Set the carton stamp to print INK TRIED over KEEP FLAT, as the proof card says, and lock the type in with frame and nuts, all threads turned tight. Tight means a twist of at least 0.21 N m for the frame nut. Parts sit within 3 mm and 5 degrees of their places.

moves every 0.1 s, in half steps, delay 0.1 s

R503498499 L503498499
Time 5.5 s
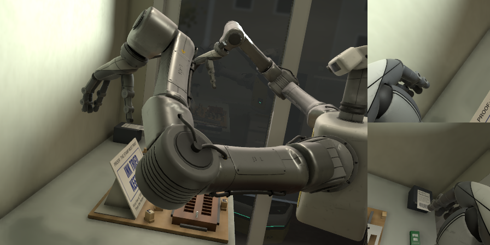C513 R522540603500600500413500550104t509490633i525612635m507613635r489613631e613532621 L462549456500600500587500450104t509510633i525388635m507387635r489387631e505549373

R503494499 L503494499
R503486499e496490500 L503486499e495490504
R503474499e497476501 L503474499e496476503
R503460499e497462501 L504460500e498462503
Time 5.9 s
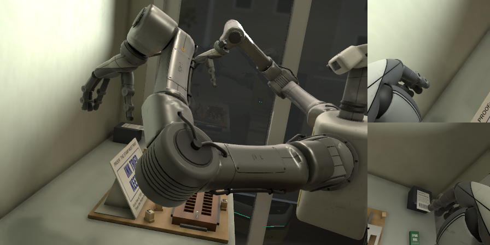C513 R522538603500600500413500550104t509490633i525612635m507613635r489613631e613531621 L462547456500600500587500450104t509510633i525388635m507387635r489387631e505548373

R504450500e497454498 L504450500e497456505
R504440500e493452496 L503440499e492454510
R503446499e495454497 L503446499e493456508
R500454500e496458500 L502452501e495458504
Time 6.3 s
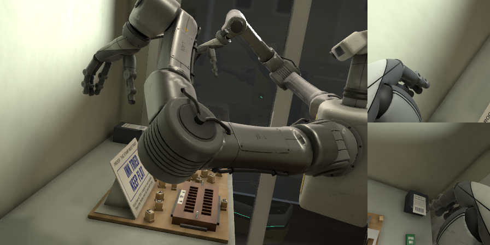C513 R522527603500600500413500549104t509490633i525612635m507613635r489613631e613521621 L462537456500600500587500450104t509510633i525388635m507387635r489387631e504538373

R502454501e496458500 L503454499e497458505
R503454499e496456500 L503452499e497458505
R505454498e498456499 L503454499e498458503
R504458500e498462499 L503458499e498462503
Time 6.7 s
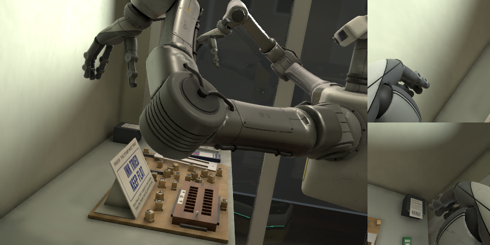C513 R522518603500600500413500549104t509490633i525612635m507613635r489613631e613512621 L462527456500600500587500450104t509510633i525388635m507387635r489387631e504529373

R502462501e496466500 L503462499e495468504
R503460499e496464500 L503460499e495464504
R503460499e497460501 L503458499e496462503
R503456499e497458501 L504454500e497458505
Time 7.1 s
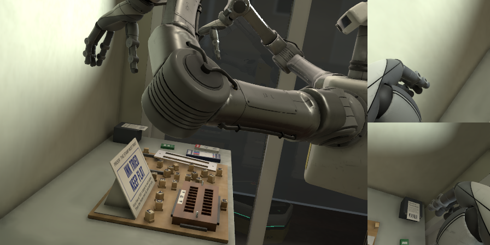C513 R522510603500600500413500549104t509490633i525612635m507613635r489613631e613503621 L462519456500600500587500450104t509510633i525388635m507387635r489387631e504520373

R503452499e496456500 L504452500e497456505
R504456500e497458501 L503458499e498458503
R504470500e499466502 L503470499e500466500
R503484499e499482502 L503482499e499480502
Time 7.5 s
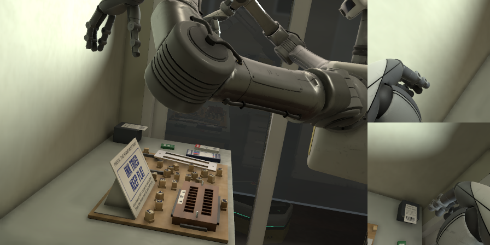C513 R522501603500600500413500550104t509490633i525612635m507613635r489613631e613494621 L462510456500600500587500450104t509510633i525388635m507387635r489387631e504511373

hold
hold
hold
hold
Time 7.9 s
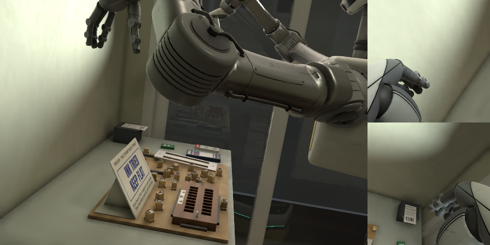C513 R522500603500600500413500550104t509490633i525612635m507613635r489613631e614492621 L462509456500600500587500450104t509510633i525388635m507387635r489387631e505508373

hold
B500500504
B498500514
L503498499 B497499528
B495498543
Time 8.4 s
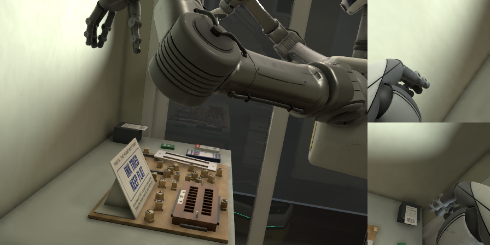C513 R520500602500600500412500548104t509490633i525612635m507613635r489613631e611492621 L462509454500600500588500452104t509510633i525388635m507387635r489387631e507508370

B494497556
B492497566
R504496497 B492497572
B492497575
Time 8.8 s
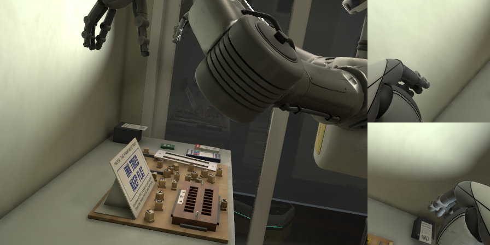C513 R504500583500600500406500534104t509490633i525612635m507613635r489613631e591492616 L469509428500600500594500466104t509510633i525388635m507387635r489387631e526508353

B492497574
B492498569
B493498562
B494498552
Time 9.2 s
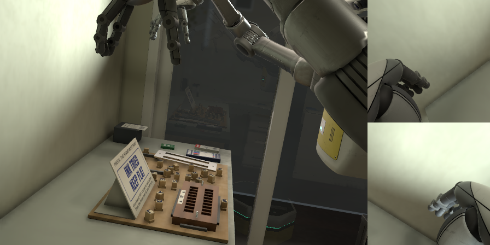C513 R486500553500600500401500514104t509490633i525612635m507613635r489613631e565491604 L485509394500600500599500486104t509510633i525388635m507387635r489387631e556508333

B496498538
B497499523
hold
hold
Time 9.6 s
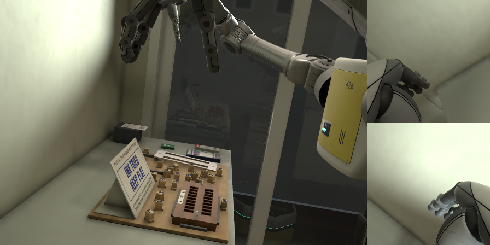C513 R480500535500600500400500502104t509490633i525612635m507613635r489613631e551491595 L498509377500600500600500498104t509510633i525388635m507387635r489387631e575508325

hold
hold
hold
hold
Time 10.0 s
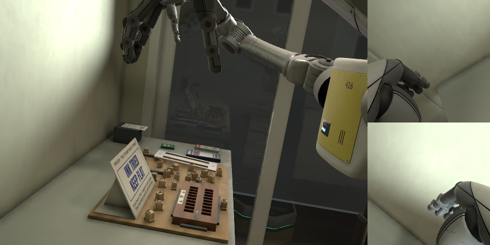C513 R479500535500600500400500502104t509490633i525612635m507613635r489613631e551491595 L498509377500600500600500498104t509510633i525388635m507387635r489387631e576508325

Ri499500500m500496500
Ri497500500m499475496r499483501
Ri494500500m499446477r499454491
Ri493500499m500444458r500434460
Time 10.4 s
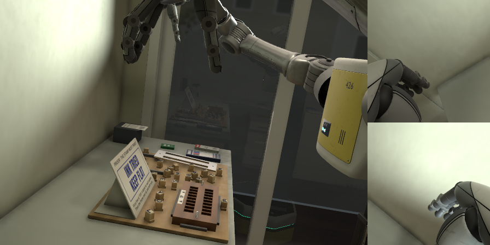C513 R480500535500600500400500502102t509490633i524612635m506604635r488609632e551491595 L498509377500600500600500498104t509510633i525388635m507387635r489387631e576508325

Rm501465454r501451443
Rm501487472r502479453
hold
Rm500499494r500500493
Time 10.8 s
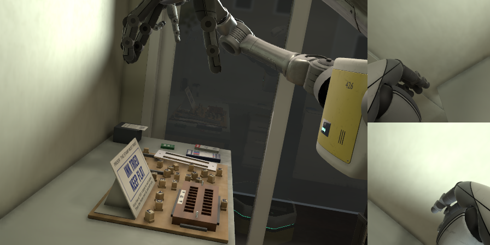C513 R480500535500600500400500502074t509490633i517612634m506548586r489543578e551491595 L498509377500600500600500498104t509510633i525388635m507387635r489387631e576508325

hold
Rr500500499
hold
hold
hold
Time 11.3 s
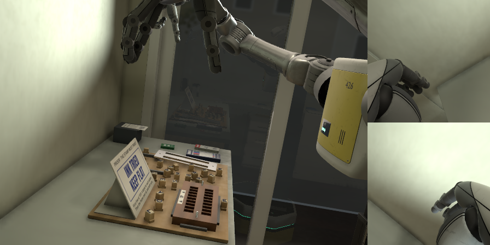C513 R480500535500600500400500502074t509490633i517612634m506547581r489543571e551491595 L498509377500600500600500498104t509510633i525388635m507387635r489387631e576508325

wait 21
R503514504500502500500t500503501i499493502
R503534506500506500500t501507501i499490502
R503560511500510500500t502510501i500487501
R503580515500514500500t502510500i500489500
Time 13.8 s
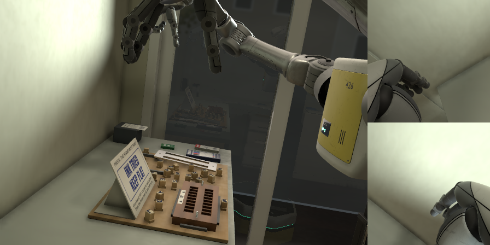C513 R480505536500600500400500505065t509495634i516604636m506547581r489543571e552493596 L498509377500600500600500498104t509510633i525388635m507387635r489387631e576508325

R502602522500518500500t501509500i500490500
R503618524500522500500t502509500i500491500
R504626525500526500500t502510500i500490500
R504628525500530500500t502509500i500490500
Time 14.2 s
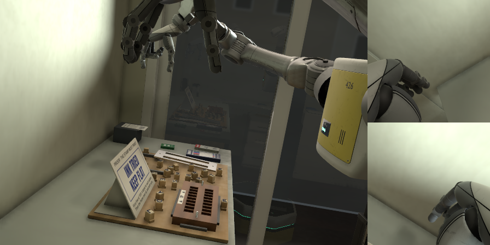C513 R480528540500600500402500519046t511507634i516591636m506547580r489543571e555501601 L498509377500600500600500498104t509510633i525388635m507387635r489387631e576508325

R503628527499530502500t502509500i500489500
R503630527499530502500t502509500i500489500
R502630529500532500500t501509500i500494500
R502628529500532500500t501507500i500494500
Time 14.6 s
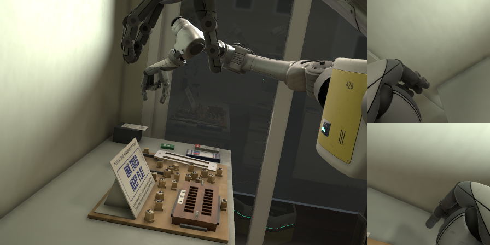C513 R480555545500600500408500540028t513518634i516578636m507547580r489543571e557512604 L498509377500600500600500498104t509510633i525388635m507387635r489387631e576508325

R502626529502530501500t501508500e496566495
R504624530502528501500t500503499i501492498m500500499r500500499e498570495
R503614527500524500500t501516496i502481494m500500497r500501497
R504604525500522500500t500501500i499500500m500499500r500501500
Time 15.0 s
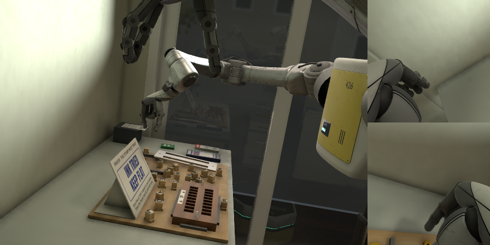C513 R480582551500600500419500559016t515526634i517570635m507547580r489543571e557525604 L498509377500600500600500498104t509510633i525388635m507387635r489387631e576508325

R503588520502518501500t499501500i499502501m500500501r500500501
R504576514502514501500t500508498i501496499m500500499r500500499
R502562508501510503500t500498501i500505501m500500501r500500501
R503550506500506500500m500500501r500500501
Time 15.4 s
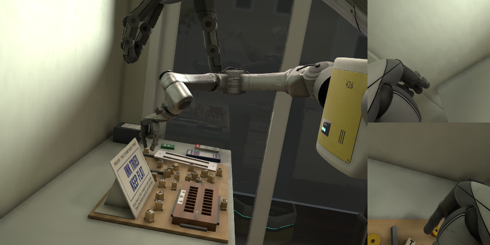C513 R480600555500600500427500568005t516535632i518564633m507547579r489544570e557534602 L498509377500600500600500498104t509510633i525388635m507387635r489387631e576508325

R502534505500504500500
R502522501
hold
hold
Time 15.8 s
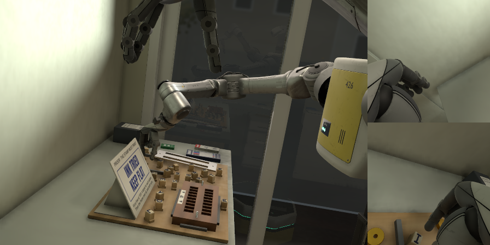C513 R480607556500600500428500570015t515528634i517573635m507547580r489544571e557539601 L498509378500600500600500498104t509510633i525388635m507387635r489387631e576508325

R502498501
hold
R502500501
R499510506
R494522510
R493530512500498500500
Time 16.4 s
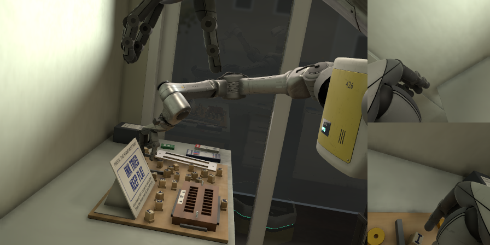C513 R479608556500600500428500570016t515528634i517573635m507547580r489544571e557539601 L498509377500600500600500498104t509510633i525388635m507387635r489387631e576508325

R493532512
R497528510
R501522503
R503514499
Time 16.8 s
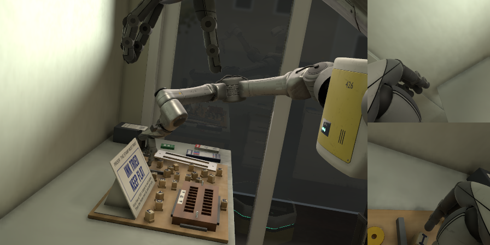C513 R478615558501600500428500569016t515528634i517573635m507547580r489544571e557542600 L498509378500600500600500498104t509510633i525388635m507387635r489387631e576508325

R503508499
hold
R502500501
hold
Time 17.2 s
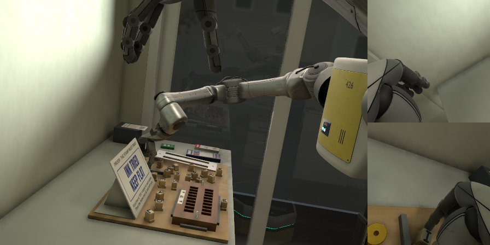C513 R478617558500600500428500569016t515528634i517573635m507547580r489544571e557543600 L498509377500600500600500498104t509510633i525388635m507387635r489387631e576508325

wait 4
R503496499
hold
hold
hold
Rt501505500i500497500
Rt501506500i500495500
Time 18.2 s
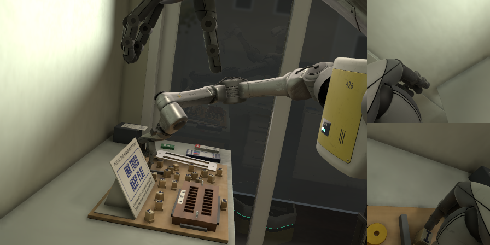C513 R478617558500600500428500569016t515528634i517573635m507547580r489544571e557543600 L498509377500600500600500498104t509510633i525388635m507387635r489387631e576508325

Rt501506500
Rt501505500i500495500
Rt500500499i500499500
Rt500504499i500495499m500500499r500500499
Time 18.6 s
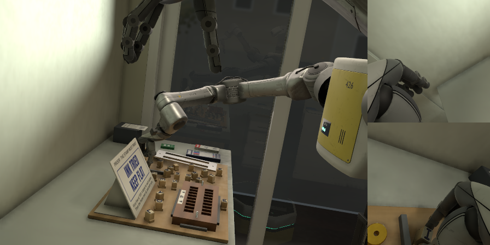C513 R478617558500600500428500569008t516534634i517568636m507547580r489544571e557543600 L498509377500600500600500498104t509510633i525388635m507387635r489387631e576508325

Rt501508497i501491497m500500496r500500497
Rt501511497i502489496
R502490501t501511497m500500497r500500497
R502476501t501511497i501490497m500500497r500500497
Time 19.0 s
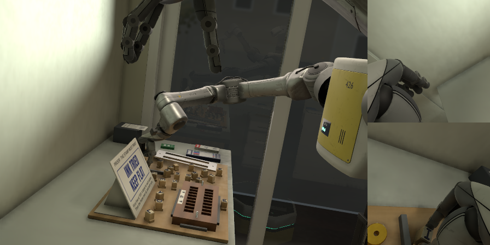C513 R478617558500600500428500569006t516535634i517566635m507547577r489544569e557543600 L498509377500600500600500498104t509510633i525388635m507387635r489387631e576508325

R506464497500498500500t501511497m500500497r500500497
R515460490500496500500t501511497m500500497r500500497
R530460475500490500500t501511497m500500497r500501497
R548462458500484500500t501511497m500500497r500501497
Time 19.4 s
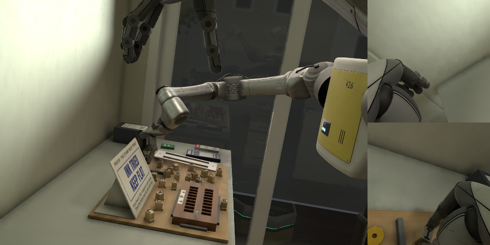C513 R479611557500600500427500568006t516535634i517566635m507547574r489544565e558540601 L498509378500600500600500498104t509510633i525388635m507387635r489387631e576508325

R568468439500476500500t501511497m500500497r500501497
R584474423500468500500t501510497m500500497r500501497e508498507
R594480413501462498500t501510497m500500497e504502505
R597488412499460497500t501510497m500501498r500501499e499506497
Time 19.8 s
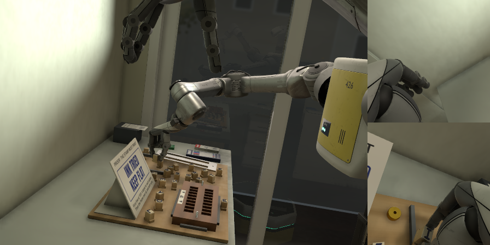C513 R492604545499600500416499555006t516535634i517567635m507548570r489545562e560537604 L498509377500600500600500498104t509510633i525388635m507387635r489387631e576508325

R592494416499462497500t501510497
R587496422499466497500t500510497m500501499
R575498432498472499500t500510497
R565498440498478499500t500510497
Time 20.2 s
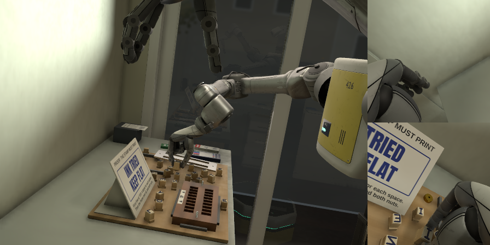C513 R510602528499600500405499531006t516535634i517567635m507549568r489546561e559539603 L498509377500600500600500498104t509510633i525388635m507387635r489387631e575508325

R555500450499482497500t500510497
R545504461501486498500t500510497
R532508472500490500500t500510497
R520510484t500510497
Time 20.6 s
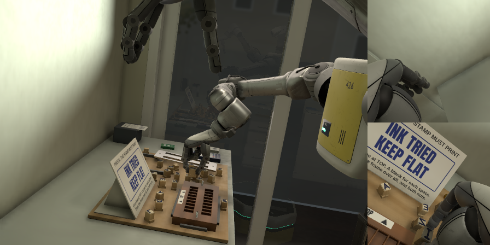C513 R522603517500600500402500518006t516535634i517567635m507549568r489546561e555542599 L498509377500600500600500498104t509510633i525388635m507387635r489387631e575508325

R511510492499498497500t500510497
Rt500510497
Rt500510497
Rt500510497
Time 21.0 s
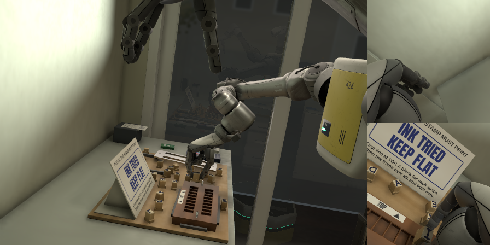C513 R524605514500600500401500515006t516535634i517567635m507549567r489546561e555544597 L498509377500600500600500498104t509510633i525388635m507387635r489387631e575508325

R503498502499500502500t500510497
Rt500510497
Rt500510497
R501500503493500501500t500510497
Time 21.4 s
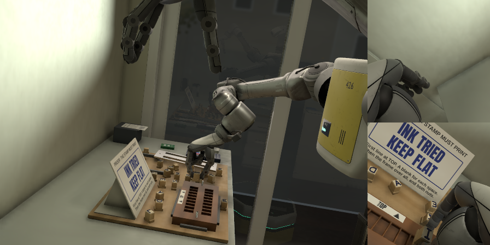C513 R524605514500600500401500515006t516535634i517567635m507549567r489546561e555544597 L498509377500600500600500498104t509510633i525388635m507387635r489387631e575508325

R500500504479500504500t500510497
R502502508468500508500t500510497
R503500511466500508500t500510497
R502500508464500507500t500510497i502489497
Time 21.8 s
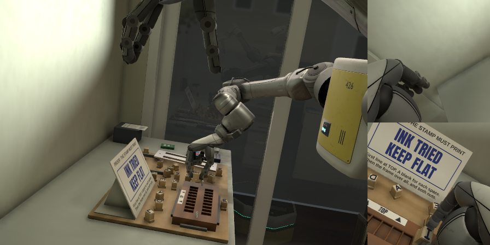C513 R524605514497599485401499515006t516535634i517567635m507549567r489546561e561544603 L498509377500600500600500498104t509510633i525388635m507387635r489387631e575508325

R501502507464500507500t499510497
R502502505471500507500t499510497
R503500504484500505500t499510497
Rt499510497
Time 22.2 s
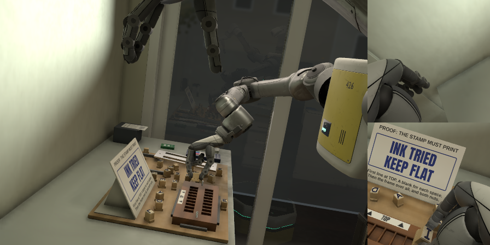C513 R524605515493593464401498516006t516535634i517567635m507549567r489546561e574542612 L498509378500600500600500498104t509510633i525388635m507387635r489387631e575508325

Rt499510497
Rt499510497
R503504499512502502500t499510497
R503514495535502503500t499510497
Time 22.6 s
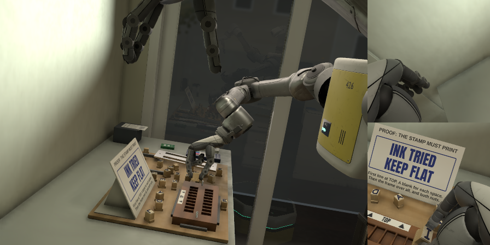C513 R524605515492593464401497516006t516535634i517566635m507549567r489546561e575542613 L498509377500600500600500498104t509510633i525388635m507387635r489387631e575508325

R502520492545502505500t499510497
R500522491540504506500t499510497
R501520494526502503500t499510497
R503518499t499510497
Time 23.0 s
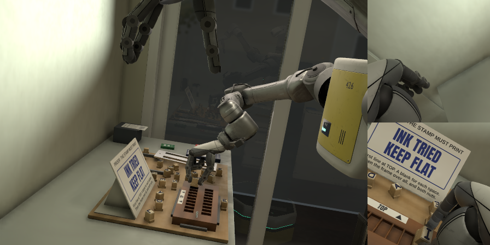C513 R524610514488599490402490516006t516535634i517566635m507549567r489546561e565550603 L497509377500600500600500498104t509510633i525388635m507387635r489387631e575508325

R503514502504500500500t499510497
R503510502t499510497
R502508501t499510498
Rt499510498
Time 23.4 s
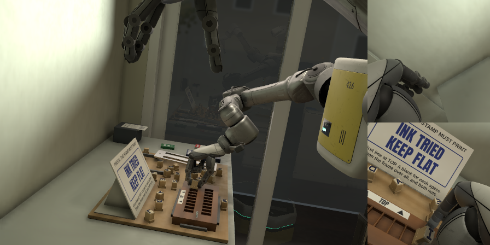C513 R524612514488599493402489516006t516535634i517566635m507549567r489546561e563552601 L498509378500600500600500498104t509510633i525388635m507387635r489387631e575508325

Rt499510498
Rt499510497
Rt499510497
R500504500t499510497
R500498500t499510497
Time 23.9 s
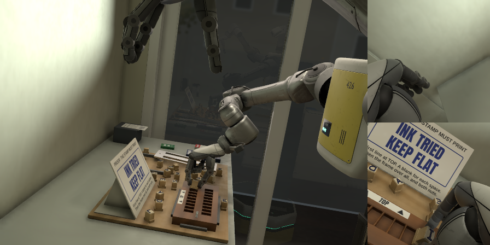C513 R524612515488599493402490516006t516535634i517566635m507549567r489546561e563552601 L498509377500600500600500498104t509510633i525388635m507387635r489387631e575508325

R500490500t499510497
R502480501t499510497
R504472500t499511497
R504472500t499511497
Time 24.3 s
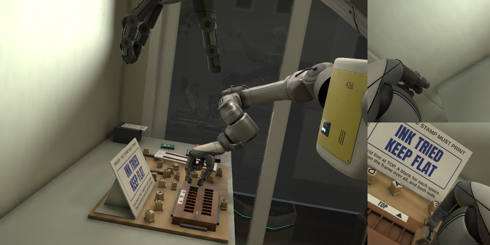C513 R524610514488599493402490516007t516535634i517566635m507549567r489546561e562551601 L497509377500600500600500498104t509510633i525388635m507387635r489387631e575508325

R502478501t499511497
R500486500t499511497
Rt499511497
R502496501t499511497
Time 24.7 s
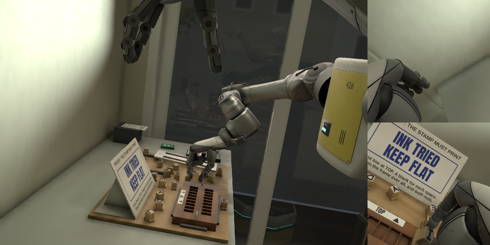C513 R524606514488599493402490516006t516535634i517566635m507549567r489546561e561549601 L498509377500600500600500498104t509510633i525388635m507387635r489387631e575508325

Rt499511497
Rt499511497
Rt499510497
R502500501505502498500t499510497
R500498500512502495500t499511497
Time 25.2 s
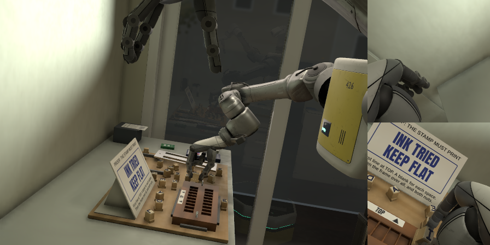C513 R524606514488599493402490516006t516535634i517566635m507549567r489546561e561548601 L498509377500600500600500498104t509510633i525388635m507387635r489387631e575508325

R500496500518502492500t499511497
R499496497521502491500t499511497
R499496497521502491500t499510497
R501496498521502491500t499510497e453482458
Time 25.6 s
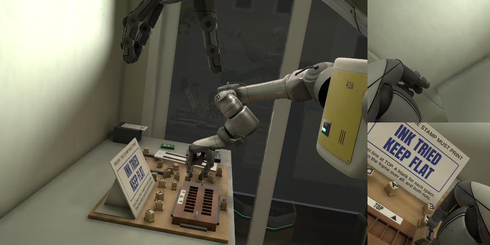C513 R524605515493600504402493516006t516535634i517566635m507549567r489546561e555549596 L498509377500600500600500498104t509510633i525388635m507387635r489387631e575508325

R502496501517502494500t499511497
Rt499511497e478484481
Rt499511497
Rt499510497
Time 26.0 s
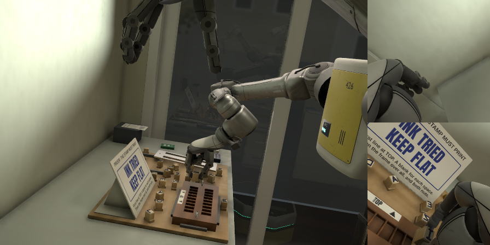C513 R524605515498599515402495517006t516535634i517566635m507549567r489546561e548546590 L497509377500600500600500498104t509510633i525388635m507387635r489387631e575508325

R502500501t499510497
Rt499511497
Rt499511497
R501500503t499511497
Rt499510497
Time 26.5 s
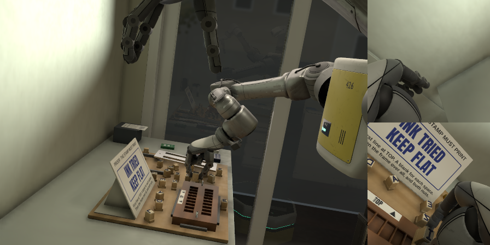C513 R524605515498599515402495517006t516535634i517566635m507549567r489546561e548546589 L498509377500600500600500498104t509510633i525388635m507387635r489387631e575508325

Rt499510497
R502500501t499511497
Rt499511497
R502500501t499511497
R503510502t499510497e497498496
R503520502t499510497e495496493
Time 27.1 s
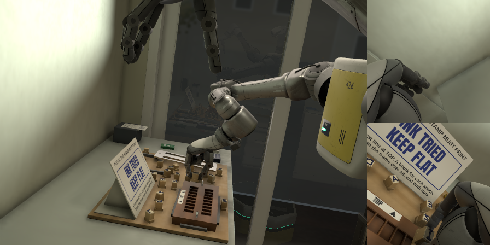C513 R523605515498599515402495517006t516535634i517566635m507549567r489546561e548546590 L498509377500600500600500498104t509510633i525388635m507387635r489387631e575508325

R503524502t499511497e496498495
R503522502500500500500t499511497e496498495
R502518501t499511497
R502516501t499510497
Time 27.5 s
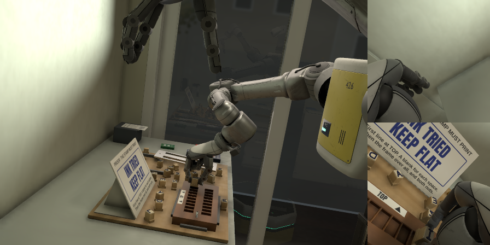C513 R524610515498599516402495517006t516535634i517566635m507549567r489546561e547545589 L498509377500600500600500498104t509510633i525388635m507387635r489387631e575508325

R503512502t499510497
R503508502t499510497
Rt499510497
Rt499510497
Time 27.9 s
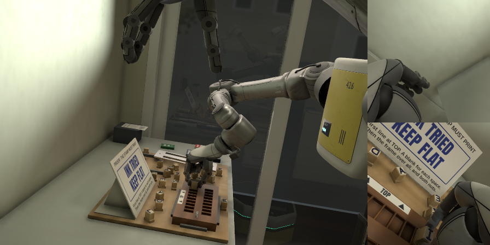C513 R524612515498599516402495517006t516535634i517566635m507549567r489546561e547546588 L498509377500600500600500498104t509510633i525388635m507387635r489387631e575508325

Rt499510497
Rt499510498
Rt499508498i501492498
Rt500503499i500497499
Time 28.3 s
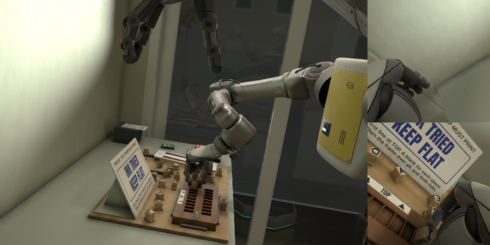C513 R524612515498599515402496517006t516535634i517566635m507549567r489546561e547546588 L498509377500600500600500498104t509510633i525388635m507387635r489387631e575508325

Rt500499500i500501500
hold
Rt500499500
Rt500498500i500501500
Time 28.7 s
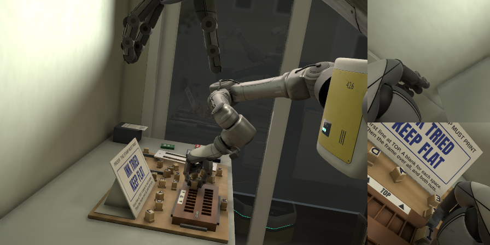C513 R524612515498599515402496517008t516535634i517568636m507549567r489546561e547546588 L498509377500600500600500498104t509510633i525388635m507387635r489387631e575508325

Rt499496500i500503500
Rt499494500i500504499
Rt499493501i500503500
Rt499493501i500501500
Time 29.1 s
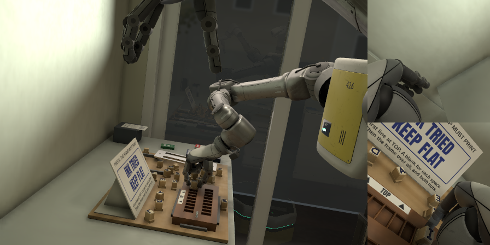C513 R524613515498599515402496517010t516534633i517571635m507549567r489546561e547546588 L498509377500600500600500498104t509510633i525388635m507387635r489387631e575508325

R503502502t499493501
R503490499t499492502e488482493
R504476497500502500500e477464487
R503468502500506500500t500498501m500499503r500499503e475452488
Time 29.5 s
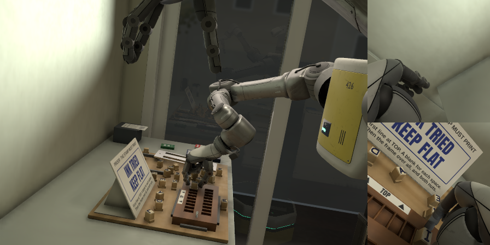C513 R524612515498599516402495517016t515528633i517572635m507549567r489546561e546545588 L498509377500600500600500498104t509510633i525388635m507387635r489387631e575508325

R503468511498514499500t500502500i499501500m500499506r500499506e480450491
R504474530496528500500t500503500m500499506r500497507e488450500
R505482549494542499500m500501505r500499506e495448509
R505490562493554501500m500501504r500499505e497446510
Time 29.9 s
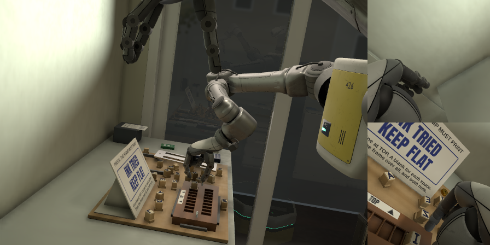C513 R524606517500599514404496528017t515527634i516573635m507547573r489544566e542535587 L498509377500600500600500498104t509510633i525388635m507387635r489387631e575508325

R505494569490564501500m499501504e502446513
R505496569489568503500e511462517
R506496567491566504500m500500502e515470522
R507496561494558503500m500500502e515476518
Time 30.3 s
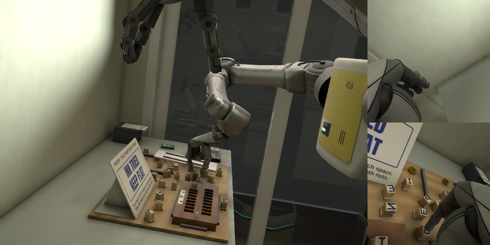C513 R525605530503600506424498566016t515528634i516573635m506548577r489543571e543525590 L498509377500600500600500498104t509510633i525388635m507387635r489387631e575508325

R506496556495550504500
R506500547496540503500m500499501
R506504538497530501500m500499501
R504508525499518502500m500499501
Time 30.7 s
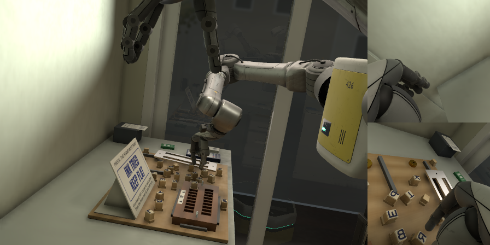C513 R526604541501600501453500588016t515528634i516573635m507548579r489543571e548522596 L498509377500600500600500498104t509510633i525388635m507387635r489387631e576508325

R502512513
Rm500500501
R502502501500502500500
hold
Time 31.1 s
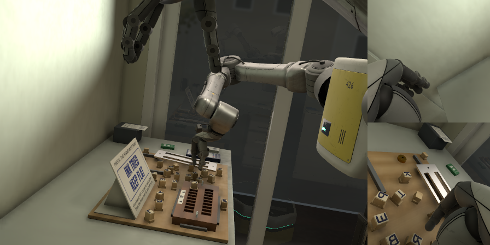C513 R526606544500600500461500592016t515528634i516573635m507547580r489543571e550523597 L498509377500600500600500498104t509510633i525388635m507387635r489387631e576508325

R503500502500500500500
hold
R500510504
R498520508
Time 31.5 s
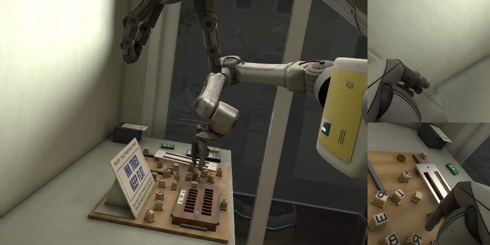C513 R526607544500600500461500592016t515528634i516573635m507547580r489543571e550523597 L498509377500600500600500498104t509510633i525388635m507387635r489387631e576508325

R499530511
R499532511
R501528507
R501522503
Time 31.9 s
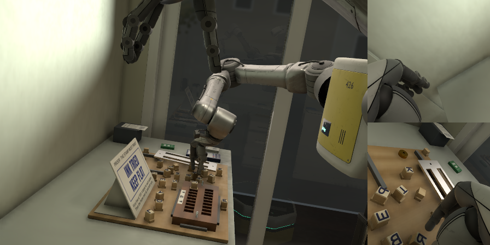C513 R525612546501600500461500592016t515528634i516573635m507547580r489543571e550526598 L498509377500600500600500498104t509510633i525388635m507387635r489387631e576508325

R502514501
R502508501
hold
hold
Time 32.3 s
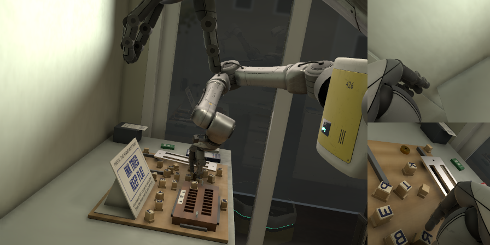C513 R525616546500600500461500592016t515528634i516573635m507547580r489543571e550528597 L498509377500600500600500498104t509510633i525388635m507387635r489387631e576508325

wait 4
R503498502
hold
R502498501
hold
Rt500503500i500498500
Rt501506500i500495500
Ri501492500
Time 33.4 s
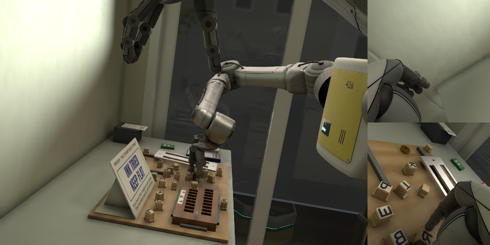C513 R525616547500600500461500592014t515530635i516572635m507547580r489543571e550528598 L498509377500600500600500498104t509510633i525388635m507387635r489387631e576508325

Rt501505500i500495500
Rt501505500i501495500
Rt501505500i500496500
Rt500503499i500495499m500500499
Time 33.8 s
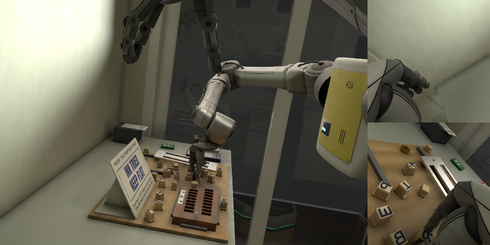C513 R525616546500600500461500592005t516535635i517566636m507547580r489543571e550528597 L498509377500600500600500498104t509510633i525388635m507387635r489387631e576508325

Rt500507497i501492497m500500497r500500497
R502496501t501511496i502489496m500500496
R502484501t501511496r500500497
R503472499t501512497i502489497m500500497r500500497
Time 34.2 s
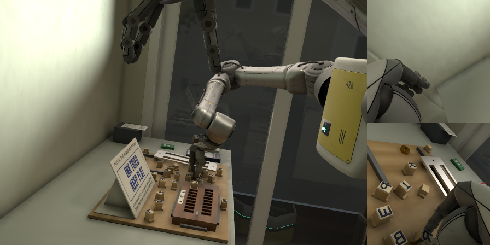C513 R525615546500600500461500592004t516536634i517564635m507547577r489543568e550528598 L498509377500600500600500498104t509510633i525388635m507387635r489387631e576508325

R502464492500504500500t501511497m500500497r500500497
R502462480500506500500t501511497m500500497r500500497
R498462458500510500500t501511497m500500497r500501497e461480460
R497464432500516500500e434468429
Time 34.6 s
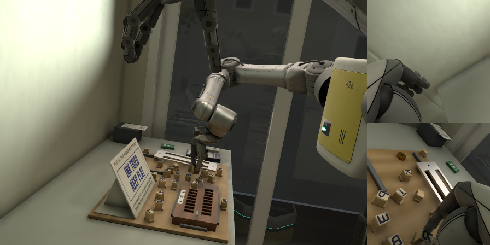C513 R525608544500600500464500593004t516536634i517564636m507547574r489544565e549525597 L498509378500600500600500498104t509510633i525388635m507387635r489387631e576508325

R495470406500524500500t501511497m500500497r500501497e414460391
R494476387501530498500e408454365
R493482380501534498500t501511496m500500497r500501498e420448348 Le497498501
R493488380500534500500t501511496m500501497e435448345
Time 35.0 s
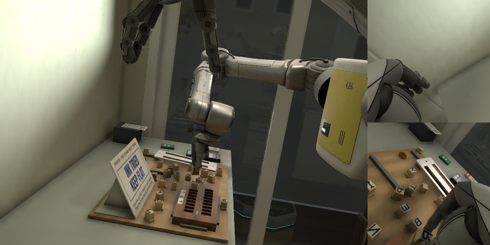C513 R524602523500600500481500598004t516536634i518564636m507548571r489545562e533517577 L497509377500600500600500498104t509510633i525388635m507387635r489387631e575508325

R497494391500530500500e456468366
R496494404498526499500t501511497r500501499e473496396
R495496417498522499500e483512420
R498500430498516499500e488506427
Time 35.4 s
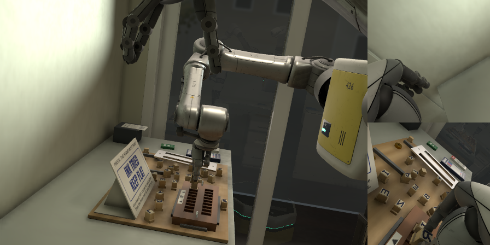C513 R522601501500600501502499600004t516536634i518564636m507549568r489546560e523510549 L498509377500600500600500498104t509510633i525388635m507387635r489387631e575508325

R498504442498512499500e492494436
R499508456497508501500e496496450
R501508473497506501500e498508471
R501508487
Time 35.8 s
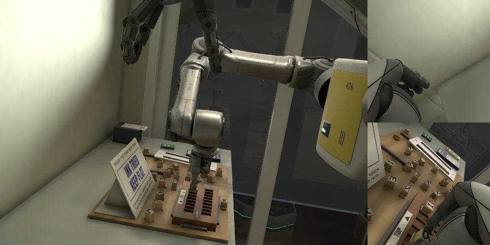C513 R521602489500600501511499599004t516536634i518564636m507549568r489546560e521511535 L498509377500600500600500498104t509510633i525388635m507387635r489387631e575508325

R502508497
hold
hold
hold
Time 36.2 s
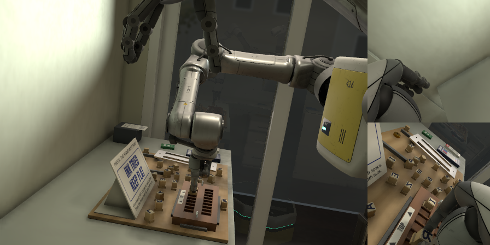C513 R521604488500600500512500599004t516536634i518564636m507549568r489546560e521512534 L498509377500600500600500498104t509510633i525388635m507387635r489387631e576507325

R502510501500502500500
R500520500500506500500
R499526502500506500500
R501524503500504500500
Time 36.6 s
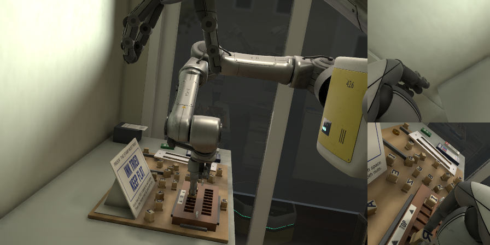C513 R521607488500600500514500599004t516536634i518564636m507549568r489546560e521514533 L498509377500600500600500498104t509510633i525388635m507387635r489387631e576507324

R503522502
R502518501
R502512501
R502506501
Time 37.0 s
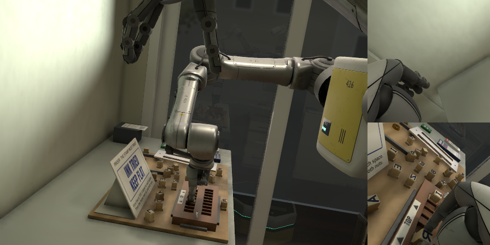C513 R521611488501600500515499599004t516536634i518564636m507549568r489546560e521518532 L498509377500600500600500498104t509510633i525388635m507387635r489387631e576507324

R502502501
hold
hold
Rt501505499i500494498
Rt500499500i500499500
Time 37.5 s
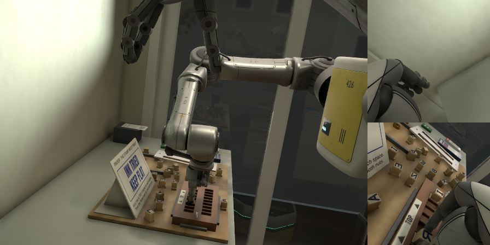C513 R521612488501600500515500599004t516536634i517565636m507549568r489546560e521518532 L498509377500600500600500498104t509510633i525388635m507387635r489387631e576507324

Ri500501500
hold
Rt500500499i500501500
Rt500499500i500501500
Rt499495500i500505500m500500501r500500501
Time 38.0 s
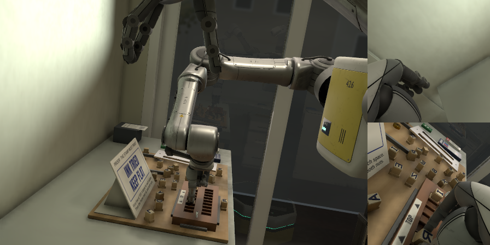C513 R521612488501600500515500599007t516534634i517566636m507549568r489546560e521518532 L498509377500600500600500498104t509510633i525388635m507387635r489387631e576507324

Rt499493500i499507499m500501504r500498505
Rt499495500m500500505r500499506
Ri499503500m500498508r500499506
Rm500498506r500499506
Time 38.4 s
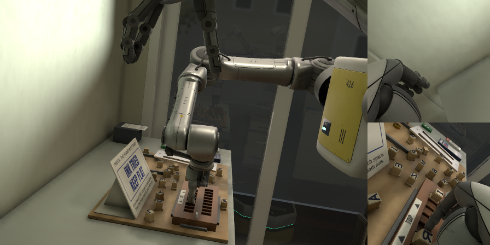C513 R521612488501600500515500599016t515528634i516573635m507549572r489545565e521518532 L498509377500600500600500498104t509510633i525388635m507387635r489387631e576507324

Rm499501504
R503492504i500499500m500500502r500499503
R503478504m500500502
R502468505m500500502r500500501
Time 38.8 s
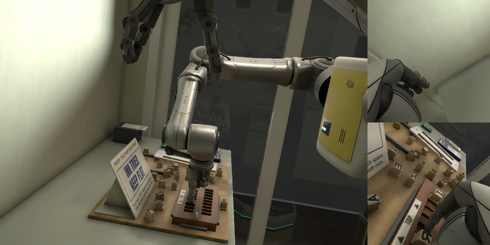C513 R521611488501600500515500599016t515528634i516574636m507547578r489544570e521518532 L498509377500600500600500498104t509510633i525388635m507387635r489387631e576507324

R496464511500498500500m500500502
R489472528500496500500
R481482551500492500500
R472492571500490500500
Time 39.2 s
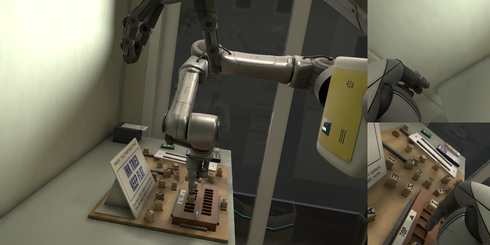C513 R519605492501600500513500599016t515528634i516573636m507547580r489544571e521513536 L498509377500600500600500498104t509510633i525388635m507387635r489387631e576507324

R465496584500486500500
R465496584499486502500
R470494575499486502500
R475496562502490501500
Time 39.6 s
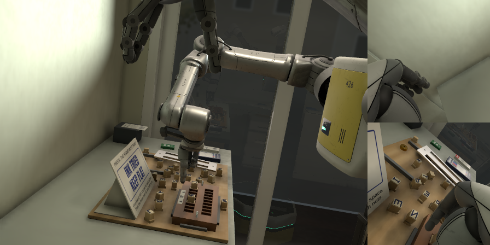C513 R512604508500600499503501600016t515528634i516573636m507547580r489544571e523508549 L498509377500600500600500498104t509510633i525388635m507387635r489387631e576507324

R481500551502492501500
R486506538
R493512521500498500500
R499510511
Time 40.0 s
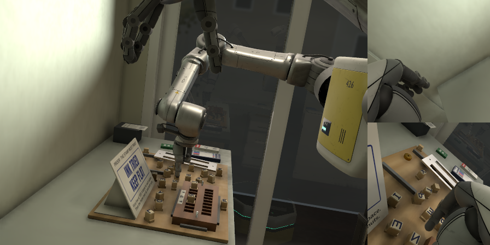C513 R508605518500600500498500600016t515528634i516573636m507547580r489544571e525506558 L498509377500600500600500498104t509510633i525388635m507387635r489387631e576507324

R503504504
hold
hold
R502510505
R501522510
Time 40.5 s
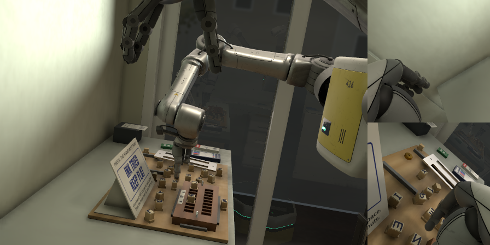C513 R508606518500600500498500600016t515528634i516573636m507547580r489544571e526507558 L498509377500600500600500498104t509510633i525388635m507387635r489387631e576507324

R502530513499502502500
R502532513
R502530508
R503524504
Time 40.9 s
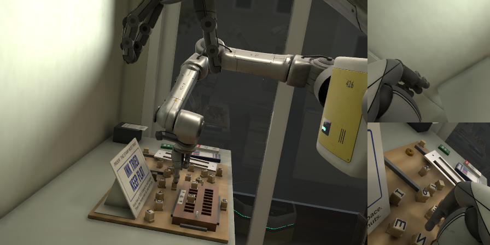C513 R508612520500600500499500600016t515528634i516573636m507547580r489544571e525511559 L498509377500600500600500498104t509510633i525388635m507387635r489387631e576507324

R503516502
R503508502
hold
hold
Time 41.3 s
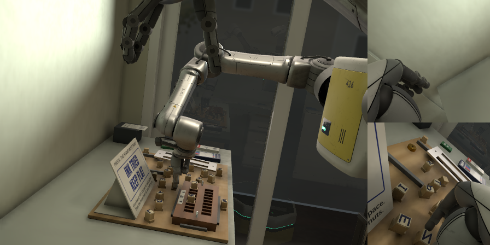C513 R508616520500600500499500600016t515528634i516573636m507547580r489544571e525513558 L498509377500600500600500498104t509510633i525388635m507387635r489387631e576507324

hold
Rt500502501i500496500
Rt501506501i500494500
Rt501504500
Rt501506500i500494500
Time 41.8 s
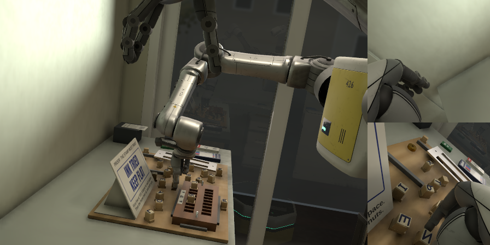C513 R508616520500600500499500600013t515530635i516570636m507547580r489544571e525513558 L498509377500600500600500498104t509510633i525388635m507387635r489387631e576507324

Rt500503499i500497499
Rt501507498i501494498m500500499r500500499
Rt501511497i502490497m500500496r500500497
Rt501512497i502489497
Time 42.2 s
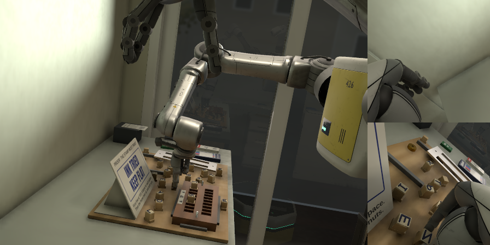C513 R508616520500600500499500600007t516534634i517567635m507547580r489544571e525513558 L498509377500600500600500498104t509510633i525388635m507387635r489387631e576507324

R501492503t501511497m500500497r500500497
R501478503t501511497m500500497r500500497
R504464500500490500500t501511497m500500497r500500497
R508456498500470500500t501511497m500500497r500500497
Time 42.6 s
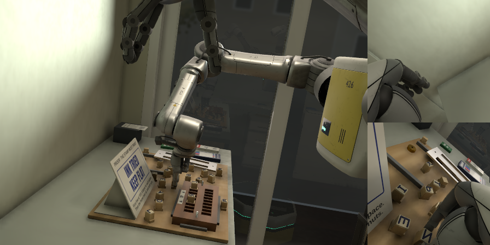C513 R508614520500600499499501600006t516535634i517566635m507547576r489544567e525512559 L498509377500600500600500498104t509510633i525388635m507387635r489387631e576507324

R515456494500450500500t501511497m500500497r500501497
R520460488500434500500
R525468484502424501500t501511497m500500497r500501497e507448499
R530476482502422501500e508452498
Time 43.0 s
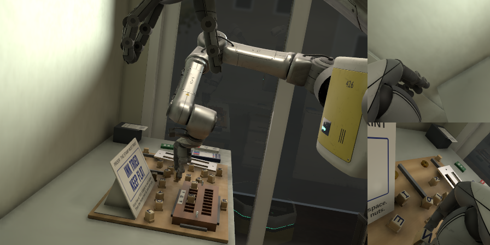C513 R510606519500600499467501594006t516535634i517566635m507547572r489545563e527503560 L498509377500600500600500498104t509510633i525388635m507387635r489387631e576507324

R533484482500422500500t501511497m500500497r500501498e510458503
R533488482500422500500
R534492480500424500500t501511497m500501498r500501499
R534496480498428499500
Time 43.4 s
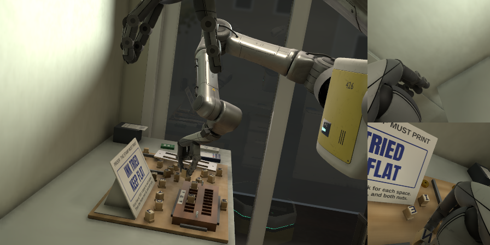C513 R516602514500600500420500561006t516535634i517566635m507548569r489546561e529493561 L498509377500600500600500498104t509510633i525388635m507387635r489387631e576508325

R531498481498438499500
R527502485500452500500
R519508490500466500500
R512512495498482499500
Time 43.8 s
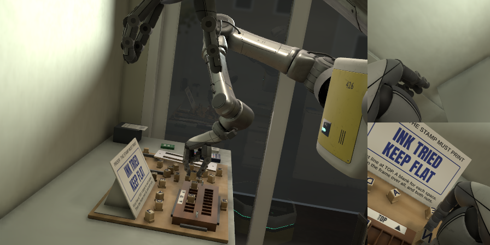C513 R522602510500600500402500519006t516535634i517566635m507549568r489546560e530490563 L498509377500600500600500498104t509510633i525388635m507387635r489387631e576508325

R506510501498494499500
hold
R502500501499500502500
hold
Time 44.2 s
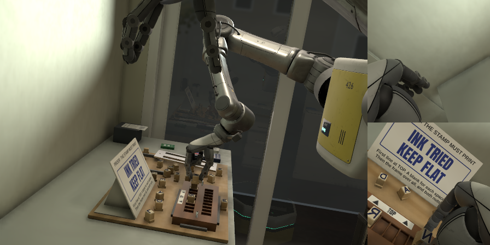C513 R523604509501600500401501511006t516535634i517566635m507549568r489546560e530491563 L498509377500600500600500498104t509510633i525388635m507387635r489387631e576508325

hold
R503510504499502502500
R503522504499504502500
R501528503499504502500
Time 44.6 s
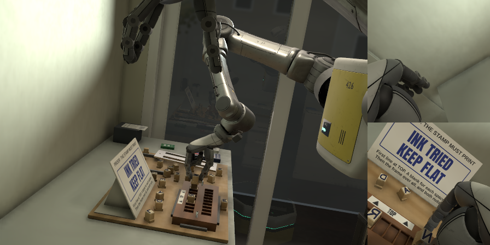C513 R523604509500600499401500511006t516535634i517566635m507549568r489546560e530492563 L498509377500600500600500498104t509510633i525388635m507387635r489387631e576508325

R501526503
R501522503499502502500e492516493
R503518502e493514492
R503512502
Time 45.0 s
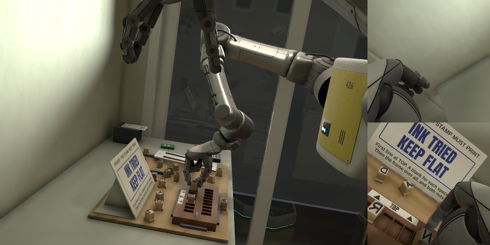C513 R523610509499600499401499513006t516535634i517566635m507549568r489546560e528498562 L498509377500600500600500498104t509510633i525388635m507387635r489387631e576508325

R502508501
hold
hold
hold
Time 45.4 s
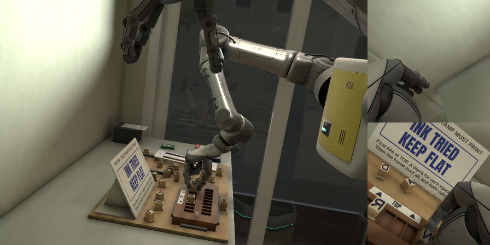C513 R523612509499600499401499513006t516535634i517566635m507549568r489546560e528499561 L498509377500600500600500498104t509510633i525388635m507387635r489387631e576508325

Rt501508498i501492498
Rt500503499i500497499
Rt500499500i500501500
hold
Rt500499500i500501500
Rt500499500i500501500
Rt500497500i500503500
Rt499495500i499505500m500499503r500499503
Rt499496500m500499505r500498506
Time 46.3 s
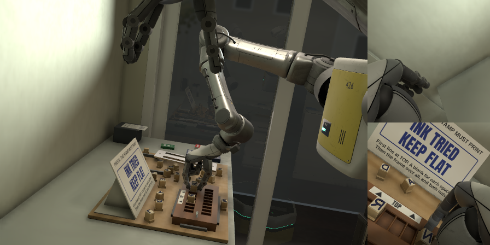C513 R523612509499600499401499513012t515531634i517570636m507548568r489546560e528500561 L498509377500600500600500498104t509510633i525388635m507387635r489387631e576508325

Rm499500507r500497507
R503496504m499499507r500498507
R503486504m500500505
R501474503r500500503
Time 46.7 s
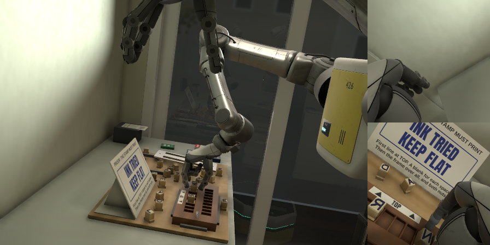C513 R523612509499600499401499513016t515528634i516574636m507547576r489543569e528499561 L498509377500600500600500498104t509510633i525388635m507387635r489387631e576508325

R497466505m500500502
R490468510500498500500m500500502
R474476522501496498500m500500502r500500501
R457486536501496498500m500500502
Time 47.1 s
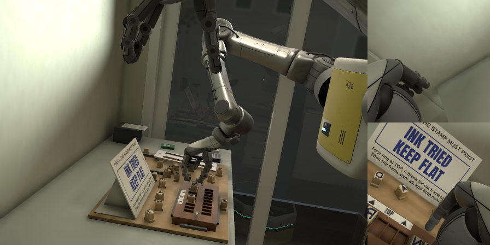C513 R521606511499600499401499512016t515528634i516574636m507547578r489543571e530493564 L498509377500600500600500498104t509510633i525388635m507387635r489387631e576508325

R440492551500494500500
R426494560500490500500
R426496560500490500500
R431494555500492500500e529492546
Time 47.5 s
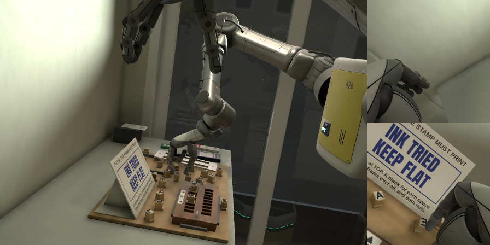C513 R507604521500600500400500507016t515528634i516574636m507547580r489543571e536487573 L498509377500600500600500498104t509510633i525388635m507387635r489387631e576508325

R439494548500494500500e526506544
R447496542500494500500e522514542
R458500534500496500500e513514526
R469504526500496500500
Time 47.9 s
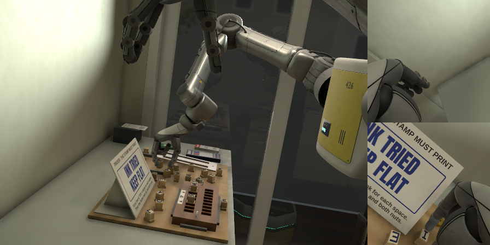C513 R495604530500600500400500502016t515528634i516574636m507547580r489543571e542487582 L498509377500600500600500498104t509510633i525388635m507387635r489387631e576508325

R481508517
R491510509
hold
hold
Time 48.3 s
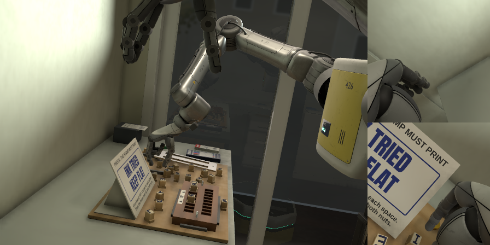C513 R491606534501600500400501501016t515528634i516574636m507547580r489543571e542488583 L498509377500600500600500498104t509510633i525388635m507387635r489387631e576508325

hold
R497510501
R493522501
R491532500499500502500
R491532500
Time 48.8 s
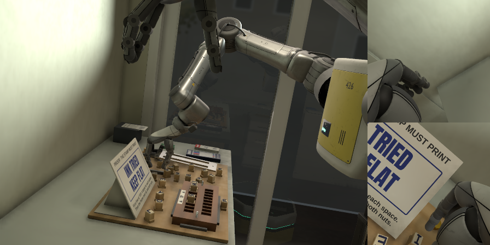C513 R490608533501600500400501501016t515528634i516574636m507547580r489543571e541490583 L498509377500600500600500498104t509510633i525388635m507387635r489387631e576508325

R495528502
R502522501
R503516502
R502508501
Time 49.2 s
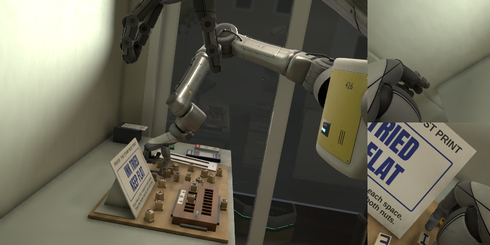C513 R489615533500600500400500501016t515528634i516574636m507547580r489543571e539496582 L497509377500600500600500498104t509510633i525388635m507387635r489387631e576508325

R502502501
hold
hold
hold
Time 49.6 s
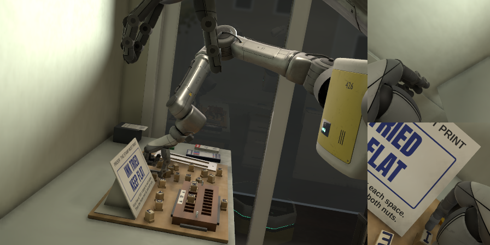C513 R489616533500600500400500501016t515528634i516574636m507547580r489543571e539497582 L498509377500600500600500498104t509510633i525388635m507387635r489387631e576508325

Rt500504500i500495500
Rt501505500i500494500
Rt501505500i501494500
Rt501504500i501494500
Rt501504500
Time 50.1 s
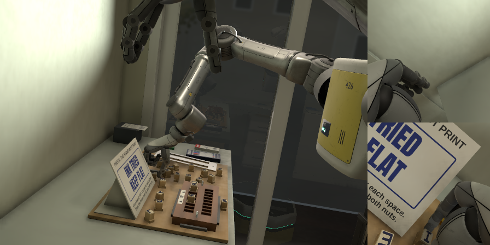C513 R489616533500600500400500501008t516533634i517568636m507547580r489543571e539497582 L498509377500600500600500498104t509510633i525388635m507387635r489387631e576508325

Rt500501499i500497499
Rt500505499i500494498m500500499r500501499
Rt501509497i502490496m500500497r500500497
Rt501512497i502489497m500500496r500500497
Rt501512497r500500497
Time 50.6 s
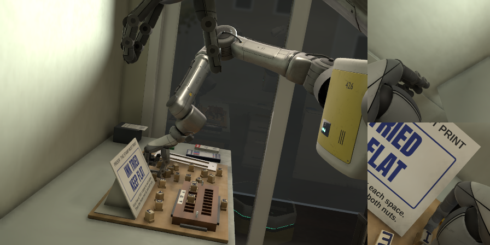C513 R489616533500600500400500501007t516533634i517565635m507547579r489544570e539497582 L498509377500600500600500498104t509510633i525388635m507387635r489387631e576508325

R502490501t501512497m500500497r500500497
R502476501t501511497m500500497r500500497
R507460499t501511497i501489496m500500497r500500497
R518452496500502500500t501511497m500500497r500501497
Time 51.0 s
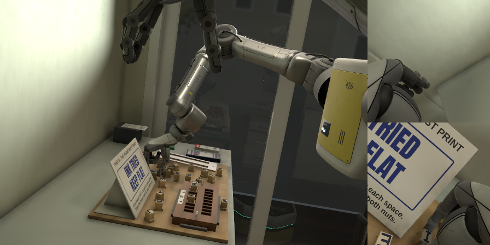C513 R489614533500600500400500501006t516534634i517566636m507547575r489543566e539496582 L498509377500600500600500498104t509510633i525388635m507387635r489387631e576508325

R540448486500504500500e512460500
R564448471500504500500t501511497m500500497r500501497
R583450453500504500500
R596460434500506500500t501511497m500500497r500501498
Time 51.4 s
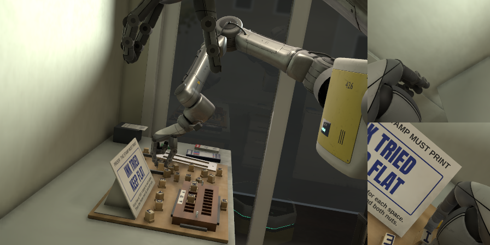C513 R496603530499600500400499503006t516534634i517565635m507547571r489544563e543488584 L498509377500600500600500498104t509510633i525388635m507387635r489387631e576508325

R595474415501506498500t501511497m500501498r500501499e464498446
R581488399501506498500t501511497r500502499e443510413
R563498391501506498500t501511497m500501499e436524393
R544506392501506498500t501511497e438532388
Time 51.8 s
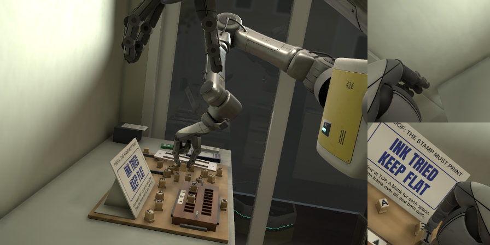C513 R514597513499600500400499507006t516534634i517565635m507548569r489546561e537487574 L498509378500600500600500498104t509510633i525388635m507387635r489387631e576508325

R527510401500506500500t501511497e450536397
R515514415500504500500t501511497e463534411
R508516431498502499500t501511497e475528425
R502516446498502499500t501511497e483524445
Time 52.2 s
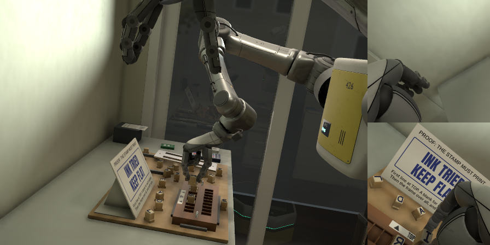C513 R520599492499600500401499512007t516534634i517565635m507548568r489547560e526494552 L497509377500600500600500498104t509510633i525388635m507387635r489387631e576508325

R500516463t501511497
R500516479t501511497
R500512491t501511497
Rt501511497
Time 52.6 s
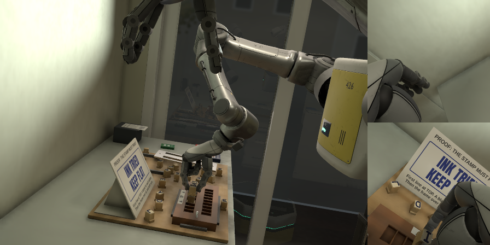C513 R520603483500600500401500513007t516534634i517565635m507548568r489547560e523498543 L498509377500600500600500498104t509510633i525388635m507387635r489387631e575508325

Rt501511497
Rt501511497
Rt501511497
R501506503t501511497
R501516503t501511497
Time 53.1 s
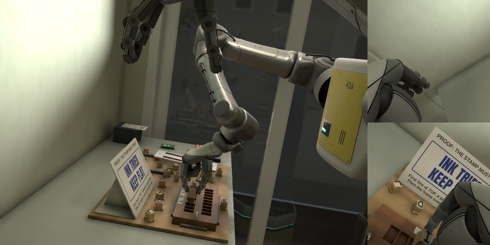C513 R520604483500600500401500512007t516534634i517565635m507548568r489547560e523499543 L498509377500600500600500498104t509510633i525388635m507387635r489387631e576508325

R503524504501500503500t501511497
R503524504t501511497
R502522501t501511497
R502518501t501511497
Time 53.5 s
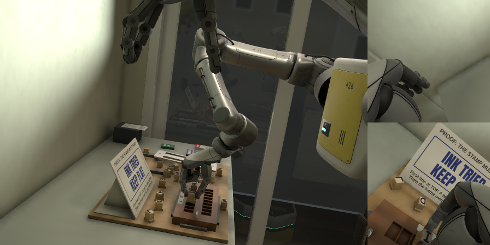C513 R520608483499600500401499512007t516534634i517565635m507548568r489547560e522503542 L498509377500600500600500498104t509510633i525388635m507387635r489387631e576508325

R503514502t501511497
R503510504t500511497
R501508503t501512497
R502502501t501512497
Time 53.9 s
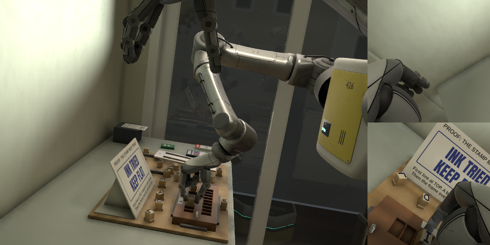C513 R520612483499600500401499512007t516534634i517565635m507548568r489547560e522506541 L498509377500600500600500498104t509510633i525388635m507387635r489387631e576508325

Rt501512497
Rt500511497
Rt500512497
Rt500506499i501495499
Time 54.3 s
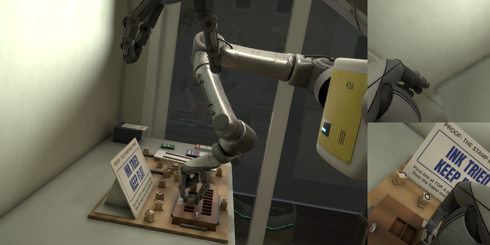C513 R520612483499600500401499512007t516534634i517565635m507548568r489547560e522506541 L498509377500600500600500498104t509510633i525388635m507387635r489387631e576508325

Rt500501500i500499500
Rt500499500i500501500
hold
Rt500499500i500501500
Rt500499500i500501500
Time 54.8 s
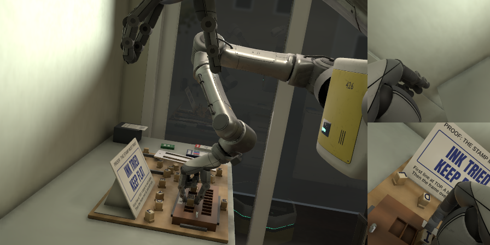C513 R520612483499600500401499512009t516532635i517567636m507548568r489547560e522506541 L498509377500600500600500498104t509510633i525388635m507387635r489387631e576508325

Rt499495500i499505500m500500501
Rm500500502r500498505
Rt500497500i500504500m499499507r500497507
Rm499499505r500497507
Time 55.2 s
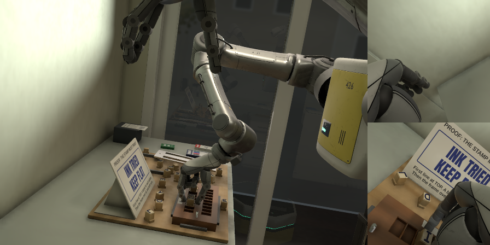C513 R520612483499600500401499512015t515529635i516571636m507548569r489546561e522506541 L498509377500600500600500498104t509510633i525388635m507387635r489387631e576508325

Rm500497505r500499506
Rm500498504
R501492503m500499504r500500503
R502478501
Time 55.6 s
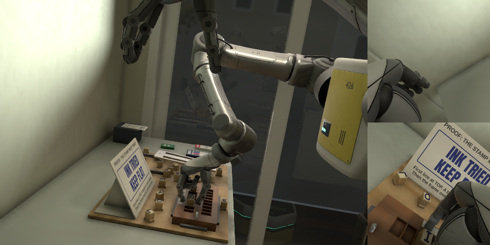C513 R520612483499600500401499512015t515528635i517573636m507545576r489544570e522506541 L498509377500600500600500498104t509510633i525388635m507387635r489387631e576508325

R499466502m500501502
R495464502500496500500m500501502
R478472499500488500500
R456482496501480498500
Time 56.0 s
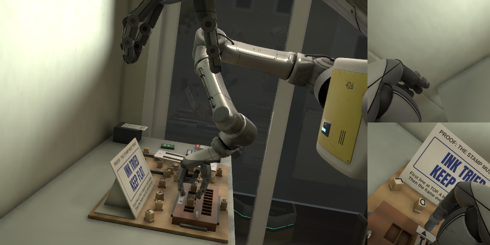C513 R519606483499600500401499511015t515528635i517573636m507546579r489543571e523501542 L498509377500600500600500498104t509510633i525388635m507387635r489387631e576508325

R441490495499474497500m500501501
R434492495498472499500
R440496497498474499500
R449498497498478499500
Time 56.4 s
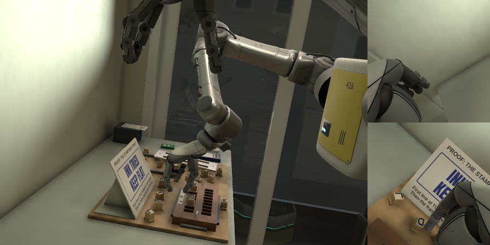C513 R508604481500600500400500494016t515528635i517573636m507547580r489543571e524496547 L498509377500600500600500498104t509510633i525388635m507387635r489387631e576508325

R465502497499486502500
R484510500499492502500 L503498502
R495512502
R501506503e498504495
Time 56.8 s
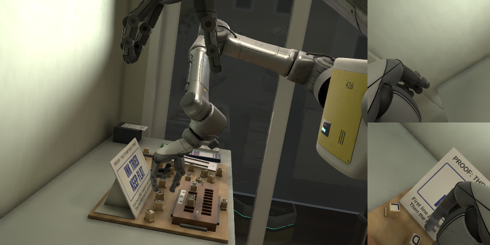C513 R499605481500600500401500483016t515528635i517573636m507547580r489543571e525495549 L498509377500600500600500498104t509510633i525388635m507387635r489387631e576508325

hold
hold
hold
hold
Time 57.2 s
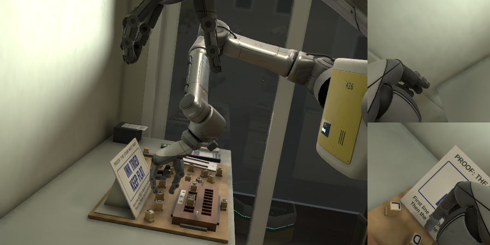C513 R499606481500600500402500483016t515528635i517573636m507547580r489543571e525496549 L498509377500600500600500498104t509510633i525388635m507387635r489387631e576508325

R497510501
R493522501
R491530500500502500500
R489532499
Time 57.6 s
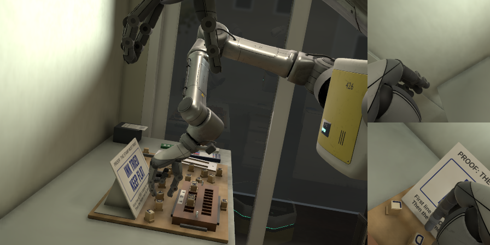C513 R498609480500600500402500483016t515528635i517573636m507547580r489543571e524498548 L498509377500600500600500498104t509510633i525388635m507387635r489387631e576508325

R496528500
R501522503
R501514503
R501508503
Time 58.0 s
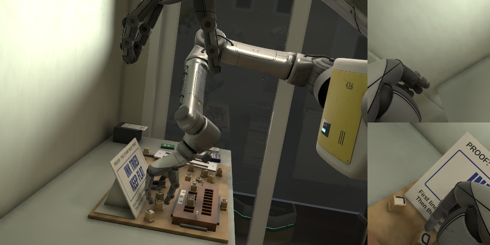C513 R497615480500600500401500483016t515528635i517573636m507547580r489543571e523503547 L498509377500600500600500498104t509510633i525388635m507387635r489387631e576508325

R503504502
hold
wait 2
R501498503t501505500i500496500
Rt501506500i500494500
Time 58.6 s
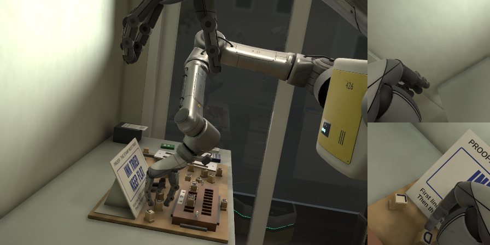C513 R497616480500600500401500483016t515528635i517573636m507547580r489543571e523504547 L498509377500600500600500498104t509510633i525388635m507387635r489387631e576508325

Rt501506500
Rt501505500i500494500
Rt500503499i500496499
Rt500507498i501492498m500500498r500500498
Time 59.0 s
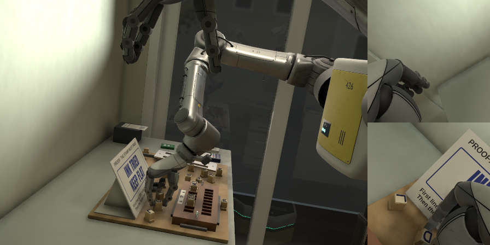C513 R497616480500600500401500483007t516534635i517567636m507547580r489543571e523504547 L498509377500600500600500498104t509510633i525388635m507387635r489387631e576508325

Rt501511496i502489496m500500496r500500497
Rt501512496r500500497
R503490502t501512496i502488496m500500497r500500497
R503474502t501512497m500500497r500500497
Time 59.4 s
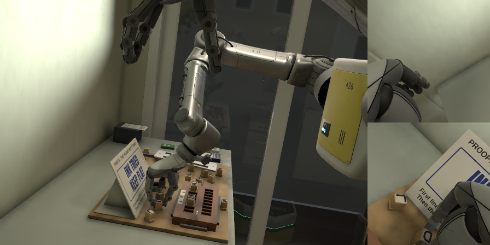C513 R497616480500600500401500483006t516535634i517566635m507547576r489543568e523504547 L498509377500600500600500498104t509510633i525388635m507387635r489387631e576508325

R507460499500502500500t501511497m500500497r500500497
R515450497500508500500t501512497m500500497r500500497
R533448491500516500500t501512497m500500497r500501497
R553454483500524500500t501512497m500500497r500501497
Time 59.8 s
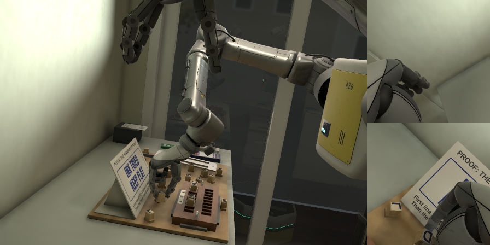C513 R499607480500600500401500488006t516535634i517566635m507547573r489543564e524499547 L498509377500600500600500498104t509510633i525388635m507387635r489387631e576508325

R565466477500526500500t501512497m500500497r500501497e495486456
R571480475500526500500t501512497m500500497r500501498
R567492478501524498500t501512497m500501497
R557502484501518498500t501512497r499502499
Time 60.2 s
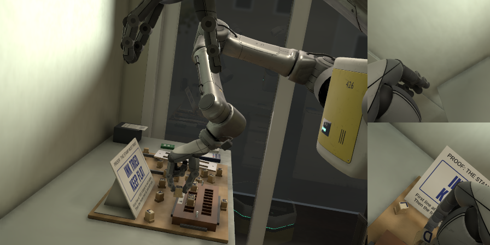C513 R512601475500600499400500506006t516535634i517566635m507547569r489545561e523495540 L498509377500600500600500498104t509510633i525388635m507387635r489387631e576508325

R540508490500512500500t501512497
R522514494t501512497
R510512499t501512497
Rt501512497
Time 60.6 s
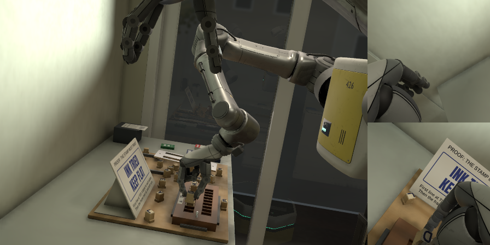C513 R518603472500600499401500513006t516535634i517566635m507548568r488547560e522499533 L498509377500600500600500498104t509510633i525388635m507387635r489387631e576508325

R503500502t501512496
Rt501512496
Rt501512496
Rt501511497
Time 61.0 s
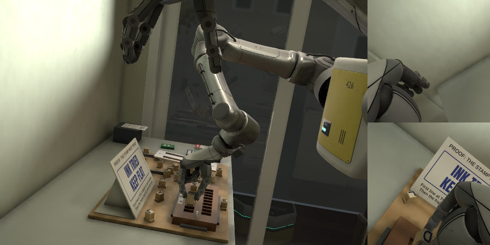C513 R519604472500600500401500513006t516535634i517566635m507548568r488547560e522500533 L498509377500600500600500498104t509510633i525388635m507387635r489387631e576508325

R501500503t501511497
R503510504503502499500t501512497
R503520504t501512497
R503526502t501512497
R503524502t501512497
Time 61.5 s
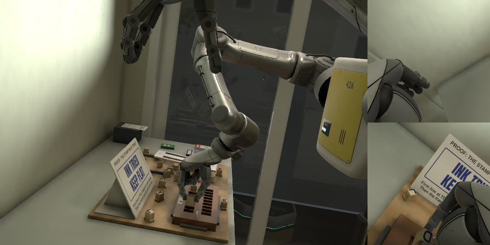C513 R519606473500600501401500514006t516535634i517566635m507548568r488547560e522502532 L498509377500600500600500498104t509510633i525388635m507387635r489387631e576508325

R503522502t501512497
R503518504t501512497
R501512503t501512496
R502508501t501512496
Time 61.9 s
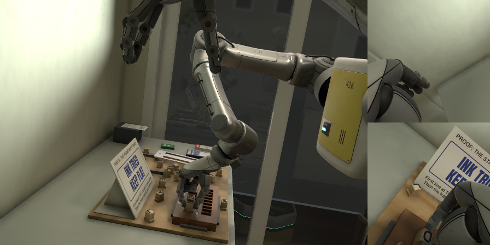C513 R519611473500600501401500514006t516535635i517566635m507548568r488547560e521506531 L498509377500600500600500498104t509510633i525388635m507387635r489387631e576508325

Rt501512496
R503500502t501512497
Rt501512497
Rt501512497
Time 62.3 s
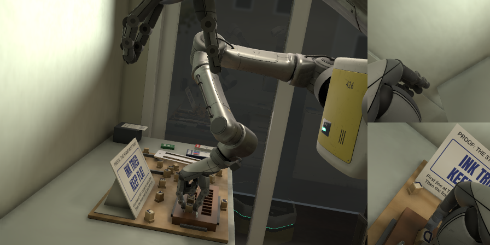C513 R519612473500600501401500514006t516535634i517566635m507548568r488547560e521507531 L498509377500600500600500498104t509510633i525388635m507387635r489387631e576508325

Rt501512497
Rt501512497
Rt501512497
Rt501512496
R503500502t501512496
Rt501512496
Rt501511497
Rt501511497
Rt501506499i501494499
Rt500501500i500499500
Rt500499500i500501500
hold
Rt500499500i500500499
Rt500499500i500501500
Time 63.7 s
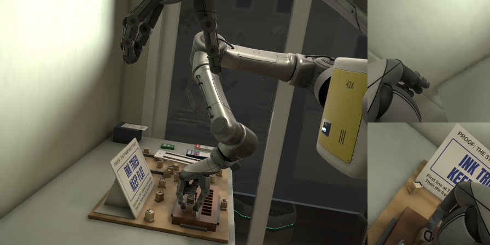C513 R519612473500600501401500514009t516534634i517568636m507548568r488547560e521507531 L498509377500600500600500498104t509510633i525388635m507387635r489387631e576508325

Rt499495500i500505500m500500501
Ri499506500m500500502r500498505
Ri499503500m500498508r500499505
Rm500499509r501499506
R501490503i500499500m500498506r501499506
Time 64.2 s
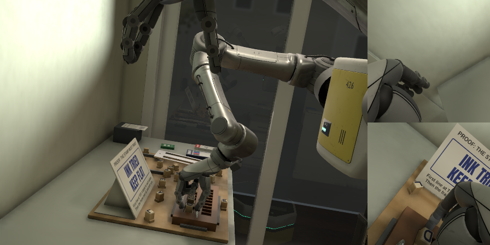C513 R519612473500600501401500514016t515529634i516574635m507548571r489545564e521507531 L498509377500600500600500498104t509510633i525388635m507387635r489387631e576508325

R501478503m499499504
R502468505500502500500m499500502r500499504
R498466512500508500500m500500502r500499502
R489472528500520500500m500501502
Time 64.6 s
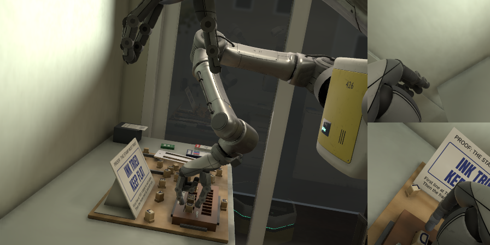C513 R519609473500600501401500515015t515529634i516573636m507546578r489544570e521504532 L498509377500600500600500498104t509510633i525388635m507387635r489387631e576508325

R479480550500532500500
R470488570500548500500
R465494584500562500500
R462498589500570500500
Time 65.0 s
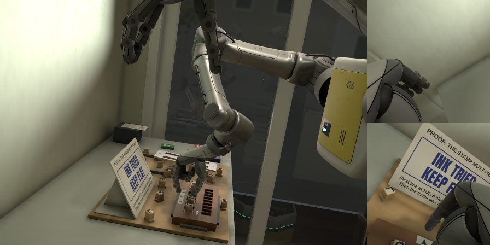C513 R515604482501600500407500536015t515529634i516573636m507546580r489543571e522501539 L498509377500600500600500498104t509510633i525388635m507387635r489387631e576508325

R460498588502574501500
R462498584502574501500
R465496579502566501500
R469496572500558500500
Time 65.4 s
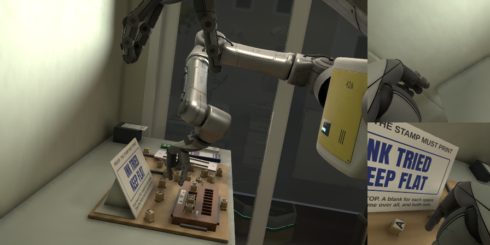C513 R506604500500600500438500578015t515529634i516573636m507547580r489543571e523504550 L498509377500600500600500498104t509510633i525388635m507387635r489387631e576508325

R473496565500550500500
R477500558502540501500
R481504547502528501500
R486506533500518500500
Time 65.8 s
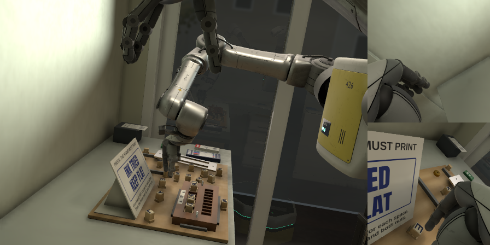C513 R500604514501600500470500595015t515529634i516573636m507547580r489543571e525507558 L498509377500600500600500498104t509510633i525388635m507387635r489387631e576508325

R494510519500510500500
R499510511
hold
hold
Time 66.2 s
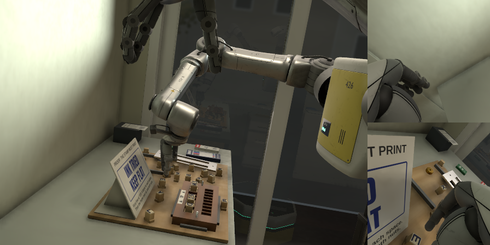C513 R498606518501600500479500598015t515529634i516573636m507547580r489543571e526509560 L498509377500600500600500498104t509510633i525388635m507387635r489387631e576508324

hold
R502510505
R500522512499500502500
R499530513
R499532513
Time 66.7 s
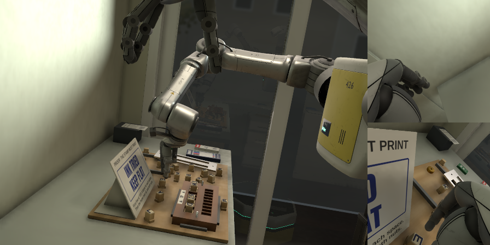C513 R498608519500600500479500598015t515529634i516573636m507547580r489543571e526510560 L498509377500600500600500498104t509510633i525388635m507387635r489387631e576508325

R501530507
R503522504
R503514502
R503508502
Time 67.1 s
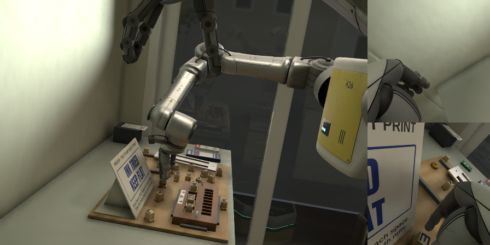C513 R497614521500600500479500598015t515529634i516573636m507547580r489543571e526514560 L498509377500600500600500498104t509510633i525388635m507387635r489387631e576508325

hold
R501500503
hold
hold
Rt500502500i500498500
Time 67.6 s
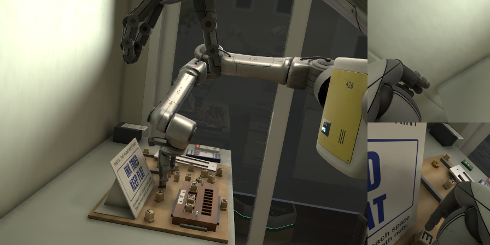C513 R497616521500600500479500598015t515529634i516573636m507547580r489543571e526515560 L498509377500600500600500498104t509510633i525388635m507387635r489387631e576508325

Rt501505500i500494500
Rt501505500i501491500
Rt501505500i500494500
Rt501504500i501494500
Rt501504500
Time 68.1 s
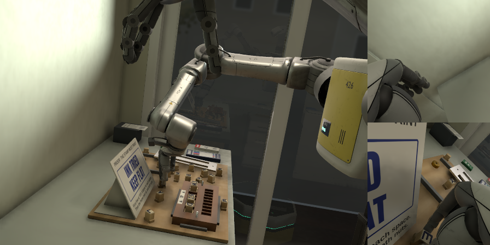C513 R497616521500600500479500598006t516534634i517566636m507547580r489543571e526515560 L498509377500600500600500498104t509510633i525388635m507387635r489387631e576508325

Rt500503499i500495499
Rt501507498i501492497m500500498r500500498
R502498501t501511496i502488495m500500496r500500497
R502486501t501512496i502489496r500500497
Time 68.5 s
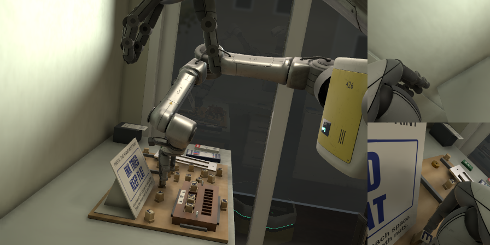C513 R497616521500600500479500598005t516535635i517564636m507547579r489543571e526515560 L498509377500600500600500498104t509510633i525388635m507387635r489387631e576508325

R503472502t501513496i502488496m500500497r500500497e498478495
R509462500500502500500t501512497m500500497r500500497e501470498
R518458496500506500500t501512497m500500497r500500497e502476501
R538458489500510500500
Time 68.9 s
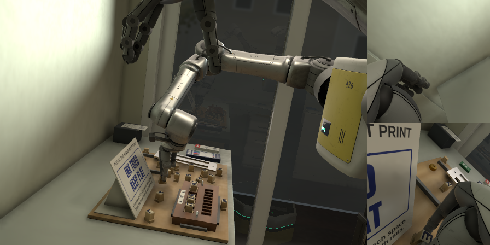C513 R498611521500600500479500598004t516535634i517563635m507547575r489543567e526511560 L498509377500600500600500498104t509510633i525388635m507387635r489387631e576508325

R557460484500514500500t501512497m500500497r500501497
R580470476500520500500t501512496m500500497r500501497
R594478470500524500500
R594486470501524498500t501512496m500500497r500501498
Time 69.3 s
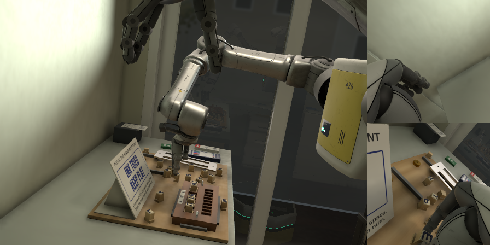C513 R509603517499600500490500599004t516535634i517563635m507547571r489544563e526507560 L498509377500600500600500498104t509510633i525388635m507387635r489387631e576508325

R588494473501522498500
R577498476499518497500
R566500480499516497500t501512497m500501499r499501499
R553502483501512498500
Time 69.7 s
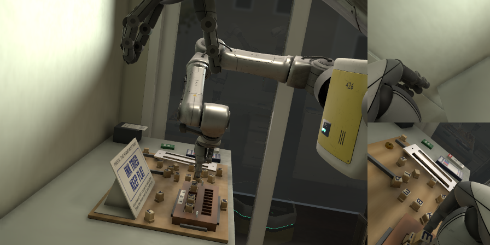C513 R526601511499600500505500600004t516535634i517563635m507547569r489545561e525510557 L498509377500600500600500498104t509510633i525388635m507387635r489387631e576508325

R544506488501508498500
R527510492
R515512497498502499500
R506508501
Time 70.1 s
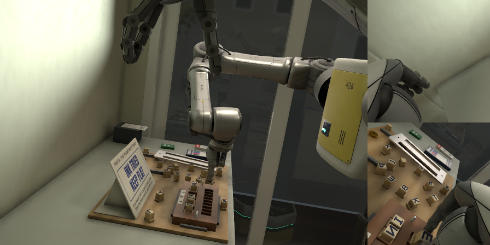C513 R535602508499600500511500599004t516535634i517563635m507548568r488546561e524514553 L498509377500600500600500498104t509510633i525388635m507387635r489387631e576508325

hold
hold
hold
R502510501502504497500
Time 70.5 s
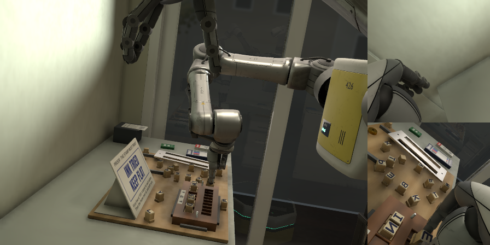C513 R536603507500600500512500599004t516535634i517563635m507548568r488546561e524515553 L498509377500600500600500498104t509510633i525388635m507387635r489387631e576508325

R502522501501508494500
R501528503500508496500
R503526504499506497500
R503522502
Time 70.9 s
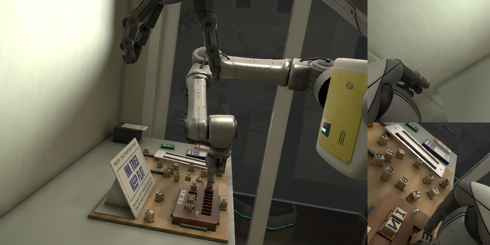C513 R535608508503600501516499599004t516535634i517563635m507548568r488546561e524518553 L497509377500600500600500498104t509510633i525388635m507387635r489387631e576508325

R504518500
R502512501
R502508501
hold
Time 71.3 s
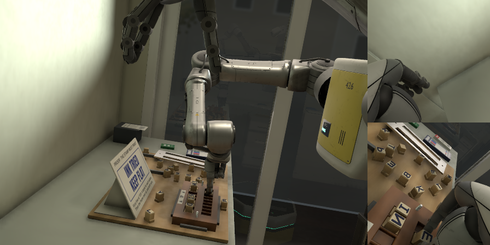C513 R536611507503600501517499599004t516535634i518563635m507548568r488546561e524521553 L498509377500600500600500498104t509510633i525388635m507387635r489387631e576508325

hold
hold
Rt501509498i501491498
Rt500503499i500497499
Rt500499500i500500499
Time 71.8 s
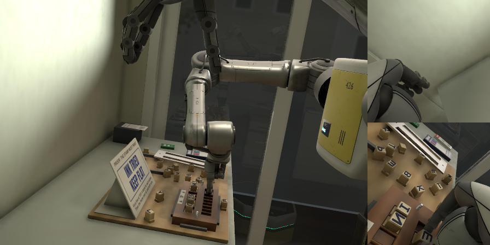C513 R536612507503600500517499599004t516535634i517564636m507548568r488546561e524522553 L498509377500600500600500498104t509510633i525388635m507387635r489387631e576508325

Ri500500499
Rt500499500i500501500
Rt500499500i500501500
Rt500497500i500503500
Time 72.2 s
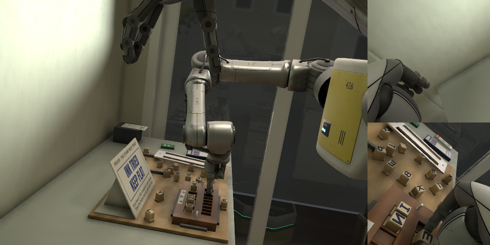C513 R536612507503600500517499599007t516534634i517565635m507548568r488546561e524522553 L498509377500600500600500498104t509510633i525388635m507387635r489387631e576508325

Rt499494500i499508500m500500502r500499503
Rt499495500i499507500m500500505r500499506
Rm500499504
Rm500499507r501499506
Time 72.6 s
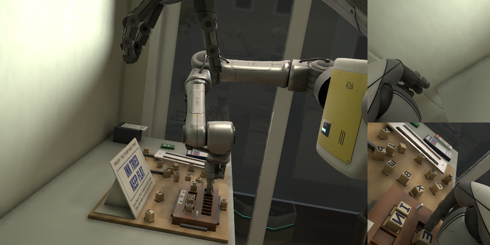C513 R536612507503600500517499599015t515529634i517572635m507548570r489545563e524522553 L498509377500600500600500498104t509510633i525388635m507387635r489387631e576508325

Rm500500505r501499505
R501496503m500501504
R501486503m500500502r500499502
R501474503t500501500m500500502
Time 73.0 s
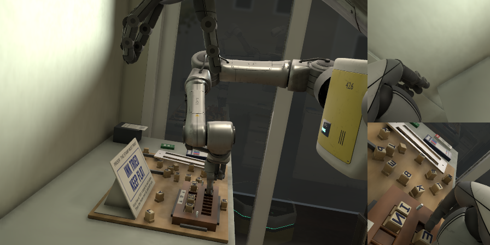C513 R536612507503600500517499599017t515528634i516573635m507547577r489544570e524521553 L498509377500600500600500498104t509510633i525388635m507387635r489387631e576508325

R499468506500504500500m499500502
R499468513500510500500m499500502
R492476530500518500500m500500502
R487486548501528503500
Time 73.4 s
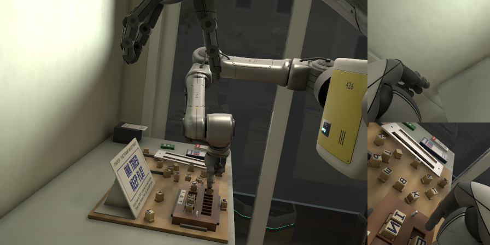C513 R535606508503600500520499598016t515529634i516574635m506547579r489543571e524518555 L498509377500600500600500498104t509510633i525388635m507387635r489387631e576508325

R481494563501540503500m500500501
R480496569501546503500
R480496565501544503500
R484496558499538502500
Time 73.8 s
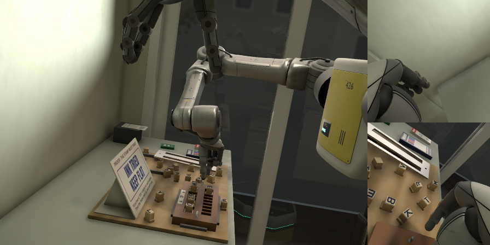C513 R531604520501600500545499589015t515529634i517574635m507547580r489543571e529516568 L498509377500600500600500498104t509510633i525388635m507387635r489387631e576508325

R487500548499530502500e522492539
R490504538501522503500e515494527
R494508524502512501500
R498512512500506500500
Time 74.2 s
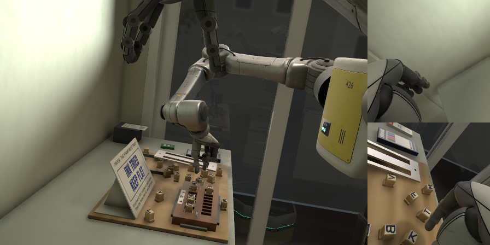C513 R528604530500600500564500577015t515529634i517574635m507547580r489543571e534514578 L498509377500600500600500498104t509510633i525388635m507387635r489387631e576508324

hold
hold
hold
R507510504
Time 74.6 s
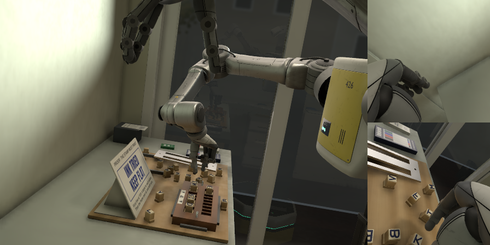C513 R527606531500600500566500575015t515529634i517574635m507547580r489543571e535515579 L497509377500600500600500498104t509510633i525388635m507387635r489387631e576508324

R510522508
R510532510
R510534510
R509528505
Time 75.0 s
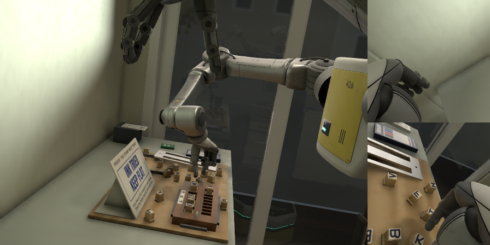C513 R528610533500600500566500575015t515529634i517574635m507547580r489543571e535518579 L498509377500600500600500498104t509510633i525388635m507387635r489387631e576508324

R505522503
R502514501
R502510501
hold
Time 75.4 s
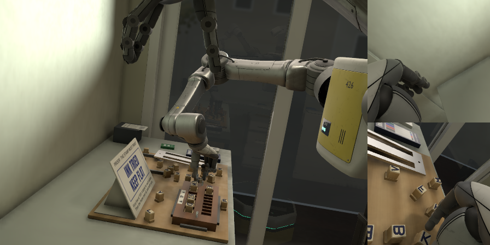C513 R529615533500600500566500575015t515529634i517574635m507547580r489543571e535521579 L498509377500600500600500498104t509510633i525388635m507387635r489387631e576508324

hold
hold
Rt501504500i500497500
Rt501505500i500494500
Rt501505500i500493500
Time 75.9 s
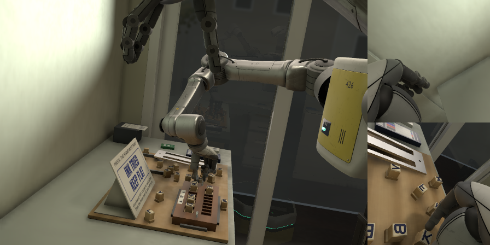C513 R529616533500600500566500575014t515529634i517573635m507547580r489543571e535521579 L498509377500600500600500498104t509510633i525388635m507387635r489387631e576508324

Rt501505500
Ri500495500
Rt500503499i500496499m500500499
Rt500507497i501492497m500500497r500501498
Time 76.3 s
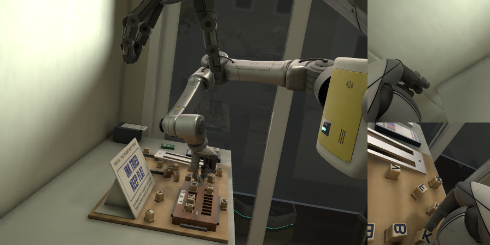C513 R529616533500600500566500575007t516534635i516567636m507547580r489543571e535521579 L498509377500600500600500498104t509510633i525388635m507387635r489387631e576508324

Rt501511496i502489496m500500496r500500497
R502492501t501511497i502491497r500500497
R502478501t501512497i502491497m500500497r500500497
R503464499500508500500t501511497m500500497r500500497
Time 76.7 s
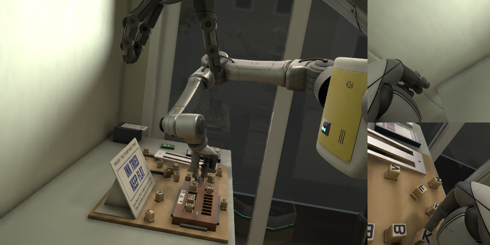C513 R529615533500600500566500575006t516535634i517566635m507547576r489543568e535521579 L498509377500600500600500498104t509510633i525388635m507387635r489387631e576508324

R506454494500520500500t501511497i501490497m500500497r500500497
R511452481500538500500t501510497m500500497r500501497
R514456467500558500500t501511497m500500497r500501497
R518466455500570500500t501510497m500500497r500501497
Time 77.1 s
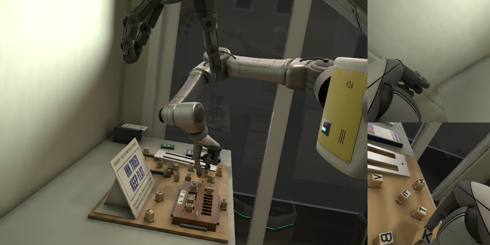C513 R530605530500600500580500560006t516535634i517566635m507547573r489544564e536517581 L498509377500600500600500498104t509510633i525388635m507387635r489387631e576508324

R521478450498574499500
R522488448498568499500t501510497m500500497r500501498
R520494452498560499500e505510507
R518500460498548499500
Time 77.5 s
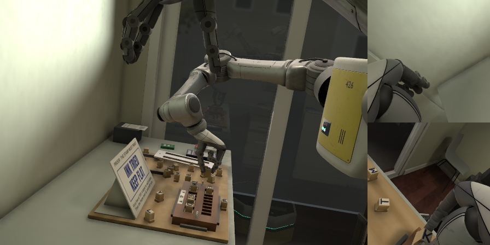C513 R534601519500600501599500515006t516535634i517566635m507547569r489545561e537519583 L498509377500600500600500498104t509510633i525388635m507387635r489387631e576508324

R514504467498538499500t501510497m500501499r500501499
R511508476498526499500
R507512488497514501500
R504510497497506501500
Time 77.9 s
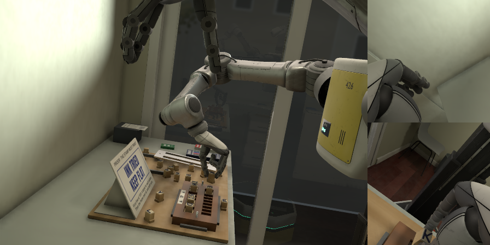C513 R536602513501600501600500490006t516535634i517566635m507548568r489546560e538521584 L498509377500600500600500498104t509510633i525388635m507387635r489387631e576508325

hold
R503502502
hold
hold
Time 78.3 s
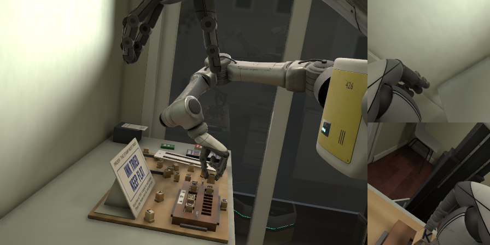C513 R536604512500600500599500489006t516535634i517566635m507548568r489546560e538522584 L498509377500600500600500498104t509510633i525388635m507387635r489387631e576508325

R500510500500504500500
R500522500500506500500
R500526500
R500524500499502502500
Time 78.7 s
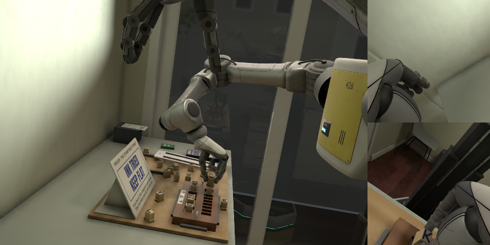C513 R536607512501600500599499486006t516535634i517566635m507548568r489546560e538524584 L498509377500600500600500498104t509510633i525388635m507387635r489387631e576508325

R500522500
R502518501
R503512502
R502508501
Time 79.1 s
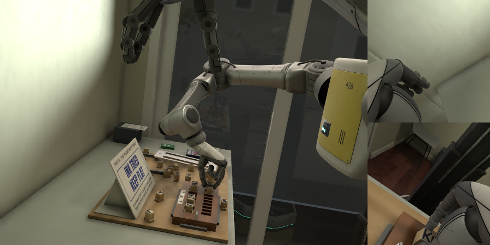C513 R536611512500600500599500486006t516535634i517567635m507548568r489546560e538527583 L498509377500600500600500498104t509510633i525388635m507387635r489387631e576508325

hold
hold
hold
Rt500505499i500495499
Rt500499500i500499500
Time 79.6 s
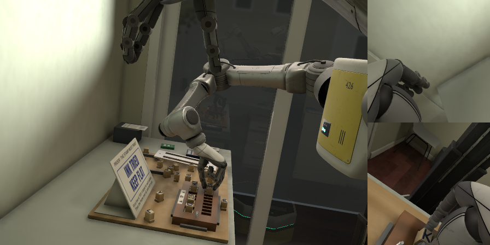C513 R536612512500600500599500486006t516535634i517567635m507548568r489546560e538528583 L498509377500600500600500498104t509510633i525388635m507387635r489387631e576508325

Ri500501500
hold
Rt500499500i500501500
Ri500501500
Rt499496500i500504500
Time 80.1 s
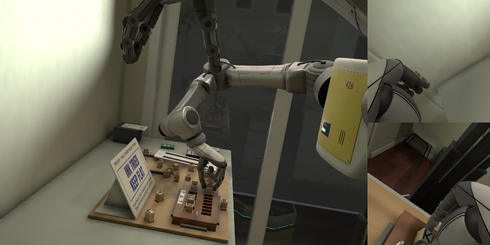C513 R536612512500600500599500486009t516533634i517568635m507548568r489546560e538528583 L498509377500600500600500498104t509510633i525388635m507387635r489387631e576508325

Rt500497500i500503500
Rm500499503r500499503
Rt500499500i500501500m500499507r500499506
R503492504t500499500m500499509r500499507
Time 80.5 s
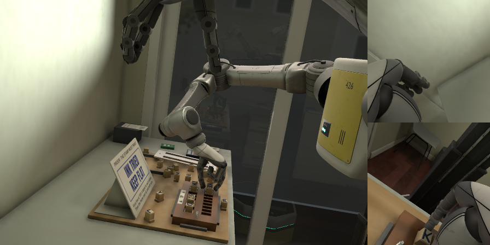C513 R536612512500600500599500486014t515530634i517572635m507548568r489546561e538528583 L498509377500600500600500498104t509510633i525388635m507387635r489387631e576508325

R503478504t500498500m500500505r500499506
R503466506500504500500m500500502r500499505
R504464514500508500500m500500502r500499504
R505472532500514500500i499500500
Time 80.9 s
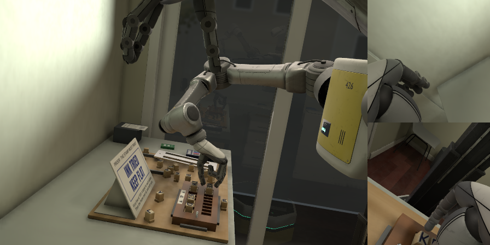C513 R536608512500600500599500484015t515529634i517573635m507547576r489544569e539525584 L498509377500600500600500498104t509510633i525388635m507387635r489387631e576508325

R506482558501524498500m500500502
R510492581501538498500m500500502
R511496595498548499500m500500502
R511496595500548500500
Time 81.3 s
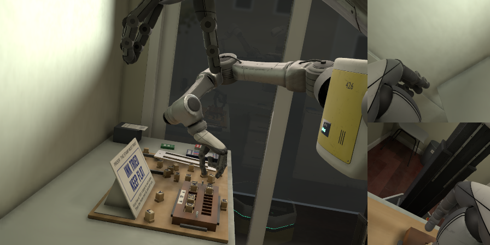C513 R537604523500600500595500467015t515528634i516573635m507547578r489544571e548521596 L497509377500600500600500498104t509510633i525388635m507387635r489387631e576508325

R510496585500542500500
R508498568500532500500
R506502556500524500500
R505506540500516500500
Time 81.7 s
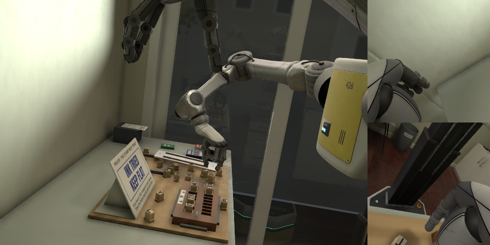C513 R539604541500600500580500440015t515528634i516573635m507547580r489544571e565517610 L498509378500600500600500498104t509510633i525388635m507387635r489387631e576508325

R504512523500508500500
R502510508500504500500
hold
R502500501
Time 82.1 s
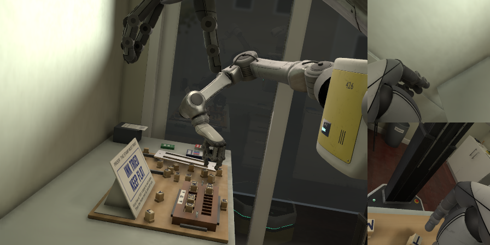C513 R539606547500600499575499434015t515528634i516573635m507547580r489544571e570517613 L498509378500600500600500498104t509510633i525388635m507387635r489387631e576508325

hold
hold
R506510497
R509522491e488508493
R510530490502500501500
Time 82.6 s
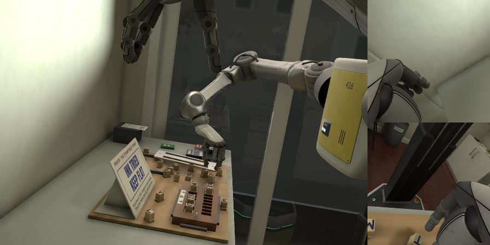C513 R539607546500600500575500434015t515528634i516573635m507547580r489544571e570517613 L498509378500600500600500498104t509510633i525388635m507387635r489387631e576508325

R510530490
R507528495
R505524498
R503516499
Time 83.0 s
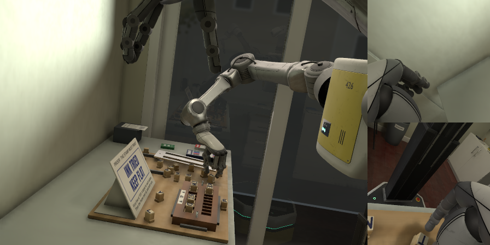C513 R541613545500600500575500434015t515528634i516573635m507547580r489544571e568520612 L498509377500600500600500498104t509510633i525388635m507387635r489387631e576508325

R502508501
R502502501
hold
hold
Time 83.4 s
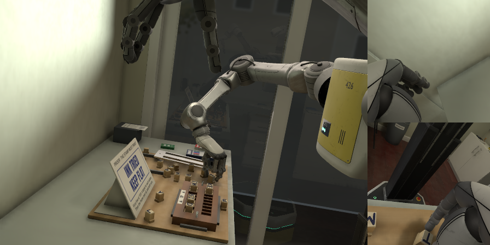C513 R541616545500600500575500434015t515528634i516573635m507547580r489544571e568522612 L498509378500600500600500498104t509510633i525388635m507387635r489387631e576508325

hold
hold
hold
R501498498
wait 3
Rt500502500i500496500
Rt501506501i501495500
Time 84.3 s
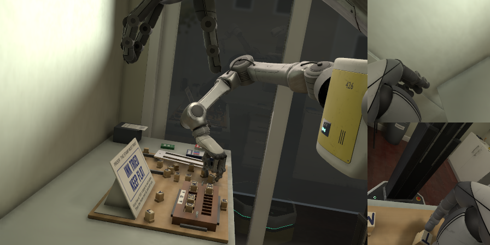C513 R541616544500600500575500434015t515528634i516573635m507547580r489544571e568522612 L498509378500600500600500498104t509510633i525388635m507387635r489387631e576508325

Rt501509501i500494500
Rt501504500i501494500
Rt501504500
Rt500504498i501495498
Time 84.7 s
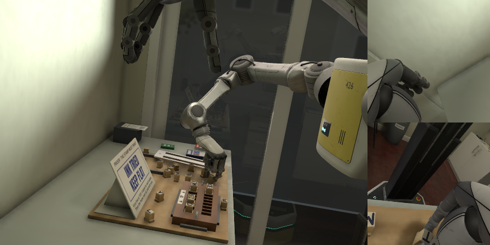C513 R541616544500600500575500434007t516534635i517567636m507547580r489544571e568522612 L498509378500600500600500498104t509510633i525388635m507387635r489387631e576508325

R500500500t501510497i501492497m500500497r500500497
Rt501513496i501489496
R502492501t501512497m500500496r500500497
R502478501t501512497m500500497r500500497
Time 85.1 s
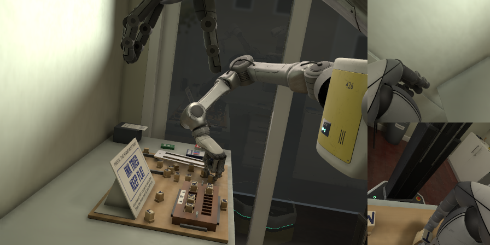C513 R541616544500600500575500434005t516535634i517566635m507547577r489544569e567522611 L498509378500600500600500498104t509510633i525388635m507387635r489387631e576508325

R502466497500498500500t501511497m500500497r500500497
R499462490500496500500t501511497m500500497r500500497
R494462474500492500500t501511497m500500497r500501497
R483462452500484500500t501511497m500500497r500501497
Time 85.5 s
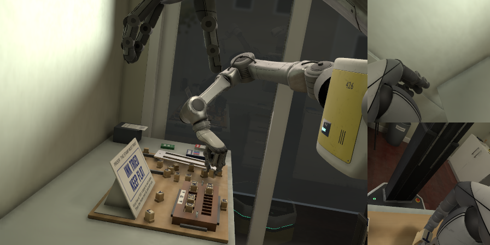C513 R540609543500600500576500435005t516535634i517566635m507547573r489544565e568519612 L498509378500600500600500498104t509510633i525388635m507387635r489387631e576508325

R474466426500476500500t501511497m500500497r500501497
R466472405500468500500t501511497m500500497r500501497
R462480395500464500500t501511497m500501497
R462486392500462500500t501511497r500501499e400514396
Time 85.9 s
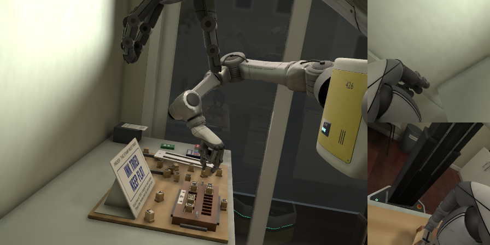C513 R534603527500600500587500451005t516535634i517566635m508547570r489546561e555519603 L498509378500600500600500498104t509510633i525388635m507387635r489387631e576508325

R466490396500462500500t501511497e411512393
R469494407502466501500t501511497e425508397
R474496419501472503500t501511497
R479498431499478502500t501511497
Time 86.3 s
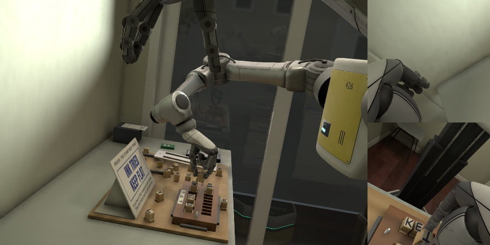C513 R526601506500600501597500475006t516535634i517566635m508548568r489546560e536522581 L497509377500600500600500498104t509510633i525388635m507387635r489387631e576508325

R481498444499484502500t501511497
R486504456499488502500t501511497
R490508469499492502500t501511497
R495512484t500511497
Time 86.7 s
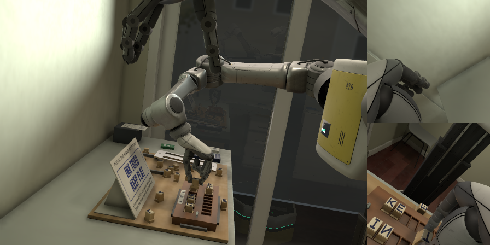C513 R522602494500600501599500486006t516535634i517566635m508548568r489546560e529524567 L498509377500600500600500498104t509510633i525388635m507387635r489387631e575508325

R498508495500498500500t500511497
R502504501t500511497
Rt500511497
Rt500511497
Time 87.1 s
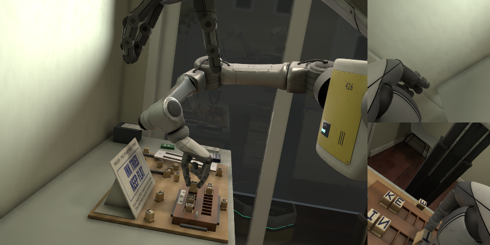C513 R521603493500600501599500488006t516535634i517566635m508548568r489546560e528525564 L498509377500600500600500498104t509510633i525388635m507387635r489387631e575508325

Rt500511497
Rt500511497
Rt500511497
Rt500511497
R503498504t500511497
Rt500511497
Rt500511497
Rt500511497
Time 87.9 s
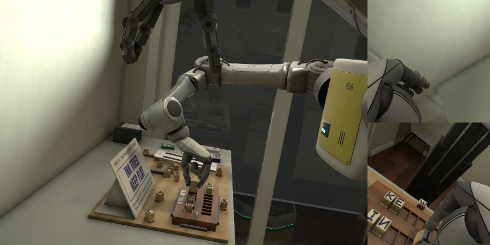C513 R521603493500600501599500488006t516535634i517566635m508548568r489546560e528525564 L498509377500600500600500498104t509510633i525388635m507387635r489387631e575508325

R503500502t500511497
R502510501t500511497
R501520503497502501500t500511497
R499526502t500511497
R498524503498502499500t500511497
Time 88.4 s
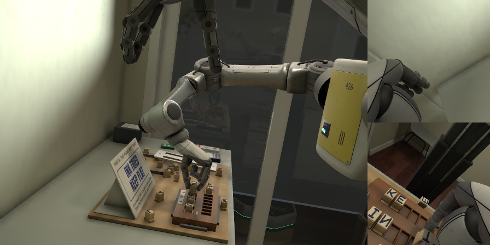C513 R521606493500600500599500487006t516535634i517566635m508548568r489546560e528527564 L498509377500600500600500498104t509510633i525388635m507387635r489387631e575508325

R501522503t500511497
R503518502t500511497
R502512501t500511497
R501508503499500502500t500511497
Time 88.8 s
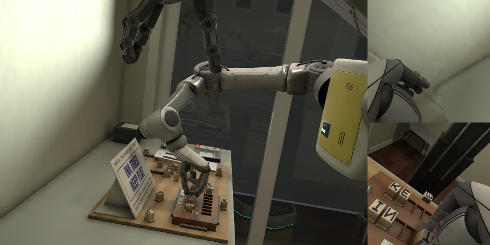C513 R521611493501600499599499486006t516535634i517566635m508548568r489546560e528530563 L498509377500600500600500498104t509510633i525388635m507387635r489387631e575508325

Rt500511497
R503500502t500511497
Rt500511497
Rt500511497
Rt500508498i502491498
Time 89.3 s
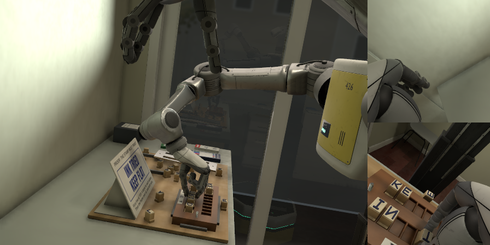C513 R521612493500600499599500486006t516535634i517566635m508548568r489546560e528531563 L498509377500600500600500498104t509510633i525388635m507387635r489387631e575508325

Rt500503499i501497499
Rt500499500i500501500
hold
Rt500499500i499501500
Rt500499500
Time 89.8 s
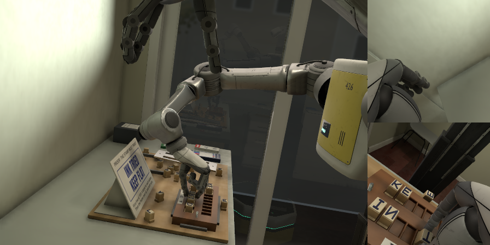C513 R521612493500600499599500486009t516533634i516568635m508548568r489546560e528531563 L498509377500600500600500498104t509510633i525388635m507387635r489387631e575508325

Rt500497500i500503500
Rt499495500i500505500m500500502r500499503
Ri500504500m500500505r500498506
Rm499498508r500497507
R501496503m499499508r500499506
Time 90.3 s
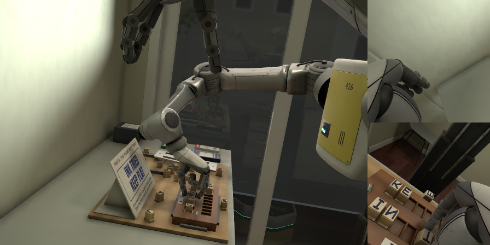C513 R521612493500600499599500486016t515529634i516573635m508548572r489545565e528531563 L498509377500600500600500498104t509510633i525388635m507387635r489387631e575508325

R501484503r500499505
R503470504r500500503
R499466513500496500500m500500502r500500502
R492470527500488500500m500500502
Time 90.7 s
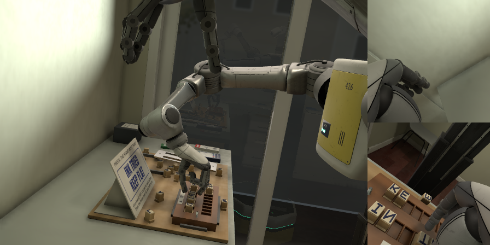C513 R521608493500600499599500487016t515528634i516573636m507547578r489543571e528529564 L498509377500600500600500498104t509510633i525388635m507387635r489387631e575508325

R481480551500478500500
R473486574500466500500
R462492598502450501500
R456496613502438501500
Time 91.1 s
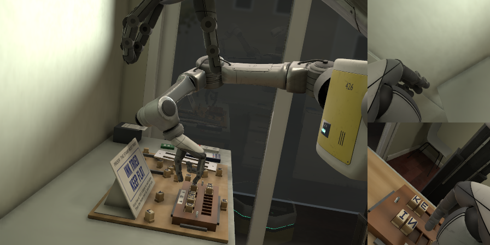C513 R516604505500600498600500506016t515528634i516573636m507547579r489544571e529525568 L498509377500600500600500498104t509510633i525388635m507387635r489387631e575508325

R454498621503428499500
R453498622503424499500
R454496621503422502500e507458516
R454496621503424502500
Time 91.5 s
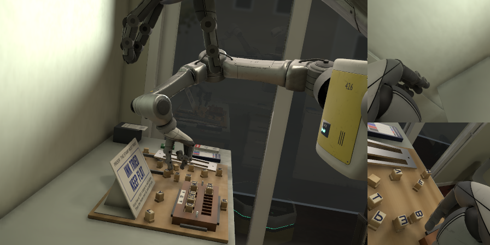C513 R506604530501600498584500555016t515528634i516573636m507547580r489544571e531519573 L498509377500600500600500498104t509510633i525388635m507387635r489387631e576508325

R457496611503432502500
R463498600502442501500
R468496587502452501500
R472498576503462502500
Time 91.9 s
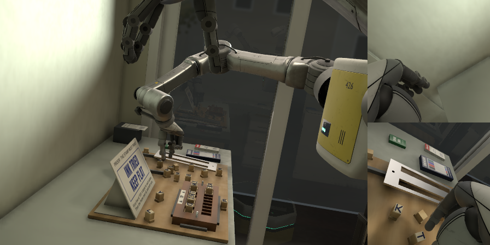C513 R497603552501600499551501586016t515528634i516573636m507547580r489544571e535511580 L498509377500600500600500498104t509510633i525388635m507387635r489387631e576508325

R478502561503472504500
R483506548501480503500
R490508531502486501500
R495510518
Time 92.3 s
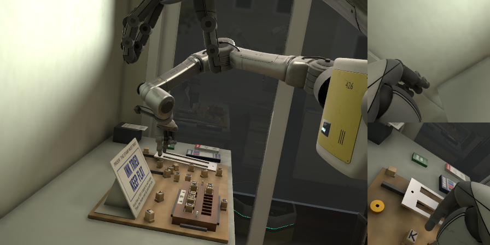C513 R492604564500600499533500594016t515528634i516573636m507547580r489544571e539508585 L498509377500600500600500498104t509510633i525388635m507387635r489387631e576508325

hold
R503502504
hold
hold
R503510504
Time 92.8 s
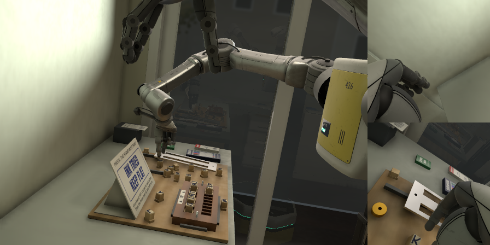C513 R492606565500600500532500595016t515528634i516573636m507547580r489544571e539509585 L498509377500600500600500498104t509510633i525388635m507387635r489387631e576508325

R504522509499502502500
R506532510
R504532509500502500500
R503530506500502500500
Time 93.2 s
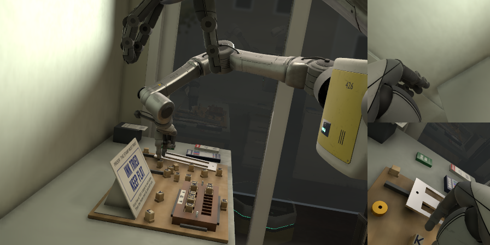C513 R492610566500600500533500595016t515528634i516573636m507547580r489544571e539511586 L498509377500600500600500498104t509510633i525388635m507387635r489387631e576508325

R503522504
R502514501
R504508500
R504504500
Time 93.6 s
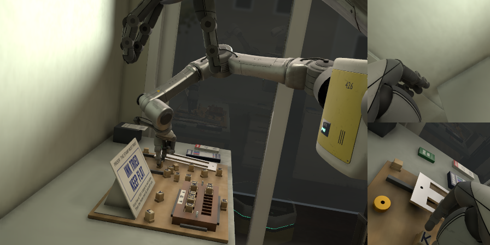C513 R492615567500600500534500594016t515528634i516573636m507547580r489544571e539515585 L498509377500600500600500498104t509510633i525388635m507387635r489387631e576508325

hold
hold
hold
R502498501t501504500i500496500
Rt501506500i500495500
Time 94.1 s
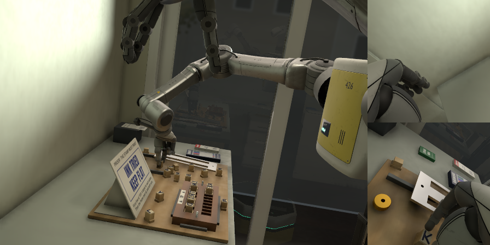C513 R493616567500600500534500594016t515528634i516573636m507547580r489544571e539515585 L498509377500600500600500498104t509510633i525388635m507387635r489387631e576508325

Ri500495500
Rt501505500i500494500
Rt500501500i500498500
Rt501505498i501494498m500500499r500500499
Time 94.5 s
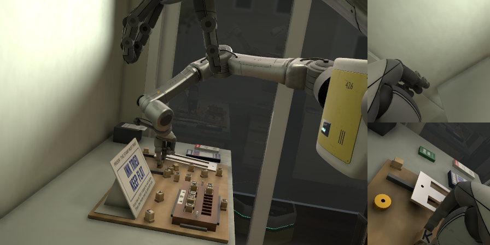C513 R493616567500600500534500594007t516534635i517568636m507547580r489544571e539515585 L498509377500600500600500498104t509510633i525388635m507387635r489387631e576508325

Rt501510497i502490497m500500497r500500497
Rt501512496i502489496
R502492501t501511497i501490497m500500496r500500497
R502478501t501511497i501490497m500500497r500500497
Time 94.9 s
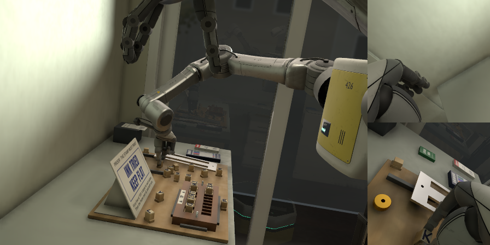C513 R493616567500600500534500594005t516535634i517566635m507547577r489544568e539515585 L498509377500600500600500498104t509510633i525388635m507387635r489387631e576508325

R504466497500502500500t501511497m500500497r500500497
R509462489500508500500t501511497m500500497r500500497
R516462472500516500500
R524464452500528500500t501511497m500500497r500501497
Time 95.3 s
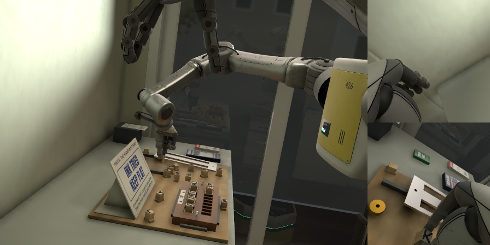C513 R493609565499600500537500593005t516535634i517566635m507547573r489544565e539512586 L498509378500600500600500498104t509510633i525388635m507387635r489387631e576508325

R535470428498542499500
R546474409498556499500t501511497m500500497r500501497e477510467
R553480397500566500500e476516464
R555486389500574500500
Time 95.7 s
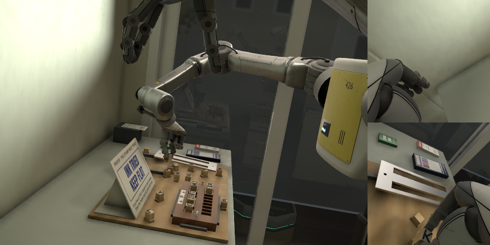C513 R501603549499600500565501576005t516535634i517567635m507547570r489545562e537511582 L498509377500600500600500498104t509510633i525388635m507387635r489387631e576508325

R555490389499576497500t501510497m500501498r500502499
R554494390497576496500
R552498398497570498500
R549498408498562499500
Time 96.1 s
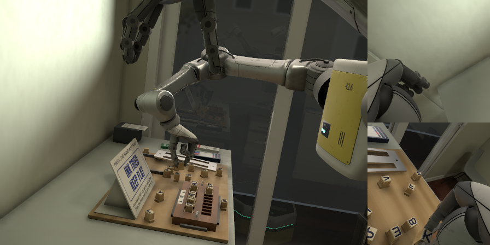C513 R512601526499600501595500532006t516535634i517567635m507548568r489547560e533517576 L497509377500600500600500498104t509510633i525388635m507387635r489387631e575508325

R542498420498550499500
R536498431496540500500
R529502443496532500500
R525506455497524498500
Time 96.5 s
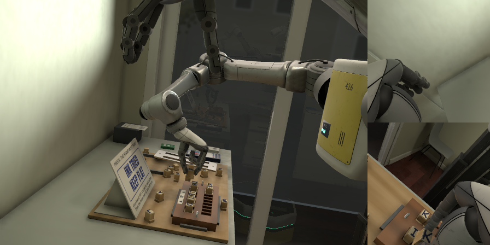C513 R519601510499600501600501498006t516535634i517567635m507548568r489547560e532521574 L498509377500600500600500498104t509510633i525388635m507387635r489387631e575508325

R518510467498516499500
R512512482497510501500
R507510492
hold
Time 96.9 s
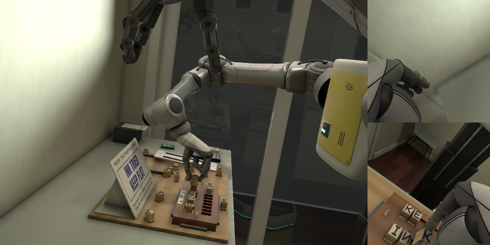C513 R522603503500600500599500488006t516535634i517567635m507548568r489547560e532524573 L498509377500600500600500498104t509510633i525388635m507387635r489387631e575508325

hold
hold
R502510501500502500500
R501522503499504497500
R501528503499504497500
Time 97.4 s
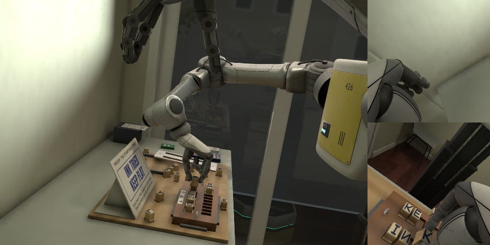C513 R522604503500600500599500487006t516535634i517567635m507548568r489547560e532525573 L498509377500600500600500498104t509510633i525388635m507387635r489387631e575508325

R501524503
R501520503499502502500e498508492
R502518501
R502512501
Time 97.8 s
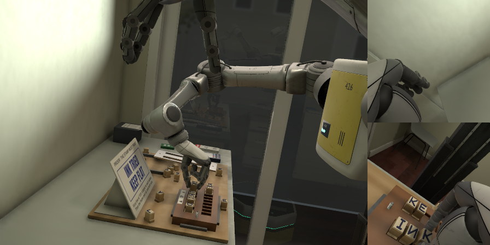C513 R522610503501600500599499485006t516535634i517567635m507548568r489547560e532528572 L497509377500600500600500498104t509510633i525388635m507387635r489387631e576508325

R503510502
hold
hold
hold
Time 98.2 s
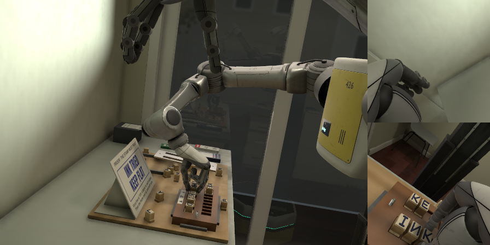C513 R522612503501600499599499485006t516535634i517567635m507548568r489547560e532529572 L498509377500600500600500498104t509510633i525388635m507387635r489387631e576508325

hold
Rt500505499i500494499
Rt500501500i500499500
Rt500499500i500501500
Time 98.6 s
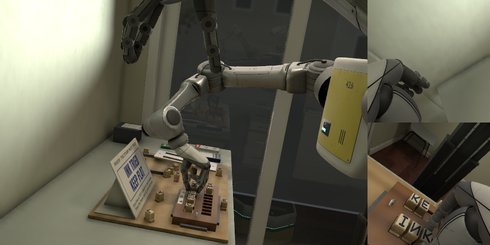C513 R522612503501600499599499485006t516535634i516567636m507548568r489547560e532529572 L498509377500600500600500498104t509510633i525388635m507387635r489387631e576508325

hold
Rt500499500i500501500
Rt500499500i500501500
Rt499496500i500504500
hold
Rm500500502r500498504
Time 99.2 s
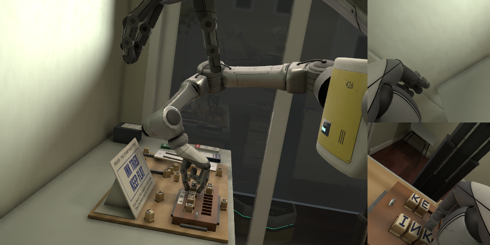C513 R522612503501600499599499485012t515531634i517571636m507548568r489547560e532529572 L498509377500600500600500498104t509510633i525388635m507387635r489387631e576508325

Rt500498500m500499506r500497507
R501490503m500501508r500497507
R501476503m500499505r500499506
R500466509500502500500m500498505r500500504
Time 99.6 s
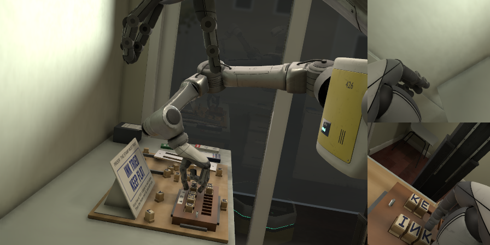C513 R522611503501600499599499485015t515529634i517573636m507548574r489543567e532529572 L498509377500600500600500498104t509510633i525388635m507387635r489387631e576508325

R497466521501506498500m500499504r500500503
R492474544500514500500m500499503
R485484569500522500500m500501502
R479492596500532500500m499501502
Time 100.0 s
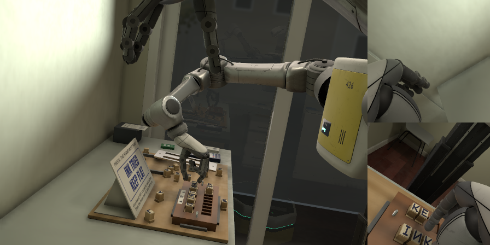C513 R520605509500600500598500478014t515529634i517573636m507546578r489543571e534525577 L498509377500600500600500498104t509510633i525388635m507387635r489387631e576508325

R474496616500544500500
R473496627500552500500
R472498629500554500500
R472498624502552501500
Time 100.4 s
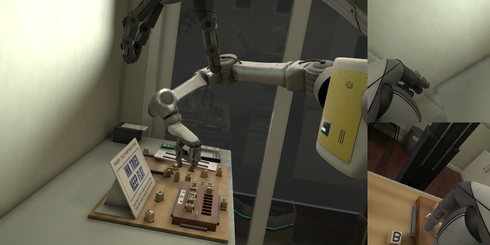C513 R515604533501600499585499448015t515529634i517573636m506547580r489543571e546522594 L498509378500600500600500498104t509510633i525388635m507387635r489387631e576508324

R474498613502548501500
R477500599502540501500
R480502585502532501500
R484502571502524501500e517496514
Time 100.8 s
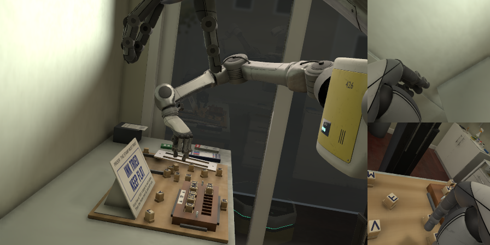C513 R509604556501600500564499423015t515529634i517573636m506547580r489543571e559521606 L498509378500600500600500498104t509510633i525388635m507387635r489387631e576508324

R487504557502518501500
R492508539502512501500
R496512523
R499510511499502502500
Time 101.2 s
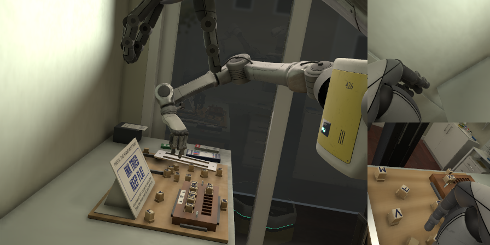C513 R506605567501600500554500416015t515529634i517573636m506547580r489543571e563521608 L498509378500600500600500498104t509510633i525388635m507387635r489387631e576508325

hold
hold
R503498499502500501500
hold
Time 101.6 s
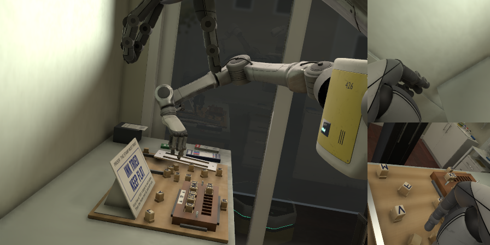C513 R506607568500600500554500416015t515529634i517573636m506547580r489543571e563521609 L498509378500600500600500498104t509510633i525388635m507387635r489387631e576508325

hold
hold
hold
R502498497
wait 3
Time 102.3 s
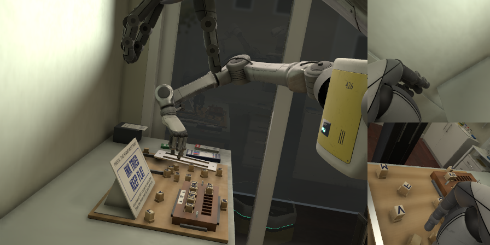C513 R506607568500600500554500416015t515529634i517573636m506547580r489543571e563521609 L498509378500600500600500498104t509510633i525388635m507387635r489387631e576508325

R505510496500498500500
R507522492
R508532490500496500500
R508532490500496500500
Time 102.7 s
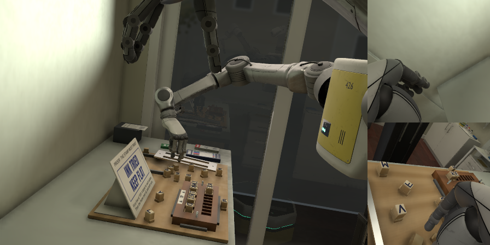C513 R507610567500600500555500416015t515529634i517573636m506547580r489543571e562523608 L498509378500600500600500498104t509510633i525388635m507387635r489387631e576508325

R506528494
R504522497
R503514499
R503508499
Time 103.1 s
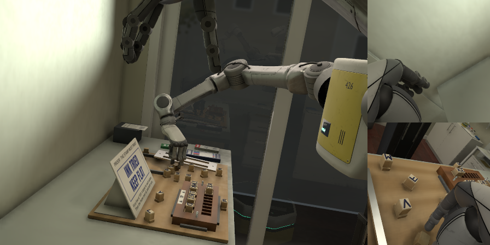C513 R507616566501600500556500417015t515529634i517573636m506547580r489543571e561526607 L498509378500600500600500498104t509510633i525388635m507387635r489387631e576508325

hold
R502500501
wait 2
Rt500501500i499498500
Rt501504500i500494500
hold
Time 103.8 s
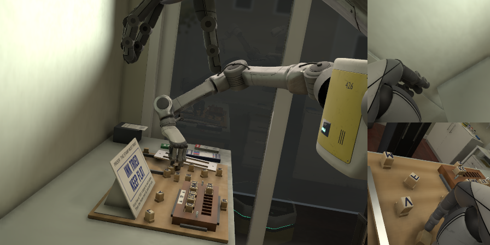C513 R507617566500600500556500417014t515529634i516572636m506547580r489543571e561527607 L498509378500600500600500498104t509510633i525388635m507387635r489387631e576508325

Rt500504500i500493499
Rt500503501i500495500
Rt500499500i500499500
Rt500504499i501496499m500500499
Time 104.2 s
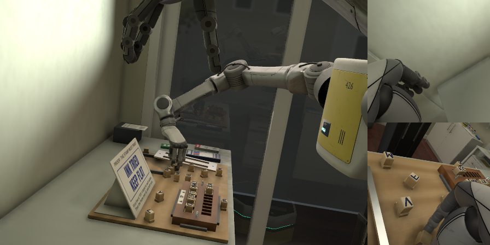C513 R507617566500600500556500417008t515532635i517566636m506547580r489543571e561527607 L498509378500600500600500498104t509510633i525388635m507387635r489387631e576508325

Rt500508497i501492497m500500497r500500497
R503496499t501512496i502489496
R503482499t501511497i501490497m500500497r500500497
R504468497500498500500t501512497i502490497m500500497r500500497
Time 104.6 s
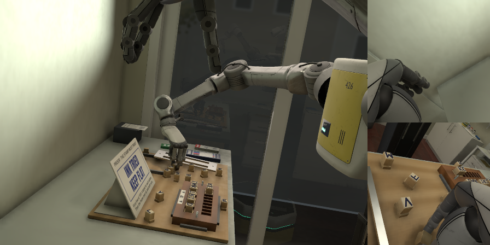C513 R507616566500600500556500417007t516533634i517564635m506547578r489543568e561527607 L498509378500600500600500498104t509510633i525388635m507387635r489387631e576508325

R504458489500494500500t501512497i501490497m500500497r500500497
R507456474500490500500t501511497m500500497r500500497
R515458444500480500500t501511497m500500497r500501497
R520462415500472500500
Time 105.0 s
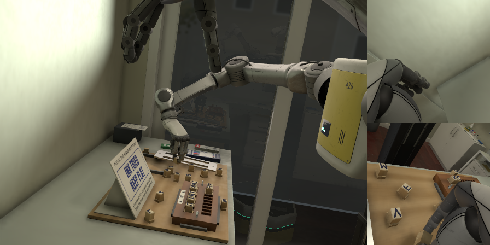C513 R508608562500600500560500420007t516534634i517565635m506548574r489543565e561523607 L498509378500600500600500498104t509510633i525388635m507387635r489387631e576508325

R525468388498460499500t501511497i502489497m500500497r500501497
R529474374499452497500t501511497m500500497e434496443
R530482368501448498500t501511497m500500497r500501498e425500429
R530488368500446500500t501511497m500500497e419506414
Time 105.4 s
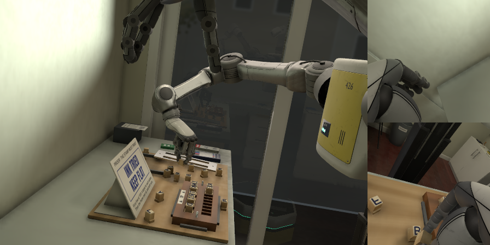C513 R513602538500600500582500442007t516534634i517565636m507548571r489545561e553520600 L498509378500600500600500498104t509510633i525388635m507387635r489387631e576508325

R529494377498450499500t501511497m500501498r500502499
R528496387498456499500
R527502405500466500500
R521500418500472500500
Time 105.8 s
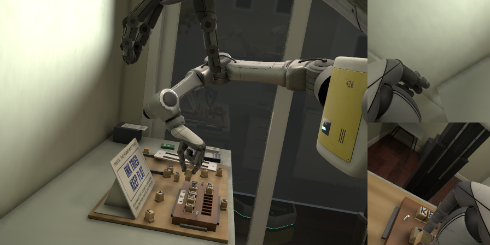C513 R519601513500600500596500474007t516534634i517565636m507549568r489547560e538522583 L498509377500600500600500498104t509510633i525388635m507387635r489387631e576507324

R518504435500480500500
R514508450498486499500
R510512469498492499500
R507512483
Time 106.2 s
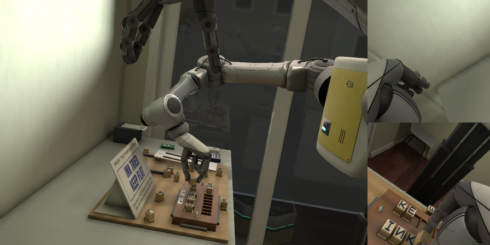C513 R522603500501600501599499487007t516534634i517565636m507549568r489547560e531524571 L498509377500600500600500498104t509510633i525388635m507387635r489387631e576508324

R503508495499498502500
hold
hold
hold
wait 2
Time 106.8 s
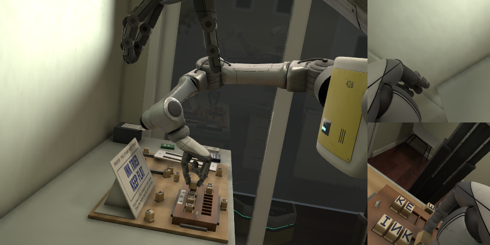C513 R522604498500600500599500489007t516534634i517565636m507549568r489547560e530525568 L498509377500600500600500498104t509510633i525388635m507387635r489387631e576508324

R504498505
hold
hold
hold
R501510503499502497500
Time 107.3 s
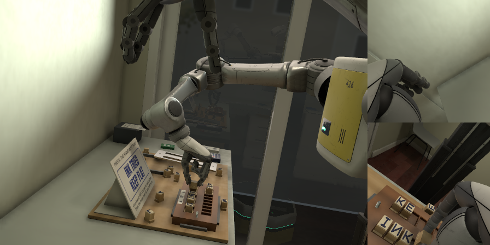C513 R522604498500600500599500489007t516534634i517565636m507549568r489547560e530525568 L498509377500600500600500498104t509510633i525388635m507387635r489387631e576508324

R501522503496506495500
R501528503496506495500
R501524503
R503520502498500499500
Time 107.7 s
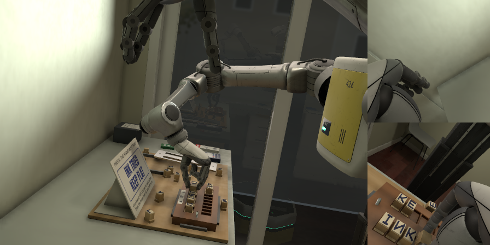C513 R522608498503600498599497486007t516534634i517565636m507549568r489547560e530529569 L498509377500600500600500498104t509510633i525388635m507387635r489387631e576508324

R503516502
R502512501
R502508501
R502504501
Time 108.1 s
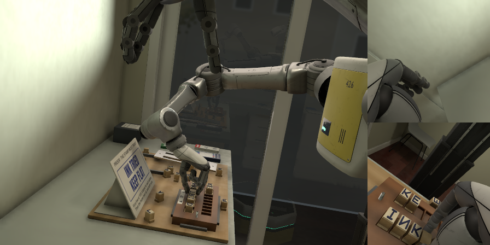C513 R522612498504600498599496486007t516534634i517565636m507549568r489547560e530531568 L498509377500600500600500498104t509510633i525388635m507387635r489387631e576508324

hold
hold
Rt501505499i501494498
Rt500499500i500499500
Ri500501500
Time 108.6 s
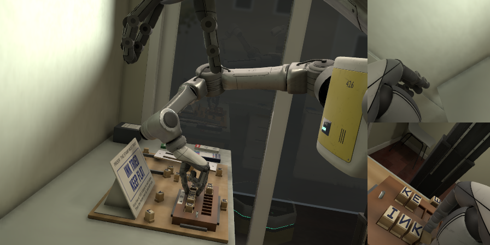C513 R522612498503600498599496486007t516534634i517565636m507549568r489547560e530532568 L498509377500600500600500498104t509510633i525388635m507387635r489387631e576508324

Rt500499500
Rt500499500i500501500
Rt500498500
Rt499494500i499505499m500500501
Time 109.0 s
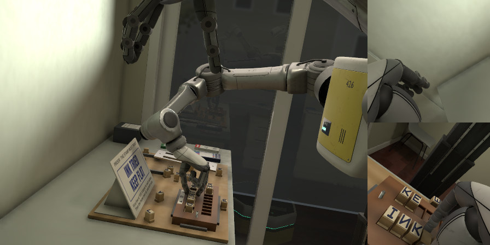C513 R522612498503600498599496486009t516533634i517567636m507549568r489547560e530532568 L498509377500600500600500498104t509510633i525388635m507387635r489387631e576508324

Rt499492500i499507499m500501504r500498505
Rt499491501m500499507r500497507
R503500504t499492501i500503500m500496506r500497507
R501492503i500499500m500498506r500499506
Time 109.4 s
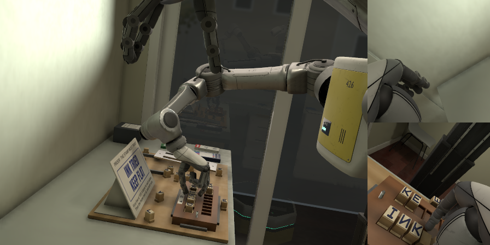C513 R522612498503600498599496486017t515528633i516574635m507548573r489544566e530532568 L498509377500600500600500498104t509510633i525388635m507387635r489387631e576508324

R501480503t499495501i500499500m500499504
R498470508t500500501r500500503
R494468519500496500500t501504500m500500502
R487474536500488500500t501506500m500501502
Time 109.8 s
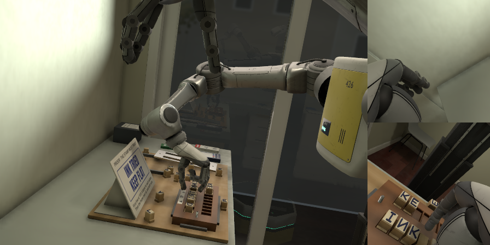C513 R521608499503600498599497486021t514523635i517574635m507546578r489543571e531530569 L497509377500600500600500498104t509510633i525388635m507387635r489387631e576508324

R477482558500478500500
R466488582500468500500
R457492602502458501500
R453494613502448501500
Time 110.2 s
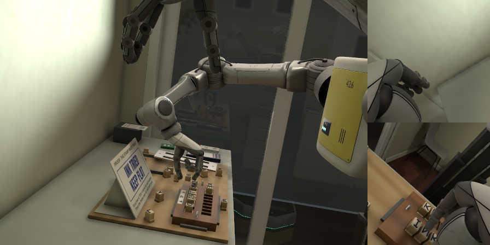C513 R515605513503600498600497504016t515528634i517574635m507547580r489543571e532525573 L498509377500600500600500498104t509510633i525388635m507387635r489387631e576508324

R451494617502442501500e501468507
R450496619503440504500e503468511
R449496620503438504500e508466514
R450496619503434502500
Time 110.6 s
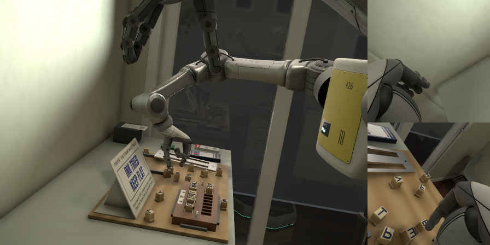C513 R505604537503600498590498544016t515528634i517574635m507547580r489543571e533519577 L498509377500600500600500498104t509510633i525388635m507387635r489387631e576508325

R449496620503434502500
R449500620503434504500
R449498620501434503500
R450498619501436503500
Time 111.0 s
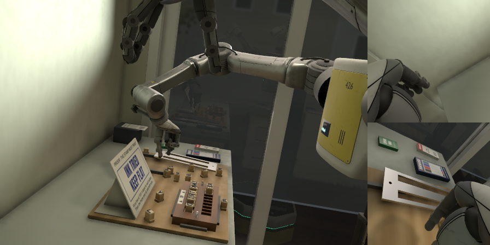C513 R494604562502600500560499580016t515528634i517574635m507547580r489543571e537513582 L498509377500600500600500498104t509510633i525388635m507387635r489387631e576508325

R451498617500440504500
R453498609502446505500
R458498600503452504500
R463500587501460503500
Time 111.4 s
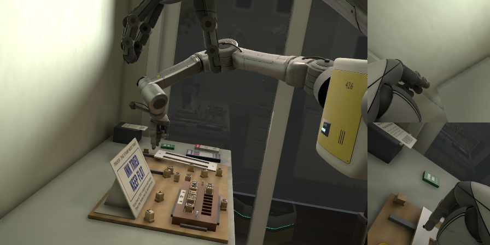C513 R484604585501600500523500597016t515528634i517574635m507547580r489543571e543508590 L498509378500600500600500498104t509510633i525388635m507387635r489387631e576508325

R469502577501468503500
R474504563501476503500
R479506550501482503500
R484506537501486503500
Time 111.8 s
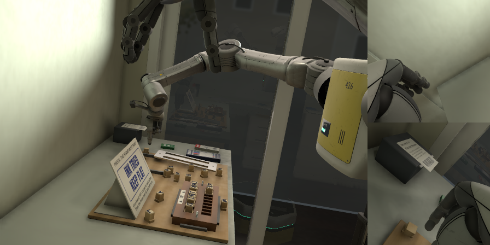C513 R477605600501600500502500600016t515528634i517574635m507547580r489543571e547508595 L498509378500600500600500498104t509510633i525388635m507387635r489387631e576508325

R493508521
R499508511
hold
hold
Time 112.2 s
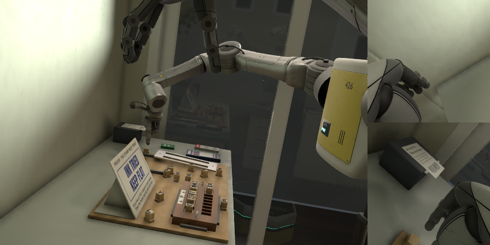C513 R475607604501600500497500600016t515528634i517574635m507547580r489543571e548510596 L498509378500600500600500498104t509510633i525388635m507387635r489387631e576508325

hold
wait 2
R501498498
hold
R501498498
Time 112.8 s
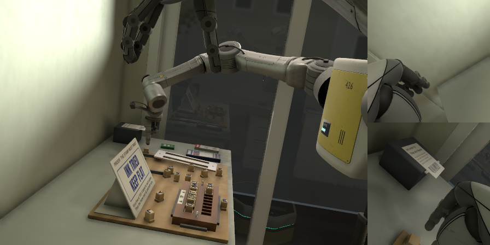C513 R475607604500600500497500600016t515528634i517574635m507547580r489543571e548510596 L498509378500600500600500498104t509510633i525388635m507387635r489387631e576508325

hold
hold
R503510504500498500500
R501522507499496502500
R500530512499496502500
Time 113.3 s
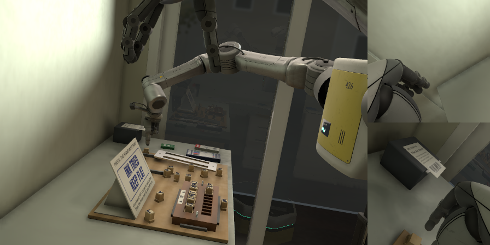C513 R475609604500600500496500600016t515528634i517574635m507547580r489543571e548511596 L498509378500600500600500498104t509510633i525388635m507387635r489387631e576508325

R500530512500496500500
R501528507
R502520501
R503514499
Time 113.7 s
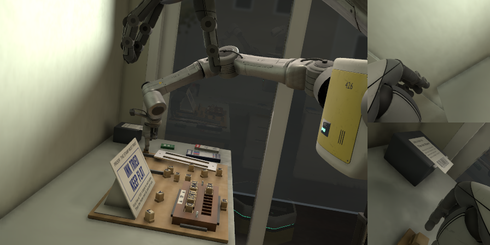C513 R474615606501600500494500600016t515528634i517574635m507547580r489543571e547515595 L498509378500600500600500498104t509510633i525388635m507387635r489387631e576508325

R503508499
hold
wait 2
Rt501504500i500498500
Rt501507500i500494500
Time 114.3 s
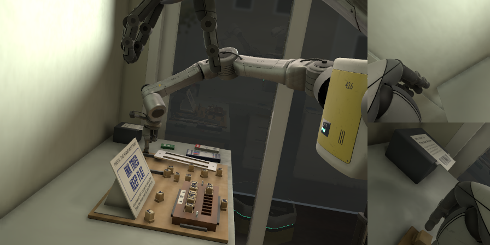C513 R475617606500600500494500600016t515528634i517574635m507547580r489543571e547516595 L498509378500600500600500498104t509510633i525388635m507387635r489387631e576508325

Rt501505500i500491500
Rt501505500i500491500
Rt501505500i500496500
Rt500501500i500499500
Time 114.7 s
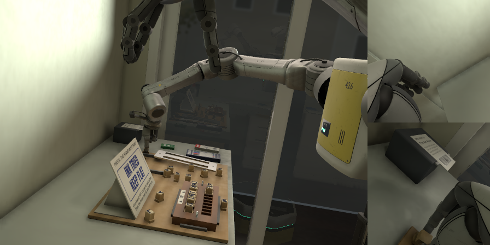C513 R475617606500600500494500600006t516534635i517566635m507547580r489543571e547516595 L498509378500600500600500498104t509510633i525388635m507387635r489387631e576508325

Rt501505498i501495498m500500499r500500499
Rt501509497i502490497m500500496r500500497
Rt501511496i502489496
Rt501511497m500500497r500500497
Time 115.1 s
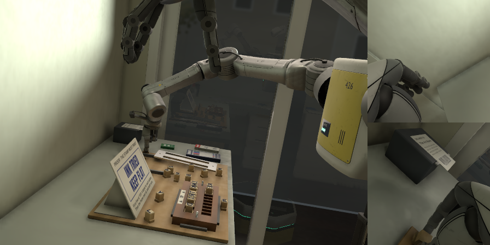C513 R475617606500600500494500600004t516535634i517565635m507547579r489543570e547516595 L498509378500600500600500498104t509510633i525388635m507387635r489387631e576508325

R503490499t501511497m500500497r500500497
R503478499t501511497i501490497m500500497r500500497
R505466496t501511497m500500497r500500497e498480499
R510464485t501511497m500500497r500501497e500476500
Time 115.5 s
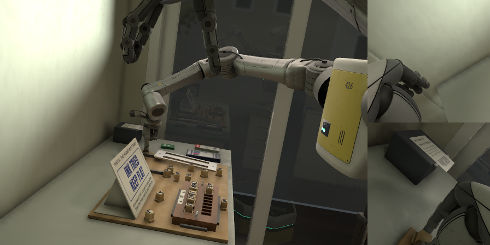C513 R475615606500600500494500600004t516536634i517564635m507547574r489543566e547515595 L498509378500600500600500498104t509510633i525388635m507387635r489387631e576508325

R520464468500502500500e503470499
R533468445t501511497m500500497r500501497
R544470421500502500500
R552474403500504500500t501511497m500500497r500501498
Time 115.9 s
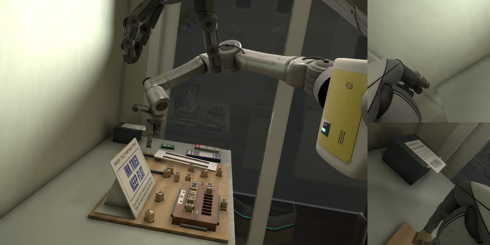C513 R478608600500600500495500600004t516536634i517564635m507547571r489544563e548508596 L498509378500600500600500498104t509510633i525388635m507387635r489387631e576508325

R558480391
R560482387499504497500
R561486385499506497500t501511497m500501499r499501499
R561490385499506497500t501511497
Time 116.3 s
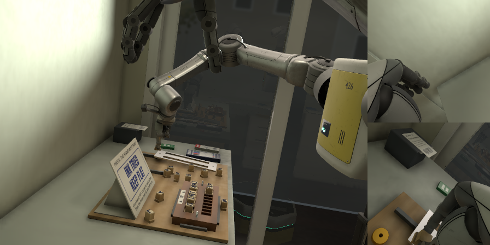C513 R489603578499600500497500600004t516536634i517564635m507548568r489545561e547503594 L498509377500600500600500498104t509510633i525388635m507387635r489387631e576508325

R561492385499506497500t501511497
R562492384t501511497
R564496385499504497500t501511497e455510441
R564498385499506497500t501511497e453512433
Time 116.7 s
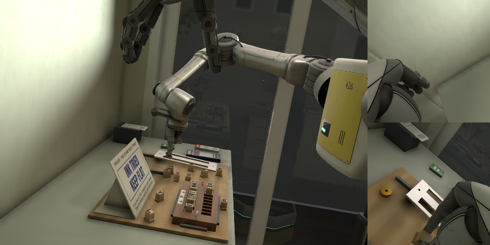C513 R502601554499600500501500600004t516536634i517564635m507548568r488546560e541503587 L498509377500600500600500498104t509510633i525388635m507387635r489387631e576508325

R561498385498506499500t501511497
R562498384498506499500t501511497
R563500386t501511497
R561500390499504497500t501511497
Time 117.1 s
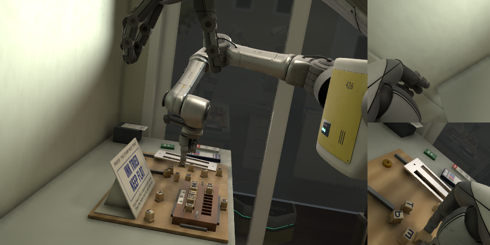C513 R514601530499600500505500600004t516536634i517564635m507548568r488546560e532506572 L498509377500600500600500498104t509510633i525388635m507387635r489387631e576508325

R557500397499504497500t501511497
R553502404498504499500t501511497
R547504416498504499500t501511497e478522424
R541504429t501511497e483502420
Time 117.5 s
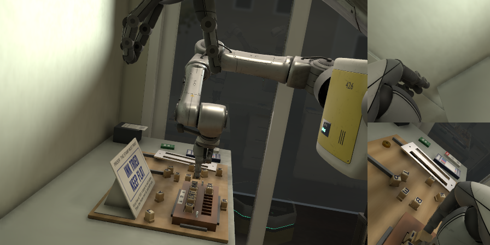C513 R525601508499600500507500600004t516536634i517564635m507548568r488546560e524512555 L498509377500600500600500498104t509510633i525388635m507387635r489387631e576508325

R535504441t501511497e487488429
R528504454498502499500t501511497
R520508468t501511497
R512510482t501511497
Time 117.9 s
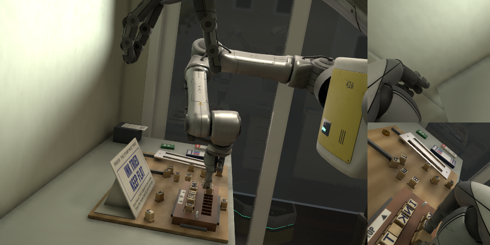C513 R533602495500600500509500600004t516536634i517564635m507548568r488546560e521512540 L498509377500600500600500498104t509510633i525388635m507387635r489387631e576508325

R508508490t501511497
R504504497t501511497
Rt501511497
Rt501511497
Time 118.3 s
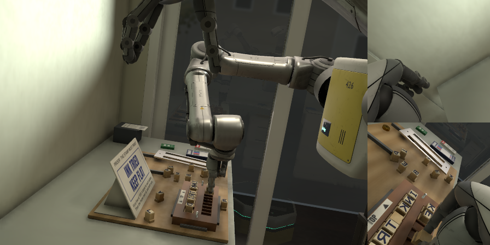C513 R534604492500600500510500600004t516536634i517564635m507548568r488546560e521514537 L497509377500600500600500498104t509510633i525388635m507387635r489387631e576508325

Rt501511497
Rt501511497
Rt501511497
R502500505t500511497
Rt500511497
Rt500511497
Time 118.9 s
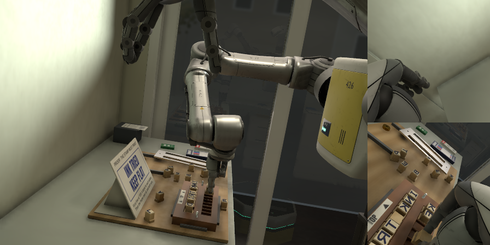C513 R534604492500600500510500600004t516536634i517564635m507548568r488546560e521514537 L498509377500600500600500498104t509510633i525388635m507387635r489387631e576508325

Rt500511497
Rt500511497
R503500502t500511497
R502508501500502500500t500511497
R502520501500504500500t500511497
R502524501500504500500t500511497
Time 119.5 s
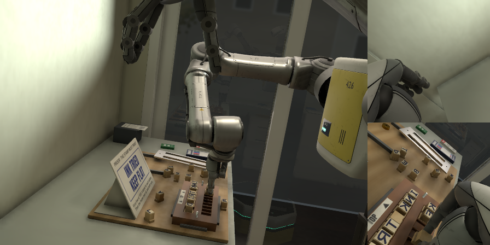C513 R534606492500600500510500599004t516536634i517564635m507548568r488546560e521515537 L498509377500600500600500498104t509510633i525388635m507387635r489387631e576508325

R502524501t500511497
R502520501t500511497
R502516501t500511497
R502512501t500511497
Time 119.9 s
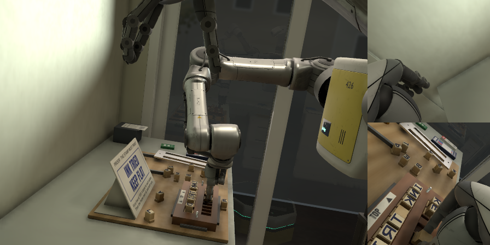C513 R534611492501600500512500599004t516536634i517564635m507548568r488546560e521519536 L498509377500600500600500498104t509510633i525388635m507387635r489387631e576508325

R503508502t500511497
Rt500511497
Rt500511497
Rt500511497
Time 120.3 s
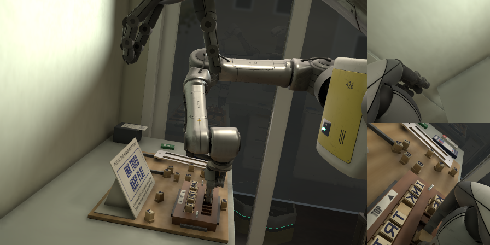C513 R534612492500600500512500599004t516536634i517564635m507548568r488546560e521520536 L498509377500600500600500498104t509510633i525388635m507387635r489387631e576508325

Rt500511497
Rt500508498i501492498
Rt500503499i500497499
Rt500499500i500501500
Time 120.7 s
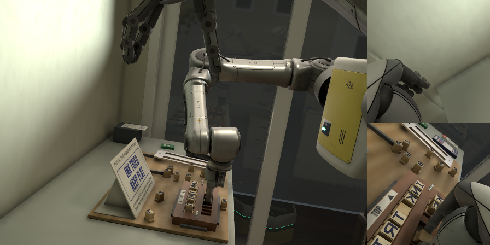C513 R534612492500600500512500599004t516536634i517565635m507548568r488546560e521520536 L498509377500600500600500498104t509510633i525388635m507387635r489387631e576508325

hold
Rt500499500i500501500
Rt500499500i500501500
Rt500497500i500503500
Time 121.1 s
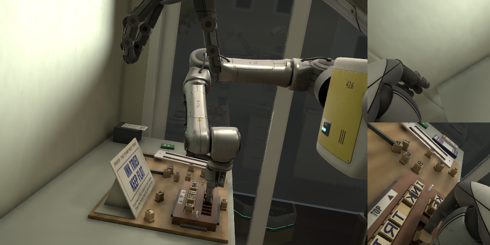C513 R534612492500600500512500599007t516534635i517566635m507548568r488546560e521520536 L498509377500600500600500498104t509510633i525388635m507387635r489387631e576508325

Rt499494500i499506500m500499503r500499503
Rm500500505r500499506
Rm500499508
Ri500501500m500499507r501499506
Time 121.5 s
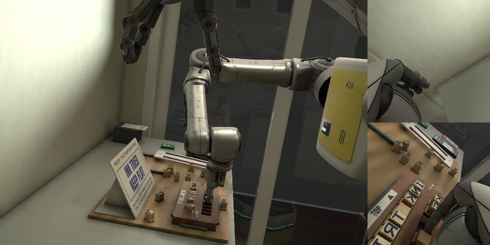C513 R534612492500600500512500599015t515529635i516572636m507548571r489545564e521520536 L498509377500600500600500498104t509510633i525388635m507387635r489387631e576508325

Rm499501504r501499505
R501496503m499500502r501499505
R501484503m500500502r500499503
R503470502m500500502
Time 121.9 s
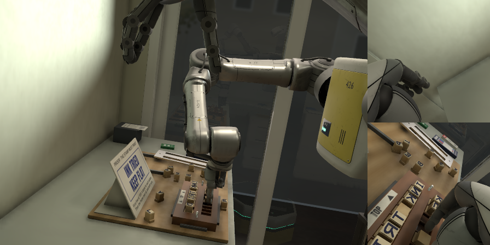C513 R534612492500600500512500599016t515528634i516573636m507547577r490544571e521520536 L498509377500600500600500498104t509510633i525388635m507387635r489387631e576508325

R508464502m500500502
R517464503502498501500m500500502
R536474502502494501500
R550484500500490500500
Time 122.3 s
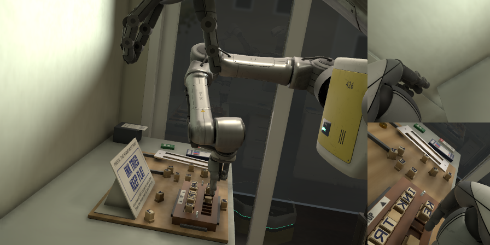C513 R536605492500600500511500599016t515528634i516573636m507547579r489543571e521515537 L498509377500600500600500498104t509510633i525388635m507387635r489387631e576508325

R552494501500492500500
R545498502500494500500
R529508502500496500500
R514514503
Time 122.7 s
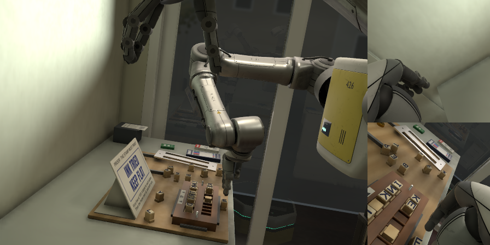C513 R546604492499600500505500600016t515528634i516573636m507547580r489543571e521515534 L498509377500600500600500498104t509510633i525388635m507387635r489387631e576508325

R505510503
hold
hold
hold
R503510506
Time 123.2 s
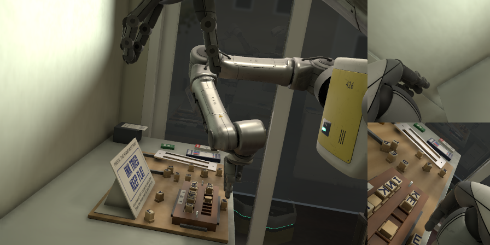C513 R547606492500600500505500600016t515528634i516573636m507547580r489543571e521517533 L498509377500600500600500498104t509510633i525388635m507387635r489387631e576508325

R503522511500498500500
R503530515
R501532514
R501530510
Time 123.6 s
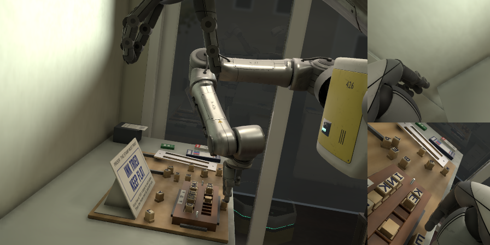C513 R547611494500600500504500600016t515528634i516573636m507547580r489543571e521520534 L498509377500600500600500498104t509510633i525388635m507387635r489387631e576508325

R503524504
R503514502
R503508502
hold
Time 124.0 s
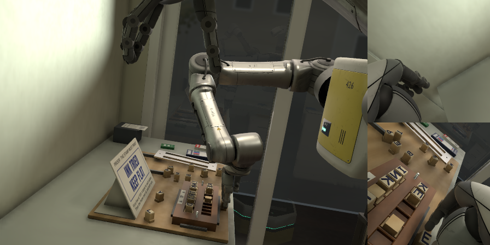C513 R547615494500600500504500600016t515528634i516573636m507547580r489543571e521523534 L498509377500600500600500498104t509510633i525388635m507387635r489387631e576508325

hold
hold
Rt501504500i500496500
Rt501506500i500495500
Ri500494500
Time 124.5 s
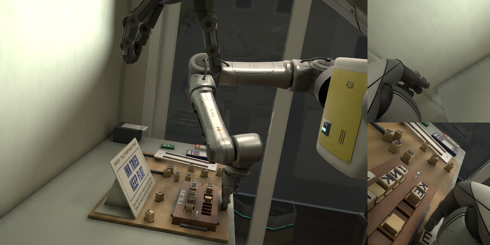C513 R547616494500600500504500600013t515530634i516571636m507547580r489543571e521524534 L498509377500600500600500498104t509510633i525388635m507387635r489387631e576508325

Rt501505500i501494500
Rt500502499i500497499
Rt501506498i501494498m500500499r500500498
Rt501511497i501490497m500500496r500500497
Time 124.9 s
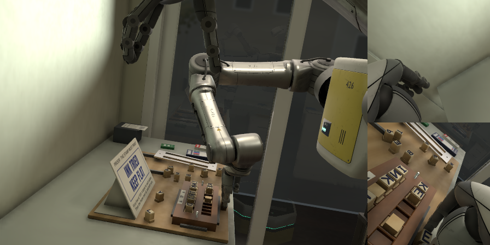C513 R547616494500600500504500600007t516533634i517567636m507547580r489543571e521524534 L498509377500600500600500498104t509510633i525388635m507387635r489387631e576508325

Rt501512497i502489497r500500497
R502490501t501511497m500500497r500500497
R502474501t501511497m500500497r500500497
R501464503500514500500t501511497m500500497r500500497
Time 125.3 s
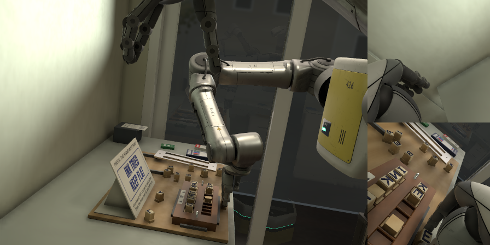C513 R547614494500600500504500600006t516535634i517566635m507547576r489543567e521523534 L498509377500600500600500498104t509510633i525388635m507387635r489387631e576508325

R498460503500538500500t501511497m500500497r500500497
R494462506500560500500t501511497m500500497r500501497
R490466510500576500500
R486474513498584499500t501511497m500500497r500501497e511502568
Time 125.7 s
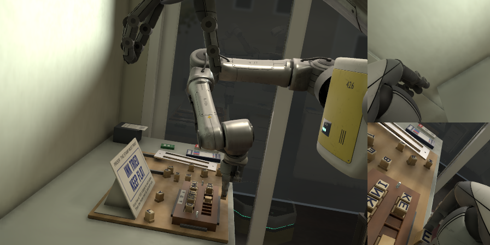C513 R546606495499600500534500594006t516535634i517566635m507547572r489544564e521520539 L498509377500600500600500498104t509510633i525388635m507387635r489387631e576508325

R483478514498586499500e514500574
R481482514500586500500t501511497m500500497r500501498
R479488518500586500500
R478492520498584499500t501511497m500501498r500502499
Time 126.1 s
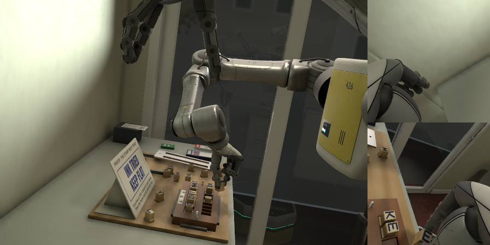C513 R542602497500600501583500556006t516535634i517566635m507547569r489545561e524520554 L498509377500600500600500498104t509510633i525388635m507387635r489387631e576508325

R475494520498582499500
R476498519500572500500
R480504516500560500500
R487510511499542502500
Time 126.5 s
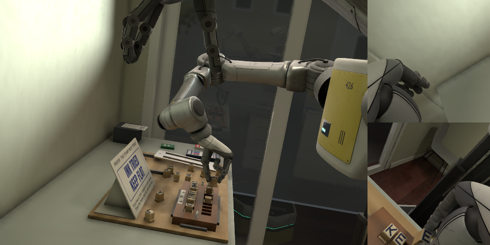C513 R536601501500600501600499504006t516535634i517566635m507548568r489547560e530522570 L498509377500600500600500498104t509510633i525388635m507387635r489387631e576508325

R496512507497522501500
R500510504497510501500
hold
hold
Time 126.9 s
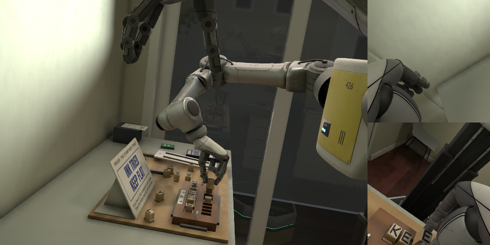C513 R535603502500600500599500488006t516535634i517566635m507548568r489547560e533524576 L498509377500600500600500498104t509510633i525388635m507387635r489387631e576508325

hold
R502510501500502500500
R502522501500504500500
R502526501
R500524500498502499500
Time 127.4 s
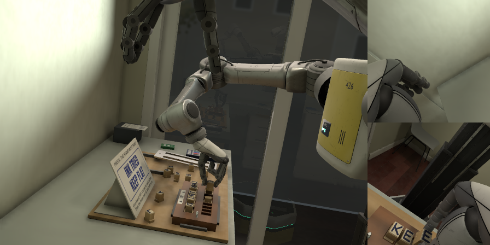C513 R535606502500600500599500487006t516535634i517566635m507548568r489547560e533526576 L498509377500600500600500498104t509510633i525388635m507387635r489387631e576508325

R502522501
R503518502
R503512502
R501508503
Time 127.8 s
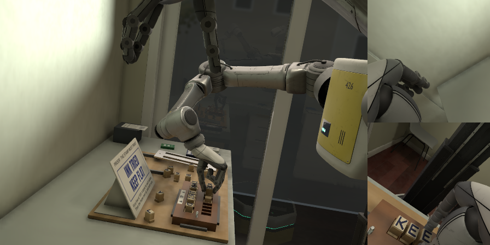C513 R535610502501600500599499486006t516535634i517566635m507548568r489547560e533529575 L498509377500600500600500498104t509510633i525388635m507387635r489387631e576508325

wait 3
Rt501505499i500494499
Rt500501500i500499500
Rt500499500i500501500
hold
Rt500499500i500501500
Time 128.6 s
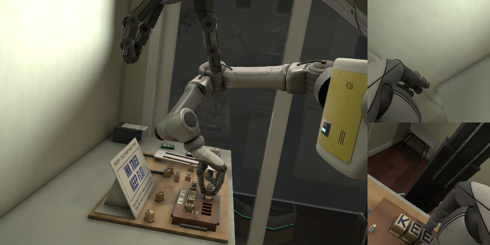C513 R534612502501600500599499486009t516533634i517568636m507548567r489547560e533529575 L498509377500600500600500498104t509510633i525388635m507387635r489387631e576508325

Rt500499500
Rt499495500i500505500m500500501
Rm500500502r500498505
Rm500499508
Ri499501500m500499509r500499506
Rm499499508r500499506
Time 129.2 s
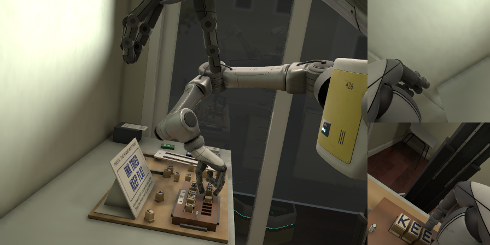C513 R534612502501600500599499486016t515529634i517573636m507548570r489545564e533529575 L498509377500600500600500498104t509510633i525388635m507387635r489387631e576508325

Rm499500502r500499505
R503490502m500500502r500499504
R503476502m500500502
R497466505502498501500
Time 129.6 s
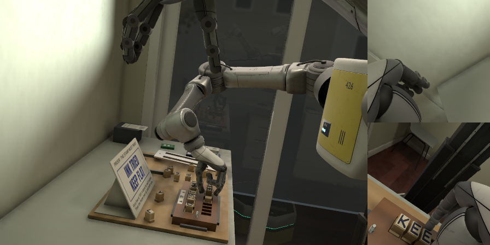C513 R535611502501600500599499486016t515528634i516573636m507547577r489544570e533529575 L498509377500600500600500498104t509510633i525388635m507387635r489387631e576508325

R490466515503494499500m500500502
R475474532504484500500
R458484552509472500500
R439492569513460501500e483470472
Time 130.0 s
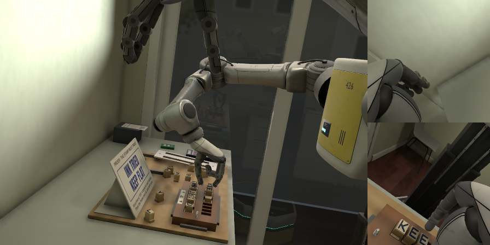C513 R532605505501600501600499491015t515528634i516573636m507547580r489544571e533525576 L498509377500600500600500498104t509510633i525388635m507387635r489387631e576508325

R427496583517448503500
R425496586520442504500
R428496584521442507500
R435496576518450508500
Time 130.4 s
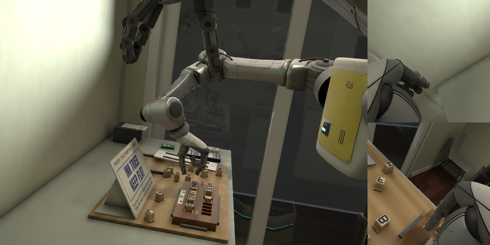C513 R517604521498599511597500525015t515528634i516573636m507547580r489544571e531518571 L497509377500600500600500498104t509510633i525388635m507387635r489387631e576508325

R443496569514458508500
R454498559510466506500
R462504548508474507500
R472508535506484506500
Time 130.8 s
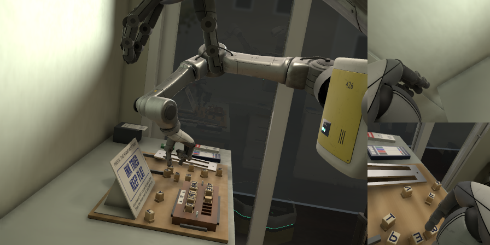C513 R505603536489598518584500554015t515528634i516573636m507547580r489544571e530513570 L498509377500600500600500498104t509510633i525388635m507387635r489387631e576508325

R483512523504490505500
R493510512
hold
hold
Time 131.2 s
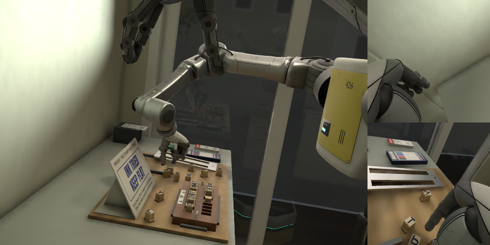C513 R500606541485597520580500561015t515528634i516573636m507547580r489544571e530513570 L498509377500600500600500498104t509510633i525388635m507387635r489387631e576508325

hold
R503510506
R506522510500502500500
R508532514500504500500
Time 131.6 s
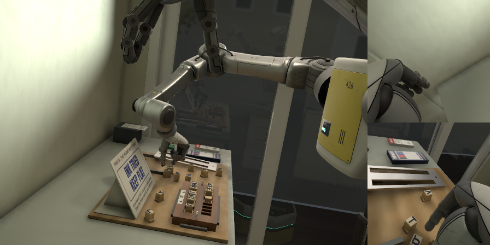C513 R500607541485597520580500560015t515528634i516573636m507547580r489544571e530514570 L498509377500600500600500498104t509510633i525388635m507387635r489387631e576508325

R507534516
R504528514
R501522507
R500514504
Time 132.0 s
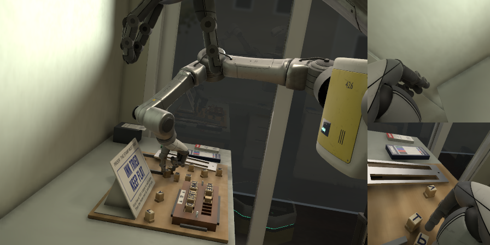C513 R501614544485597520581500559015t515528634i516573636m507547580r489544571e530518571 L498509377500600500600500498104t509510633i525388635m507387635r489387631e576508325

R501508503
hold
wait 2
Rt500504500i500495500
Rt501505500i501493500
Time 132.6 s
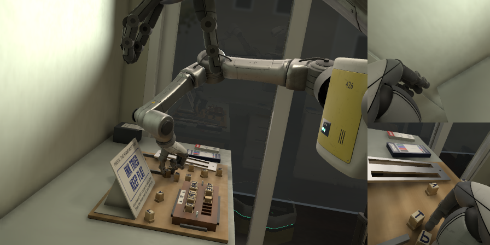C513 R501615544485597520581500559015t515528634i516573636m507547580r489544571e530519570 L498509377500600500600500498104t509510633i525388635m507387635r489387631e576508325

Rt501505500i501493500
Rt501505500i501494499
Rt500502500i500498499
Rt500504499i500494498m500500499
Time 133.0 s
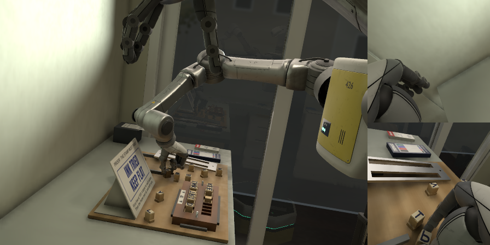C513 R501615544485597520581500559008t516533635i517567636m507547580r489544571e530519570 L498509377500600500600500498104t509510633i525388635m507387635r489387631e576508325

Rt501508497i501490497m500500497r500500497
Rt501511496i502487496m500500496
R503494502t501511497r500500497
R505480498t501512497i502489497m500500497r500500497
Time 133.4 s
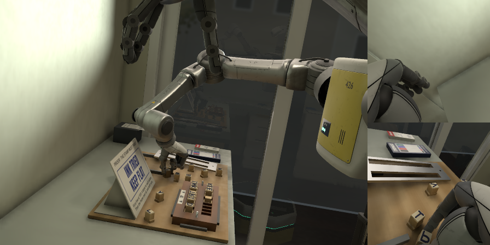C513 R501615544485597520581500559006t516533634i517565635m507547578r489544569e530519570 L498509377500600500600500498104t509510633i525388635m507387635r489387631e576508325

R509468491498502499500t501512497m500500497r500500497
R513460484500506500500t501512497m500500497r500500497
R524460470500514500500t500511497m500500497r500501497
R537462450500522500500t500511497m500500497r500501497
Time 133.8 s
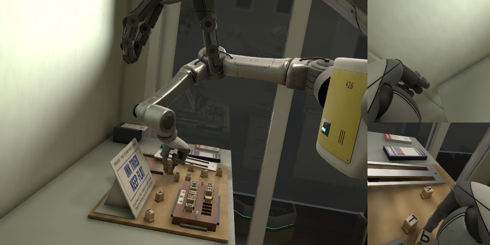C513 R502610542485597520582500558006t516534634i517565636m507547574r489544565e530516571 L498509377500600500600500498104t509510633i525388635m507387635r489387631e576508325

R549466431500532500500t501511497m500500497r500501497
R561472415500542500500t501511497m500500497e486506472
R566480406499548497500t501511497m500500497r500501498
R568488407499550497500t501511497m500501498
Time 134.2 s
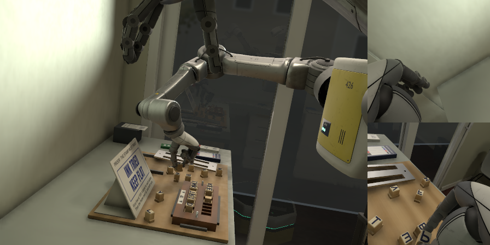C513 R512603528489597523592501539006t516534634i517565636m507547570r489545562e529515568 L498509377500600500600500498104t509510633i525388635m507387635r489387631e576508324

R565494412498546499500t501511497m500501498r500501499
R558496420498542499500t501511497
R552498431498534499500
R547500439498528499500
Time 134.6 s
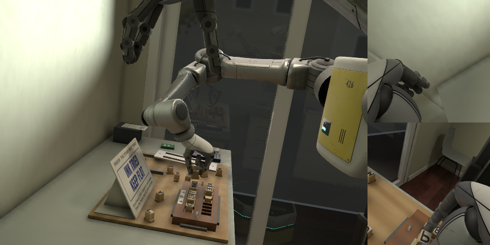C513 R525601510498597526600500507007t516534634i517565636m507548568r489546560e527519563 L498509377500600500600500498104t509510633i525388635m507387635r489387631e576507324

R539502451498522499500
R531504460498516499500
R522508473498510499500
R513512484498506499500
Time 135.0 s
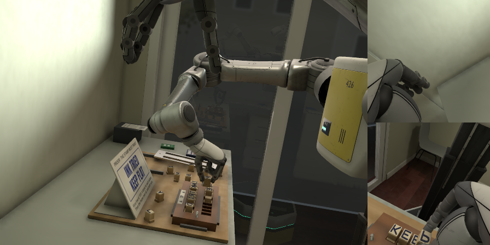C513 R533601499502597526600500491007t516534634i517565636m507548567r489546560e526522559 L498509377500600500600500498104t509510633i525388635m507387635r489387631e576507324

R507510495
R504504500
hold
hold
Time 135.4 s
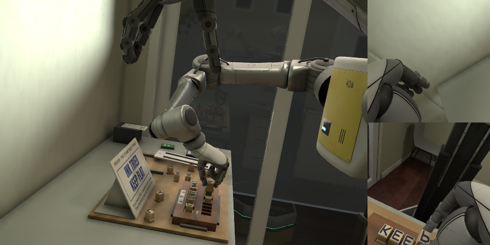C513 R534603496503597525599500488007t516534634i517565636m507548567r489546560e526524558 L498509377500600500600500498104t509510633i525388635m507387635r489387631e576507324

R502510501499502502500
R502522501499504502500
R502528501497506501500
R502526501
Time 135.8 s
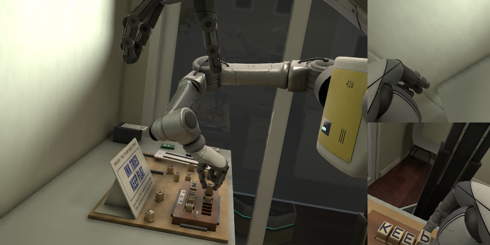C513 R534606496503597525599500486007t516534634i517565636m507548567r489546560e526526558 L498509377500600500600500498104t509510633i525388635m507387635r489387631e576507324

R501522503
R502516501
R502512501
R502508501
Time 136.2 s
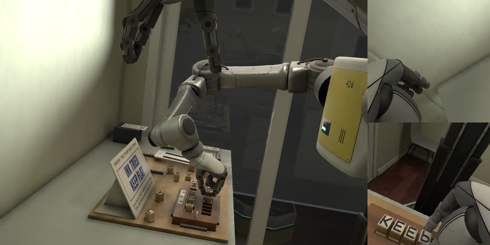C513 R534611496504597524599500485007t516534634i517565636m507548567r489546560e526529558 L498509377500600500600500498104t509510633i525388635m507387635r489387631e576507324

hold
hold
R503500504
hold
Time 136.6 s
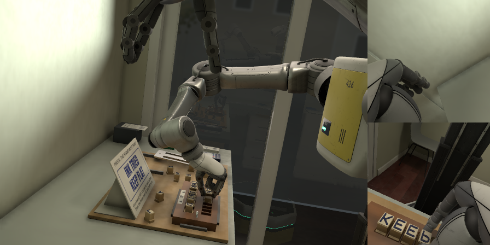C513 R534612496504597524599500485007t516534634i517565636m507548567r489546560e526530558 L498509377500600500600500498104t509510633i525388635m507387635r489387631e576507324

hold
R502500501
Rt501506499i501494499
Rt500499500i500499500
Ri500501500
hold
Rt500499500i500501500
Ri500501500
Rt499495500i499505500m500500501r500500501
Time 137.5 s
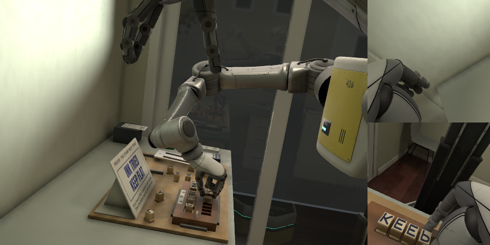C513 R534612496504597524599500485010t515532634i517567636m507548567r489546560e526530558 L498509377500600500600500498104t509510633i525388635m507387635r489387631e576508324

Ri499507499m500500502r500498505
Rt499497500i499505499m500499507r500499506
Rt500501500r500499506
R502490501t500501500m499500507r500499506
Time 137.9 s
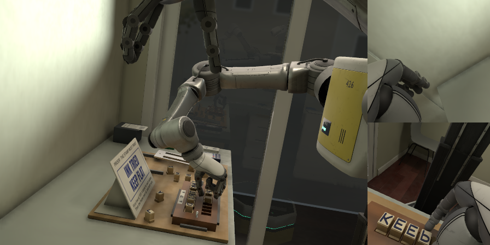C513 R534612496504597524599500485017t515528634i516573635m507547572r489545565e526530558 L498509377500600500600500498104t509510633i525388635m507387635r489387631e576507324

R502478497
R502468501500498500500m500501504r500499503
R500468512499496502500
R500474532497490501500m500500502
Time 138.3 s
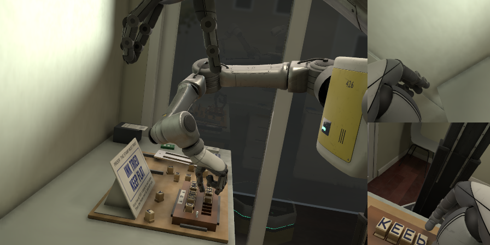C513 R534607496503597524599500486016t515528634i516574635m507548578r489543571e526528558 L498509377500600500600500498104t509510633i525388635m507387635r489387631e576507324

R501482560494482499500m500500502
R502490588491472500500
R502494611488464500500m500499501
R503496623485456498500e538466580
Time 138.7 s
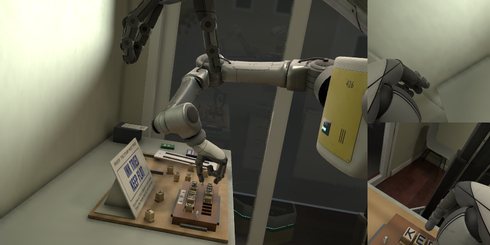C513 R534604509499598519600501501016t515528634i516574635m507548580r489543571e529523567 L498509377500600500600500498104t509510633i525388635m507387635r489387631e576507324

R503496627486452497500e543464579
R499496621487454495500
R498496611489458496500
R500498598491464495500
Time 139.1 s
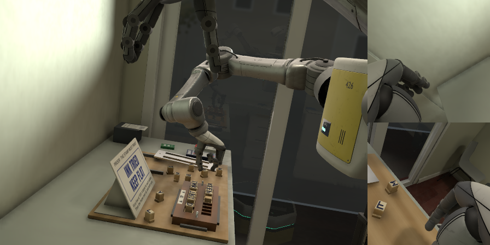C513 R533604534497600506594501533015t515528634i516573635m507547580r489543571e539516585 L498509377500600500600500498104t509510633i525388635m507387635r489387631e576508325

R502498583494472494500
R501500569496478495500
R499504556497484498500
R500508541498488499500
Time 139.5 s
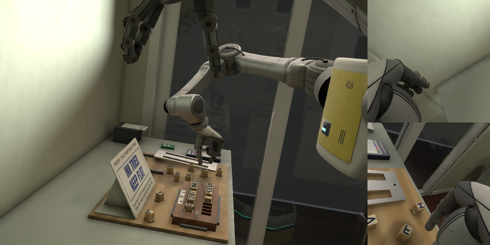C513 R533604550499600500586500551015t515528634i516573635m507547580r489543571e548512596 L498509377500600500600500498104t509510633i525388635m507387635r489387631e576508325

R503510524
R501508510
R501504503
hold
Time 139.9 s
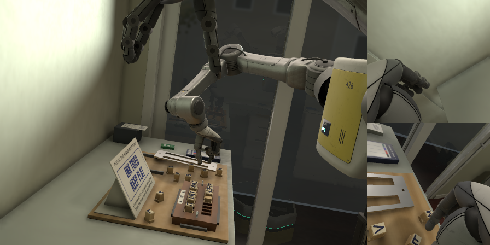C513 R533606555500600500584500554015t515528634i516573635m507547580r489543571e551512599 L498509378500600500600500498104t509510633i525388635m507387635r489387631e576508325

hold
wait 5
R506510501
R509522505
R512530507
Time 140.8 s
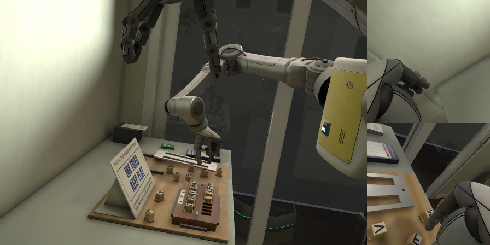C513 R534606555500600500584500554015t515528634i516573635m507547580r489543571e550513598 L498509377500600500600500498104t509510633i525388635m507387635r489387631e576508325

R511532509
R509530505
R504524500
R503514499500498500500
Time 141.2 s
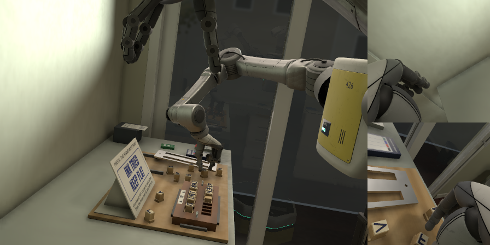C513 R535613556500600500584500554015t515528634i516573635m507547580r489543571e550517598 L498509378500600500600500498104t509510633i525388635m507387635r489387631e576508325

R502508501
hold
hold
hold
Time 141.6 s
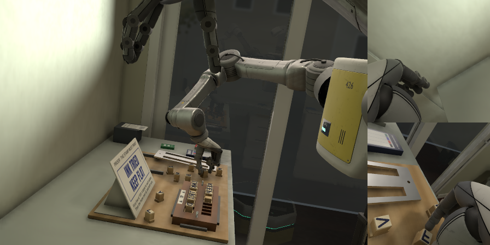C513 R535616556500600500584500555015t515528634i516573635m507547580r489543571e550518598 L498509377500600500600500498104t509510633i525388635m507387635r489387631e576508325

Rt501503500i500498500
Rt501505500i500494500
R502500501i501491500
Rt501504500i500496500
Rt501504500i500496500
Rt500502499i500498499
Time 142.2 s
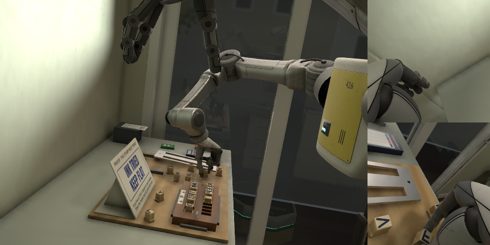C513 R535616556500600500584500555008t516533634i517567635m507547580r489543571e550518598 L498509377500600500600500498104t509510633i525388635m507387635r489387631e576508325

Rt500506498i501493498m500500498r500500498
Rt501510497i502489497m500500496r500500497
R502492501t501511497r500500497
R502478501t500511497i501490497m500500497r500500497
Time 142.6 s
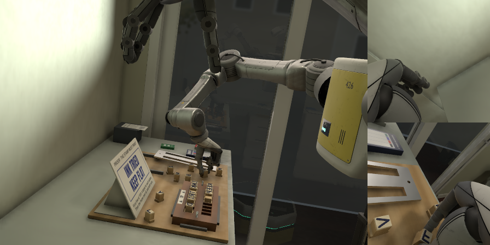C513 R535616556500600500584500555006t516534634i517566635m507547578r489543569e550518598 L498509377500600500600500498104t509510633i525388635m507387635r489387631e576508325

R502466497500502500500t501511497m500500497r500500497
R502462488500504500500t501511497m500500497r500500497
R501464469500508500500t501511497m500500497r500501497
R500466447500514500500t501511497m500500497r500501497e478490478
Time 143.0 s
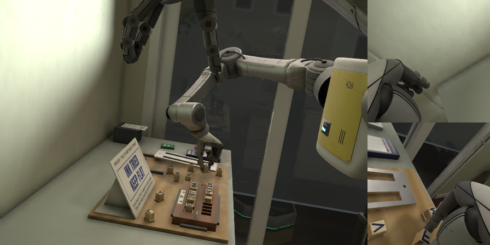C513 R535610555500600500585500553006t516534634i517565635m507547574r489543565e550515599 L498509378500600500600500498104t509510633i525388635m507387635r489387631e576508325

R500470422500522500500t501511497m500500497r500501497e464498462
R499472399500528500500t501511497m500500497
R498478384498534499500t501511497m500501497r500501498
R497484377498538499500t501511497
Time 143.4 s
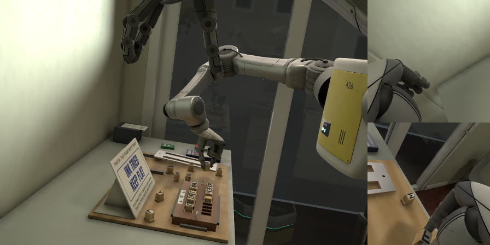C513 R535604539500600501591500541006t516534634i517565635m507547570r489545562e544515592 L498509377500600500600500498104t509510633i525388635m507387635r489387631e576508325

R499490378498540499500t501511497m500501498r500502499
R500494381499540502500t501511497
R500496388497536501500t501511497
R500496397497530501500t501511497e468518439
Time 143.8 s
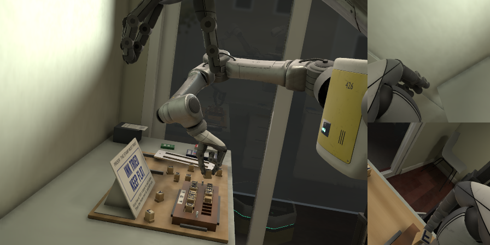C513 R534601514500600501599500514007t516534634i517565635m507548568r489547560e535520579 L497509377500600500600500498104t509510633i525388635m507387635r489387631e576508325

R498498412497526501500t501511497
R498500426497522501500t500511497
R500502438497516501500t500511497
R502506451497512501500t500511497
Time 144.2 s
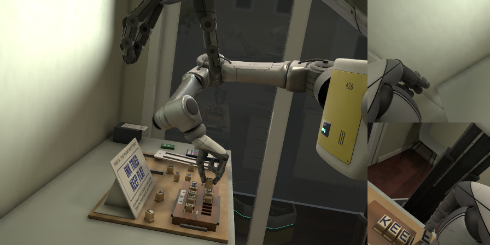C513 R533601495501600501600500495007t516534634i517565635m507548568r489547560e529523567 L498509377500600500600500498104t509510633i525388635m507387635r489387631e576508325

R502508464497508501500t500511497
R502512480t500511497
R502510492499502502500t500511497
Rt500511497
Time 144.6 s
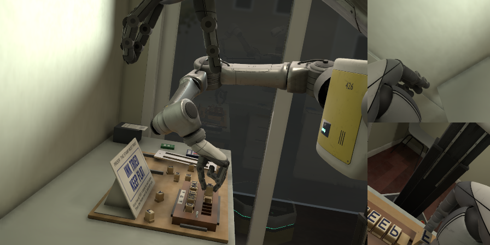C513 R533603486501600501599499489007t516534634i517565635m507548568r489547560e527526562 L498509377500600500600500498104t509510633i525388635m507387635r489387631e576508325

Rt500511497
Rt500511497
Rt500511497
R502504501498500499500t500511497
R501516503t500511497
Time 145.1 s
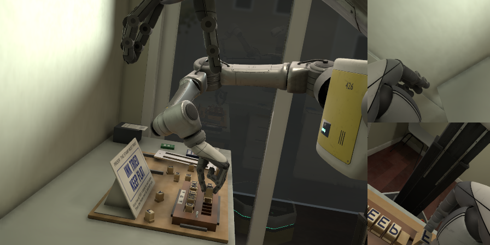C513 R533603486500600500599500488007t516534634i517565635m507548568r489547560e527526562 L498509377500600500600500498104t509510633i525388635m507387635r489387631e576508325

R503524504498500499500t500511497
R503526504t500511497
R503522502498502499500t500511497
R502520501t500511497
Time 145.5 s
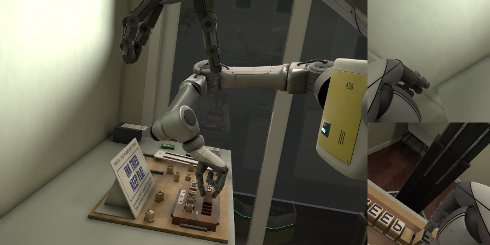C513 R533608486501600499599499488007t516534634i517565635m507548568r489547560e527529562 L498509377500600500600500498104t509510633i525388635m507387635r489387631e576508325

R502514501500500500500t500511497
R502510501t500511497
R503506502t500511497
Rt500511497
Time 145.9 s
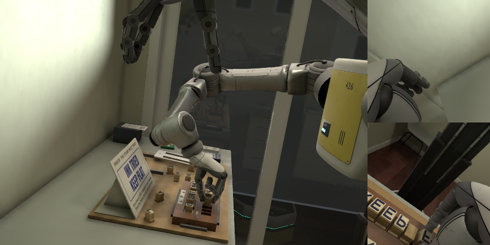C513 R533611486502600499599498488007t516534634i517565635m507548568r489547560e527532561 L498509377500600500600500498104t509510633i525388635m507387635r489387631e576508325

Rt500511497
Rt500511497
Rt500511497
Rt500506499i501495499
Rt500499500i500499500
Ri500501500
hold
Rt500499500i500501500
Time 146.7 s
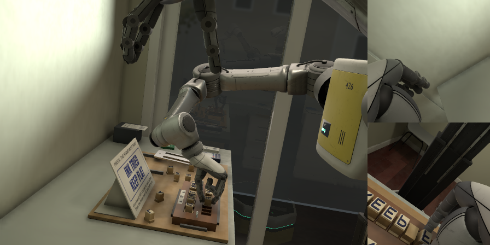C513 R533612486501600499599498488009t516532634i517567635m507548568r489547560e527532561 L498509377500600500600500498104t509510633i525388635m507387635r489387631e576508325

Ri500501500
Rt499496500i499504500
Ri500504500
Rt500498500i500504500m500500502r500498503
Rm500499508r500497507
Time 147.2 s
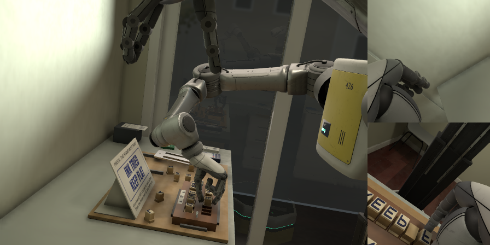C513 R533612486501600499599498488014t515529634i516570635m507548568r489547560e527532561 L498509377500600500600500498104t509510633i525388635m507387635r489387631e576508325

R501490503m500498508r500497507
R501478503m499499507r500499506
R499468506500496500500i500501500m499500505r500500504
R496468516500490500500r500500503
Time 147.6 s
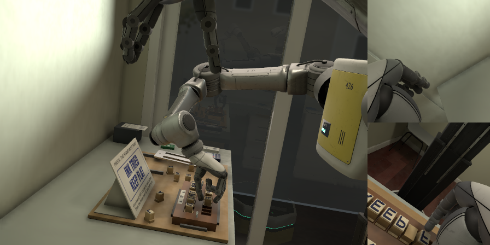C513 R533610486501600499599499488014t515529634i517572635m507546576r489543568e527531561 L498509377500600500600500498104t509510633i525388635m507387635r489387631e576508325

R488472534500478500500
R477482554500462500500m500500502
R468490574500446500500
R464496585502432501500
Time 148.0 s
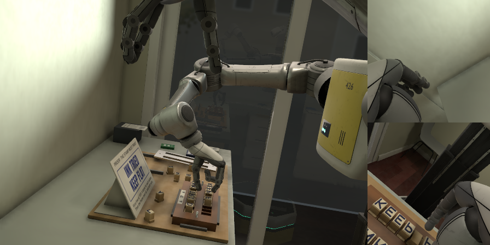C513 R530604492501600499600499504015t515529634i517574635m507547579r489543571e527526563 L498509377500600500600500498104t509510633i525388635m507387635r489387631e576508325

R462498589502424501500
R462498589502420501500m500501500e499462502
R463496587501418503500e499458506
R464498585503418504500e504458514
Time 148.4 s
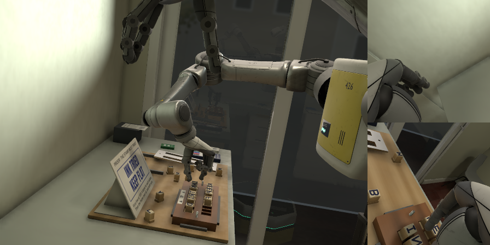C513 R522604510501600499585499553015t515529634i517574635m507547580r489543571e528520565 L497509377500600500600500498104t509510633i525388635m507387635r489387631e576508325

R464498585503418502500 Le495504502
R464496585502418501500
R464498585502422501500
R464494581501428503500
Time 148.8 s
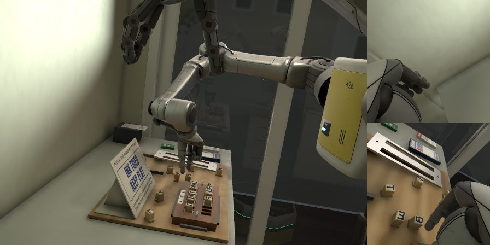C513 R514604528501600499541501591015t515529634i517574635m507547580r489543571e530511571 L498509377500600500600500498104t509510633i525388635m507387635r489387631e576508325

R469498577501436503500e525462537
R471498569501446503500e527466538
R476500560502458501500
R479502550502466501500
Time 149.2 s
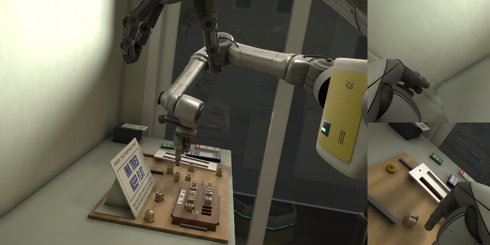C513 R507604543501600499496501600015t515529634i517574635m507547580r489543571e536503580 L498509377500600500600500498104t509510633i525388635m507387635r489387631e576508325

R486506538501476503500
R492510523501488503500
R499510511500494500500
R500504504500498500500
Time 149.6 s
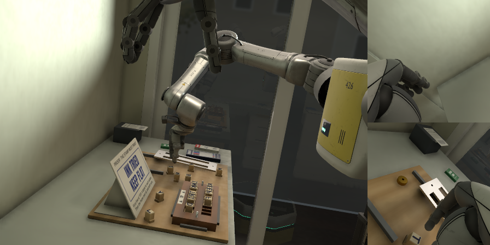C513 R504605551500600500478500598015t515529634i517574635m507547580r489543571e540501585 L498509377500600500600500498104t509510633i525388635m507387635r489387631e576508325

hold
hold
hold
R502510505
R501524510
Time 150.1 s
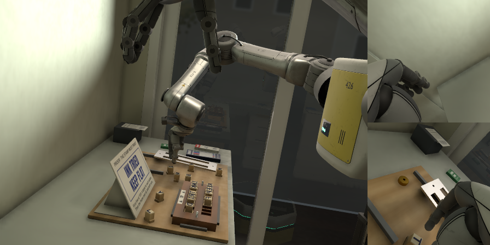C513 R503606551500600500477500597015t515529634i517574635m507547580r489543571e540502585 L498509377500600500600500498104t509510633i525388635m507387635r489387631e576508325

R500532512500498500500
R500532512
R500528509
R503522504
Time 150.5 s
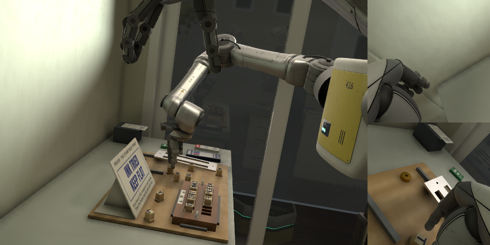C513 R503612553501600500476500597015t515529634i517574635m507547580r489543571e540505586 L498509377500600500600500498104t509510633i525388635m507387635r489387631e576508325

R502516501
R502508501
R502502501
hold
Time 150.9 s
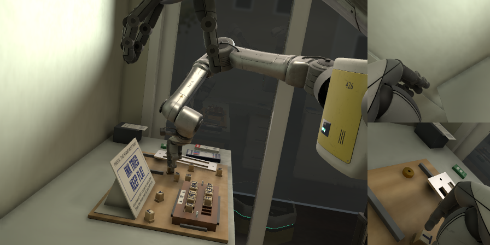C513 R503616554500600500476500597015t515529634i517574635m507547580r489543571e539508585 L498509377500600500600500498104t509510633i525388635m507387635r489387631e576508325

hold
Rt500503500i499497500
Rt501507500i500493500
Rt501509500i500490500
Rt500504500i500494500
Rt500504500i500495500
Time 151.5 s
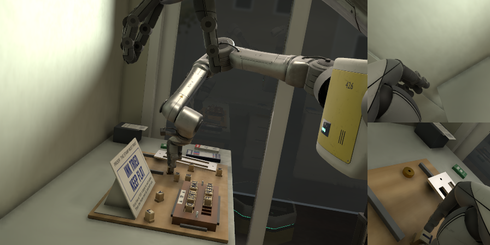C513 R503616554500600500476500597007t516535634i517568636m507547580r489543571e539508585 L498509377500600500600500498104t509510633i525388635m507387635r489387631e576508325

Rt500502499i501496499
R502500501t500507497i501492497m500500498r500500498
Rt501511496i502489496m500500496r500500497
R502492501t501512496r500500497
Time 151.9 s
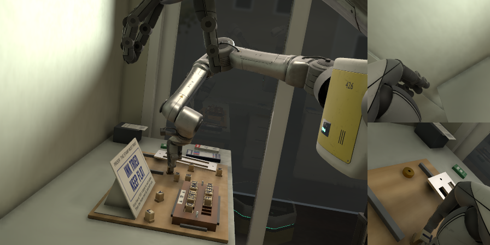C513 R503616554500600500476500597005t516535634i517565636m507547580r489543570e539508585 L498509377500600500600500498104t509510633i525388635m507387635r489387631e576508325

R502476501t501512497m500500497r500500497
R505464496499494502500t501511497m500500497r500500497
R509462484499484502500t501511497m500500497r500500497
R515464465500470500500
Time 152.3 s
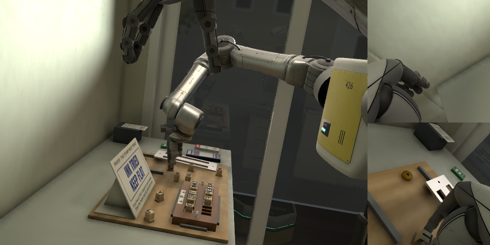C513 R503612553500600499475500597004t516536634i517564635m507548575r489544566e540505586 L497509377500600500600500498104t509510633i525388635m507387635r489387631e576508325

R520468443500452500500t501511497m500500497r500501497
R527474426502436501500
R530478416500424500500t501511497m500500497r500501497
R531482414500418500500t501511497m500500497r500501498e489468475
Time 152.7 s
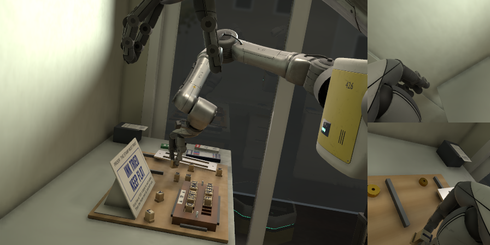C513 R506605542499600500445500583004t516536634i517564635m507548572r489544563e540500584 L498509377500600500600500498104t509510633i525388635m507387635r489387631e576508325

R532486417500416500500
R532490422500416500500t501511497m500501498r499502499
R529492422498414499500
R528494424498414499500
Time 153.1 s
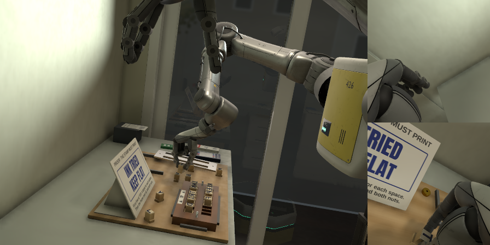C513 R513602525500600501407499537004t516536634i517564635m507548569r489546561e537494579 L498509377500600500600500498104t509510633i525388635m507387635r489387631e576508325

R529494427498414499500e500476484
R529496427497416501500e497474480
R528496424497416501500e495476477
R529498422498414499500e494488483
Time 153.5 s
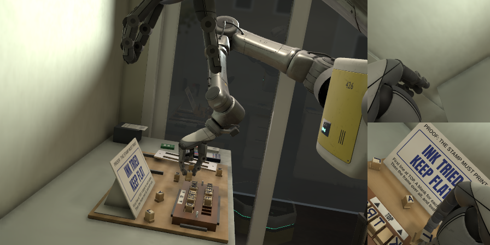C513 R518601508500600501403500476004t516536634i517564635m507549568r488547560e537489575 L498509377500600500600500498104t509510633i525388635m507387635r489387631e576508325

R529498422499414497500e492500486
R527496421498418499500e487502479
R527496423497422501500e480490450
R526498425497428498500e475476422
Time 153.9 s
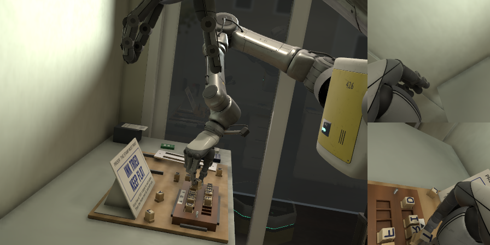C513 R524601492500600502435501424004t516536634i517564635m507549568r488547560e534488570 L498509377500600500600500498104t509510633i525388635m507387635r489387631e576508325

R524498428497440498500e476466402
R521500438498452499500e480468400
R518504451498462499500e486474410
R513506464498474499500e489490432
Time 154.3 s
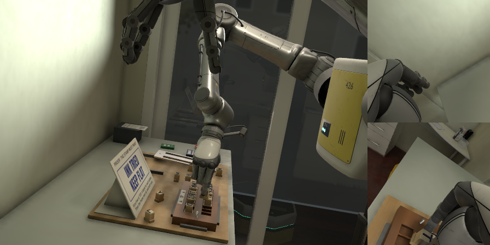C513 R529601477499600501475501403004t516536634i517564635m507549568r488547560e530481552 L498509377500600500600500498104t509510633i525388635m507387635r489387631e576508325

R510510478498484499500
R505510491
R503504499500498500500
hold
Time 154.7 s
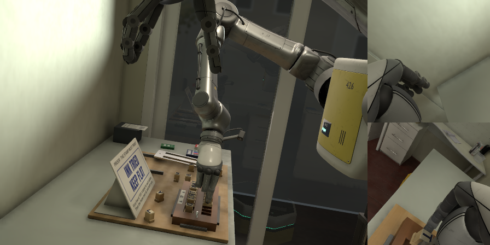C513 R531603471500600500488500401004t516536634i517564635m507549568r488547560e528481543 L498509377500600500600500498104t509510633i525388635m507387635r489387631e575508325

R504498500
hold
hold
hold
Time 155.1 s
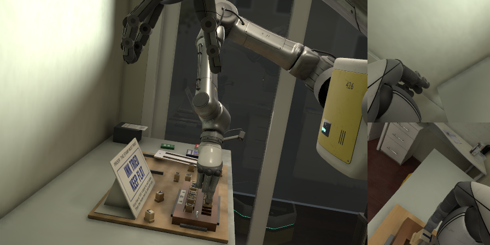C513 R531603471499600500488500401004t516536634i517564635m507549568r488547560e528481542 L498509377500600500600500498104t509510633i525388635m507387635r489387631e576508325

hold
R503498504
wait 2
R501500503
hold
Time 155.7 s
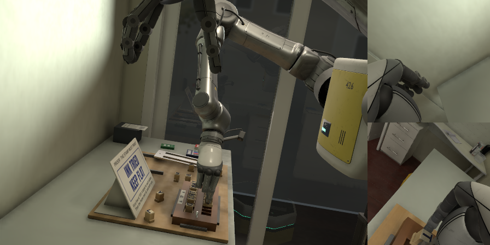C513 R531603471500600500488500401004t516536634i517564635m507549568r488547560e528481542 L498509377500600500600500498104t509510633i525388635m507387635r489387631e575508325

hold
R503510502497502501500
R503520504497504501500
R503526504497504501500
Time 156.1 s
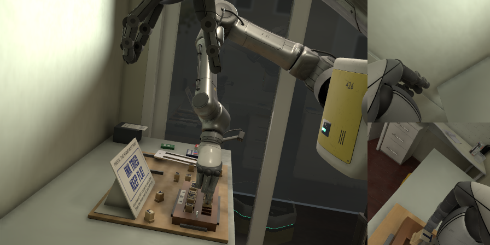C513 R531604471499600500488500401004t516536634i517564635m507549568r488547560e527482544 L498509377500600500600500498104t509510633i525388635m507387635r489387631e575508325

R501526503
R502522501
R502518501
R502512501
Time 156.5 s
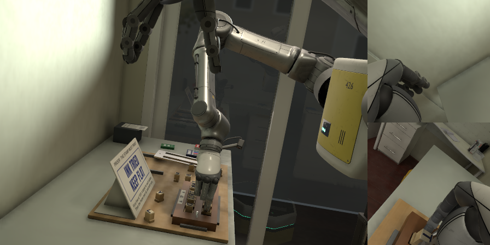C513 R531610471499600499486499401004t516536634i517564635m507549568r488547560e526490546 L497509377500600500600500498104t509510633i525388635m507387635r489387631e575508325

R503508504e497518505
hold
hold
hold
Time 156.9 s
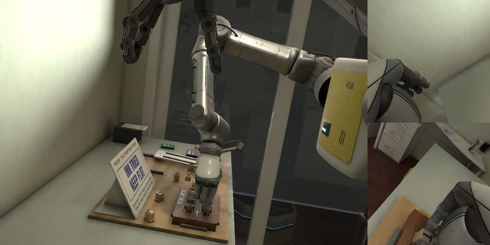C513 R531612471499600499486499401004t516537634i517565635m507549568r488547560e525493548 L498509377500600500600500498104t509510633i525388635m507387635r489387631e576508325

hold
Rt501505499i501495499
Rt500501500i500501500
Rt500499500
hold
R502500501t500499500i500500499
Rt500499500i500501500
Rt499495500i499505500m500500501
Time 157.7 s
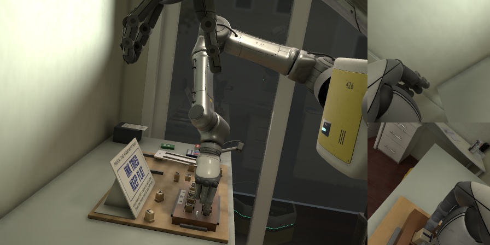C513 R530612471499600499486499401007t516535634i517567635m507549568r488547560e525493548 L498509377500600500600500498104t509510633i525388635m507387635r489387631e575508325

Rt499493500i499506500m500501504r500498505
Rt499495500m500499507r500499505
Rm500496506r500499506
Rm500498506r501499506
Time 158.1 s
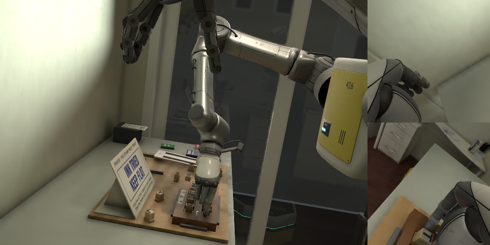C513 R530612471499600499486499401016t515529634i516573635m507549572r489545564e525493548 L498509377500600500600500498104t509510633i525388635m507387635r489387631e576508325

Rm500499504
R503492502r500499504
R503478502m500500502r500499502
R500468504500502500500m500501502
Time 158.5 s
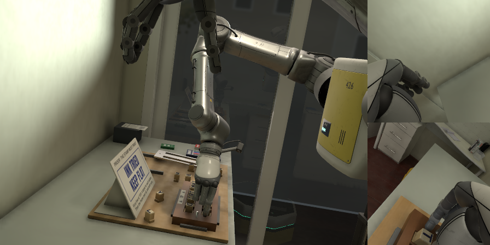C513 R531612471499600499486499401015t515529634i516574635m507546578r489544570e525493548 L498509377500600500600500498104t509510633i525388635m507387635r489387631e576508325

R495466509500506500500
R480472519500510500500
R464482532500516500500
R444490547500526500500
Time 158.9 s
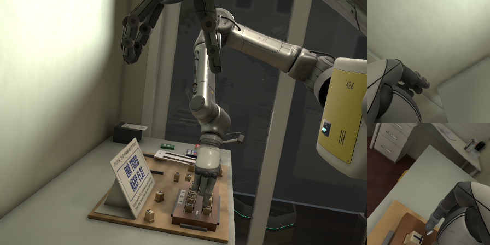C513 R529605473499600499482499402015t515529634i516574635m507547580r489543571e527486549 L498509377500600500600500498104t509510633i525388635m507387635r489387631e576508325

R430494557501536498500
R427496562501540498500
R428496560500538500500
R435498555500534500500
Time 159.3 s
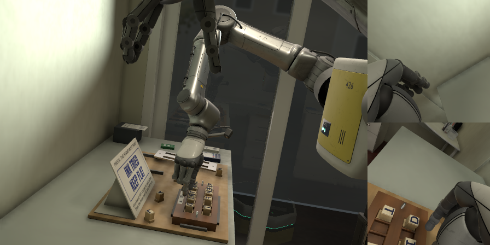C513 R515604484500600499460499408015t515529634i516574635m507547580r489543571e530484557 L497509377500600500600500498104t509510633i525388635m507387635r489387631e575508325

R444496547500530500500
R454498538502522501500
R462502532502516501500
R476506523500510500500
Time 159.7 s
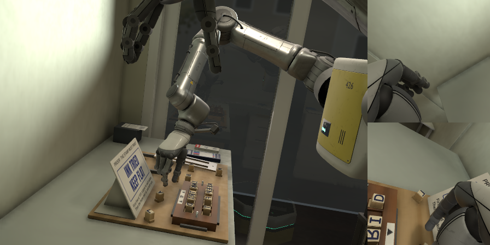C513 R502604494500600499441500419015t515529634i516574635m507547580r489543571e532483562 L498509377500600500600500498104t509510633i525388635m507387635r489387631e576508325

R488510514500506500500
R496510507
hold
hold
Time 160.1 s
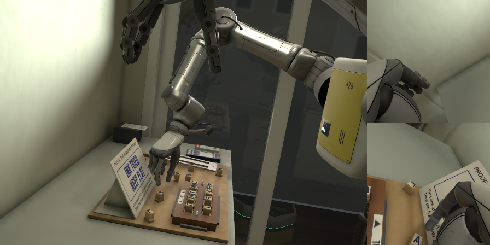C513 R498606497501600500437500422015t515529634i516574635m507547580r489543571e532485563 L498509377500600500600500498104t509510633i525388635m507387635r489387631e576508325

R503500502
hold
R500506500
R497516496499502502500
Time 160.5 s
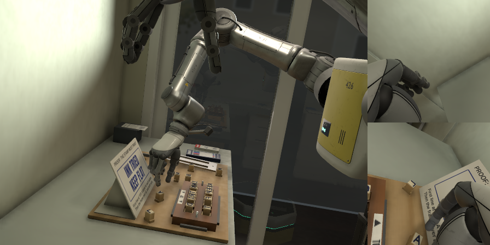C513 R498606497501600500437500422015t515529634i516574635m507547580r489543571e532485563 L498509377500600500600500498104t509510633i525388635m507387635r489387631e576508325

R497526494
R495530493
R497530494
R499526497
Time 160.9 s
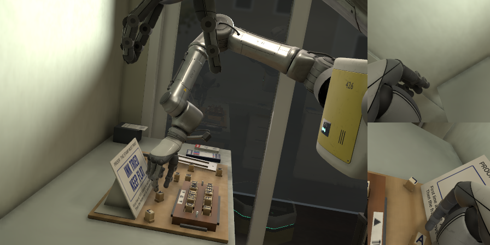C513 R497611495500600500436500423015t515529634i516574635m507547580r489543571e530491563 L498509377500600500600500498104t509510633i525388635m507387635r489387631e576508325

R502518501
R503512502
R502506501
hold
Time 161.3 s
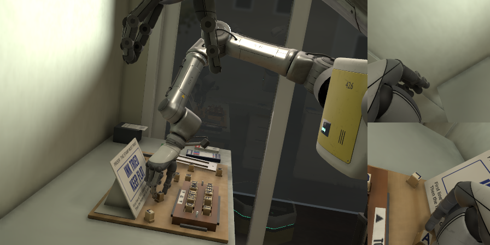C513 R497615495500600500436500423015t515529634i516574635m507547580r489543571e529496564 L498509377500600500600500498104t509510633i525388635m507387635r489387631e576508325

hold
hold
Rt501503500i500497500
Rt501504500i500494500
Rt501504500i501491500
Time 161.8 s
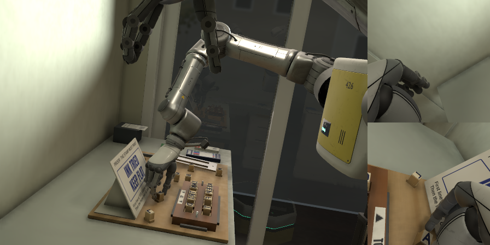C513 R496616494500600499436500423013t515530634i516572635m507547580r489543571e529497564 L498509377500600500600500498104t509510633i525388635m507387635r489387631e576508325

Rt500504500i500496500
Ri500496500
Rt500502499i500498499
Rt500505498i501493498m500500498r500500498
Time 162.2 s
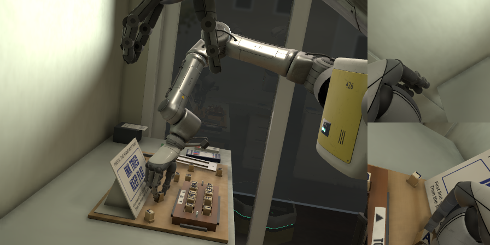C513 R496616494500600499436500423008t516533634i517567636m507547580r489543571e529497564 L498509377500600500600500498104t509510633i525388635m507387635r489387631e576508325

Rt501510497i502489496m500500496r500500497
R503492504t501510497r500500497
R503478504t501510497m500500497r500500497
R507464499500504500500t500511497m500500497r500500497
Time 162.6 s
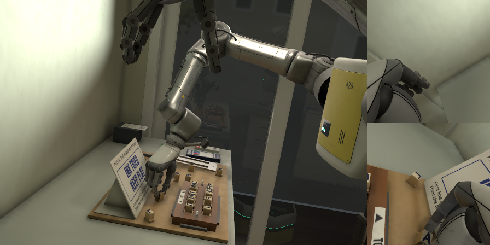C513 R496615495500600499436500423006t516533634i517565635m507547576r489543568e529496564 L497509377500600500600500498104t509510633i525388635m507387635r489387631e576508325

R512456495500510500500t500510498m500500497r500500497
R530458487500524500500t500510498m500500497r500500497
R548460479500540500500t500510497m500500497r500501497e512528541
R568466469500554500500t500510497m500500497r500501497e501548523
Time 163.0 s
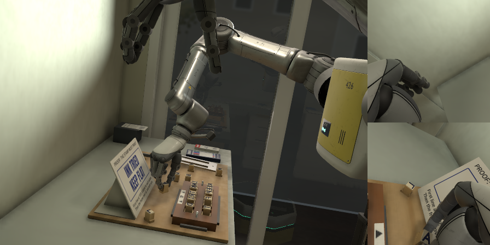C513 R500606493500600500427500432007t516533634i517565635m507547573r489543565e532492567 L498509377500600500600500498104t509510633i525388635m507387635r489387631e576508325

R579474461500566500500t500510497m500500497r500501497e483556486
R581482458500572500500t500510497m500500497r500501498
R578490459501568503500t500510497m500501498
R573496463502558501500t500510497m500501498r500502499
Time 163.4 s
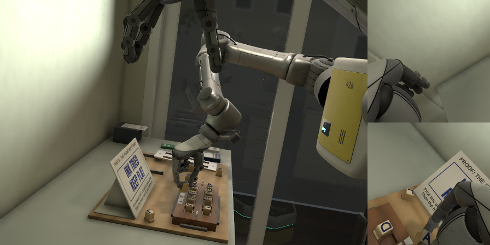C513 R515601485500600499404500472006t516534634i517565635m507548569r489545561e530502567 L498509377500600500600500498104t509510633i525388635m507387635r489387631e576508325

R567498466502550501500t500510497
R557502472500540500500t500510497
R548506479500530500500t500510497
R536510485502520501500t500510497
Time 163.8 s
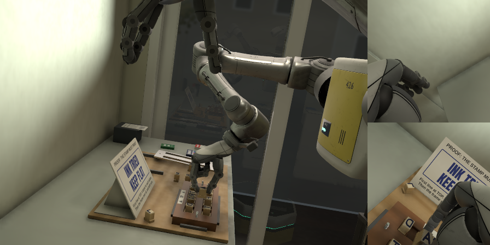C513 R528601478499600499400499506007t516534634i517565635m507548568r489547560e523513550 L498509377500600500600500498104t509510633i525388635m507387635r489387631e575508325

R521514491503512499500t500510497
R509512496t500510497
Rt500510497
R503500502t500510498
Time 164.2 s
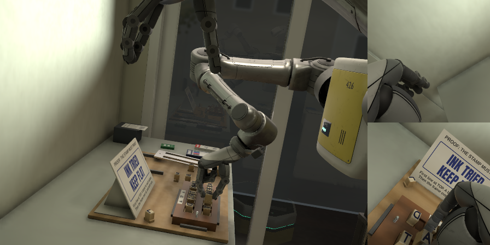C513 R531604476499600500401500514007t516534634i517565635m507548568r489547560e522518543 L498509377500600500600500498104t509510633i525388635m507387635r489387631e575508325

Rt500510498
Rt500510497
R503504502t501510497
R503516502500502500500
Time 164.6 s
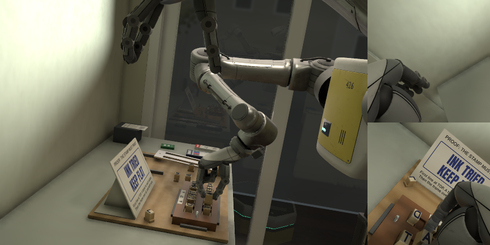C513 R531604476500600500401500513007t516534634i517565635m507548568r489547560e522518543 L498509377500600500600500498104t509510633i525388635m507387635r489387631e575508325

R503524502
R503524502500502500500
R502522501
R502520501
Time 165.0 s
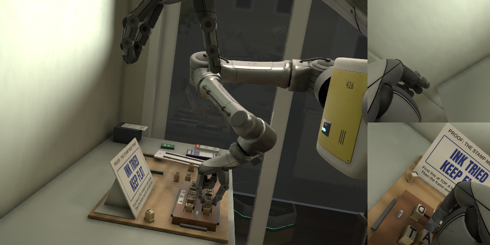C513 R532609476500600500401500515007t516534634i517565635m507548568r489547560e522522542 L498509377500600500600500498104t509510633i525388635m507387635r489387631e575508325

R503514502
R503508502
R503506502
hold
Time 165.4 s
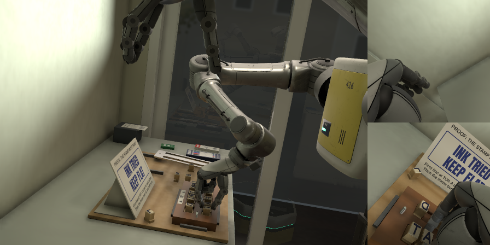C513 R532612476500600500401500515007t516534634i517566635m507548568r489547560e522524541 L498509377500600500600500498104t509510633i525388635m507387635r489387631e575508325

hold
hold
Rt500505499i500495499
Rt500499500i500499500
Ri500501500
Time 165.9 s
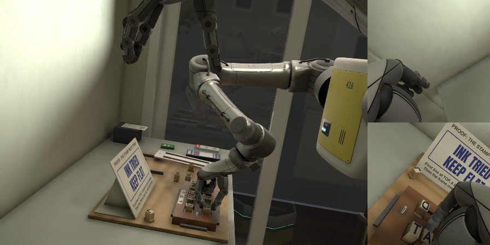C513 R532612476500600500401500515007t516534634i517566635m507548568r489547560e522525541 L498509377500600500600500498104t509510633i525388635m507387635r489387631e576508325

Rt500499500
Rt500499500i500501500
Rt500499500
Rt499497500i500503500
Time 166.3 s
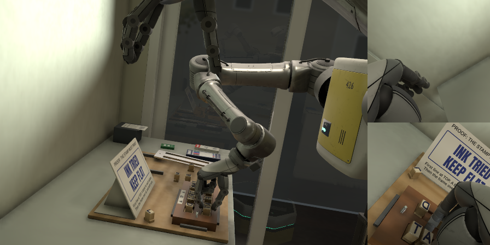C513 R532612476500600500401500515009t516533634i517568635m507548568r489547560e522525541 L498509377500600500600500498104t509510633i525388635m507387635r489387631e576508325

Rt500498500
Rm500500501r500499501
Rt500499500i500502500m500499506r500498505
R502492501t500498500r500499506
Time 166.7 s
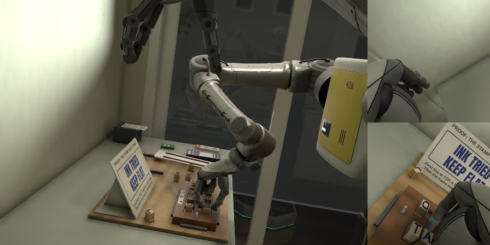C513 R532612476500600500401500515013t515530634i517571635m507548568r489547561e522525541 L498509377500600500600500498104t509510633i525388635m507387635r489387631e575508325

R502478501m499500506r500499506
R499468506499504502500i500501500m499500504r500499506
R497466517500510500500m499501504
R490474535500522500500i499500500m500500502r500499503
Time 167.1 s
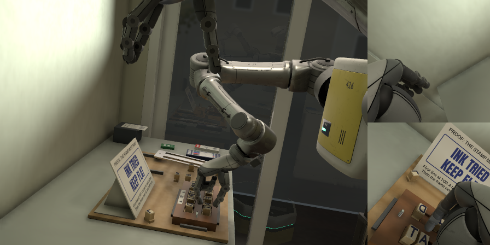C513 R531608476499600500401499516015t515529634i517572635m507548575r489544568e522522542 L498509377500600500600500498104t509510633i525388635m507387635r489387631e575508325

R480482557500536500500m500500502
R473490577500552500500m500500502
R468496590500566500500m500500502e511488547
R467498596500576500500m500500502e510476544
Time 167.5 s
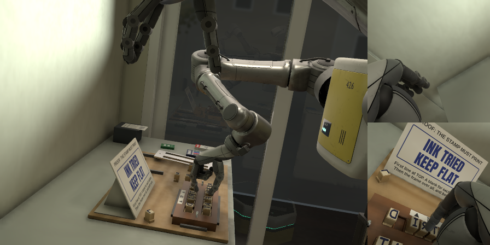C513 R528604487500600500408500539016t515529634i516573635m507547578r489543571e523520550 L498509377500600500600500498104t509510633i525388635m507387635r489387631e575508325

R466496595500580500500m500500502e512470541
R466496593501580498500e512478544
R466498593503580499500m500500501e515474543 Le495504502
R467498592502576501500e518484546
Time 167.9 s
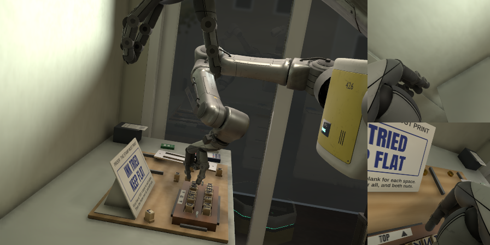C513 R520604506500600499443501582015t515529634i516573635m507547580r489543571e526515560 L498509377500600500600500498104t509510633i525388635m507387635r489387631e576508325

R469496586500570500500e520498550
R473496579500560500500
R475498573500550500500
R479502562500540500500
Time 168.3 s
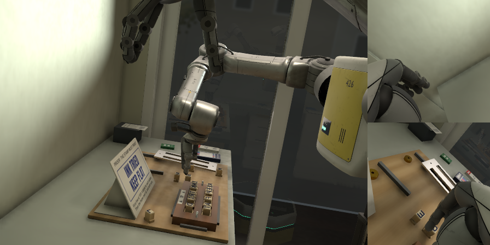C513 R514603524500600499491501600015t515529634i516573635m507547580r489543571e530513571 L497509377500600500600500498104t509510633i525388635m507387635r489387631e576507324

R484504550500530500500
R488506534502520501500
R495510522502512501500
R499510511
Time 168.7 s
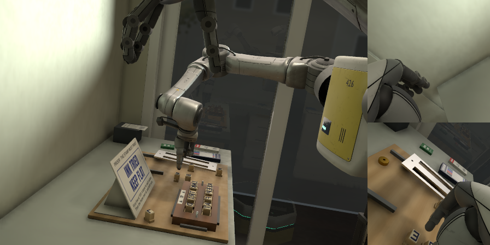C513 R510604535500600500514500599015t515529634i516573635m507547580r489543571e534514578 L498509377500600500600500498104t509510633i525388635m507387635r489387631e576508324

hold
hold
hold
hold
hold
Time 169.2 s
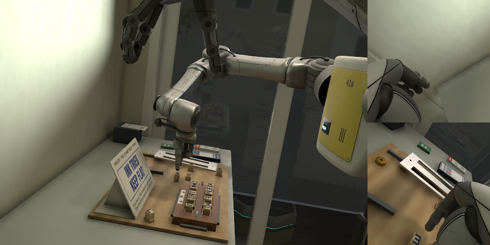C513 R509606536500600500516500599015t515529634i516573635m507547580r489543571e534515578 L498509377500600500600500498104t509510633i525388635m507387635r489387631e576508324

R502498501
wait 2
R503510506
R503522511
R504530514498498499500
R502532513
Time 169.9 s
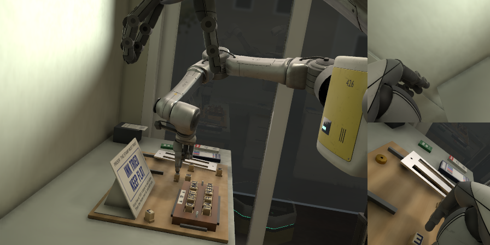C513 R509609537500600500516500599015t515529634i516573635m507547580r489543571e534517578 L498509377500600500600500498104t509510633i525388635m507387635r489387631e576508324

R503530511
R503524504
R503514502
R503508502
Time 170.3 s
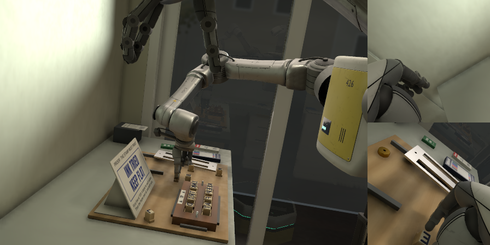C513 R509615538500600499516501599015t515529634i516573635m507547580r489543571e535520579 L498509377500600500600500498104t509510633i525388635m507387635r489387631e576508324

hold
R502500501
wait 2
Rt500502501i500497500
Rt501505501i500495500
hold
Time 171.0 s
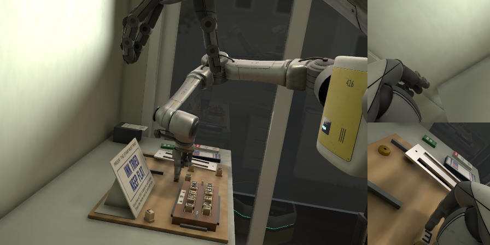C513 R509616538500600499516501599015t515529634i516573635m507547580r489543571e535521578 L498509377500600500600500498104t509510633i525388635m507387635r489387631e576508324

Rt501505500i501495500
Rt501505500i501495500
Rt500504499i500496499
Rt501508497i501493497m500500497r500500498
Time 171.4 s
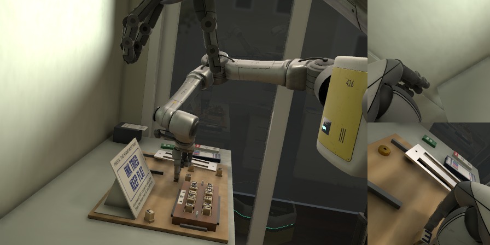C513 R509616538500600499516501599007t516534635i517568636m507547580r489543571e535521578 L498509377500600500600500498104t509510633i525388635m507387635r489387631e576508324

Rt501512496i501489496r500500497
R502492501t501511497m500500496r500500497
R502478501t501511497m500500497r500500497
R504466497500496500500t501511497m500500497r500500497
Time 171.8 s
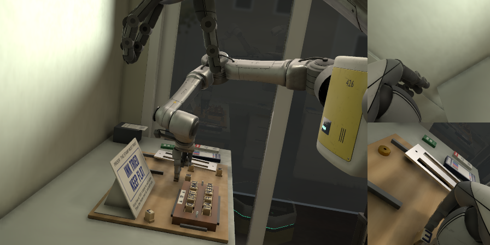C513 R509615538500600499516501599006t516535634i517566635m507547577r489543568e535521578 L498509377500600500600500498104t509510633i525388635m507387635r489387631e576508324

R505462491500490500500t501511497m500500497r500500497
R507462472500478500500t501511497m500500497r500501497
R511464447500462500500t501511497m500500497r500501497
R514468425500444500500t501511497m500500497r500501497
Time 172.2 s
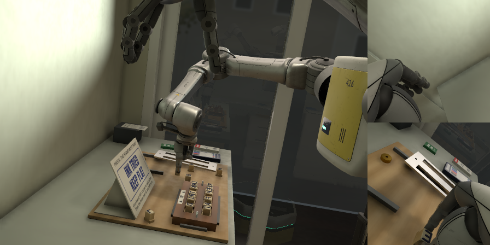C513 R510608536500600499508501600006t516535634i517566635m507548573r489544565e534516578 L498509377500600500600500498104t509510633i525388635m507387635r489387631e576508324

R517474411500432500500t501511497m500500497r500501497
R518480405500424500500t501511497m500500497
R518484405500420500500t501510497m500501497r500501499
R517490407500420500500t501510497r500501499
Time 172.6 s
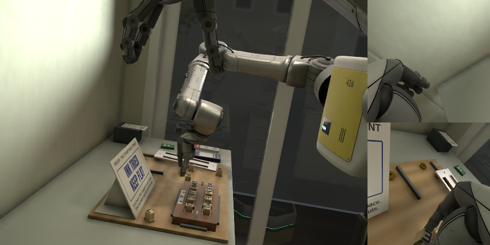C513 R513602518500600500462500592006t516535634i517567635m507548570r489545561e529511568 L498509377500600500600500498104t509510633i525388635m507387635r489387631e576508324

R518494409497422501500t501510497
R516496413497426501500t501510497
R516496417498432499500t501510497
R515496424498440499500t501510497
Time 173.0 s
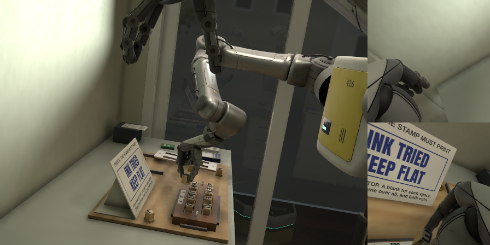C513 R516601498500600500418500557006t516535634i517567635m507549568r489546560e525507556 L498509377500600500600500498104t509510633i525388635m507387635r489387631e576508324

R514496433497450501500t501510497
R512500441497460501500t501510497
R511504451497470501500t501510497
R508506465497480501500t501510497
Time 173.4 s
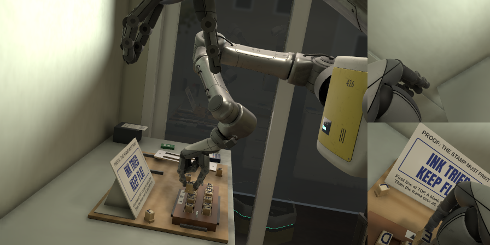C513 R518601483501600500402501522006t516535634i517567635m507549568r489546560e523505548 L498509377500600500600500498104t509510633i525388635m507387635r489387631e576508324

R506510481498488499500t501510497
R502508492t501510497
Rt501510497
Rt500510497
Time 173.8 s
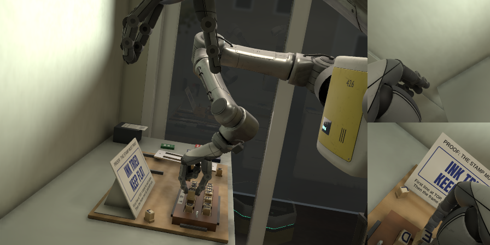C513 R519603478501600500401501512006t516535634i517567635m507549568r489546560e522506544 L498509377500600500600500498104t509510633i525388635m507387635r489387631e576508324

R503500504499500502500t500510497
Rt500510497
Rt500510497
R502504501t500510497
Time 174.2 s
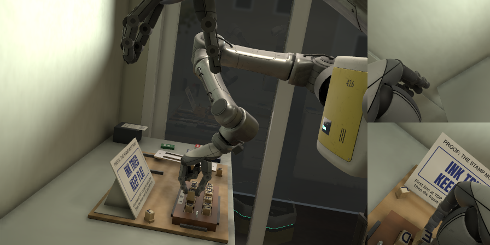C513 R519603478500600500401500512006t516535634i517567635m507549568r489546560e522506544 L498509377500600500600500498104t509510633i525388635m507387635r489387631e576508324

R503516502t500510497
R503524502502500501500t500510497
R503526502t500510497
R503524502t500510497
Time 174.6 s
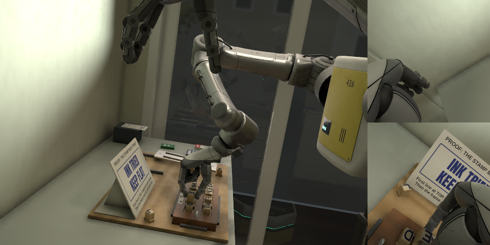C513 R519606478500600500401500512006t516535634i517566635m507549568r489546560e522508543 L498509377500600500600500498104t509510633i525388635m507387635r489387631e576508324

R503520504t500510497
R503514504t500510497
R503510502t500510497
R502506501t500510497
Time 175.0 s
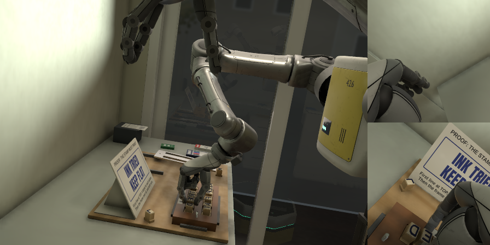C513 R519611478500600501401500512006t516535634i517566635m507549568r489546560e522512542 L498509377500600500600500498104t509510633i525388635m507387635r489387631e576508324

R502502501t500510497
Rt500510497
Rt500510497
Rt500510497
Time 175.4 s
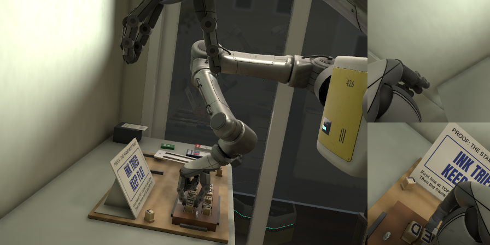C513 R519612478500600501401500512006t516535634i517567635m507549568r489546560e522513542 L498509377500600500600500498104t509510633i525388635m507387635r489387631e576508324

Rt500505499i501495499
Rt500501500i500499500
Rt500499500i500501500
hold
Rt500499500i500501500
Rt500499500i500501500
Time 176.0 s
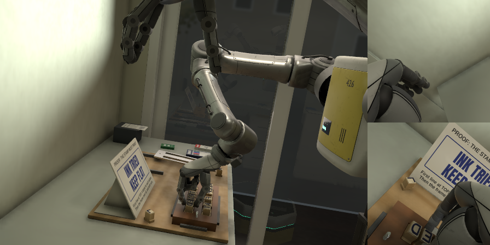C513 R519612478500600501401500512009t516533634i517568635m507549568r489546560e522513542 L498509377500600500600500498104t509510633i525388635m507387635r489387631e576508324

Rt499496500i500504500
Rt500497500i500503500
Rt500497500m500500502r500499504
Rt500498500m500498507r500499506
R503490502i500501500m500499509r500499506
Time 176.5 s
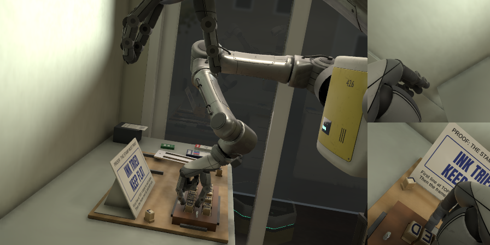C513 R519612478500600501401500512014t515530634i517572635m507549568r489546561e522513542 L498509377500600500600500498104t509510633i525388635m507387635r489387631e576508324

R503478502m500498505r500499506
R498468499500502500500m500499504r500499505
R493466496500508500500m499500502r500499504
R477470487500518500500m499500502
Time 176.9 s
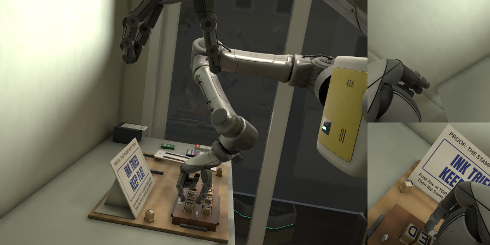C513 R519608478500600500401500512014t515529634i517573635m507546576r489544569e522510542 L498509377500600500600500498104t509510633i525388635m507387635r489387631e576508324

R459482475500530500500m500500502
R445490463500544500500m500500502
R436494458499554502500m500501502
R435496457499556502500
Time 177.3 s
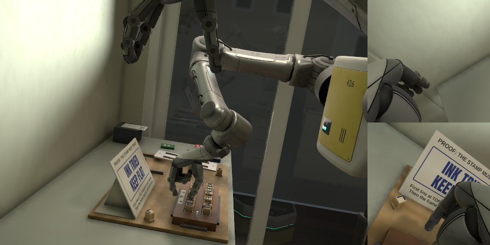C513 R511604472500600500405500533015t515529634i517573635m507546579r489544571e521510537 L498509377500600500600500498104t509510633i525388635m507387635r489387631e576508324

R439496462499550502500
R449496467499540502500
R459498475499530502500
R473504483499520502500
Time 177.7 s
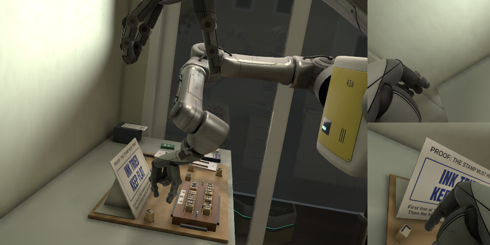C513 R498603464500600500423500564015t515529634i517573635m507547580r489544571e521515525 L497509377500600500600500498104t509510633i525388635m507387635r489387631e576507325

R487510490499512502500
R495510497
hold
R501500503
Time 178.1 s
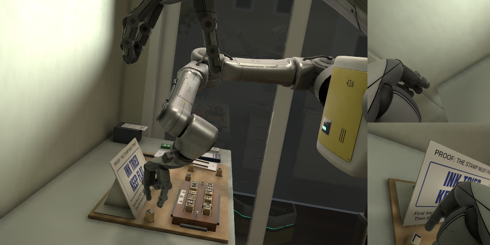C513 R494605461500600500431500572015t515529634i517573635m507547580r489544571e521518520 L498509377500600500600500498104t509510633i525388635m507387635r489387631e576507325

hold
hold
R500510504
R495522509500502500500
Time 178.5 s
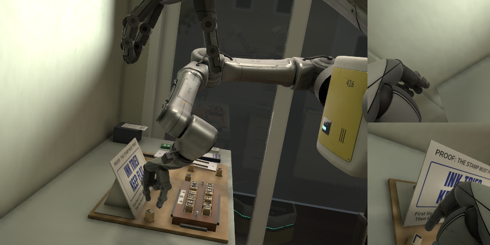C513 R494606461500600500430500572015t515529634i517573635m507547580r489544571e521519520 L498509377500600500600500498104t509510633i525388635m507387635r489387631e576507324

R494530510
R494532510500502500500
R498530508
R500522504
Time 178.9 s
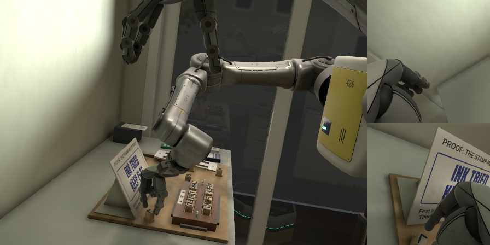C513 R492613463500600500431500573015t515529634i517573635m507547580r489544571e521522520 L498509377500600500600500498104t509510633i525388635m507387635r489387631e576507325

R503514502
R503508502
hold
hold
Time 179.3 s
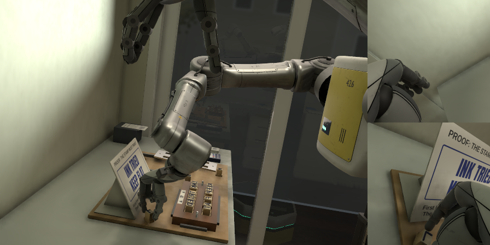C513 R492616463500600500431500573015t515529634i517573635m507547580r489544571e522525520 L498509377500600500600500498104t509510633i525388635m507387635r489387631e576507324

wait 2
Rt500501500i499499500
Rt501505500i500496500
hold
Ri500495500
Rt501504500i500495500
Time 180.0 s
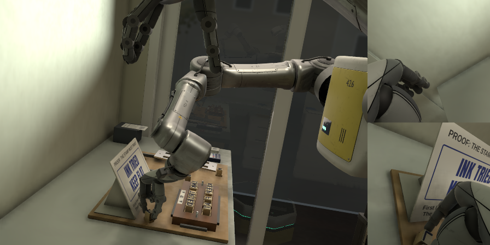C513 R492616463500600500431500573009t516533634i517570635m507547580r489544571e522525520 L498509377500600500600500498104t509510633i525388635m507387635r489387631e576507324

Ri500495500
Rt500500499i500498500
Rt500504498i501495498m500500499r500500499
Rt501509498i502491497m500500497r500500497
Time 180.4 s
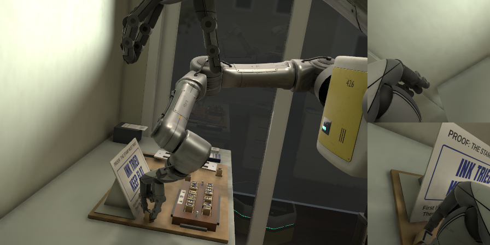C513 R492615463500600500431500573008t516533634i517567636m507547580r489544571e522525520 L498509377500600500600500498104t509510633i525388635m507387635r489387631e576507324

Rt501511497i502490496m500500496
R503496502t501511497r500500497
R503484502t501511497i501490497m500500497r500500497
R503468502500504500500t501511497m500500497r500500497
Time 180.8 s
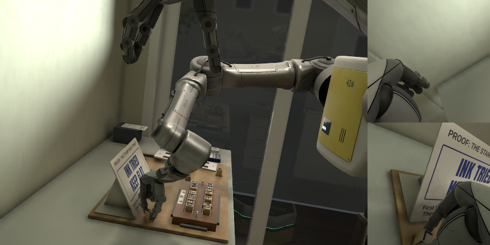C513 R492615463500600500431500573006t516535634i517566635m507547576r489544567e522525520 L498509377500600500600500498104t509510633i525388635m507387635r489387631e576507324

R510458506500520500500t501510497m500500497r500500497
R521456512500540500500t501510497m500500497r500501497
R534462517500560500500e501496489
R546468521500576500500t501510497m500500497r500501497e502480476
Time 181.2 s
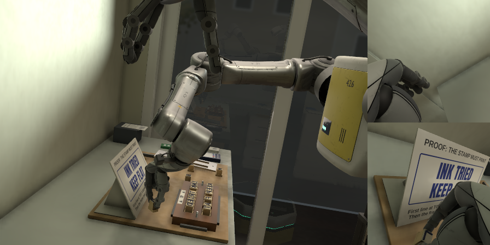C513 R495607464500600500447500585006t516535634i517566635m507547572r489544563e521521520 L498509377500600500600500498104t509510633i525388635m507387635r489387631e576507324

R549476523501584498500e502462467
R549482523501586498500t501510497m500500497r500501498e502460471
R546486523501584498500e500488496
R546488523501584498500t501510497m500501498r499501499e499498511
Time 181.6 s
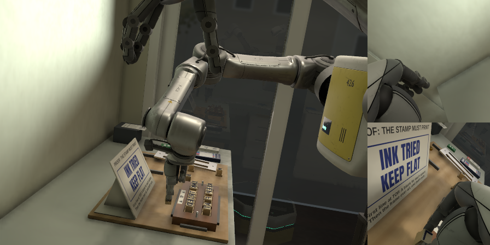C513 R505603468499600500503500600006t516535634i517566635m507547569r489545561e521515516 L498509377500600500600500498104t509510633i525388635m507387635r489387631e576507324

R544494524499586497500e497508526
R544494524499586497500e496520541
R546496523499586497500
R548498524499584497500
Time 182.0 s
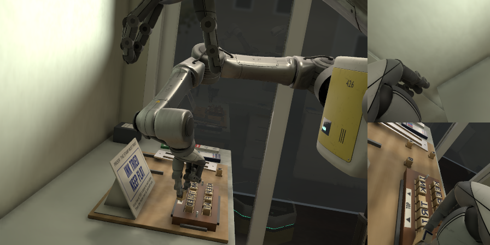C513 R514601473499600500560501580006t516535634i517566635m507548568r488546560e521516522 L498509377500600500600500498104t509510633i525388635m507387635r489387631e576508325

R548498524498584499500
R551498524498584499500
R550498525499582497500e513534596
R550500525499574497500e516532591
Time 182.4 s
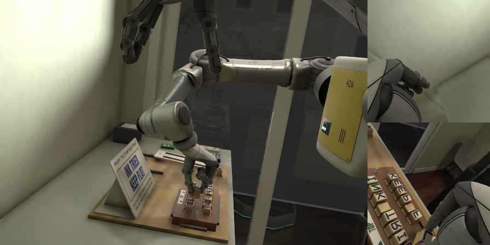C513 R523601477499600500595501532006t516535634i517566635m507548568r488546560e521520538 L498509377500600500600500498104t509510633i525388635m507387635r489387631e576508324

R543504522499560497500e518524579
R536506518499546497500
R524508511498528499500
R514512508498514499500
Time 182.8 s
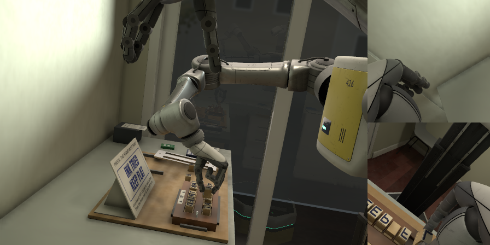C513 R531602481500600501600500492006t516535634i517566635m507548568r488546560e525524555 L498509377500600500600500498104t509510633i525388635m507387635r489387631e576507324

R507508504498506499500
hold
hold
hold
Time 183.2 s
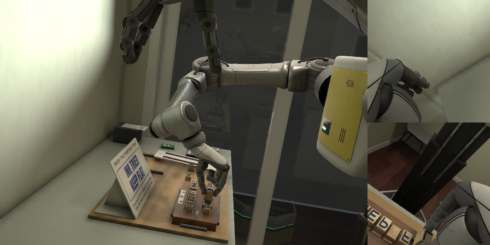C513 R532603481500600500599500488006t516535634i517566635m507548568r488546560e526526557 L497509377500600500600500498104t509510633i525388635m507387635r489387631e576508324

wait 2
R501510503500502500500
R499522502498506499500
R499526502498506499500
R502524501
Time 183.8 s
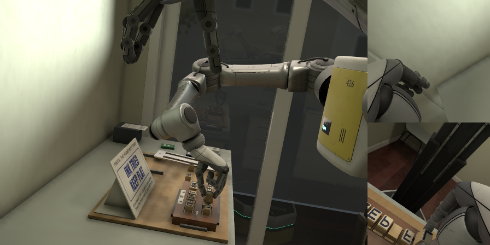C513 R532606481500600500599499487006t516535634i517566635m507548568r488546560e526528558 L498509377500600500600500498104t509510633i525388635m507387635r489387631e576508324

R503522502500502500500
R503518502
R502512501
R502508501
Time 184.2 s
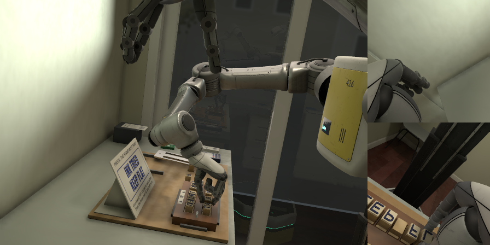C513 R532611481501600499599499485006t516535634i517566635m507548568r488546560e526531557 L498509377500600500600500498104t509510633i525388635m507387635r489387631e576507324

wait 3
Rt501505499i501495499
Rt500501500i500499500
Rt500499500i500501500
hold
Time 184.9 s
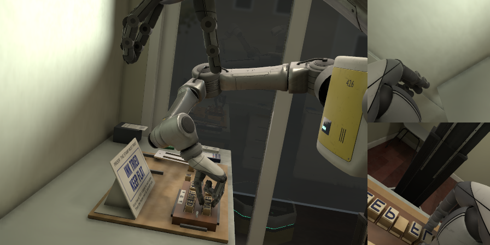C513 R532612481501600499599499485008t516534634i517568635m507548568r488546560e526532557 L498509377500600500600500498104t509510633i525388635m507387635r489387631e576507324

Rt500499500i500501500
Rt500499500i500501500
Rt500496500i500504500
Ri500503500
Rm500499504r500499503
Ri500501500m500498507r500499506
R503490504t500499500i499501500m500498508r500499507
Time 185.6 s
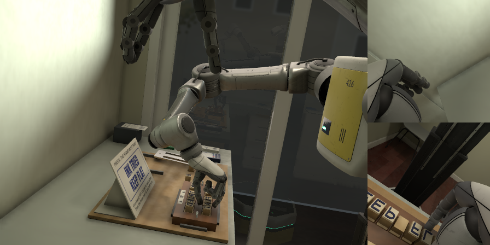C513 R532612481501600499599499485014t515530634i517571635m507548569r488546561e526532557 L498509377500600500600500498104t509510633i525388635m507387635r489387631e576507324

R503476504m500500505r501499506
R500468509500498500500m500501505r501499505
R499468522500494500500
R495476545500486500500r500499502
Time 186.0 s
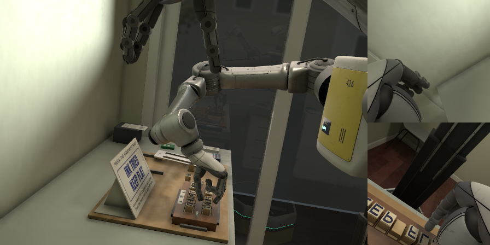C513 R532608482501600499599499485014t515529634i516573636m507547577r489544569e526529558 L498509377500600500600500498104t509510633i525388635m507387635r489387631e576507324

R492484573500476500500m500500502
R487490598503466499500r500500501
R485494618503456499500
R483498630504448500500
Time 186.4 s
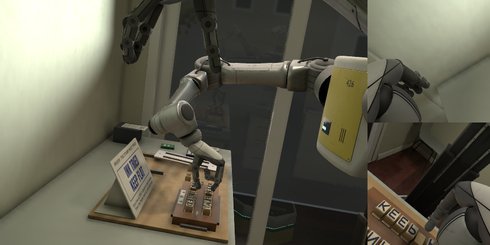C513 R530604495501600499600499501015t515529634i516573636m507547580r489543571e529525566 L498509377500600500600500498104t509510633i525388635m507387635r489387631e576508324

R483498634504442500500
R483498634504438500500
R484498635506434501500e524458543
R484500635506434501500e528458545
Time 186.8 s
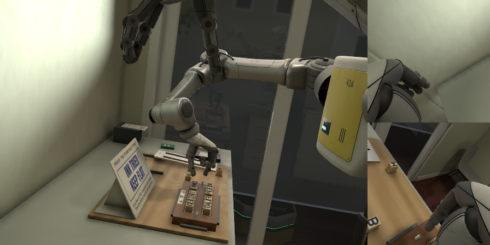C513 R526604523500600501591500541015t515529634i516573636m507547580r489544571e534518577 L498509377500600500600500498104t509510633i525388635m507387635r489387631e576508324

R483500637506434501500e535458552
R484500635505436503500e542462553
R484500635505438503500e549460557
R485500626505444503500e553464557
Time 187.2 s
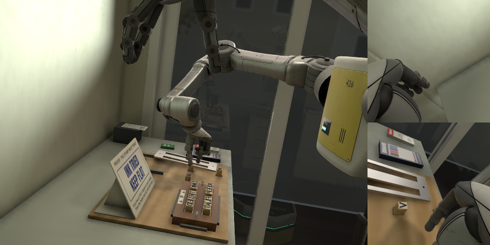C513 R523604551498600502563499578015t515529634i516573636m507547580r489544571e542509589 L498509377500600500600500498104t509510633i525388635m507387635r489387631e576508324

R486502616503452502500e553470552
R488504603503460504500e549476543
R489504590503466504500e546482537
R491504575503474502500
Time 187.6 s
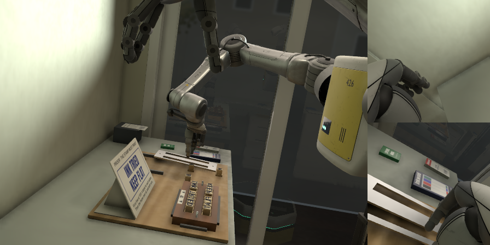C513 R520605575496600502532499595015t515529634i516573636m507547580r489544571e554502600 L498509378500600500600500498104t509510633i525388635m507387635r489387631e576507324

R494508561503480502500
R495510543501486503500
R499512527
R499508513502498501500
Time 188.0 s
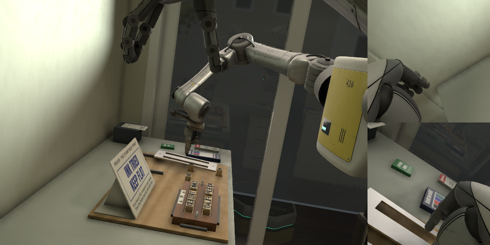C513 R518607588495600503517498599015t515529634i516573636m507547580r489544571e561501606 L498509378500600500600500498104t509510633i525388635m507387635r489387631e576508324

R502504505502498501500
hold
hold
hold
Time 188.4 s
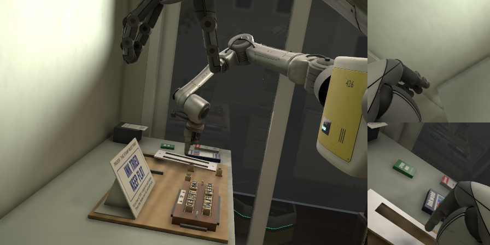C513 R517608590494600503516498599015t515529634i516573636m507547580r489544571e561501606 L497509378500600500600500498104t509510633i525388635m507387635r489387631e576508324

Rt500498501i500502501m499500501
R500498500t498490502i500512502m499501512
Rt496477502i504525502m498514535
Rt495468500i507528500m498543550
Rt496471497i505524498m499556541
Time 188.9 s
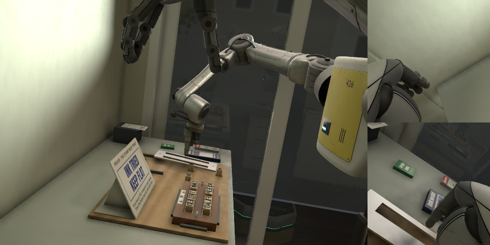C513 R517608590494600503516498599032t513519636i517586638m506548595r489544571e561501606 L498509378500600500600500498104t509510633i525388635m507387635r489387631e576508324

Ri506516497m502550519
Rm502528503
Rm502512499
hold
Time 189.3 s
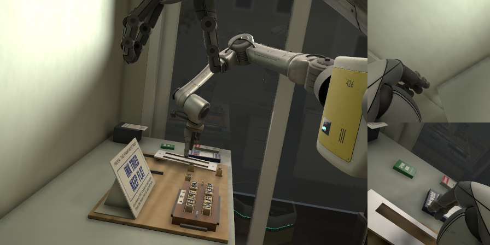C513 R517608589494600503516498599103t509490633i525612635m506608636r489544571e561501606 L498509378500600500600500498104t509510633i525388635m507387635r489387631e576508324

R503504499
R503516499
R504526500
R504532500
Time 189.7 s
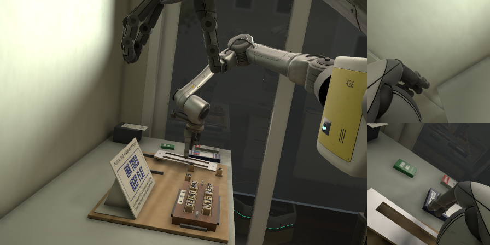C513 R517610589494600503516498599104t509490633i526612635m507612635r489544571e561502606 L498509378500600500600500498104t509510633i525388635m507387635r489387631e576508324

R503530499499500502500
R500524500
R502518501
R503510499
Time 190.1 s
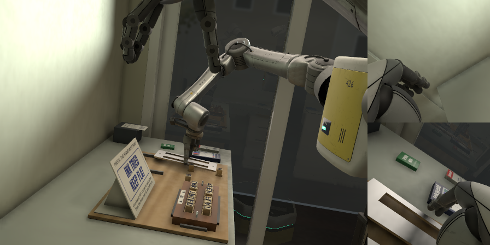C513 R517616589494600503516498599104t509490633i526612635m507612635r489544571e559506605 L498509378500600500600500498104t509510633i525388635m507387635r489387631e576508324

R503504499
hold
R502500501
hold
hold
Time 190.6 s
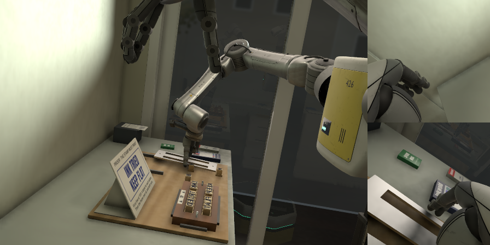C513 R517618589494600502516499599104t509490633i526612635m507612635r489544571e558507605 L498509378500600500600500498104t509510633i525388635m507387635r489387631e576508324

Rt501506501i500497501m500496500
Rt501507501i500493501m500493500
Rt501507500i500490500m500490500
Rt501504500i500491499m500495500
Rt500499500i500498499m500495500
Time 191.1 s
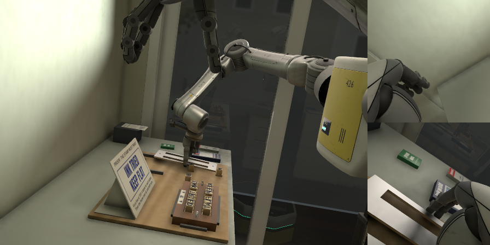C513 R517618589494600502516499599091t510497634i525603636m507604635r489544571e558507605 L498509378500600500600500498104t509510633i525388635m507387635r489387631e576508324

Rt500507501
Rt501519502i500494502m500492500r500500497
Rt501530501i499488502m500487500
R501490498t501531499i499485501m499485499r500500497
R502478501t501530499i499485501m499484499r500500497
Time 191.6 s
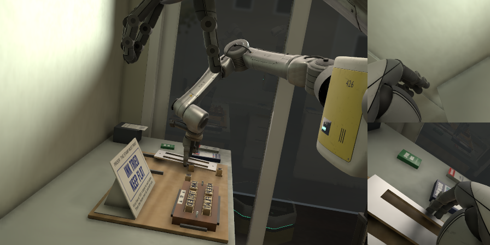C513 R517618589494600502516499599087t510500634i526603636m507603635r489544569e558507605 L498509378500600500600500498104t509510633i525388635m507387635r489387631e576508324

R503466499t501529499r500500497
R502458497t500529499r500500497
R503454483500494500500t500529499r500500497
R507458463501484498500t500529499r500501497
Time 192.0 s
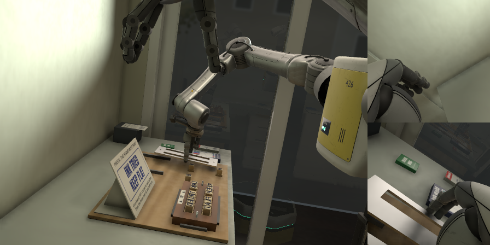C513 R517612589493600502516499599086t510500634i526602636m507602635r489544566e560504606 L498509378500600500600500498104t509510633i525388635m507387635r489387631e576508324

R508464436501474498500t500529499r500501497e482478483
R511468415501464498500t500529500m500484499e471480475
R512472397499454497500t500529500r500501498e462488465
R513476390499448497500t500529500e455490457
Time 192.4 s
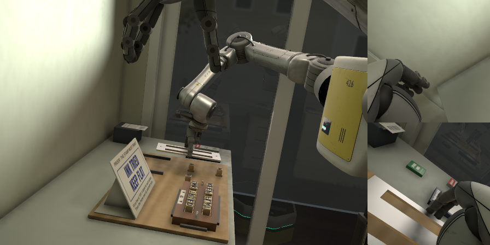C513 R519605577494600502498498600086t510500634i526602636m507602635r489545562e558499603 L498509378500600500600500498104t509510633i525388635m507387635r489387631e576508324

R514482389499444497500t500530499r499501499
R514486389501444498500t500530499i499486501
R514490391501444498500t500530499r500501499
R513492395499442497500t500530499
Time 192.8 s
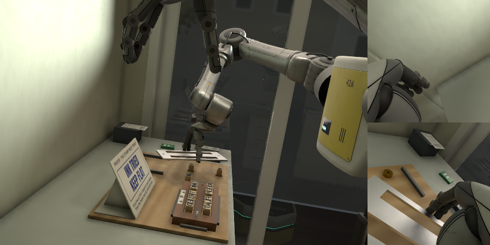C513 R521601554495600500459498591086t510500634i526602636m507602635r489546561e548497594 L498509377500600500600500498104t509510633i525388635m507387635r489387631e576508324

R513496395499442497500t500530499
R514496396501442498500t500530499e452500430
R514498391501444498500t500530499e450496424
R514498391501444498500t500530499e455498420
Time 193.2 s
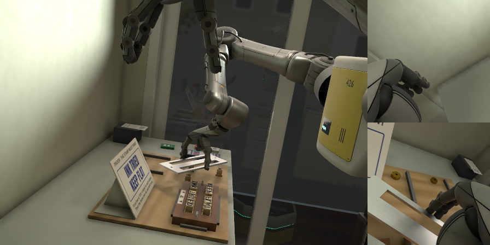C513 R523600531497600500425498567086t510500634i526602636m507602635r489547560e538498581 L498509377500600500600500498104t509510633i525388635m507387635r489387631e576508324

R513500395500448500500t500530499e461502426
R514502400500452500500t500530499e466504429
R512502413498460499500t500530499e476508436
R509502425498468499500t499530499e481504444
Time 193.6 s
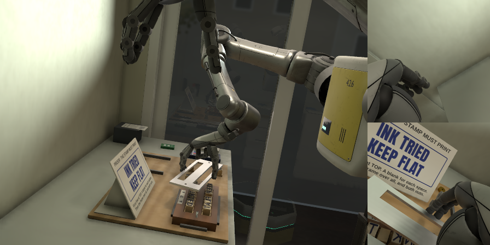C513 R525601509498600500406498534086t510500634i526602636m507602635r489547560e528498564 L498509377500600500600500498104t509510633i525388635m507387635r489387631e576507324

R508506440500476500500t499530499
R507508451500482500500t499530500
R506508464498488499500t499530500
R503510481497494501500t499530499
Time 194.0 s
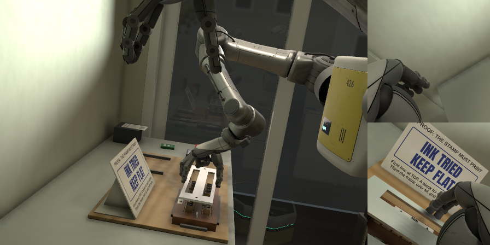C513 R527603495498600501401498515086t510500634i526602636m507602635r489547560e525500552 L498509377500600500600500498104t509510633i525388635m507387635r489387631e576507324

R504508493t499530499
Rt499530499
R502498501500500500500t499530499
Rt499530499
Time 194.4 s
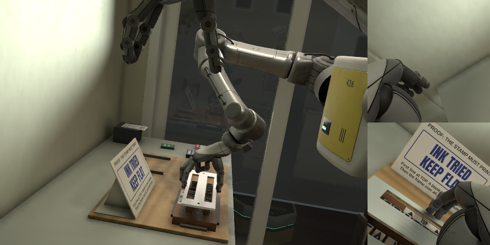C513 R527605492498600500401498512086t510500634i526602636m507602635r489547560e524502550 L498509377500600500600500498104t509510633i525388635m507387635r489387631e576507324

Rt499530499
R503498502t499530499
R503502504t499530499
R503506504497500501500t499530499
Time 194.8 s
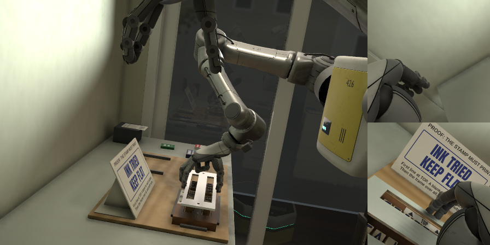C513 R527605491498600500401498512086t510500634i526602636m507602635r489547560e524502550 L498509377500600500600500498104t509510633i525388635m507387635r489387631e576507324

R503508504t499530499
R505508503t499530499
R503510502t499530499
R503512502t499530499
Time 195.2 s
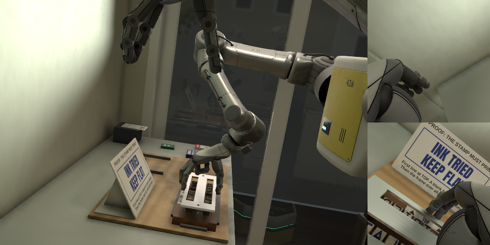C513 R527607492498600499401498512086t510500634i526602636m507602635r489547560e524504550 L498509377500600500600500498104t509510633i525388635m507387635r489387631e576507324

R502514501t499530499
R501514503t499530499
R501514503t499530499
R503512502t499530499
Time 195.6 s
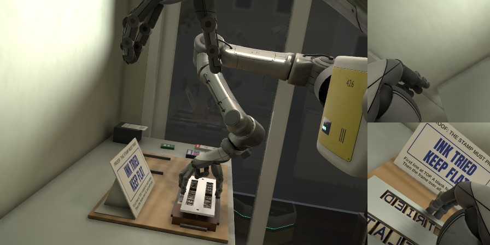C513 R527610492498600499401498512086t510500634i526602636m507602635r489547560e523507550 L498509377500600500600500498104t509510633i525388635m507387635r489387631e576507324

R503508502t499530499
R503508502t499530499
R503510504t499529499
Rt499529499
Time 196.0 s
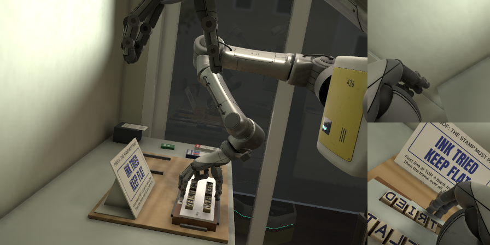C513 R527611492498600499401498512086t510500634i526602636m507602635r489547560e523509549 L498509377500600500600500498104t509510633i525388635m507387635r489387631e576507324

Rt499529499i499487501
Rt499528500m499485499
Rt498527500i499488501m499486499
R503506502t498526500
R503504502t498525500i499489501m500487500
R503500504t498525500
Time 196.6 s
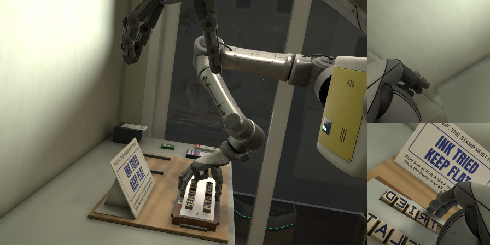C513 R527612492497600499401498512086t510500634i526602636m507602635r489547560e523509549 L498509377500600500600500498104t509510633i525388635m507387635r489387631e576508324

R503492504t498525500
R503482502t498525500
R503472502t498525500
R503468502t498526500m499486499
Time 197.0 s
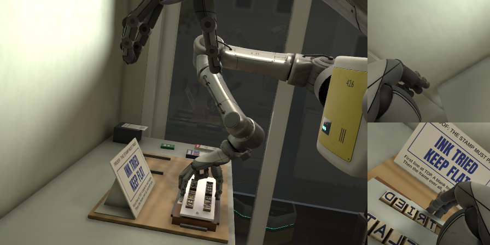C513 R527610492498600499401498512086t510500634i526602636m508602636r489547560e523508550 L497509377500600500600500498104t509510633i525388635m507387635r489387631e576508324

R503474502t498526500
R503480502t498527500
R503488502t498527500
R501494503t498527500
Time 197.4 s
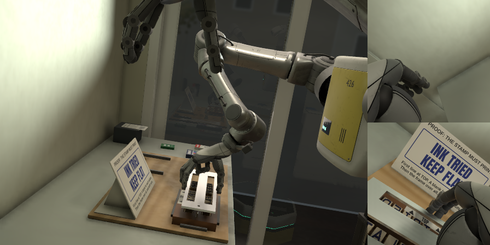C513 R527605492498600499401498512086t510500634i526602636m507602636r489547560e524503551 L498509377500600500600500498104t509510633i525388635m507387635r489387631e576507324

Rt498527500
Rt498527500i500488501
Rt498527500
R503498502497500501500t498527500m500485499
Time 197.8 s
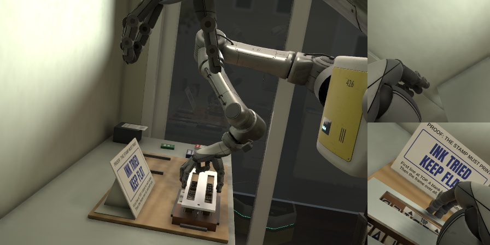C513 R527605492498600499401498512086t510500634i526602636m507602636r489547560e524503551 L497509377500600500600500498104t509510633i525388635m507387635r489387631e576507324

R503502502495502502500t498528500i499488501
R503506502493502501500t498528500
R503508502491500500500t498528500
R501508503493500501500t498529499i499487501
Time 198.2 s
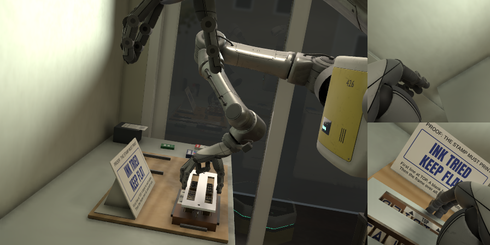C513 R527606492498600496401498513086t510500634i526602636m508602636r489547560e524504552 L498509377500600500600500498104t509510633i525388635m507387635r489387631e576507324

R501510503t498530499m499484499
R502512501t498530499
R503514502t498530499
R503514502t498530499
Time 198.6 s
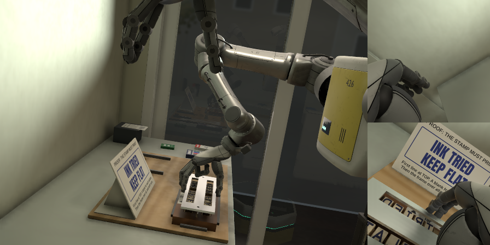C513 R527608492498600493401499513086t510500634i526602636m508602636r489547560e524507554 L498509377500600500600500498104t509510633i525388635m507387635r489387631e576508324

R503512502t498529499
R503510502t498529499
R503508502t498529499
R502506501t498529499
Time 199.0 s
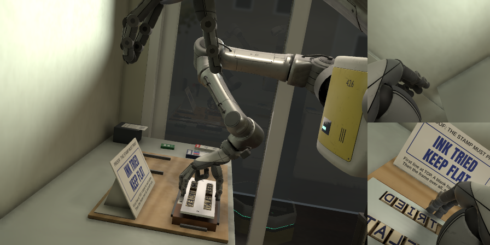C513 R527612492498600493401499513086t510500634i526602636m508602636r489547560e524510553 L498509377500600500600500498104t509510633i525388635m507387635r489387631e576507324

Rt498528500m499485499
Rt498528500i499488501
R501500503t498528500
Rt498529499
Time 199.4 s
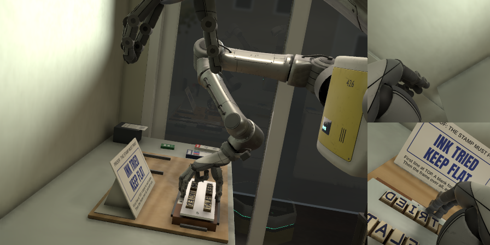C513 R527613492497600493401498513086t510499634i526602636m507602635r489547560e524511553 L498509377500600500600500498104t509510633i525388635m507387635r489387631e576507324

Rt498530499i499487501
Rt498530499
Rt499515501i499494501m500492500
R502502501t500499500i500499500m500499500
Ri500501500m500501500
hold
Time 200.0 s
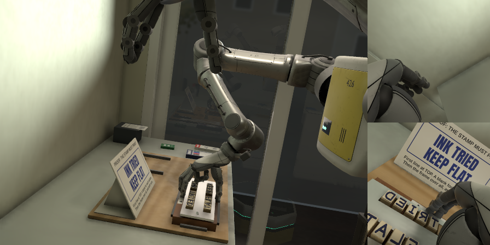C513 R527613492497600493401498513089t510497634i526602636m507602635r489547560e524511553 L498509377500600500600500498104t509510633i525388635m507387635r489387631e576508324

R503500502t500501500i500501500m500502500
Rt500500501i500502500
Rt499496500i500505500m500506500r500500501
Rt499493499i500506500m500509500r500498505
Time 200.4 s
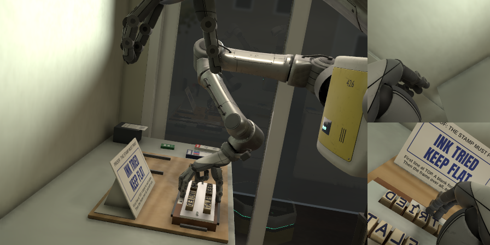C513 R527613492497600493401498513091t510497634i526605636m507604635r489547560e524511553 L498509377500600500600500498104t509510633i525388635m507387635r489387631e576508324

Rt499493499m499510501
Rt500497500m499508501r500499506
R501496503m499504500r500499506
R501490503t500502501m500501500r500499505
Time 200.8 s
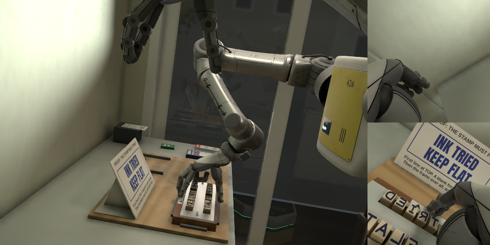C513 R527613492497600493401498513104t509490633i526610636m507615636r489545566e524511553 L498509377500600500600500498104t509510633i525388635m507387635r489387631e576508324

R502478501m500497500r500499504
R503466502i499501500m500496500e503466504
R503460502e503460502
R502460501
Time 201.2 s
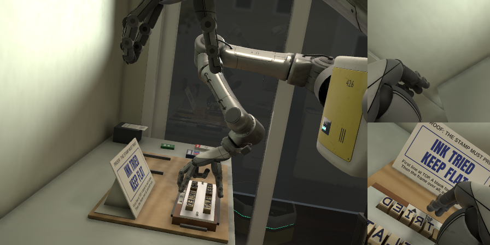C513 R527608492497600493401498513103t509492634i526610636m507612635r489544571e524507554 L498509377500600500600500498104t509510633i525388635m507387635r489387631e576508324

R502468501
R501478503
R501488503
hold
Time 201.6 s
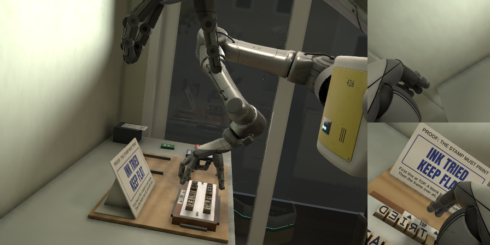C513 R527602492498600493401498513102t509492634i525609636m507611635r489544571e525501554 L498509377500600500600500498104t509510633i525388635m507387635r489387631e576507324

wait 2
Rm500498500
Rt500499500i498502499m499484499
Ri495503499m498457485
Rt500498499i493503498m500444461
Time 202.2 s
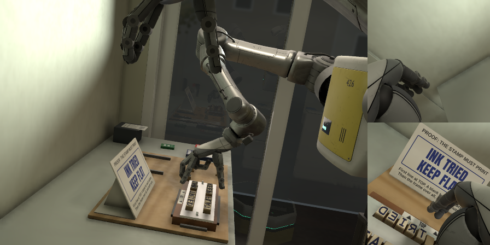C513 R527602492498600493401499513097t509491633i524608636m506600635r489544571e525500555 L498509377500600500600500498104t509510633i525388635m507387635r489387631e576507324

Ri494504498m501456449
Rm502480462
hold
Rm500499495
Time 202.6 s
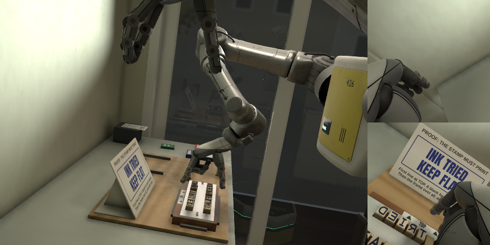C513 R527602492498600493401499513072t509490633i517608635m506547583r489544571e525500555 L498509377500600500600500498104t509510633i525388635m507387635r489387631e576507324

hold
R500500509t501507501i499499500
R491500520t501511501i499495500
R480502539t502513501i500492500
R468502558500500500500t502511500i500495499
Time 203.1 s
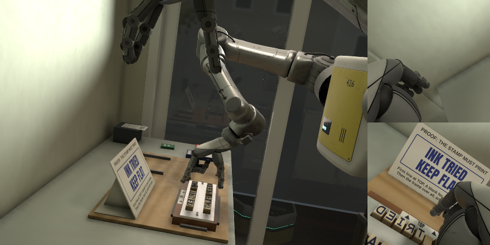C513 R526602494498600493401499513063t510496634i516604637m506547580r489544571e526500557 L498509377500600500600500498104t509510633i525388635m507387635r489387631e576507324

R456504579501500498500t502510500i500497498
R446504593503500499500t502511500i500496499
R442504605t502511501i500493500e552468584
R439504610503500499500t502511500i500490500
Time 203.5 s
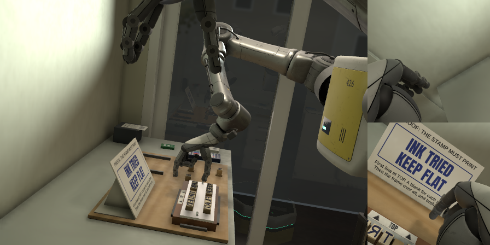C513 R517603508498600494401499513046t512510634i516597635m506547580r489544571e533495572 L498509377500600500600500498104t509510633i525388635m507387635r489387631e576507324

R437502609503500499500t502509500i500489500
R434500610503500499500t501506500i500489500
R436502611503500499500t500501500i500495500
R436502611503500499500i500495500e544498549
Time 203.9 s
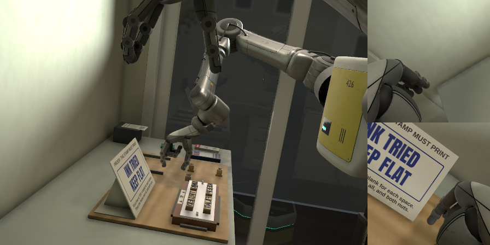C513 R504604531499600496401500512028t514521634i516584636m506547580r489544571e545489587 L498509377500600500600500498104t509510633i525388635m507387635r489387631e576508324

R438500607t500501500i500496500e539506545
R439500606503500502500i500495499e532510536
R445502600503500502500t501512498i501487498m500500497r500500498e521512523
R448502590t500501500i500499500m500501500r500500501e516516520
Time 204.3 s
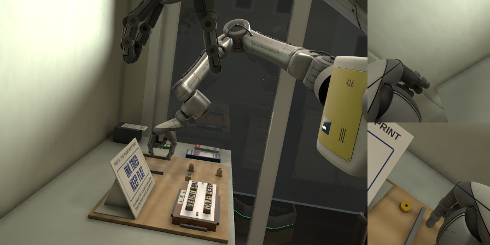C513 R490605554500600498401500512025t514522634i517579635m506547580r489544571e553489597 L498509378500600500600500498104t509510633i525388635m507387635r489387631e576508324

R454502580502500501500r500500501e506514510
R460506567i499506501r500500501e502520508
R469508556502500501500m500500501e503528511
R475508545e503528511
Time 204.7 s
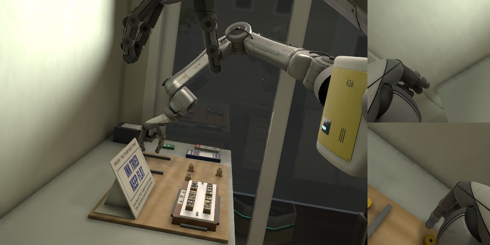C513 R480606571500600499401500512023t514524634i517578635m506547580r489544572e556492600 L498509378500600500600500498104t509510633i525388635m507387635r489387631e576508324

R483510534e499526506
R491512520e496522503
R496508507
hold
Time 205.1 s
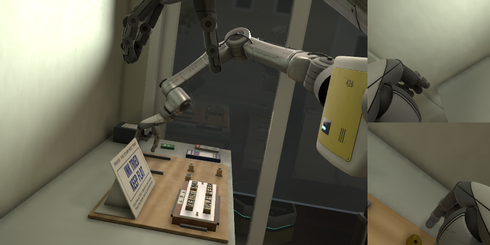C513 R476608579500600500401500512024t514523634i516579636m506547580r489544571e557497602 L498509378500600500600500498104t509510633i525388635m507387635r489387631e576508324

R503498499
hold
hold
R500510500
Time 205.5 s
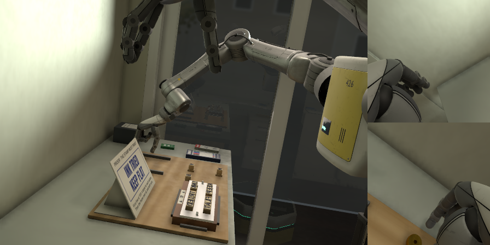C513 R475609579500600500401500512024t514523634i516579636m506547580r489544571e557497602 L498509378500600500600500498104t509510633i525388635m507387635r489387631e576508324

R496522500
R494530499
R494532499
R498528499500500500500
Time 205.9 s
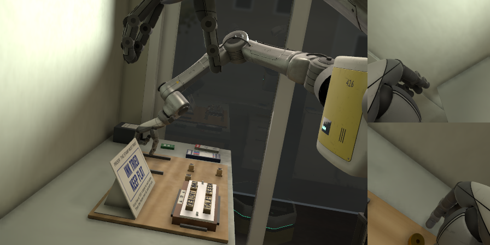C513 R474613579500600500401500512024t514523634i516579636m506547580r489544571e555500601 L498509378500600500600500498104t509510633i525388635m507387635r489387631e576508324

R503522499
R503512499
R503508502
hold
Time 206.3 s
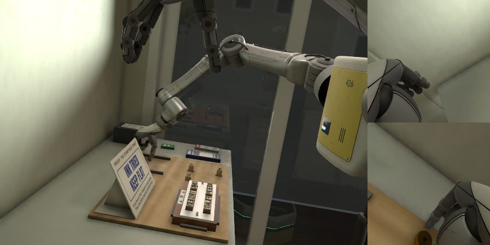C513 R474618579500600500401500512024t514523634i516579636m506547580r489544571e553504600 L498509378500600500600500498104t509510633i525388635m507387635r489387631e576508324

hold
R503500499
hold
Rt501502500i500498500
Rt501505500i500495500
Rt501505500
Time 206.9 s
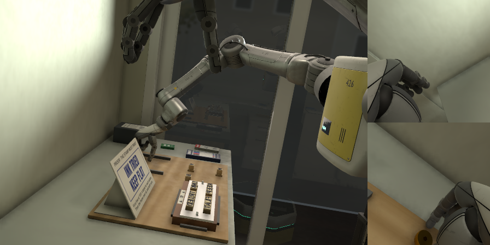C513 R474618579500600500401500512023t514523634i516578635m506547580r489544571e553504600 L498509378500600500600500498104t509510633i525388635m507387635r489387631e576508324

Rt501504500i500494500
Rt501504500i500494500
Ri500494500
Rt501504500i500494499
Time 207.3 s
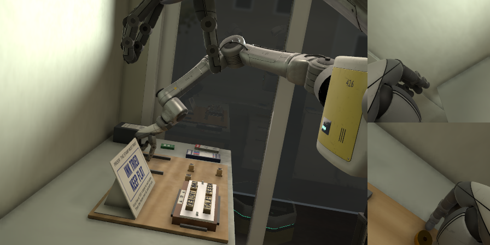C513 R473618579500600500401500512016t515529634i516574636m507547580r489544571e553504600 L498509378500600500600500498104t509510633i525388635m507387635r489387631e576508324

Rt500502500i500495499
Rt500506499i501491498m500500498r500500498
Rt501510497i502488497m500500496r500500497
Rt501511497i502488497r500500497
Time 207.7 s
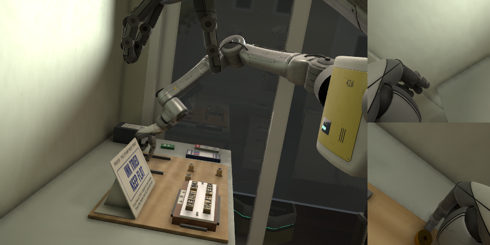C513 R473618579500600500401500512012t515531634i516571636m507547580r489544571e553504600 L498509378500600500600500498104t509510633i525388635m507387635r489387631e576508324

R504486500t501512497i502487497m500500497r500500497
R505470498t501511497m500500497r500500497
R509458491500498500500t501511497m500500497r500500497
R521454479500496500500t501511497m500500497r500500497
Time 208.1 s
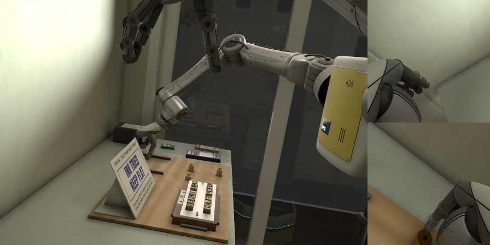C513 R474616579500600500401500512011t515531634i517570636m507547575r489544567e554502601 L497509378500600500600500498104t509510633i525388635m507387635r489387631e576508324

R540454461500490500500t501511497m500500497r500501497
R558456441500486500500t501511497m500500497r500501497
R576462421500482500500t501512497m500500497r500501497
R587470409499478497500e520476509
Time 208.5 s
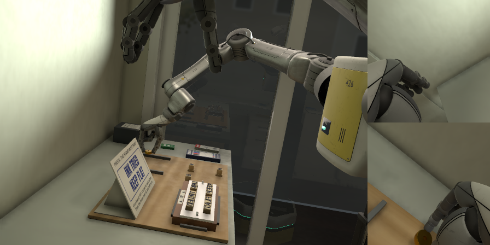C513 R481607572500600500400500506011t515531634i517570636m507547571r489544563e560496604 L498509378500600500600500498104t509510633i525388635m507387635r489387631e576508324

R595478402499474497500t501512497m500501498r500501498
R596486400499472497500
R596492400500472500500
R593498403498474499500
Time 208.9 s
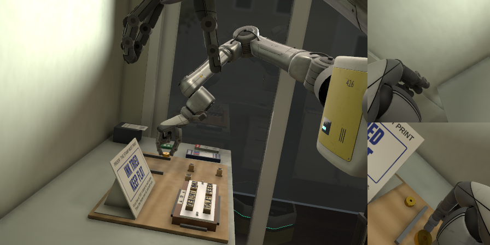C513 R499602552500600500401500488012t515531634i517570636m507548569r489546560e565493607 L498509377500600500600500498104t509510633i525388635m507387635r489387631e576508324

R586500411499476497500
R579502420499478497500e471512482
R569504429498484499500e468516480
R559504439498488499500
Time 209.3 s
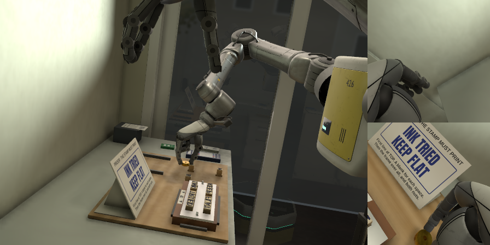C513 R517602533500600500404500471012t515531634i517570636m507548569r489546560e562496605 L498509378500600500600500498104t509510633i525388635m507387635r489387631e576508324

R547506453500490500500
R538510464500492500500
R526512478
R516514488498498499500
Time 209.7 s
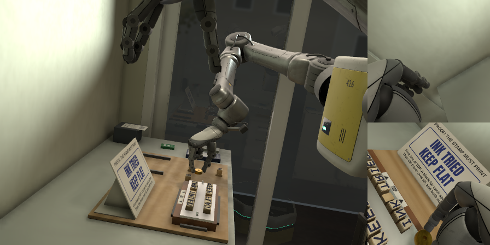C513 R527603522500600500407500464012t515531634i517570636m507548569r489546560e556500602 L498509377500600500600500498104t509510633i525388635m507387635r489387631e576508324

R507508495
R503502499500498500500
R502498501
hold
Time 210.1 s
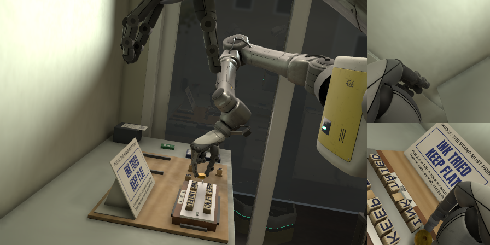C513 R529605521501600499407500463012t515531634i517570636m507548569r489546560e555503601 L498509377500600500600500498104t509510633i525388635m507387635r489387631e576508324

hold
R507504499
R513508501
R513510501502500501500
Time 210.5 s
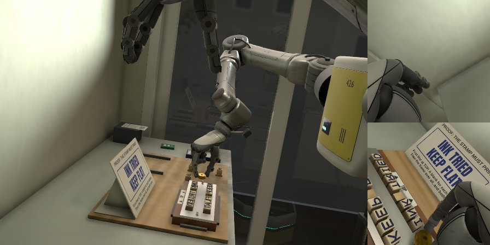C513 R529606520501600499407500463012t515531634i517570636m507548569r489546560e554503601 L498509377500600500600500498104t509510633i525388635m507387635r489387631e576508324

R509510500
R504510500
R502508501
R503508502
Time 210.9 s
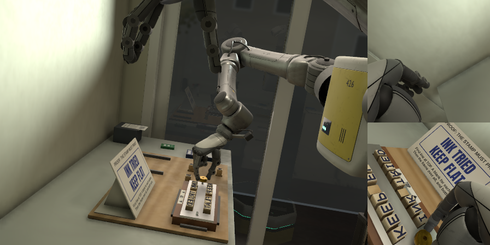C513 R530608520500600500407500463012t515531634i517570636m507548569r489546560e554506601 L498509377500600500600500498104t509510633i525388635m507387635r489387631e576508324

R503506502
R502506501
R502504501499502502500
R502500501499514502500
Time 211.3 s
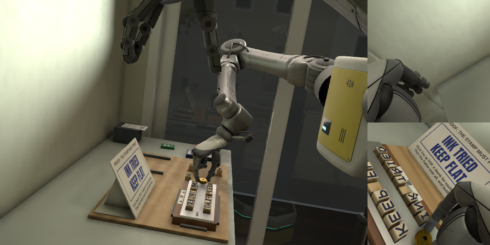C513 R530610521500600500407500463012t515531634i517570636m507548569r489546560e553507601 L498509377500600500600500498104t509510633i525388635m507387635r489387631e576508324

R503498499500528500500
R503500499500546500500e471534475
R503500499500558500500t502511498i501489497m500500499r500501500
R503498499500554500500
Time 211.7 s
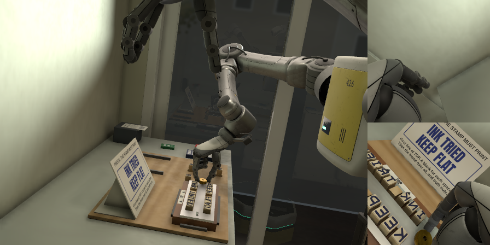C513 R531610521500600500401500487012t515531634i517570636m507548569r489546560e551512599 L498509378500600500600500498104t509510633i525388635m507387635r489387631e576508324

R503498499502542501500t502511497i501490497
R503500499502524501500t502510497i501491497
Rt502508498i501492498
R502498501t502510498i501491498
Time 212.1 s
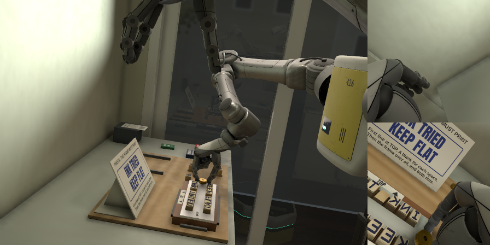C513 R531610521500600500401500512012t515531634i516570636m507548568r489547560e546519594 L497509377500600500600500498104t509510633i525388635m507387635r489387631e576507324

Rt502511497i501489497
Rt502509498i501491498
Rt501503499i501497499
Rt500499500i500501500
hold
Rt500499500i500501500
Rt500499500i500501500
Rt499497500i500503500
Rt499496500i500504500
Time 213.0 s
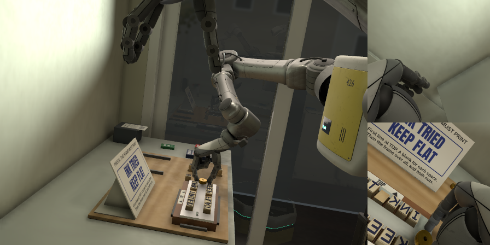C513 R531610520500600500401500512015t515529634i516572636m507548568r489547560e546519594 L498509377500600500600500498104t509510633i525388635m507387635r489387631e576507324

Rt500498500m500499503r500499502
Rt500499500m500499506r500499505
R500500504m500498508r500499506
R482502520m500499508r500499506
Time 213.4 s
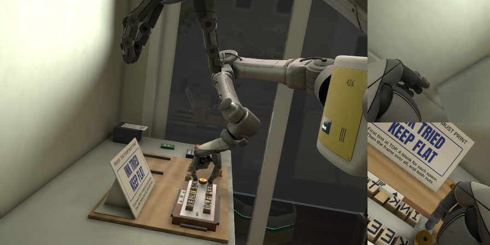C513 R531610520500600500401500512019t515526634i516576636m507547571r489546562e546519594 L498509377500600500600500498104t509510633i525388635m507387635r489387631e576507324

R466504532i500499500m500500503r500499505
R480502516m500500502r500498504
R499500493t501506499m500501502r500499503
R508498477t501507499
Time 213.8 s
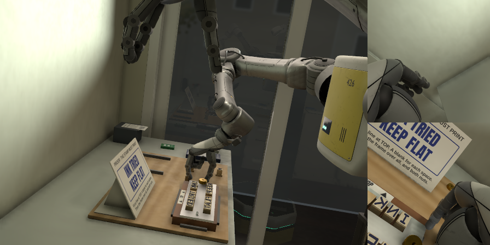C513 R526611524500600500401500512025t514520635i516576636m507546577r489544569e549516597 L498509378500600500600500498104t509510633i525388635m507387635r489387631e576507324

R504498472t502508499
R498498471t502509499m500500501
R496498475t502511499
R522498480t502513498
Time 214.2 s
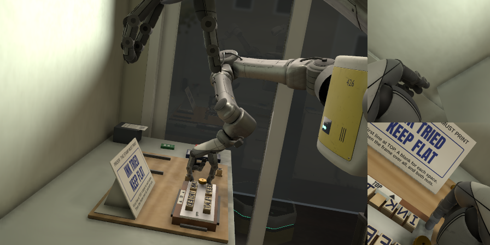C513 R527611520500600500401500512026t513519635i516576636m507547579r489544571e545519593 L498509378500600500600500498104t509510633i525388635m507387635r489387631e576507324

R551498490t503514498
R545498505
R520498518t500497501
R507500524t499494501
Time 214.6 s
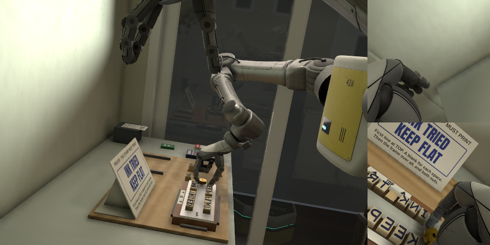C513 R533610517499600500401499512014t516533633i517579636m507547579r489544571e544522591 L497509377500600500600500498104t509510633i525388635m507387635r489387631e576507324

R508500527t499494501i499495499
R517500528e515488518
R514500524t500498500i500492498
R474500518i501491498
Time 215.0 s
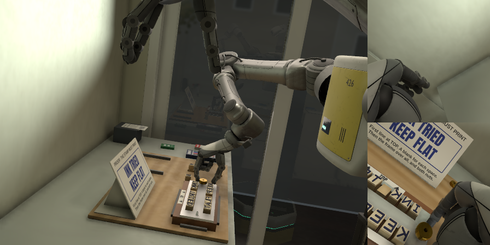C513 R534610522499600500401499512021t515527634i516581636m507547579r489544571e547520595 L497509377500600500600500498104t509510633i525388635m507387635r489387631e576507324

R436500513i501491498
R448498499i500497499
R488498484i500502501m500500501
R505496475t501505500i500503501
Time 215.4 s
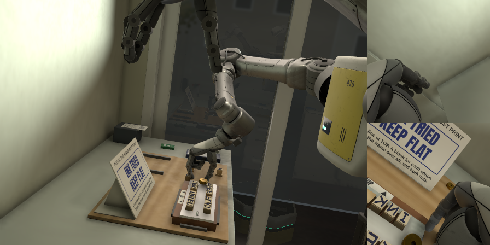C513 R527611525500600500401500512021t514522634i516572634m507547579r489544571e549516597 L498509378500600500600500498104t509510633i525388635m507387635r489387631e576508324

R504498472t501506500
R497498473t502508499i500501500
R497498476t502511499
R524498481t502513498
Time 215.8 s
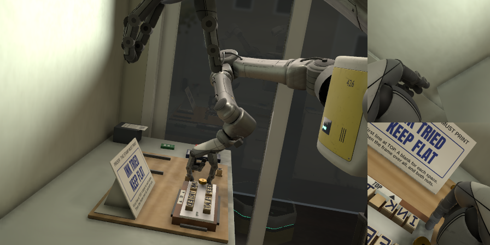C513 R527611520500600500401500512026t513518635i517575635m507547580r489544571e545518593 L498509378500600500600500498104t509510633i525388635m507387635r489387631e576508324

R551498490t502514498
R545498505t501507499
R521500516t500498500
R509500525t499495501
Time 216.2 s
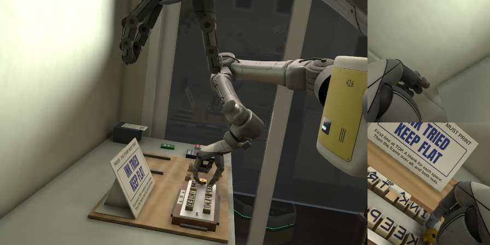C513 R533610517499600500401499512015t516532633i517579636m507547580r489544571e544521591 L497509377500600500600500498104t509510633i525388635m507387635r489387631e576508324

R510500528t499495501i499495500
R515500527
R521500523i500491499
R517500514i500490499
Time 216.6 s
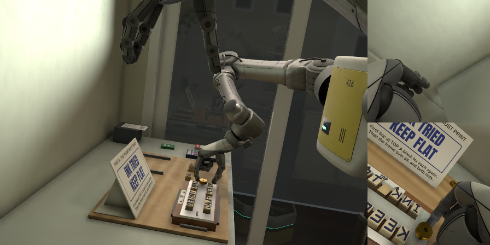C513 R534610522499600500401499512021t515527634i516581636m507547580r489544571e547520595 L497509377500600500600500498104t509510633i525388635m507387635r489387631e576508324

Ri501489498
Ri501490498
Ri501491498
Ri501491499
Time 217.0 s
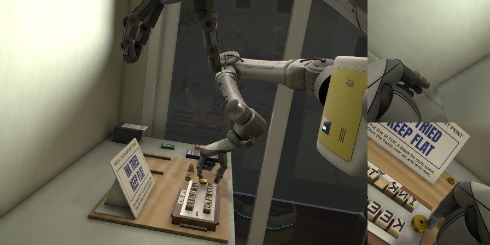C513 R536610524499600500401499512020t515526634i515577636m507547580r489544571e549520597 L498509378500600500600500498104t509510633i525388635m507387635r489387631e576508324

R505498498i502491499
R498498499
R464498503i502492498e497476501
R431500505
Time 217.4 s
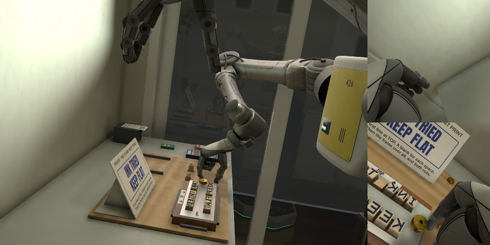C513 R536611524500600500401500512018t515526634i516574636m507547580r489544571e549519597 L498509378500600500600500498104t509510633i525388635m507387635r489387631e576508324

R447498496i501498499
R488498484i499505501
R506496476i499507501
R505498475t501506499i499506501
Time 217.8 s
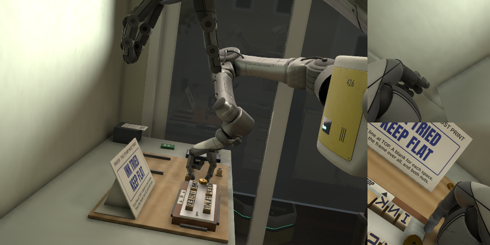C513 R527611524500600500401500512020t514522635i517569634m507547580r489544571e547516596 L498509378500600500600500498104t509510633i525388635m507387635r489387631e576507324

R497498473t501507499
R497498476t502509499
R524498481t502511498
R551498490t502511498
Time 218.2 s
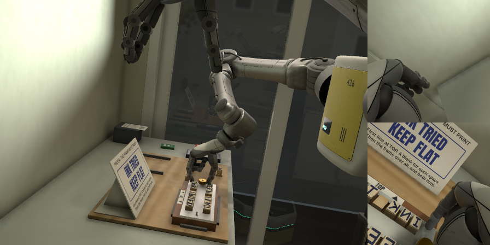C513 R527611519500600500401500512024t514520635i517575635m507547580r489544571e544518592 L498509377500600500600500498104t509510633i525388635m507387635r489387631e576507324

R545498505t501505499
R520500518t500498501
R509500525t499496501
R510500528i499494500
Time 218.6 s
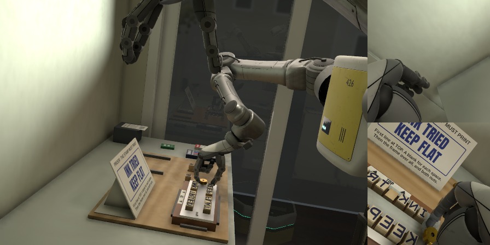C513 R534610518499600500401499512018t515530633i517580636m507547580r489544571e544521591 L497509377500600500600500498104t509510633i525388635m507387635r489387631e576507324

R517500528i500492499
R514500524i500490499
R475500520i501489499
R436500513i501489499
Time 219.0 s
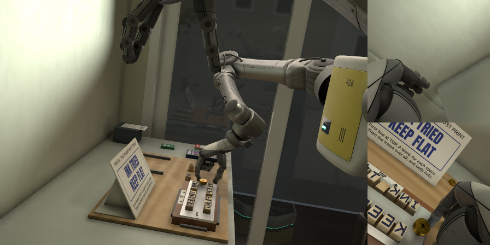C513 R535610523500600500401500512021t515527634i516580636m507547580r489544571e548519596 L497509378500600500600500498104t509510633i525388635m507387635r489387631e576507324

R448498499i500497499
R485498485i500503500
R505498478e479504477
R506498473t501505500i500504501e474504472
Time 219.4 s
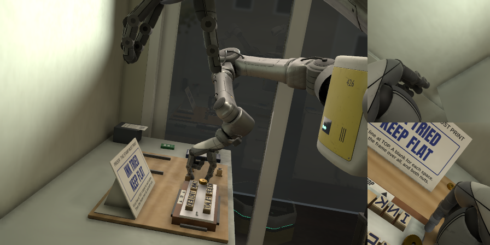C513 R527611524500600500401500512021t514522635i516572635m507547580r489544571e548516596 L498509378500600500600500498104t509510633i525388635m507387635r489387631e576507324

R498498471t501506499e479510477
R497498476t502508499e483510481
R526498482t502511499
R553498491t502512499
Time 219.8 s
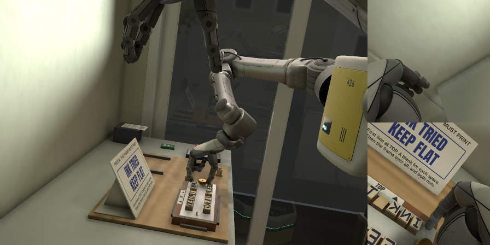C513 R527611519500600500401500512025t513520635i517575636m507547580r489544571e544518591 L498509377500600500600500498104t509510633i525388635m507387635r489387631e576507324

R545500505t501505499
R520500518t500498500
R508500527t499496500i499495499
R510500528i499494499
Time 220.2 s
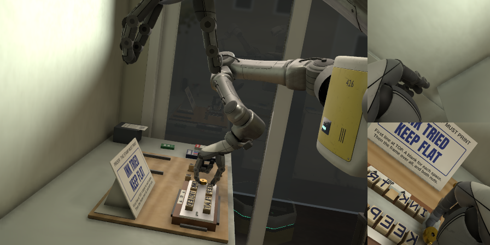C513 R534610518499600500401499512018t515530634i517580636m507547580r489544571e543520591 L497509377500600500600500498104t509510633i525388635m507387635r489387631e576507324

R517500528i499492498
R515500522i500490498
R476500519i501489498
R436500513
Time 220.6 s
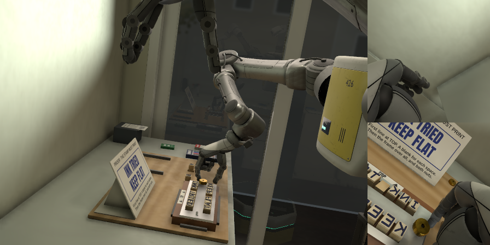C513 R535611523500600500401500512020t515527634i515579635m507547580r489544571e547519595 L497509378500600500600500498104t509510633i525388635m507387635r489387631e576507324

R448498499i501497500
R485498485i500503501
R504498477i500504501
R506498473t501505500
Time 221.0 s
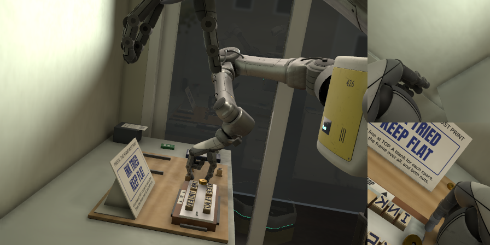C513 R527611524500600500401500512021t514522634i517572635m507547580r489544571e547516596 L498509378500600500600500498104t509510633i525388635m507387635r489387631e576508324

R498498471t501507499
R497498476t502509499
R524498481t502511499
R553498491t502512499e488516484
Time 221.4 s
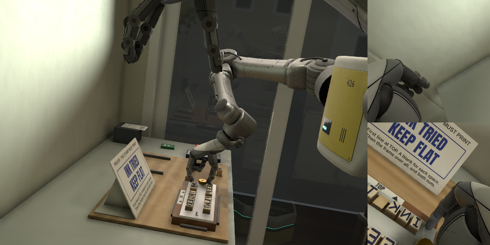C513 R527611519500600500401500512025t513520635i517575635m507547580r489544571e544518591 L498509377500600500600500498104t509510633i525388635m507387635r489387631e576508324

R545498505t501506499e499510497
R520498518t500498500e510496515
R509500525t499496500
R511500526i499494499
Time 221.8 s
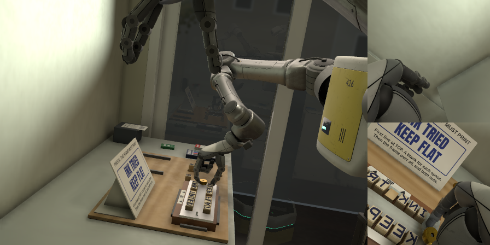C513 R534610518499600500401499512017t515530634i517580636m507547580r489544571e543520591 L497509377500600500600500498104t509510633i525388635m507387635r489387631e576508324

R517500528i500492499
R521500523i500490499
R517500514i501489499
R511500504i501489498
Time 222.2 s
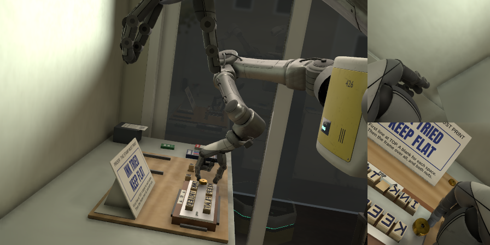C513 R536610523499600500401499512021t515527634i516581636m507547580r489544571e547518595 L497509378500600500600500498104t509510633i525388635m507387635r489387631e576508324

Ri501490498
hold
Ri501492499
hold
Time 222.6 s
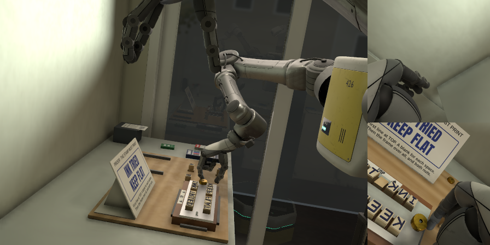C513 R537611524500600500401500512018t515527634i516575635m507547580r489544571e548519596 L497509378500600500600500498104t509510633i525388635m507387635r489387631e576508324

hold
hold
Ri502494499
hold
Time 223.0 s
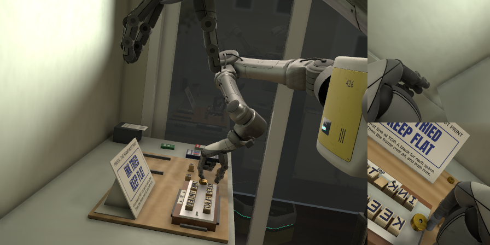C513 R537611524500600500401500512018t515526634i516574635m507547580r489544571e548519596 L498509378500600500600500498104t509510633i525388635m507387635r489387631e576508324

R497498498i502495499
R461498501
R429498504
R446498495i501500500
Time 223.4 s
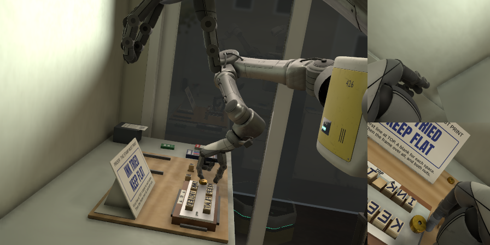C513 R534611525500600500401500512016t515526634i517570635m507547580r489544571e548517596 L498509378500600500600500498104t509510633i525388635m507387635r489387631e576508324

R485498485i499504501
R506498476i499505501
R504498472t501506500i499505501
R497498473t501508500
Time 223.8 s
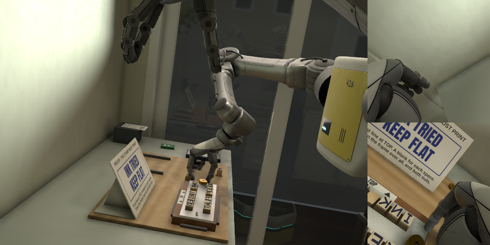C513 R528611523500600500401500512023t514520634i517573635m507547580r489544571e546516594 L498509378500600500600500498104t509510633i525388635m507387635r489387631e576508325

R496498475t501510499i499501500
R524500481t502512499
R553500491t502512499e488518484
R544498506t501505499
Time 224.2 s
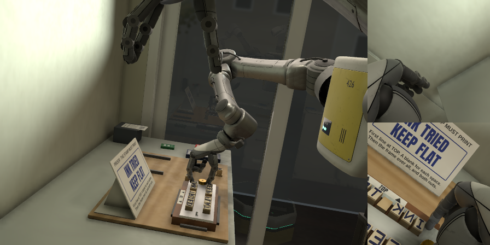C513 R529611517500600500401500512019t514525634i516575636m507547580r489544571e543519590 L497509377500600500600500498104t509510633i525388635m507387635r489387631e576508324

R520498518t500498500
R509500525t499495500
R510500528i500494499
R517500528i500492499
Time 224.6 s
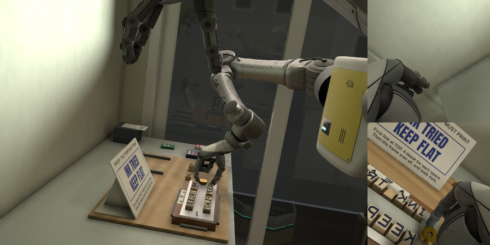C513 R534610519499600500401499512019t515528634i516581636m507547580r489544571e544519591 L497509377500600500600500498104t509510633i525388635m507387635r489387631e576508324

R514500524i500490498
R475500520i501488498
R436498513i501489498
R448498499i501497500
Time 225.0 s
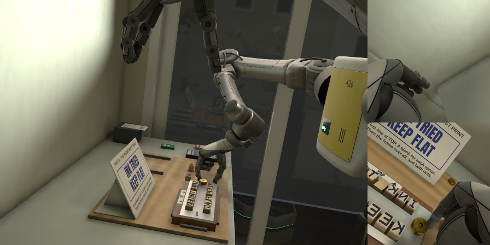C513 R533611524500600500401500512018t515526634i516575635m507547580r489544571e547517596 L498509378500600500600500498104t509510633i525388635m507387635r489387631e576508324

R485498485i500503501
R504498477i500504501
R504498472t501506500
R498498471t501508499
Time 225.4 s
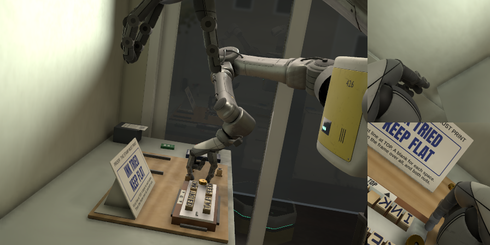C513 R527611523500600500401500512024t514520635i517574635m507547580r489544571e546516594 L498509378500600500600500498104t509510633i525388635m507387635r489387631e576508325

R497498476t502510499
R526498482t502512498
R553500491t502513498
R544500506t501506499
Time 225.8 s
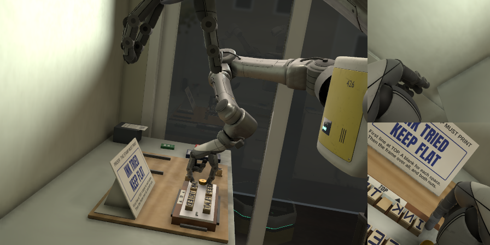C513 R529610517500600500401500512020t514525634i517575635m507547580r489544571e543518590 L498509377500600500600500498104t509510633i525388635m507387635r489387631e576508325

R519500520t500498501
R509500525t499495501
R511500526
R517500528i499493499
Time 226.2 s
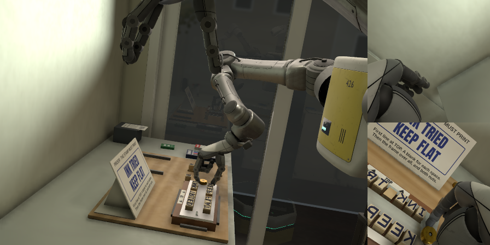C513 R534610519499600500401499512019t515528634i517581636m507547580r489544571e544519592 L497509377500600500600500498104t509510633i525388635m507387635r489387631e576508324

R514500524i499490499
R475500520i500489499e507474513
R436500513i501489498
R448498499i501497499
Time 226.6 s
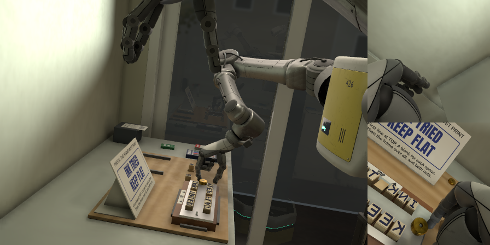C513 R533611524500600500401500512019t515526634i516575636m507547580r489544571e547517595 L498509378500600500600500498104t509510633i525388635m507387635r489387631e576508324

R488498484i500502500
R505496475i500504501
R504498472t501506500
R497498473
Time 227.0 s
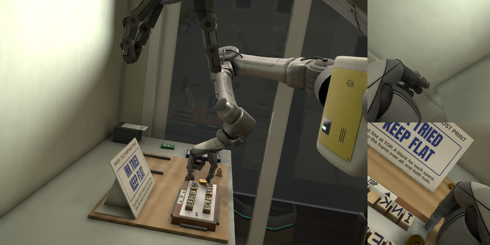C513 R528611523500600500401500512024t514520635i516573635m507547580r489544571e546515594 L498509378500600500600500498104t509510633i525388635m507387635r489387631e576508324

R497498476t502510499
R524498481t502512498
R551498490t502513498
R544498506t501507499
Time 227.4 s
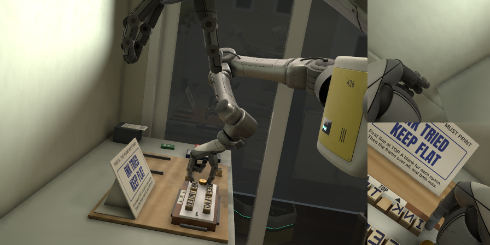C513 R529611517500600500401500512020t514525634i517575635m507547580r489544571e542518589 L498509377500600500600500498104t509510633i525388635m507387635r489387631e576508324

R520500518t500498500
R509500525t499496501
R510500528
R517500528t499498500i499493499
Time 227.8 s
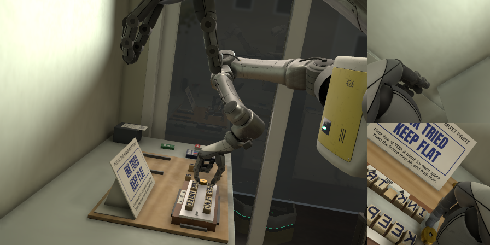C513 R534610519499600500401499512019t515528634i517581636m507547580r489544571e544519591 L498509377500600500600500498104t509510633i525388635m507387635r489387631e576508324

R523500524t500499500i500491499
R519500515i500489499
Ri501488498
Ri501490498
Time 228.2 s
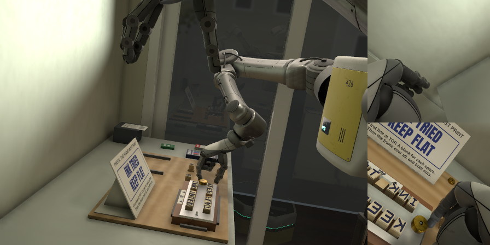C513 R536611524499600500401499512021t515526634i515579636m507547580r489544571e547518595 L498509378500600500600500498104t509510633i525388635m507387635r489387631e576508324

Ri501491498
hold
R497498498i501492499
R461498504
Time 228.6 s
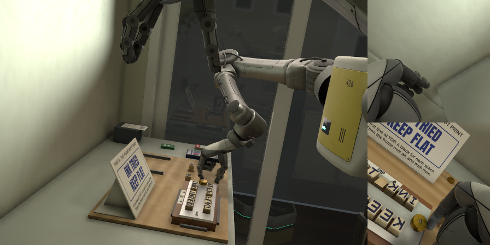C513 R536611524500600500401500512019t515526634i515576635m507547580r489544571e547518595 L497509378500600500600500498104t509510633i525388635m507387635r489387631e576508324

R430498507i501493499
R447496496i501499500
R486498483i500505501
R505498475i500506501
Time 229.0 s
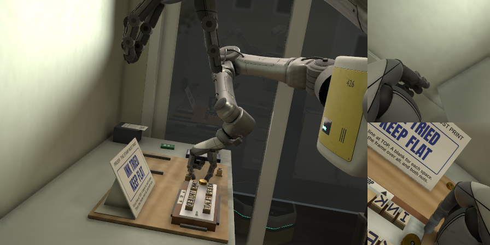C513 R527611525500600501401500512019t514523635i517569634m507547580r489544571e547515595 L498509377500600500600500498104t509510633i525388635m507387635r489387631e576508324

R503498474t501506499
R497498473t501508499i499503500
R497498476t502511499e480504475
R524498481t502513498
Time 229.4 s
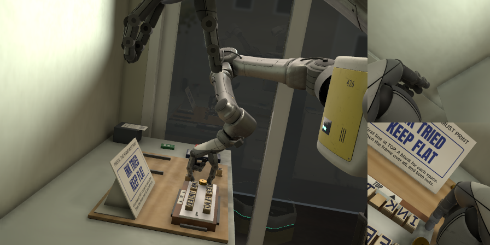C513 R528611520500600500401500512026t513518635i517574635m507547580r489544571e544517592 L498509378500600500600500498104t509510633i525388635m507387635r489387631e576508324

R551498490t502514498
R545498505t501507499
R520500518t500498500
R508502527t499495501
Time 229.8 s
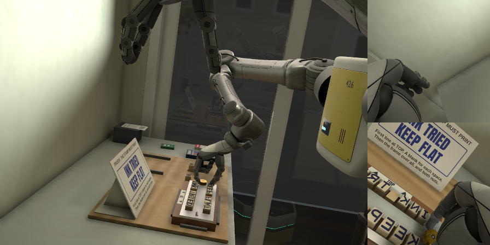C513 R534610517499600500401499512015t516531633i516579636m507547580r489544571e542519589 L497509377500600500600500498104t509510633i525388635m507387635r489387631e576508324

R510500528t499495501i500494500
R517500528
R514500524i501491499
R475500520i501489498
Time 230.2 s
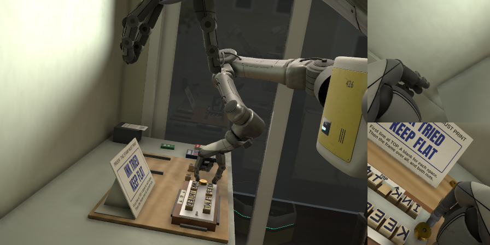C513 R535610522499600500401499512022t515526634i516582636m507547580r489544571e545518593 L497509377500600500600500498104t509510633i525388635m507387635r489387631e576508324

R436500513i501489498
R448498499i500497499
R485498485i499503501
R506498476
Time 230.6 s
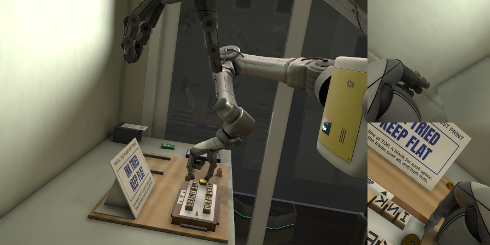C513 R527611525500600500401500512020t514523635i517571635m507547580r489544571e547514595 L498509377500600500600500498104t509510633i525388635m507387635r489387631e576508325

R506498473t501506499
R498498471t501508499i500501500
R496498475t502510499i500501500
R524498481t502512499e480506478
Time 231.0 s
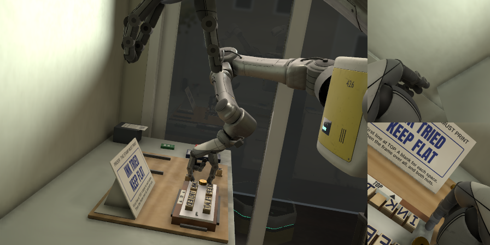C513 R528611520500600500401500512026t513519635i516574636m507547580r489544571e544516592 L498509378500600500600500498104t509510633i525388635m507387635r489387631e576508325

R551498490t502513498e487516486
R544498504
R520500518t500498500
R508500527t499495501
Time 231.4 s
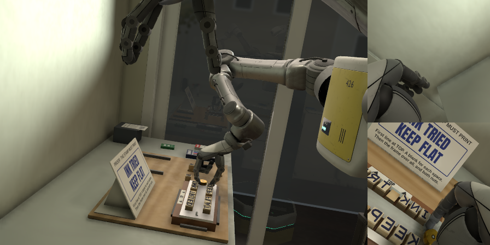C513 R533610517500600500401500512015t515531633i516578636m507547580r489544571e542519589 L497509377500600500600500498104t509510633i525388635m507387635r489387631e576508324

R511500529i499495499
R517500528
R523500524i500491498
Ri501490498
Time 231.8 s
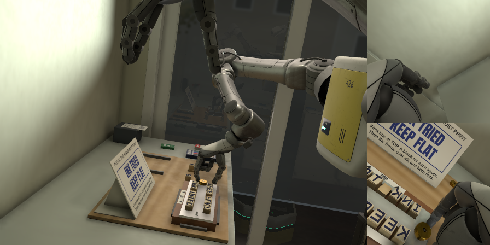C513 R535610522499600500401499512022t515526634i515581636m507547580r489544571e545517593 L497509377500600500600500498104t509510633i525388635m507387635r489387631e576508324

R509500505i501490498
Ri501491499
Ri502492499
R501498498t499497500i501496500
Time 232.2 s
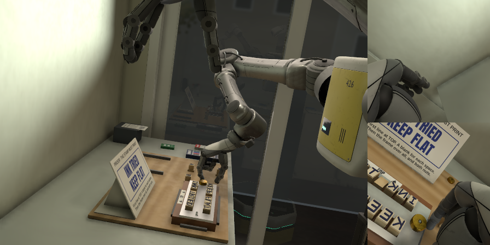C513 R537611524500600500401500512019t515526634i516575635m507547580r489544571e547517595 L498509378500600500600500498104t509510633i525388635m507387635r489387631e576508324

R491496500i501498500
R482492499i501499500
R485482498i501501500
R491470500i501502500
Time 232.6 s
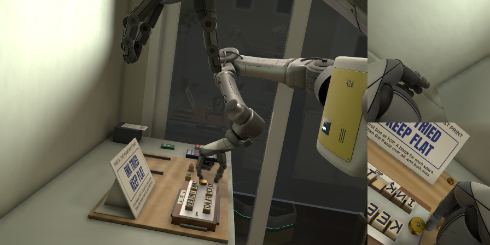C513 R534610524500600500401500512021t514523634i516573635m507547580r489544571e547516595 L498509378500600500600500498104t509510633i525388635m507387635r489387631e576508324

R488466505500498500500i500504500
R477472508500496500500i499504500
R453482515500492500500
R430492523500488500500
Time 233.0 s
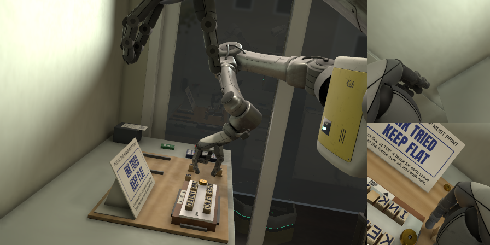C513 R531604525500600500401500511023t514523634i517577635m507547580r489544571e549510597 L498509377500600500600500498104t509510633i525388635m507387635r489387631e576508324

R403498531498482499500e524460515
R387502535498478499500e518462512
R380500539499474502500e510468503
R383500538499474502500
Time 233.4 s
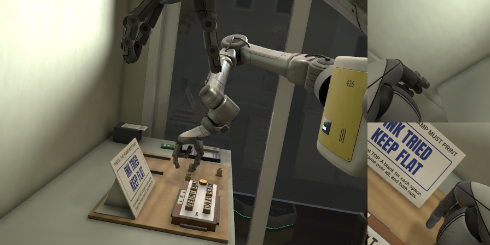C513 R512604530501600500400501499023t514523634i516578635m507547580r489544571e553502600 L498509377500600500600500498104t509510633i525388635m507387635r489387631e576508324

R389502535499476502500
R400502532499478502500
R414504528499482502500
R426506526499488502500
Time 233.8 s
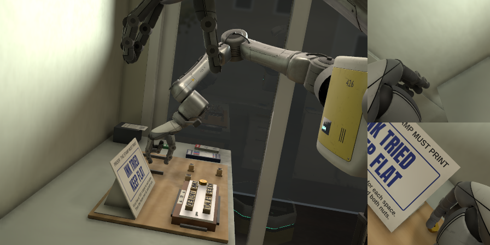C513 R489605537501600501402501481023t514523634i516578635m507547580r489544571e551497597 L498509378500600500600500498104t509510633i525388635m507387635r489387631e576508324

R441510520499490502500e468494464
R456510514499492502500
R472512510
R487512507
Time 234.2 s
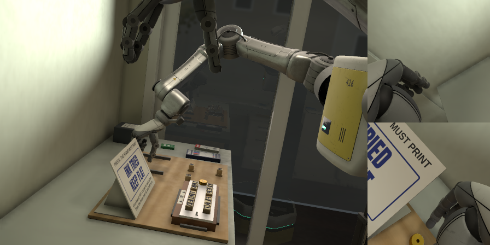C513 R475607541501600500404501473023t514523634i516578635m507547580r489544571e545495590 L498509378500600500600500498104t509510633i525388635m507387635r489387631e576507324

R495508504
hold
R504500500
hold
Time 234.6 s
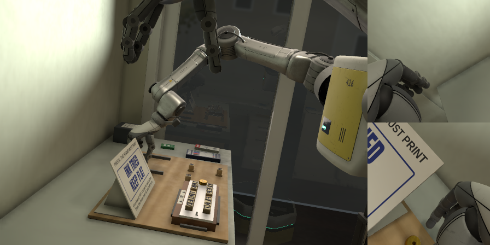C513 R473608542500600500404500473023t514523634i516578635m507547580r489544571e544497589 L498509378500600500600500498104t509510633i525388635m507387635r489387631e576507324

hold
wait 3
R505500498
hold
hold
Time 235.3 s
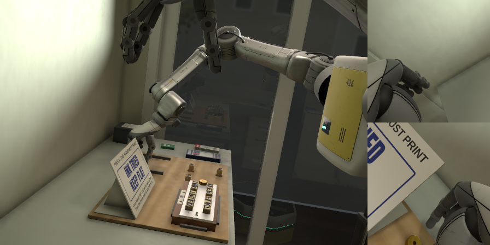C513 R473609542500600500404500473023t514523634i516578635m507547580r489544571e544497589 L498509377500600500600500498104t509510633i525388635m507387635r489387631e576507324

hold
R500510500
R498522499
R497532498
R497532498499498502500
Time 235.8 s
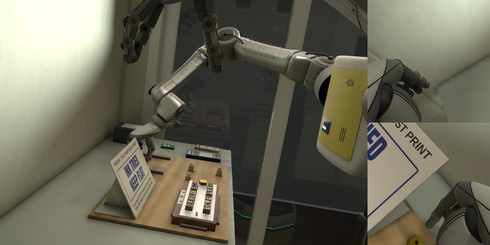C513 R473611542500600500404500473023t514523634i516578635m507547580r489544571e543499589 L498509377500600500600500498104t509510633i525388635m507387635r489387631e576507324

R498528499
R500522500
R503514502
R504508500
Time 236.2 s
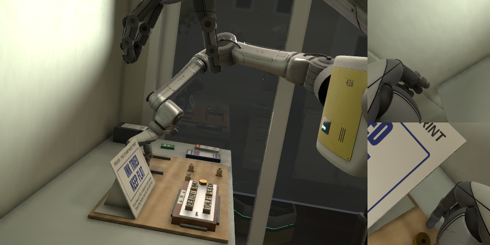C513 R472617541500600500404500472023t514523634i516578635m507547580r489544571e541504588 L497509377500600500600500498104t509510633i525388635m507387635r489387631e576507324

R504504500
hold
hold
Rt501504500i500498500
Rt501506500i500494500
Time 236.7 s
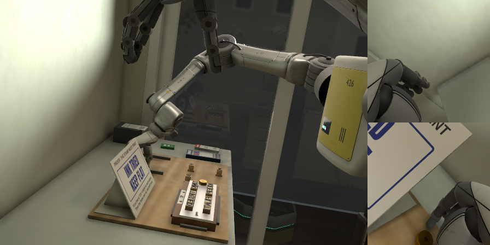C513 R472618541500600500404500472023t514523634i516578635m507547580r489544571e541505588 L498509377500600500600500498104t509510633i525388635m507387635r489387631e576507324

Ri500491500
Rt501505500i500496500
Rt501505500i500496500
Ri500497500
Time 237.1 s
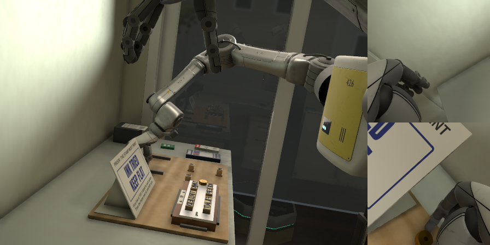C513 R472618541500600500404500472015t515528634i516572635m507547580r489544571e541505588 L498509377500600500600500498104t509510633i525388635m507387635r489387631e576507324

Rt500503499i500498500
Rt501507498i501494498m500500498r500500499
Rt501511497i502490497m500500496r500500497
Rt501511497i502489497
R504492500t500510498m500500496r500500497
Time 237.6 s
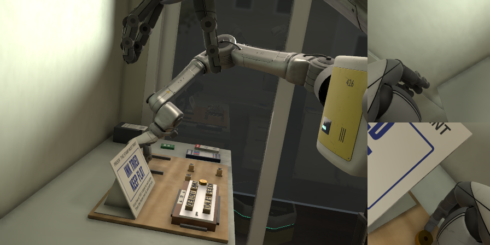C513 R472619541500600500404500472012t515531634i517570635m507547578r489544570e541505588 L498509377500600500600500498104t509510633i525388635m507387635r489387631e576507324

R503476499t501510498m500500497r500500497
R508462502t501510498m500500497r500500497
R518458505t501510497m500500497r500500497
R541458504t501510497m500500497r500501497
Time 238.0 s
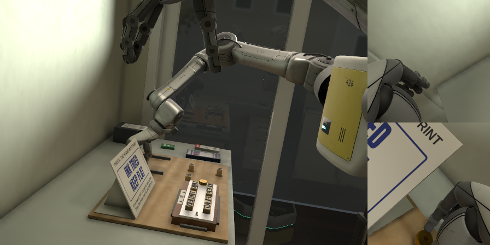C513 R472614542500600500404500472011t515531634i517569635m507547574r489544566e542502589 L497509377500600500600500498104t509510633i525388635m507387635r489387631e576507324

R565458502
R586464488499498497500t501510498m500500497r500501497
R594470470499496497500
R593476444501496498500
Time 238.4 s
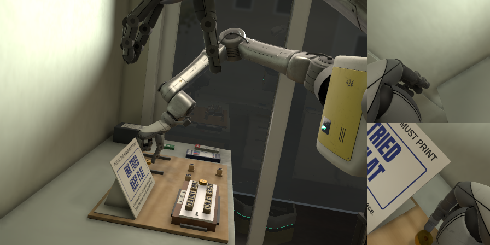C513 R484606541500600500404499472011t515531634i517570635m507547571r489545562e551497597 L498509378500600500600500498104t509510633i525388635m507387635r489387631e576507324

R588482419500496500500t501510497m500501498r500501499
R581488399500496500500e473518478
R574492388501496498500e451518457
R566494381501494498500e437524440
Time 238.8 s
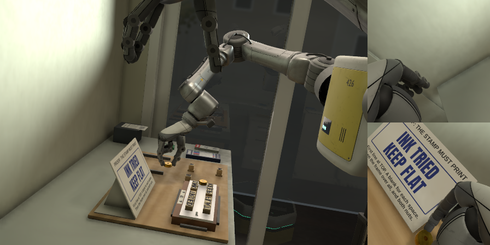C513 R502602526499600500405499469011t515531634i517570635m507548568r489546561e553499599 L498509378500600500600500498104t509510633i525388635m507387635r489387631e576507324

R560496380e431528427
R556498378500496500500e426532411
R552498378500496500500
R544498383500494500500
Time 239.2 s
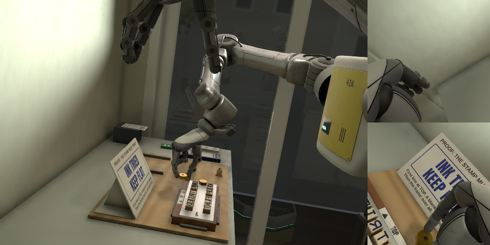C513 R514602501500600500406500466012t515531634i517570635m507548568r489546560e539505584 L498509377500600500600500498104t509510633i525388635m507387635r489387631e576507324

R535498391
R527500405
R521502418498498499500
R513504432497496501500
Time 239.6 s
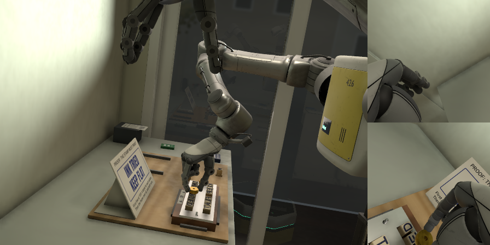C513 R521602478500600501407500464012t515531634i517570635m507548568r489546560e527511563 L498509377500600500600500498104t509510633i525388635m507387635r489387631e576507324

R507508447
R502510464
R500512479
R499510493
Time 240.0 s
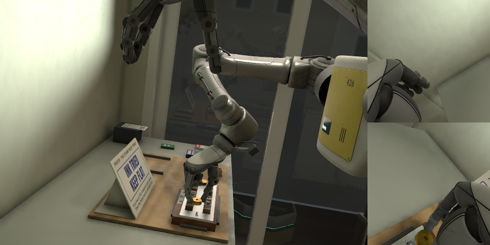C513 R522604465500600500407500462012t515531634i517570635m507548568r489546560e523516551 L498509377500600500600500498104t509510633i525388635m507387635r489387631e576507324

R502506501
hold
hold
hold
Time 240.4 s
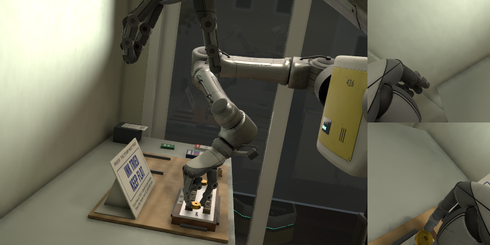C513 R522605464500600500407500462012t515531634i517570635m507548568r489546560e523517550 L498509377500600500600500498104t509510633i525388635m507387635r489387631e576507324

hold
hold
hold
R503498504
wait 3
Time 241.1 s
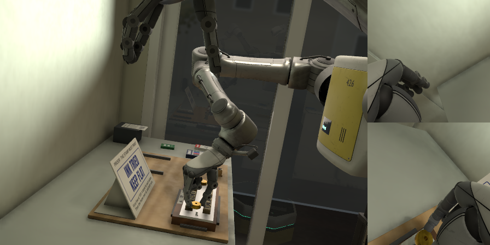C513 R522605464500600499407500462012t515531634i517570635m507548568r489546560e523517550 L498509377500600500600500498104t509510633i525388635m507387635r489387631e576507324

R506502501
R511506501502500501500
R511510501
R507510499
R504510500
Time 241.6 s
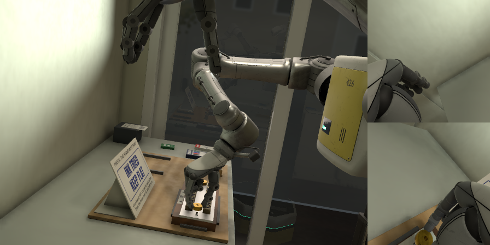C513 R523607464500600500407500462012t515531634i517570635m507548568r489546560e523518549 L498509377500600500600500498104t509510633i525388635m507387635r489387631e576507324

R503508502
R503508504
R501506503
R502506501
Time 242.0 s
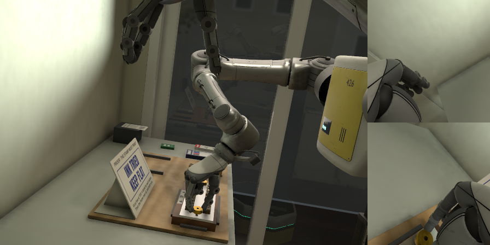C513 R524609464499600500407500462012t515531634i517570635m507548568r489546560e523520549 L498509377500600500600500498104t509510633i525388635m507387635r489387631e576507324

R502504501500502500500
R503500502500514500500
R503498502500528500500
R503498502500544500500
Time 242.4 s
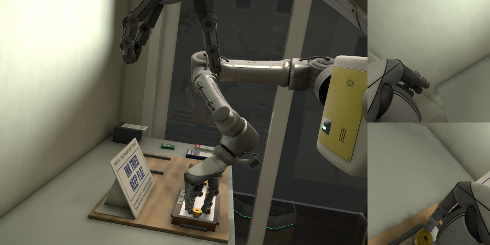C513 R524610464500600500406500466012t515531634i517570635m507548568r489546560e523522548 L498509377500600500600500498104t509510633i525388635m507387635r489387631e576507324

R502498501500556500500
R503498502500554500500
R503498502502544501500
R503498502502526501500
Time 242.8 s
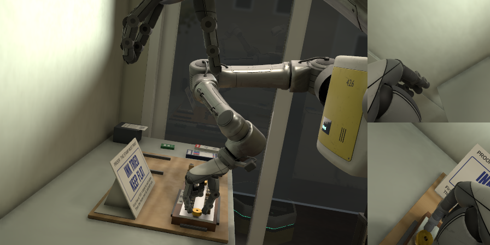C513 R524610464500600500400500500012t515531634i517570635m507548568r489546560e522528541 L498509377500600500600500498104t509510633i525388635m507387635r489387631e576507324

hold
hold
Rt501507499i500492498m500501500
Rt501502500i500497500m500501500
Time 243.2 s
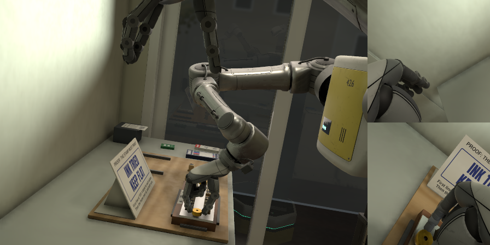C513 R524610464500600501401500511012t515531634i517570635m507548568r489546560e522530538 L498509377500600500600500498104t509510633i525388635m507387635r489387631e576507324

Rt500499500i500501500m500499500
Rm500499500
Rt500499500
Rt500499500i500501500
Rt500498500
Ri501502500
hold
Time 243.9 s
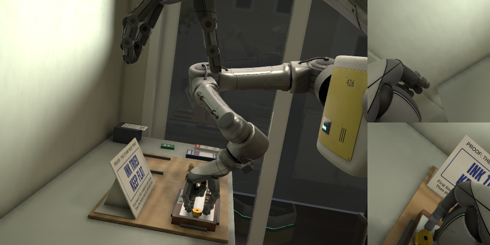C513 R524610464500600501401500511016t515528634i517573635m507548568r489546560e522530538 L498509377500600500600500498104t509510633i525388635m507387635r489387631e576507324

Rt500499500i500501500m500500502r500499502
R498498503t500499500i499501500m500499506r500499505
R486500513t500499500m500499506r500497507
R477502521498502499500t500499500i499501500m500500507r500498507
R483502511m499500506r500499505
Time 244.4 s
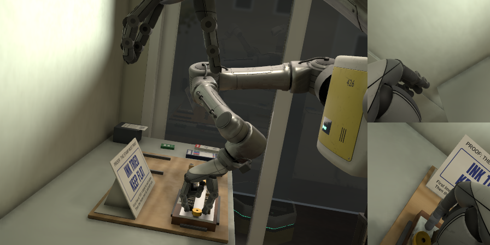C513 R522610466500600501401500511020t514524634i517574635m507547573r489543566e522530539 L498509377500600500600500498104t509510633i525388635m507387635r489387631e576507324

R494500494
R497500480t501506500
R496500475499500502500t501508500
R487498474t502510499
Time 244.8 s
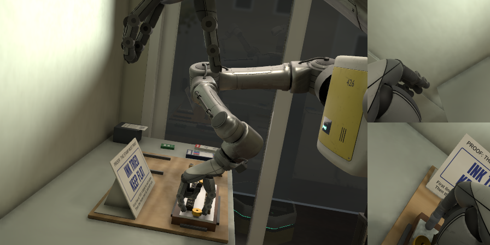C513 R521611464501600500401501512026t513519635i516575635m506546578r489543570e522530540 L498509378500600500600500498104t509510633i525388635m507387635r489387631e576507324

R489498478t502512499
R528498486t503514498
R567498494t502513498
R554498505t501505499
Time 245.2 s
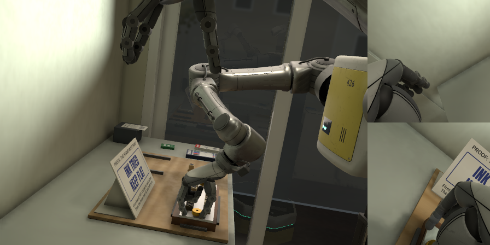C513 R523611460500600500401500512015t515530634i516575635m506546578r489543570e522531535 L497509377500600500600500498104t509510633i525388635m507387635r489387631e576507324

R518498517t499496501m500501501r500500501
R500500525t499494501
R501500530
R508500532i499495499
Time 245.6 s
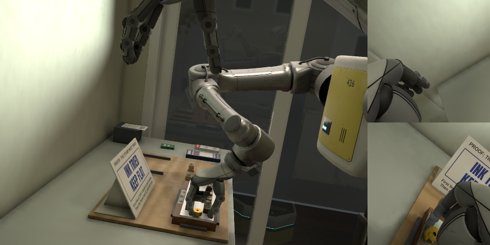C513 R527611462500600500401500512019t515528634i517580636m506547579r489543571e522531535 L498509377500600500600500498104t509510633i525388635m507387635r489387631e576507324

R507498529t500499500i499492499
R478498522t500499500i499490499
R452500512i500489499
R460500498i500495499
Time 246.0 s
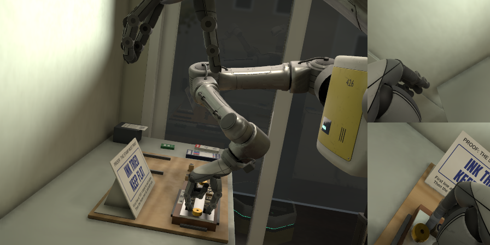C513 R524611467500600500401500512018t515526634i516574635m507547579r489543571e522530540 L498509378500600500600500498104t509510633i525388635m507387635r489387631e576507324

R485498485i500501500m500500501
R496498477t501506499i500503500
R495498477t501508499
R488498477t502510499i500502500
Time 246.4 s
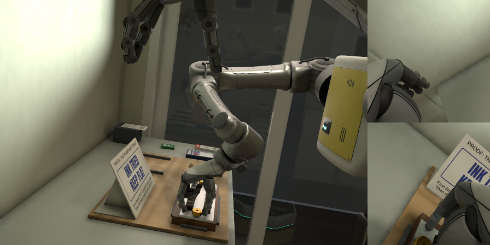C513 R521611464501600500401501512025t513519635i516574635m507547580r489543571e522529539 L498509377500600500600500498104t509510633i525388635m507387635r489387631e576507324

R488496480t502511499
R529496484t502513498e500514479
R568498492t502512498e503524470
R554500505t501504499
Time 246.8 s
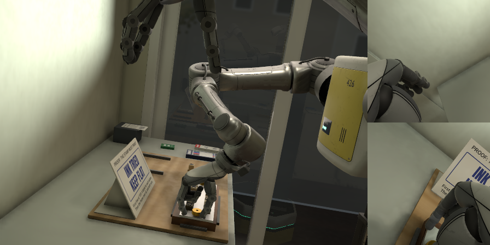C513 R523611460500600500401501512016t515529634i516575635m507547580r489543571e522530535 L497509377500600500600500498104t509510633i525388635m507387635r489387631e576507324

R515498518t500497501
R499498527t499495501
R501500530i499497500
R509500530
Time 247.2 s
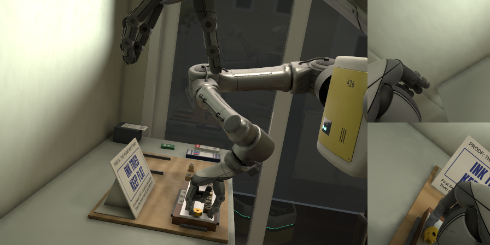C513 R527610462500600500401500512020t515528634i517580636m507547580r489543571e522531535 L497509377500600500600500498104t509510633i525388635m507387635r489387631e576507324

R512500527t500499500i499493499
Ri499490499
R509498505i500489498
Ri501489498
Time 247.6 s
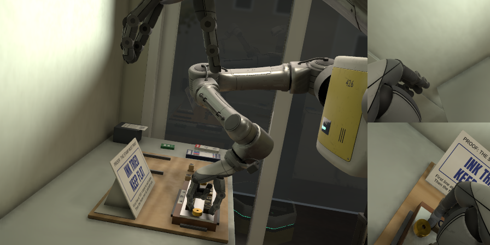C513 R528611467500600500401500512021t515527634i515581636m507547580r489543571e522531539 L498509378500600500600500498104t509510633i525388635m507387635r489387631e576507324

Ri501488498
Ri501488498
R501498503i502488498
R477498505i502487498
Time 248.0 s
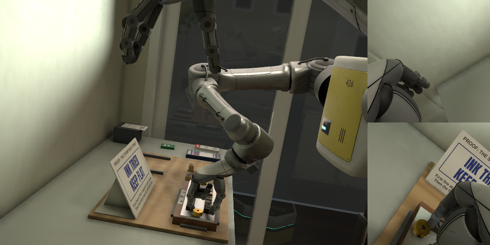C513 R528611467500600500401500512020t515527634i515579636m507547580r489543571e522531538 L497509377500600500600500498104t509510633i525388635m507387635r489387631e576507324

R453498506
R463498498
R486498488i500504501
R496498479i499508502
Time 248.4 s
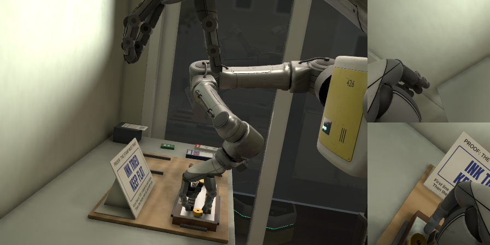C513 R521611467501600500401501512019t514521634i517567634m507547580r489543571e522529541 L498509377500600500600500498104t509510633i525388635m507387635r489387631e576507324

R495498477t501507499
R488498477t501509499
R491498479t502510499i500502500
R529498484t502511499
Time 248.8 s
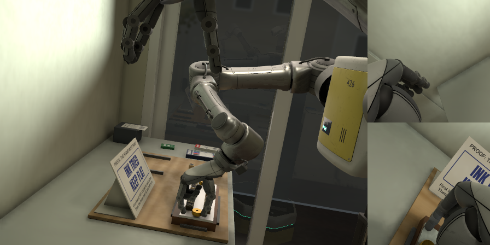C513 R520611462501600500401501512025t513520635i516574636m507547580r489543571e522529537 L498509377500600500600500498104t509510633i525388635m507387635r489387631e576508324

R567498491t502511499e502522471
R555498503t501503500
R518498517t500497501
R499500527
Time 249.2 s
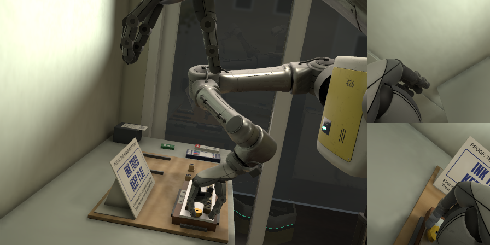C513 R528610460500600500401500512016t515530634i517578636m507547580r489543571e522532533 L498509377500600500600500498104t509510633i525388635m507387635r489387631e576507325

R499500531t499496500i498496499
R508500532i498494499
R508500527i499491499
R481500522i500489498
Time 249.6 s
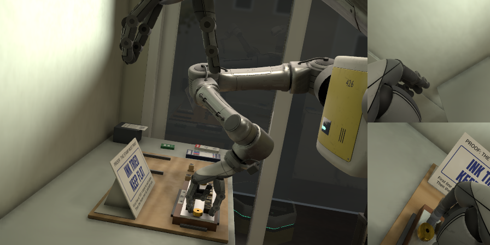C513 R528610465500600500401500512023t515526634i516582636m507547580r489543571e522531537 L497509377500600500600500498104t509510633i525388635m507387635r489387631e576507324

R452500512i500489498
R458498497i500494499
R485498485i500502500
R496498477t501505500i500504501
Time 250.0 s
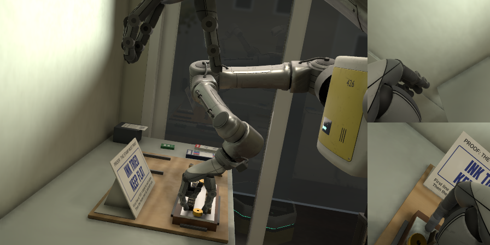C513 R521611467501600500401501512022t514521635i516571635m507547580r489543571e522528541 L498509377500600500600500498104t509510633i525388635m507387635r489387631e576507324

R495498477
R488498477t502509499
R490498481t502511499
R529498484t502512498
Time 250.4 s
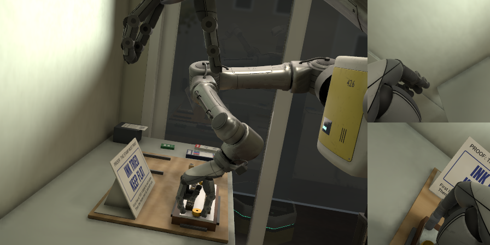C513 R520611462501600500401500512025t513520635i516575636m507547580r489543571e522529537 L498509377500600500600500498104t509510633i525388635m507387635r489387631e576507324

R568498492t502511498
R557498504t501503499e502518488
R517498519t499497501
R499500527t499495501
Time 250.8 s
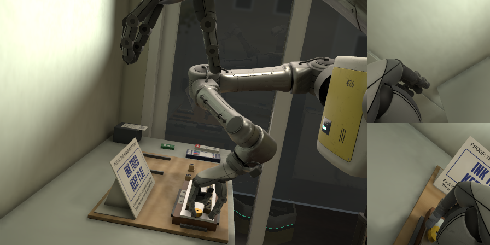C513 R528610460500600500401500512016t515531633i517578636m507547580r489543571e522531532 L498509377500600500600500498104t509510633i525388635m507387635r489387631e576507324

R499500531i498496499
R508500532
R507500529i499491498
R479498521i500489498
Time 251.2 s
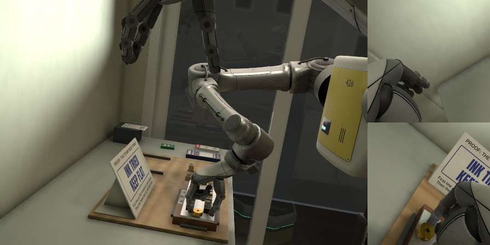C513 R528611465500600500401500512022t515527634i515582636m507547580r489543571e522531537 L497509377500600500600500498104t509510633i525388635m507387635r489387631e576507324

R451498510i501489498
R458498497i501495500
R485498485i500502501
R498498478
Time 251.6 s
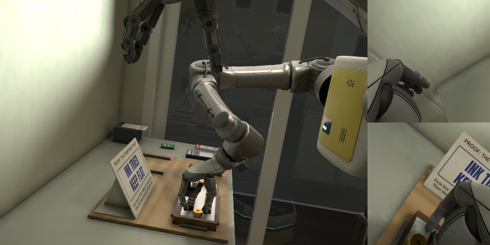C513 R521611467501600500401501512023t514520635i516572635m507547580r489543571e522528541 L498509377500600500600500498104t509510633i525388635m507387635r489387631e576507324

R495500477t502508499
R487498479t502509499i500501500
R490498481t502510499i500501500
R531498485t502511499
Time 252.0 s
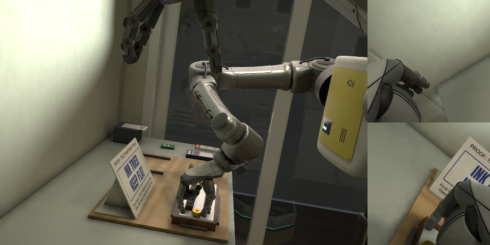C513 R520611462501600500401501512025t514520635i516575635m507547580r489543571e522529537 L498509377500600500600500498104t509510633i525388635m507387635r489387631e576507324

R568498492t502511499
R554498505t501503499
R517498519t500497500e502508513
R499500527t499495501
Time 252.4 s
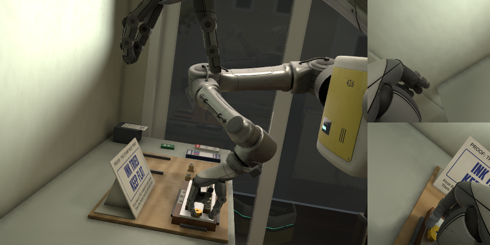C513 R528610460500600499401500512016t515531633i517578636m507547580r489543571e522531532 L498509377500600500600500498104t509510633i525388635m507387635r489387631e576507324

R500500532i498496500
R508500532i498494499
R514500528i499491499
Ri500489498
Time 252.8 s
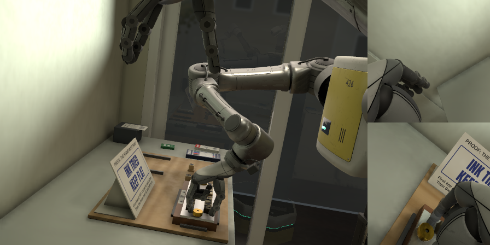C513 R528611465500600500401500512022t514526635i515582636m507547580r489543571e522530537 L497509378500600500600500498104t509510633i525388635m507387635r489387631e576507325

Ri501488498
Ri501488498
R504498500
R500498500i502487498
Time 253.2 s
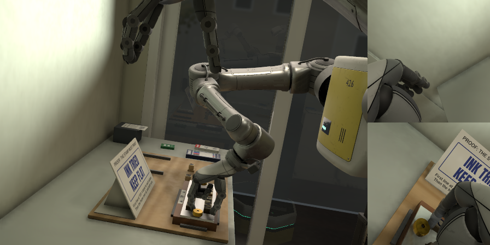C513 R528611467500600500401500513021t514526635i515580636m507547580r489543571e522530538 L497509377500600500600500498104t509510633i525388635m507387635r489387631e576507324

R473498503i502487498
R449498506i502487498
R458498497
R484498487i500504501
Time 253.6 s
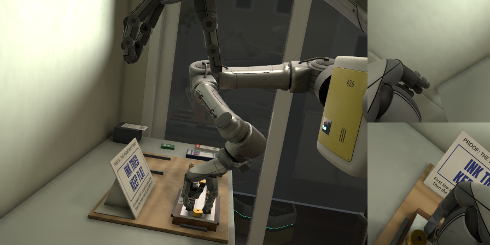C513 R522611467500600500401500512018t514523635i517567634m507547580r489543571e522529541 L498509377500600500600500498104t509510633i525388635m507387635r489387631e576507324

R496498479t501505499i499508501
R495498477t501508498i499508501
R488498477t502510498
R490498481t502511498
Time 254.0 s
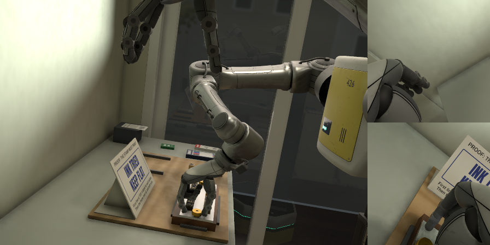C513 R520611463501600500401501512025t513520635i516574635m507547580r489543571e522529538 L498509377500600500600500498104t509510633i525388635m507387635r489387631e576507324

R531498485t502512498
R568498492t502512498
R554498505t501503500
R517498519t500497501
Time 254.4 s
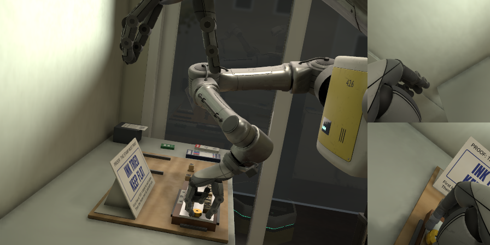C513 R528610460500600500401500512015t515531633i516577635m507547580r489543571e522530533 L497509377500600500600500498104t509510633i525388635m507387635r489387631e576507324

R499500527t499495502
R500500532t499496501e502504529
R508500532i499494499
R508500527i499492499
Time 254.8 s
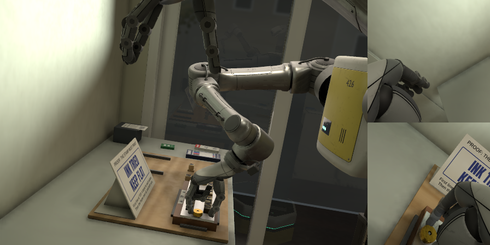C513 R527611464500600500401500512022t515526634i517582636m507547580r489543571e522530536 L497509377500600500600500498104t509510633i525388635m507387635r489387631e576507324

R479498521i500490499
R450498511i500489499
R458498497i500495500
R485500485i500501500
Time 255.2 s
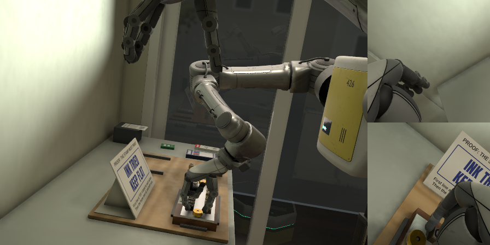C513 R522611468500600500401500512020t514523635i516572635m507547580r489543571e522529541 L498509377500600500600500498104t509510633i525388635m507387635r489387631e576507324

R496498477t501505499i500503500
R495498477t501508499i500503500
R488498477t502510499
R490498481t502511499
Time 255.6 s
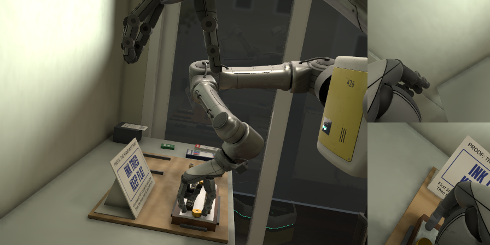C513 R520611463501600500401501512025t513520635i516574635m507547580r489543571e522528538 L498509377500600500600500498104t509510633i525388635m507387635r489387631e576508324

R531498485t502512498
R568500492t502512498
R556500506t501504499
R517498519t500497501
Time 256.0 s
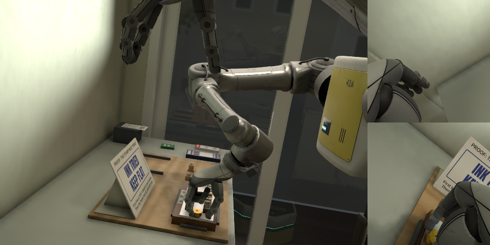C513 R527611460500600500401500512015t515531633i516577636m507547580r489543571e522530533 L497509377500600500600500498104t509510633i525388635m507387635r489387631e576508325

R499500527t499495501
R499500531i498496499
R508500532
R508498527t500499500i499492499
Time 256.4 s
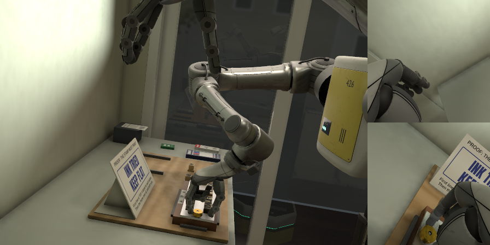C513 R527611464500600500401500512021t515527634i516581636m507547580r489543571e522529536 L497509377500600500600500498104t509510633i525388635m507387635r489387631e576507324

R479498521i500490499
R450498511i501489499e502492529
R458498497i500495499
R485500485i500501500
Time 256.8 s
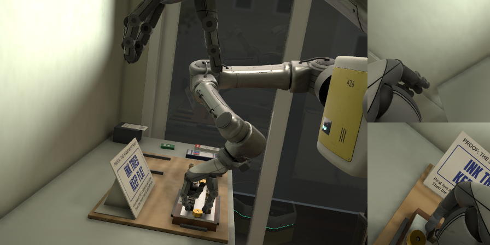C513 R522611467500600500401500512020t514523634i516572635m507547580r489543571e522528541 L498509377500600500600500498104t509510633i525388635m507387635r489387631e576507324

R498498478i500503501
R495498477t501508500i500503501
R487500479t502509499i500502500
R490500481t502511499
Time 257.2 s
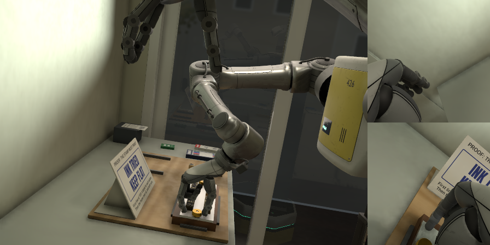C513 R520611463501600500401501512025t513519635i516575636m507547580r489543571e522528538 L498509377500600500600500498104t509510633i525388635m507387635r489387631e576508324

R531498485t502512499
R568498492t502512498
R554498505t501504499
R517498519t500497500
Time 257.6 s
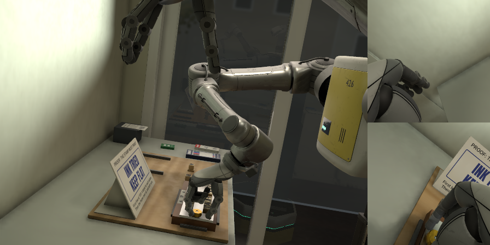C513 R528611460500600500401500512015t515531633i517577636m507547580r489543571e522530533 L497509377500600500600500498104t509510633i525388635m507387635r489387631e576507325

R499500527t499495501i499497500
R500500532i498496500
R508500532i498494499
R512500527t500499500i499491498
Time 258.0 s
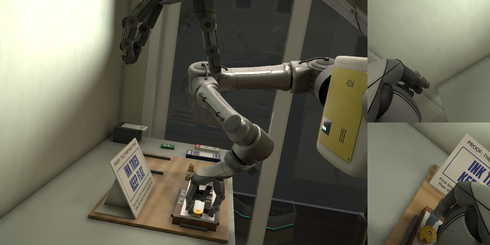C513 R527611464500600500401500512021t515527634i516582636m507547580r489543571e522529536 L497509377500600500600500498104t509510633i525388635m507387635r489387631e576507324

R512498516i500489498
Ri501489498
Ri501490499
Ri502489498
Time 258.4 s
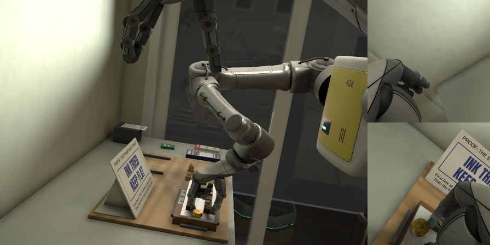C513 R528611467500600500401500512021t515526634i515579636m507547580r489543571e522529538 L498509377500600500600500498104t509510633i525388635m507387635r489387631e576507324

Ri502488498
hold
Ri502488498
Ri502488498
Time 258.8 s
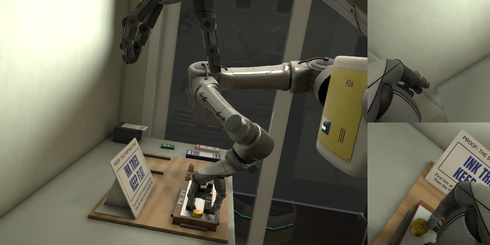C513 R528611467500600500401500513020t515526634i515578635m507547580r489543571e522529538 L497509377500600500600500498104t509510633i525388635m507387635r489387631e576507324

Ri502487498
R498498499
R471498502i502487498
R449498501i502488498
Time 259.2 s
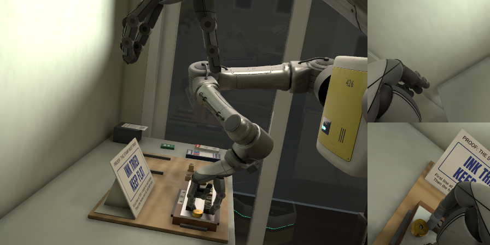C513 R527611467500600500401500513019t514525634i516575635m507547580r489543571e522529538 L498509377500600500600500498104t509510633i525388635m507387635r489387631e576507324

R463498493
R488498484i499505501
R496498477i499509502
R495498477t501507499i499509501e500510484
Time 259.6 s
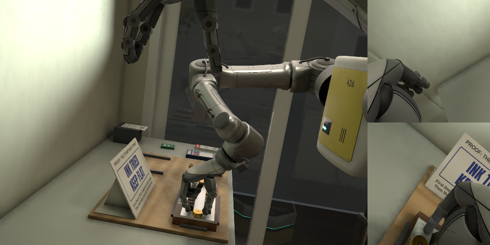C513 R521611465501600500401501512022t513520635i517568634m507547580r489543571e522527539 L498509377500600500600500498104t509510633i525388635m507387635r489387631e576507324

R488498477t501510499
R492498482t502511499
R535498487t502512499
R570498493t502511499
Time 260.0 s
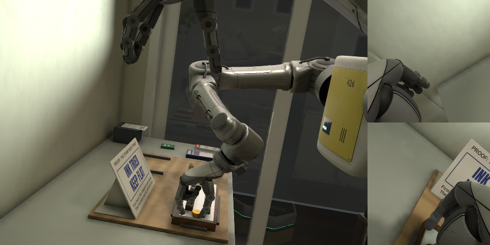C513 R520610460500600500401500512021t514524635i517575635m507547580r489543571e522529535 L498509377500600500600500498104t509510633i525388635m507387635r489387631e576507324

R553500507t501503499
R514500519t499497500
R499500527t499495500i499498500
R500500532t499496501i498497500
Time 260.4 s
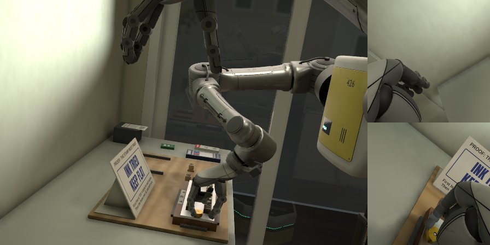C513 R528610461500600499401500512017t515529634i518578636m507547580r489543571e522530533 L498509377500600500600500498104t509510633i525388635m507387635r489387631e576507324

R507500533
R505500528i499491499
R478498520i500489499
R451498510i500489499
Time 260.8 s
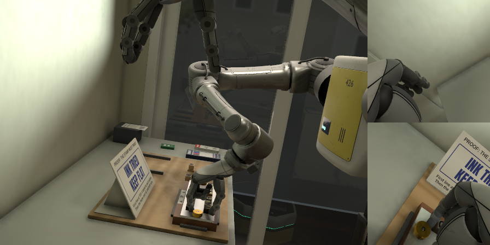C513 R527611467500600500401500512021t515526634i516579636m507547580r489543571e522529537 L497509378500600500600500498104t509510633i525388635m507387635r489387631e576507325

R461498497i500496499
R487500486i500502500
R496498477t501505499
R495498477t501508499
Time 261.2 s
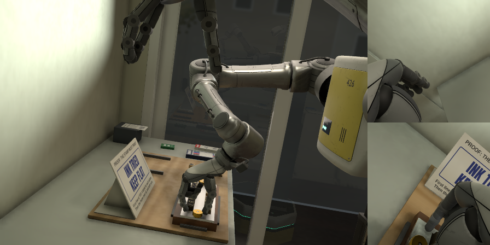C513 R521611465501600500401501512024t513520635i516573635m507547580r489543571e522527539 L498509377500600500600500498104t509510633i525388635m507387635r489387631e576507324

R488498477t502510498i500502500
R493498480t502510498
R534498484t502511498e501518478
R570498493t502510499
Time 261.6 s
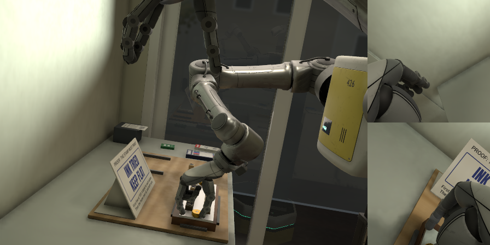C513 R520610460500600500401500512021t514525634i516575635m507547580r489543571e522528535 L498509377500600500600500498104t509510633i525388635m507387635r489387631e576507324

R553500507t500502500
R514498519t500497501
R498500529t499495501i499497500
R499500531
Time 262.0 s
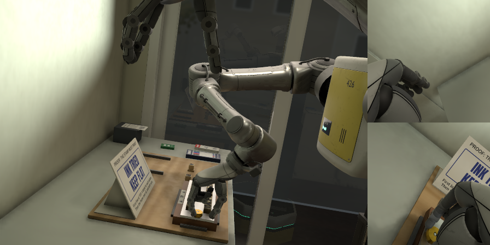C513 R528610461500600499401500512018t515529634i518578636m507547580r489543571e522530533 L498509377500600500600500498104t509510633i525388635m507387635r489387631e576508325

R508500532i498494499
R512500527i499491498
R514500517i500489498
R509498505i501488498
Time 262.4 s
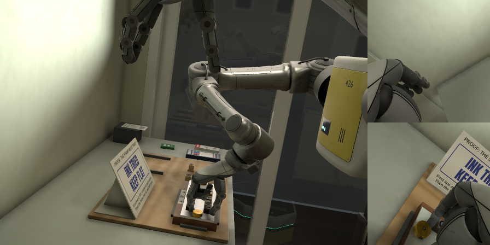C513 R528611467500600500401500512022t515526634i515581636m507547580r489543571e522529537 L497509378500600500600500498104t509510633i525388635m507387635r489387631e576507325

Ri501488498
Ri502487498
R502498501i502486498
R492496502i502485498
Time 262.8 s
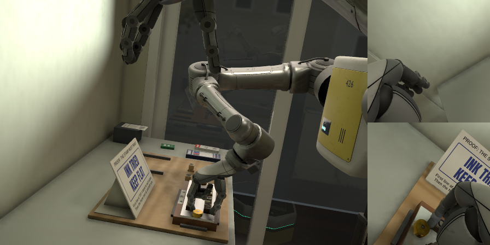C513 R528611467500600500401500512022t515526634i515581636m507547580r489543571e522529537 L497509377500600500600500498104t509510633i525388635m507387635r489387631e576508324

R484492500500498500500i502485498
R487482499500494500500i502487498
R495474497499484502500
R498474495499458502500i501497499
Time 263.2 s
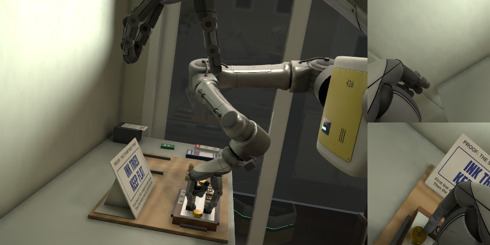C513 R525608467500600500400500509015t515526634i517567634m507547580r489543571e522527539 L498509377500600500600500498104t509510633i525388635m507387635r489387631e576508324

R496478491499438502500i499506501
R496482495499440502500i499509502
R498486499499456502500i499508502
R500490500499478502500i499505501
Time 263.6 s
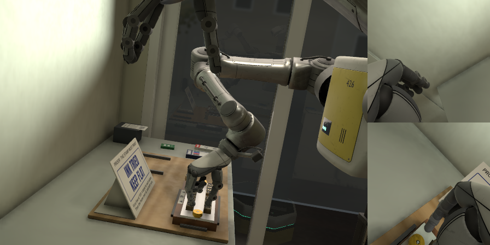C513 R525604465498600500404498472017t515526634i517572635m507547580r489543571e522518545 L498509377500600500600500498104t509510633i525388635m507387635r489387631e576508324

hold
R502498501498498499500
R502500501
hold
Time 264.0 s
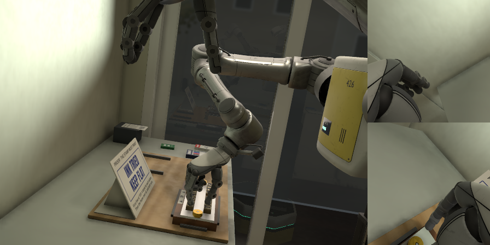C513 R524604464498600499406498465019t515526634i516575636m507547580r489543571e522515547 L498509377500600500600500498104t509510633i525388635m507387635r489387631e576508324

hold
hold
Rt500498500i500503500m500500501
Rt498490502i501513502m499500514
Rt496478502i505525502m498517539
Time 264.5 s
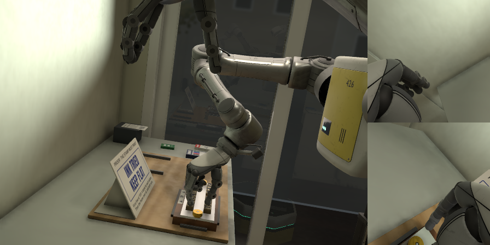C513 R524604464498600499406498465019t514526634i516576636m507547580r489543571e522515548 L498509377500600500600500498104t509510633i525388635m507387635r489387631e576508324

Rt495470499i505527500m498542550
Rt496474497i506522497m499555538
Ri505513497m502543516
Ri504507498m502528502
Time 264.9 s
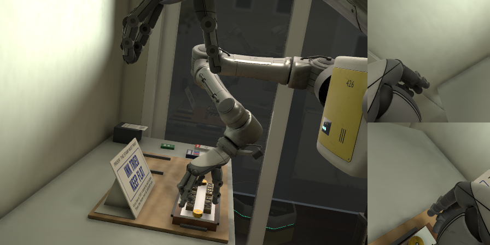C513 R524604464498600499406498465083t510496635i522606637m504584633r489543571e522515548 L498509377500600500600500498104t509510633i525388635m507387635r489387631e576508324

hold
Rt500502500i501499500m501502499
Rt501506501i500495501m500492500
R502500501t501509501i500492501m500488501
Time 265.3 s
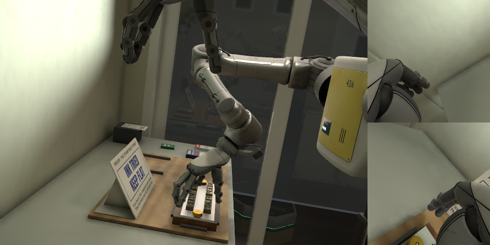C513 R524604464498600499406498465104t509490633i526612635m507611635r489543571e522515548 L498509377500600500600500498104t509510633i525388635m507387635r489387631e576508324

R502502501t502510500i500491500m500488500
Rt502510500i500490500m500489500
R503502504t502510500i500490500m500489500
R503504504t502510500i500490500m500489500
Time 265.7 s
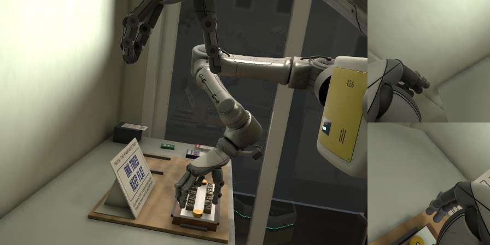C513 R524604464498600499406498465079t511503634i525600636m507596635r489543571e522516548 L498509377500600500600500498104t509510633i525388635m507387635r489387631e576508324

R502504501t502511500i500490500m500489500
R502504501t502510500i500490500m500489500
Rt502510500i500490500m500489500
R502502501t502510500i500489500m500495500
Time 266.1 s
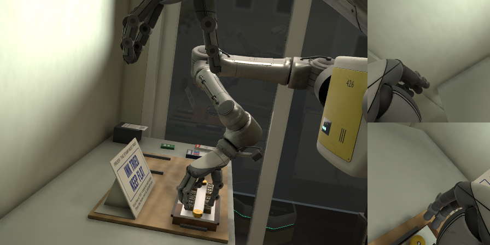C513 R524605464499600499406498465053t513515634i525588636m507582635r489543571e522517547 L498509377500600500600500498104t509510633i525388635m507387635r489387631e576508324

R502502501t500501500i500499500m500499500
Rt500503499i500497499m500497499r500500499
Rt500499500i500497500m500498500r500500501
Rt501503500i500494500
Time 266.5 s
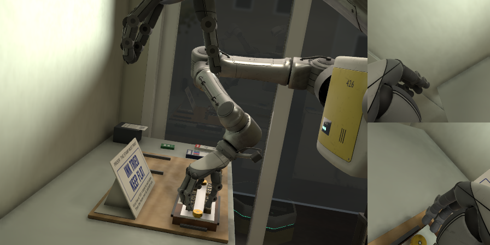C513 R524606464498600499406498465041t514522634i525581636m507576635r489543571e522517547 L498509377500600500600500498104t509510633i525388635m507387635r489387631e576508324

Rt500503500r500500501
Rt501504501
Rt500502500i500498500m500499500r500500499
R503504504t500499500i500499500m501500500
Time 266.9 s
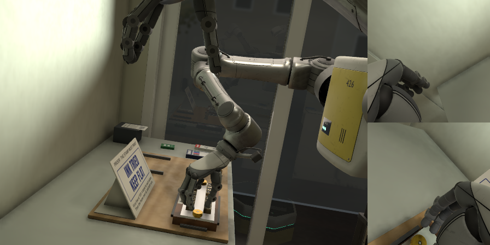C513 R524606464498600499406498465033t514525634i525575636m507575635r489543572e522517547 L498509377500600500600500498104t509510633i525388635m507387635r489387631e576508324

R503512504t500501500m500499500
R503516502i500501500m500501500
R503516502
R503514502
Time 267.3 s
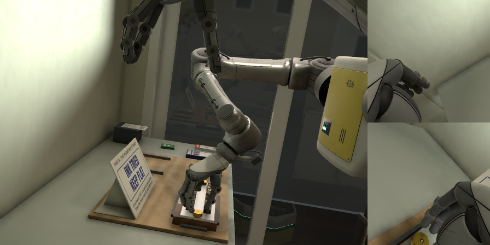C513 R524608464499600499406498465032t515526634i525574636m507574635r489543571e522519547 L498509377500600500600500498104t509510633i525388635m507387635r489387631e576508324

R503510502
R503506502
hold
hold
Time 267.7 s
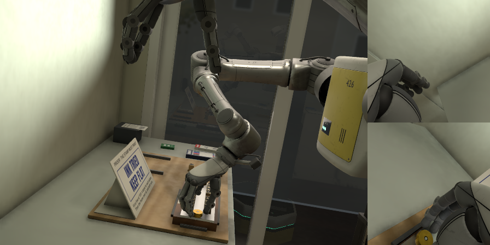C513 R525611464499600499406498465032t515527634i525575636m507575635r489543571e523521547 L498509377500600500600500498104t509510633i525388635m507387635r489387631e576508324

Rt500502500i500497500m500498500
Rt501505500i500494500m500495500
R501498503m500495500
Rt501505500i500494500m500495500
Rt500501500i500498500m500495500
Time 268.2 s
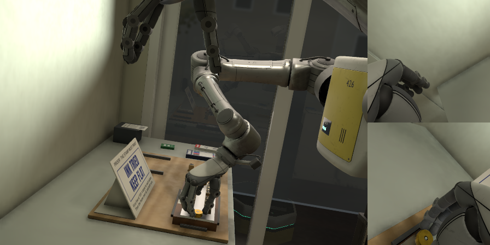C513 R524611464499600499406498465023t515531634i526570636m507571635r489543571e523521547 L498509377500600500600500498104t509510633i525388635m507387635r489387631e576508324

Rt501509497i499495498m500496498
Rt502525491i498487495m499489494r500501497
Rt505538483i497481492m499483491r500500497
R502498501499504502500t505539482i497480492m499482491r500500497
R502498501499518502500t505540481i497479492m499482491r500500497
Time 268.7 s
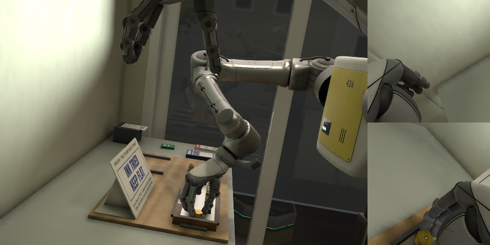C513 R525611465498600499406498466018t516533633i526567635m506568634r489544568e523521547 L498509377500600500600500498104t509510633i525388635m507387635r489387631e576508324

R502498501500536500500t505539481r500500497
R500498500500550500500t504538482i496481492m500482492r500500497
R500498500502556501500t504535484i496482493m501484493r500501497
R500498500502552501500t503533486i496483494m501485494r500501497
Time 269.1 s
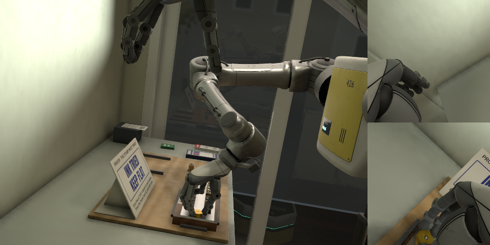C513 R524611464498600499400498492018t516533633i526567635m506568634r489544565e522526543 L498509377500600500600500498104t509510633i525388635m507387635r489387631e576508324

R502498501500542500500t503531487i497484494m500486494r500501497
R502498501499524502500t502529488i497485495m499487494r500501498
Rt502527489i497486495m499487494r500501498
Rt502526490m499488495r500501499
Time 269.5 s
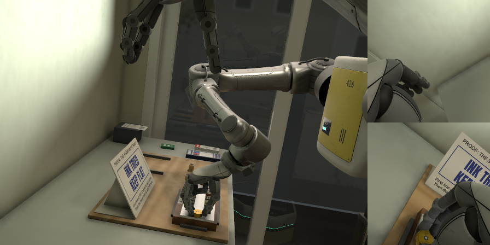C513 R524611464498600500401498516019t516533633i526567635m507568635r489545561e522531536 L498509377500600500600500498104t509510633i525388635m507387635r489387631e576508325

R502498501500502500500t502525491i498487496r500501499
Rt501518494i498491497m500492497
Rt500506499i499497499m500497499
Rt500500499i500501500m500501500r500499501
Rt500500499i500501500
Rt500500499i500501500m500501500
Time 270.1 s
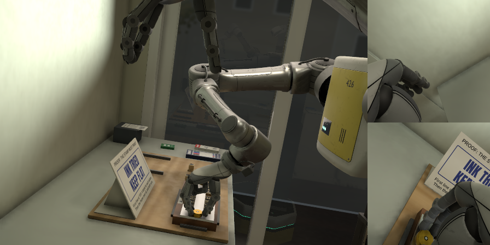C513 R524611464498600500401498517021t515531634i526568635m507569635r489546560e522531536 L498509377500600500600500498104t509510633i525388635m507387635r489387631e576508325

Rt500499500i500501500
Rt500498500i500503500m500503500
Rt499495501i500506500m500505500r500499503
Rt499496501i499504500m500505500r500499506
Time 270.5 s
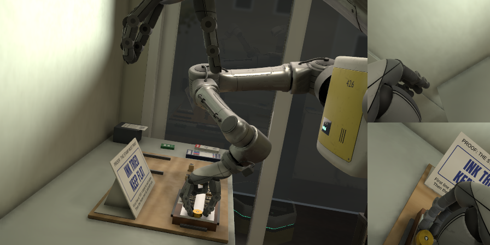C513 R524611464498600500401498517026t515529633i526571635m507572635r489545561e522531536 L498509377500600500600500498104t509510633i525388635m507387635r489387631e576508325

Rt500498501m500502500r500499506
R503498504500496500500r500499506
R503498504500482500500m500499500r500499504
R501500503500464500500r500500503e501482528
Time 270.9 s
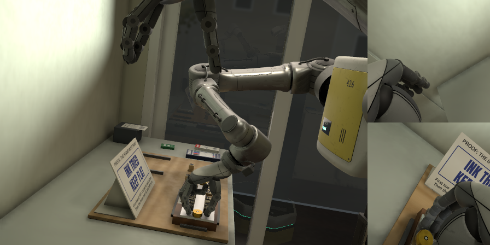C513 R524611464498600500401498515032t515527634i525574635m507575635r489544569e522531536 L498509377500600500600500498104t509510633i525388635m507387635r489387631e576508325

R501500503500446500500r500500502
R503498504500438500500
R503498504500448500500
R501498503498464499500
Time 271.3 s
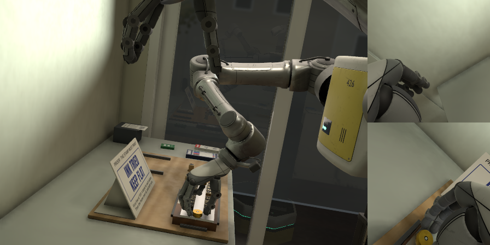C513 R524611464498600500403498477031t515527634i525574635m507575635r489543571e522524543 L498509377500600500600500498104t509510633i525388635m507387635r489387631e576507324

R501498503498482499500
hold
hold
hold
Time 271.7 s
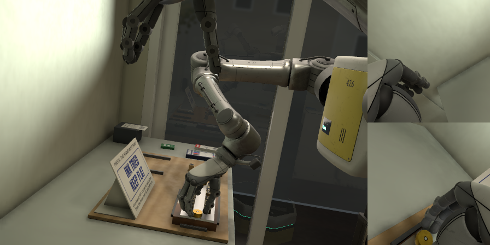C513 R524611464498600500406498466031t515527634i525574635m507575635r489543571e523521547 L498509377500600500600500498104t509510633i525388635m507387635r489387631e576507324

Rt500502500i500498500m500498500
Rt501505500i500495500m500495500
hold
Rt501505500i500495500m500495500
Rt500499500i500497500m500495500
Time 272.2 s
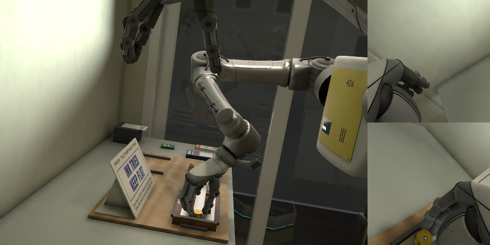C513 R524611465498600499406498466024t515530634i525570636m507570635r489543571e523521547 L498509377500600500600500498104t509510633i525388635m507387635r489387631e576507324

Rt500502500i500499500m500499500
Rt502519494i499491497m500492496r500500498
R503500502t504535486i498484494m499486493r500500497
R503500502499504502500t505539482i497481493m499483492r500500497
R502498501499518502500t504537483i497482493r500500497
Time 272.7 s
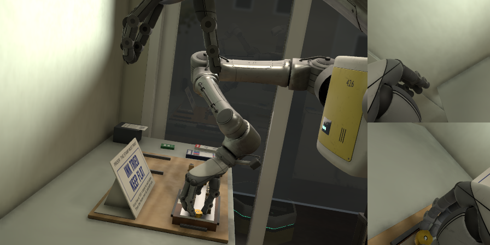C513 R524611465498600499406498466019t516533634i526568635m506568635r489543569e523521547 L498509377500600500600500498104t509510633i525388635m507387635r489387631e576507324

R501498498500534500500t504536484i497481493m500482492r500500497
R501498498500548500500t504535484m500483492r500500497
R501498498500556500500t504534486i497483494m499484493r500500497
R501498498500554500500t503531488i497485495m499485494r500501497
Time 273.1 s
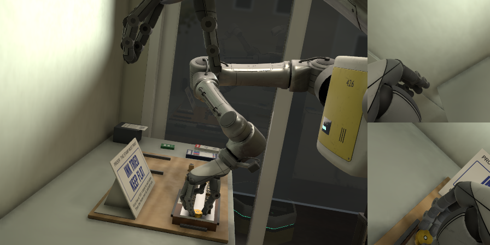C513 R524611465498600499400498492019t516533634i527568635m507568635r489543565e522526543 L498509377500600500600500498104t509510633i525388635m507387635r489387631e576507324

R503498499502544501500t503529488i497486495m499486494r500501497
R502498501502526501500t503527490i497488496m500488495r500501497
Rt502525491i497489497r500501498
Rt502524492i497490497
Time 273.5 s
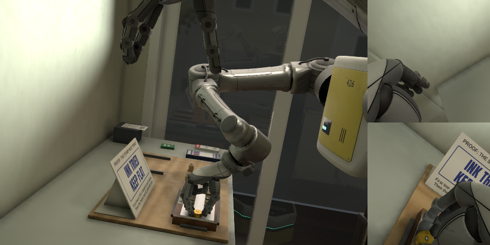C513 R524611464498600500401498517018t516533634i527567635m506569635r489545562e522531536 L498509377500600500600500498104t509510633i525388635m507387635r489387631e576507324

Rt502524492r500502499
Rt501517495i498493498m500491497r500501499
Rt500505498i500498499m500497499r500499500
Rt500500499i501500500m500501500
R503500504i500501500r500499501
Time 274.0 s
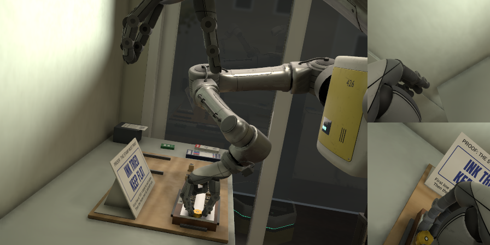C513 R524611464498600501401498517020t515532634i526567635m506569636r489545561e522531536 L498509377500600500600500498104t509510633i525388635m507387635r489387631e576507324

Rt500501500i500501500m500501500
Rt500500501i499501500m500501500
Rt500497500i500503500m500504500
Rt499494500i499507500m500505500r500499503
Rr500499506
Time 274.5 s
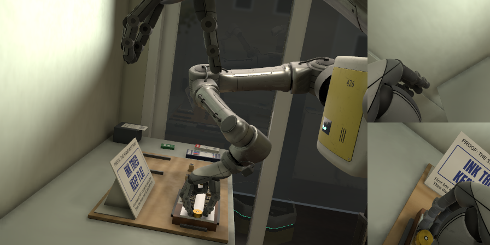C513 R524611464498600501402498517026t515530634i527571636m506573635r489545561e522531536 L498509377500600500600500498104t509510633i525388635m507387635r489387631e576507324

Ri499503500m500501500r500499506
R502498501500496500500r500500506
R502498501500480500500r500500504
R503498504499462502500r500500503
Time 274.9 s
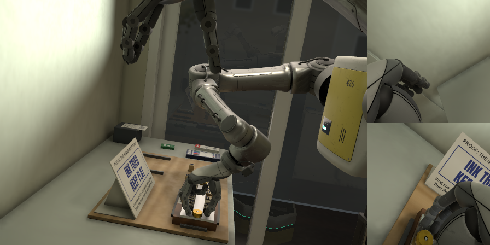C513 R524611464498600501401498515033t514526634i525575636m506575636r489544569e522531536 L498509377500600500600500498104t509510633i525388635m507387635r489387631e576507324

R503498504499446502500t500501500
R503498504498438499500e504466550
R503498504498448499500
R501498503498464499500
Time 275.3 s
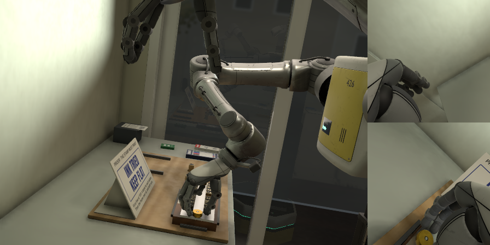C513 R524611464498600500403498477032t515527634i525575635m506575636r489544571e522525543 L498509377500600500600500498104t509510633i525388635m507387635r489387631e576507324

hold
R502498501
hold
R503498502499500502500
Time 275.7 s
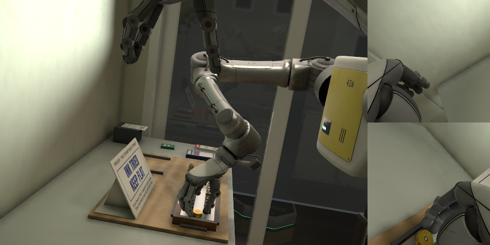C513 R524611464498600499406498466032t515527634i525575635m506575636r489544571e523522547 L498509377500600500600500498104t509510633i525388635m507387635r489387631e576508324

hold
hold
hold
Rt500501500i500498500m500498500
Rt501505500i500495500m500495500
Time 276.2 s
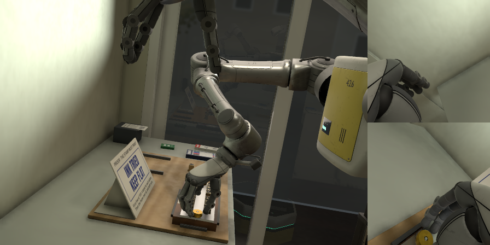C513 R524611464498600499406497466032t515527634i525575635m506575636r489544571e523522547 L498509377500600500600500498104t509510633i525388635m507387635r489387631e576507324

Rt501508500i500495500m500495500
Rt501504500i500495500m500495500
Rt500498500i500495500m500495500
Rt501508498i499495499m500495498
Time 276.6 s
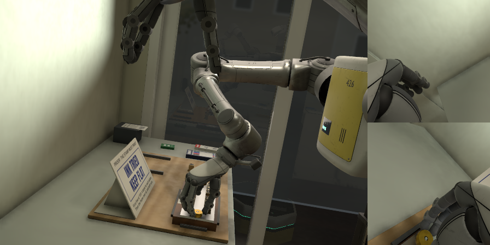C513 R524611464498600499406497466023t515530634i526569636m506570636r489544571e523522547 L498509377500600500600500498104t509510633i525388635m507387635r489387631e576507324

Rt503526491i498489496m500488494r500500497
Rt505540482i497482492m499482490
R501498503500502500500t505540482m499482491r500500497
R501498503500516500500t505539482i497481493m499481491r500500497
R499498502500534500500t504539482r500500497
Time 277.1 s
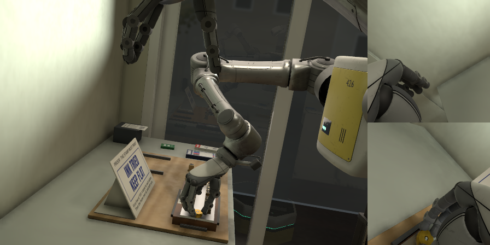C513 R524611464498600499406498467018t516533633i525567635m506568635r489544568e523522547 L498509377500600500600500498104t509510633i525388635m507387635r489387631e576507324

R502498501500550500500t504537483r500500497
R502498501500558500500t504535485i498483494m501483493r500501497
R502498501500554500500t503532486i498484494m501485493r500501497
R502498501502542501500t502530488i498486495m501485494r500501497
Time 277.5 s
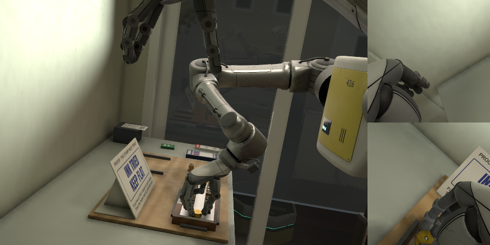C513 R524611464498600499400498497018t516533634i526567635m505568635r489544564e522528541 L498509377500600500600500498104t509510633i525388635m507387635r489387631e576507324

R503500504502524501500t502528490i497489496m500485494
Rt502525491i498491497r500501498
Rt501524491m499485493
R503500506500502500500t501523492i498492497m499485494r500502499
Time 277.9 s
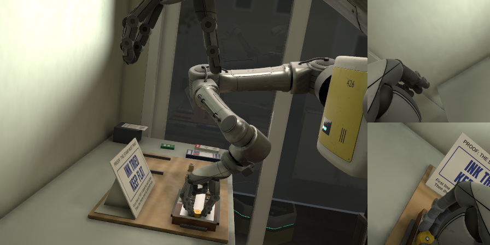C513 R524611464498600500401498516018t516534634i526565635m507570636r489545561e522532536 L498509377500600500600500498104t509510633i525388635m507387635r489387631e576507325

Rt501522492m499486494
Rt501516495i498494498m500489496
Rt500505499i500498500m500497499r500499500
Rt500499500i501500500m501500500
Ri500501500m500501500
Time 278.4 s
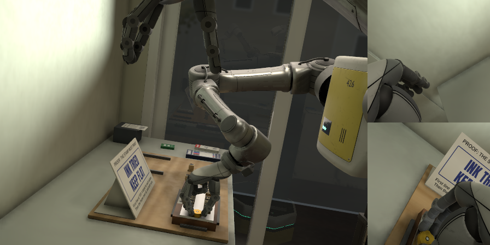C513 R524611464498600500401498517019t516533634i527566635m507571636r489547560e522532536 L498509377500600500600500498104t509510633i525388635m507387635r489387631e576507325

hold
Rt500499500i499501500m499501500
Rt500497500i499502500m499503500
Rt499495500i499506500m500504500r500499504
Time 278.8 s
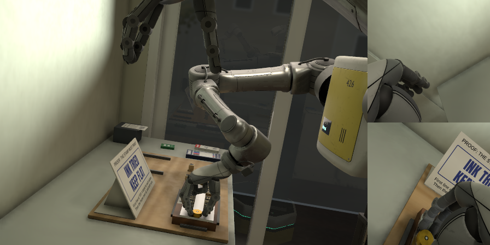C513 R524611464498600500402498517024t515531634i527569636m507572636r489546560e522532536 L498509377500600500600500498104t509510633i525388635m507387635r489387631e576507325

Ri499506499m500502499r500499506
Rt499496500r500499506
R502494501i499501500r500499506
R502482501i500500501r500499505
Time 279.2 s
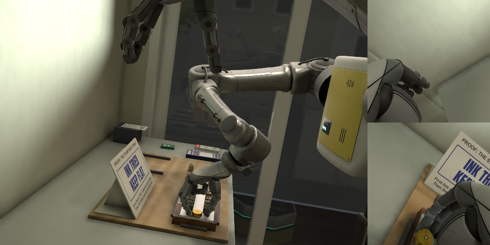C513 R524611464498600500402498517033t515526634i526575635m507575635r489545566e522532536 L498509377500600500600500498104t509510633i525388635m507387635r489387631e576507325

R503472504t500500501r500499504
R505468512t500501500
R505470523
R507480545500498500500t500501500
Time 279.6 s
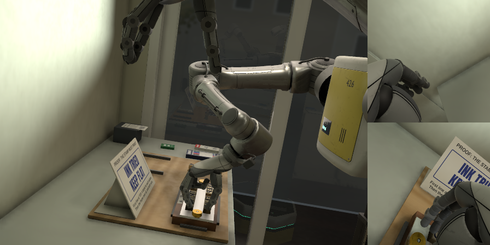C513 R524606466498600500401498517033t515526634i526575636m507575635r489543571e522529537 L498509377500600500600500498104t509510633i525388635m507387635r489387631e576507324

R510490569500496500500
R512496594500494500500
R514498611500494500500e527482609
R517498617500494500500
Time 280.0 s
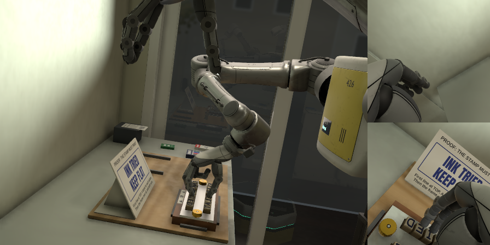C513 R526604481498600500401498514032t515526634i526575636m507575635r489543571e523524550 L498509377500600500600500498104t509510633i525388635m507387635r489387631e576507324

R517498617500494500500
R514498606501494498500
R512498594501496498500
R511500579502496501500
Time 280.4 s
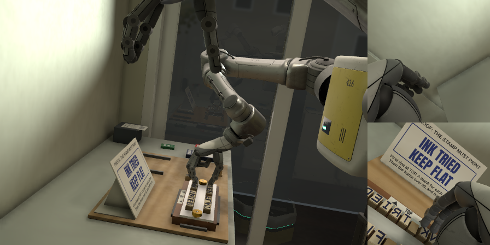C513 R529604504498600500400498509032t515527634i526575636m507575635r489543571e533518575 L498509377500600500600500498104t509510633i525388635m507387635r489387631e576507324

R510500569
R509504558500498500500
R507506545
R505510528
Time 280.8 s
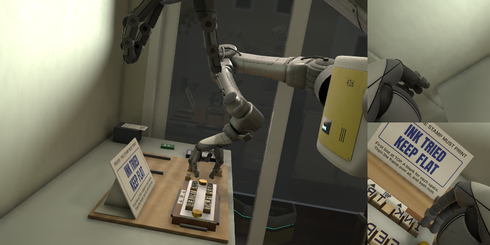C513 R531604518498600500400498507032t515527634i526575636m507575635r489543571e543513590 L498509377500600500600500498104t509510633i525388635m507387635r489387631e576507324

R504510514
R502508505
hold
hold
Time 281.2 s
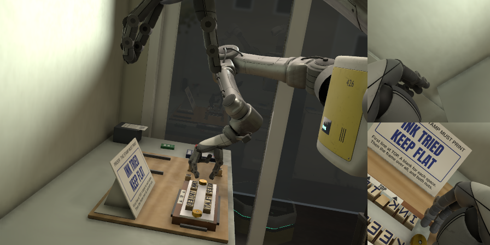C513 R531606520498600500400498507032t515527634i526575636m507575635r489543571e546514594 L498509377500600500600500498104t509510633i525388635m507387635r489387631e576507324

hold
R502506501
R502514501501500498500
R502518501
R501518503
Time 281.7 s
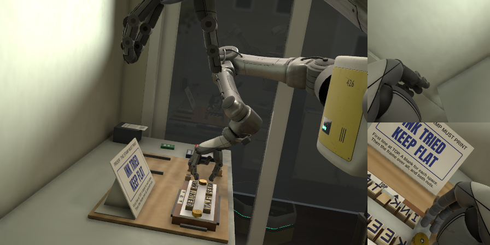C513 R531608520498600500400498507032t515527634i526575636m507575635r489543571e545515593 L498509377500600500600500498104t509510633i525388635m507387635r489387631e576507324

R503512504
R503508502
hold
hold
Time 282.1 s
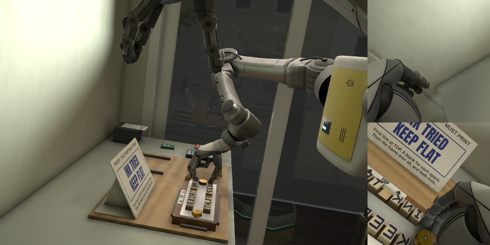C513 R531611521499600500400499507032t515527634i526575636m507575635r489543571e545517593 L498509377500600500600500498104t509510633i525388635m507387635r489387631e576507324

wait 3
Rt501504500i500495500m500497500
Rt501505500i500494500m500494500
Rt501505500i500494500m500496500
Rt501504500i500494500m500495500
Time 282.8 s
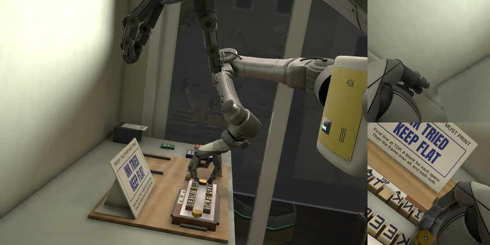C513 R531611521498600500400498507024t515530634i526570636m507571635r489543571e545517593 L498509377500600500600500498104t509510633i525388635m507387635r489387631e576507324

Rt500499500i500498500m500495500
Rt500501500i499497499m501500500
Rt502516495i498491497m500494497r500500499
Rt504531489i497484495m499488494r500500497
R503500502500508500500t504538483i497480492m499483492
R502498501500524500500t504535485r500500497
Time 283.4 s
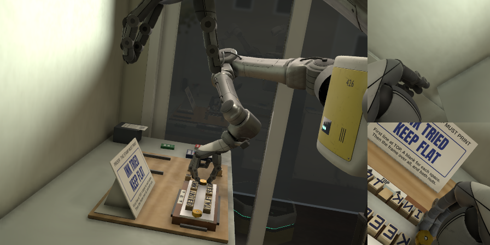C513 R531611521499600500400499507019t516533634i526568636m507569635r489543570e545517593 L498509377500600500600500498104t509510633i525388635m507387635r489387631e576507324

R502498501500540500500t504534486r500500497
R500498500502554501500t503533486i496482493m499484493r500500497
R500498500502556501500t503531487i496483494m499486494r500500497
R503498499502548501500t503529489i496485495m499488495r500501497
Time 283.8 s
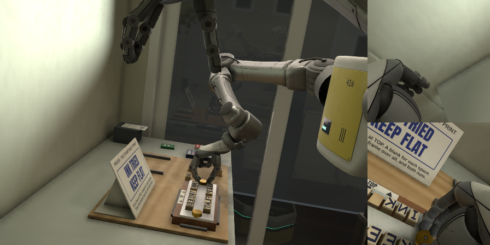C513 R531611521499600501406499533018t516533634i527567635m507568635r489543566e542523588 L498509377500600500600500498104t509510633i525388635m507387635r489387631e576507324

R502498501500534500500t503526490i497486495m499489495r500501497
Rt502524491i497486495m499489495r500501497
Rt502523492m500489496r500501498
R502498501501502503500t502523492i497487496m500490496
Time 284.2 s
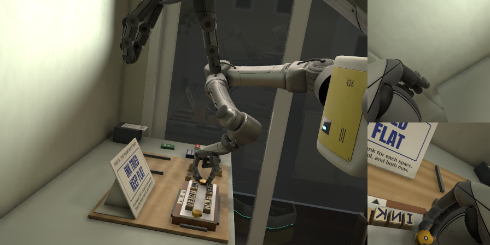C513 R531611520499600501416499555019t516533634i526567636m506568635r489544562e539529584 L497509377500600500600500498104t509510633i525388635m507387635r489387631e576507324

Rt502523492r500502499
Rt502523493
Rt502522493
Rt501512497i499494498m500495498
Rt500501500i500501500m500500501r500499500
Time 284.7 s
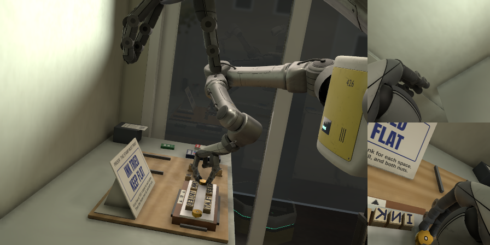C513 R531611520498600501417498555021t515532634i526568636m507569635r489547560e539529583 L498509377500600500600500498104t509510633i525388635m507387635r489387631e576507324

Rt500500499m500501500
Rt500500499i500501500
Rt500500499m500501499
R503500502t500499500i500501500
Rt499496500i500505500m500505500r500500501
Rt499495500i499508499m500505500r500498505
Rt499497500i499505499r500497507
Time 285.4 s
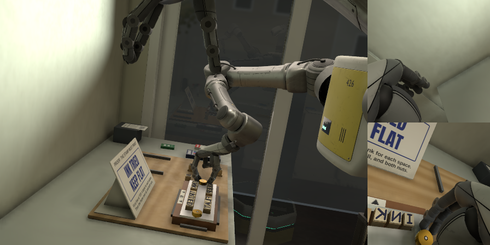C513 R531611520498600501417497556028t515528634i526572636m507573635r489546561e539529583 L498509377500600500600500498104t509510633i525388635m507387635r489387631e576507324

Rm500501500r500498507
R502498501500490500500i500499500m500499500r500500506
R502498501500474500500t500501500
R501500503498456499500
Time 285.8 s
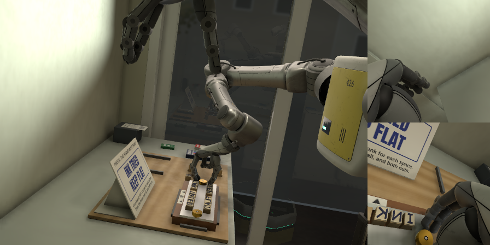C513 R531611520498600501414497551033t515526634i525575635m507575635r489543570e539529584 L498509377500600500600500498104t509510633i525388635m507387635r489387631e576507324

R503500504498440499500
R504498505500440500500
R504498505500454500500
R501498503500474500500
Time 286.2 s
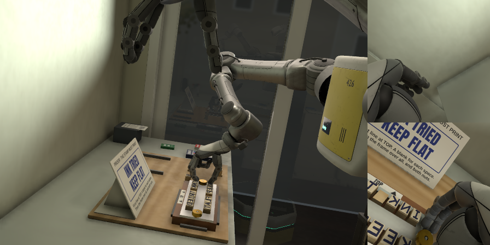C513 R531611520498600501401498515031t515527634i525575635m507574635r489544571e543520591 L498509377500600500600500498104t509510633i525388635m507387635r489387631e576507324

hold
R503498499497496501500
Re500492500
R503500502500500500500
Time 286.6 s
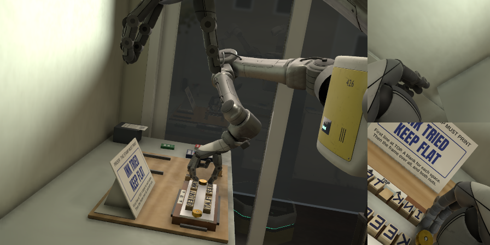C513 R531611520498600500400498506031t515527634i525575635m507574635r489544571e545518593 L497509377500600500600500498104t509510633i525388635m507387635r489387631e576507324

hold
hold
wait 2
R500498500
hold
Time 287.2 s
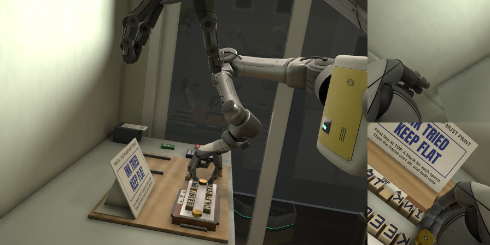C513 R531611520498600501400498507031t515527634i525575635m507574635r489544571e545517593 L498509377500600500600500498104t509510633i525388635m507387635r489387631e576507324

hold
R502500501
hold
Ri500499500m500499500
Rt501504500i500496500m500495500
Rt501507500i500492500
Rt501506500i500496500m500495500
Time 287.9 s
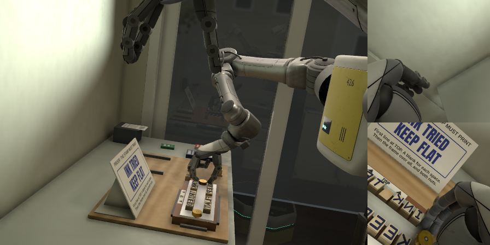C513 R531611520498600501400498507027t515529634i525572635m507572635r489544571e545517593 L498509377500600500600500498104t509510633i525388635m507387635r489387631e576507324

Rt500498500i500496500m500495500
Rt500507498i500497499m500496499
Rt502524492i498489496m499490495r500500498
Rt503532488i498486495m499487493r500500497
R503498502500504500500t503530489r500500497
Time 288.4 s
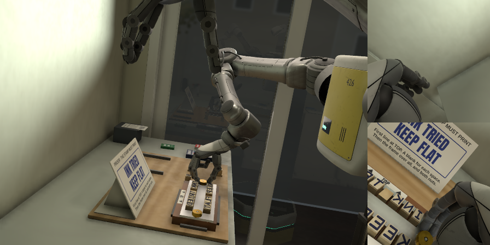C513 R531611520498600501400498507020t515531634i525567635m507568635r489544570e545517593 L497509377500600500600500498104t509510633i525388635m507387635r489387631e576507324

R502498501500516500500t503533486i498485495m499485493r500500497
R502498501500532500500t504536484i497483494m499483492r500500497
R500498500499548502500t505539481i496481493m499481491r500500497
R500498500499558502500t504538483i496482493m500482492r500500497
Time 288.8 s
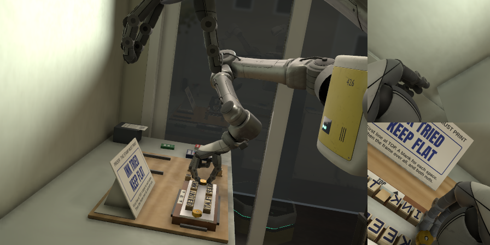C513 R531611520499600501402499518018t516533633i526567635m506568635r489544566e543519591 L498509377500600500600500498104t509510633i525388635m507387635r489387631e576507324

R500498500500554500500t504536484i497483493m500483492r500501497
R502500501502544501500t503534485i498484493m500484492r500501497
R503500502502526501500t503532487i498487495m499484493
R504498505t502529488i498489496m500484493r500501498
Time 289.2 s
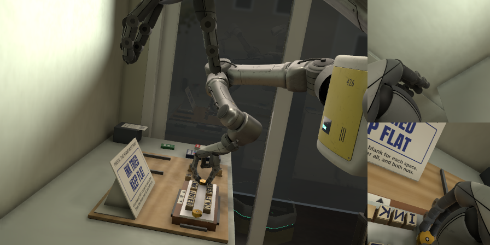C513 R531611520498600501414498552018t516533633i526565634m506569635r489545562e539528584 L497509377500600500600500498104t509510633i525388635m507387635r489387631e576507324

R504498505t502528489i498490497
Rt502528489m500484493r499501499
Rt501521493i498492497m499488495
Rt500507498i499497499m499496499r500500501
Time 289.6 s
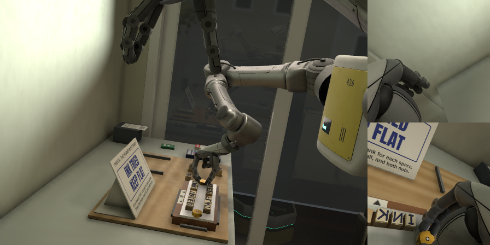C513 R531611520498600501417498555018t516533633i526565635m508570635r489546560e539529583 L498509377500600500600500498104t509510633i525388635m507387635r489387631e576507324

Rt500499500i500500499m499500500
Ri500501500r501499500
Rm500501500
Rt500500499i500501500
Rt500498500i500502500m500503500
Rt499495500i499505500m500504500r500499503
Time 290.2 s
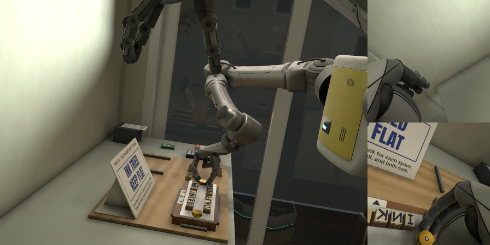C513 R531611520498600501417498555023t515531633i527568635m507572636r490545561e539529583 L498509377500600500600500498104t509510633i525388635m507387635r489387631e576507324

Ri499507501r500499506
Ri499505501m500501500r500500507
R502500501500498500500t500500501r500499506
R502500501500484500500r500499505
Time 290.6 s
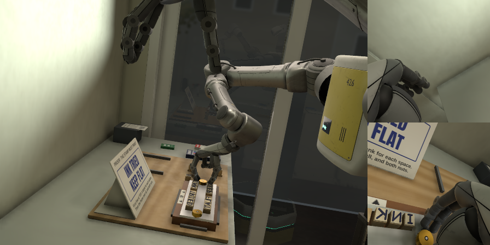C513 R531611520498600501417498555033t515526634i526575636m507575636r490544567e539529583 L498509377500600500600500498104t509510633i525388635m507387635r489387631e576507324

R502498501500466500500
R503500504500446500500
R503500504500438500500
R504500505500446500500t500499500
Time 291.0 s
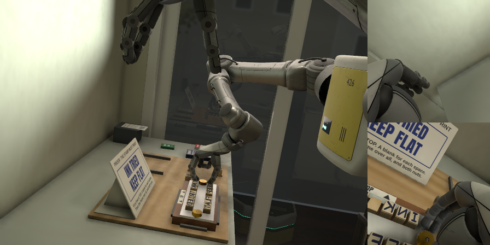C513 R531611520498600501404498529031t515528634i526575636m507575636r490543571e541524587 L498509377500600500600500498104t509510633i525388635m507387635r489387631e576507324

R503500504500462500500
R503500504498480499500
Rt500498500
hold
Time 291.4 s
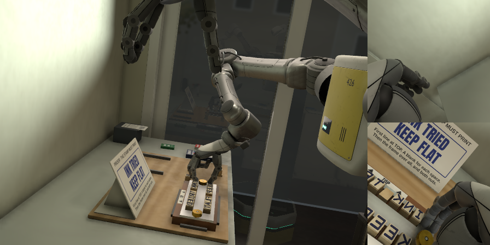C513 R531611520499600501400499507031t515528634i526575636m507575636r490543571e545517593 L498509377500600500600500498104t509510633i525388635m507387635r489387631e576507324

hold
Rt500503501i500495500m500496500
Rt501504501i500494500m500494500
Rt501505500i500494500m500494500
Rt501507500i500494500m500494500
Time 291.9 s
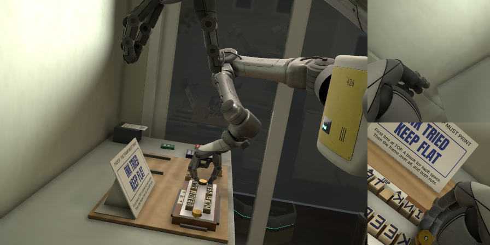C513 R531611520499600500400499507026t515529635i526570636m507571636r490543571e545517593 L498509377500600500600500498104t509510633i525388635m507387635r489387631e576507324

Rt501506499i500497499m500497499
R502500501t502519494i498491497m499491496r500501498
Rt503531488i497486495m499486493r500500497
Rt503530488i498486495m499486493r500500497
R502500501499508502500t503526490m500487494r500500497
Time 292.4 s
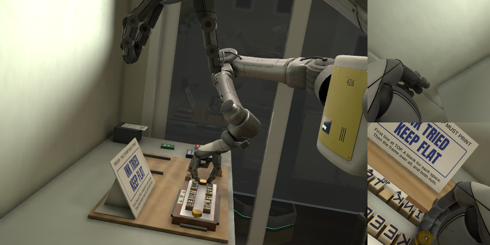C513 R531611520499600500400499507020t516533634i525568635m506569635r490544569e545517593 L498509377500600500600500498104t509510633i525388635m507387635r489387631e576507324

R500500500499524502500t502521493i498488496m500489496r500500497
R500498500500542500500t502522493r500500497
R500498500502554501500t502526491i497487496m499487495r500500497
R502500501502556501500t502528489m499486494r500501497
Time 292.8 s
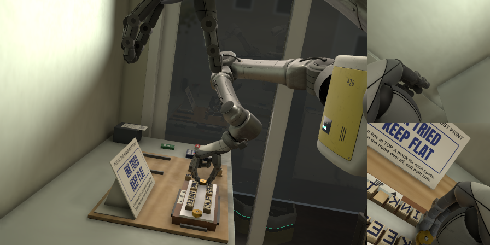C513 R531611520499600500403499523019t516533634i526567635m507569635r490543565e543521591 L498509377500600500600500498104t509510633i525388635m507387635r489387631e576507324

R502500501502550501500t503529489r500501497
R503500504502536501500t502528490i498489496
Rt502526491i498491497r499501498
Rt502526491
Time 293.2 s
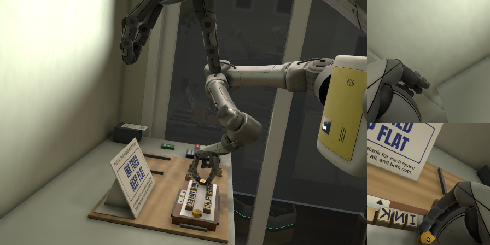C513 R530611519498600501416498554017t516533634i525564635m506570635r490544562e539529584 L497509377500600500600500498104t509510633i525388635m507387635r489387631e576507324

Rt502525491i498492497r500502499
Rt501524491i498493497r500502499
Rt500513497i499496499m500493498r500501500
Rt500501500i500500501m500499500r500499501
Rt500499500i500501500m500501500
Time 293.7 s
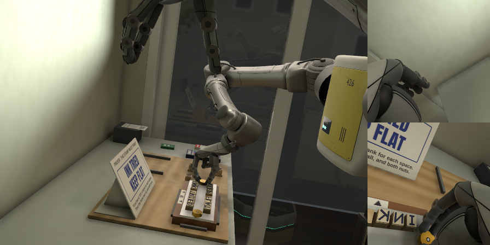C513 R530611520498600501416498555019t516533634i526565635m507570636r489547560e539529583 L498509377500600500600500498104t509510633i525388635m507387635r489387631e576507324

Rr500499500
R504500505t500500499i500500499m500501499
Rt500500499i499500500
Rt499496500i499504500m500504500r500500501
Rt499494500i499509500m500505500r500499505
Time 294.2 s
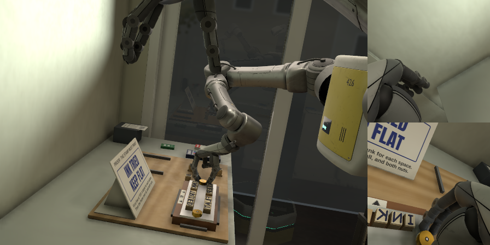C513 R531611520498600501417498555023t515530634i526567635m507572635r489545561e539529583 L498509377500600500600500498104t509510633i525388635m507387635r489387631e576507324

Rt499494500i500509499m500503500r500499506
Rt499495500i500505500r500499506
R502492501t500498500i500501500r500499506
R502478501i500499501
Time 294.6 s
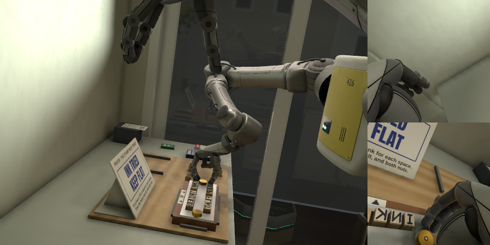C513 R531611520498600502417498555036t514524634i525576635m507576635r489544567e539529584 L498509377500600500600500498104t509510633i525388635m507387635r489387631e576507324

R503458502t500502500e491456500
R506438501e484426491
R512424500e487420490
R520416497e490412485
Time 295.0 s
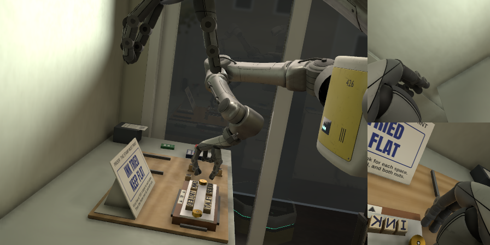C513 R531603520498600501417497555035t514525634i525576636m507576635r489543571e537521583 L498509377500600500600500498104t509510633i525388635m507387635r489387631e576507324

R529422498e489408478
R536434497e488408468
R533450498e491428470
R526472498e494456478
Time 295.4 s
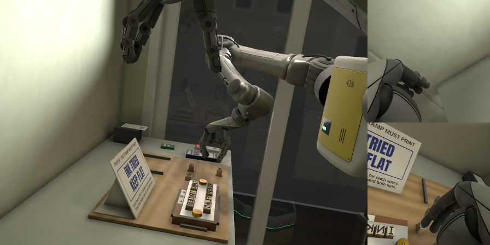C513 R536587519497600501417497555034t514526634i525576636m507576635r489543571e535503578 L498509377500600500600500498104t509510633i525388635m507387635r489387631e576507324

R517486498499500497500e497470480
R518498480497494496500e482420429
R520498481497494496500e487342354
R515488502501502498500e514300309
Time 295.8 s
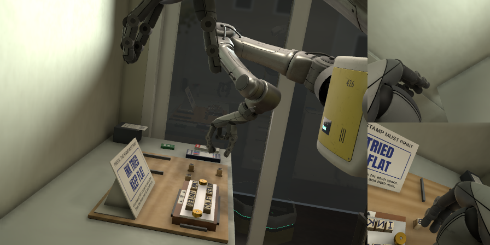C513 R540584518498600500416499554034t514526634i525576636m507576635r489543571e533492570 L498509378500600500600500498104t509510633i525388635m507387635r489387631e576508324

R508482511e547316284
R505484512504506500500e559366295
R502488513e545430369
Re522474453
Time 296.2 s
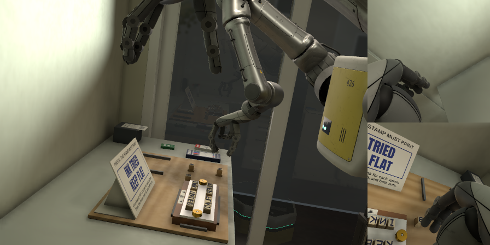C513 R542582518498600500416498555034t514526634i525576636m507576635r489543571e538457528 L498509377500600500600500498104t509510633i525388635m507387635r489387631e576507324

hold
hold
hold
hold
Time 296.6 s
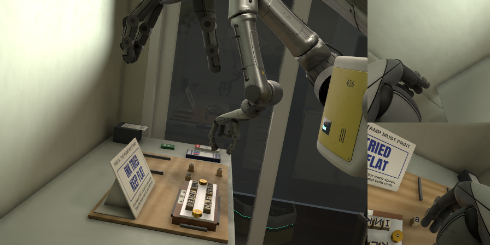C513 R542582519499600501417498556034t514526634i525576636m507576635r489543571e541454522 L497509378500600500600500498104t509510633i525388635m507387635r489387631e575508325

R506498497e501498489
Re504496484
hold
hold
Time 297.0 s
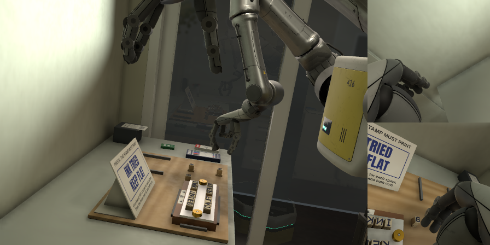C513 R542581518499600502417498556034t514526634i525576636m507576635r489543571e541453520 L498509377500600500600500498104t509510633i525388635m507387635r489387631e576507324

hold
hold
hold
hold
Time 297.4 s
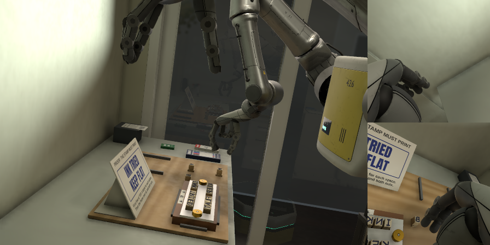C513 R542581519499600501417498556034t514526634i525576636m507576635r489543571e541453519 L498509377500600500600500498104t509510633i525388635m507387635r489387631e576507325

hold
hold
hold
hold
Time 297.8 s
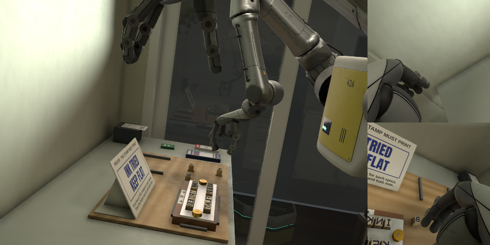C513 R542581518499600502417498556034t514526634i525576636m507576635r489543571e541453519 L498509377500600500600500498104t509510633i525388635m507387635r489387631e576507324

hold
hold
hold
hold
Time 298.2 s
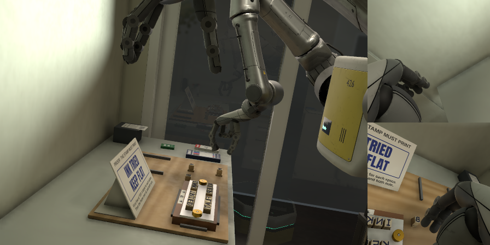C513 R542581518499600502417498556034t514526634i525576636m507576635r489543571e541453519 L498509377500600500600500498104t509510633i525388635m507387635r489387631e576507324

done
